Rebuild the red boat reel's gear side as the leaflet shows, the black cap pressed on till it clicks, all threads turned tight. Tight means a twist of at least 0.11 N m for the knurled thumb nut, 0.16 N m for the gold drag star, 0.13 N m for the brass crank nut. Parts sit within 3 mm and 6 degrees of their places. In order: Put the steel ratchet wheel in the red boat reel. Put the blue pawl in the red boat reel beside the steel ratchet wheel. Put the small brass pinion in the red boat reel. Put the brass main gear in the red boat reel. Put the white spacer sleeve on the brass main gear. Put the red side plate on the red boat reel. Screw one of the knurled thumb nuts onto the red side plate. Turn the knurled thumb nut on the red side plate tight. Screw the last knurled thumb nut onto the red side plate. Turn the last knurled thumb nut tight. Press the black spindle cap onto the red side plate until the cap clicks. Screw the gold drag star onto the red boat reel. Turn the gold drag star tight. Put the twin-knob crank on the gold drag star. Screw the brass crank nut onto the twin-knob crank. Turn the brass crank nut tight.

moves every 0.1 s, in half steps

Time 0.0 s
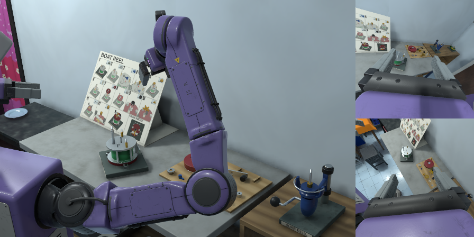C526 R485610545483567572591483538094e511640459 L387642604594522526531481407094e264656554

hold
B505500500
B518500500
B533500500
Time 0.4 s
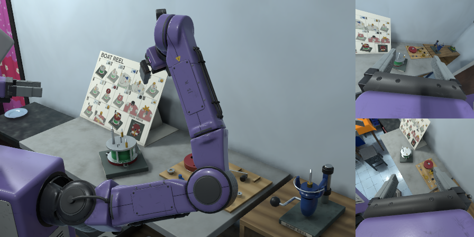C526 R486609548483567573591482537094e512640462 L389642607594522527531482407094e265656557

B545500500
B552500501
B552500501
B544500500
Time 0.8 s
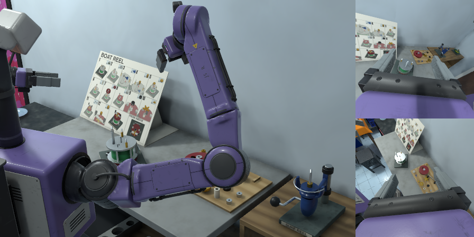C526 R496610571483567572591483538094e521640481 L398643630594522526531481407094e274656576

B530500500
B514500500
hold
hold
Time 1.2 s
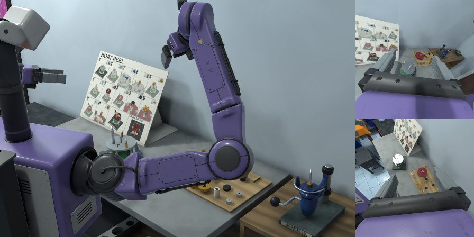C526 R498610575483567572591483538094e524640489 L400642634594522526531481407094e277656583

hold
hold
hold
hold
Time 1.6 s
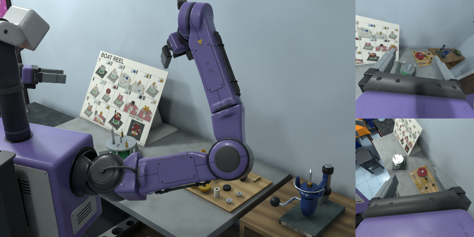C526 R498610575483567572591483538094e524640488 L400643634594522526531481407094e277656583

hold
hold
hold
hold
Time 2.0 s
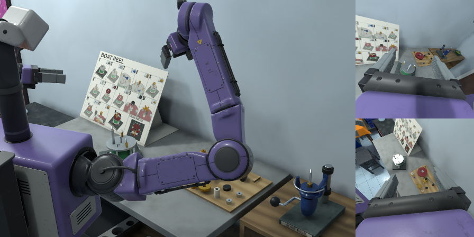C526 R498610575483567572591483538094e524640488 L400642634594522526531481407094e277656583

R495532513490510507495
R490566527480520517489
R487604544469534525500
R483628556460542531493
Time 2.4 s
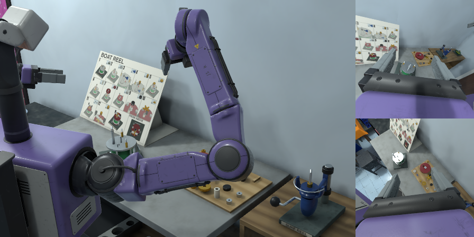C526 R496620580485573566596495528076e524641489 L400642634594522527531481407094e277656583

R482644562456550531500
R481650563455554530493
R480652561454556528500
R480650561454558525494
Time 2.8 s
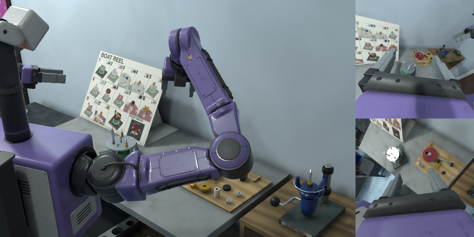C526 R493644590488586550599515498063e525642495 L400642634594522527531481407094e277656583

R478650562456560521500
R480650561457562519493e499506582
R480650561459564515500e496514591
R480650561459564512493
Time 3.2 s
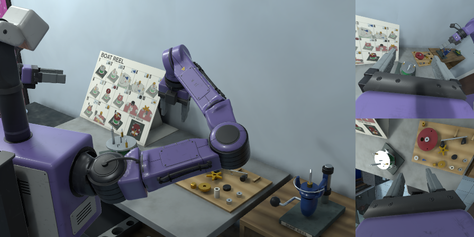C526 R490668600493595530590520460049e525642508 L400642634594522527531481407094e277656583

R480650561461566508500
R480648561461566503494
R481646560461566501500
R481640556464564498500
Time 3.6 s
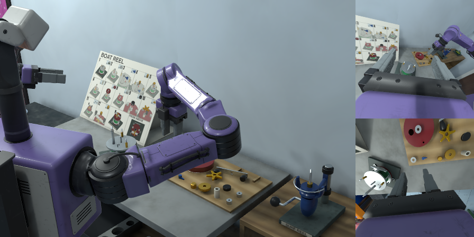C526 R487692609497599510569509428043e522645525 L400643634594522527531481407094e277656583

R484622543473550497500
R489602530483534497500
R496584518492518499500
R499570508497510500497
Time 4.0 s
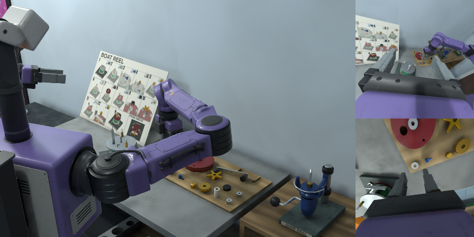C526 R485709614499600500554500416043e517650536 L400643634594522527531481407094e277656583

R499552506499504498497
R500532503
R500514503502500499500
R500506500
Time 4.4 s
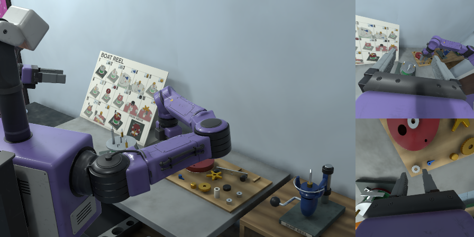C526 R485714615500600500553500415040e517653538 L400643634594522526531481407094e277656583

hold
hold
hold
hold
R500518497
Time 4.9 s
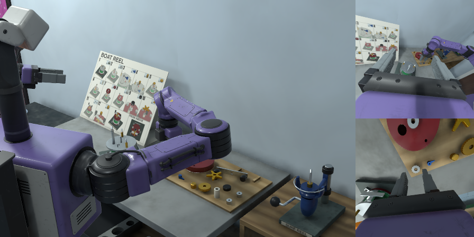C526 R485714615500600500553500415040e517653537 L400643634594522526531481407094e277656583

R499534496
R500548493
R498548494
R499544496
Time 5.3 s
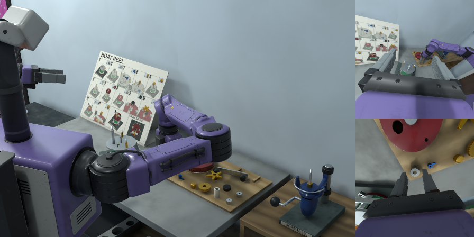C526 R485721614500600500553500415040e517656537 L400643634594522526531481407094e277656583

R499536498
R499526498
R500516500
hold
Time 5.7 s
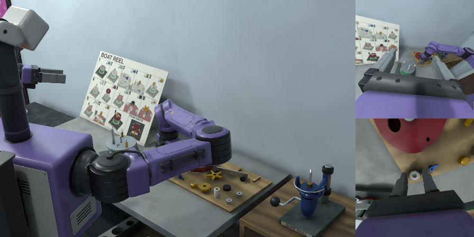C526 R485725614500600500553500415040e517658537 L400643634594522526531481407094e277656583

hold
hold
R500500500500500500460
hold
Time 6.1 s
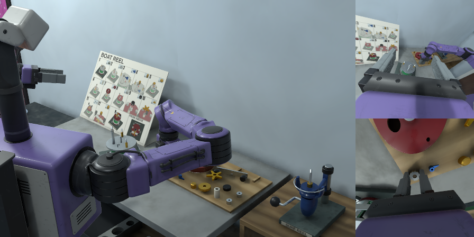C526 R485725614500600500553500415026e517658537 L400643634594522526531481407094e277656583

hold
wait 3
R500470500
R498440501
R491406504503504500500e503468493
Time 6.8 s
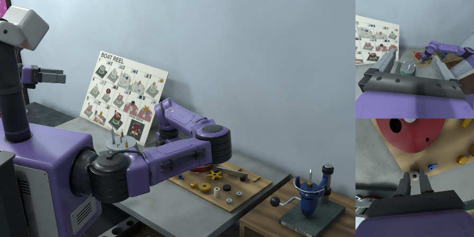C526 R485722614500600500553500415026e517657537 L400643634594522526531481407094e277656583

R477390512508508501500
R448378527520522500500
R421374541533534501500
R398374550542542504500
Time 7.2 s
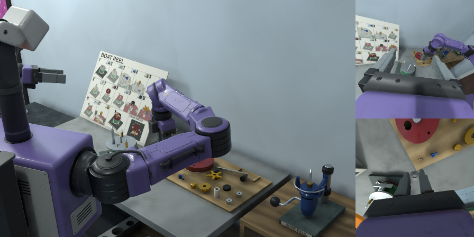C526 R479704617500600509544508411026e516651538 L400642634594522526531481407094e277656583

R386378557545548508500
R374394558527552510500
R363416559506558513500
R353448556479562515500
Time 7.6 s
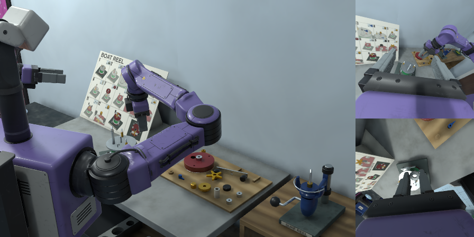C526 R460686626501597525517525405026e509645547 L400642633594522527531481407094e277656583

R350474551460564513500
R370504538457554509500
R403522525465540506500
R443526513478524503500
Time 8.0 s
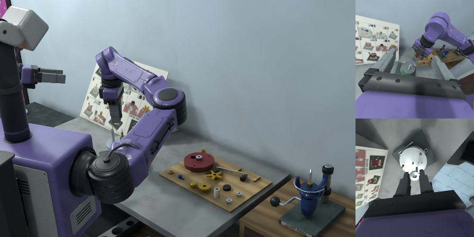C526 R438684634501600504486504401026e487641564 L399643634594522527531481407094e277656583

R475520506
hold
R497506500
hold
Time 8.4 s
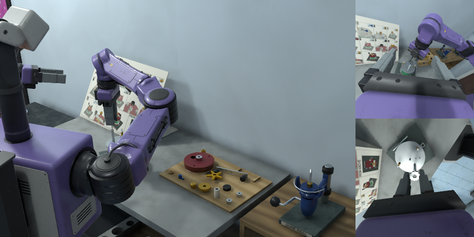C526 R435687634500600499481499402026e482642566 L400642634594522526531481407094e277656583

hold
hold
hold
R500510500
R497520500502500499500
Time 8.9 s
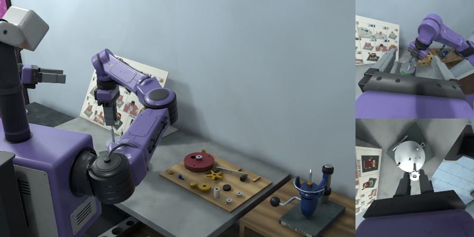C526 R435687634500600499481499402026e482643566 L400643634594522526531481407094e277656583

R497528500
R499530498
R500526500
R500520500
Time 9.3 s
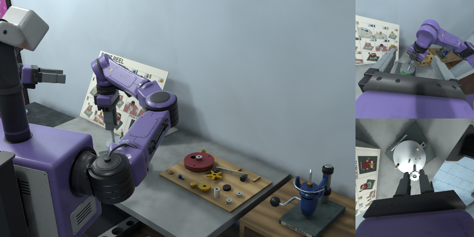C526 R435692634500600500481500402026e483645566 L400643634594522526531481407094e277656583

R500514500
hold
hold
hold
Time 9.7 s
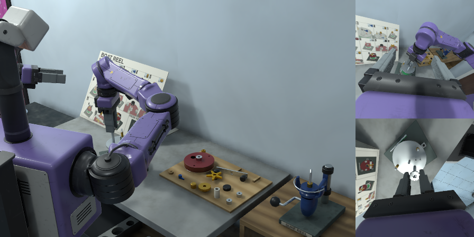C526 R435694634500600500481500402026e483646566 L400643634594522526531481407094e277656583

hold
R500516500
R500532500
R500548500
R500554500
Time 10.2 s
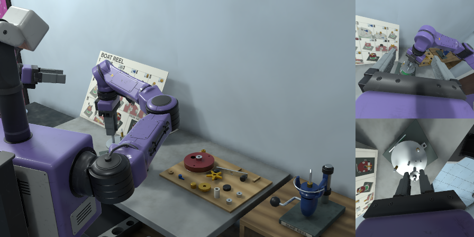C526 R435697634500600500481500402026e484648567 L400643634594522526531481407094e277656583

R500554500
R500552500
R500542500
R500530500
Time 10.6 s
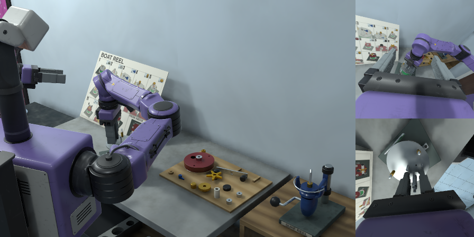C526 R435706634500600500481500402026e484653567 L400642634594522526531481407094e277656583

R500516500
hold
hold
R500502500500500500510
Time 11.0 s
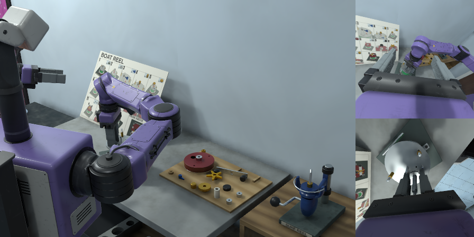C526 R435708634500600500481500402026e484654567 L400642634594522526531481407094e277656583

R500502500500500500507
hold
hold
R500496500
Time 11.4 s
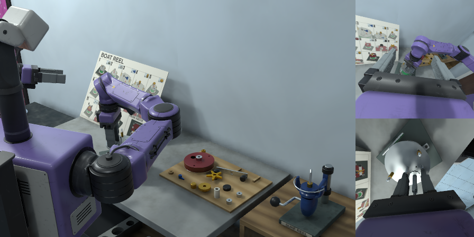C526 R435708634500600500481500402033e484654567 L400642634594522526531481407094e277656583

R500474500
R500446500
R500418500
R502402499
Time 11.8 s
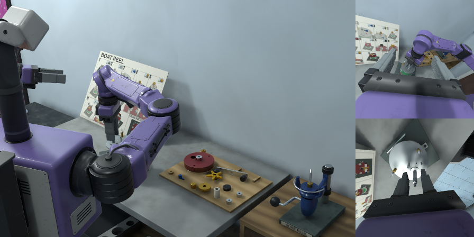C526 R435699634500600500481500402033e484650567 L400643634594522526531481407094e277656583

R509394496503502500500
R521398492507506500496
R557424477521516502500
R594454463536528502497
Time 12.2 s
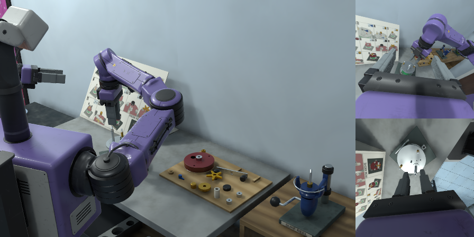C526 R439685633500600507476507403026e487642564 L399643634594522526531481407094e277656583

R624484453550538504500e651542398
R637506447552542507500e650558376
R636530440532542507500e624558377
R632550433506540508500e588544396
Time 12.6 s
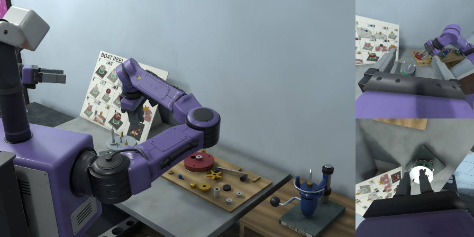C526 R461686624501595530455527415026e510649546 L400642634594522526531481407094e277656583

R623570432481536508500e562538414
R619584433470534509500
R617594434464534508500
R613596434463534507500
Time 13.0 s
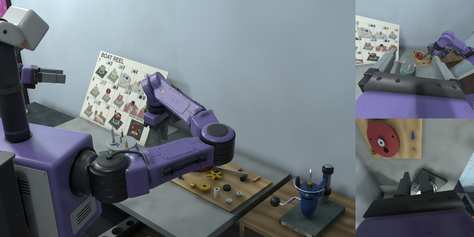C526 R480699614501599516438513423026e519655533 L400642634594522526531481407094e277656583

R599590442466530504500
R580582453472524503500
R551576468481516501500
R530568481
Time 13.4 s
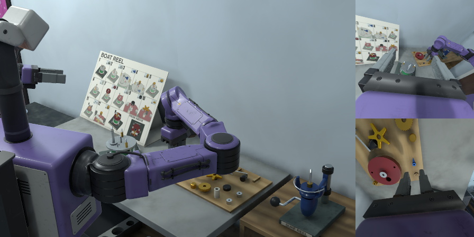C526 R492712607500600501428501430026e522659528 L400643634594522526531481407094e277656583

R515550490
R508530497
R502514499
hold
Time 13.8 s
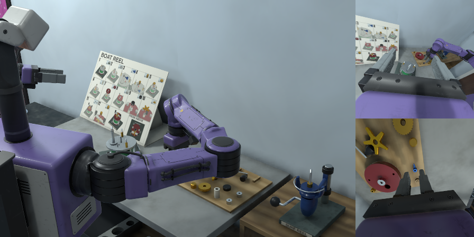C526 R493717606500600500428500431026e522661527 L400642634594522526531481407094e277656583

hold
hold
hold
R500518500
R500536500500498500500
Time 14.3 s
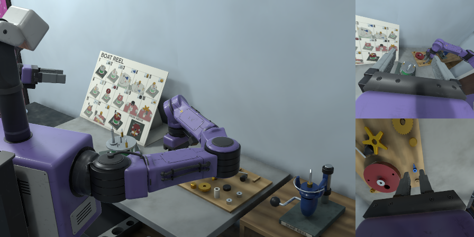C526 R493718606500600500428500431026e522661527 L400642634594522526531481407094e277656583

R500548500
R500546500
R500532500
R499518498
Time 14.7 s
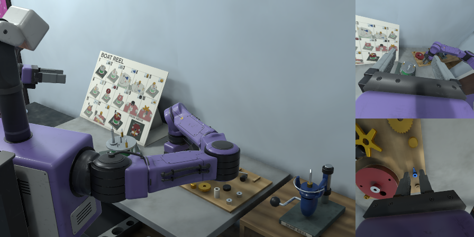C526 R493725606500600500428500430026e522664527 L400643634594522526531481407094e277656583

hold
hold
R500502500
R500500500500500500474
R500500500
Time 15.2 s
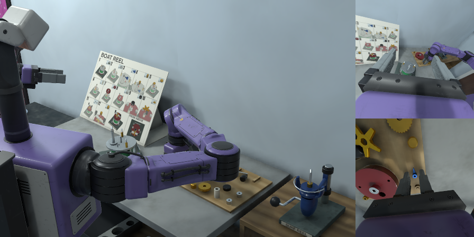C526 R493726606500600500428500430024e522665527 L400643634594522526531481407094e277656583

hold
hold
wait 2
R500472500
R498444501500498500500
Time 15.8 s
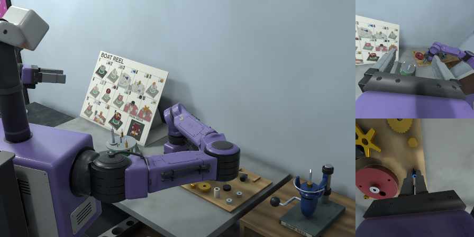C526 R493724606500600500428500430011e522664527 L400643634594522526531481407094e277656583

R493414505503492500500
R481398508504478499500
R460392519512448496500
R436394531521414492500
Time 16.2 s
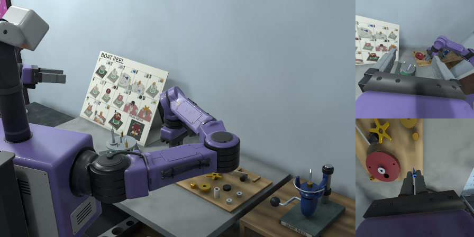C526 R489708608501600504441504419011e522658528 L400642634594522526531481407094e277656583

R420398540527392486500
R411400544530380481500e485462528
R408402546531378475500
R403410547531376471500
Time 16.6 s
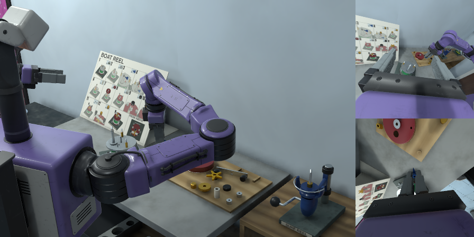C526 R476692615503598522503522402011e519651532 L400643634594522526531481407094e277656583

R404424544520380469500
R406442540508380467500
R408460536491380470500
R410474532477380472500
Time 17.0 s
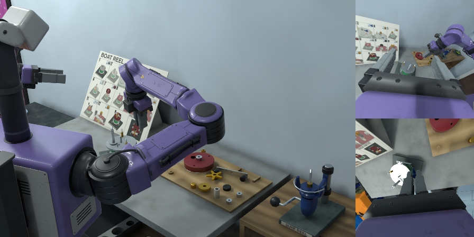C526 R460683621502596526566518427011e513643541 L400642634594522527531481407094e277656583

R409486528471378476500
R409494528467376482500
R410500525466374487500
R414508524467380492500
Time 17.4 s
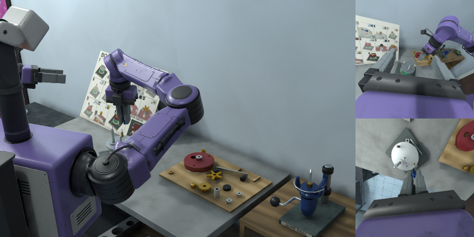C526 R446682626500600509599501484011e499636553 L400642634594522527531481407094e277656583

R433526520476410497500
R456546514486444500500
R479564505
R493572500
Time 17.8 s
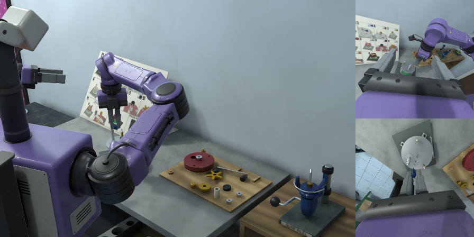C526 R439689628500600500599500516011e489636561 L400643634594522527531481407094e277656583

R498576501500496500500
R500572500
R500554500
R500534500
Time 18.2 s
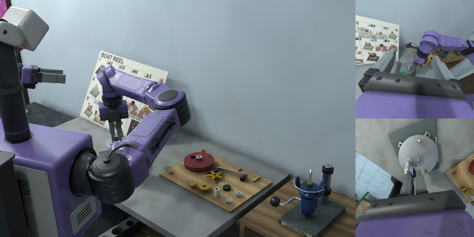C526 R439700628500600500599500517011e490642562 L400643634594522526531481407094e277656583

hold
hold
hold
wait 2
R500504500
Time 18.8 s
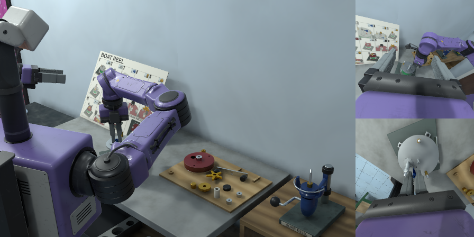C526 R439701628500600500599500517011e491643562 L400643634594522526531481407094e277656583

R500508500
R500512500
R500512500
hold
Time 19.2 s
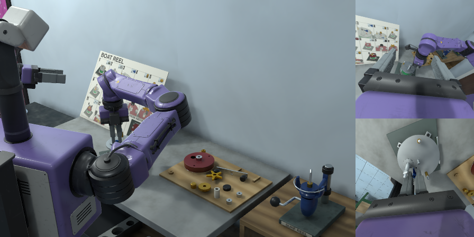C526 R439703628500600500599500517011e491644562 L400643634594522526531481407094e277656583

hold
hold
hold
R500496500
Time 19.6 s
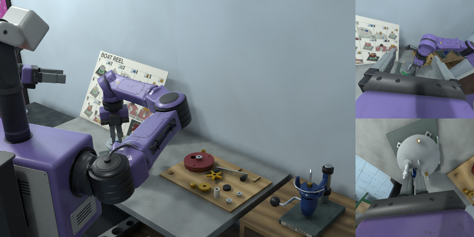C526 R439703628500600500599500517011e491644562 L400643634594522526531481407094e277656583

R500492500
hold
R501496502
hold
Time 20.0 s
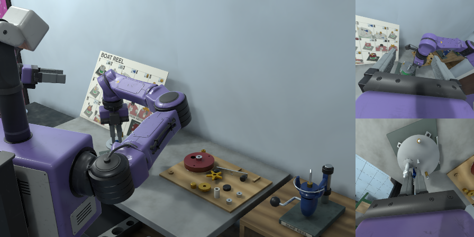C526 R439703628500600500599500517011e491644562 L400642634594522526531481407094e277656583

hold
R500504500
R500506500
hold
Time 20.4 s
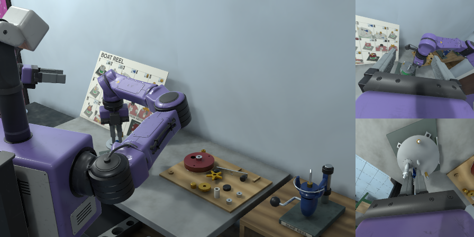C526 R439703628500600500599500517011e491644562 L400642634594522526531481407094e277656583

hold
R500500500
R500496500
R502496499
hold
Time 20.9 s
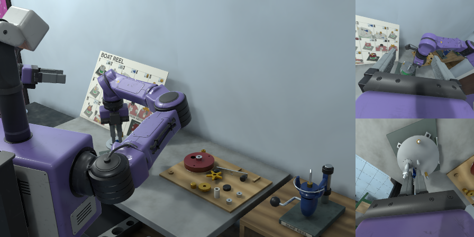C526 R439703628500600500599500517011e491644562 L400643634594522526531481407094e277656583

R500498497
R500500497
R500504500
R500508500
hold
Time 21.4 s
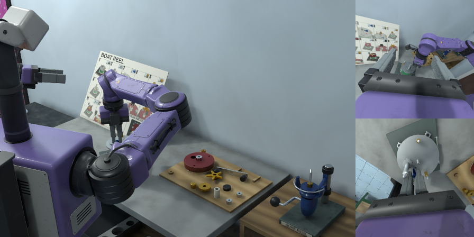C526 R439703628500600500599500517011e491644562 L400643634594522526531481407094e277656583

hold
hold
hold
hold
R500504500
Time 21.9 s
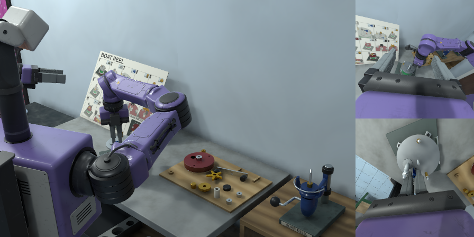C526 R439703628500600500599500517011e491644562 L400643634594522526531481407094e277656583

R500510500
R500514500
R500516500
R500512500e504514499
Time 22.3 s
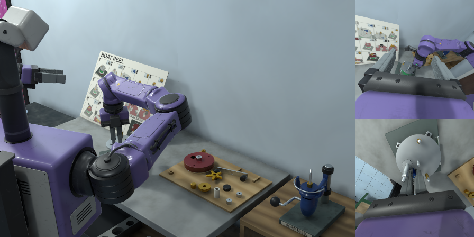C526 R439705628500600500599500517011e491645562 L400642634594522526531481407094e277656583

hold
hold
hold
hold
R500500500500500500510
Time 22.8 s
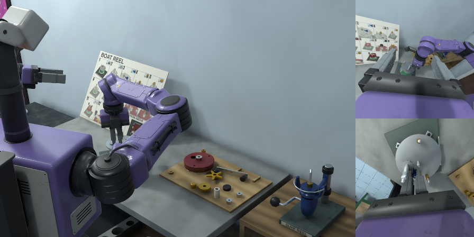C526 R439706628500600500599500517011e491646562 L400643634594522526531481407094e277656583

R500500500500500500506
hold
hold
hold
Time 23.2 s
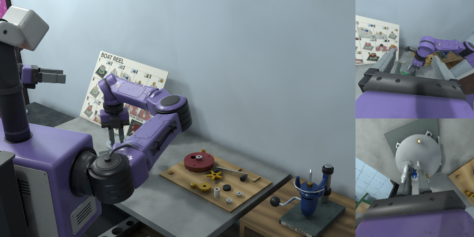C526 R439706628500600500599500517017e491646562 L400643634594522526531481407094e277656583

hold
R500496500
R500472500
R500442500
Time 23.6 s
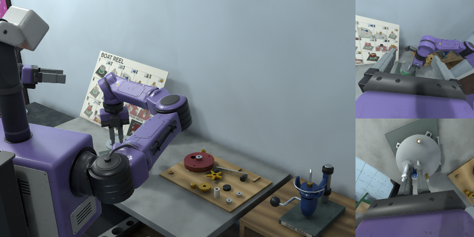C526 R439704628500600500599500517017e491646562 L400643634594522526531481407094e277656583

R500414500
R504398499502502499503
R525398507509506499500
R552410514519512499506
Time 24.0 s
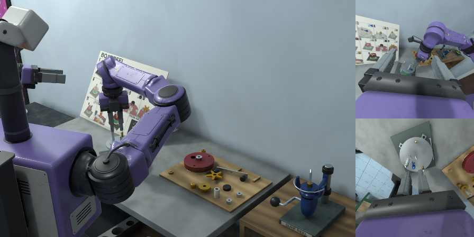C526 R441689629500600503599499515025e491638561 L400643634594522526531481407094e277656583

R595440526536522499500
R630470535547530501503
R653498539550534501500
R660518538546534502500
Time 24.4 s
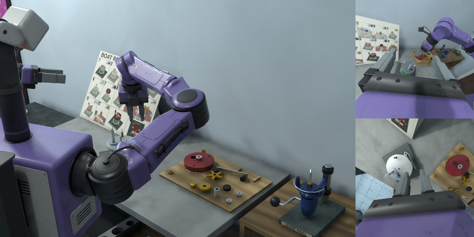C526 R461684634502596526600498499027e503638551 L400642634594522526531481407094e277656583

R658538535531534502500
R652554531516532501500
R650568528503530500500
R649576526498530501500
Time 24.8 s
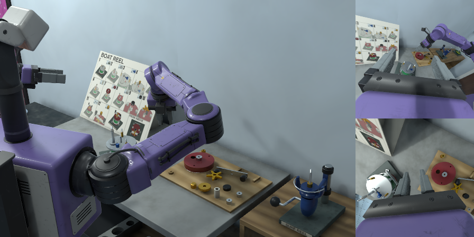C526 R485692639507594534598500481027e512644543 L400642634594522526531481407094e277656583

R649580526497530502500
R645580524496530501500
R630578520497528500500
R609576516497524500500
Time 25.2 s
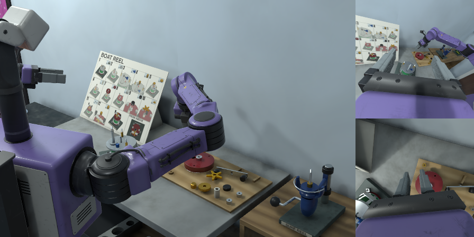C526 R507705643511595531594500466027e513650543 L400643634594522527531481407094e277656583

R575572513500516500500
R545568508
R520550503
R508532501
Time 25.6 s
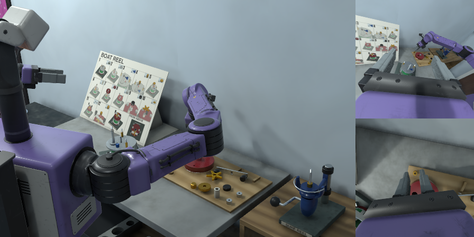C526 R515715644512595530592501461027e512656544 L400643634594522527531481407094e277656583

hold
hold
hold
hold
hold
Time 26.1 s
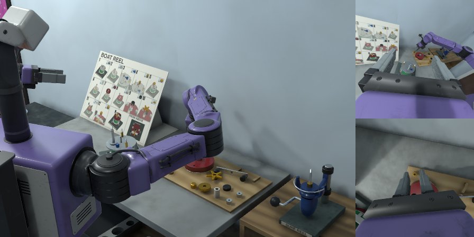C526 R515716645512595530592500461027e512656545 L400643634594522526531481407094e277656583

R499518506
R500534510e489524513 Le498500501
R500546510
R500544507
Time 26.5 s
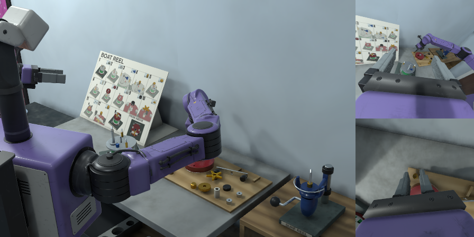C526 R515721646512595530592500461027e511659546 L400642634594522527531481407094e277656583

R500532503
R500518500
R500508500
hold
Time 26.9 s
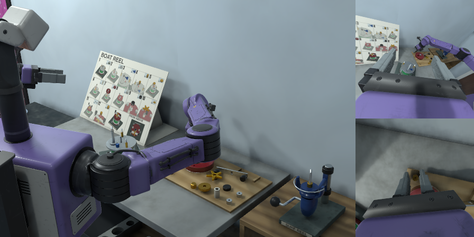C526 R515725646512595530592500461027e511661546 L400642634594522526531481407094e277656583

hold
R500500500500500500473
hold
hold
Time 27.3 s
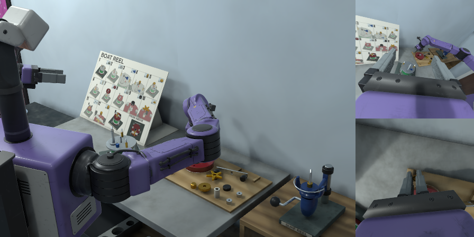C526 R515725646512595530592500461012e511661546 L400643634594522526531481407094e277656583

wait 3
R500470500
R497440500
R486408498500504500500
R468394496497510500500
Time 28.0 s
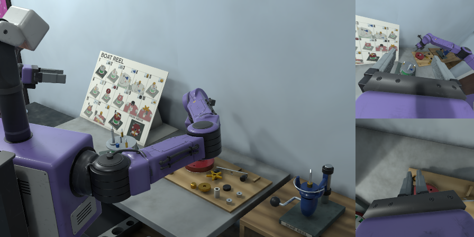C526 R515717646512594530592500461012e511658546 L400643634594522526531481407094e277656583

R433392492497524500500
R397398487497536500500
R372404483498544501500
R361406481498546501500
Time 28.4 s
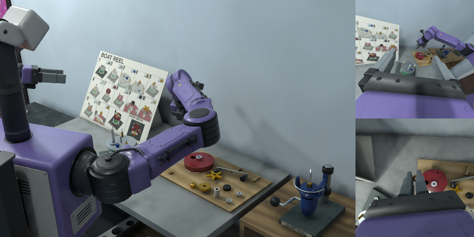C526 R502701645517595527584500446012e509648547 L400643634594522526531481407094e277656583

R356408480498548501500
R353412480499550498500
R347422479499552498500
R340436479500554500500
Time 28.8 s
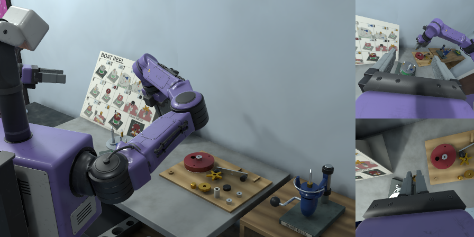C526 R479686642524595522567500426012e500639554 L400643634594522527531481407094e277656583

R334458478500558500500
R334478478500560500500
R353500480500554500500e402496552
R380520483502544499500
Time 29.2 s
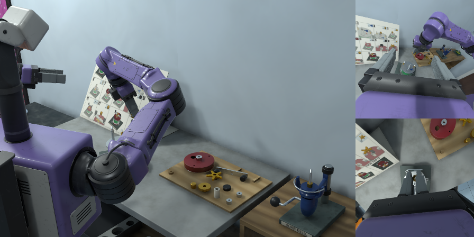C526 R453681638529595513541500409012e485634562 L400642634594522527531481407094e277656583

R423542488500528500500
R460562492
R485572496500506500500
R496574498
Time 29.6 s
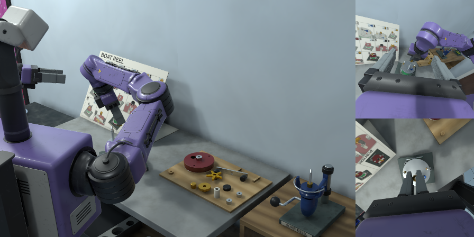C526 R443689637531595509529500404012e479638566 L400643634594522526531481407094e277656583

R500556500
R500534500
R500516500
hold
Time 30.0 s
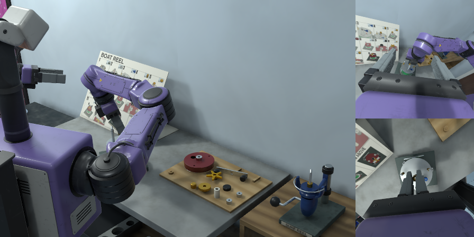C526 R443697637531594509529500404012e479642567 L400643634594522526531481407094e277656583

hold
R500502500
hold
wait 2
R499502498
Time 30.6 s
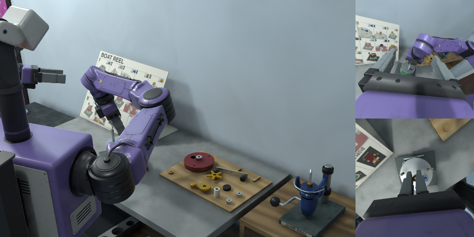C526 R443697637531594510529500404012e480642567 L400643634594522526531481407094e277656583

R499506498
R500510500
R500512500
hold
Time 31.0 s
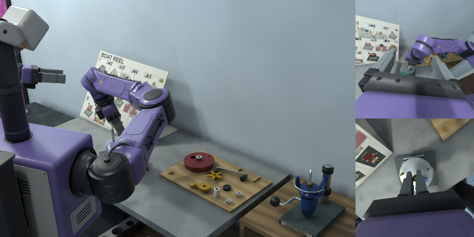C526 R443699637531594509529500404012e480643567 L400642634594522526531481407094e277656583

hold
hold
R500502500
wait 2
R500508500
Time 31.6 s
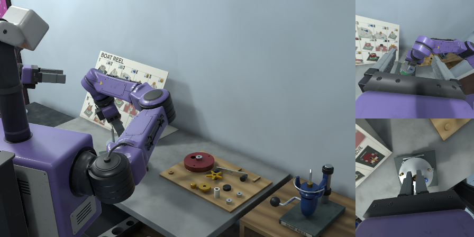C526 R443699637531594510529500404012e480644567 L400642634594522526531481407094e277656583

R500516500
R500524500
R500526500
R500524500
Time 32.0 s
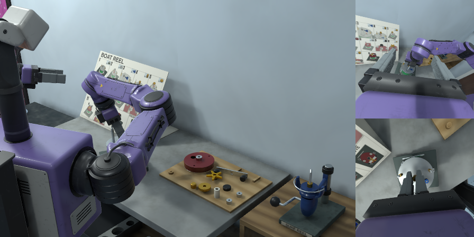C526 R443702637531594510529500404012e480645568 L400642634594522526531481407094e277656583

R500520500
hold
hold
hold
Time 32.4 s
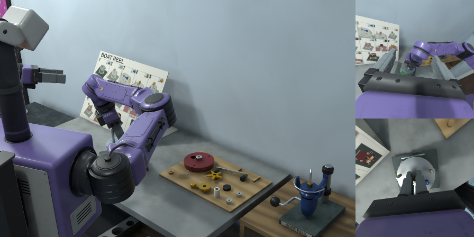C526 R443705637531594510529500404012e480647568 L400642634594522526531481407094e277656583

R499502498
hold
hold
R500500500500500500510
R500500500500500500507
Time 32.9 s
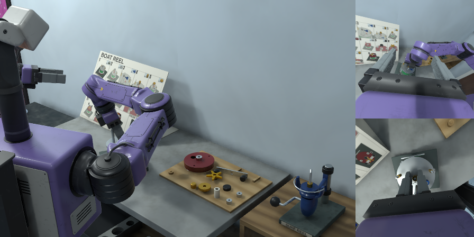C526 R443705637531594510529500404022e480647568 L400643634594522526531481407094e277656583

hold
R500500500
R500496500
R500474500
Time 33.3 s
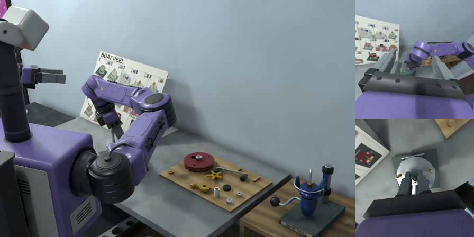C526 R443705637531594510529500404019e480647568 L400643634594522526531481407094e277656583

R500446500
R500416500
R502400496501500502505
R515398490505498507500
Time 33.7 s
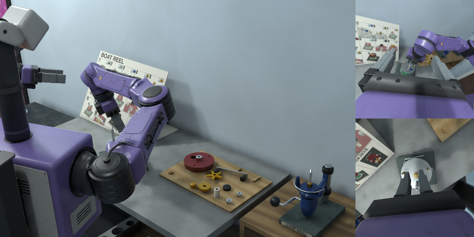C526 R443692637531595510529501404024e480641567 L400643634594522526531481407094e277656583

R533408477508496511515
R565438456518490522500
R591466435526486530514
R611492421533484536500
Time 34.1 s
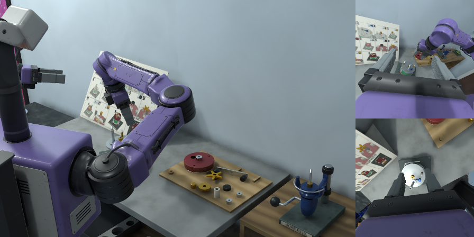C526 R453682630519596521533514407053e494637558 L399643634594522526531481407094e277656583

R621510414532484534500
R624528409518488519500
R625542406503492500500
R623554407492494486500
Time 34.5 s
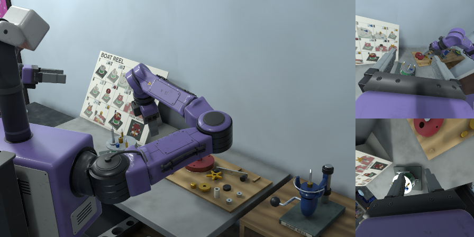C526 R473686616508594532538527411053e517647535 L400642634594522526531481407094e277656583

R623564407485496479500e546520396
R626570408483496476500e537520400
R626572408483496476500e529524403
R626572408483496476500
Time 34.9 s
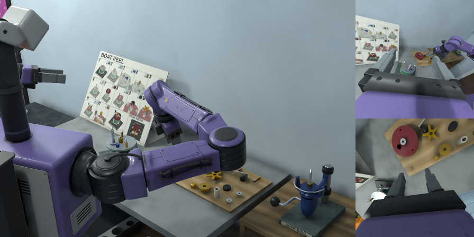C526 R493697602519595525542515411053e524650518 L400642634594522526531481407094e277656583

R621572409483496476500
R608572418482496478500
R591570431484498482500
R564570452
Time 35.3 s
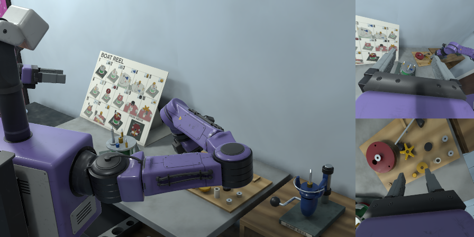C526 R509708589529594517545503411053e527653504 L400642634594522526531481407094e277656583

R538566471
R518550484498500497500
R507530493
R503514498
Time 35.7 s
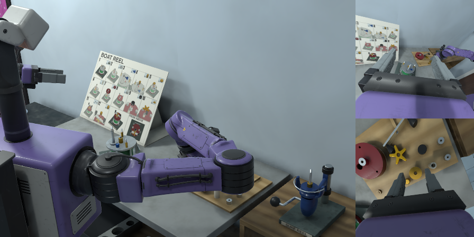C526 R513716587531594516545500411053e527656500 L400643634594522526531481407094e277656583

hold
hold
R500502500
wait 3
R504516502
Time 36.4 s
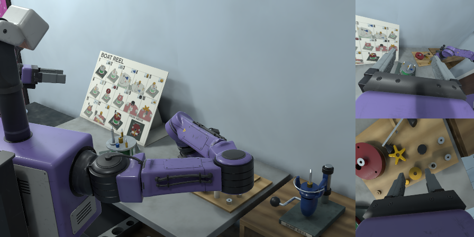C526 R513716587531594516545500411053e527656500 L400642634594522526531481407094e277656583

R508530504
R509540506
R507540503
R504530502
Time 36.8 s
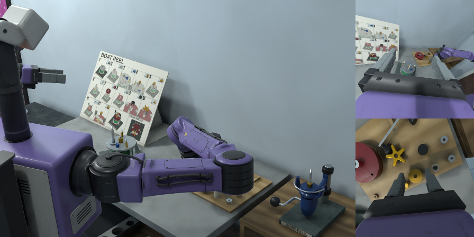C526 R514721587531594516545500411053e527657501 L400643634594522526531481407094e277656583

hold
R500508500
hold
hold
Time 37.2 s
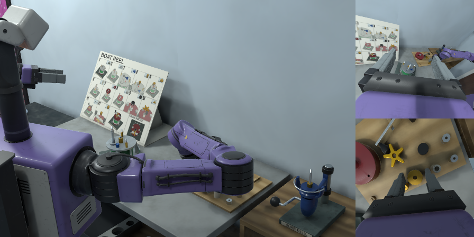C526 R514724587531594516545500411053e527658502 L400642634594522526531481407094e277656583

R500500500500500500460
R500500500500500500460
R500500500500500500460
R500500500500500500490
R500500500500500500490
R500500500500500500490
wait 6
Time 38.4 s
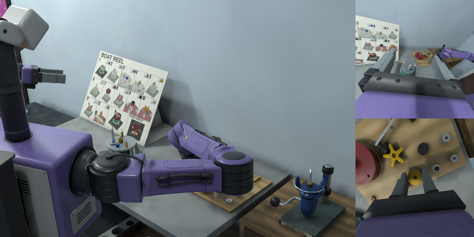C526 R514724587531594516545500411038e527658502 L400642634594522526531481407094e277656583

R500472500
R498444501500498500500
R490416507498494501500
R473404514497484502500
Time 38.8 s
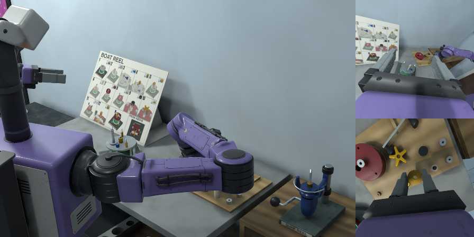C526 R513715588530594516547500412038e527656501 L400642634594522526531481407094e277656583

R441406535493456505500
R407414556490428507500e495474558
R385424572489408508500
R372428579491400509500
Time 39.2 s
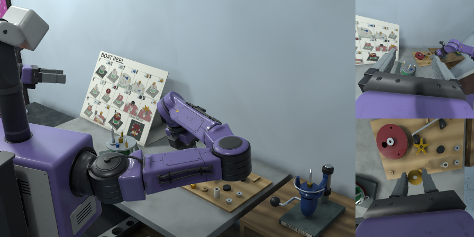C526 R500702596520596521576498435038e526651508 L400643634594522527531481407094e277656583

R366428581497396507500
R364430582502394506500
R363430583506392505500
R361434584511392505500
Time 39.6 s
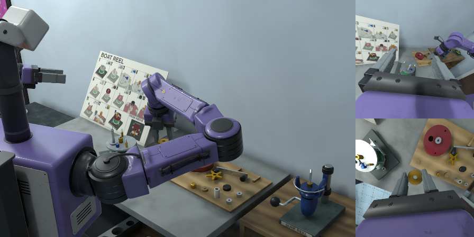C526 R478690610503596527599500488038e523646523 L400642634594522527531481407094e277656583

R360442583512392504500
R360450583513390501500e449488598
R360464580507386500500e438490603
R362476576503382500500e424494611
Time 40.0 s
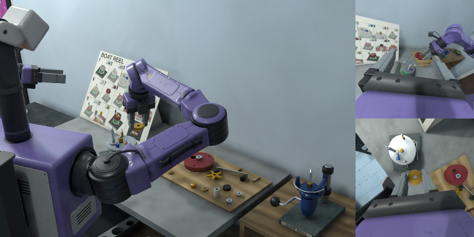C526 R456683622485595528588500547038e515643538 L400642634594522527531481407094e277656583

R364488575501382502500
R371498570503386505500
R395516555505408507500
R425532539505434507500
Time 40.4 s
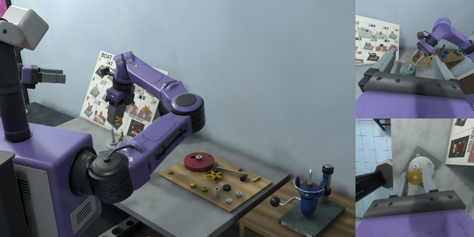C526 R437683633471594515547501588038e501642554 L400643634594522527531481407094e277656583

R459534522503462505500
R483524510
R495514503
hold
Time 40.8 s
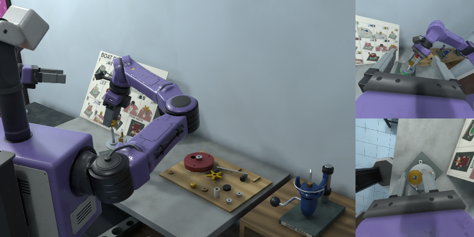C526 R433687635467594512537500593038e497645558 L400643634594522526531481407094e277656583

hold
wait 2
R500506500
R500512500
R500518500
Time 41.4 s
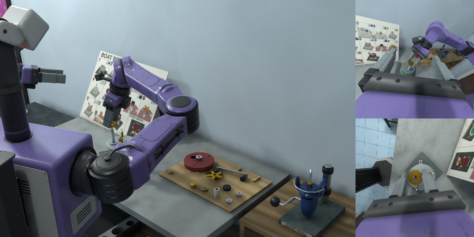C526 R433688635468594512536500593038e497645558 L400643634594522526531481407094e277656583

R500520500
R500520500
R500522500
R500532500
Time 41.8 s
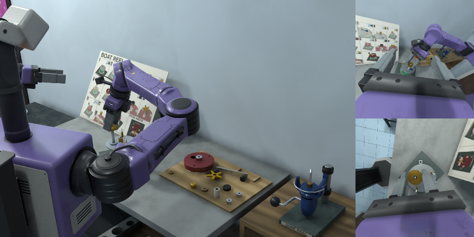C526 R433691635468594512537500593038e497647558 L400643634594522526531481407094e277656583

R500546500
R500560500
R500564500
R499554498
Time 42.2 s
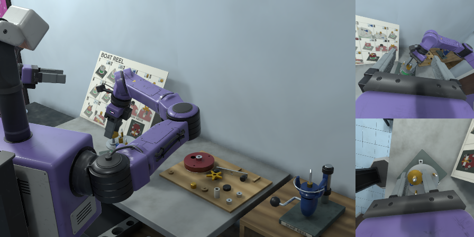C526 R433699635468594512537500593038e498651559 L400642634594522526531481407094e277656583

R499540498
R500522500
hold
R500504500
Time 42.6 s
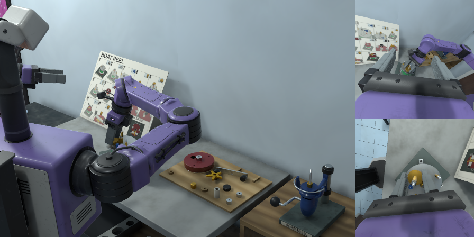C526 R433705635468594512537500593038e498654559 L400643634594522526531481407094e277656583

hold
hold
R500502500500500500510
R500502500500500500506
hold
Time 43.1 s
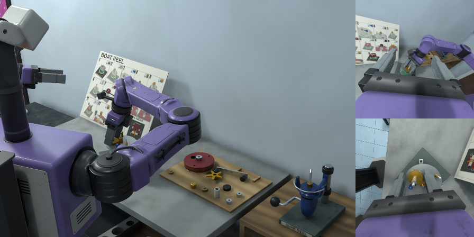C526 R433705635467594512537500593046e498654559 L400643634594522526531481407094e277656583

hold
R500484500
R500458500
R500428500
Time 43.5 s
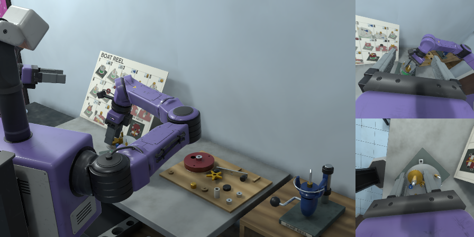C526 R433703635467594513537500593044e498653559 L400643634594522526531481407094e277656583

R499404498
R510396493500506497497
R529402482500518493497
R562424463502538486496
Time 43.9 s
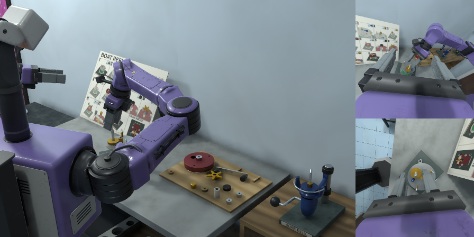C526 R435688634469594514539500592041e498645557 L400643634594522526531481407094e277656583

R599454442505560479500
R625480423508578477496e582474405
R641498415513588476500e586486390
R644510410513590481500e581498383
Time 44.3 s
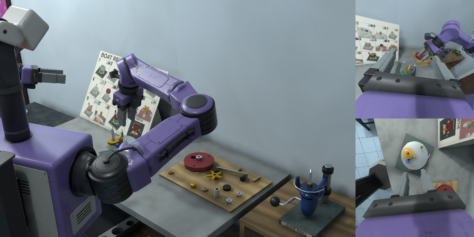C526 R452682624487596526570490571033e510639544 L400643634594522526531481407094e277656583

R643520408512586489500
R639532409508582497500
R636544408505578504500
R633552408503574508500
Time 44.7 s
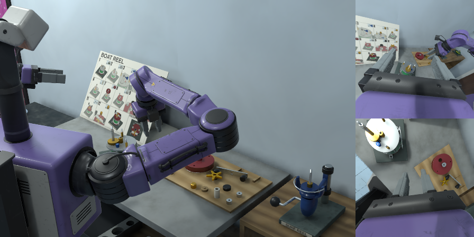C526 R474686610505594533593484532033e521642524 L400642634594522526531481407094e277656583

R632556406503572510500
R630560407502572513500
R630562407502572513500
R630562407504570512500
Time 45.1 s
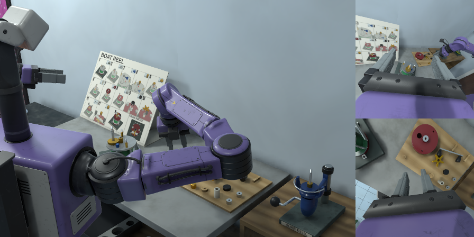C526 R495695595511594532599491493033e526649503 L400642634594522526531481407094e277656583

R630562407505570511500
R621562411505568511500
R608562421507562510500
R584564438506550508500
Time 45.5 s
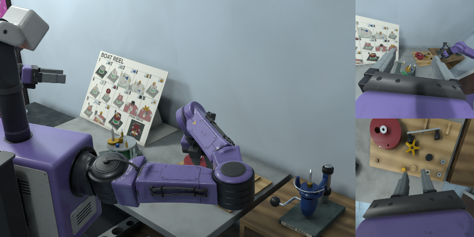C526 R515704582517594530590498457033e525656483 L400642634594522526531481407094e277656583

R555564461
R529556479
R513540491
R505522497
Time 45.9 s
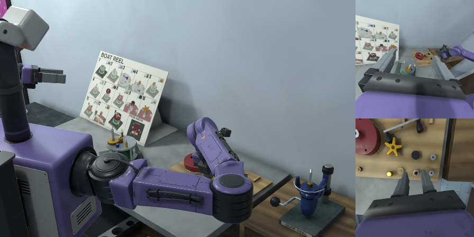C526 R522713577519594529584500446033e523658477 L400642634594522526531481407094e277656583

hold
hold
R500502500
hold
hold
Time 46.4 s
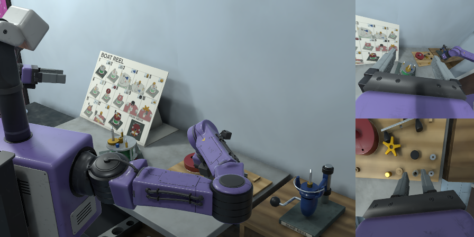C526 R522715576519594529584500446033e523659477 L400643634594522526531481407094e277656583

hold
R502510503
R506522508
R506530508
R505532507
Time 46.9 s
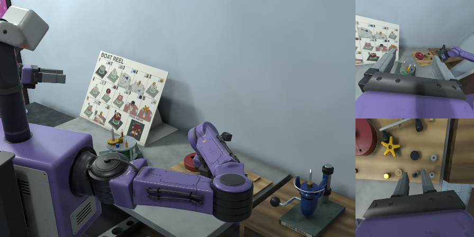C526 R523717577519594529584500446033e523659478 L400642634594522526531481407094e277656583

R501530502
R500530500
R500522500
R500514500
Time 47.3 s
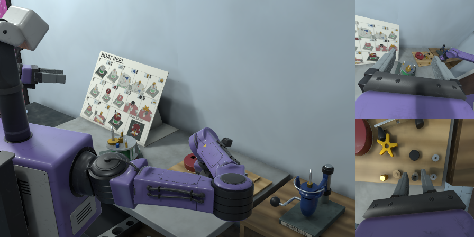C526 R523722578519594529584500446033e524659479 L400642634594522526531481407094e277656583

hold
hold
hold
R500500500500500500467
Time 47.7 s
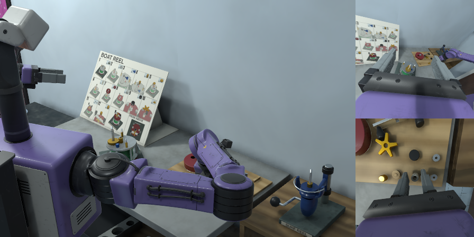C526 R523723578519594529584500446033e524659479 L400642634594522526531481407094e277656583

hold
hold
hold
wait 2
R500474500
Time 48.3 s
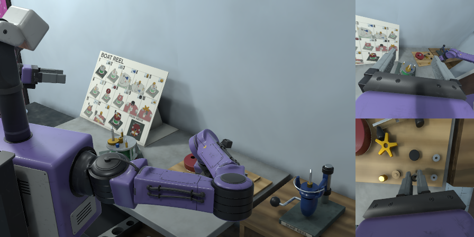C526 R523723578519594529584500446017e524659479 L400642634594522526531481407094e277656583

R498446501
R490418507
R476404515500496500500
R444408535498490501500
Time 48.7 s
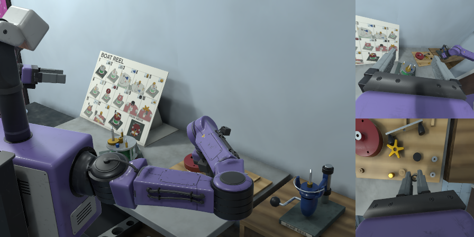C526 R521710579519594530584500446017e524658479 L400642634594522526531481407094e277656583

R415416556497484500500
R392426572497480500500e519466602
R380432580500478500500e512464617
R374436582500476500500e505466624
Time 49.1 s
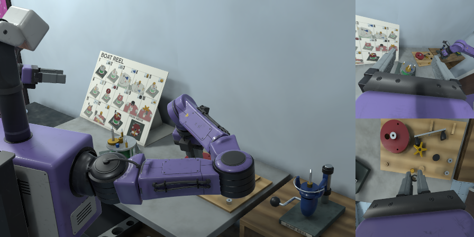C526 R504698590516594530590499456017e526653493 L400643634594522527531481407094e277656583

R372436582501476502500e494458627
R370436583501476502500e486458628
R370436583501476502500
R371440584501476502500
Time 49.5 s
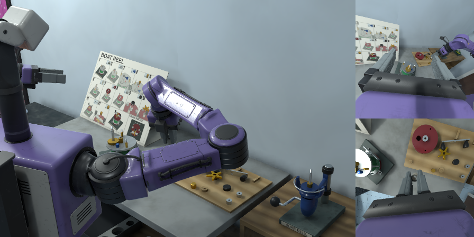C526 R484688603511594532595500468017e525646514 L400643634594522527531481407094e277656583

R369444586501476502500
R368452587503476500500
R365460586503474500500
R363472587503472500500
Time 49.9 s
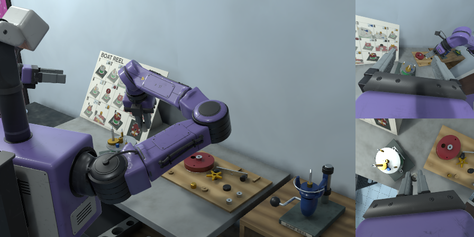C526 R463681617507594533598500481017e516639534 L400642634594522527531481407094e277656583

R362482589501472502500
R365492589501472502500
R371500584501472502500
R398516568503478500500
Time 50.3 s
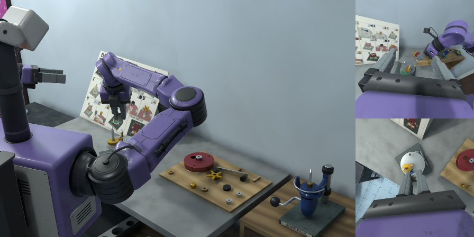C526 R442679631501594533600500496017e501636552 L400643634594522527531481407094e277656583

R429532545503484500500
R461532525
R485524513
R496514505
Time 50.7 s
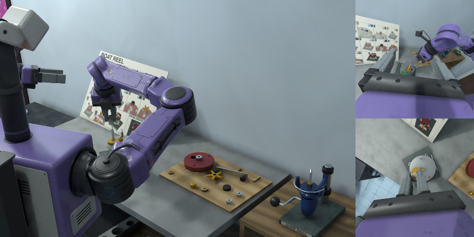C526 R435684635500594534600500501017e495638558 L400643634594522527531481407094e277656583

hold
hold
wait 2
R502506499
R502512499
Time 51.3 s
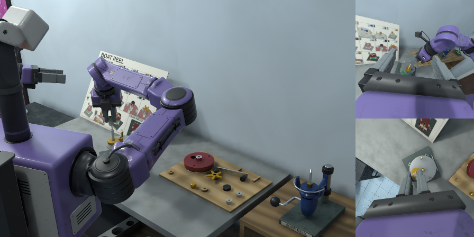C526 R435685636499594535600500501017e495639558 L400643634594522526531481407094e277656583

R502516499
R502518499
R500520500
R500522500
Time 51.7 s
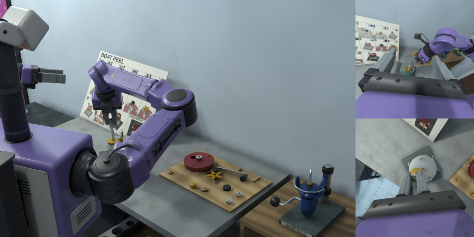C526 R435687635500594535600500501017e495640558 L400643634594522526531481407094e277656583

R500530500e503524505
R500538500e505528504
R500548500
R500556500
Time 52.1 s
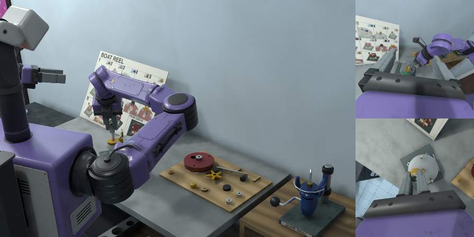C526 R435693636500594534600500501017e496644559 L400643634594522526531481407094e277656583

R500550500
R500538500
hold
R499510498
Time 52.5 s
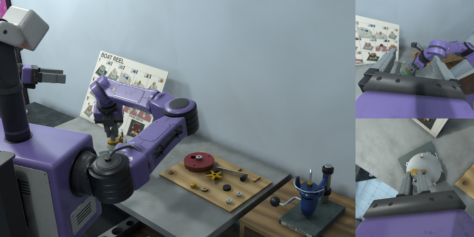C526 R435700636499594535600500501017e496647559 L400642634594522526531481407094e277656583

hold
hold
R500500500
hold
R500500500500500500511
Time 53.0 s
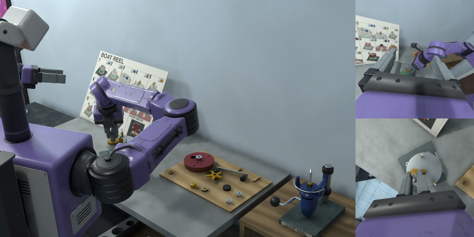C526 R435700635500594535600500501017e496648559 L400642634594522526531481407094e277656583

hold
hold
hold
R500496500
R500472500
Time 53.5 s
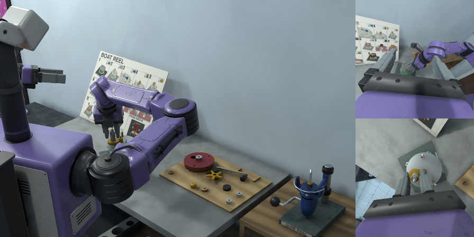C526 R435700635500594535600500501028e496648559 L400643634594522526531481407094e277656583

R500444500
R503416500
R512404496500498500503
R549418492501488494500
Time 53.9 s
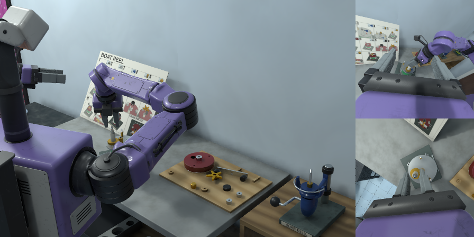C526 R436687635499594535600500502028e496642558 L400643634594522526531481407094e277656583

R590442485502476489506
R628470480501468484500
R647494476499462481506
R655514473494460482500
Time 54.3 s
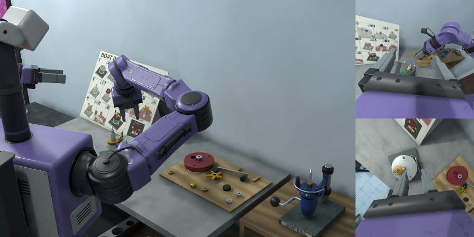C526 R455683632501593536598492519036e505638549 L400642634594522526531481407094e277656583

R656532470486460483500
R653546470478462486500
R650560469473464490500
R647568469470466492500
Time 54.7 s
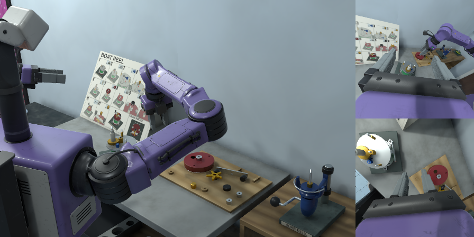C526 R479690628502597525591488540036e514640539 L400642634594522526531481407094e277656583

R646570467469466495500
R646570467469464495500
R642570468470464496500
R628570470472466498500e504524502
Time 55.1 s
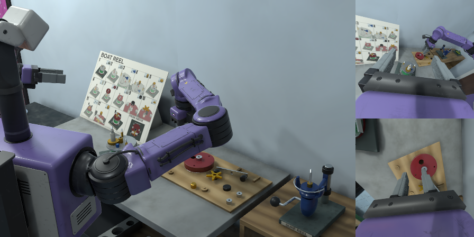C526 R502701623500600509581495559036e516643535 L400642634594522527531481407094e277656583

R606568473477472499500
R573568482484480499500
R543564489
R521548495
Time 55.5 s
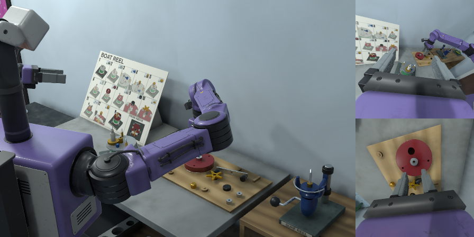C526 R514712620500600500574500567036e517647536 L400643634594522527531481407094e277656583

R509530499
hold
R500506500
hold
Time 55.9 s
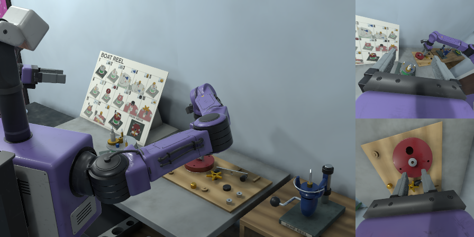C526 R515715620500600500574500568036e517649537 L400643634594522526531481407094e277656583

hold
hold
R489506513
R477510523
R470516531
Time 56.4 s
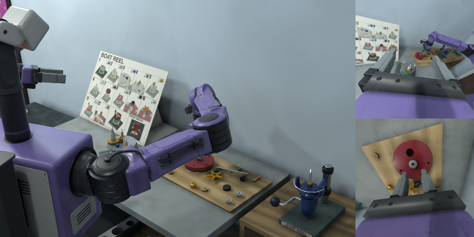C526 R514715621500600500574500567036e516649538 L400642634594522527531481407094e277656583

R472520530
R482526520
R490528510
R497524502
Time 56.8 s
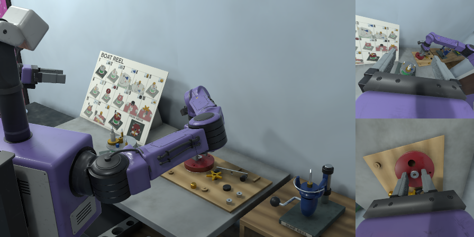C526 R510719625500600500574500567036e514651542 L400643634594522527531481407094e277656583

R498514501
hold
hold
hold
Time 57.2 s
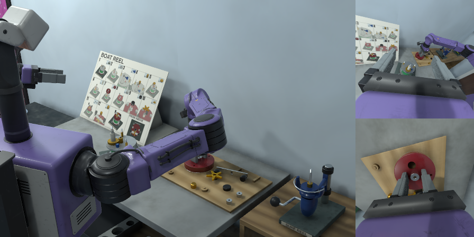C526 R510721625500600500574500567036e514652542 L400643634594522526531481407094e277656583

R500500500500500500465
hold
hold
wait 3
R500472500
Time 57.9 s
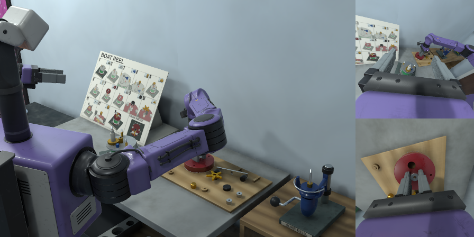C526 R510721625500600500574500567021e513652542 L400643634594522526531481407094e277656583

R498440501
R487408502503496500500
R469390505507488500500
R433386513518472497500
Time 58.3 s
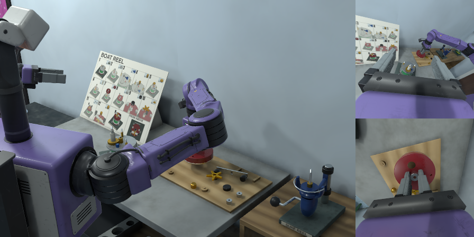C526 R508709626500600502572499569021e514647541 L400643634594522526531481407094e277656583

R400390522525458494500
R376392529532448490500
R363396531535444487500
R357398533536442484500e483464507
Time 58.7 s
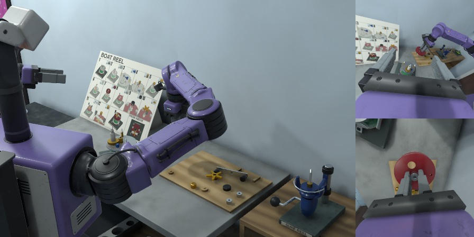C526 R491692630503598518553484584021e513639540 L400643634594522526531481407094e277656583

R352406530532440482500e473466521
R345424527511436485500
R339444522487430485500
R334468518463428489500
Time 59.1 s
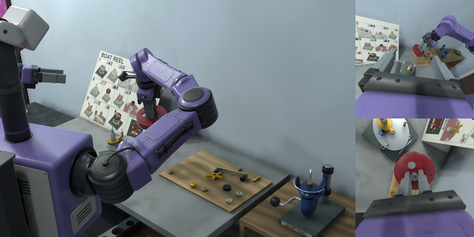C526 R467679634503596527519472594021e505633546 L400642633594522526531481407094e277656583

R337486513451428493500
R365510507454442498500
R405528504468458500500
R447530501481476501500
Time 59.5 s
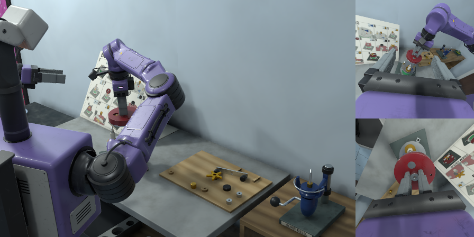C526 R444679636501600504485496599021e485629561 L399643634594522527531481407094e277656583

R477524499491488501500
hold
R497506500
hold
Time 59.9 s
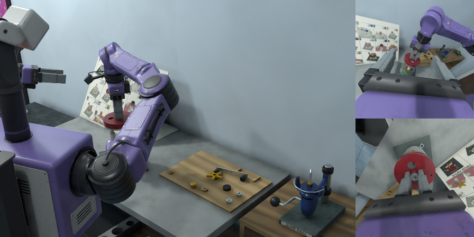C526 R441682636500600500480500598021e482631563 L400643634594522526531481407094e277656583

hold
hold
R500510500
R500522500
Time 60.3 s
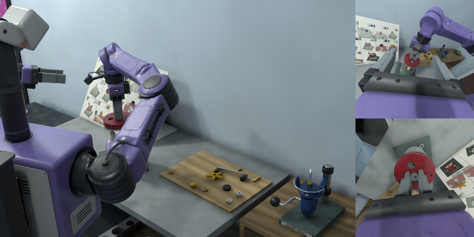C526 R441683636500600500480500598021e481631563 L400642634594522526531481407094e277656583

R500540500
R502554499
R502558499
R499550498
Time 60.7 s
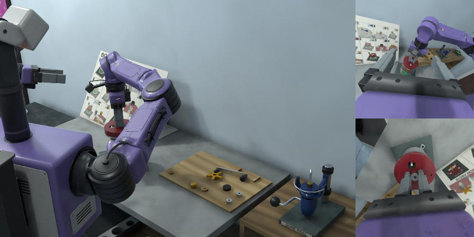C526 R441691636500600500480500598021e483635564 L400643634594522526531481407094e277656583

R499538498
R499526498
R500516500
hold
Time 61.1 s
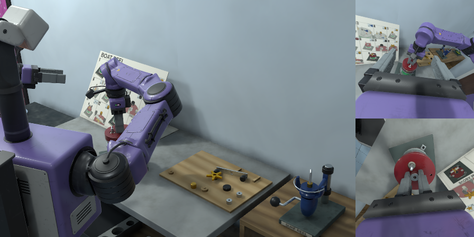C526 R441696636500600500480500598021e484637564 L400643634594522526531481407094e277656583

hold
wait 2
R499504498
R500510500
R500516500
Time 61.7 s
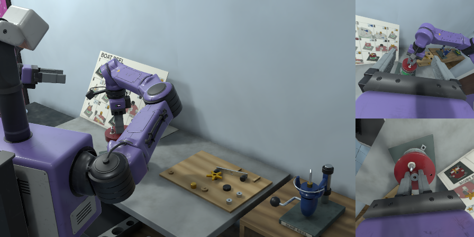C526 R441696636500600500480500598021e484638564 L400643634594522526531481407094e277656583

R500516500
R500516500
R502516499
R502516499
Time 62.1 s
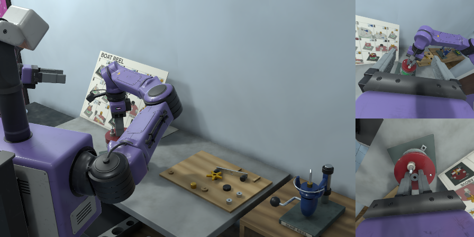C526 R441699636500600500480500598021e484639564 L400643634594522526531481407094e277656583

R502514499
R500510500
hold
hold
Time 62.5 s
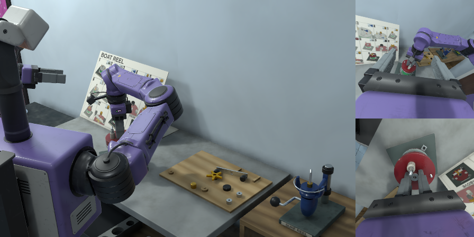C526 R441701636500600500480500598021e484640565 L400642634594522526531481407094e277656583

hold
R500502500500500500510
hold
hold
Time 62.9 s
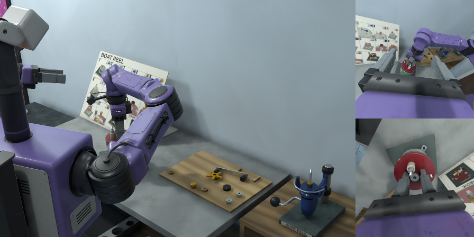C526 R441701636500600500480500598031e484640565 L400643634594522526531481407094e277656583

hold
R500484500
R500458500
R502426499
R505404494
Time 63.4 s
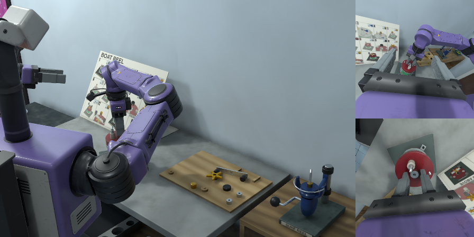C526 R441696636500600500480500598031e484637564 L400643634594522526531481407094e277656583

R528406480506496498500
R561430459519492496500
R597458436530488494500
R620480420537486493500
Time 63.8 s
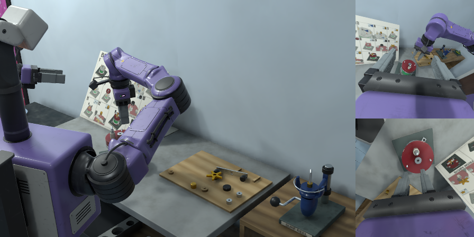C526 R449684632502600508477492597031e493630556 L399643634594522526531481407094e277656583

R630494410539484492500e643510356
R632504406537484491500e633528342
R630516403527484490500
R627528400510486493500
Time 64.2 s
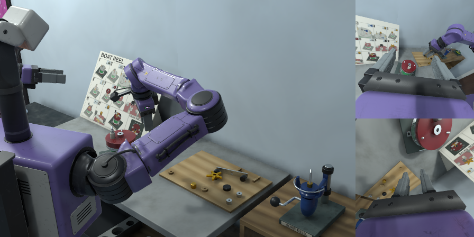C526 R470684617504596529468474591031e515633532 L400643634594522526531481407094e277656583

R628540397493486497500
R628550397482486498500
R626556398477486499500
R625560396476488500500
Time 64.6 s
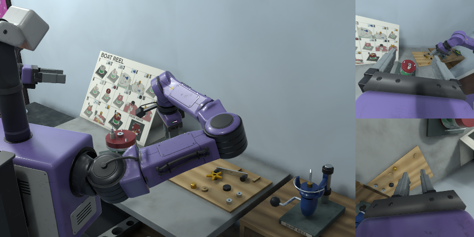C526 R490690601504597525460479589031e524639512 L400642634594522526531481407094e277656583

R625562396476488500500
R625562396476488500500
R625562396477486502500
R625560396477486502500
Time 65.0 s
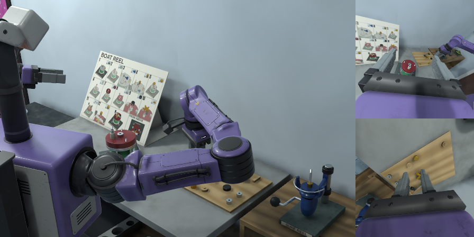C526 R510700585502599513454489588031e526647496 L400642634594522526531481407094e277656583

R618560401477486502500
R605562410478488501500
R582564429483492500500
R555566453488494501500
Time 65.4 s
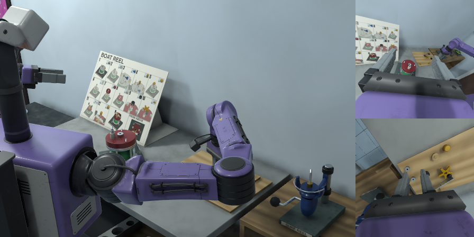C526 R527709571500600503448498586031e525653486 L400642634594522526531481407094e277656583

R530558474
R514540488
R507522495
R502510499
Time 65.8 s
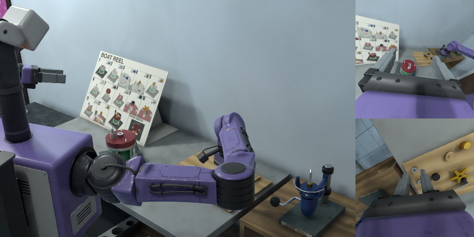C526 R531717568500600500447500585031e525655484 L400643634594522526531481407094e277656583

hold
R500502500
hold
hold
R500522500
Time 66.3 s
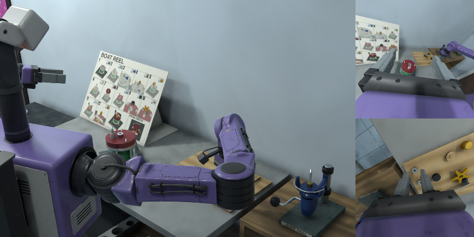C526 R531717568500600500447500585031e525655484 L400642634594522526531481407094e277656583

R500542500
R500554500
R500550500
R500534500
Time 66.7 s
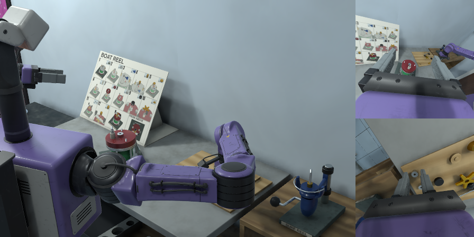C526 R531724568500600500447500585031e525655485 L400643634594522526531481407094e277656583

R499520498
hold
hold
hold
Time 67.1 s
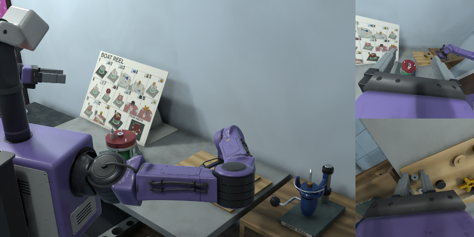C526 R531727568500600500447500585031e525655486 L400642634594522526531481407094e277656583

R500500500500500500469
hold
hold
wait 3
R500472500
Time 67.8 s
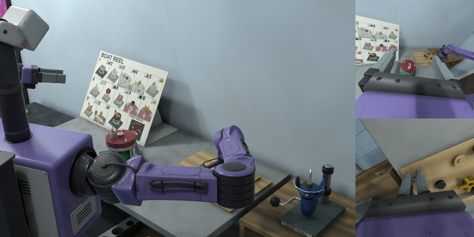C526 R531727568500600500447500585017e525655486 L400642634594522526531481407094e277656583

R498444501
R490414507502498499500
R474402519504496499500
R443404543510488497500
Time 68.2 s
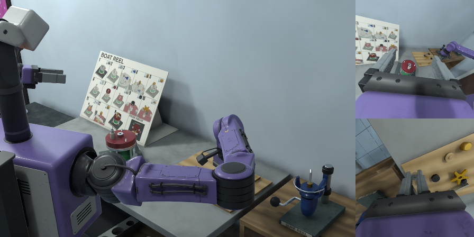C526 R530716569500600501446499584017e525655485 L400642634594522526531481407094e277656583

R413416567515482497500e506474540
R390424583518476494500
R379432591520474493500
R374432592521474492500
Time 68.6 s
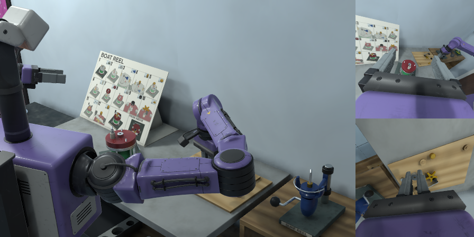C526 R515703580503599510437494578017e526649492 L400643634594522527531481407094e277656583

R372432593523472494500
R371432594523472494500
R372432596523472491500
R370438597522474489500
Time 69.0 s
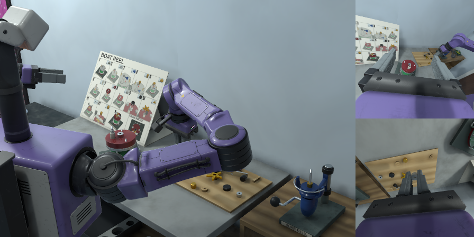C526 R495692595505598522426489566017e525640506 L400642634594522527531481407094e277656583

R369444598520474490500
R366454595504472495500e448450630
R364466592486470498500e426452648
R360480590468468500500e403460660
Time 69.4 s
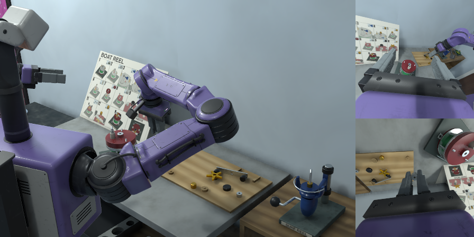C526 R474684610506596526417491554017e517632526 L400642634594522527531481407094e277656583

R359492588461466503500
R366502581460468506500
R384514568465472506500
R418534546476480505500
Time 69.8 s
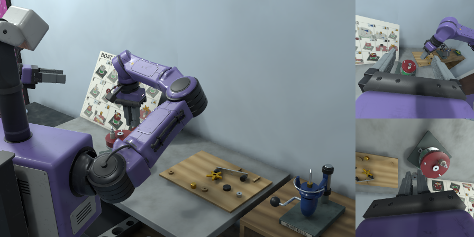C526 R453684624502600505408500540017e498628550 L400643634594522527531481407094e277656583

R454554528
R480568514
R496570505
R498556501
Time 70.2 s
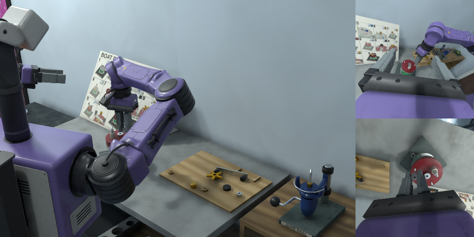C526 R447693627500600499407500535017e493632557 L400642634594522527531481407094e277656583

R500534500
R500516500
hold
hold
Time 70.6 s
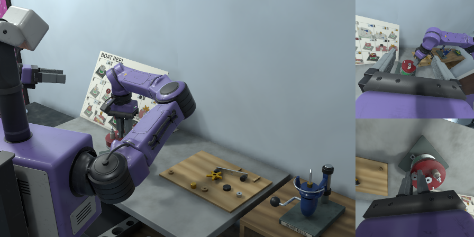C526 R447697627500600500406500535017e493634558 L400642634594522526531481407094e277656583

hold
hold
R500504500
R500508500
R500512500
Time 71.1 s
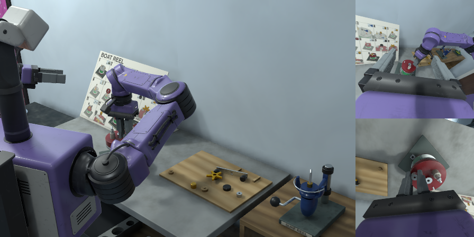C526 R447698627500600500407500536017e493635558 L400643634594522526531481407094e277656583

R500514500
R500514500
R500514500
hold
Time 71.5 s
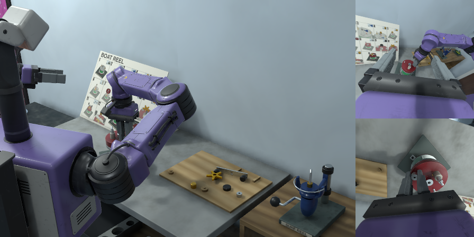C526 R447700627500600500407500536017e493636558 L400642634594522526531481407094e277656583

hold
hold
R500504500500546500500
R500504500500594500500
R498504501500630500500
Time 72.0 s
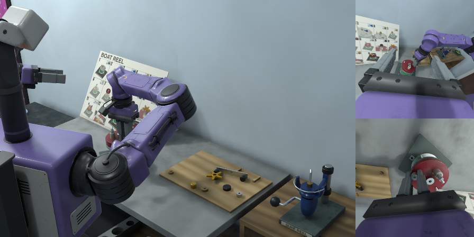C526 R447700627500600500415500553017e493636558 L400642634594522526531481407094e277656583

R498504501500644500500
R498504501500650500500
R498504501500652500500
R498504501500654500500
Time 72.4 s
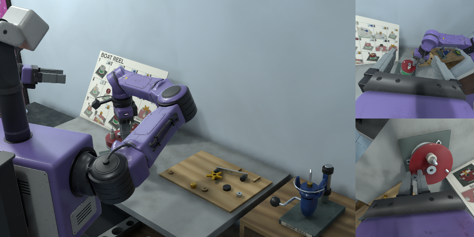C526 R447700627500600500479500598017e494638558 L400642634594522526531481407094e277656583

R498504501500654500500
R500504503500654500500e505522504
R501504502500652500500
R501504502500652500500
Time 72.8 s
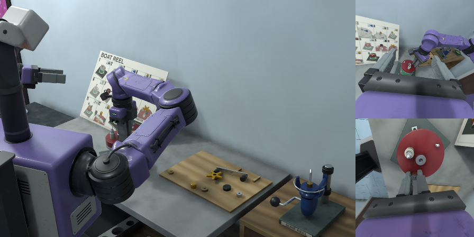C526 R447700627500600500558500581017e495640559 L400642634594522526531481407094e277656583

R501504502500652500500
R501504502500654500500
R501504502500654500500
R501504502500654500500
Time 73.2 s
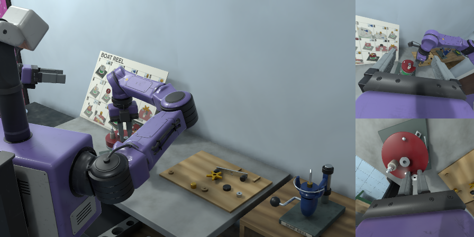C526 R447700627500600500599500511017e495642559 L400642634594522527531481407094e277656583

R501504502500652500500
R500504500500652500500
R500504500500652500500
R500504500500654500500
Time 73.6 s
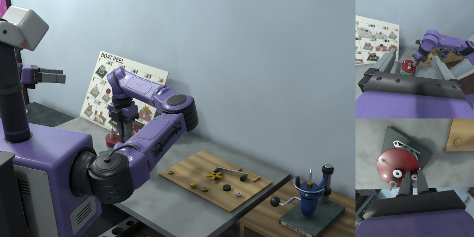C526 R447700627500600500575500434017e496645559 L400642634594522527531481407094e277656583

R500502500500654500500
R500502500500654500500
R500502500500652500500
R500502500500652500500
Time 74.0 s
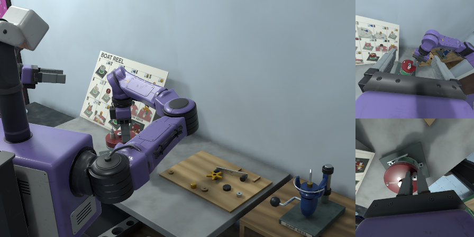C526 R447700627500600500501500400017e496648559 L400642634594522526531481407094e277656583

R500502500500652500500
R499502498500654500500e501536504
R499502498500646500500
R500502500500608500500
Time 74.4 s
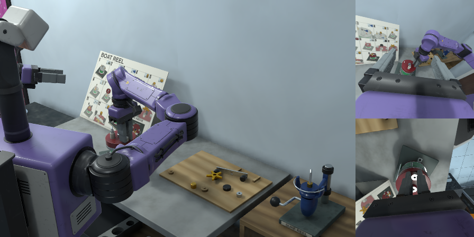C526 R447700627500600500427500431017e496652560 L400642634594522526531481407094e277656583

hold
R500502500
hold
hold
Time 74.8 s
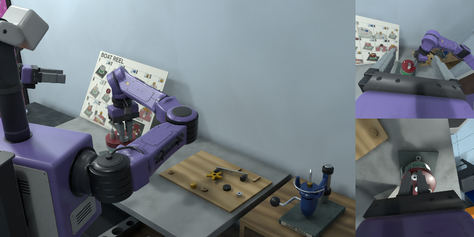C526 R447700627500600500412500453017e496654560 L400642634594522526531481407094e277656583

hold
R500502500500500500510
R500502500500500500508
hold
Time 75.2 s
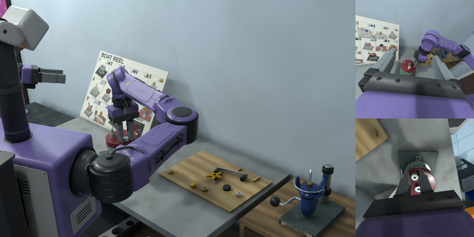C526 R447701627500600500412500453025e496654560 L400643634594522526531481407094e277656583

hold
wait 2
R498500501500492500500
R498500501500454500500
R500500500500410500500
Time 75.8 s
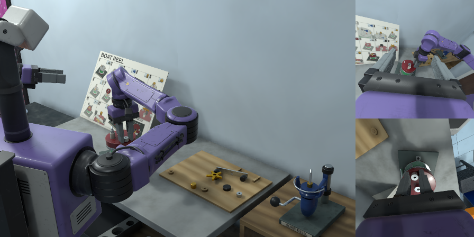C526 R447701627500600500415500447025e496654560 L400642634594522526531481407094e277656583

R500498500500374500500
R500498500500358500500
R500500500500352500500
R500500500498350501500
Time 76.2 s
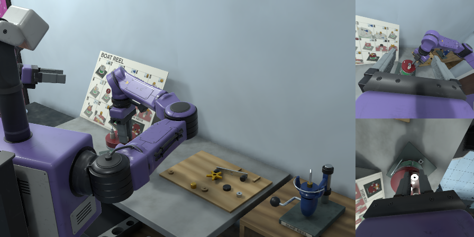C526 R447701627500600500471500404025e496650560 L400642634594522526531481407094e277656583

R500500500498348501500
R500498500501348502500
R502500499501348502500
R502498499501348502500
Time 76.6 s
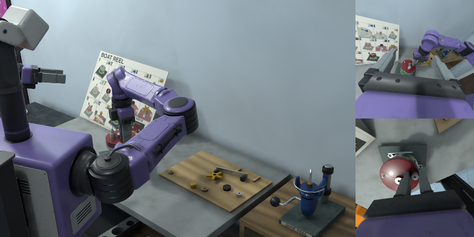C526 R447701627500600500552500414025e496646559 L400643634594522526531481407094e277656583

R500500500500348500500
R500500500500348500500
R500500500500348500500
R500500500500350500500
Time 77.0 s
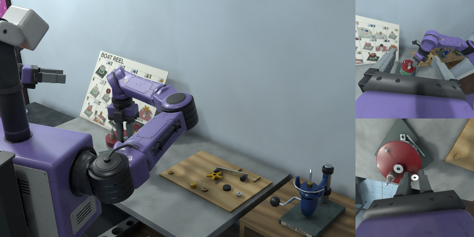C526 R447701627500600500598500481025e495643559 L400643634594522526531481407094e277656583

R500498500500350500500
R500500500500348500500
R500498500500348503500
R500500500498348501500
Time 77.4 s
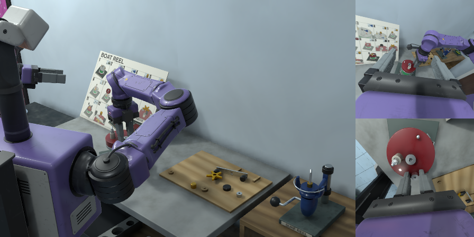C526 R447701627500600500580500560025e495640559 L400642634594522526531481407094e277656583

R500498500498348501500
R502500499500348500500
R500500500501348502500
R500500500501348502500
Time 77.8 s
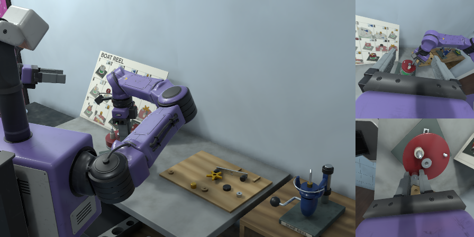C526 R447701627500600500509500600025e494638558 L400643634594522526531481407094e277656583

R502500499500350500500
R500500500500348500500
R500500500500348500500e499496498
R500500500498356501500
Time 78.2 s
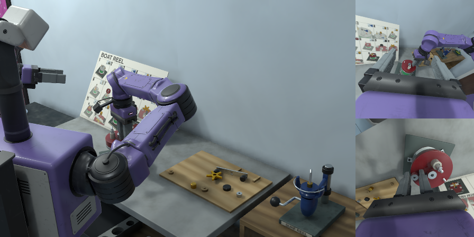C526 R447701627500600500432500573025e494636558 L400643634594522526531481407094e277656583

R500500500500396500500
R500500500500440500500
hold
R500498500500492500476
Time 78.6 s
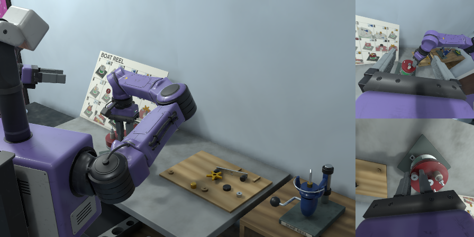C526 R447701627500600500407500536025e493636558 L400642634594522526531481407094e277656583

hold
hold
hold
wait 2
R500498500500546500500
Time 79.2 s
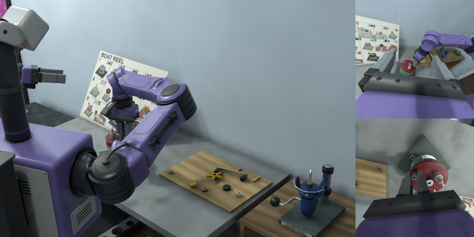C526 R447701627500600500406500535017e493636558 L400642634594522526531481407094e277656583

R500498500500592500500
R500498500500630500500
R500498500500644500500
R500498500500650500500
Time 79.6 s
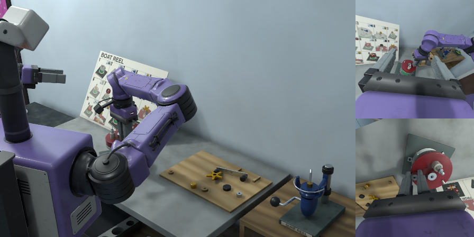C526 R447701627500600500441500581017e494637558 L400642634594522526531481407094e277656583

R500498500500650500500
R500498500500652500500
R500498500500652500500
R500498500500652500500e504514502
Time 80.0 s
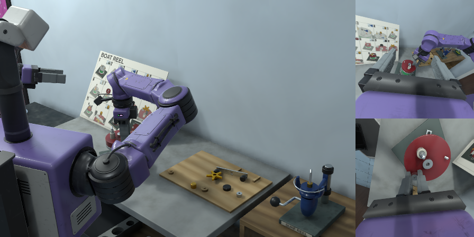C526 R447701627500600500520500598017e494638558 L400642634594522526531481407094e277656583

R500498500500652500500
R500498500500652500500
R500498500500652500500
R500498500500652500500
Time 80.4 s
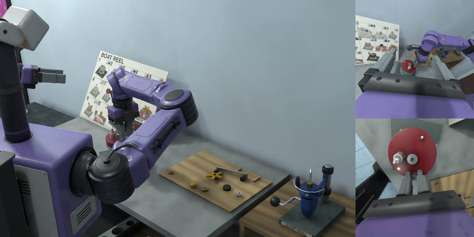C526 R447701627500600500586500551017e495641558 L400642634594522526531481407094e277656583

R500498500500652500500
R500498500500652500500e504518502
R500498500500652500500
R500498500500652500500
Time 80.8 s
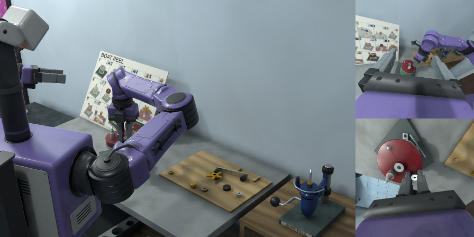C526 R447701627500600500595500470017e496643559 L400642634594522526531481407094e277656583

R500498500500650500500
R500498500500652500500
R500498500500652500500
R500498500500652500500
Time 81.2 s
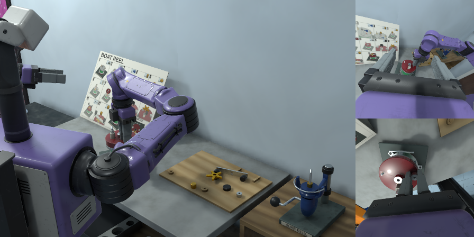C526 R447701627500600500541500409017e496646559 L400643634594522526531481407094e277656583

R500498500500652500500
R500498500500652500500e501530504
R500498500500652500500
R500498500500652500500
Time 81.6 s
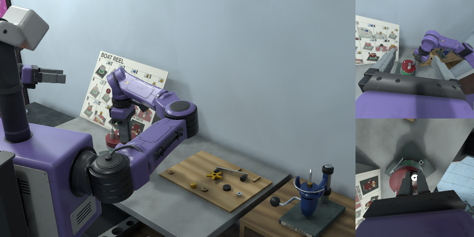C526 R447701627500600500460500408017e496650560 L400643634594522526531481407094e277656583

R500498500500644500500
R500498500500604500500
R500498500500560500500
hold
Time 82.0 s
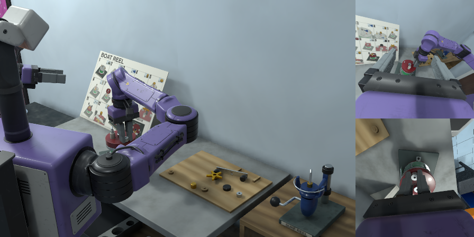C526 R447701627500600500413500450017e496653560 L400642634594522526531481407094e277656583

hold
hold
hold
R500498500500500500510
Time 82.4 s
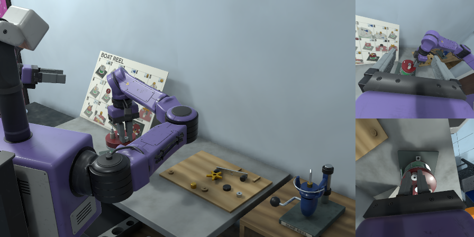C526 R447701627500600500412500453017e496654560 L400643634594522526531481407094e277656583

R500498500500500500508
hold
hold
R500500500500492500500
R500500500500454500500
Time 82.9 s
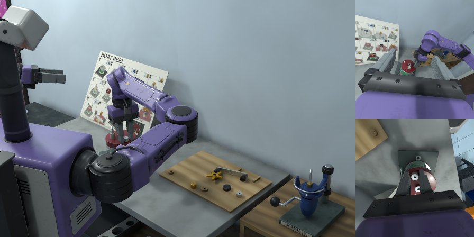C526 R447701627500600500412500453025e496653560 L400643634594522526531481407094e277656583

R500500500500408500500
R500500500500374500500
R499500498498358501500
R500498500498352501500
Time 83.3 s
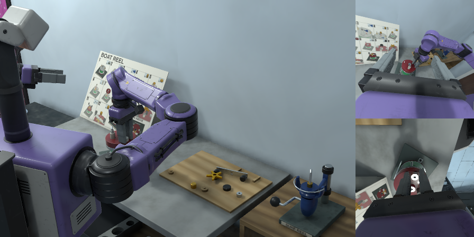C526 R447701627500600500452500412025e496650560 L400643634594522526531481407094e277656583

R500498500500350500500
R502500499501348502500
R500500500501348502500
R500500500501348502500
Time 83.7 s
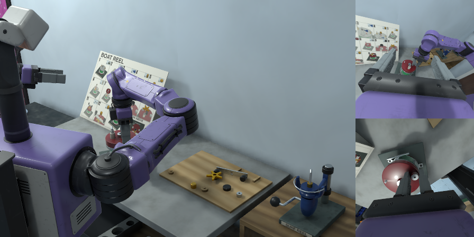C526 R447701627500600500533500406025e496647559 L400643634594522526531481407094e277656583

R500500500500348500500
R500498500500348500500
R500498500500348500500
R500500500500348500500
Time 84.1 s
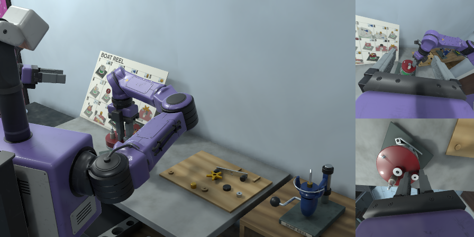C526 R447701627500600499592500461025e495643559 L400643634594522526531481407094e277656583

R502500499500350500500
R502500499500350500500
R500498500501348502500
R500500500500348503500
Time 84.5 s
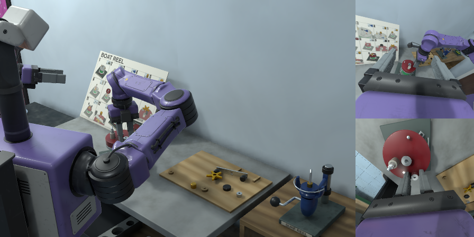C526 R447701627500600500591500542025e495640559 L400643634594522526531481407094e277656583

R500500500498348501500
R500500500500348500500
R500500500500348500500
R500500500501348502500
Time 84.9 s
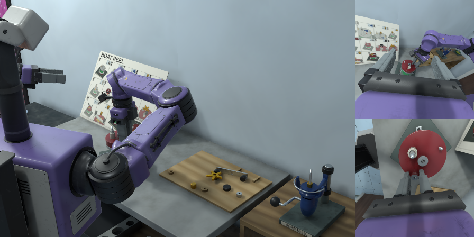C526 R447701627500600500529500596025e494638558 L400643634594522526531481407094e277656583

R502498499500348500500
R502498499500348500500
R500498500500348500500
R500500500498350501500
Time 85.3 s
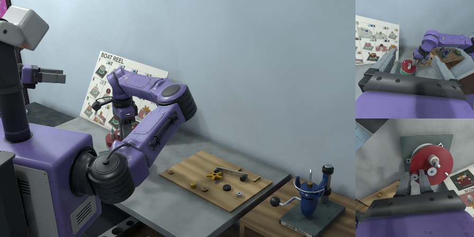C526 R447701627500600500448500586025e494636558 L400643634594522526531481407094e277656583

R500500500498356501500
R500500500500396500500
R500500500500440500500
hold
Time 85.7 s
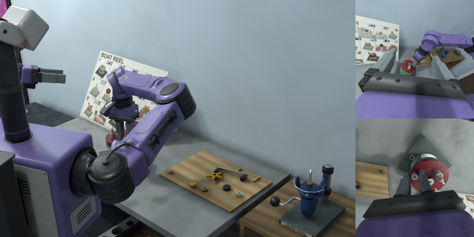C526 R447701627500600500408500538025e493635558 L400643634594522526531481407094e277656583

R500500500500492500475
hold
hold
hold
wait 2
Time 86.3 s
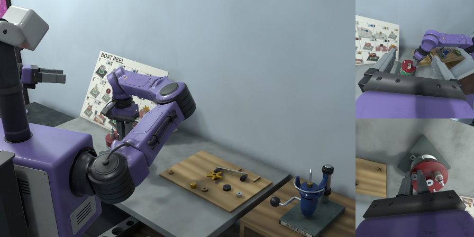C526 R447701627500600500406500535017e493635558 L400642634594522526531481407094e277656583

R500500500500546500500e506510498
R500500500500592500500
R500500500500630500500
R500500500500644500500
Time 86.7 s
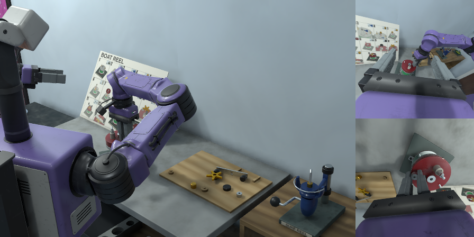C526 R447701627500600500426500567017e494637558 L400643634594522526531481407094e277656583

R500500500500650500500
R500500500500650500500
R500500500500652500500
R500500500500652500500
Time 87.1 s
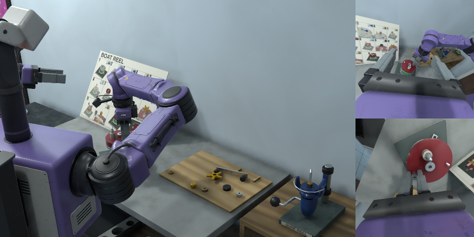C526 R447701627500600500499500600017e494638558 L400642634594522526531481407094e277656583

R500500500500652500500
R500500500499652498500
R500500500499652498500
R500500500499652498500e504518502
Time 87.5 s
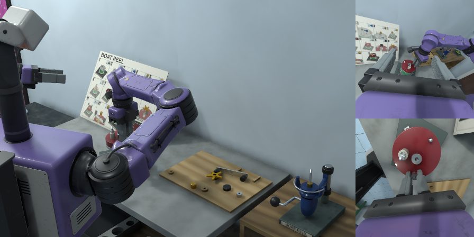C526 R447701627500600499574501567017e495640558 L400642634594522526531481407094e277656583

R500500500500652500500
R500500500500652500500
R500500500500652500500
R500500500499652498500
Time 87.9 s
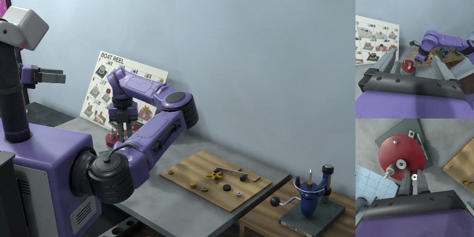C526 R447701627500600500600500490017e495643559 L400642634594522526531481407094e277656583

R500500500499652498500
R500498500499652498500
R500498500499652498500
R500498500499652498500
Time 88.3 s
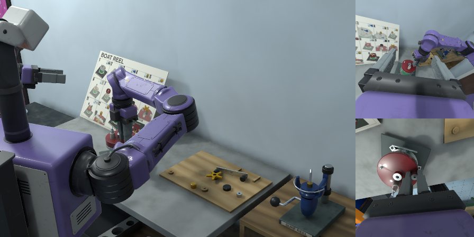C526 R447701627500600500559500420017e496645559 L400643634594522526531481407094e277656583

R500498500499652498500
R500498500499652498500
R500498500499652498500
R500498500500652500500e501528504
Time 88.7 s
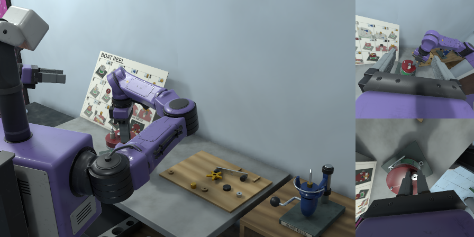C526 R447701627500600500480500402017e496648559 L400643634594522526531481407094e277656583

R500498500500650500500
R500498500500644500500
R500498500500606500500
hold
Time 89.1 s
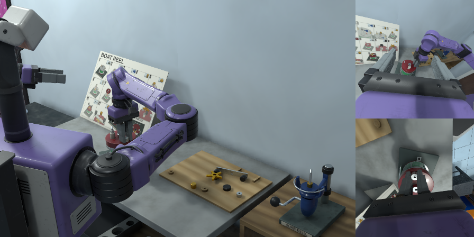C526 R447701627500600500417500444017e496652560 L400643634594522526531481407094e277656583

hold
hold
hold
hold
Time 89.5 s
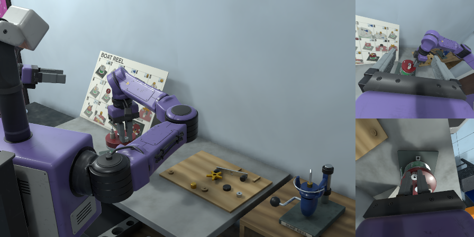C526 R447701627500600500412499453017e496653560 L400643634594522526531481407094e277656583

R500498500500500500510
R500498500500500500508
hold
hold
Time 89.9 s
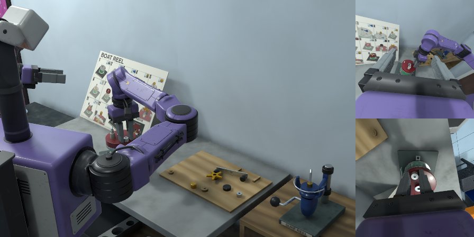C526 R447700627500600500412500453025e496653560 L400642634594522526531481407094e277656583

R500502500500492500500
R502500499500454500500
R500500497500410500500
R500500500500374500500
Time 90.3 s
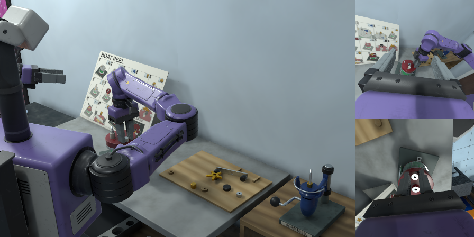C526 R447701627500600500429499430025e496652560 L400643634594522526531481407094e277656583

R500500500500358500500
R500500500500352500500
R500500500500350500500
R500498500501348502500
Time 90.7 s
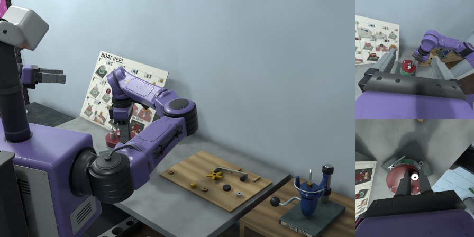C526 R447701627500600499502499400025e496648560 L400643634594522526531481407094e277656583

R500498500501348502500
R500498500501348502500
R500500500500348500500
R500500500500348500500
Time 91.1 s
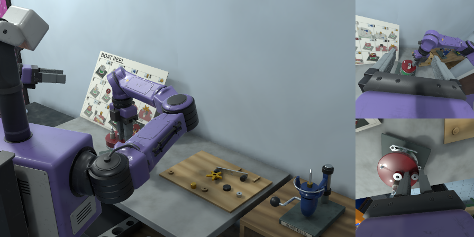C526 R447701627500600499575500434025e496644559 L400643634594522526531481407094e277656583

R500500500500348500500
R502500499500348500500
R502500499500348500500
R502500499501348502500
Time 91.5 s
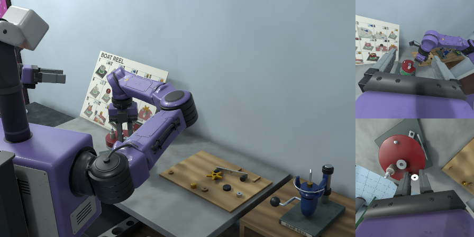C526 R447701627500600500599500512025e495641559 L400643634594522526531481407094e277656583

R500498500501348502500
R500500500500348500500
R500498500500350500500
R500500500500350500500
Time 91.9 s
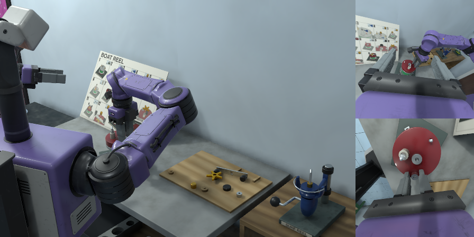C526 R447701627500600500557500582025e494639558 L400643634594522526531481407094e277656583

R500500500498348501500e497496500
R500500500498348501500
R500500500500348500500
R500498500500348500500
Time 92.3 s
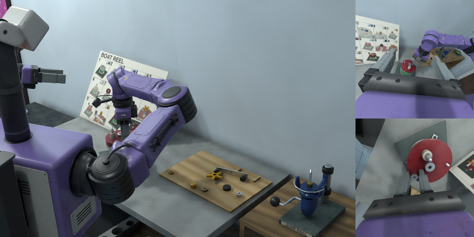C526 R447701627500600500478500597025e494638558 L400643634594522526531481407094e277656583

R499498498500348500500
R500500500500348500500
R500500500498356501500
R502500499498396501500
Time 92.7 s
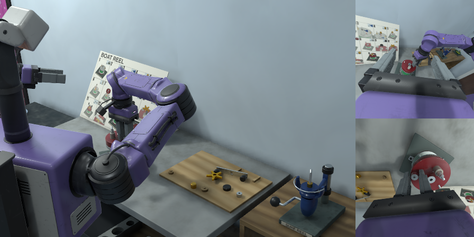C526 R447701627500600500414500551025e493636558 L400642634594522526531481407094e277656583

R500500500500440500500
R500500500
R500500500500492500475
hold
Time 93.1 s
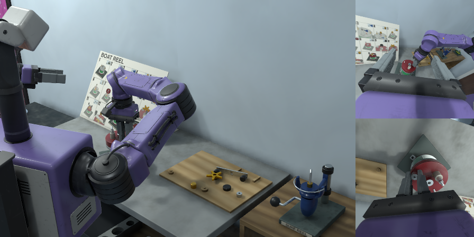C526 R447701627500600500406500535017e493636558 L400642634594522526531481407094e277656583

hold
hold
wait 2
R500500500500546500500
R500500500500592500500
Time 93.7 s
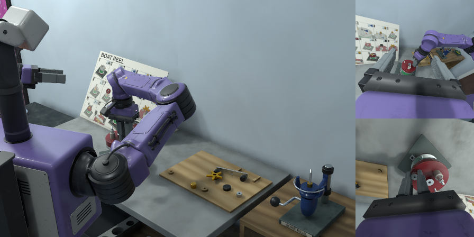C526 R447701627500600500411500545017e493636558 L400642634594522526531481407094e277656583

R500500500500630500500
R500500500500644500500
R500500500500650500500
R500500500500650500500
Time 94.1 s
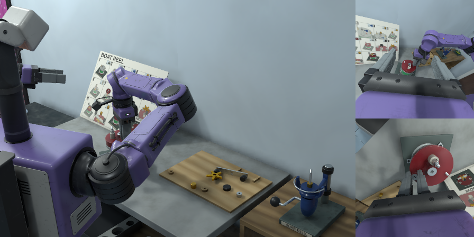C526 R447701627500600499469500595017e494637558 L400642634594522526531481407094e277656583

R500500500500652500500
R500500500500652500500e507514500
R500500500500652500500
R500500500499652498500
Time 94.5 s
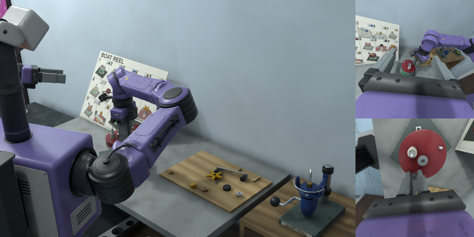C526 R447701627500600500549500587017e494639558 L400642634594522526531481407094e277656583

R500498500499652498500
R500498500499652498500
R500498500500652500500
R500498500500652500500
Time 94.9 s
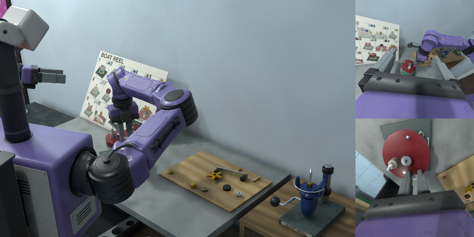C526 R447701627500600499598500521017e495640559 L400643634594522526531481407094e277656583

R500498500500652500500e506518501
R500498500500652500500
R500498500500652500500
R500498500500652500500
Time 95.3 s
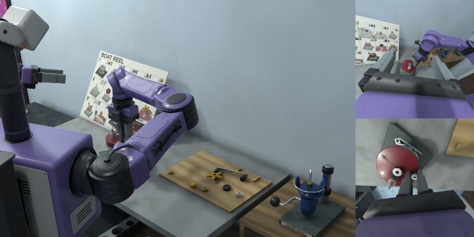C526 R447701627500600500581500442017e496643559 L400643634594522526531481407094e277656583

R500498500499652498500
R500498500499652498500
R500498500499652498500
R500498500499652498500e501528504
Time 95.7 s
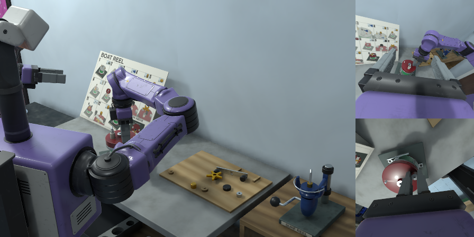C526 R447701627500600500511500401017e496646559 L400643634594522526531481407094e277656583

R500498500499652498500
R500498500500652500500
R500498500500652500500
R500498500500644500500
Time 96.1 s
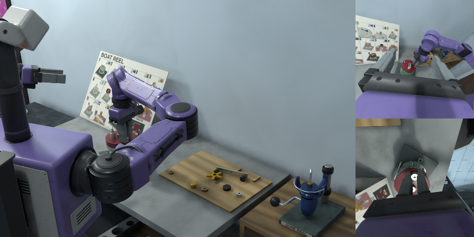C526 R447701627500600500434500425017e496651560 L400643634594522526531481407094e277656583

R500498500500604500500
R500498500500560500500
hold
hold
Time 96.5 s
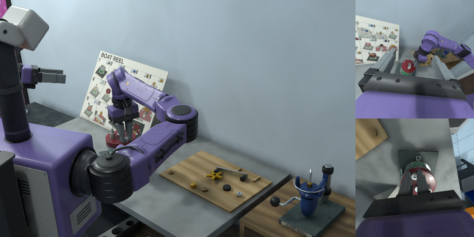C526 R447701627500600500412500453017e496653560 L400642634594522526531481407094e277656583

hold
hold
R500498500500500500510
R500498500500500500508
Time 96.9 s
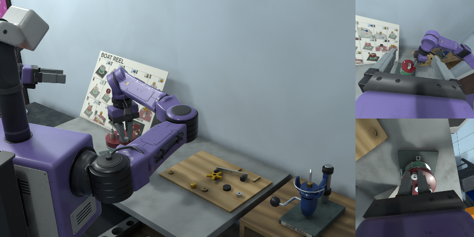C526 R447701627500600500412500453026e496653560 L400643634594522526531481407094e277656583

hold
hold
R499500498500492500500
R499500498500456500500
R500500500500416500500
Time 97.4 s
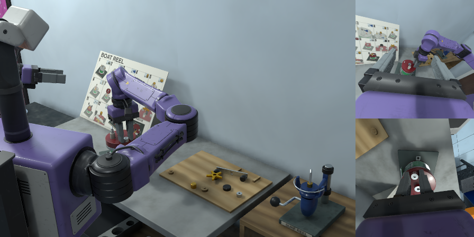C526 R447701627500600500415500448025e496652560 L400643634594522526531481407094e277656583

R500500500500384500500
R500500500500368500500
R502500499500362500500
R502500499498360501500
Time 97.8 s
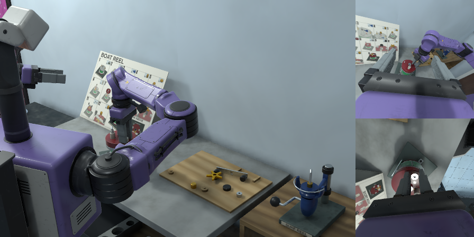C526 R447701627500600500466500406025e496649560 L400643634594522526531481407094e277656583

R500498500500360500500
R500500500500360500500
R500498500500360500500
R500500500500360500500
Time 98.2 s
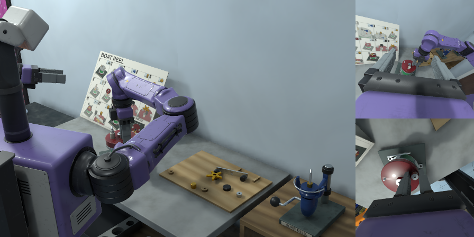C526 R447701627500600500541500409025e496646559 L400643634594522526531481407094e277656583

R500498500500360500500
R500500500498360501500
R500500500501360502500
R500500500501360502500
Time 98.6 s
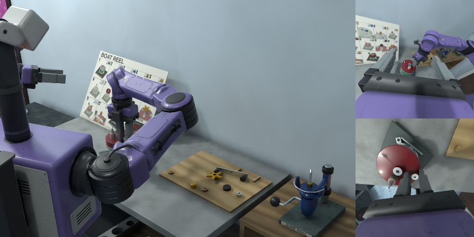C526 R447701627500600499593500463025e495643559 L400643634594522526531481407094e277656583

R502500499501360502500
R502498499500360500500
R500498500500360500500
R500500500500360500500
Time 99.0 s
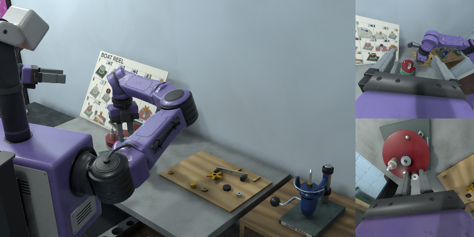C526 R447701627500600500592500539025e495640559 L400642634594522526531481407094e277656583

R500500500500360500500
R500500500500360500500
R500500500500360500500
R500500500498360501500
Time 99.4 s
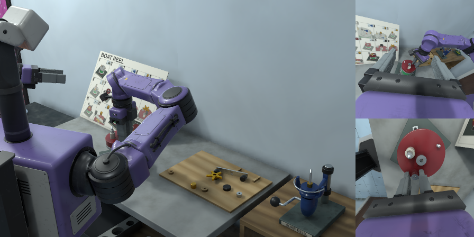C526 R447701627500600500539500592025e494638558 L400643634594522526531481407094e277656583

R500500500498360501500
R500500500498360501500
R500498500501360502500
R500498500501366502500
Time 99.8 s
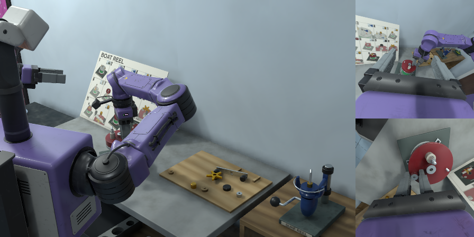C526 R447701627500600499464500593025e493637558 L400643634594522526531481407094e277656583

R502500499500402500500
hold
R500500500
R500500500500492500476
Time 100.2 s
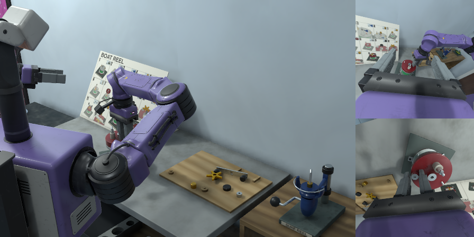C526 R447701627500600500429500570025e493636558 L400643634594522526531481407094e277656583

hold
hold
hold
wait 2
R500500500500546500500
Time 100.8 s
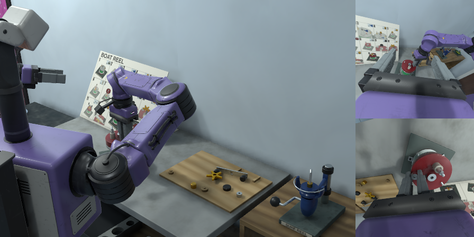C526 R447701627500600499428500569017e493636558 L400643634594522526531481407094e277656583

R500500500500594500500e506512501
R500500500500630500500
R500500500500644500500
R500500500500648500500
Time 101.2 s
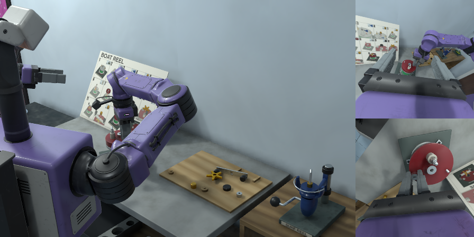C526 R447701627500600499478501597017e494637558 L400642634594522526531481407094e277656583

R500500500500650500500
R500498500500650500500
R500498500499650498500
R500498500499650498500
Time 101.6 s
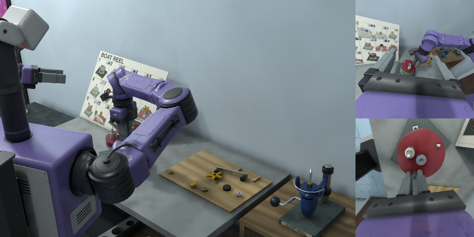C526 R447701627499600499557501582017e495639558 L400643634594522526531481407094e277656583

R500498500499650498500
R500498500502650499500
R500498500502650499500
R500498500502652499500e506520501
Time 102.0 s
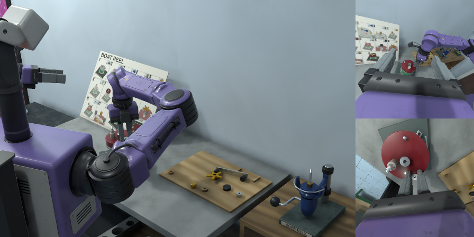C526 R447701627500600500599500514017e495641559 L400643634594522526531481407094e277656583

R500498500499650498500
R500498500500650500500
R500498500500650500500
R500498500500652500500
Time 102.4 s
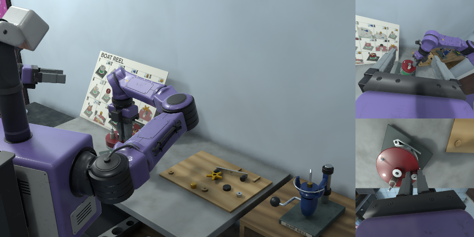C526 R447701627500600500577500437017e496644559 L400643634594522526531481407094e277656583

R500498500500652500500
R500498500499650498500
R500498500499650498500
R500498500500652500500
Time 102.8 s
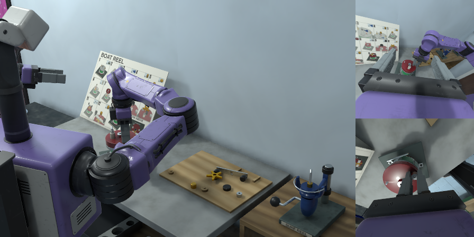C526 R447701627500600500506500400017e496647559 L400642634594522526531481407094e277656583

R500498500500652500500
R500498500500652500500
R500498500500644500500
R500500500500612500500
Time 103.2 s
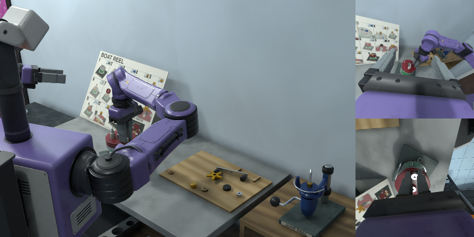C526 R447701627500600500431500427017e496650560 L400643634594522526531481407094e277656583

R500500500500570500500
R500500500500536500500
hold
hold
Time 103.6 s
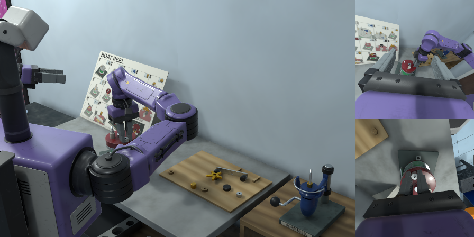C526 R447701627500600500413500451017e496651560 L400643634594522526531481407094e277656583

hold
hold
R500500500500502500510
R500500500500502500508
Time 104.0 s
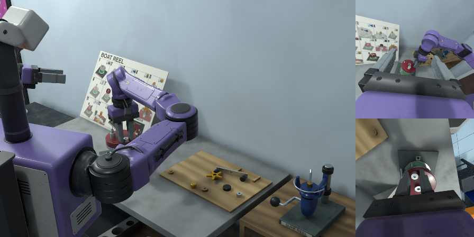C526 R447701627500600500412500453025e496651560 L400643634594522526531481407094e277656583

hold
hold
R500496500
R499472498
R502446499
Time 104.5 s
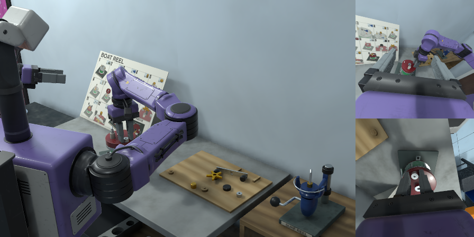C526 R447700627500600500412500453025e496651560 L400643634594522526531481407094e277656583

R505418497
R513406494502494499503
R542420480509466496500
R578444464520432490500
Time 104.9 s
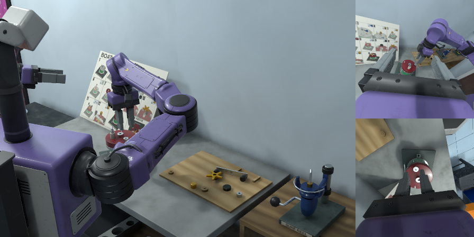C526 R449687626501600501414501449028e497643558 L400643634594522526531481407094e277656583

R611470448530404484500
R628488438533390477503
R636500435532386470500
R634510434529386465500
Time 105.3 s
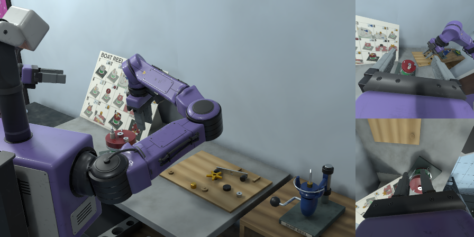C526 R468683618505598521455521413031e514642539 L400642634594522526531481407094e277656583

R632520430516390467500e573528355
R631530426496394471500
R634542422483398473500
R634552422475400476500
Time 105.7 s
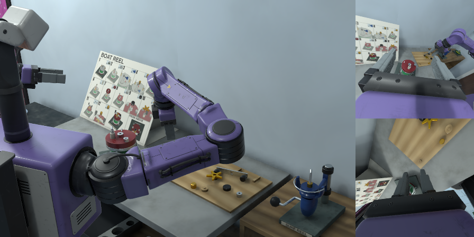C526 R489687607506596528515527405031e524646517 L400642634594522526531481407094e277656583

R632558420473400480500
R630560420473400483500
R630560420474398487500
R631558422475398489500
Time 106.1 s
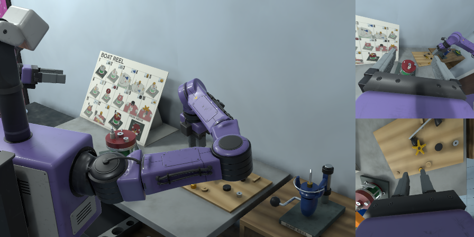C526 R510696594504598517566511425031e526649503 L400642634594522526531481407094e277656583

R632560420475398493500
R629560423477400495500
R617560429479406498500
R598560440482418498500
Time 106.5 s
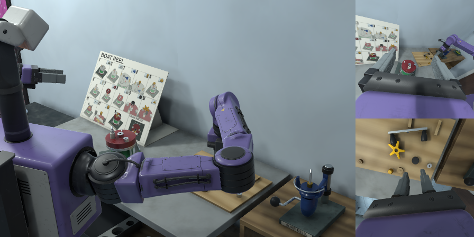C526 R531706582500600505595501470031e526652495 L400642634594522526531481407094e277656583

R569562458487444499500
R540560474
R519546489
R507528495
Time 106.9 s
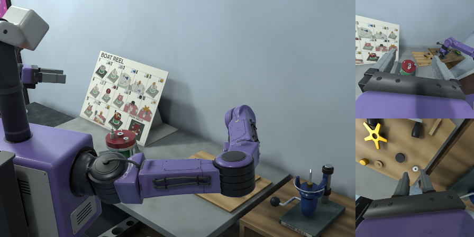C526 R540716577500600500600500494031e526653494 L400643634594522526531481407094e277656583

R502514499
hold
hold
hold
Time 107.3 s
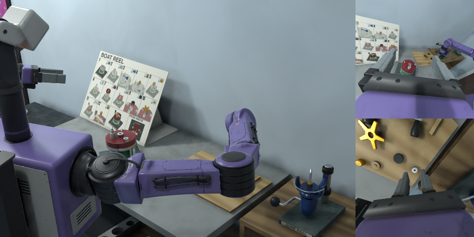C526 R540717576500600500600500494031e526653494 L400642634594522526531481407094e277656583

hold
R500522500
R500542500
R500552500
R500550500
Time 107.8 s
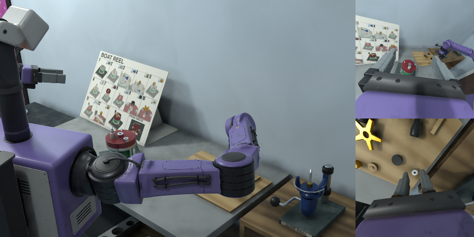C526 R540722576500600500600500494031e527654495 L400642634594522526531481407094e277656583

R500534500
R500520500
hold
hold
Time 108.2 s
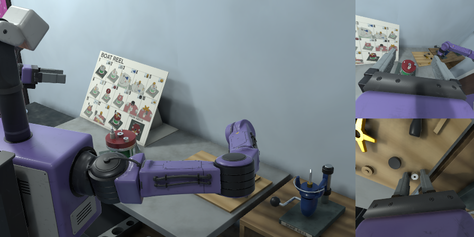C526 R540727576500600500600500494031e527655495 L400642634594522526531481407094e277656583

hold
R500500500500500500470
hold
R500500500
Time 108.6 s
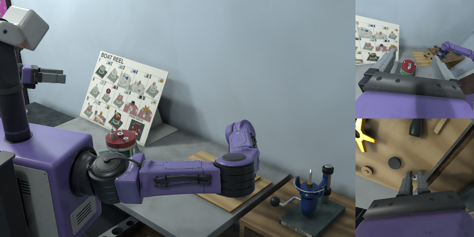C526 R540727576500600500600500494017e527655495 L400642634594522526531481407094e277656583

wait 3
R500472500
R498442501500498500500
R487412509503490500500
R469400522504478499500e500488500
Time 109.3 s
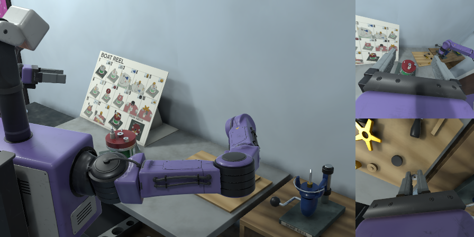C526 R540720577500600500600500496017e527654494 L400643634594522526531481407094e277656583

R436408548509454496500
R406420572513432494500
R383432588516416491500
R372436596519408489500
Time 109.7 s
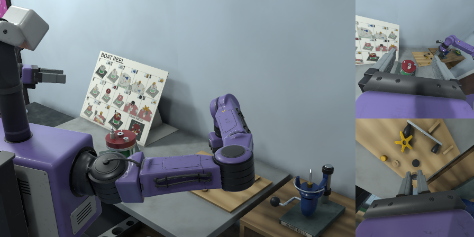C526 R527706586502600507596496527017e527651499 L400642634594522527531481407094e277656583

R369440598520406486500
R369440598518406484500
R368440597519406482500
R367440600519406479500
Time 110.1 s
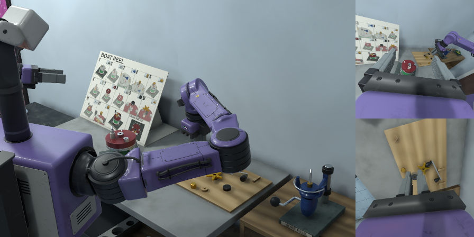C526 R507697602504598518570484570017e525645511 L400642634594522527531481407094e277656583

R365440601517406476500
R365442601516406474500e460462602
R364448599512406472500e449462608
R363456600506404471500e435462615
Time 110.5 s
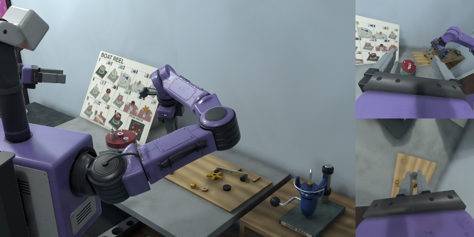C526 R486687618505596529523471593017e519638527 L400643634594522527531481407094e277656583

R360468597490398473500e411458630
R358478594475392476500
R357490592464388481500
R356498590461388486500
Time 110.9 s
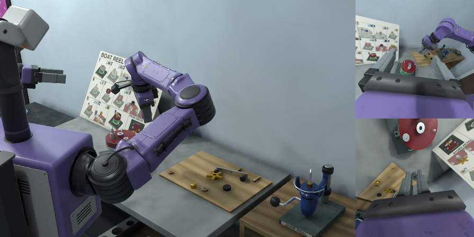C526 R464683633504598521465481592017e503632548 L400642634594522527531481407094e277656583

R365504584460392492500
R380514573466402497500
R414532551477430502500
R448552530488460501500
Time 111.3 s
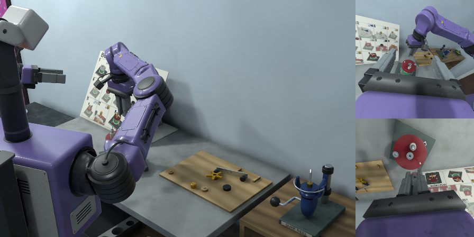C526 R444685645501600502422499562017e475633566 L400643634594522527531481407094e277656583

R478566513
R493570505
R500554503
R501534502
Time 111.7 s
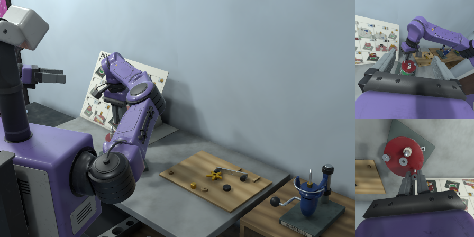C526 R441695647501600500417500556017e472639569 L400642634594522526531481407094e277656583

R500516500
hold
hold
hold
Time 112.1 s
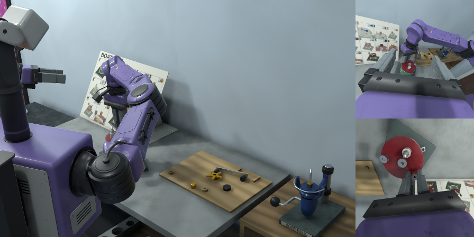C526 R441697647501600500417500556017e472640569 L400642634594522526531481407094e277656583

hold
R500504500
R500510500
R500512500
R500514500
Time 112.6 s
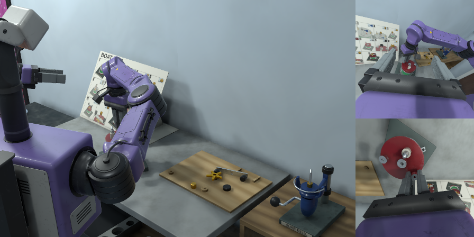C526 R441698647501600500417500556017e472641569 L400643634594522526531481407094e277656583

R500512500
R500512500
hold
R500506500
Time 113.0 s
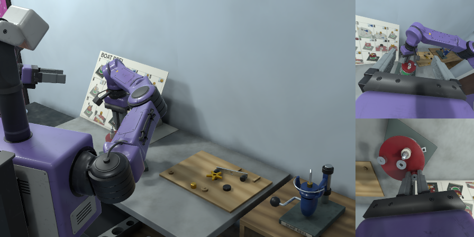C526 R441700647501600500417500556017e473641569 L400642634594522526531481407094e277656583

hold
hold
R500504500501546502500
R500504500501592502500
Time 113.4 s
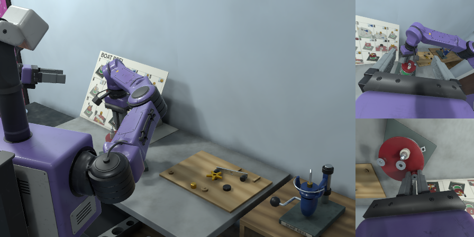C526 R441700647501600500424500565017e473641569 L400642634594522526531481407094e277656583

R500504500501630502500
R500504500501644502500
R500504500501650502500
R500504500501652502500
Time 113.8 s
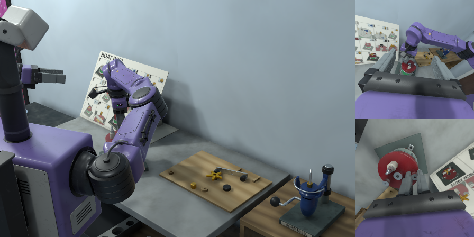C526 R441700647500600500491500600017e473642569 L400642634594522527531481407094e277656583

R500504500501654502500
R500504500501654502500
R500504500500654500500
R500504500500652500500
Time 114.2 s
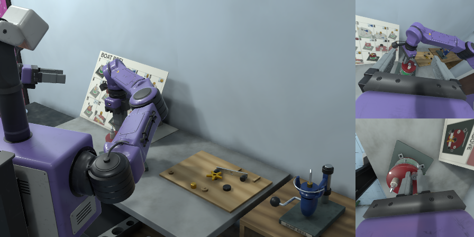C526 R441700647500600500568500573017e473643569 L400642634594522527531481407094e277656583

R500504500500652500500
R500502500500652500500
R500502500500654500500
R500502500500654500500
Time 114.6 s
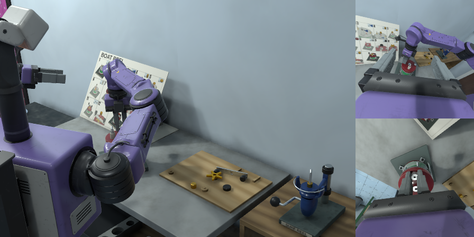C526 R441700647500600500600500499017e473644570 L400642634594522526531481407094e277656583

R500502500500654500500
R500502500500654500500
R500502500500652500500
R498502501502652499500e504518499
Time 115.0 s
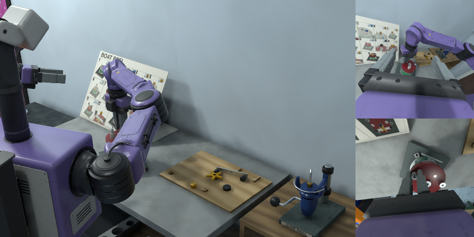C526 R441700647500600500566500425017e474645570 L400642634594522526531481407094e277656583

R498502501502652499500
R498502501500652500500
R498502501501652502500
R500502500501652502500
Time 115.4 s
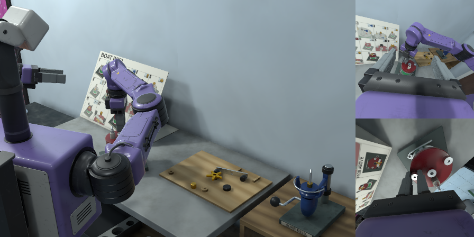C526 R441700647500600500488500401017e474647570 L400642634594522526531481407094e277656583

R500502500501652502500
R500502500500652500500
R500502500500652500500
R500502500500644500500
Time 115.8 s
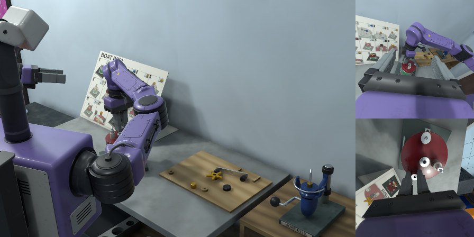C526 R441700647500600500418500442017e474649570 L400642634594522526531481407094e277656583

R500502500500606500500
hold
hold
hold
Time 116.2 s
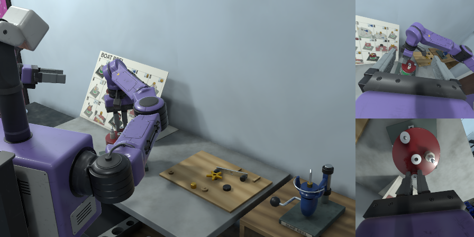C526 R441700647500600500403500475017e474650570 L400642634594522526531481407094e277656583

hold
hold
R500502500500500500510
R500502500500500500508
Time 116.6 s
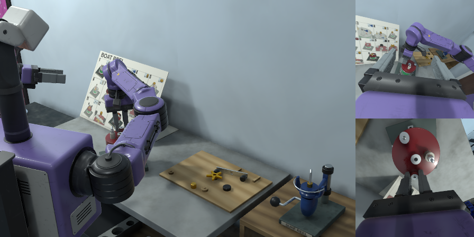C526 R441701647500600500403500475026e474650570 L400642634594522526531481407094e277656583

hold
hold
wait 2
R500500500500492500500
R500500500500454500500
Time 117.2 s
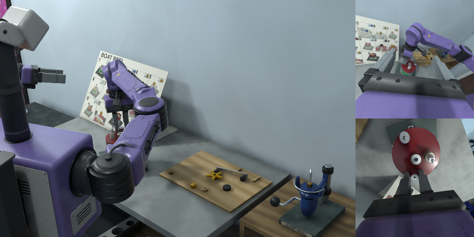C526 R441701647500600500404500473025e474650570 L400642634594522526531481407094e277656583

R500500500500408500500
R500498500500374500500
R500498500500358500500
R500498500500352500500
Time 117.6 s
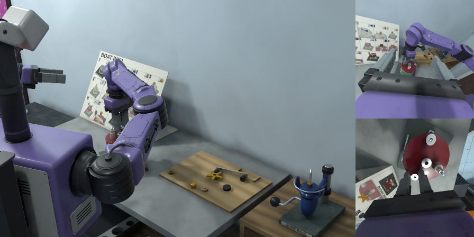C526 R441701647500600500441500420025e474649570 L400642634594522526531481407094e277656583

R500500500500348500500
R500500500500348500500
R500500500500348500500
R500500500500348500500
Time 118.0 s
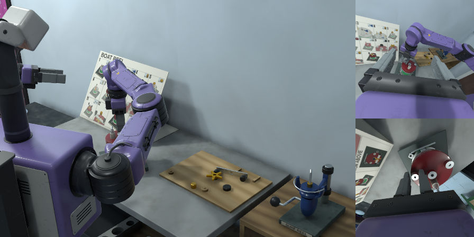C526 R441701647500600500520500402025e474647570 L400643634594522526531481407094e277656583

R500500500500348500500
R502500499500348500500
R500500500500348500500
R502500499500348500500
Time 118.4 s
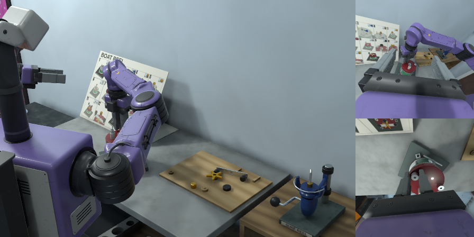C526 R441701647500600500586500449025e474646570 L400643634594522526531481407094e277656583

R500500500500348500500
R500500500500348500500
R500500500500348500500
R500498500500350500500
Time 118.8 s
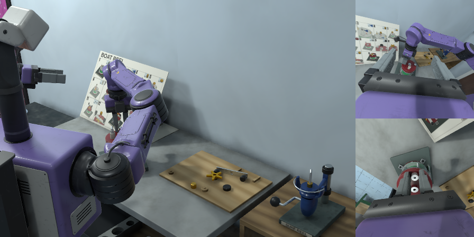C526 R441701647500600500595500530025e474644570 L400643634594522526531481407094e277656583

R500498500500350500500
R500498500500348500500
R500500500500348500500
R500500500500348500500
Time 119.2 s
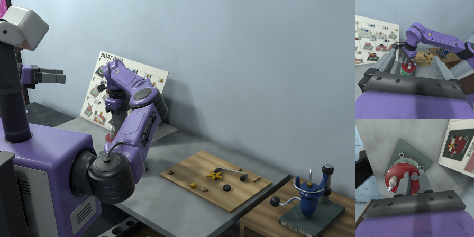C526 R441701647500600500542500591025e473643569 L400643634594522526531481407094e277656583

R500500500500348500500
R499500498500348500500
R499500498499348498500
R502500499499348498500
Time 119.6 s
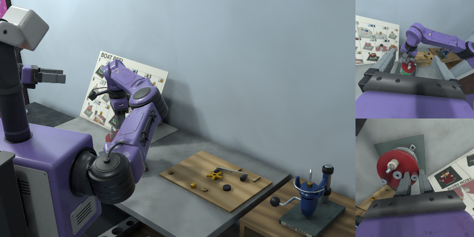C526 R441701647500600500460500592025e473642569 L400643634594522526531481407094e277656583

R502500499499356498500
R500500500500396500500
R500500500500440500500
hold
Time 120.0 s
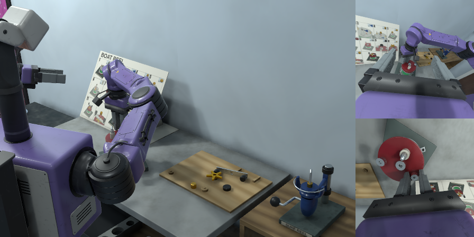C526 R441701647500600500418500557025e473642569 L400643634594522526531481407094e277656583

R500500500500492500476
hold
hold
hold
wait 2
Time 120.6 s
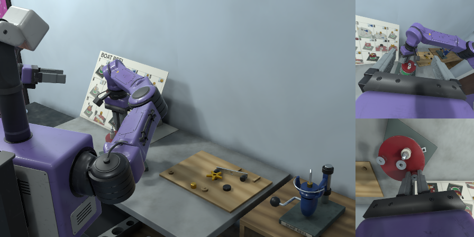C526 R441701647500600500417500556017e473642569 L400642634594522526531481407094e277656583

R500500500500546500500
R500500500500592500500
R500500500500630500500
R500500500501644502500
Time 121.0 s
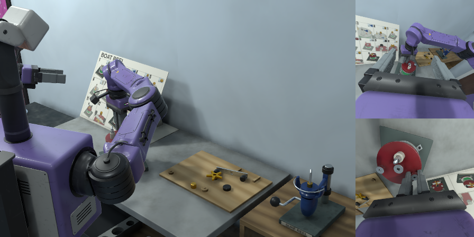C526 R441701647501600500444500583017e473642569 L400642634594522526531481407094e277656583

R500500500501650502500
R500498500501650502500
R500498500501652502500
R498498501501652502500
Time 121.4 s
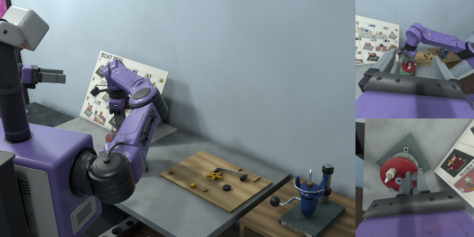C526 R441701647500600500522500597017e473643569 L400643634594522526531481407094e277656583

R498498501501652502500
R498498501500652500500
R498498501500652500500
R498498501502652499500
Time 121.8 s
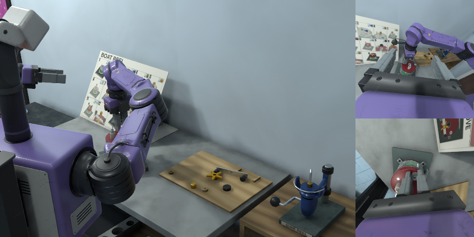C526 R441701647500600500588500548017e473644570 L400642634594522526531481407094e277656583

R500498500502652499500
R500498500502652499500
R500498500502652499500
R500498500502652499500
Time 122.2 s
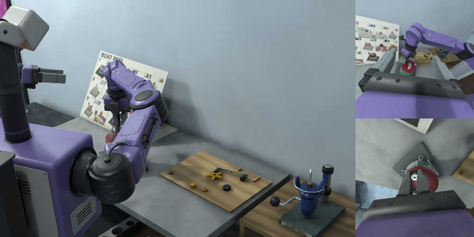C526 R441701647500600500594500467017e474645570 L400643634594522526531481407094e277656583

R500498500500652500500
R500498500500652500500
R500498500500652500500
R500498500500652500500
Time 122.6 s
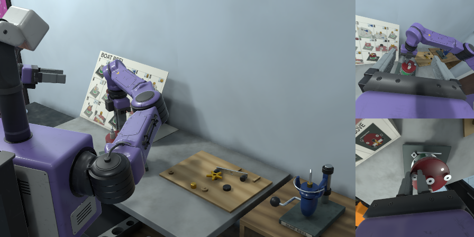C526 R441701647500600500539500408017e474646570 L400643634594522526531481407094e277656583

R500498500500652500500e504516499
R500498500502652499500
R500498500502652499500
R500498500502652499500
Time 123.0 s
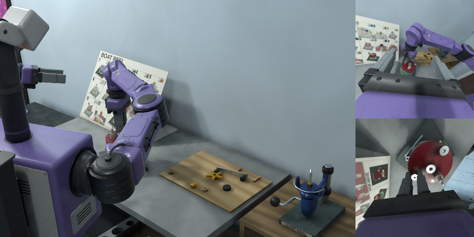C526 R441701647500600500458500409017e474648570 L400643634594522526531481407094e277656583

R500498500501652502500
R500498500501644502500
R500498500501604502500
R500498500500560500500
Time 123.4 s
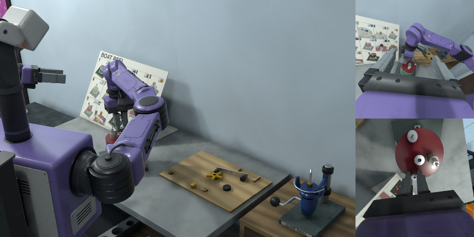C526 R441701647500600500406500465017e475650570 L400643634594522526531481407094e277656583

hold
hold
hold
hold
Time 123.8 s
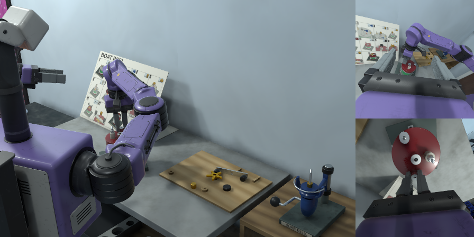C526 R441701647500600500403500475017e475650570 L400643634594522526531481407094e277656583

R500498500500500500510
R500498500500500500508
hold
hold
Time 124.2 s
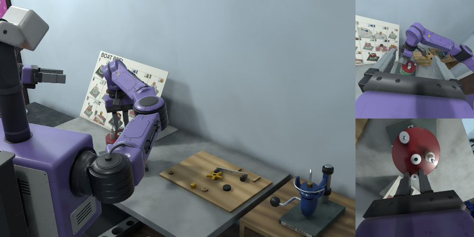C526 R441701647500600500403500475025e474650570 L400642634594522526531481407094e277656583

R500500500500492500500
R500500500500454500500
R500500500500408500500
R500500500500374500500
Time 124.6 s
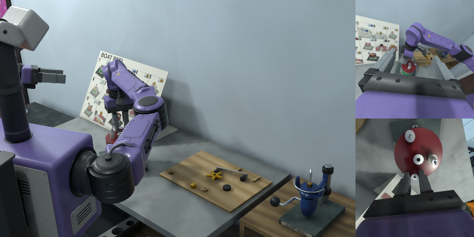C526 R441701647500600500410500456025e474649570 L400643634594522526531481407094e277656583

R500500500500358500500
R499500498500352500500
R499500498500348500500
R500498500500348500500
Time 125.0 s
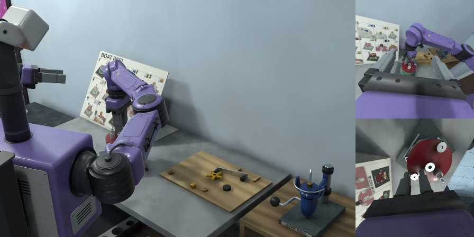C526 R441701647500600500468500405025e474648570 L400643634594522526531481407094e277656583

R502498499500348500500
R502500499500348500500
R500500500500348500500
R500500500500348500500
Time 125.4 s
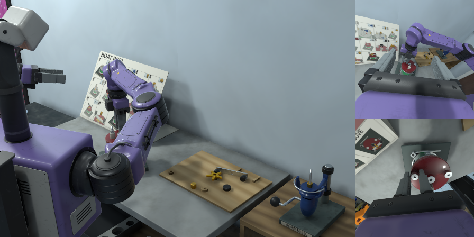C526 R441701647500600500549500413025e474646570 L400643634594522526531481407094e277656583

R500498500500348500500
R500500500500348500500
R500500500500348500500
R500500500500350500500
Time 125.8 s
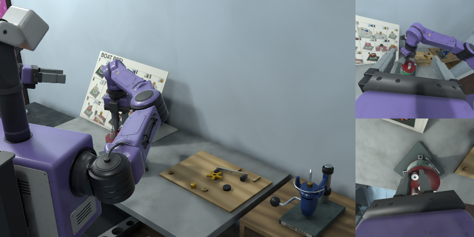C526 R441701647500600500598500479025e474645570 L400643634594522526531481407094e277656583

R500498500500350500500
R500498500500348500500
R500500500500348500500
R500500500500348500500
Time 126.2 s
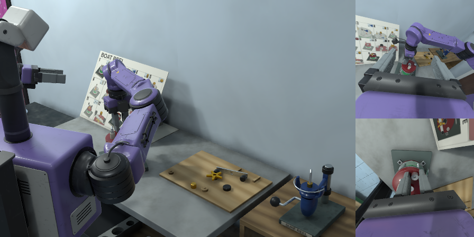C526 R441701647500600500581500558025e473643569 L400643634594522526531481407094e277656583

R500500500500348500500
R500500500500348500500
R500500500500348500500
R500500500500348500500
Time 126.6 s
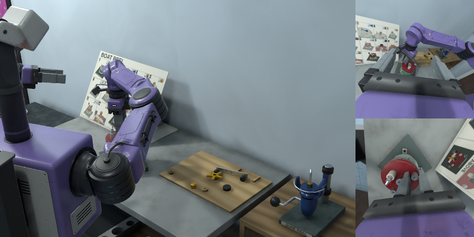C526 R441701647500600500511500599025e473643569 L400643634594522526531481407094e277656583

R502500499500348500500
R502500499500348500500
R502500499499356498500
R500498500499396498500
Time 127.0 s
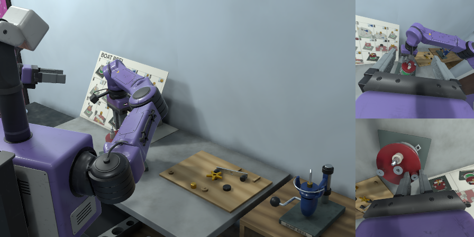C526 R441701647500600500434500575025e473642569 L400643634594522526531481407094e277656583

R500498500500440500500
hold
R500500500500492500475
hold
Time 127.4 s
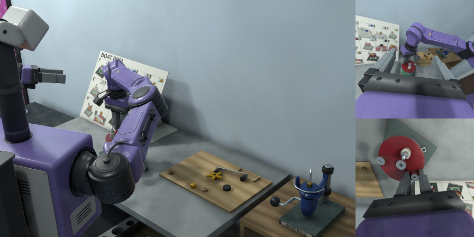C526 R441701647500600500417500556019e473642569 L400643634594522526531481407094e277656583

hold
hold
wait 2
R500500500500546500500
R500500500500592500500
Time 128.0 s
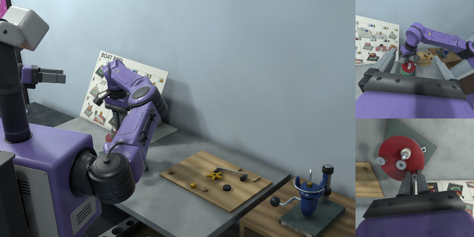C526 R441701647500600500420500560017e473642569 L400642634594522526531481407094e277656583

R500500500500630500500
R500500500500644500500
R500500500500650500500
R500500500500650500500
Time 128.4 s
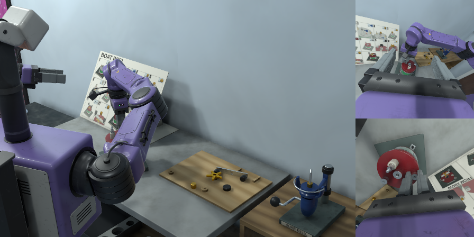C526 R441701647500600500481500598017e473642569 L400642634594522526531481407094e277656583

R498500501500652500500
R498500501500652500500
R498500501500652500500
R498500501501652502500
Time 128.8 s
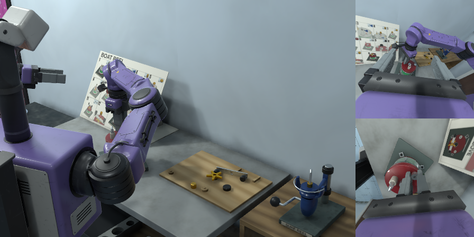C526 R441701647500600500560500580017e473643569 L400642634594522527531481407094e277656583

R498500501501652502500
R498500501501652502500
R498500501500652500500
R498500501500652500500
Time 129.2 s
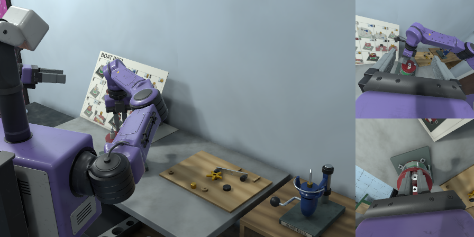C526 R441701647500600500600500508017e473644570 L400642634594522526531481407094e277656583

R498500501500652500500
R500500500502650499500
R500500500502650499500
R500500500502652499500
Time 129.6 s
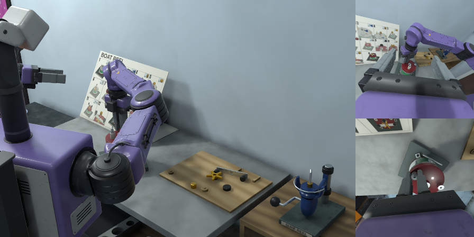C526 R441701647500600500573500432017e474645570 L400643634594522526531481407094e277656583

R500500500500652500500e502518503
R500500500500652500500
R500500500501652502500
R500500500501652502500
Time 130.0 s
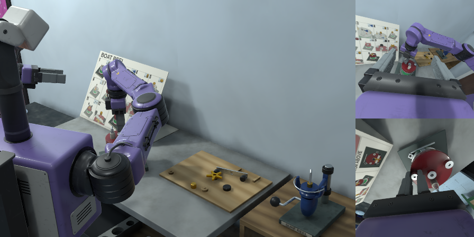C526 R441701647500600500499500400017e474647570 L400643634594522526531481407094e277656583

R500500500501652502500
R500500500500652500500
R500500500500652500500
R500500500500644500500
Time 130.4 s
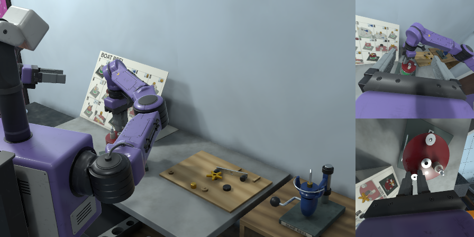C526 R441701647500600500425500434017e474649570 L400643634594522526531481407094e277656583

R500500500500606500500
hold
hold
hold
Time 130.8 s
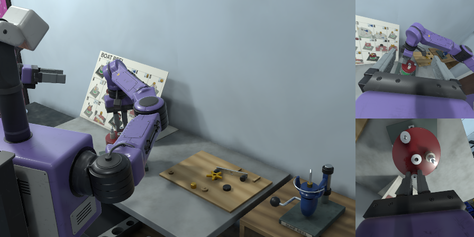C526 R441701647500600500403500474017e475650570 L400642634594522526531481407094e277656583

hold
hold
R500500500500500500510
R500500500500500500508
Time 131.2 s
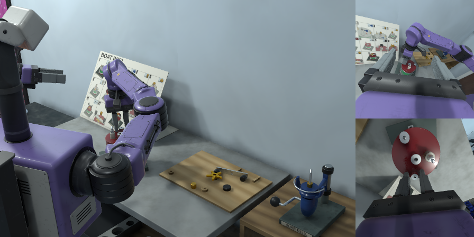C526 R441701647500600500403500475027e474650570 L400643634594522526531481407094e277656583

hold
hold
R500498500500494500500
R500498500500454500500
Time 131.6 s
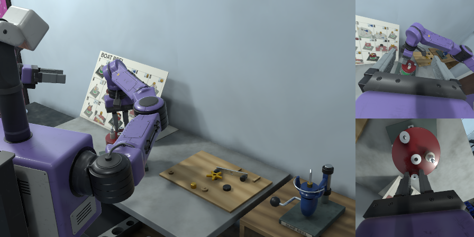C526 R441701647500600500404500473025e474650570 L400643634594522526531481407094e277656583

R500498500500410500500
R500500500500374500500
R500500500500358500500
R500500500500350500500
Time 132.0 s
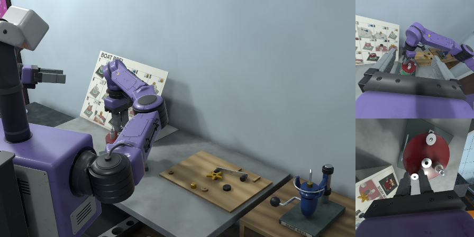C526 R441701647500600500441500420025e474649570 L400643634594522526531481407094e277656583

R502500499500348500500
R500500500500348500500
R500500500500348500500
R500500500500348500500
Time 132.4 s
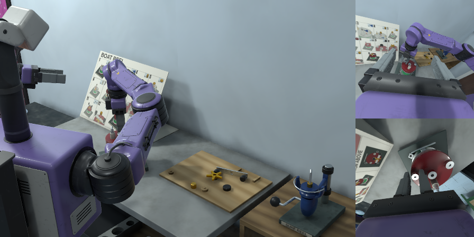C526 R441701647500600500520500402025e474647570 L400643634594522526531481407094e277656583

R499500498500348500500
R500498500500348500500
R500498500500350500500
R502498499500350500500
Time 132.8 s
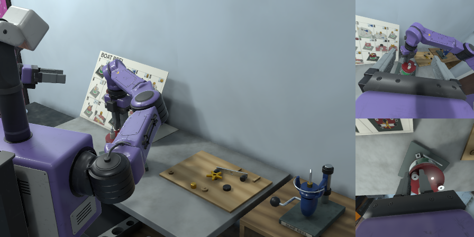C526 R441701647500600500586500449025e474645570 L400643634594522526531481407094e277656583

R500500500500348500500
R500500500500348500500
R500500500500348500500
R500500500500348500500
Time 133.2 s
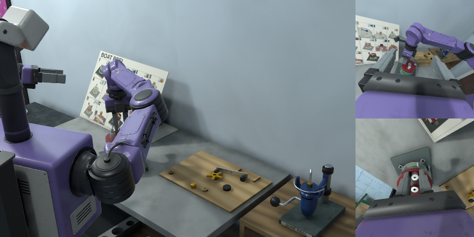C526 R441701647500600500595500530025e473644570 L400643634594522526531481407094e277656583

R500500500500348500500
R500500500500348500500
R500500500500348500500
R502500499500348500500
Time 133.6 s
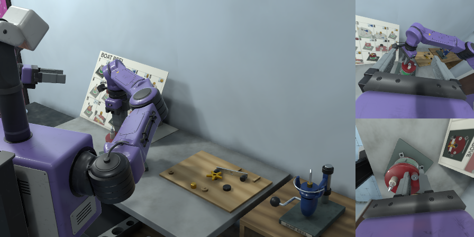C526 R441701647500600500541500591025e473643569 L400643634594522526531481407094e277656583

R502500499500348500500
R500498500500350500500
R500498500500350500500
R500500500499348498500
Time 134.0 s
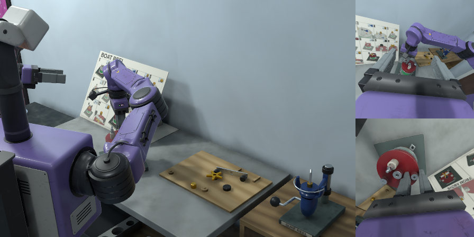C526 R441701647500600500461500592025e473642569 L400643634594522526531481407094e277656583

R500500500499356498500
R500500500499394498500
R500500500500440500500
hold
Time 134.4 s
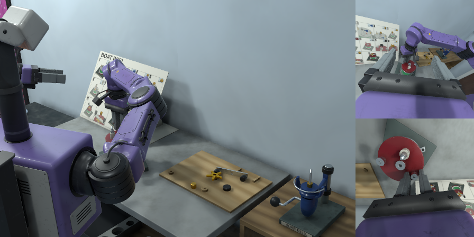C526 R441701647500600500418500557025e473642569 L400643634594522526531481407094e277656583

R502500499500492500475
hold
hold
hold
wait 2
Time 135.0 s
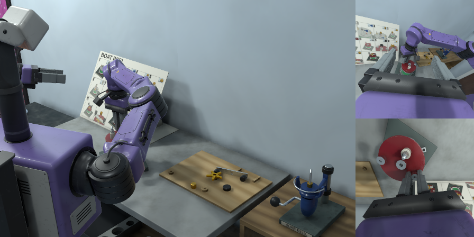C526 R441701647500600500417500556017e473642569 L400642634594522526531481407094e277656583

R500500500500546500500
R500500500500592500500
R500500500500630500500
R500500500500644500500
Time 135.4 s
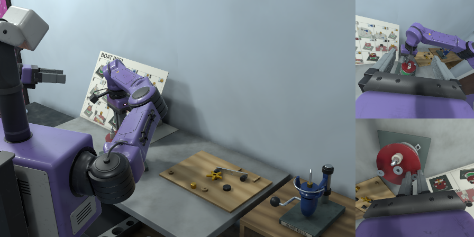C526 R441701647500600500452500588017e473642569 L400642634594522526531481407094e277656583

R500500500501650502500
R498500501501650502500
R498500501501652502500
R498500501501652502500
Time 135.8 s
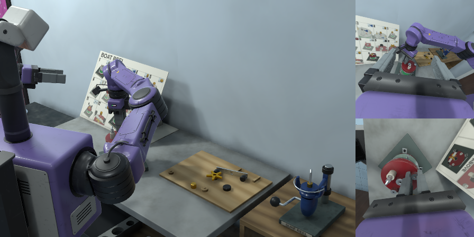C526 R441701647500600500533500594017e473643569 L400642634594522526531481407094e277656583

R498500501501652502500
R498498501500652500500
R498498501502652499500
R498498501502652499500
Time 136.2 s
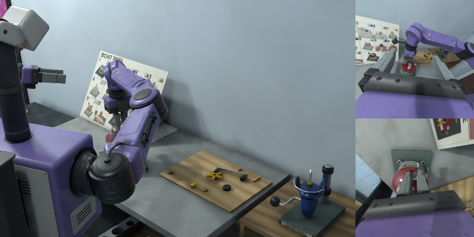C526 R441701647500600500592500539017e473643570 L400642634594522526531481407094e277656583

R498498501502652499500
R498498501502652499500
R500498500502650499500
R500498500502650499500
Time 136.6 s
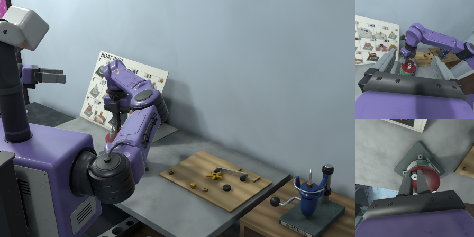C526 R441701647500600500591500458017e474644570 L400642634594522526531481407094e277656583

R500498500502652499500
R501498502500652500500
R500498500500652500500
R500498500500652500500
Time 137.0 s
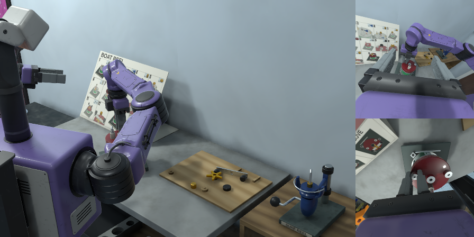C526 R441701647500600500530500404017e474646570 L400642634594522527531481407094e277656583

R500498500500652500500
R500498500500652500500
R500498500500652500500e503516500
R500498500500652500500
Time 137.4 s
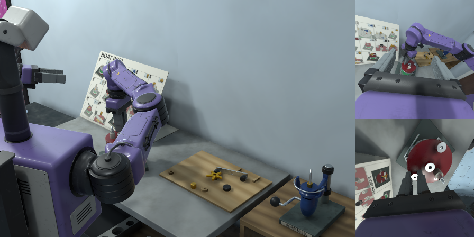C526 R441701647500600500449500414017e474647570 L400643634594522526531481407094e277656583

R500498500500652500500
R500498500502644499500
R500498500502606499500
hold
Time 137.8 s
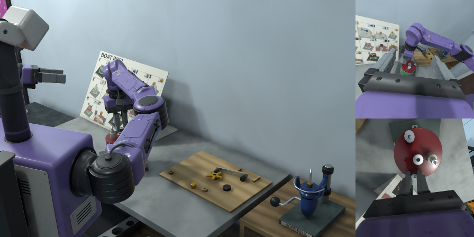C526 R441701647500600500405500469017e474649570 L400643634594522526531481407094e277656583

hold
hold
hold
hold
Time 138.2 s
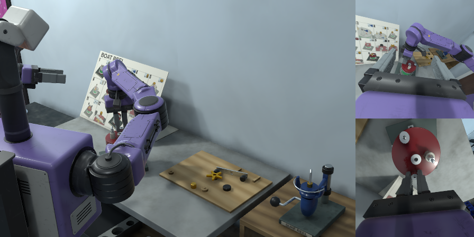C526 R441701647500600500403500475017e474650570 L400643634594522526531481407094e277656583

R500498500500500500510
R500498500500500500508
R500498500500494500500
R500500500500454500500
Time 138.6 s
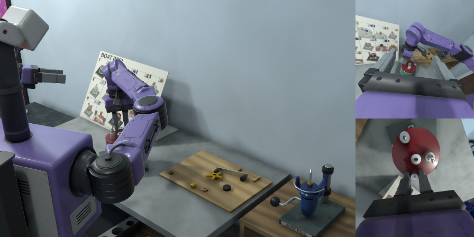C526 R441701647500600500404500473025e474649570 L400643634594522526531481407094e277656583

R500500500500410500500
R500500500500374500500
R499500498500358500500
R502500499500350500500
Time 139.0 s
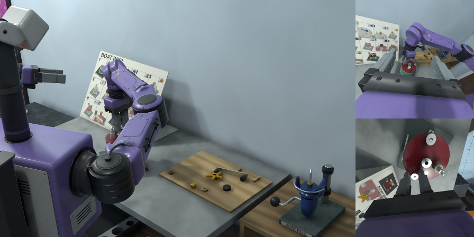C526 R441701647500600500441500419025e474648570 L400643634594522526531481407094e277656583

R500500500500348500500
R502500499500348500500
R500500500500348500500
R500500500500348500500
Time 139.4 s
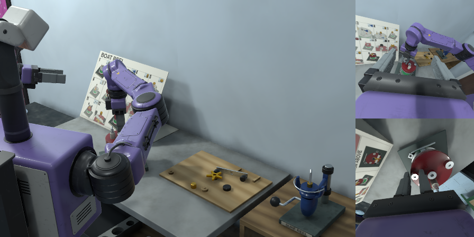C526 R441701647500600500520500402025e474647570 L400643634594522526531481407094e277656583

R500500500500348500500
R500498500500348500500
R500498500500348500500
R500500500500348500500
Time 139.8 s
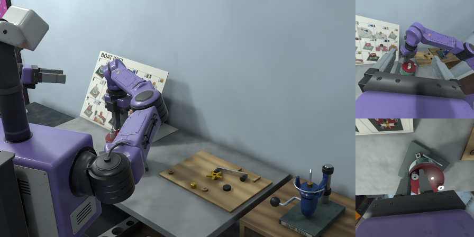C526 R441701647500600500586500450025e474645570 L400643634594522526531481407094e277656583

R500500500500348500500
R500500500500348500500
R500500500500348500500
R500500500500350500500
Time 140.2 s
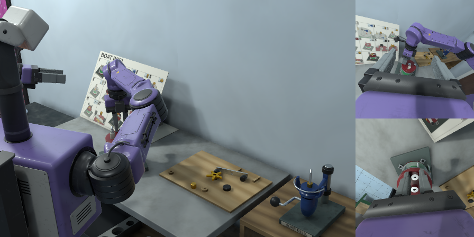C526 R441701647500600500595500531025e473644570 L400643634594522526531481407094e277656583

R500500500500350500500
R500498500500348500500
R502500499500348500500
R502500499500348500500
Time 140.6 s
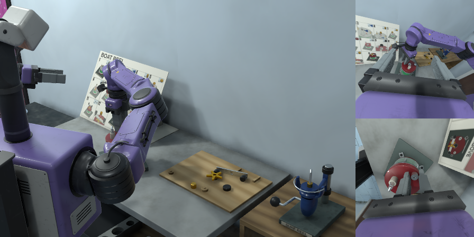C526 R441701647500600500541500591025e473643569 L400643634594522526531481407094e277656583

R499500498500348500500
R500498500500348500500
R500498500500356500500
R500500500500394500500
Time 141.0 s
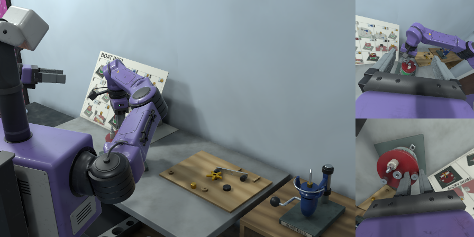C526 R441701647500600500462500593025e473642569 L400643634594522526531481407094e277656583

hold
hold
R500500500499492498476
hold
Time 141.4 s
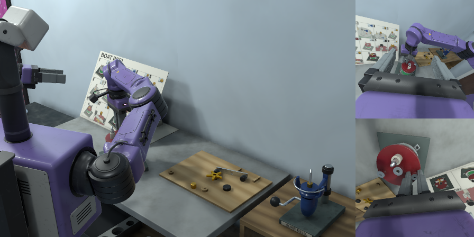C526 R441701647500600500447500585017e473642569 L400642634594522526531481407094e277656583

hold
R500498500500500500500
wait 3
R500498500500546500500
R500498500500592500500
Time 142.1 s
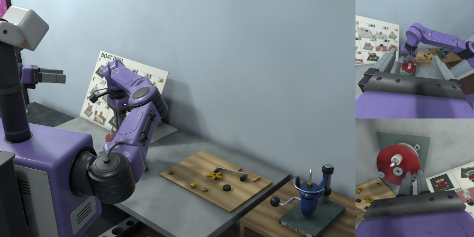C526 R441701647500600500450500587017e473642569 L400643634594522526531481407094e277656583

R500498500500628500500
R500498500500644500500
R500498500500648500500
R500498500500650500500
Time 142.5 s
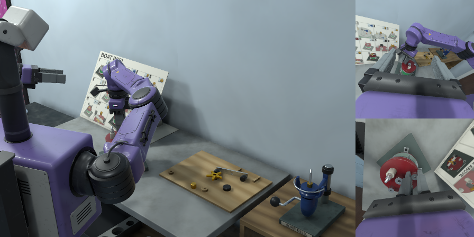C526 R441701647500600500522500598017e473643569 L400642634594522526531481407094e277656583

R500498500501650502500
R500498500500650500500
R500498500500650500500
R500498500502650499500
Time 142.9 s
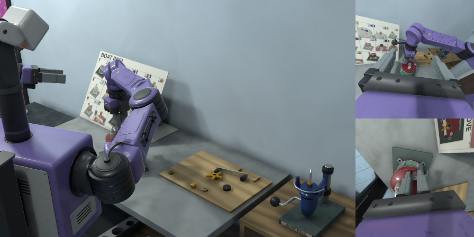C526 R441701647500600500587500550017e473643570 L400643634594522526531481407094e277656583

R500498500502650499500
R500498500502650499500
R500498500502650499500
R500498500502650499500
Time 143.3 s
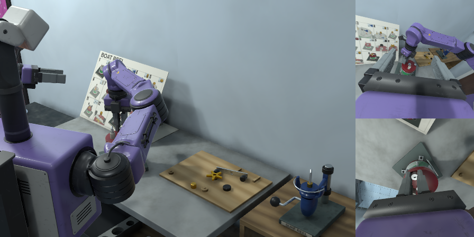C526 R441701647500600500596500470017e474644570 L400643634594522526531481407094e277656583

R500498500500652500500
R500498500500652500500
R500498500500650500500
R500498500500650500500
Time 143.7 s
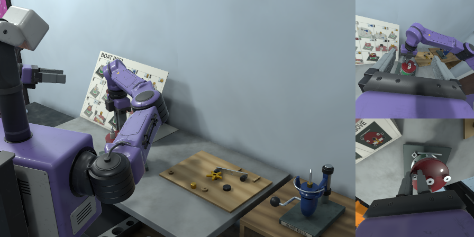C526 R441701647500600500542500409017e474645570 L400643634594522526531481407094e277656583

R500498500500650500500
R500498500500652500500e504516499
R500498500500652500500
R498498501500652500500
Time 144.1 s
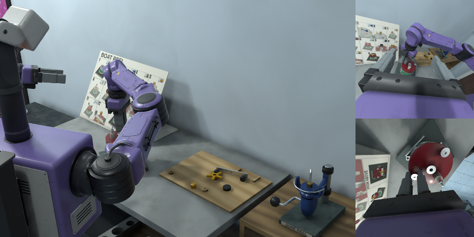C526 R441701647500600500462500407017e474647570 L400643634594522526531481407094e277656583

R500498500500652500500
R500498500502646499500
R500498500500612500500
R500500500500570500500
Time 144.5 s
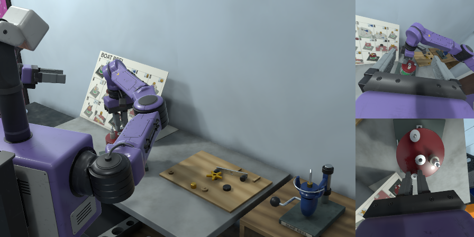C526 R441701647500600500408500460017e474649570 L400643634594522526531481407094e277656583

hold
R500500500500518500500
hold
hold
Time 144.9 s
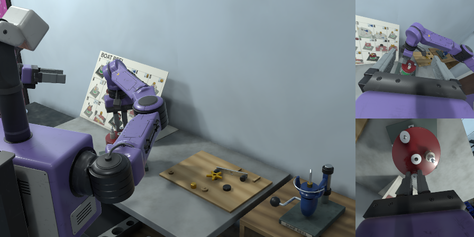C526 R441701647500600500403500474017e474649570 L400643634594522526531481407094e277656583

hold
hold
R499500498500500500510
R499500498500500500508
hold
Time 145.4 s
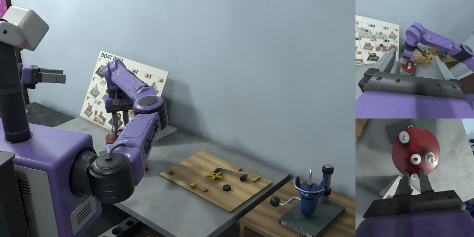C526 R441701647500600500403500475026e474649570 L400643634594522526531481407094e277656583

hold
R502484499
R502454499
R506424498503498500500
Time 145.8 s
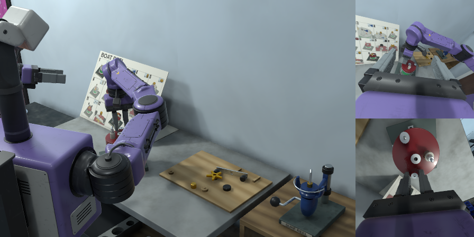C526 R441699647500600500403500475025e474648570 L400643634594522526531481407094e277656583

R511402492503496500500
R535408480510480497506
R565436461520454493500
R597466443531430488506
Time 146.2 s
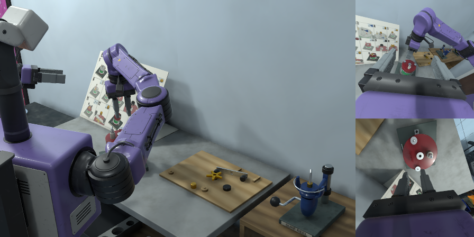C526 R445685645501600505406503466031e481641566 L399643634594522526531481407094e277656583

R621488426537414483500
R635498416540404477503
R640510407532402470500
R641520405523404464500
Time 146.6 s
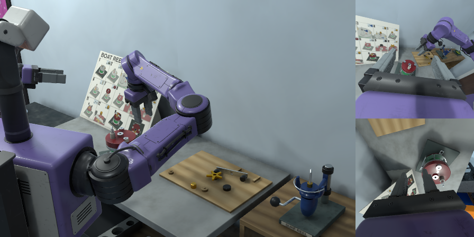C526 R466683633504596527434523428040e508641547 L400642634594522526531481407094e277656583

R641534402508410460500
R641546402494414457500
R641556402484418457500
R641562402481420457500
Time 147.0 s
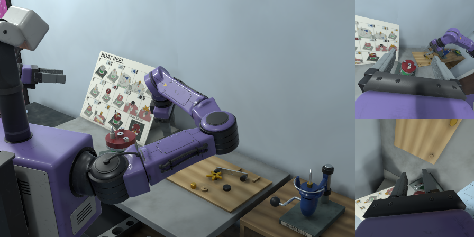C526 R488689617511594533482535408040e521644525 L400642634594522526531481407094e277656583

R638564401478422459500
R638564401477422457500
R640564400474422460500
R638564404474422460500
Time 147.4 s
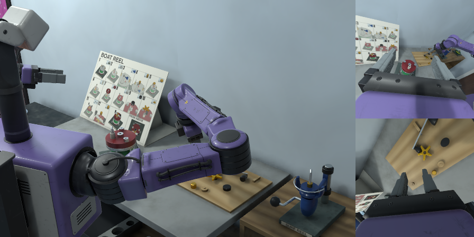C526 R511699602519594529530523407040e526647506 L400642634594522526531481407094e277656583

R627564410472426464500
R609566422475434469500
R577568445482456478500
R546566468489476488500
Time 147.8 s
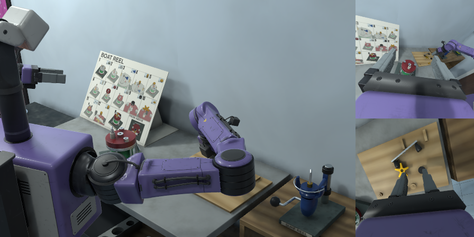C526 R529709589525593525564503423040e526652493 L400642634594522526531481407094e277656583

R521550485
R510530493
hold
hold
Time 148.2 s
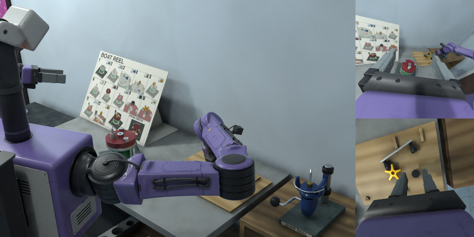C526 R531716588526593524567500426040e526654492 L400643634594522526531481407094e277656583

R500502500
hold
hold
hold
R504516502
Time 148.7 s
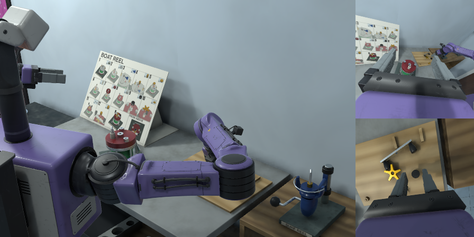C526 R531716588527593524567500426040e526654492 L400643634594522526531481407094e277656583

R505530504
R506538505
R506538505
R502536503
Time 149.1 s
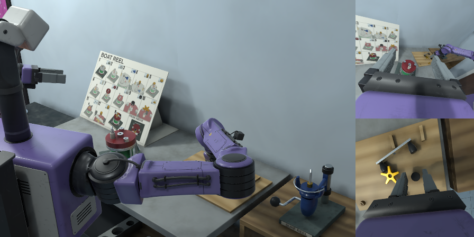C526 R532722588527593524567500425040e526654493 L400643634594522526531481407094e277656583

R500532500
R500522500
R500514500
hold
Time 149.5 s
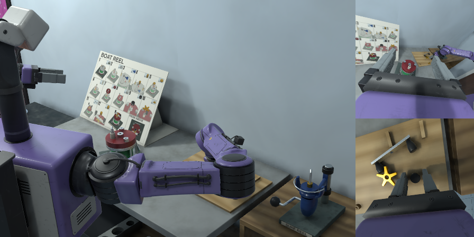C526 R532725588527593524567500425040e527655494 L400642634594522526531481407094e277656583

hold
hold
R500500500500500500460
hold
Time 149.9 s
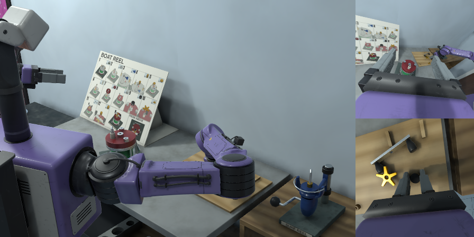C526 R532726589527593524567500425025e527655494 L400642634594522526531481407094e277656583

hold
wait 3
R500472500
R498444501
R489414505
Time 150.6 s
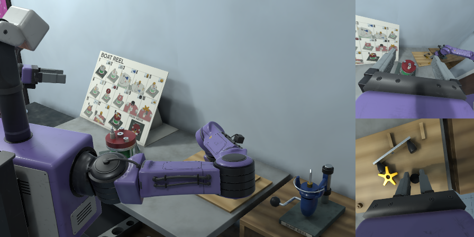C526 R532722589527593524567500425026e526654494 L400643634594522526531481407094e277656583

R473402514
R442406532500502500500e501478536
R408416551
R383426564500504500500
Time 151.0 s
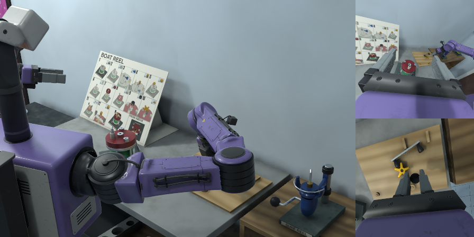C526 R525708593527593524566500425026e527651497 L400642634594522527531481407094e277656583

R371430570
R365432572500504500500
R365434572
R365434572500504500500
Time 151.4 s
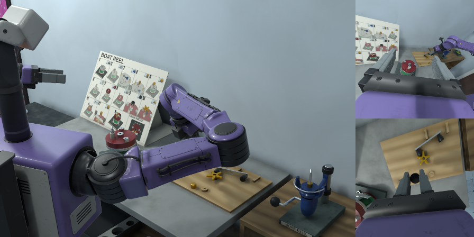C526 R504697604528593523565500424026e524643515 L400643634594522527531481407094e277656583

R365436572
R363438573500504500500
R361446574
R360454575501504502500
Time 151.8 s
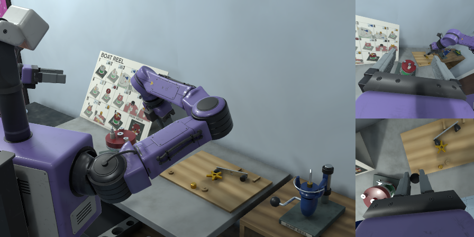C526 R483687616528593522563499422026e514634534 L400643634594522527531481407094e277656583

R356466578501504502500
R354478577501504502500
R354488577501504502500
R363500573
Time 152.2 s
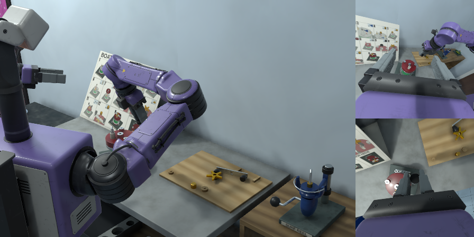C526 R460682628529593521561499421026e498630552 L400643634594522527531481407094e277656583

R379510564501502502500
R413532547
R449550529
R478566513
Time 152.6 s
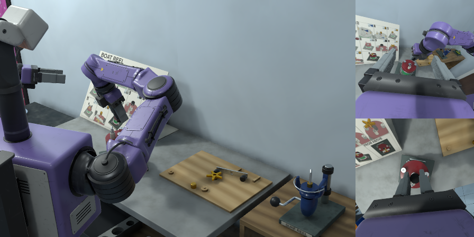C526 R444686637529594521560499420026e484633562 L400643634594522527531481407094e277656583

R493568505
R500554500
R501534502
hold
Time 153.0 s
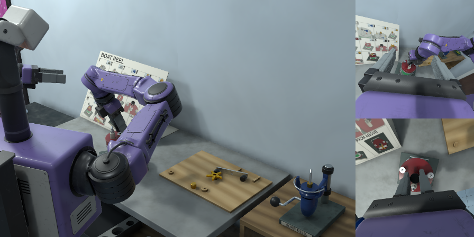C526 R443695637528594521560500420026e484637564 L400643634594522526531481407094e277656583

hold
R502502499
hold
hold
hold
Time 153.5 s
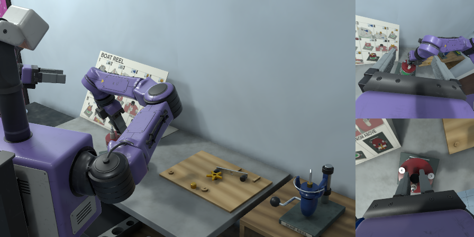C526 R443696637528594521560500420026e484638564 L400643634594522526531481407094e277656583

R501504502494502509500
R504506502486502518500
R505510504482500523500
R505510504485500520500
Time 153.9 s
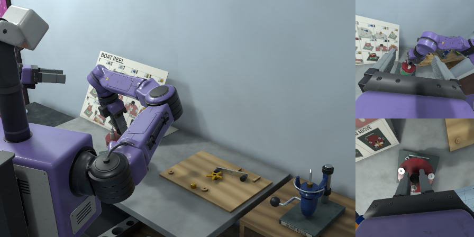C526 R443697638520597515560500420026e485640564 L400643634594522527531481407094e277656583

R501508502490500514500
R499506498
R496504498
R496502498
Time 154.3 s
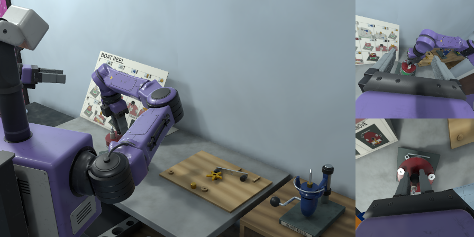C526 R443698638516598512559500420026e485641565 L400642634594522526531481407094e277656583

R497502495
hold
R499500496502500496500
R499498498505500494500
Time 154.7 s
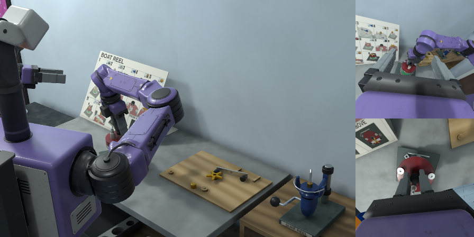C526 R443698638517598512559500420026e485641564 L400643634594522526531481407094e277656583

R499498498511500485500
R499498498515500480500
R499500498515500480500
R500502500511500485500
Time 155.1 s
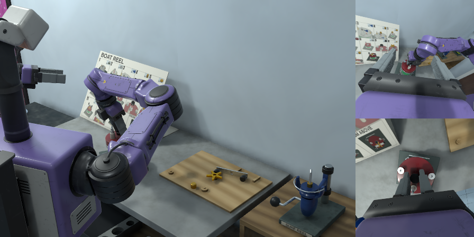C526 R443698637526594520560500420026e485640564 L400642634594522526531481407094e277656583

hold
R501502502
hold
R500502500
hold
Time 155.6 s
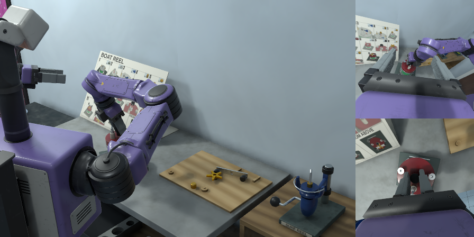C526 R443698638528594521559500420026e484639565 L400642634594522526531481407094e277656583

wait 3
R500502500
R500506500
R500512500
R500516500
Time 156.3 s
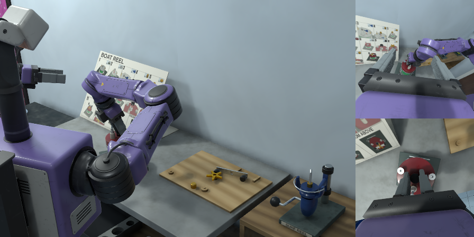C526 R443699638528593521559500420026e484639565 L400642634594522526531481407094e277656583

R500518500
R500518500
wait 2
R500510500
R500506500
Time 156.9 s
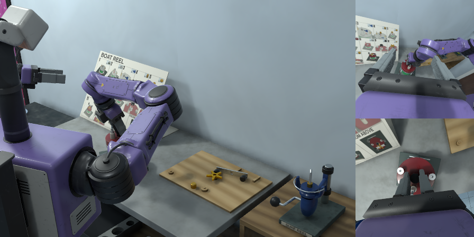C526 R443699637528593522559501420026e484640565 L400642633594522527531481407094e277656583

R500504500
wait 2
R500500500
R500496500
hold
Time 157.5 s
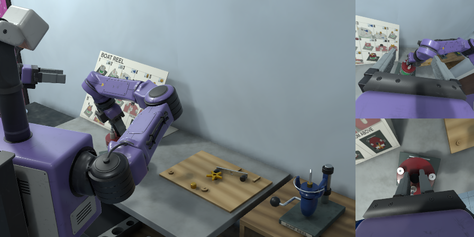C526 R443699637528593522559501420026e484640565 L400642634594522527531481407094e277656583

R500494500
hold
hold
R500494500499500498510
R500494500499500498507
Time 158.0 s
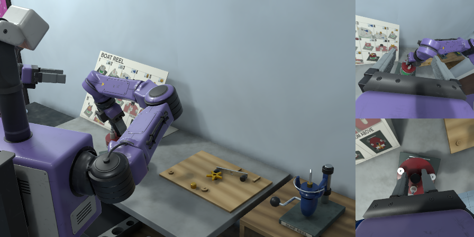C526 R443698638528594521559500420036e484639565 L400642634594522526531481407094e277656583

hold
hold
R500486500
R500458500
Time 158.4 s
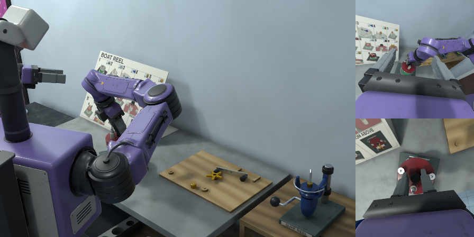C526 R443697638529594521559500420033e484639565 L400643634594522526531481407094e277656583

R503430498500496500500
R511410495500492500500
R532418487497470500512
R560442477493434500500
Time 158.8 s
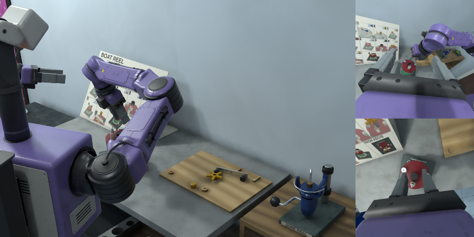C526 R445685637527594523567499425045e485632562 L400643634594522526531481407094e277656583

R583470468490404497517
R600488461491384494500e621514411
R607500458496378491510
R606510456499376488500
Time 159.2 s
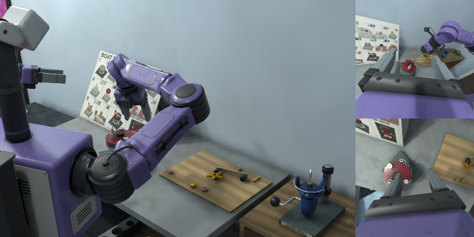C526 R461682631513594531597494478065e503633549 L400643634594522526531481407094e277656583

R611520453494376482500
R619534447485376476500
R629548443476376470500
R634560439471376469500
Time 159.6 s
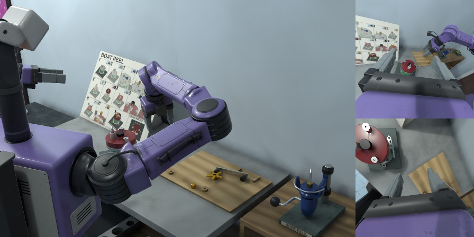C526 R480688622504596529588483545065e516637533 L400642634594522526531481407094e277656583

R635568438470374472500
R635570438468372476500
R635572438469370480500
R635572438471370484500
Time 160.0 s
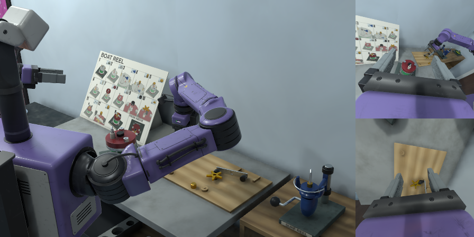C526 R502699613501599514535486593065e520639524 L400642634594522526531481407094e277656583

R627572441473374490500
R614570446475384493500e510520483
R589570456480408497500e508526494
R559570473487442499500e506526498
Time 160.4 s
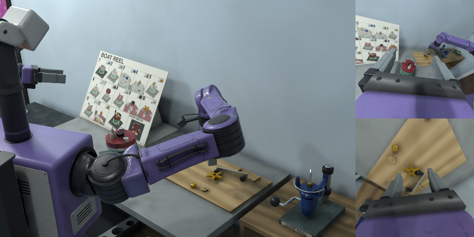C526 R519711605500600502476498597065e522642521 L400642634594522526531481407094e277656583

R533558484
R514540492
hold
R502510499
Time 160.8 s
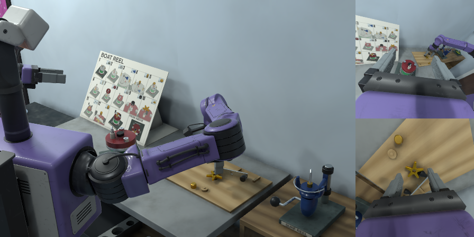C526 R522717603499600500468500595065e523645521 L400643634594522526531481407094e277656583

hold
hold
hold
hold
R502508499502460499500
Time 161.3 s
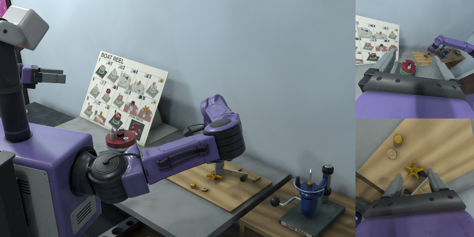C526 R522717603500600500468500595065e523645521 L400643634594522526531481407094e277656583

R502518496502422499500
R502526496500396500500
R502528496500396500500
R502532496500424500500
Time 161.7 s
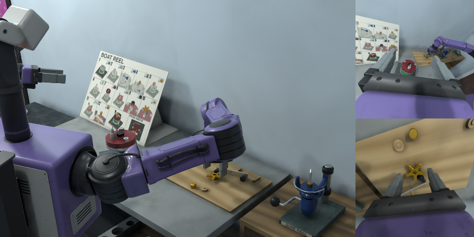C526 R522721603500600500429500570065e523646521 L400642634594522526531481407094e277656583

R500534497
R500528500
R500518500500496500460
R500508500500498500460
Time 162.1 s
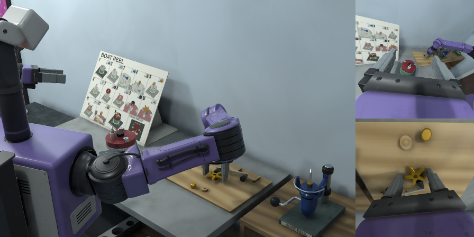C526 R523725603500600500417500556051e523647522 L400642634594522526531481407094e277656583

R500502500500500500460
R500502500500500500490
R500502500500500500490
R500502500500500500490
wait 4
R500476500
R497446500
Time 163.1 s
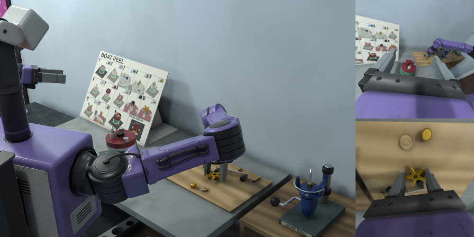C526 R523724603500600500417500556051e523647522 L400643634594522526531481407094e277656583

R488416504502500499500
R473402510504498499500
R439404524510496497500
R405414538516494498500
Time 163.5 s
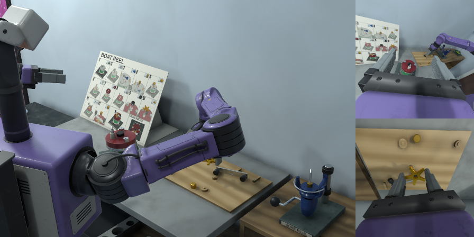C526 R517709605501600504416498555051e522642520 L400642634594522526531481407094e277656583

R378424550520492498500
R365428555525490497500e485480528
R359430557527490496500
R357430558528488497500
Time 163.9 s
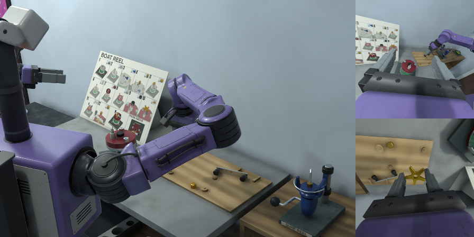C526 R496698614503599517414494550051e520637524 L400643634594522526531481407094e277656583

R357432558527490496500
R357432558525490497500
R353440556520490498500
R350448555513488498500
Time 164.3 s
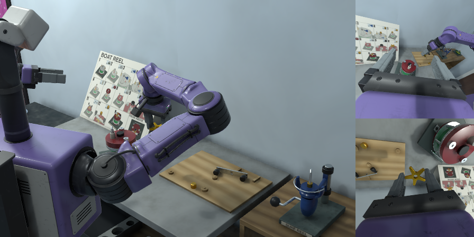C526 R473687623504596529411490544051e514632533 L400642634594522527531481407094e277656583

R348464552492488499500
R347478547471488501500
R348490545458488503500
R354500540456488504500
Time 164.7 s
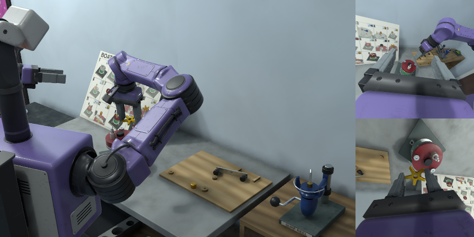C526 R449684631502599515408496539051e498627550 L400643634594522527531481407094e277656583

R380516529463490504500
R415530519475492503500
R454532508487496502500
R481524504494498502500
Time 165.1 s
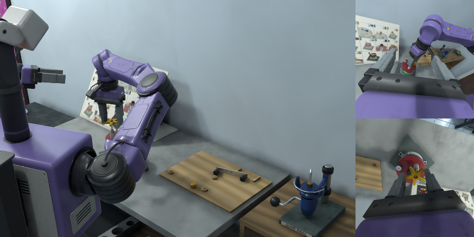C526 R436688634500600501407500536051e481629562 L400643634594522527531481407094e277656583

hold
hold
hold
hold
hold
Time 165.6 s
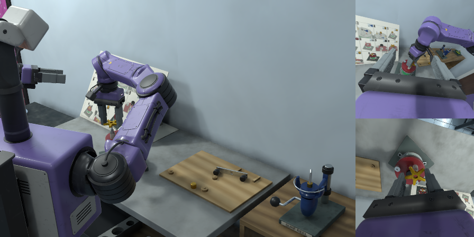C526 R435689634500600500407500536051e480630563 L400643634594522526531481407094e277656583

R500508500
R500514500
R500520500
R500520500
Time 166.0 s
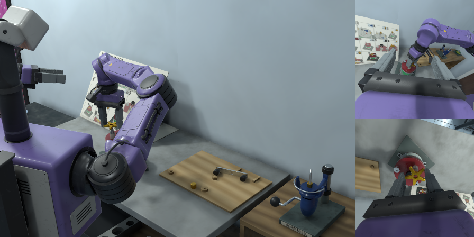C526 R435691634500600500407500536051e480631563 L400643634594522526531481407094e277656583

R500520500
R500516500
R500512500
hold
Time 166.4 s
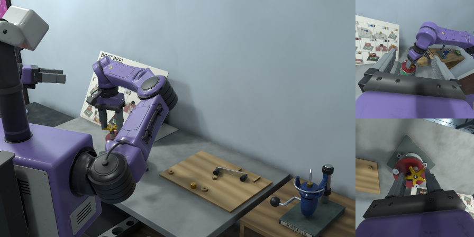C526 R435693634500600500407500536051e480632564 L400642634594522526531481407094e277656583

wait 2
R500506500
R500510500
R500514500
R500520500
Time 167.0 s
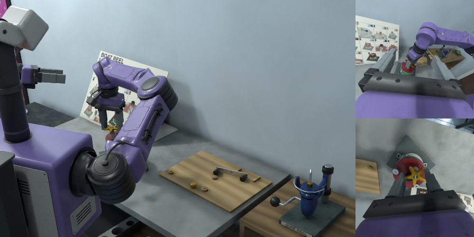C526 R435693634500600501407500536051e481632564 L400642633594522527531481407094e277656583

hold
hold
hold
R500508500
R500500500
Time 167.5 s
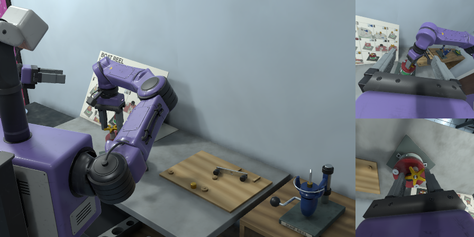C526 R435694634500600501407500536051e481633564 L400642633594522527531481407094e277656583

R500496500
hold
hold
R500498500
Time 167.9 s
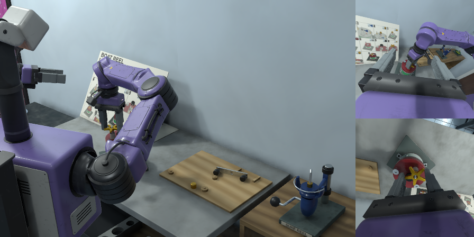C526 R435693634500600500407500536051e481632564 L400642634594522526531481407094e277656583

R501504502
R501508502
hold
hold
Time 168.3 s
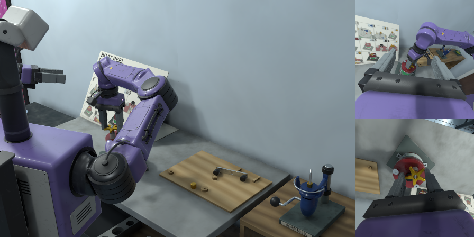C526 R435694634500600501407500536051e481632564 L400642634594522527531481407094e277656583

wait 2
R502500499
R502496499
R502494499
hold
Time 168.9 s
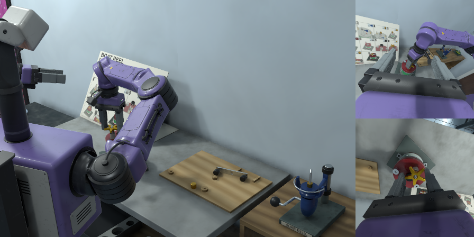C526 R435693634500600500407500536051e481632564 L400643634594522526531481407094e277656583

hold
hold
hold
R500502500
R500506500
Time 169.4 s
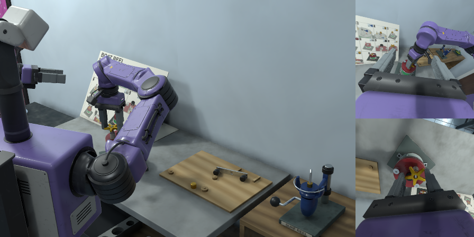C526 R435693634500600500407500536051e481632564 L400642634594522526531481407094e277656583

R500508500
R500510500
hold
hold
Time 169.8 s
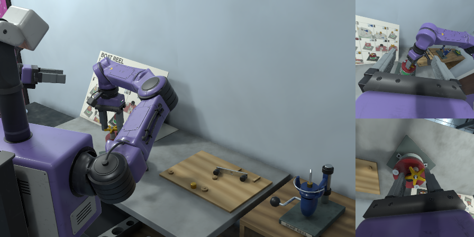C526 R435694634500600500407500536051e481633564 L400642634594522526531481407094e277656583

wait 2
R500504500
R500506500
R500510500
R500510500
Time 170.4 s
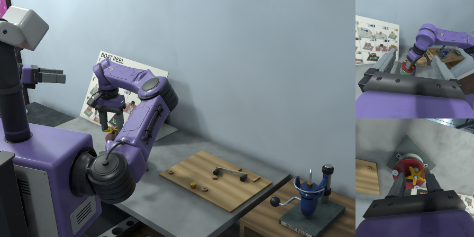C526 R435695634500600500407500536051e481633564 L400642634594522526531481407094e277656583

hold
hold
hold
R500504500500546500500
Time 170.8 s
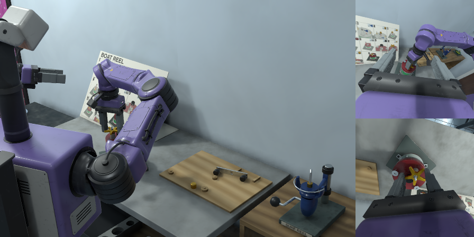C526 R435696634500600500407500537051e481633564 L400642634594522526531481407094e277656583

R500504500500592500500
R499504498500630500500
R499504498500646500500
R499504498500650500500
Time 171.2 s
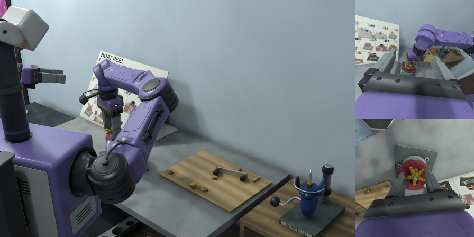C526 R435696634500600500450500587051e481634564 L400642634594522526531481407094e277656583

R499504498500652500500
R497504500500652500500
R497504500500654500500
R498504501500654500500
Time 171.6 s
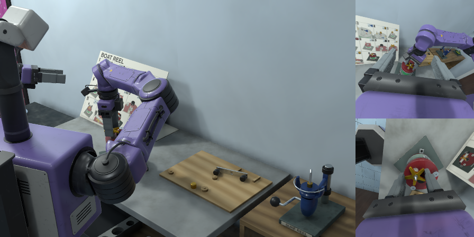C526 R435696634500600500531500595051e481635564 L400642634594522527531481407094e277656583

R498504501500654500500
R498504501500654500500
R498504501500654500500
R498504501500654500500
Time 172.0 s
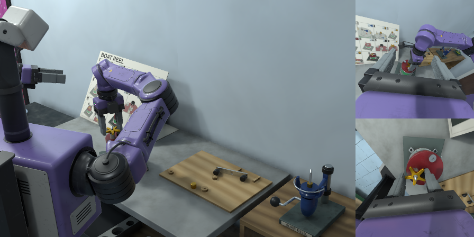C526 R434696634500600500591500541051e481636565 L400642634594522527531481407094e277656583

R500504503500652500500e504516502
R500504503500652500500
R500502503501652502500
R501502502500654500500
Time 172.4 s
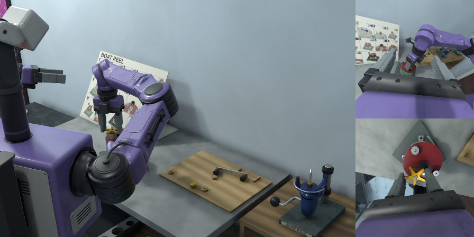C526 R434696635500600500592500460051e481638565 L400642634594522526531481407094e277656583

R501502502500654500500
R501502502500654500500
R501502502500654500500
R501502502500652500500
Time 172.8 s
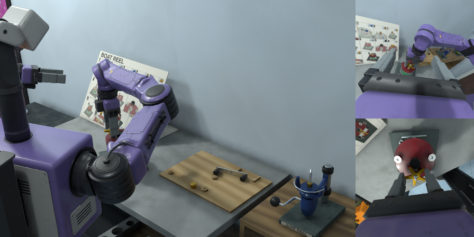C526 R435696635500600500531500405051e482639566 L400642634594522526531481407094e277656583

R503502500500652500500
R503502500500652500500
R502502499500646500500
R500502500500606500500
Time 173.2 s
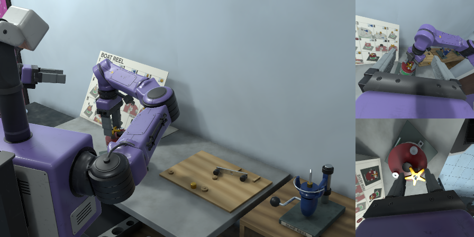C526 R435696635500600500452500412051e482641566 L400642634594522526531481407094e277656583

R500502500500562500500
hold
hold
hold
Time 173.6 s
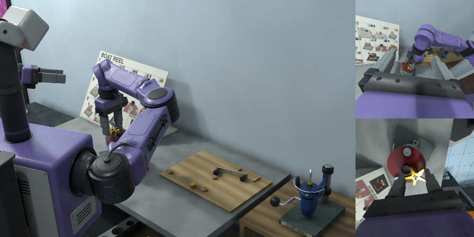C526 R435696635500600500437500422051e483642566 L400642634594522526531481407094e277656583

hold
R498502501500500500518
hold
hold
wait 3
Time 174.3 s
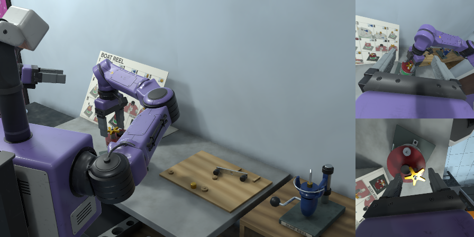C526 R435696635500600500437500423069e483642566 L400643634594522527531481407094e277656583

hold
R502500499
R502500499500492500500
R500500500500452500500
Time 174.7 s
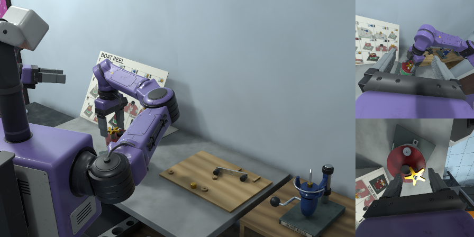C526 R435696635500600500437500422069e483642566 L400642634594522527531481407094e277656583

R498500501500408500500
R497500500500374500500
R497500500500358500500
R499498498500352500500
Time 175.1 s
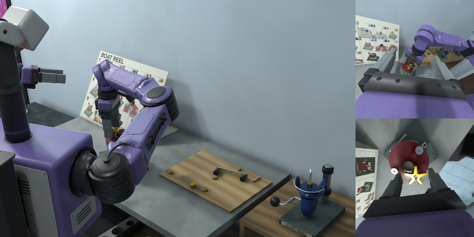C526 R435696635500600500490500400069e482641566 L400642634594522526531481407094e277656583

R497498500500348500500
R499500498500348500500
R499500498501348502500
R499500498501348502500
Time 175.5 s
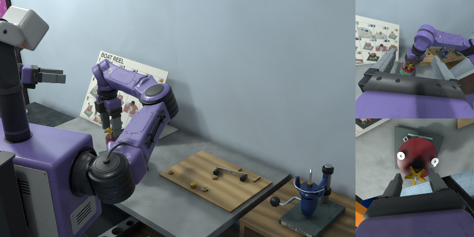C526 R434696635500600500567500426069e482639565 L400643634594522526531481407094e277656583

R499500498500348500500
R498500497500348500500
R499500496500348500500
R499500496500348500500
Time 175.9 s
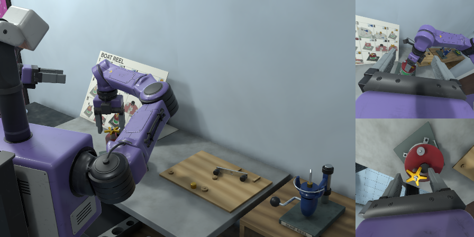C526 R434696634500600500600500501069e481637565 L400643634594522526531481407094e277656583

R502500496500348500500
R502500499500350500500
R502500499500350500500
R502500499500348500500
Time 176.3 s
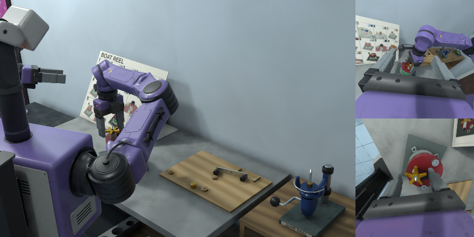C526 R434696634500600500567500575069e481636565 L400642634594522526531481407094e277656583

R503498498500348500500
R503498498500348500500
R503498500500348500500
R503500500500348500500
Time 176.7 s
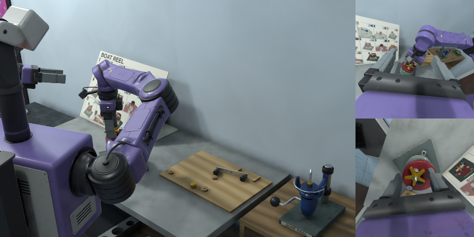C526 R435696634500600500489500599069e481635564 L400642634594522526531481407094e277656583

R503500500500348500500
R503500500500348500500
R501500502500356500500
R501500502500396500500
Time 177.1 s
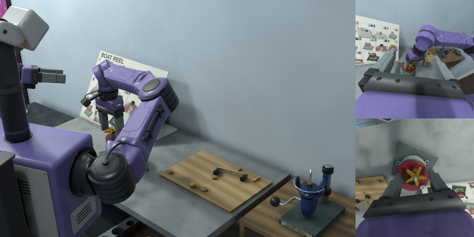C526 R435696634500600500419500559069e481634564 L400643634594522526531481407094e277656583

R501500502500440500500
hold
R500500500500492500460
R500500500500498500460
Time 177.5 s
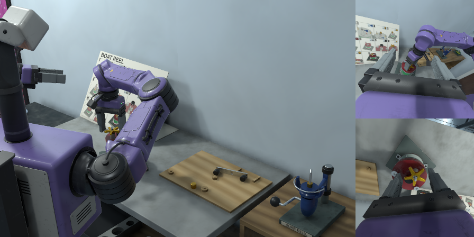C526 R435696634500600500407500536057e481634564 L400643634594522526531481407094e277656583

R500500500500500500460
R500500500500500500490
R500500500500500500490
R500500500500500500490
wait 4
R499500498500546500500
R499500498500594500500
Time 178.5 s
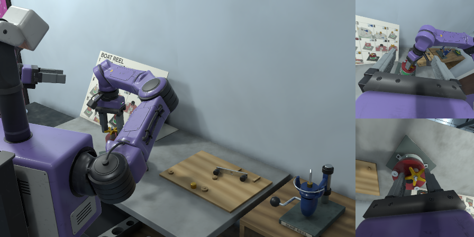C526 R435696634500600500408500540051e481634564 L400642634594522526531481407094e277656583

R496500498500630500500
R496500498500644500500
R496498498500650500500
R497498500500652500500
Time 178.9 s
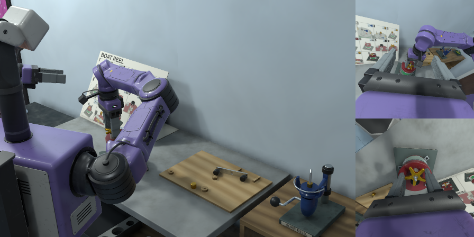C526 R435696634500600500460500592051e481634564 L400642634594522526531481407094e277656583

R496498501500652500500
R496498501501652502500
R496498501501652502500
R497498502501652502500
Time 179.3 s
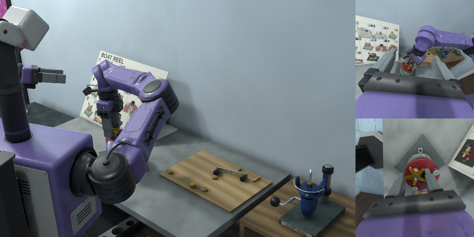C526 R435696634500600500541500591051e481635564 L400642634594522526531481407094e277656583

R497498502500652500500
R497498502500652500500
R498498504501652502500
R498498504501652502500
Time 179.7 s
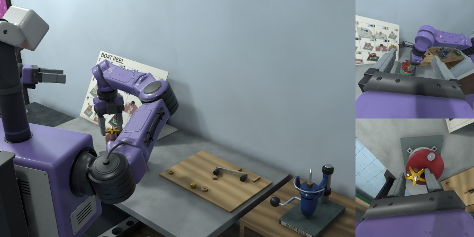C526 R434696634500600500595500530051e481636565 L400642634594522526531481407094e277656583

R500498503500652500500
R500498503500652500500
R500498503500652500500
R501498502500652500500
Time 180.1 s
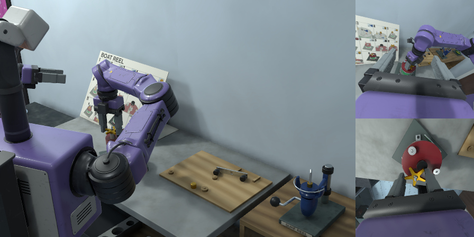C526 R434696635500600500586500449051e481638565 L400642634594522526531481407094e277656583

R501498502500652500500
R501498502500652500500
R501498502500650500500
R503498500500652500500e507518503
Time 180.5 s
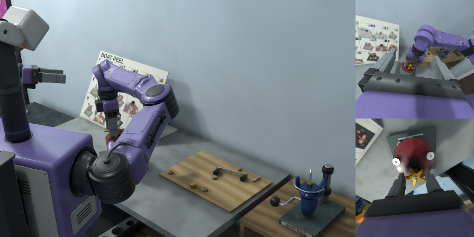C526 R435696635500600500520500402051e482639566 L400643634594522526531481407094e277656583

R502498499500652500500
R502498499500644500500
R502498499500606500500
hold
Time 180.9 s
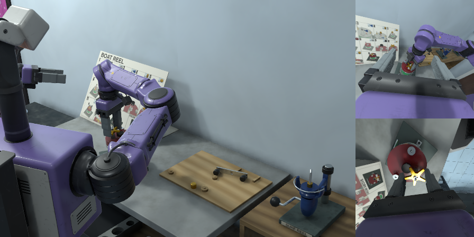C526 R435696635500600500446500416051e483642566 L400643634594522526531481407094e277656583

hold
hold
hold
hold
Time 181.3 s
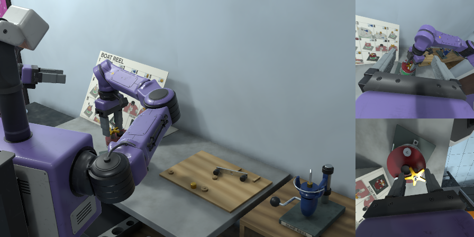C526 R435696635500600500437500422051e483642566 L400643634594522526531481407094e277656583

R500498500500500500518
hold
hold
hold
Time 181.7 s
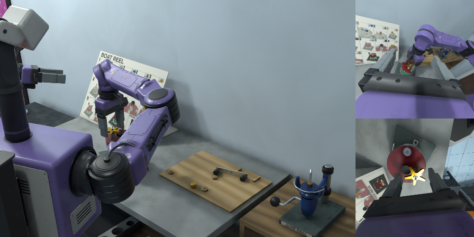C526 R435696635500600500437500422069e483642566 L400643634594522526531481407094e277656583

R500500500500492500500
R498500501500454500500
R497500500500410500500
R497500500500374500500
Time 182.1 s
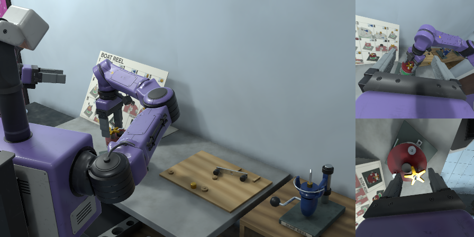C526 R435696635500600500462500408069e483642566 L400643634594522526531481407094e277656583

R497500500500358500500
R497500500500352500500
R498498501502350499500
R499498498502348499500
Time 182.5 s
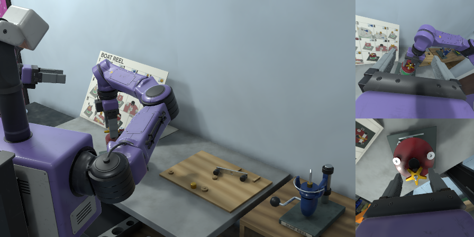C526 R434696635500600500541500409069e482640566 L400643634594522526531481407094e277656583

R499500498500348500500
R498500497500348500500
R499500498500348500500
R499500496500348500500
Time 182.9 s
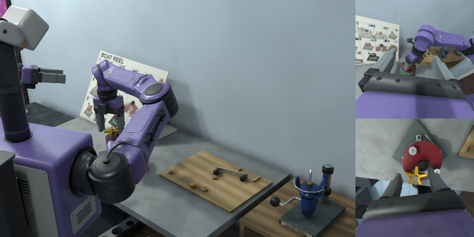C526 R434696635500600500595500470069e481638565 L400643634594522526531481407094e277656583

R500498497500348500500
R500498497500348500500
R500500497500348500500
R500500497500348500500
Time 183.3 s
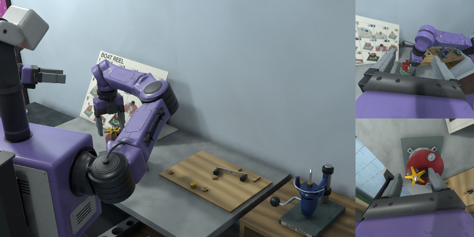C526 R434696634500600500586500551069e481636565 L400643634594522526531481407094e277656583

R502500496500348500500
R503500498500348500500
R504500499500350500500
R503500500500350500500
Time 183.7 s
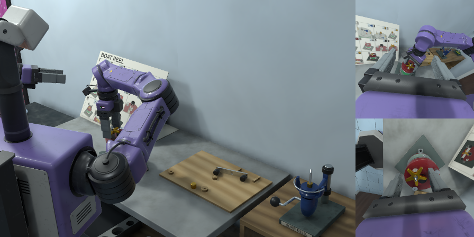C526 R435696634500600500520500598069e481635564 L400643634594522526531481407094e277656583

R503498500500348500500
R503498500500348500500
R503500500500348500500
R503500500500348500500
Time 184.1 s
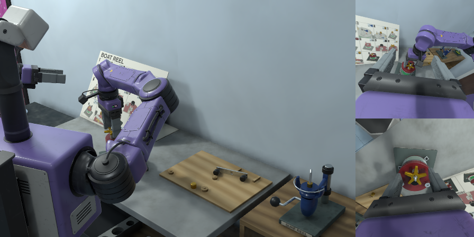C526 R435696634500600500441500581069e481634564 L400643634594522526531481407094e277656583

R501500502500356500500
R501500502500394500500
hold
hold
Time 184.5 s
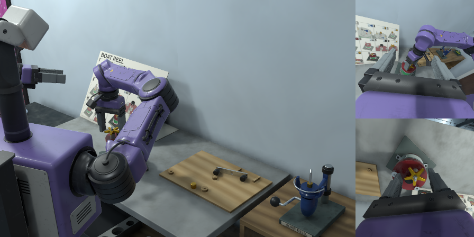C526 R435696634500600500407500538069e481634564 L400643634594522526531481407094e277656583

R500500500500492500460
R500500500500498500460
R500500500500500500460
R500500500500500500490
R500498500500500500490
R500498500500500500490
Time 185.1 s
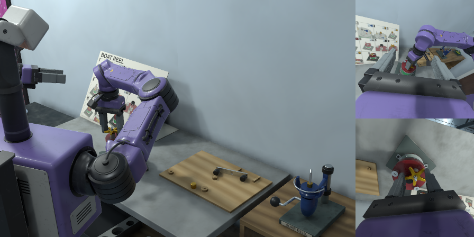C526 R435696634500600500407500536051e481634564 L400642634594522526531481407094e277656583

hold
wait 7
R497498500500546500500
R497498500500594500500
R497496500500630500500
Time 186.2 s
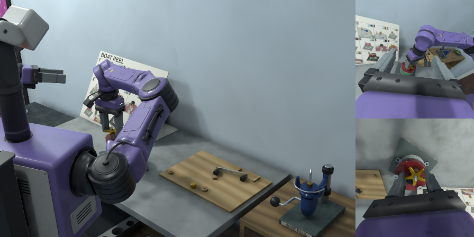C526 R435696634500600500421500561051e481634564 L400642634594522526531481407094e277656583

R496496498500644500500
R497496500500650500500
R497496500500652500500
R496496501500652500500
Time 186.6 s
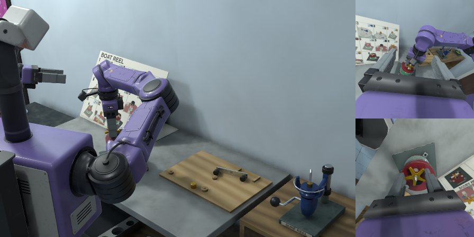C526 R435696634500600500490500599051e481634564 L400642634594522526531481407094e277656583

R496496501500652500500
R496496501500652500500
R497496502500652500500
R497496502500652500500
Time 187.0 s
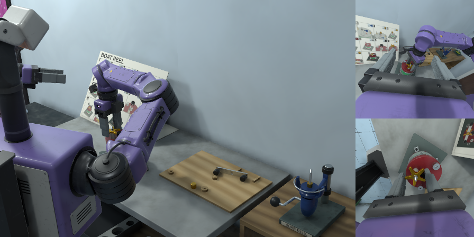C526 R434696634500600500567500574051e481635565 L400643634594522526531481407094e277656583

R497496502500652500500
R498496504500652500500
R498496504500652500500
R500496503500652500500
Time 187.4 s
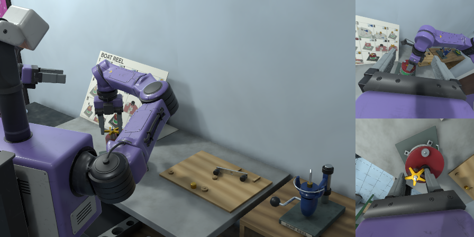C526 R434696634500600500600500500051e481637565 L400642634594522526531481407094e277656583

R500496503500652500500
R500496503500652500500
R501496502500654500500
R501496502500654500500
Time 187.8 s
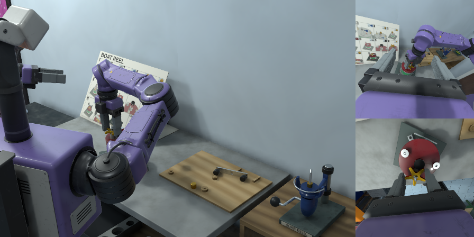C526 R434696635500600500567500425051e481638565 L400643634594522526531481407094e277656583

R501496502500652500500
R501496502500652500500
R503496500500652500500
R502496499500652500500
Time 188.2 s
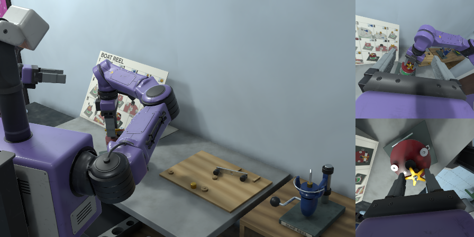C526 R435696635500600500489500401051e482640566 L400643634594522526531481407094e277656583

R502496499500644500500
R500496500500606500500
hold
hold
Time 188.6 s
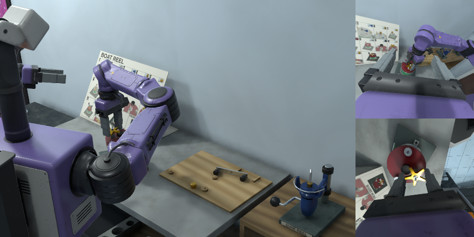C526 R435696635500600500439500421051e483641566 L400642634594522526531481407094e277656583

hold
hold
hold
R500496500500500500518
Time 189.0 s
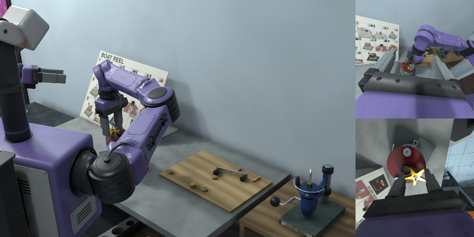C526 R435696635500600500437500422052e483641566 L400643634594522526531481407094e277656583

hold
hold
hold
R500500500500492500500
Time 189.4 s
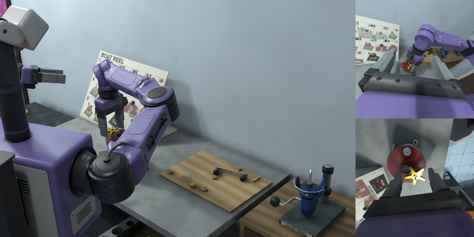C526 R435696635500600500437500422069e483641566 L400643634594522527531481407094e277656583

R500500500500454500500
R497500500500408500500
R497500500500374500500
R497500500500358500500
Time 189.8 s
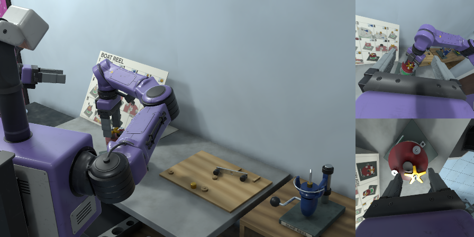C526 R435696635500600500480500402069e482640566 L400643634594522527531481407094e277656583

R497500500500352500500
R497500500500348500500
R497498500500348500500
R499498498500348500500
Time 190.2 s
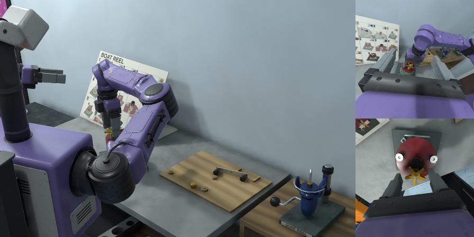C526 R434696635500600500559500419069e481638566 L400643634594522526531481407094e277656583

R499500498501348502500
R499500498501348502500
R500500497500348500500
R500500497502348499500
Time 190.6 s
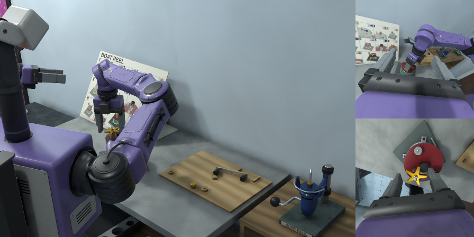C526 R434696635500600500600500490069e481637565 L400643634594522526531481407094e277656583

R500500497502348499500
R499498496500348500500
R502498496500350500500
R503500498500350500500
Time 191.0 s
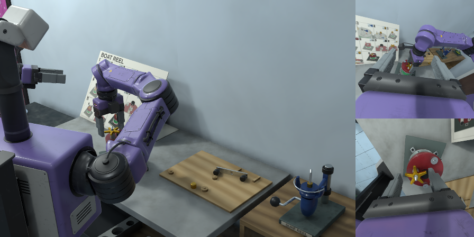C526 R434696634500600500574500567069e481635565 L400643634594522526531481407094e277656583

R503500498500348500500
R502500499500348500500
R502498499500348500500
R503500500500348500500
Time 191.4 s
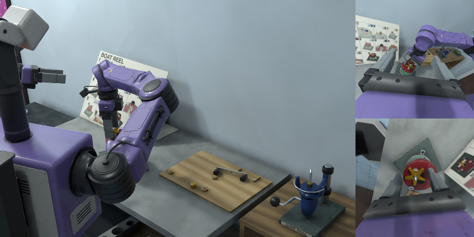C526 R435696634500600500499500600069e481634564 L400643634594522526531481407094e277656583

R503500500500348500500
R503500500500348500500
R503500500500348500500
R501500502500356500500
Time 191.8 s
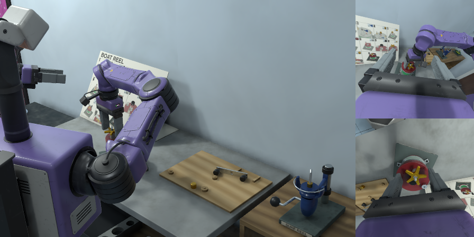C526 R435696634499600500425499566069e481634564 L400643634594522526531481407094e277656583

R501500502500396500500
R501498502500440500500
hold
R500500500500492500460
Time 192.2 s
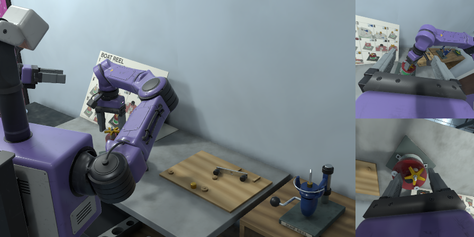C526 R435696634499600500407499536069e481633564 L400643634594522526531481407094e277656583

R500500500500498500460
R500500500500500500460
R499500498500500500490
R499500498500500500490
R499500498500500500490
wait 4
R499500498500546500500
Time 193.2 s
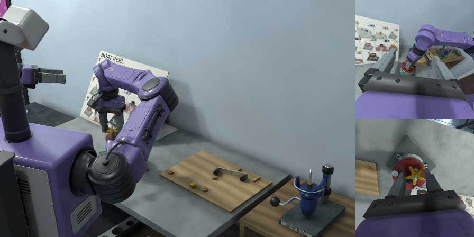C526 R435696634500600500407500536051e481633564 L400643634594522526531481407094e277656583

R499500498500594500500
R496500498500630500500
R496500498500644500500
R496500498500648500500
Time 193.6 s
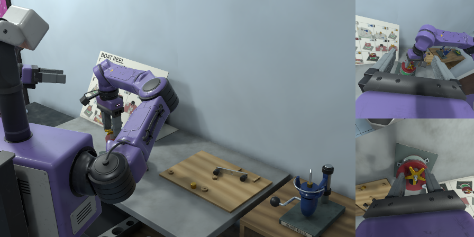C526 R435696634500600500442500581051e481634564 L400642634594522526531481407094e277656583

R496500498500650500500
R496500501500652500500
R496500501500652500500
R496500501500652500500
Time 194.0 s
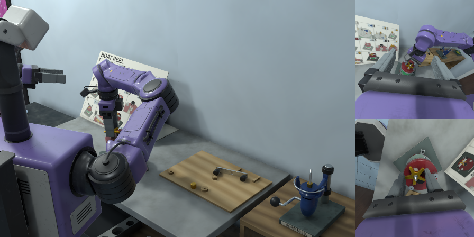C526 R435696634500600500521500598051e481634564 L400642634594522526531481407094e277656583

R497500502500652500500
R497500502500652500500
R497500502500652500500
R498500504500652500500
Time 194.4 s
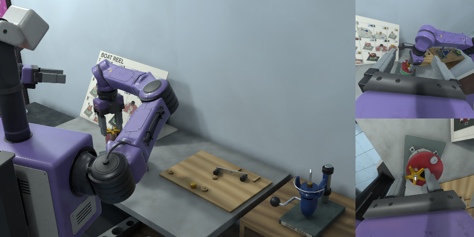C526 R434696634500600500587500550051e481635565 L400642634594522526531481407094e277656583

R498500504501652502500
R498500504501652502500
R500498503501652502500
R500498503501652502500
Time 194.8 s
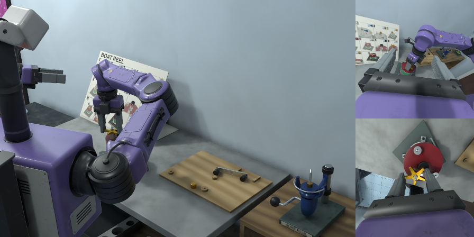C526 R434696634500600500595500469051e481637565 L400642634594522526531481407094e277656583

R500498503501652502500
R501498502501652502500
R501498502501652502500e507518503
R501498502501652502500
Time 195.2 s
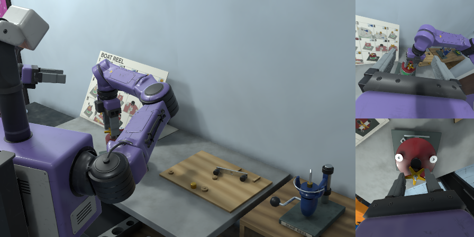C526 R435696635500600500540500409051e482638565 L400643634594522526531481407094e277656583

R503498500501652502500
R503498500501652502500
R502498499500644500500
R502498499500606500500
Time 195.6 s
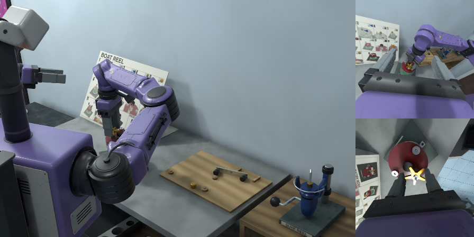C526 R435696635500600500460500408051e482641566 L400643634594522526531481407094e277656583

hold
hold
hold
hold
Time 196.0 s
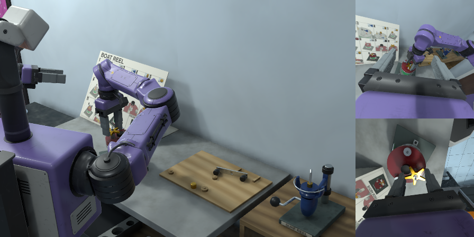C526 R435696635500600500438500422051e483642566 L400643634594522526531481407094e277656583

hold
R500498500500502500518
hold
hold
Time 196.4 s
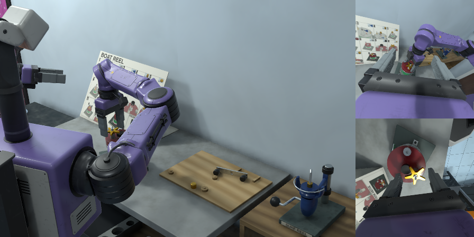C526 R435696635500600500437500422069e483642566 L400642634594522526531481407094e277656583

hold
R500500500500492500500
R500500500500452500500
R497500500500408500500
R497500500500374500500
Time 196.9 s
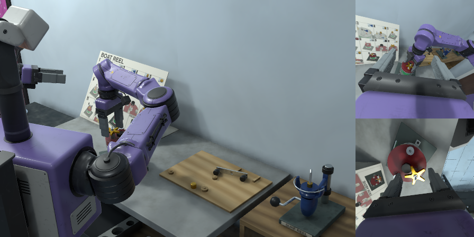C526 R435696635500600500454500411069e482641566 L400643634594522526531481407094e277656583

R497500500500358500500
R497500500501352502500
R497500500501348502500
R497500500502348499500
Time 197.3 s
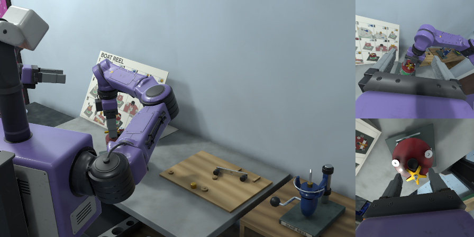C526 R434696635500600500531500405069e482639566 L400643634594522526531481407094e277656583

R499498498502348499500
R499500498502348499500
R498500497500348500500
R499500496500348500500
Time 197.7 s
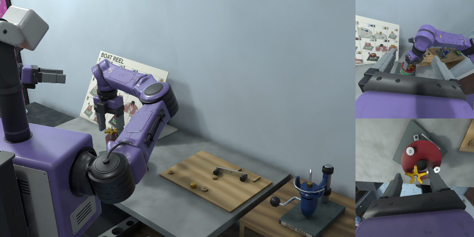C526 R434696635500600500592500460069e481638565 L400643634594522526531481407094e277656583

R500500497500348500500
R500500497500348500500
R502500499500348500500
R500498497500350500500
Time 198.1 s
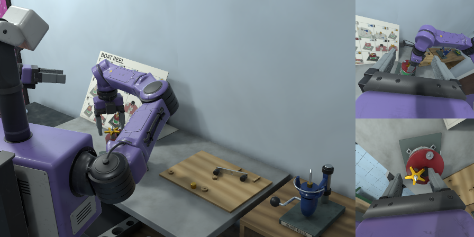C526 R434696634500600500591500541069e481636565 L400643634594522526531481407094e277656583

R502500496500350500500
R503500498500348500500
R504500499500348500500
R503498500500348500500
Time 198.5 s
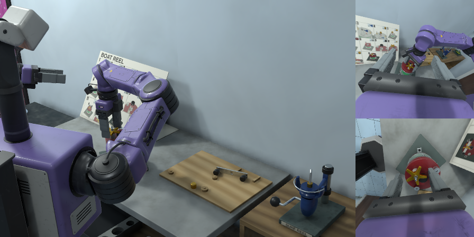C526 R435696634500600500530500595069e481635564 L400643634594522526531481407094e277656583

R503498500500348500500
R503500500500348500500
R503500500500348500500
R503500500500348500500
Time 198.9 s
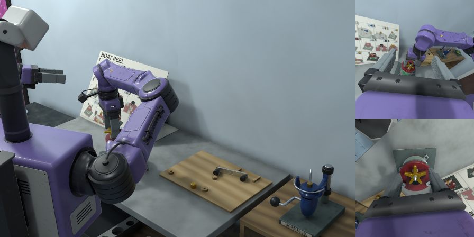C526 R435696634500600500449500586069e481634564 L400643634594522526531481407094e277656583

R501500502500356500500
R501500502500396500500
R500500500500440500500
hold
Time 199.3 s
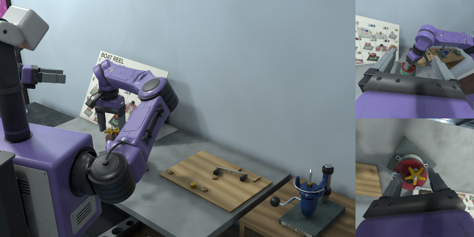C526 R435696634500600500408500539069e481634564 L400643634594522526531481407094e277656583

R500500500500492500460
R500498500500498500460
R500498500500500500460
R498498501500500500490
R498498501500500500490
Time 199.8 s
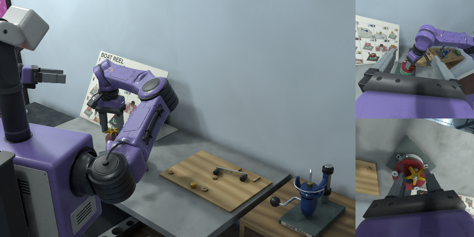C526 R435696634500600500407500536051e481634564 L400642634594522526531481407094e277656583

R498498501500500500490
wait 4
R500498500500544500500
R499498498500588500500
R497498500500624500500
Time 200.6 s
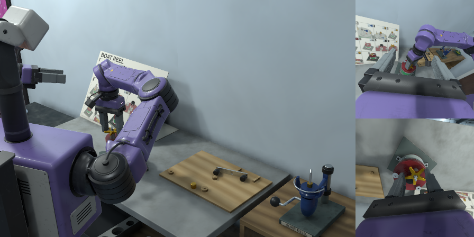C526 R435696634500600500415500552051e481634564 L400642634594522526531481407094e277656583

R497498500500638500500
R497498500500642500500
R497498500500644500500
R497498500500644500500
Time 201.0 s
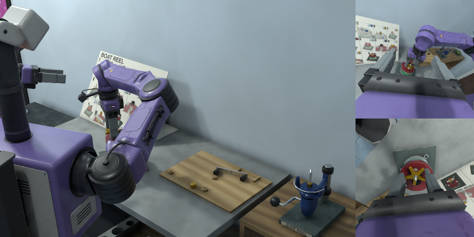C526 R435696634500600500475500597051e481634564 L400642634594522526531481407094e277656583

R496498501500644500500
R496498501500644500500
R497498502500644500500
R497498502500644500500
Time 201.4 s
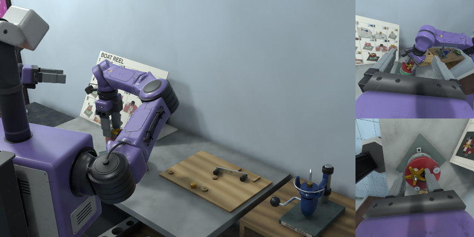C526 R434696634500600500551500586051e481635564 L400642634594522526531481407094e277656583

R497498502500644500500
R498498501500644500500
R498498501500644500500
R500498503500644500500
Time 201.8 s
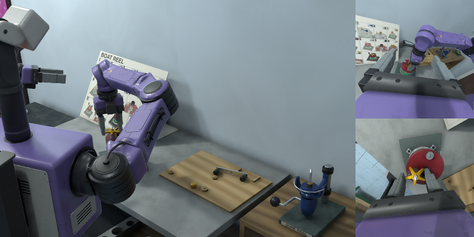C526 R434696634500600500597500524051e481636565 L400643634594522526531481407094e277656583

R500498503500644500500
R500498503500644500500
R500498503500644500500
R501498502500644500500
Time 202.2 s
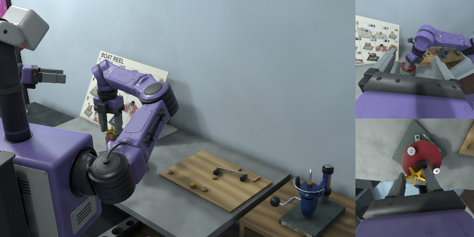C526 R434696635500600500585500447051e481638565 L400642634594522526531481407094e277656583

R501498502501644502500
R501498502501644502500
R501498502500644500500
R500498500500644500500
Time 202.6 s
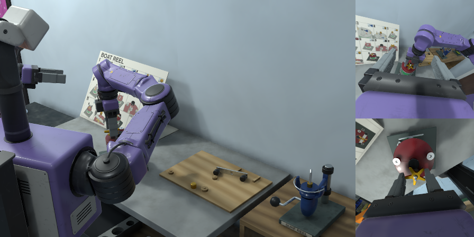C526 R435696635500600500522500402051e482639565 L400643634594522526531481407094e277656583

R500498500500644500500
R502498499501644502500
R502498499501636502500
R500498500501600502500
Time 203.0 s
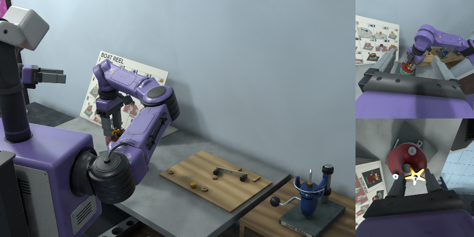C526 R435696635500600500447500415051e483641566 L400643634594522526531481407094e277656583

R500498500500558500500
hold
hold
hold
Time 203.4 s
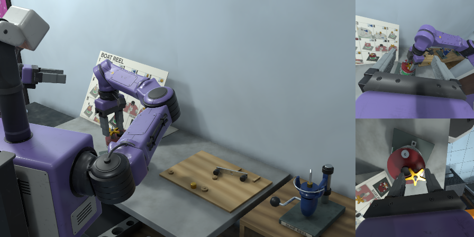C526 R435696634500600500430500429052e483641566 L400642633594522527531481407094e277656583

R497498502501510502500
hold
hold
hold
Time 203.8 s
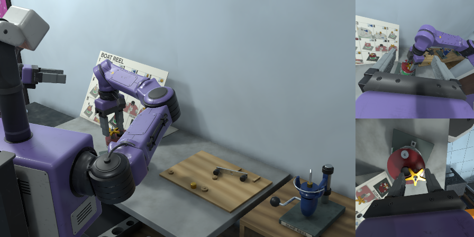C526 R436696634500600500429500430052e483641566 L400642634594522526531481407094e277656583

R496498505501506502517
hold
hold
hold
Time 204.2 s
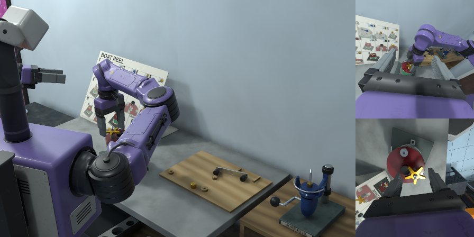C526 R435696635500600500428500431069e483641566 L400643634594522527531481407094e277656583

R502494499
R502472499500502500500
R505446497502498499493
R524430493509484499500
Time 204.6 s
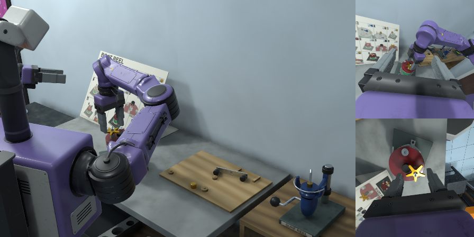C526 R435691635500600501428500431062e482639565 L400643634594522527531481407094e277656583

R554428486519464496486
R595446474530436491500
R630470466540414484489
R650494459546402475500
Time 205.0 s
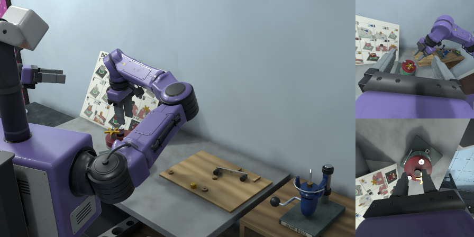C526 R451683631502598518456517412037e496635556 L400643634594522526531481407094e277656583

R656510457546398465500
R654526454539404455500
R653540453531412444500
R651550454525420438500
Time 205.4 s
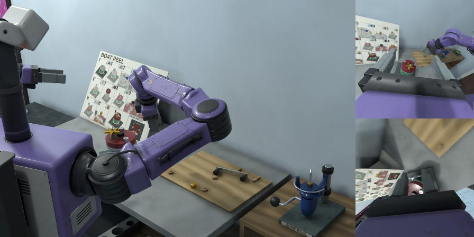C526 R476687624510590542512541410037e516638534 L400642634594522526531481407094e277656583

R650558455520426432500
R650562455516430430500e548548378
R647564454514432426500
R647564454512436423500
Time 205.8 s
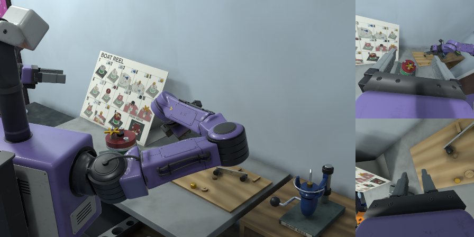C526 R500697617523579557561535428037e525644514 L400642634594522526531481407094e277656583

R644564454509440420500
R630564459507448424500
R612564464506456432500
R577566474502470452500
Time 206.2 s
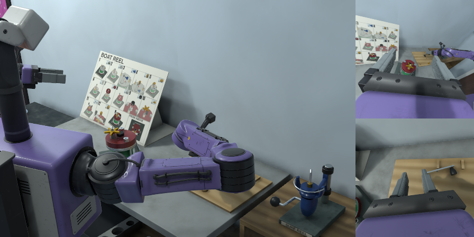C526 R520707611534564569587507451037e527652497 L400642634594522526531481407094e277656583

R546564482
R521548492
R508530497
R503514500
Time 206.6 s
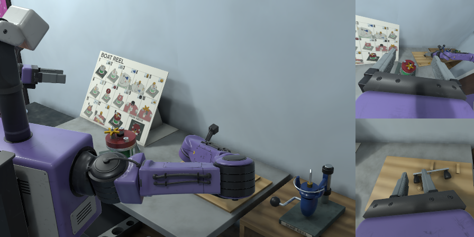C526 R524715610536561570589500455037e527655494 L400643634594522526531481407094e277656583

R500506500
hold
hold
hold
R501514502
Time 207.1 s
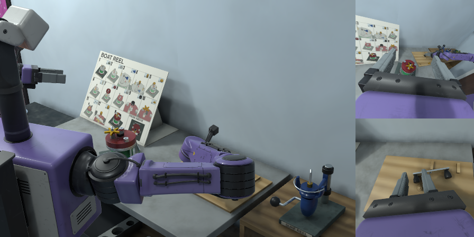C526 R524715610536561570589500455037e527655494 L400643634594522526531481407094e277656583

R503528505
R505536507
R505536507
R505532507
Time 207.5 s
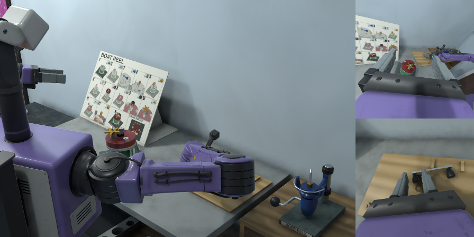C526 R525721611536561570589500455037e527656497 L400643634594522526531481407094e277656583

R502528506
R502522503
R501514502
hold
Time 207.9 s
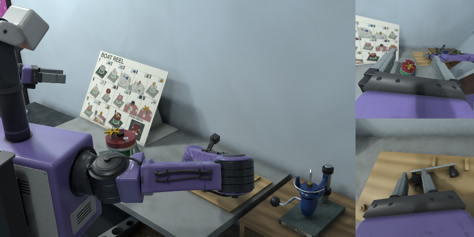C526 R525724611536561570589500455037e527656499 L400643634594522526531481407094e277656583

hold
hold
R500500500500500500464
hold
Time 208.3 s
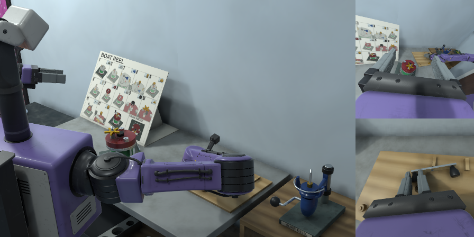C526 R525724611536561570589500455019e527657499 L400642634594522526531481407094e277656583

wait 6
R500502500
hold
hold
R500482500
R500462500
R500450500497504502500
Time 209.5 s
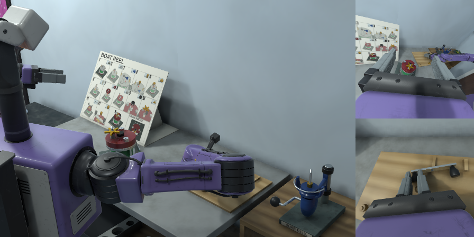C526 R525722611536562570589500455018e527656498 L400643634594522526531481407094e277656583

R500450503492510506500
R501466504482522513500
R500480507471534518500
R499490508466544524500
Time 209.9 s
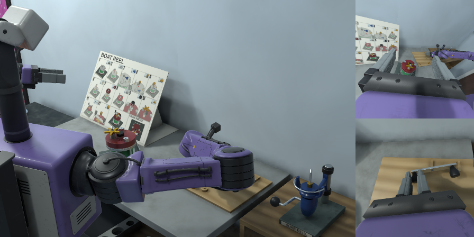C526 R526716612538569562584501446018e527653501 L400642634594522527531481407094e277656583

R496494508462548529500
R493496507463552534500
R490496507465552537500
R487496509467554540500e477482585
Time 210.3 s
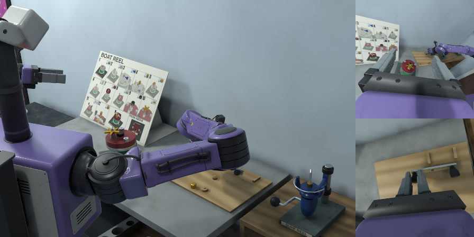C526 R525716613538585535566501425018e525647515 L400642634594522527531481407094e277656583

R485498510469554542500e477494578
R482498513471556545500e475498575
R483498514476556549500
R482500516480556551500
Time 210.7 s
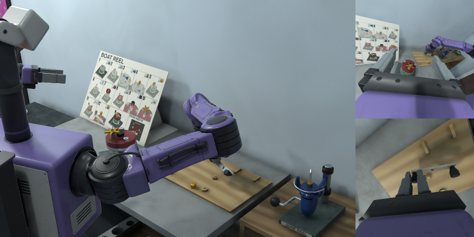C526 R523715615523597510540501408018e521646527 L400643634594522527531481407094e277656583

R481500518484556553500
R481502521489556554500
R480502524493558556500
R481504526499558554500
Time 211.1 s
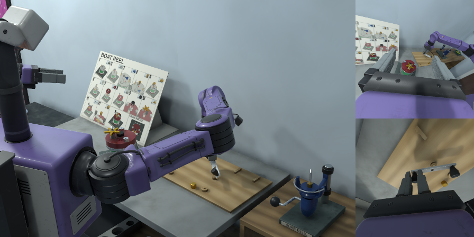C526 R520716618494600500509501400018e518649535 L400643634594522527531481407094e277656583

R483504527502556555500
R484504529507556554500
R484504529511556553500
R486504529514554551500
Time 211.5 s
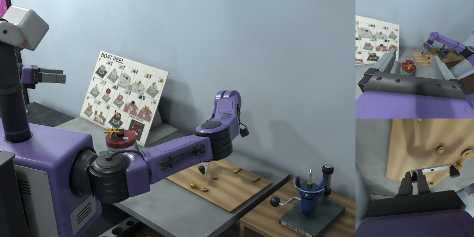C526 R517716623466594509477501403018e517655536 L400643634594522527531481407094e277656583

R488506528515550548500
R492520520513536535500
R496532512
R499532506
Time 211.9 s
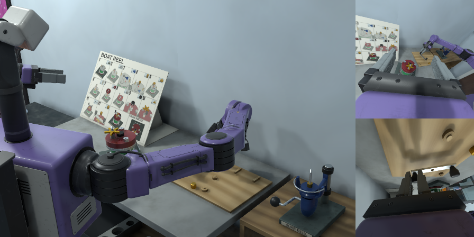C526 R515719626451584524456500410018e519662533 L400642634594522526531481407094e277656583

R500522503
R500512500500502500500
hold
hold
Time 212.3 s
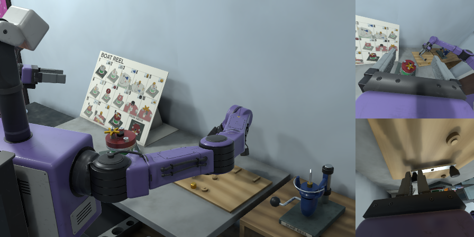C526 R515722627450583525455500411018e519663533 L400642634594522526531481407094e277656583

hold
R500500500
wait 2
R500504500
R500510500
R498514501
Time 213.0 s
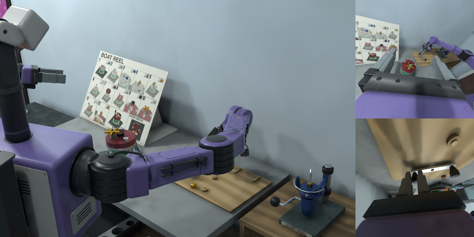C526 R515723627450583525455500411018e519663534 L400642634594522526531481407094e277656583

R500512500
R500508500
hold
hold
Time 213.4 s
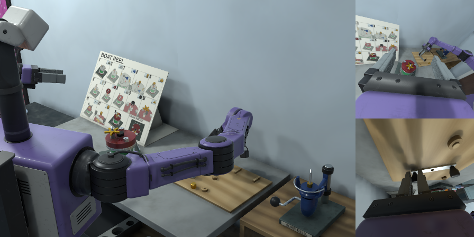C526 R515724627450583525455500411018e519664534 L400642634594522526531481407094e277656583

R500504500500500500513
hold
hold
hold
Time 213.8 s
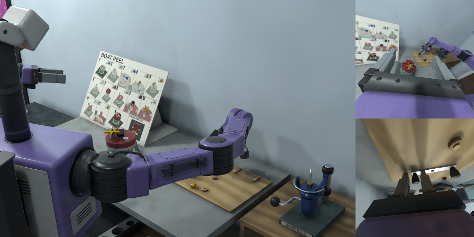C526 R515725627450583525455500411031e519664534 L400643634594522526531481407094e277656583

R499484498
R499462498
R499446498502496496500
R497444495504488492500
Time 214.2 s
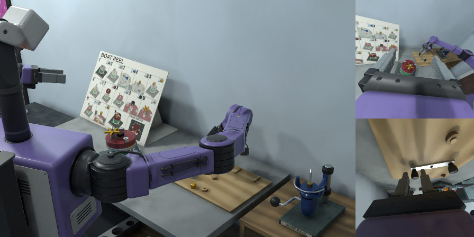C526 R515720627450583525455500411031e519662533 L400643634594522526531481407094e277656583

R493456490510470480500
R491474484517446466500
R489488481521424453500
R488498479522412448500
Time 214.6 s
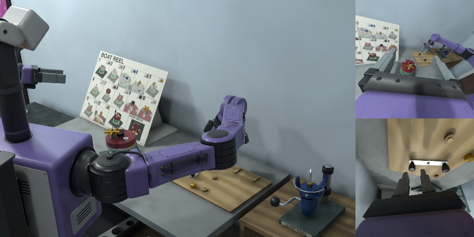C526 R514715625458588521479513403031e520658531 L400643634594522526531481407094e277656583

R487504478519404447500
R485504476514402448500
R485504476510398451500
R487504475504398453500
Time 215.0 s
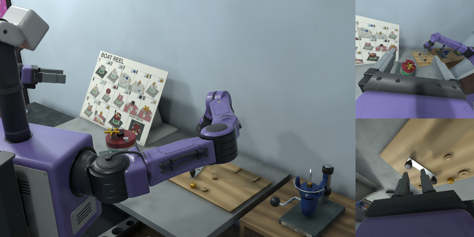C526 R512715621476596512536520409031e520653531 L400643634594522526531481407094e277656583

R487504475499396457500
R487502475493396459500
R488502479491412467500
R492500486494440477500
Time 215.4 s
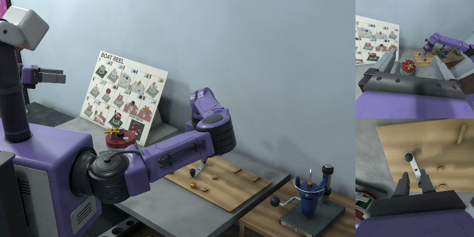C526 R510716617495600502582505443031e518648533 L400643634594522526531481407094e277656583

hold
hold
R500500500499496498500
R500500500
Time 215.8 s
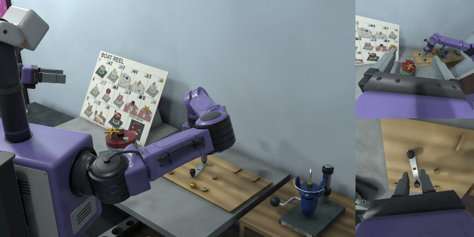C526 R509716616500600500589500454031e518647534 L400642634594522526531481407094e277656583

hold
hold
R500516500
R498532501
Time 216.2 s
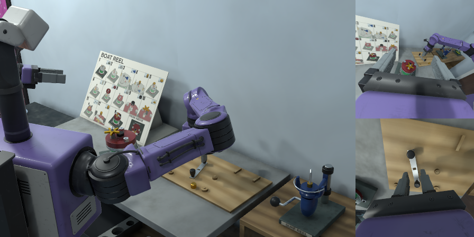C526 R509716616500600500589500455031e518647534 L400642634594522526531481407094e277656583

R498542501
R498542501
R500542500
R500538500
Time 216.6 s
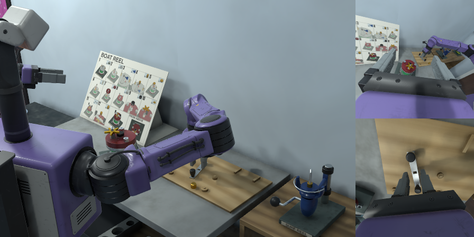C526 R509723617500600500589500454031e518649535 L400643634594522526531481407094e277656583

R500530500
R500518500
R500510500
hold
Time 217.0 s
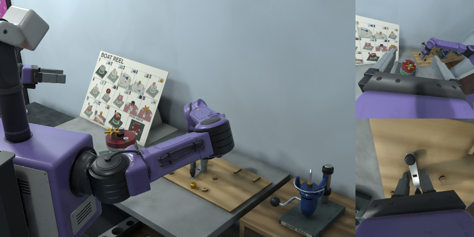C526 R509727617500600500589500455031e518651536 L400643634594522526531481407094e277656583

hold
hold
R500500500500500500469
hold
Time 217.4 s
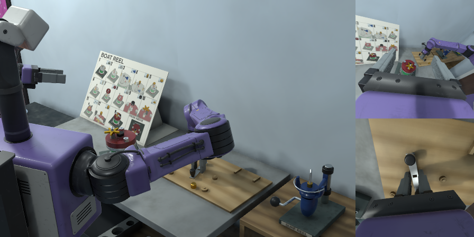C526 R509727617500600500589500454017e518651536 L400642634594522526531481407094e277656583

hold
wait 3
R500472500e503496493
R498444501
R491416501503498500500
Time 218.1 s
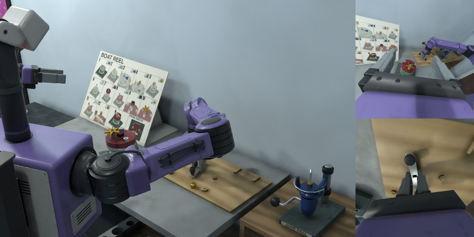C526 R509724617500600500589500454017e518651535 L400643634594522526531481407094e277656583

R476402505504494499500
R443398516512484499500
R409402528520474498500
R382408535527466496500
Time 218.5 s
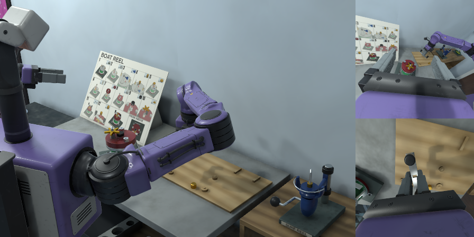C526 R502709619501600506592502461017e518644534 L400642634594522526531481407094e277656583

R370412538530462494500
R365412537530462494500
R363414539530462491500
R361418540531462488500
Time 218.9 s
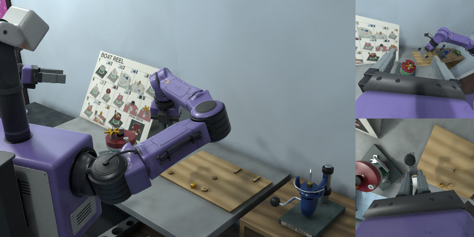C526 R481694625502597522598502481017e515639536 L400642634594522526531481407094e277656583

R356428539526462489500
R349444536503458490500
R346462529477454492500
R347480526455452492500
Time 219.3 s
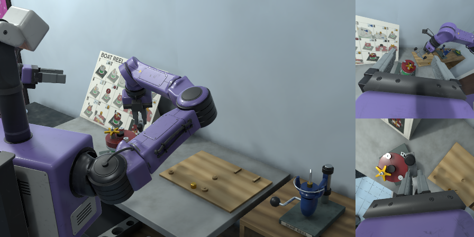C526 R458685631502596527600497504017e504632547 L400642633594522527531481407094e277656583

R351494522449454494500
R378514515457464499500
R414528507471474501500
R452532502484486502500
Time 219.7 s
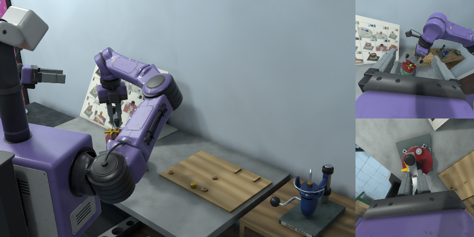C526 R437686634501600503597498526017e483631562 L399643634594522527531481407094e277656583

R480522500
R493512500
R498506501
hold
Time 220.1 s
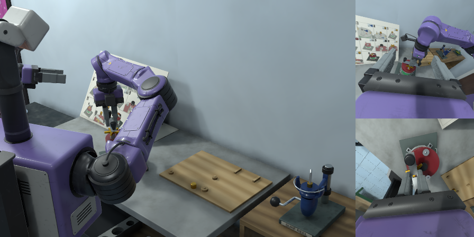C526 R435689634500600500596500529017e480632564 L400643634594522526531481407094e277656583

hold
hold
R502504499
R502510499
R500518500
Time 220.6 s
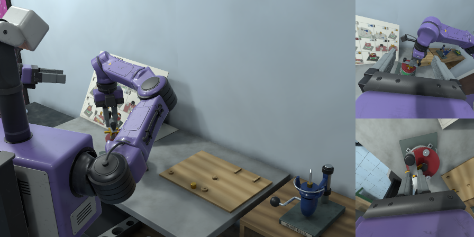C526 R435689634500600500596500529017e480633564 L400643634594522526531481407094e277656583

R500524500
R500522500
R500518500
hold
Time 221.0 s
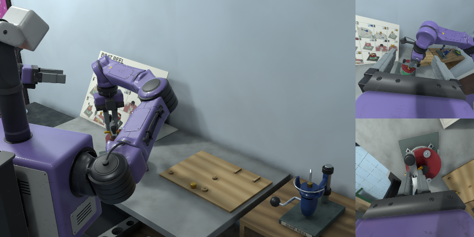C526 R435693634500600500596500529017e481634564 L400643634594522526531481407094e277656583

R499506498
hold
hold
R502502499500500500510
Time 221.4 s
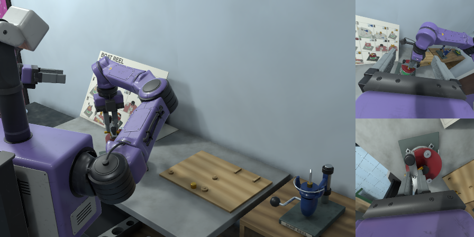C526 R435693634500600500596500528017e481635564 L400642634594522526531481407094e277656583

hold
hold
R500500500
R500494500
R500472500
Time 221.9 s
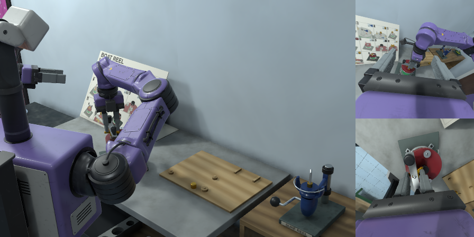C526 R435694634500600500596500528027e481635564 L400643634594522526531481407094e277656583

R502446499500498500500
R510422493504494499500
R527414486510486500503
R563432468525468497500
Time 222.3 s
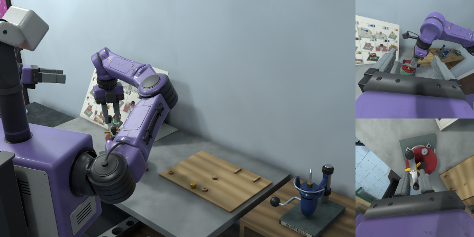C526 R436684634501600502595499531030e482630562 L400643634594522526531481407094e277656583

R597460450539448492500
R622488437548434488500
R631508429547428484500
R629528423527430483500
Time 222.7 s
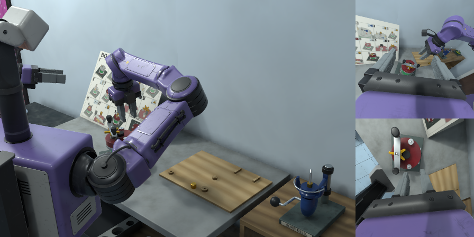C526 R454679625501597526580484557030e504628545 L400642634594522526531481407094e277656583

R623546417503436483500e594536387
R620564417484440484500
R618578418475444486500
R620584417472444488500
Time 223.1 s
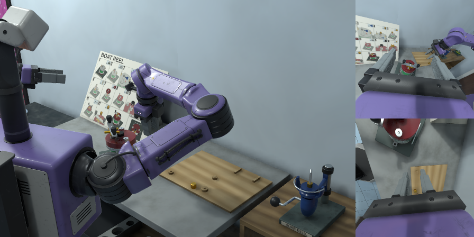C526 R473688612501597526554478581030e517633527 L400643634594522526531481407094e277656583

R620586417470444489500
R618586418470444492500
R614584419469444495500
R603582427472448495500
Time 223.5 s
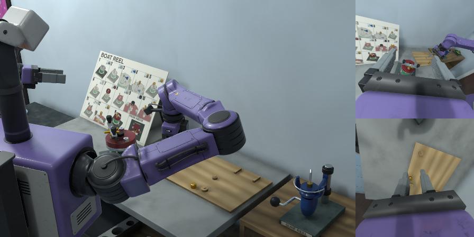C526 R492701600500599511526489596030e523639516 L400642634594522526531481407094e277656583

R586578439476456497500
R560574457483470497500
R536568474
R516550488
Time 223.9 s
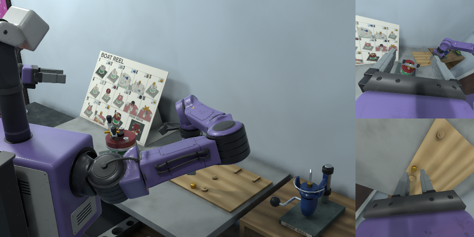C526 R503713592500600501506499600030e524642512 L400642634594522526531481407094e277656583

R507530495
R503514500
hold
R500502500
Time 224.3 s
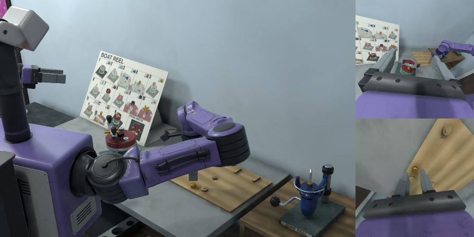C526 R504717591500600500505500600030e525643512 L400642634594522526531481407094e277656583

hold
hold
R500514500
R500528500
R500538500
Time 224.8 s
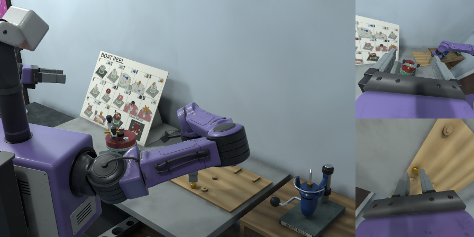C526 R504719591500600500505500600030e525644512 L400642634594522526531481407094e277656583

R500538500
R500534500
R500530500
R500522500
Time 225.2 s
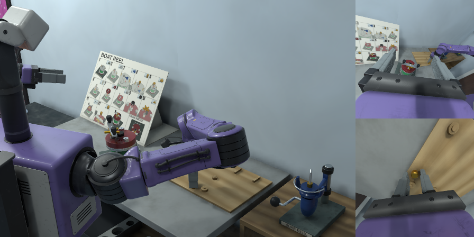C526 R504725591500600500505500600030e525646514 L400642634594522526531481407094e277656583

R500514500
hold
hold
hold
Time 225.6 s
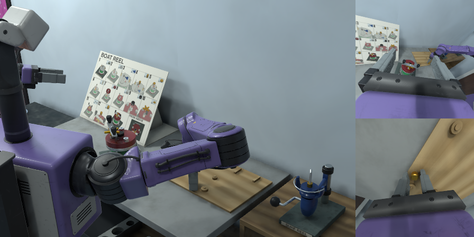C526 R504726591500600500505500600030e525646514 L400642634594522526531481407094e277656583

R500500500501500502470
hold
R500500500
R500500500500500500500
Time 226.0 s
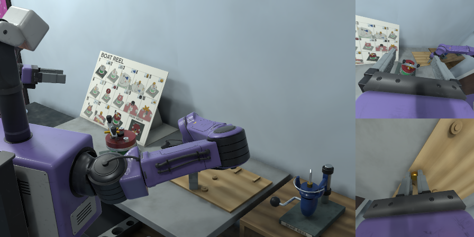C526 R504727591500600500505500600018e525646514 L400642634594522526531481407094e277656583

hold
hold
R500472500
R498444501
R492414506502496499500
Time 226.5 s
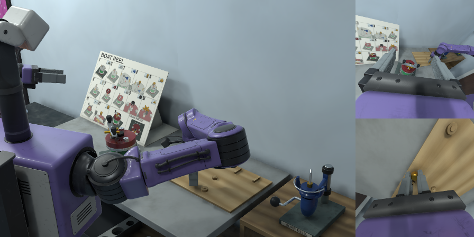C526 R504722591500600501505499600018e525645513 L400643634594522526531481407094e277656583

R478398513504490499500e495472496
R447396535510476497500
R417400556518460497500
R393404571524448495500
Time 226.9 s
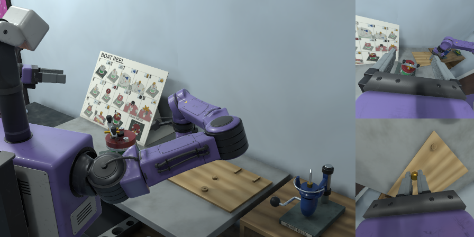C526 R495705597501600507491493599018e523640514 L400642634594522527531481407094e277656583

R384406578525444494500
R380408580526442491500
R379410581527442490500
R377412583528442487500
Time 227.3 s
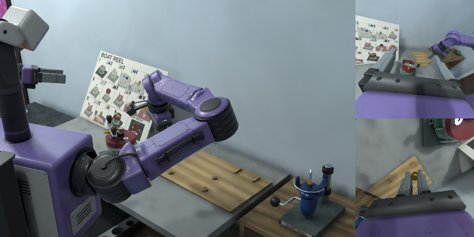C526 R477691610501598521460481590018e518633524 L400643634594522527531481407094e277656583

R374416582526442484500
R370428583511438485500
R366444581494434485500
R360464580474428487500
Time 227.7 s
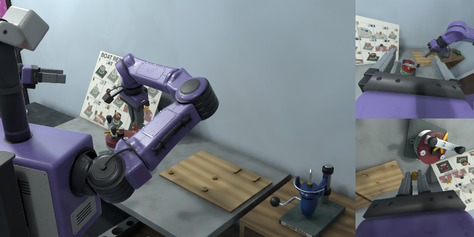C526 R456680623501597526430483570018e507625539 L400642634594522527531481407094e277656583

R361484574459428490500
R375504562457434494500
R399522548463446499500
R435542529476466500500
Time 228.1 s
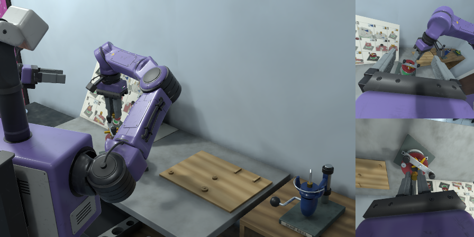C526 R437680633500600503410499544018e483624558 L400643634594522527531481407094e277656583

R469556515488482501500
R489548505
R498532501
hold
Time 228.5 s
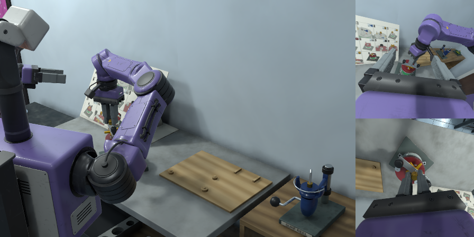C526 R435687634499600500408500539018e478628563 L400643634594522526531481407094e277656583

R500506500
hold
hold
hold
R500504500
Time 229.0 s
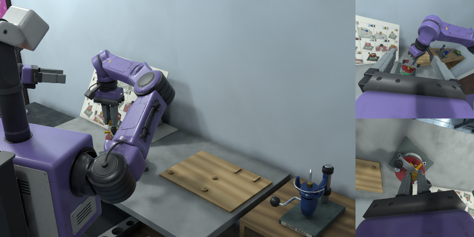C526 R435688634499600500408500539018e479628563 L400643634594522526531481407094e277656583

R500508500
R500512500
R500514500
R500514500
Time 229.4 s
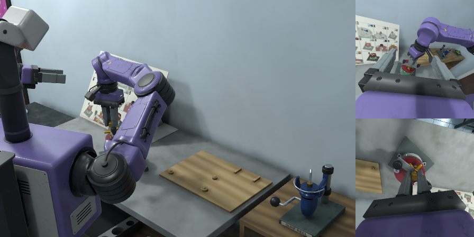C526 R435690634500600500408500539018e479629563 L400643634594522526531481407094e277656583

R500512500
hold
R500504500
hold
hold
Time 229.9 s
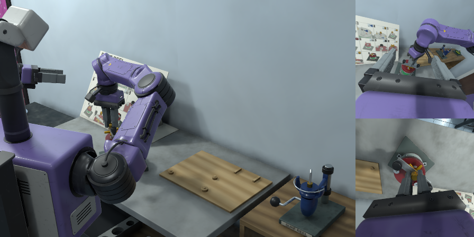C526 R435691634500600500408500539018e479630563 L400642634594522526531481407094e277656583

R500504500500546500500
R500504500500594500500
R500504500500630500500
R500504500500644500500
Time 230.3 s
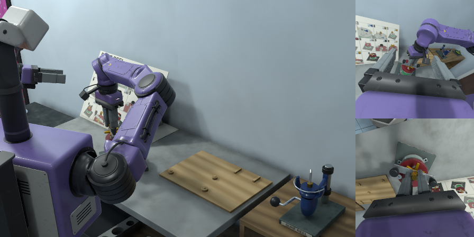C526 R435691634500600500436500577018e479630563 L400642634594522526531481407094e277656583

R500504500500650500500
R500504500500652500500
R500504500500654500500
R500504500498654501500
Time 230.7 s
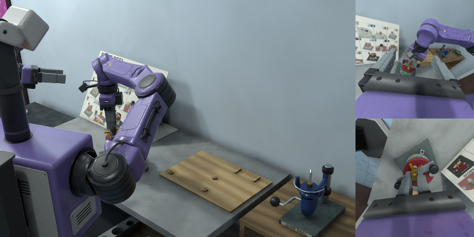C526 R435691634500600500514500599018e479630563 L400642634594522527531481407094e277656583

R500504500498654501500
R500504500498654501500
R500504500498652501500
R500504500498652501500
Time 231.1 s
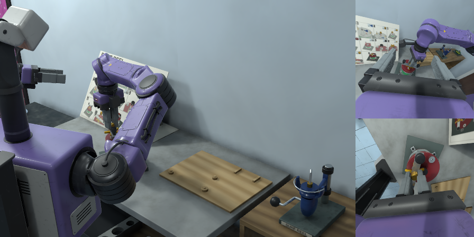C526 R435691634500600500583500556018e480631563 L400642634594522527531481407094e277656583

R500504500498652501500
R500504500498654501500
R500504500498654501500
R500504500498654501500
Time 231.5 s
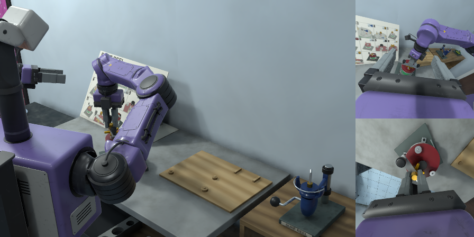C526 R435691634500600500597500476018e480631563 L400642634594522527531481407094e277656583

R500502500498654501500
R500502500498654501500
R500502500498652501500
R500502500498652501500
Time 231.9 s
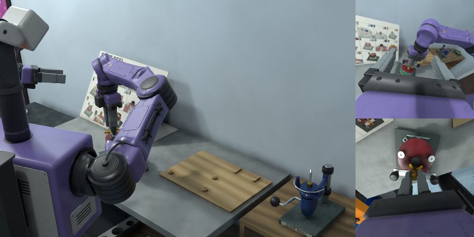C526 R435691634500600500547500412018e480632564 L400642634594522526531481407094e277656583

R500502500498652501500
R500502500498652501500
R500502500498652501500
R500502500498652501500
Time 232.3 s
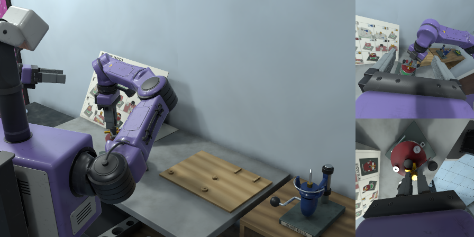C526 R435691634499600500466500406018e481633564 L400642634594522526531481407094e277656583

R500502500498652501500
R500502500498644501500
R500502500497606500500
R500502500498562501500
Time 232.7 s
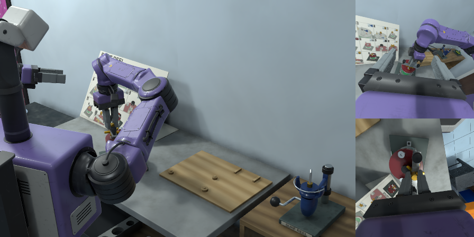C526 R435691634500600500413500451018e481633564 L400642634594522526531481407094e277656583

hold
hold
hold
hold
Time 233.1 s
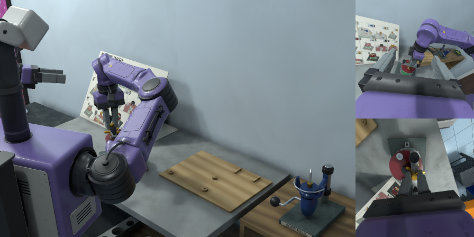C526 R435691634500600500409500458018e481634564 L400642634594522526531481407094e277656583

R500502500500500500510
R500502500500498500508
hold
hold
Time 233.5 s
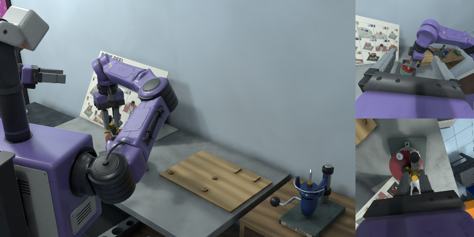C526 R435691634500600500410500457026e481634564 L400643634594522526531481407094e277656583

hold
R499500498
R500502500500492500500
R500502500500454500500
R500500500500410500500
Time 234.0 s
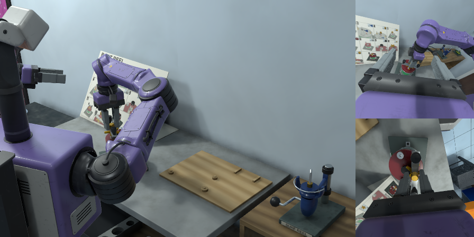C526 R435691634500600500416500446026e481634564 L400643634594522526531481407094e277656583

R500500500500374500500
R500500500500358500500
R500500500500352500500
R500500500500350500500
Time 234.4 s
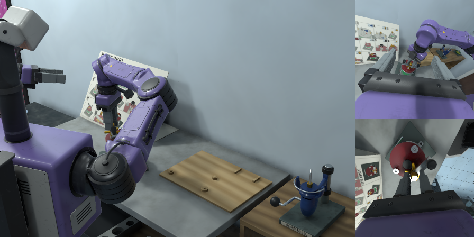C526 R435691634500600500476499403026e480633564 L400642634594522526531481407094e277656583

R500500500500348500500
R500500500501348502500
R502500499501348502500
R502500499501348502500
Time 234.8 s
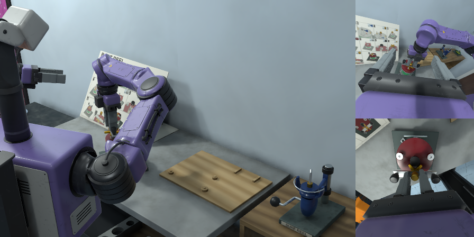C526 R435691634499600500556500417026e480632564 L400643634594522526531481407094e277656583

R502500499502348499500
R500500500502348499500
R500500500500348500500
R500498500500348500500
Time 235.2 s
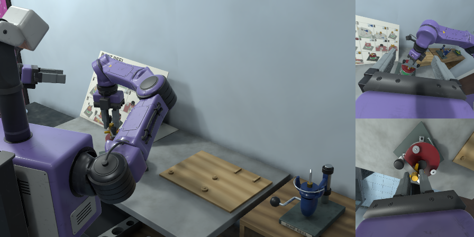C526 R435692634500600500599500487026e480632564 L400642634594522526531481407094e277656583

R500498500501348502500
R500498500501348502500
R500500500501348502500
R500500500500348500500
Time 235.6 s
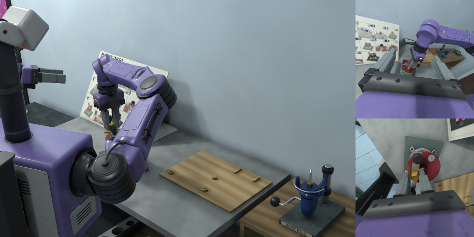C526 R435691634499600500576501565026e480631564 L400642634594522526531481407094e277656583

R500500500500348500500
R500500500500350500500
R500500500501350502500
R500500500501348502500
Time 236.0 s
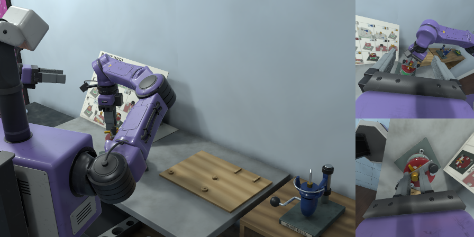C526 R435691634499600500503500600026e479631564 L400643634594522526531481407094e277656583

R502500499500348500500
R502500499500348500500
R500500500500348500500
R500500500500356500500
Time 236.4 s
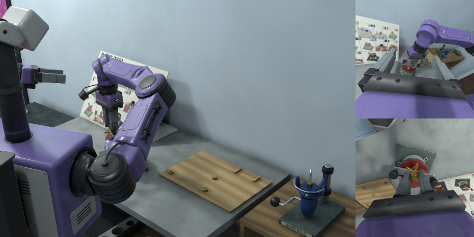C526 R435691634500600500428500569026e479631564 L400643634594522526531481407094e277656583

R500500500500394500500
hold
hold
R500500500500492500474
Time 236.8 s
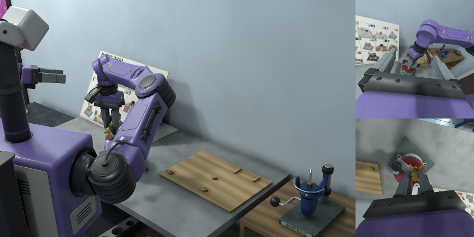C526 R435691634500600500408500540026e479631564 L400643634594522526531481407094e277656583

hold
hold
hold
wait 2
R500500500500546500500
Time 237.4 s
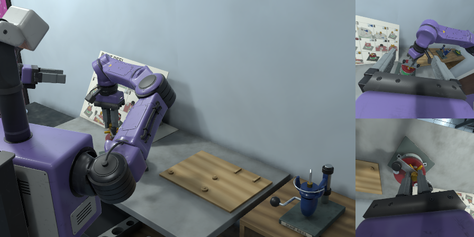C526 R435691634500600500408500540018e479631564 L400642634594522526531481407094e277656583

R500500500500594500500
R500500500500630500500
R500500500500644500500
R500500500500648500500
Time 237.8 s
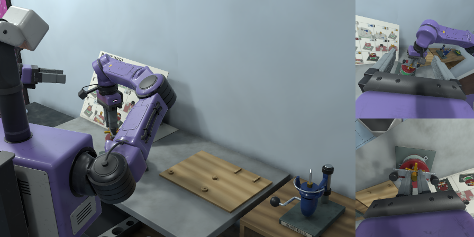C526 R435692634500600500454500589018e479631564 L400642634594522526531481407094e277656583

R500498500500650500500
R500498500500652500500
R500498500500652500500
R500498500500652500500
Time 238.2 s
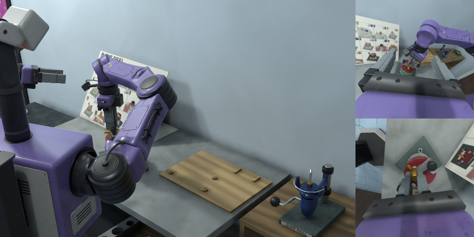C526 R435692634499600500534500594018e480632564 L400643634594522526531481407094e277656583

R500498500500652500500
R500498500498652501500
R500498500498652501500
R500498500498652501500
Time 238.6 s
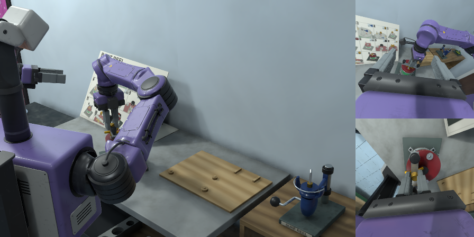C526 R435692634499600500593500537018e480632564 L400642634594522526531481407094e277656583

R500498500498652501500
R500498500497652500500
R500498500498652501500e497498502
R500498500500652500500
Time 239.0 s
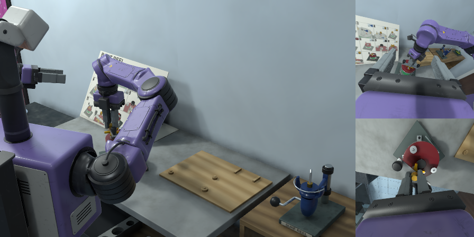C526 R435692634499600500590500456018e480633564 L400642634594522526531481407094e277656583

R500498500500652500500
R500498500500652500500
R500498500499652498500
R500498500499652498500
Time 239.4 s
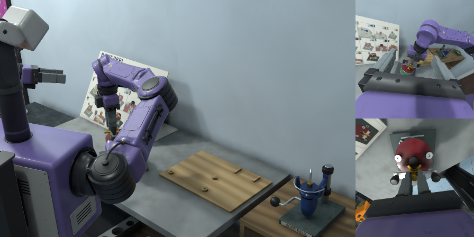C526 R435692634500600500528500404018e481633564 L400642634594522526531481407094e277656583

R500498500498652501500
R500498500498652501500
R500498500498652501500
R500498500498652501500
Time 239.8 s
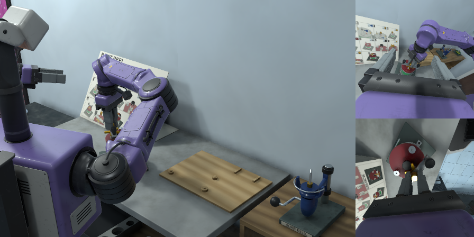C526 R435692634500600500447500415018e481634564 L400642634594522526531481407094e277656583

R500498500498644501500
R500498500498606501500
hold
hold
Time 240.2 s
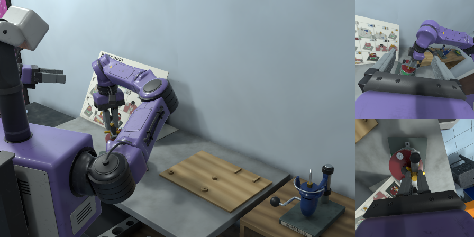C526 R435692634500600500411500455018e481635564 L400642634594522526531481407094e277656583

hold
hold
hold
R500498500500500500510
R500498500500500500508
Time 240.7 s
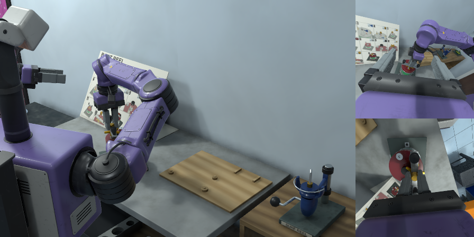C526 R435692634500600500410500457020e481635564 L400642634594522526531481407094e277656583

hold
hold
R499500498498494501500
R499500498500454500500
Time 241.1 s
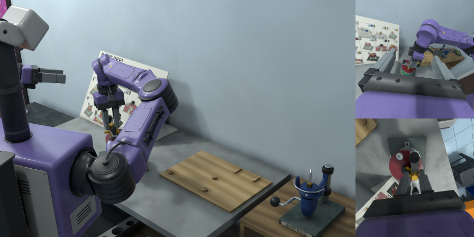C526 R435691634500600500410500456026e481634564 L400643634594522526531481407094e277656583

R500500500500410500500
R500500500500374500500
R500500500500358500500
R500500500500350500500
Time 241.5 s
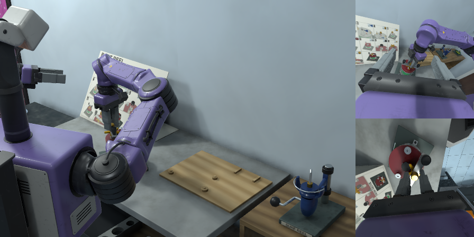C526 R435691634500600500448499415026e481634564 L400643634594522526531481407094e277656583

R500500500500348500500
R502500499500348500500
R502500499501348502500
R500498500501348502500
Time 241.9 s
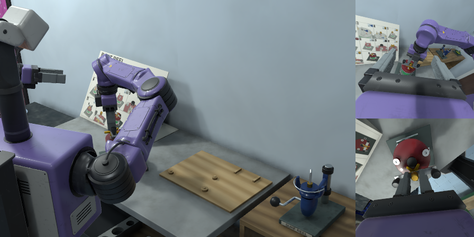C526 R435692634500600499528499404026e480633564 L400643634594522526531481407094e277656583

R500498500501348502500
R500498500501348502500
R500500500502348499500
R500500500502348499500
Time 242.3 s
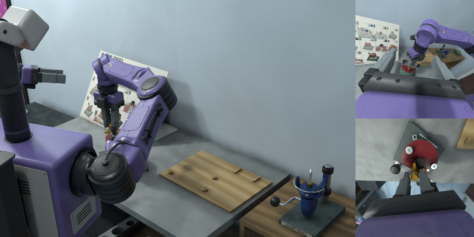C526 R435691634499600500590500457026e480632564 L400643634594522526531481407094e277656583

R500500500500348500500
R502500499500350500500
R502500499501350502500
R500500500501348502500
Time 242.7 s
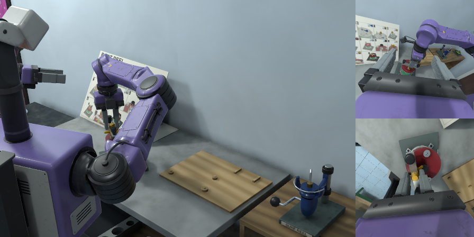C526 R435691634500600500593500538026e480632564 L400643634594522526531481407094e277656583

R500500500501348502500
R500500500500348500500
R500500500500348500500
R500498500500348500500
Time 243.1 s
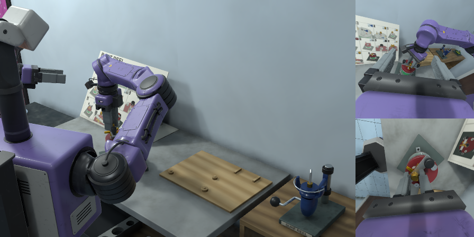C526 R435692634500600500534500594026e480631564 L400643634594522526531481407094e277656583

R500498500500348500500
R500500500501348502500
R500500500501348502500
R502500499500348500500
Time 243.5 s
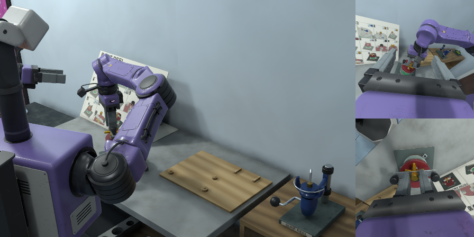C526 R435691634499600500452500588026e480631564 L400643634594522526531481407094e277656583

R502500499500356500500
R500500500500396500500
R500500500500440500500
hold
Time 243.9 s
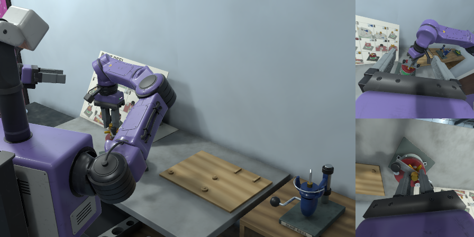C526 R435691634499600500409500542026e479631564 L400643634594522526531481407094e277656583

R500500500500492500474
hold
hold
hold
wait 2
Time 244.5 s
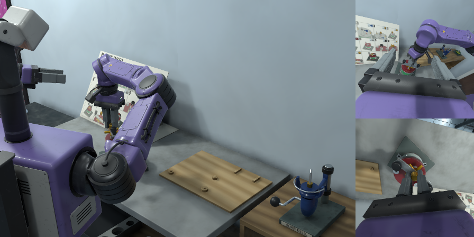C526 R435691634500600500408500539018e479631564 L400643634594522526531481407094e277656583

R499500498500546500500
R499500498500592500500
R499500498500630500500
R499500498500644500500
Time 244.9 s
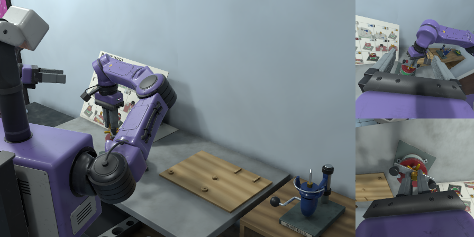C526 R435691634499600500429500571018e480631563 L400643634594522526531481407094e277656583

R499500498500650500500
R499500498499650498500
R499500498498652501500
R500500500498652501500
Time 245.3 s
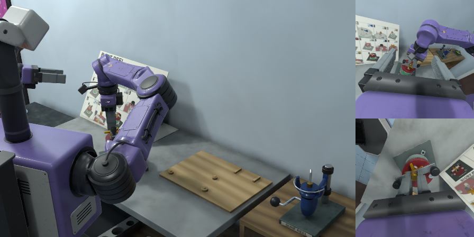C526 R435691634500600500504500600018e480631564 L400643634594522526531481407094e277656583

R500500500498652501500
R500500500498652501500
R500500500498652501500
R500500500498652501500e496496501
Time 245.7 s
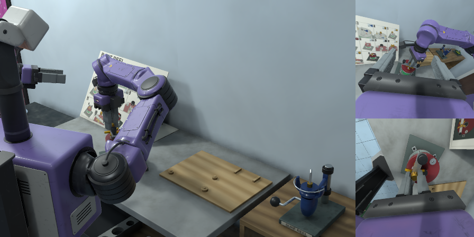C526 R435692634500600500577500564018e480632564 L400642634594522527531481407094e277656583

R500500500498652501500
R500500500498652501500
R500498500497652500500
R500498500497652500500
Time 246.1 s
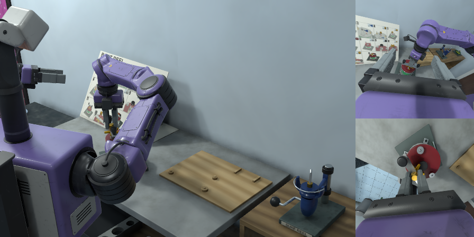C526 R435692634499600500599501486018e480632564 L400643634594522527531481407094e277656583

R500498500500652500500
R500498500500652500500
R500498500499652498500
R500498500499652498500
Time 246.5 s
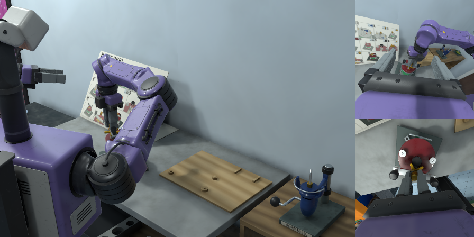C526 R435692634499600500556500417018e480632564 L400642634594522526531481407094e277656583

R500498500499652498500
R500498500499652498500
R500498500500652500500
R500498500498652501500
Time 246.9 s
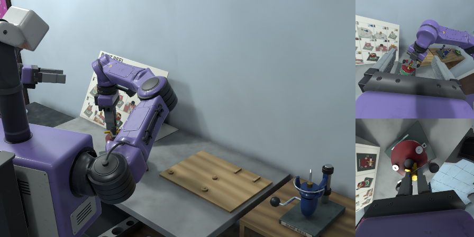C526 R435692634500600500476500403018e480633564 L400642634594522526531481407094e277656583

R500498500498652501500
R500498500498644501500
R500498500498604501500
R500498500498560501500
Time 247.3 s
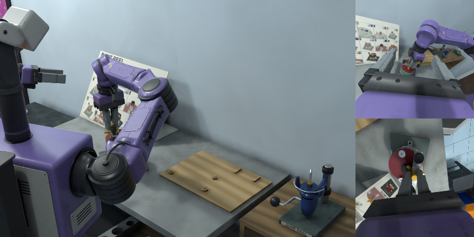C526 R435692634500600500415500448018e481634564 L400642634594522526531481407094e277656583

hold
hold
hold
hold
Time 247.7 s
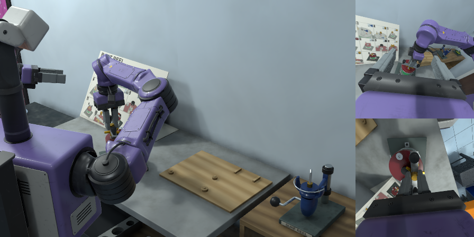C526 R435692634500600500410500457018e481634564 L400642634594522526531481407094e277656583

R500498500500500500510
R500498500500500500508
R499500498500492500500
R499500498500454500500
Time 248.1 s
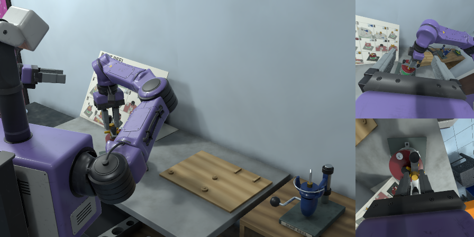C526 R435691634500600500410500457026e481634564 L400643634594522526531481407094e277656583

R500500497500408500500
R502500499500374500500
R502500499500358500500
R500500500500352500500
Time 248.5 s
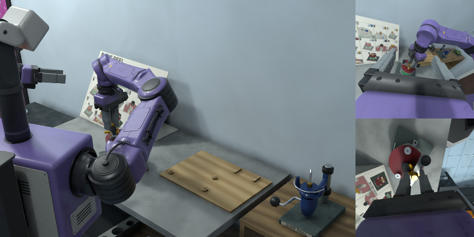C526 R435691634500600500448500415026e481633564 L400643634594522526531481407094e277656583

R500500500500350500500
R500500500500348500500
R500500500501348502500
R500500500501348502500
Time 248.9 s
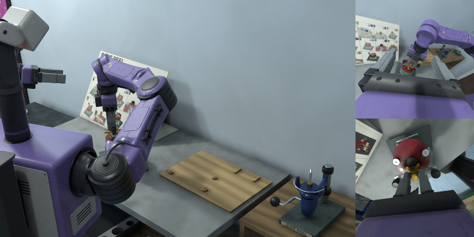C526 R435691634500600500528500404026e480633564 L400643634594522526531481407094e277656583

R500500500501348502500
R500500500500348500500
R500500500500348500500
R500500500500348500500
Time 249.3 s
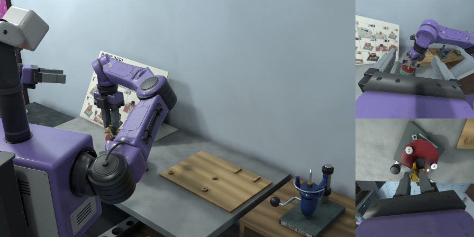C526 R435692634500600499590500457026e480632564 L400643634594522526531481407094e277656583

R500498500501348502500
R500498500501348502500
R502498499501348502500
R502500499503348500500
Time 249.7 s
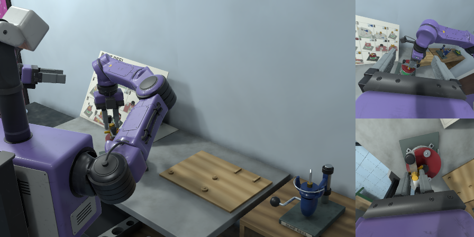C526 R435691634499600499592501538026e480632564 L400643634594522526531481407094e277656583

R500500500503348500500
R500500500500348500500
R500500500500350500500
R500500500500350500500
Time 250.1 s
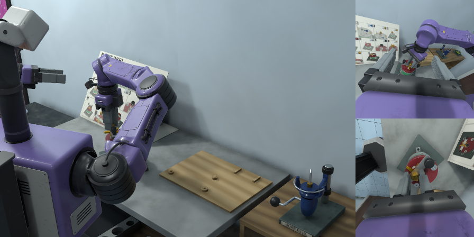C526 R435691634500600500534500594026e479631564 L400643634594522526531481407094e277656583

R500500500500348500500
R500500500500348500500
R500500500500348500500
R500500500501348502500
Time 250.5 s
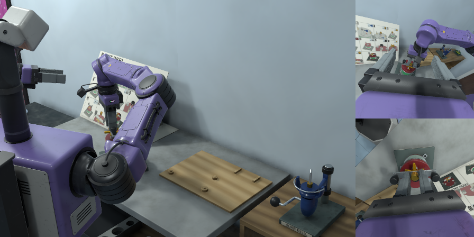C526 R435691634500600500453500588026e479631564 L400643634594522526531481407094e277656583

R500500500501356502500
R502500499500394500500
hold
hold
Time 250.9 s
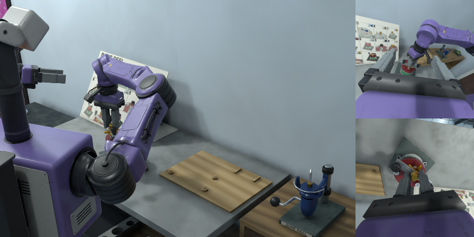C526 R435691634500600500409500542026e479631563 L400643634594522526531481407094e277656583

R500500500500492500474
hold
hold
hold
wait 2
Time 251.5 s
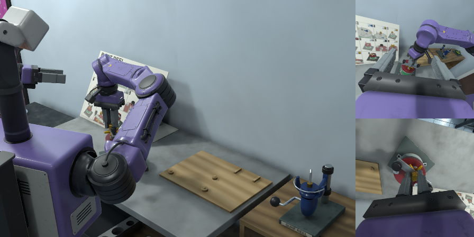C526 R435691634500600500408500539018e479631563 L400642634594522526531481407094e277656583

R500500500500546500500
R500500500500594500500
R500500500500630500500
R500500500500644500500
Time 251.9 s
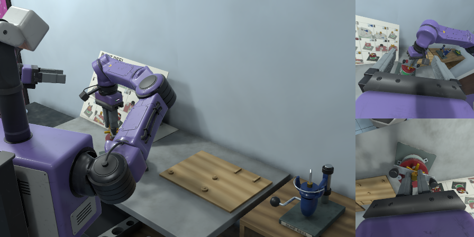C526 R435692634500600500437500577018e479631563 L400642634594522526531481407094e277656583

R500500500500648500500
R500498500500650500500
R500498500500652500500
R500498500500652500500
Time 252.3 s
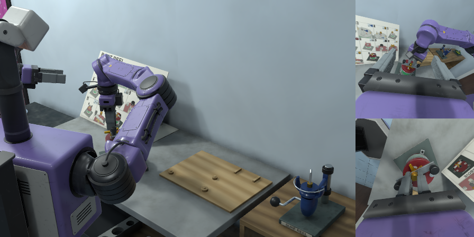C526 R435692634500600500514500599018e480631564 L400643634594522526531481407094e277656583

R500498500500652500500
R500498500498652501500
R500498500498652501500
R500498500498652501500e497494500
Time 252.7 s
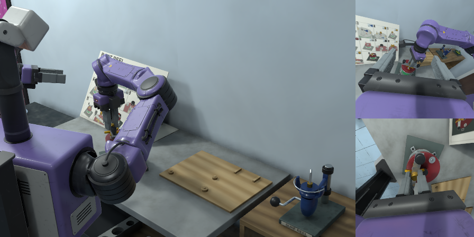C526 R435692634500600500583500556018e480632564 L400642634594522526531481407094e277656583

R500498500498652501500
R500498500500652500500
R500498500500652500500
R500498500500652500500
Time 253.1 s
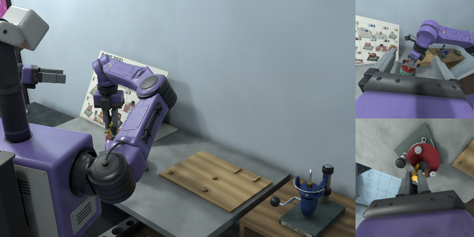C526 R435692634500600500597500476018e480631564 L400643634594522526531481407094e277656583

R500498500498652501500
R500498500498652501500
R500498500498652501500
R500498500498652501500
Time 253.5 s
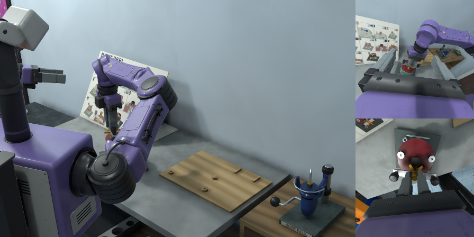C526 R435692634499600500547500412018e480632564 L400643634594522526531481407094e277656583

R500498500500652500500
R500498500499652498500
R500498500497652500500
R500498500497652500500
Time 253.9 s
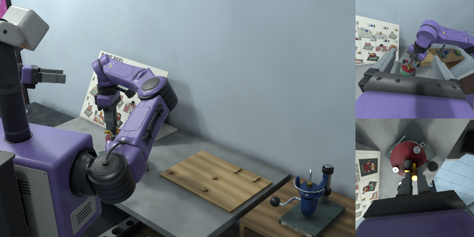C526 R435692634500600500466500406018e481633564 L400642634594522526531481407094e277656583

R500498500498652501500
R500498500500644500500
R500498500500606500500
hold
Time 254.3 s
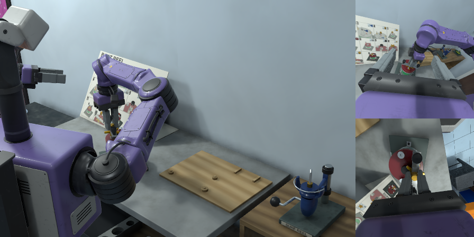C526 R435692634500600500413500451018e481634564 L400642634594522526531481407094e277656583

hold
hold
hold
hold
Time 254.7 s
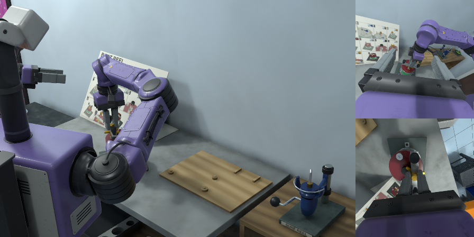C526 R435692634500600500410500457018e481634564 L400643634594522526531481407094e277656583

R500498500500500500510
R500498500500500500508
hold
hold
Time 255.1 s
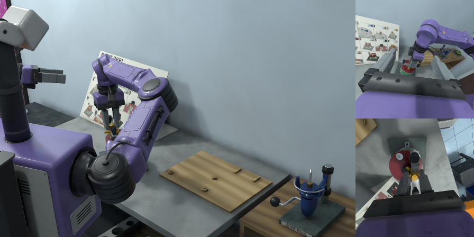C526 R435691634500600500410500457026e481634564 L400643634594522526531481407094e277656583

R499500498500492500500
R499500498500454500500
R500500500500410500500
R500500500500374500500
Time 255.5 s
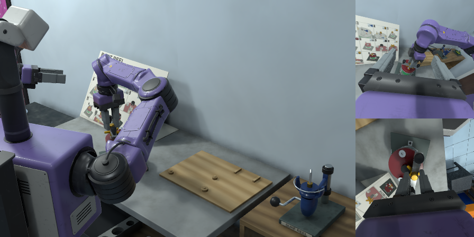C526 R435691634500600500425500433026e481634564 L400643634594522526531481407094e277656583

R500500500500358500500
R500500500500352500500
R500500500500350500500
R500500500500348500500
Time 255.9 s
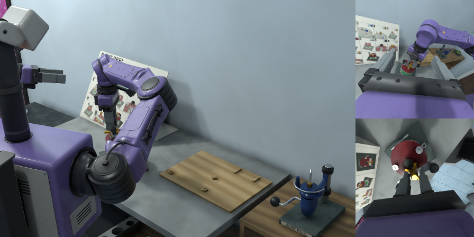C526 R435692634500600500497500400026e480633564 L400643634594522526531481407094e277656583

R500500500501348502500
R500500500501348502500
R502500499501348502500
R502498499500348500500
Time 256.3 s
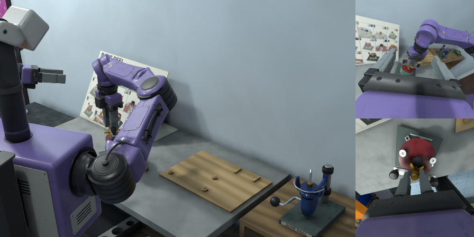C526 R435692634499600500572500431026e480632564 L400643634594522526531481407094e277656583

R502498499502348499500
R500500500502348499500
R500500500501348502500
R500500500500348500500
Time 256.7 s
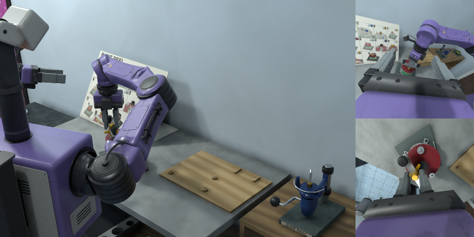C526 R435692634500600500600500508026e480632564 L400643634594522526531481407094e277656583

R500498500500348500500
R500498500500348500500
R500500500501348502500
R500500500501348502500
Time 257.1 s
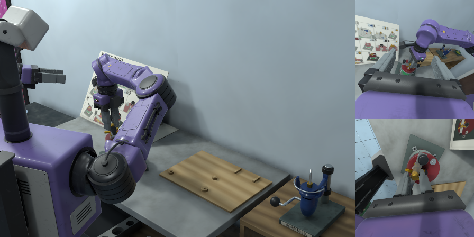C526 R435691634500600500561500579026e480631564 L400643634594522526531481407094e277656583

R500500500501348502500
R500500500500348500500
R500500500500348500500
R500500500500348500500
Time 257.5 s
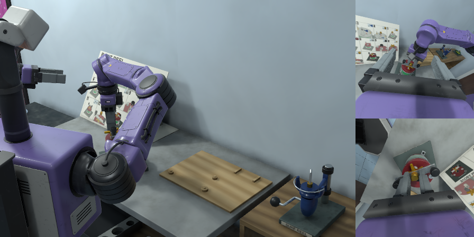C526 R435691634500600500482500598026e479631564 L400643634594522526531481407094e277656583

R500500500500356500500
R502500499500396500500
R502500499500440500500
hold
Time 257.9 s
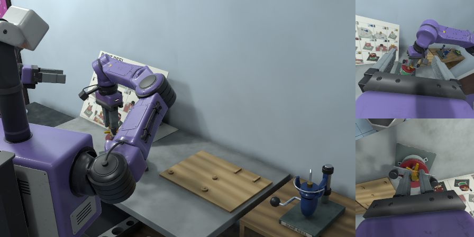C526 R435691634500600500433500574026e479631563 L400643634594522526531481407094e277656583

R500500500500492500474
hold
hold
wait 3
R500500500500546500500
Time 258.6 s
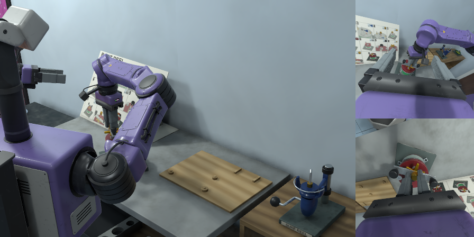C526 R435691634500600500432500573018e479631564 L400642634594522526531481407094e277656583

R500500500500592500500
R500500500500628500500
R500500500500642500500
R500500500500648500500
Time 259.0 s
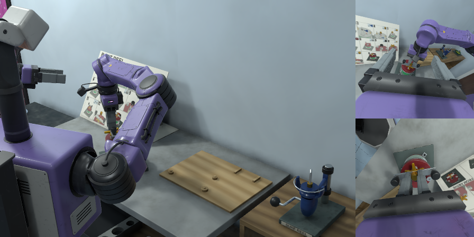C526 R435691634500600500483500598018e480631564 L400642634594522526531481407094e277656583

R500500500500650500500
R500500500500650500500
R500500500500650500500
R500500500498650501500
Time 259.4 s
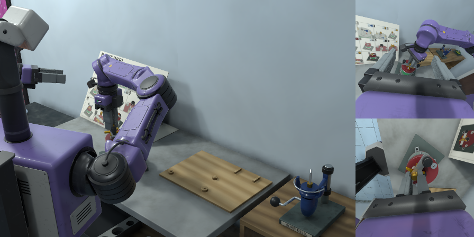C526 R435692634500600500561500580018e480632564 L400642634594522526531481407094e277656583

R500498500498650501500
R500498500498650501500
R500498500498650501500
R500498500498650501500
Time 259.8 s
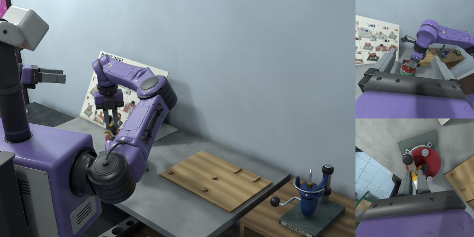C526 R435692634500600500600500509018e480632564 L400643634594522526531481407094e277656583

R500498500500650500500e497498502
R500498500500652500500
R500498500500652500500
R500498500500650500500
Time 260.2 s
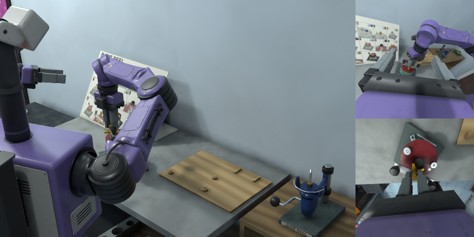C526 R435692634499600500574500433018e480632564 L400642634594522526531481407094e277656583

R499498498498650501500
R500498500498650501500
R500498500498650501500
R500498500498652501500
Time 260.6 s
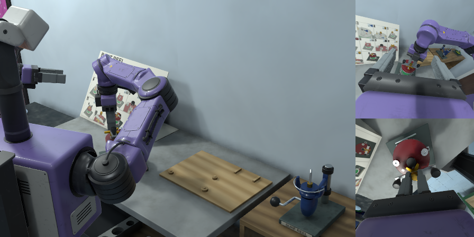C526 R435692634499600500501500400018e481633564 L400642634594522526531481407094e277656583

R500498500499652498500
R500498500499652498500
R500500500499646498500
R500500500500612500500
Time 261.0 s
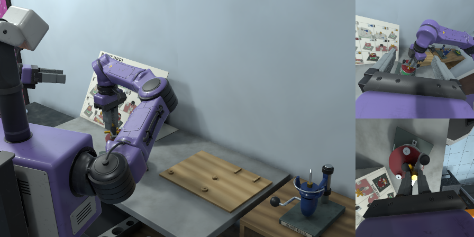C526 R435691634500600500428500431019e481634564 L400642634594522526531481407094e277656583

R500500500500570500500
R500500500500534500500
R500500500500518500500
hold
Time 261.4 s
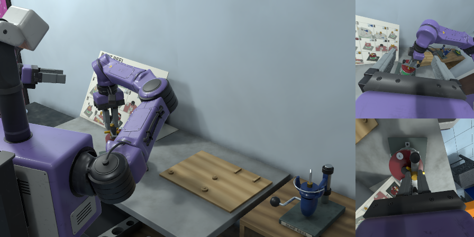C526 R435691634500600500411500455018e481634564 L400643634594522526531481407094e277656583

hold
hold
hold
R499500498500502500510
R499500498500502500508
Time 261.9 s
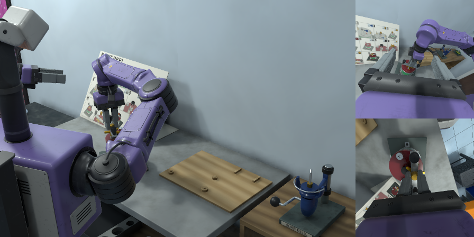C526 R435691634500600500410500457020e481634564 L400643634594522526531481407094e277656583

hold
hold
R500494500
R502470499
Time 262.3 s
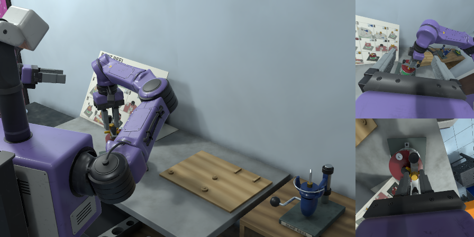C526 R435691634500600500409500457026e481634564 L400643634594522526531481407094e277656583

R504442499501496502508
R519416496508484501500
R541400488520466500525
R574396479538440498500
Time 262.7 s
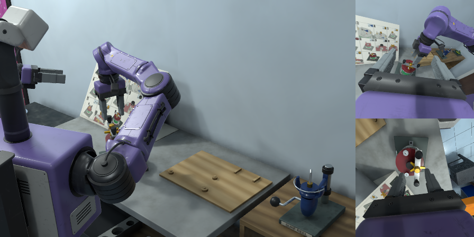C526 R438678634499600506415502448051e483629561 L400643634594522526531481407094e277656583

R598400472551420496509
R601414472552420490500
R585430474545432488500
R554456483530456491500
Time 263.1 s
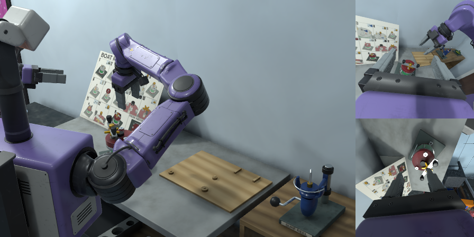C526 R453665629496595532443524422060e501625545 L400642633594522526531481407094e277656583

R526478491515476494500
hold
R503498500
hold
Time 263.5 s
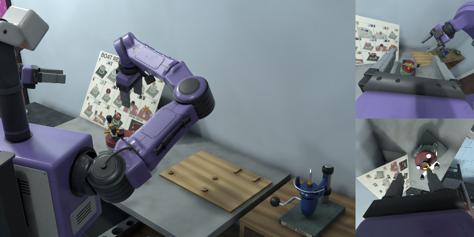C526 R455663629495593536449528419060e505625541 L400643634594522526531481407094e277656583

hold
hold
hold
hold
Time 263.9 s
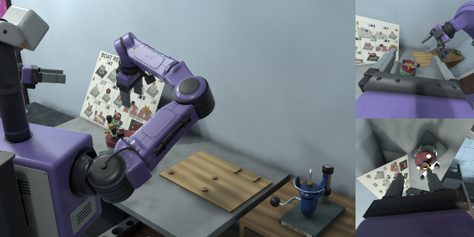C526 R455663629495593536449528419060e505625541 L400643634594522526531481407094e277656583

hold
hold
hold
hold
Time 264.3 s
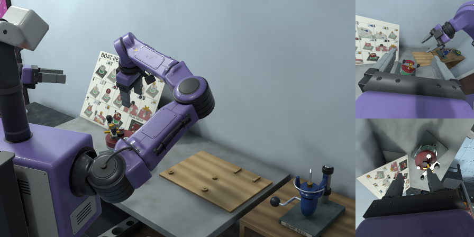C526 R455663629495593536449528419060e505625541 L400643634594522526531481407094e277656583

done
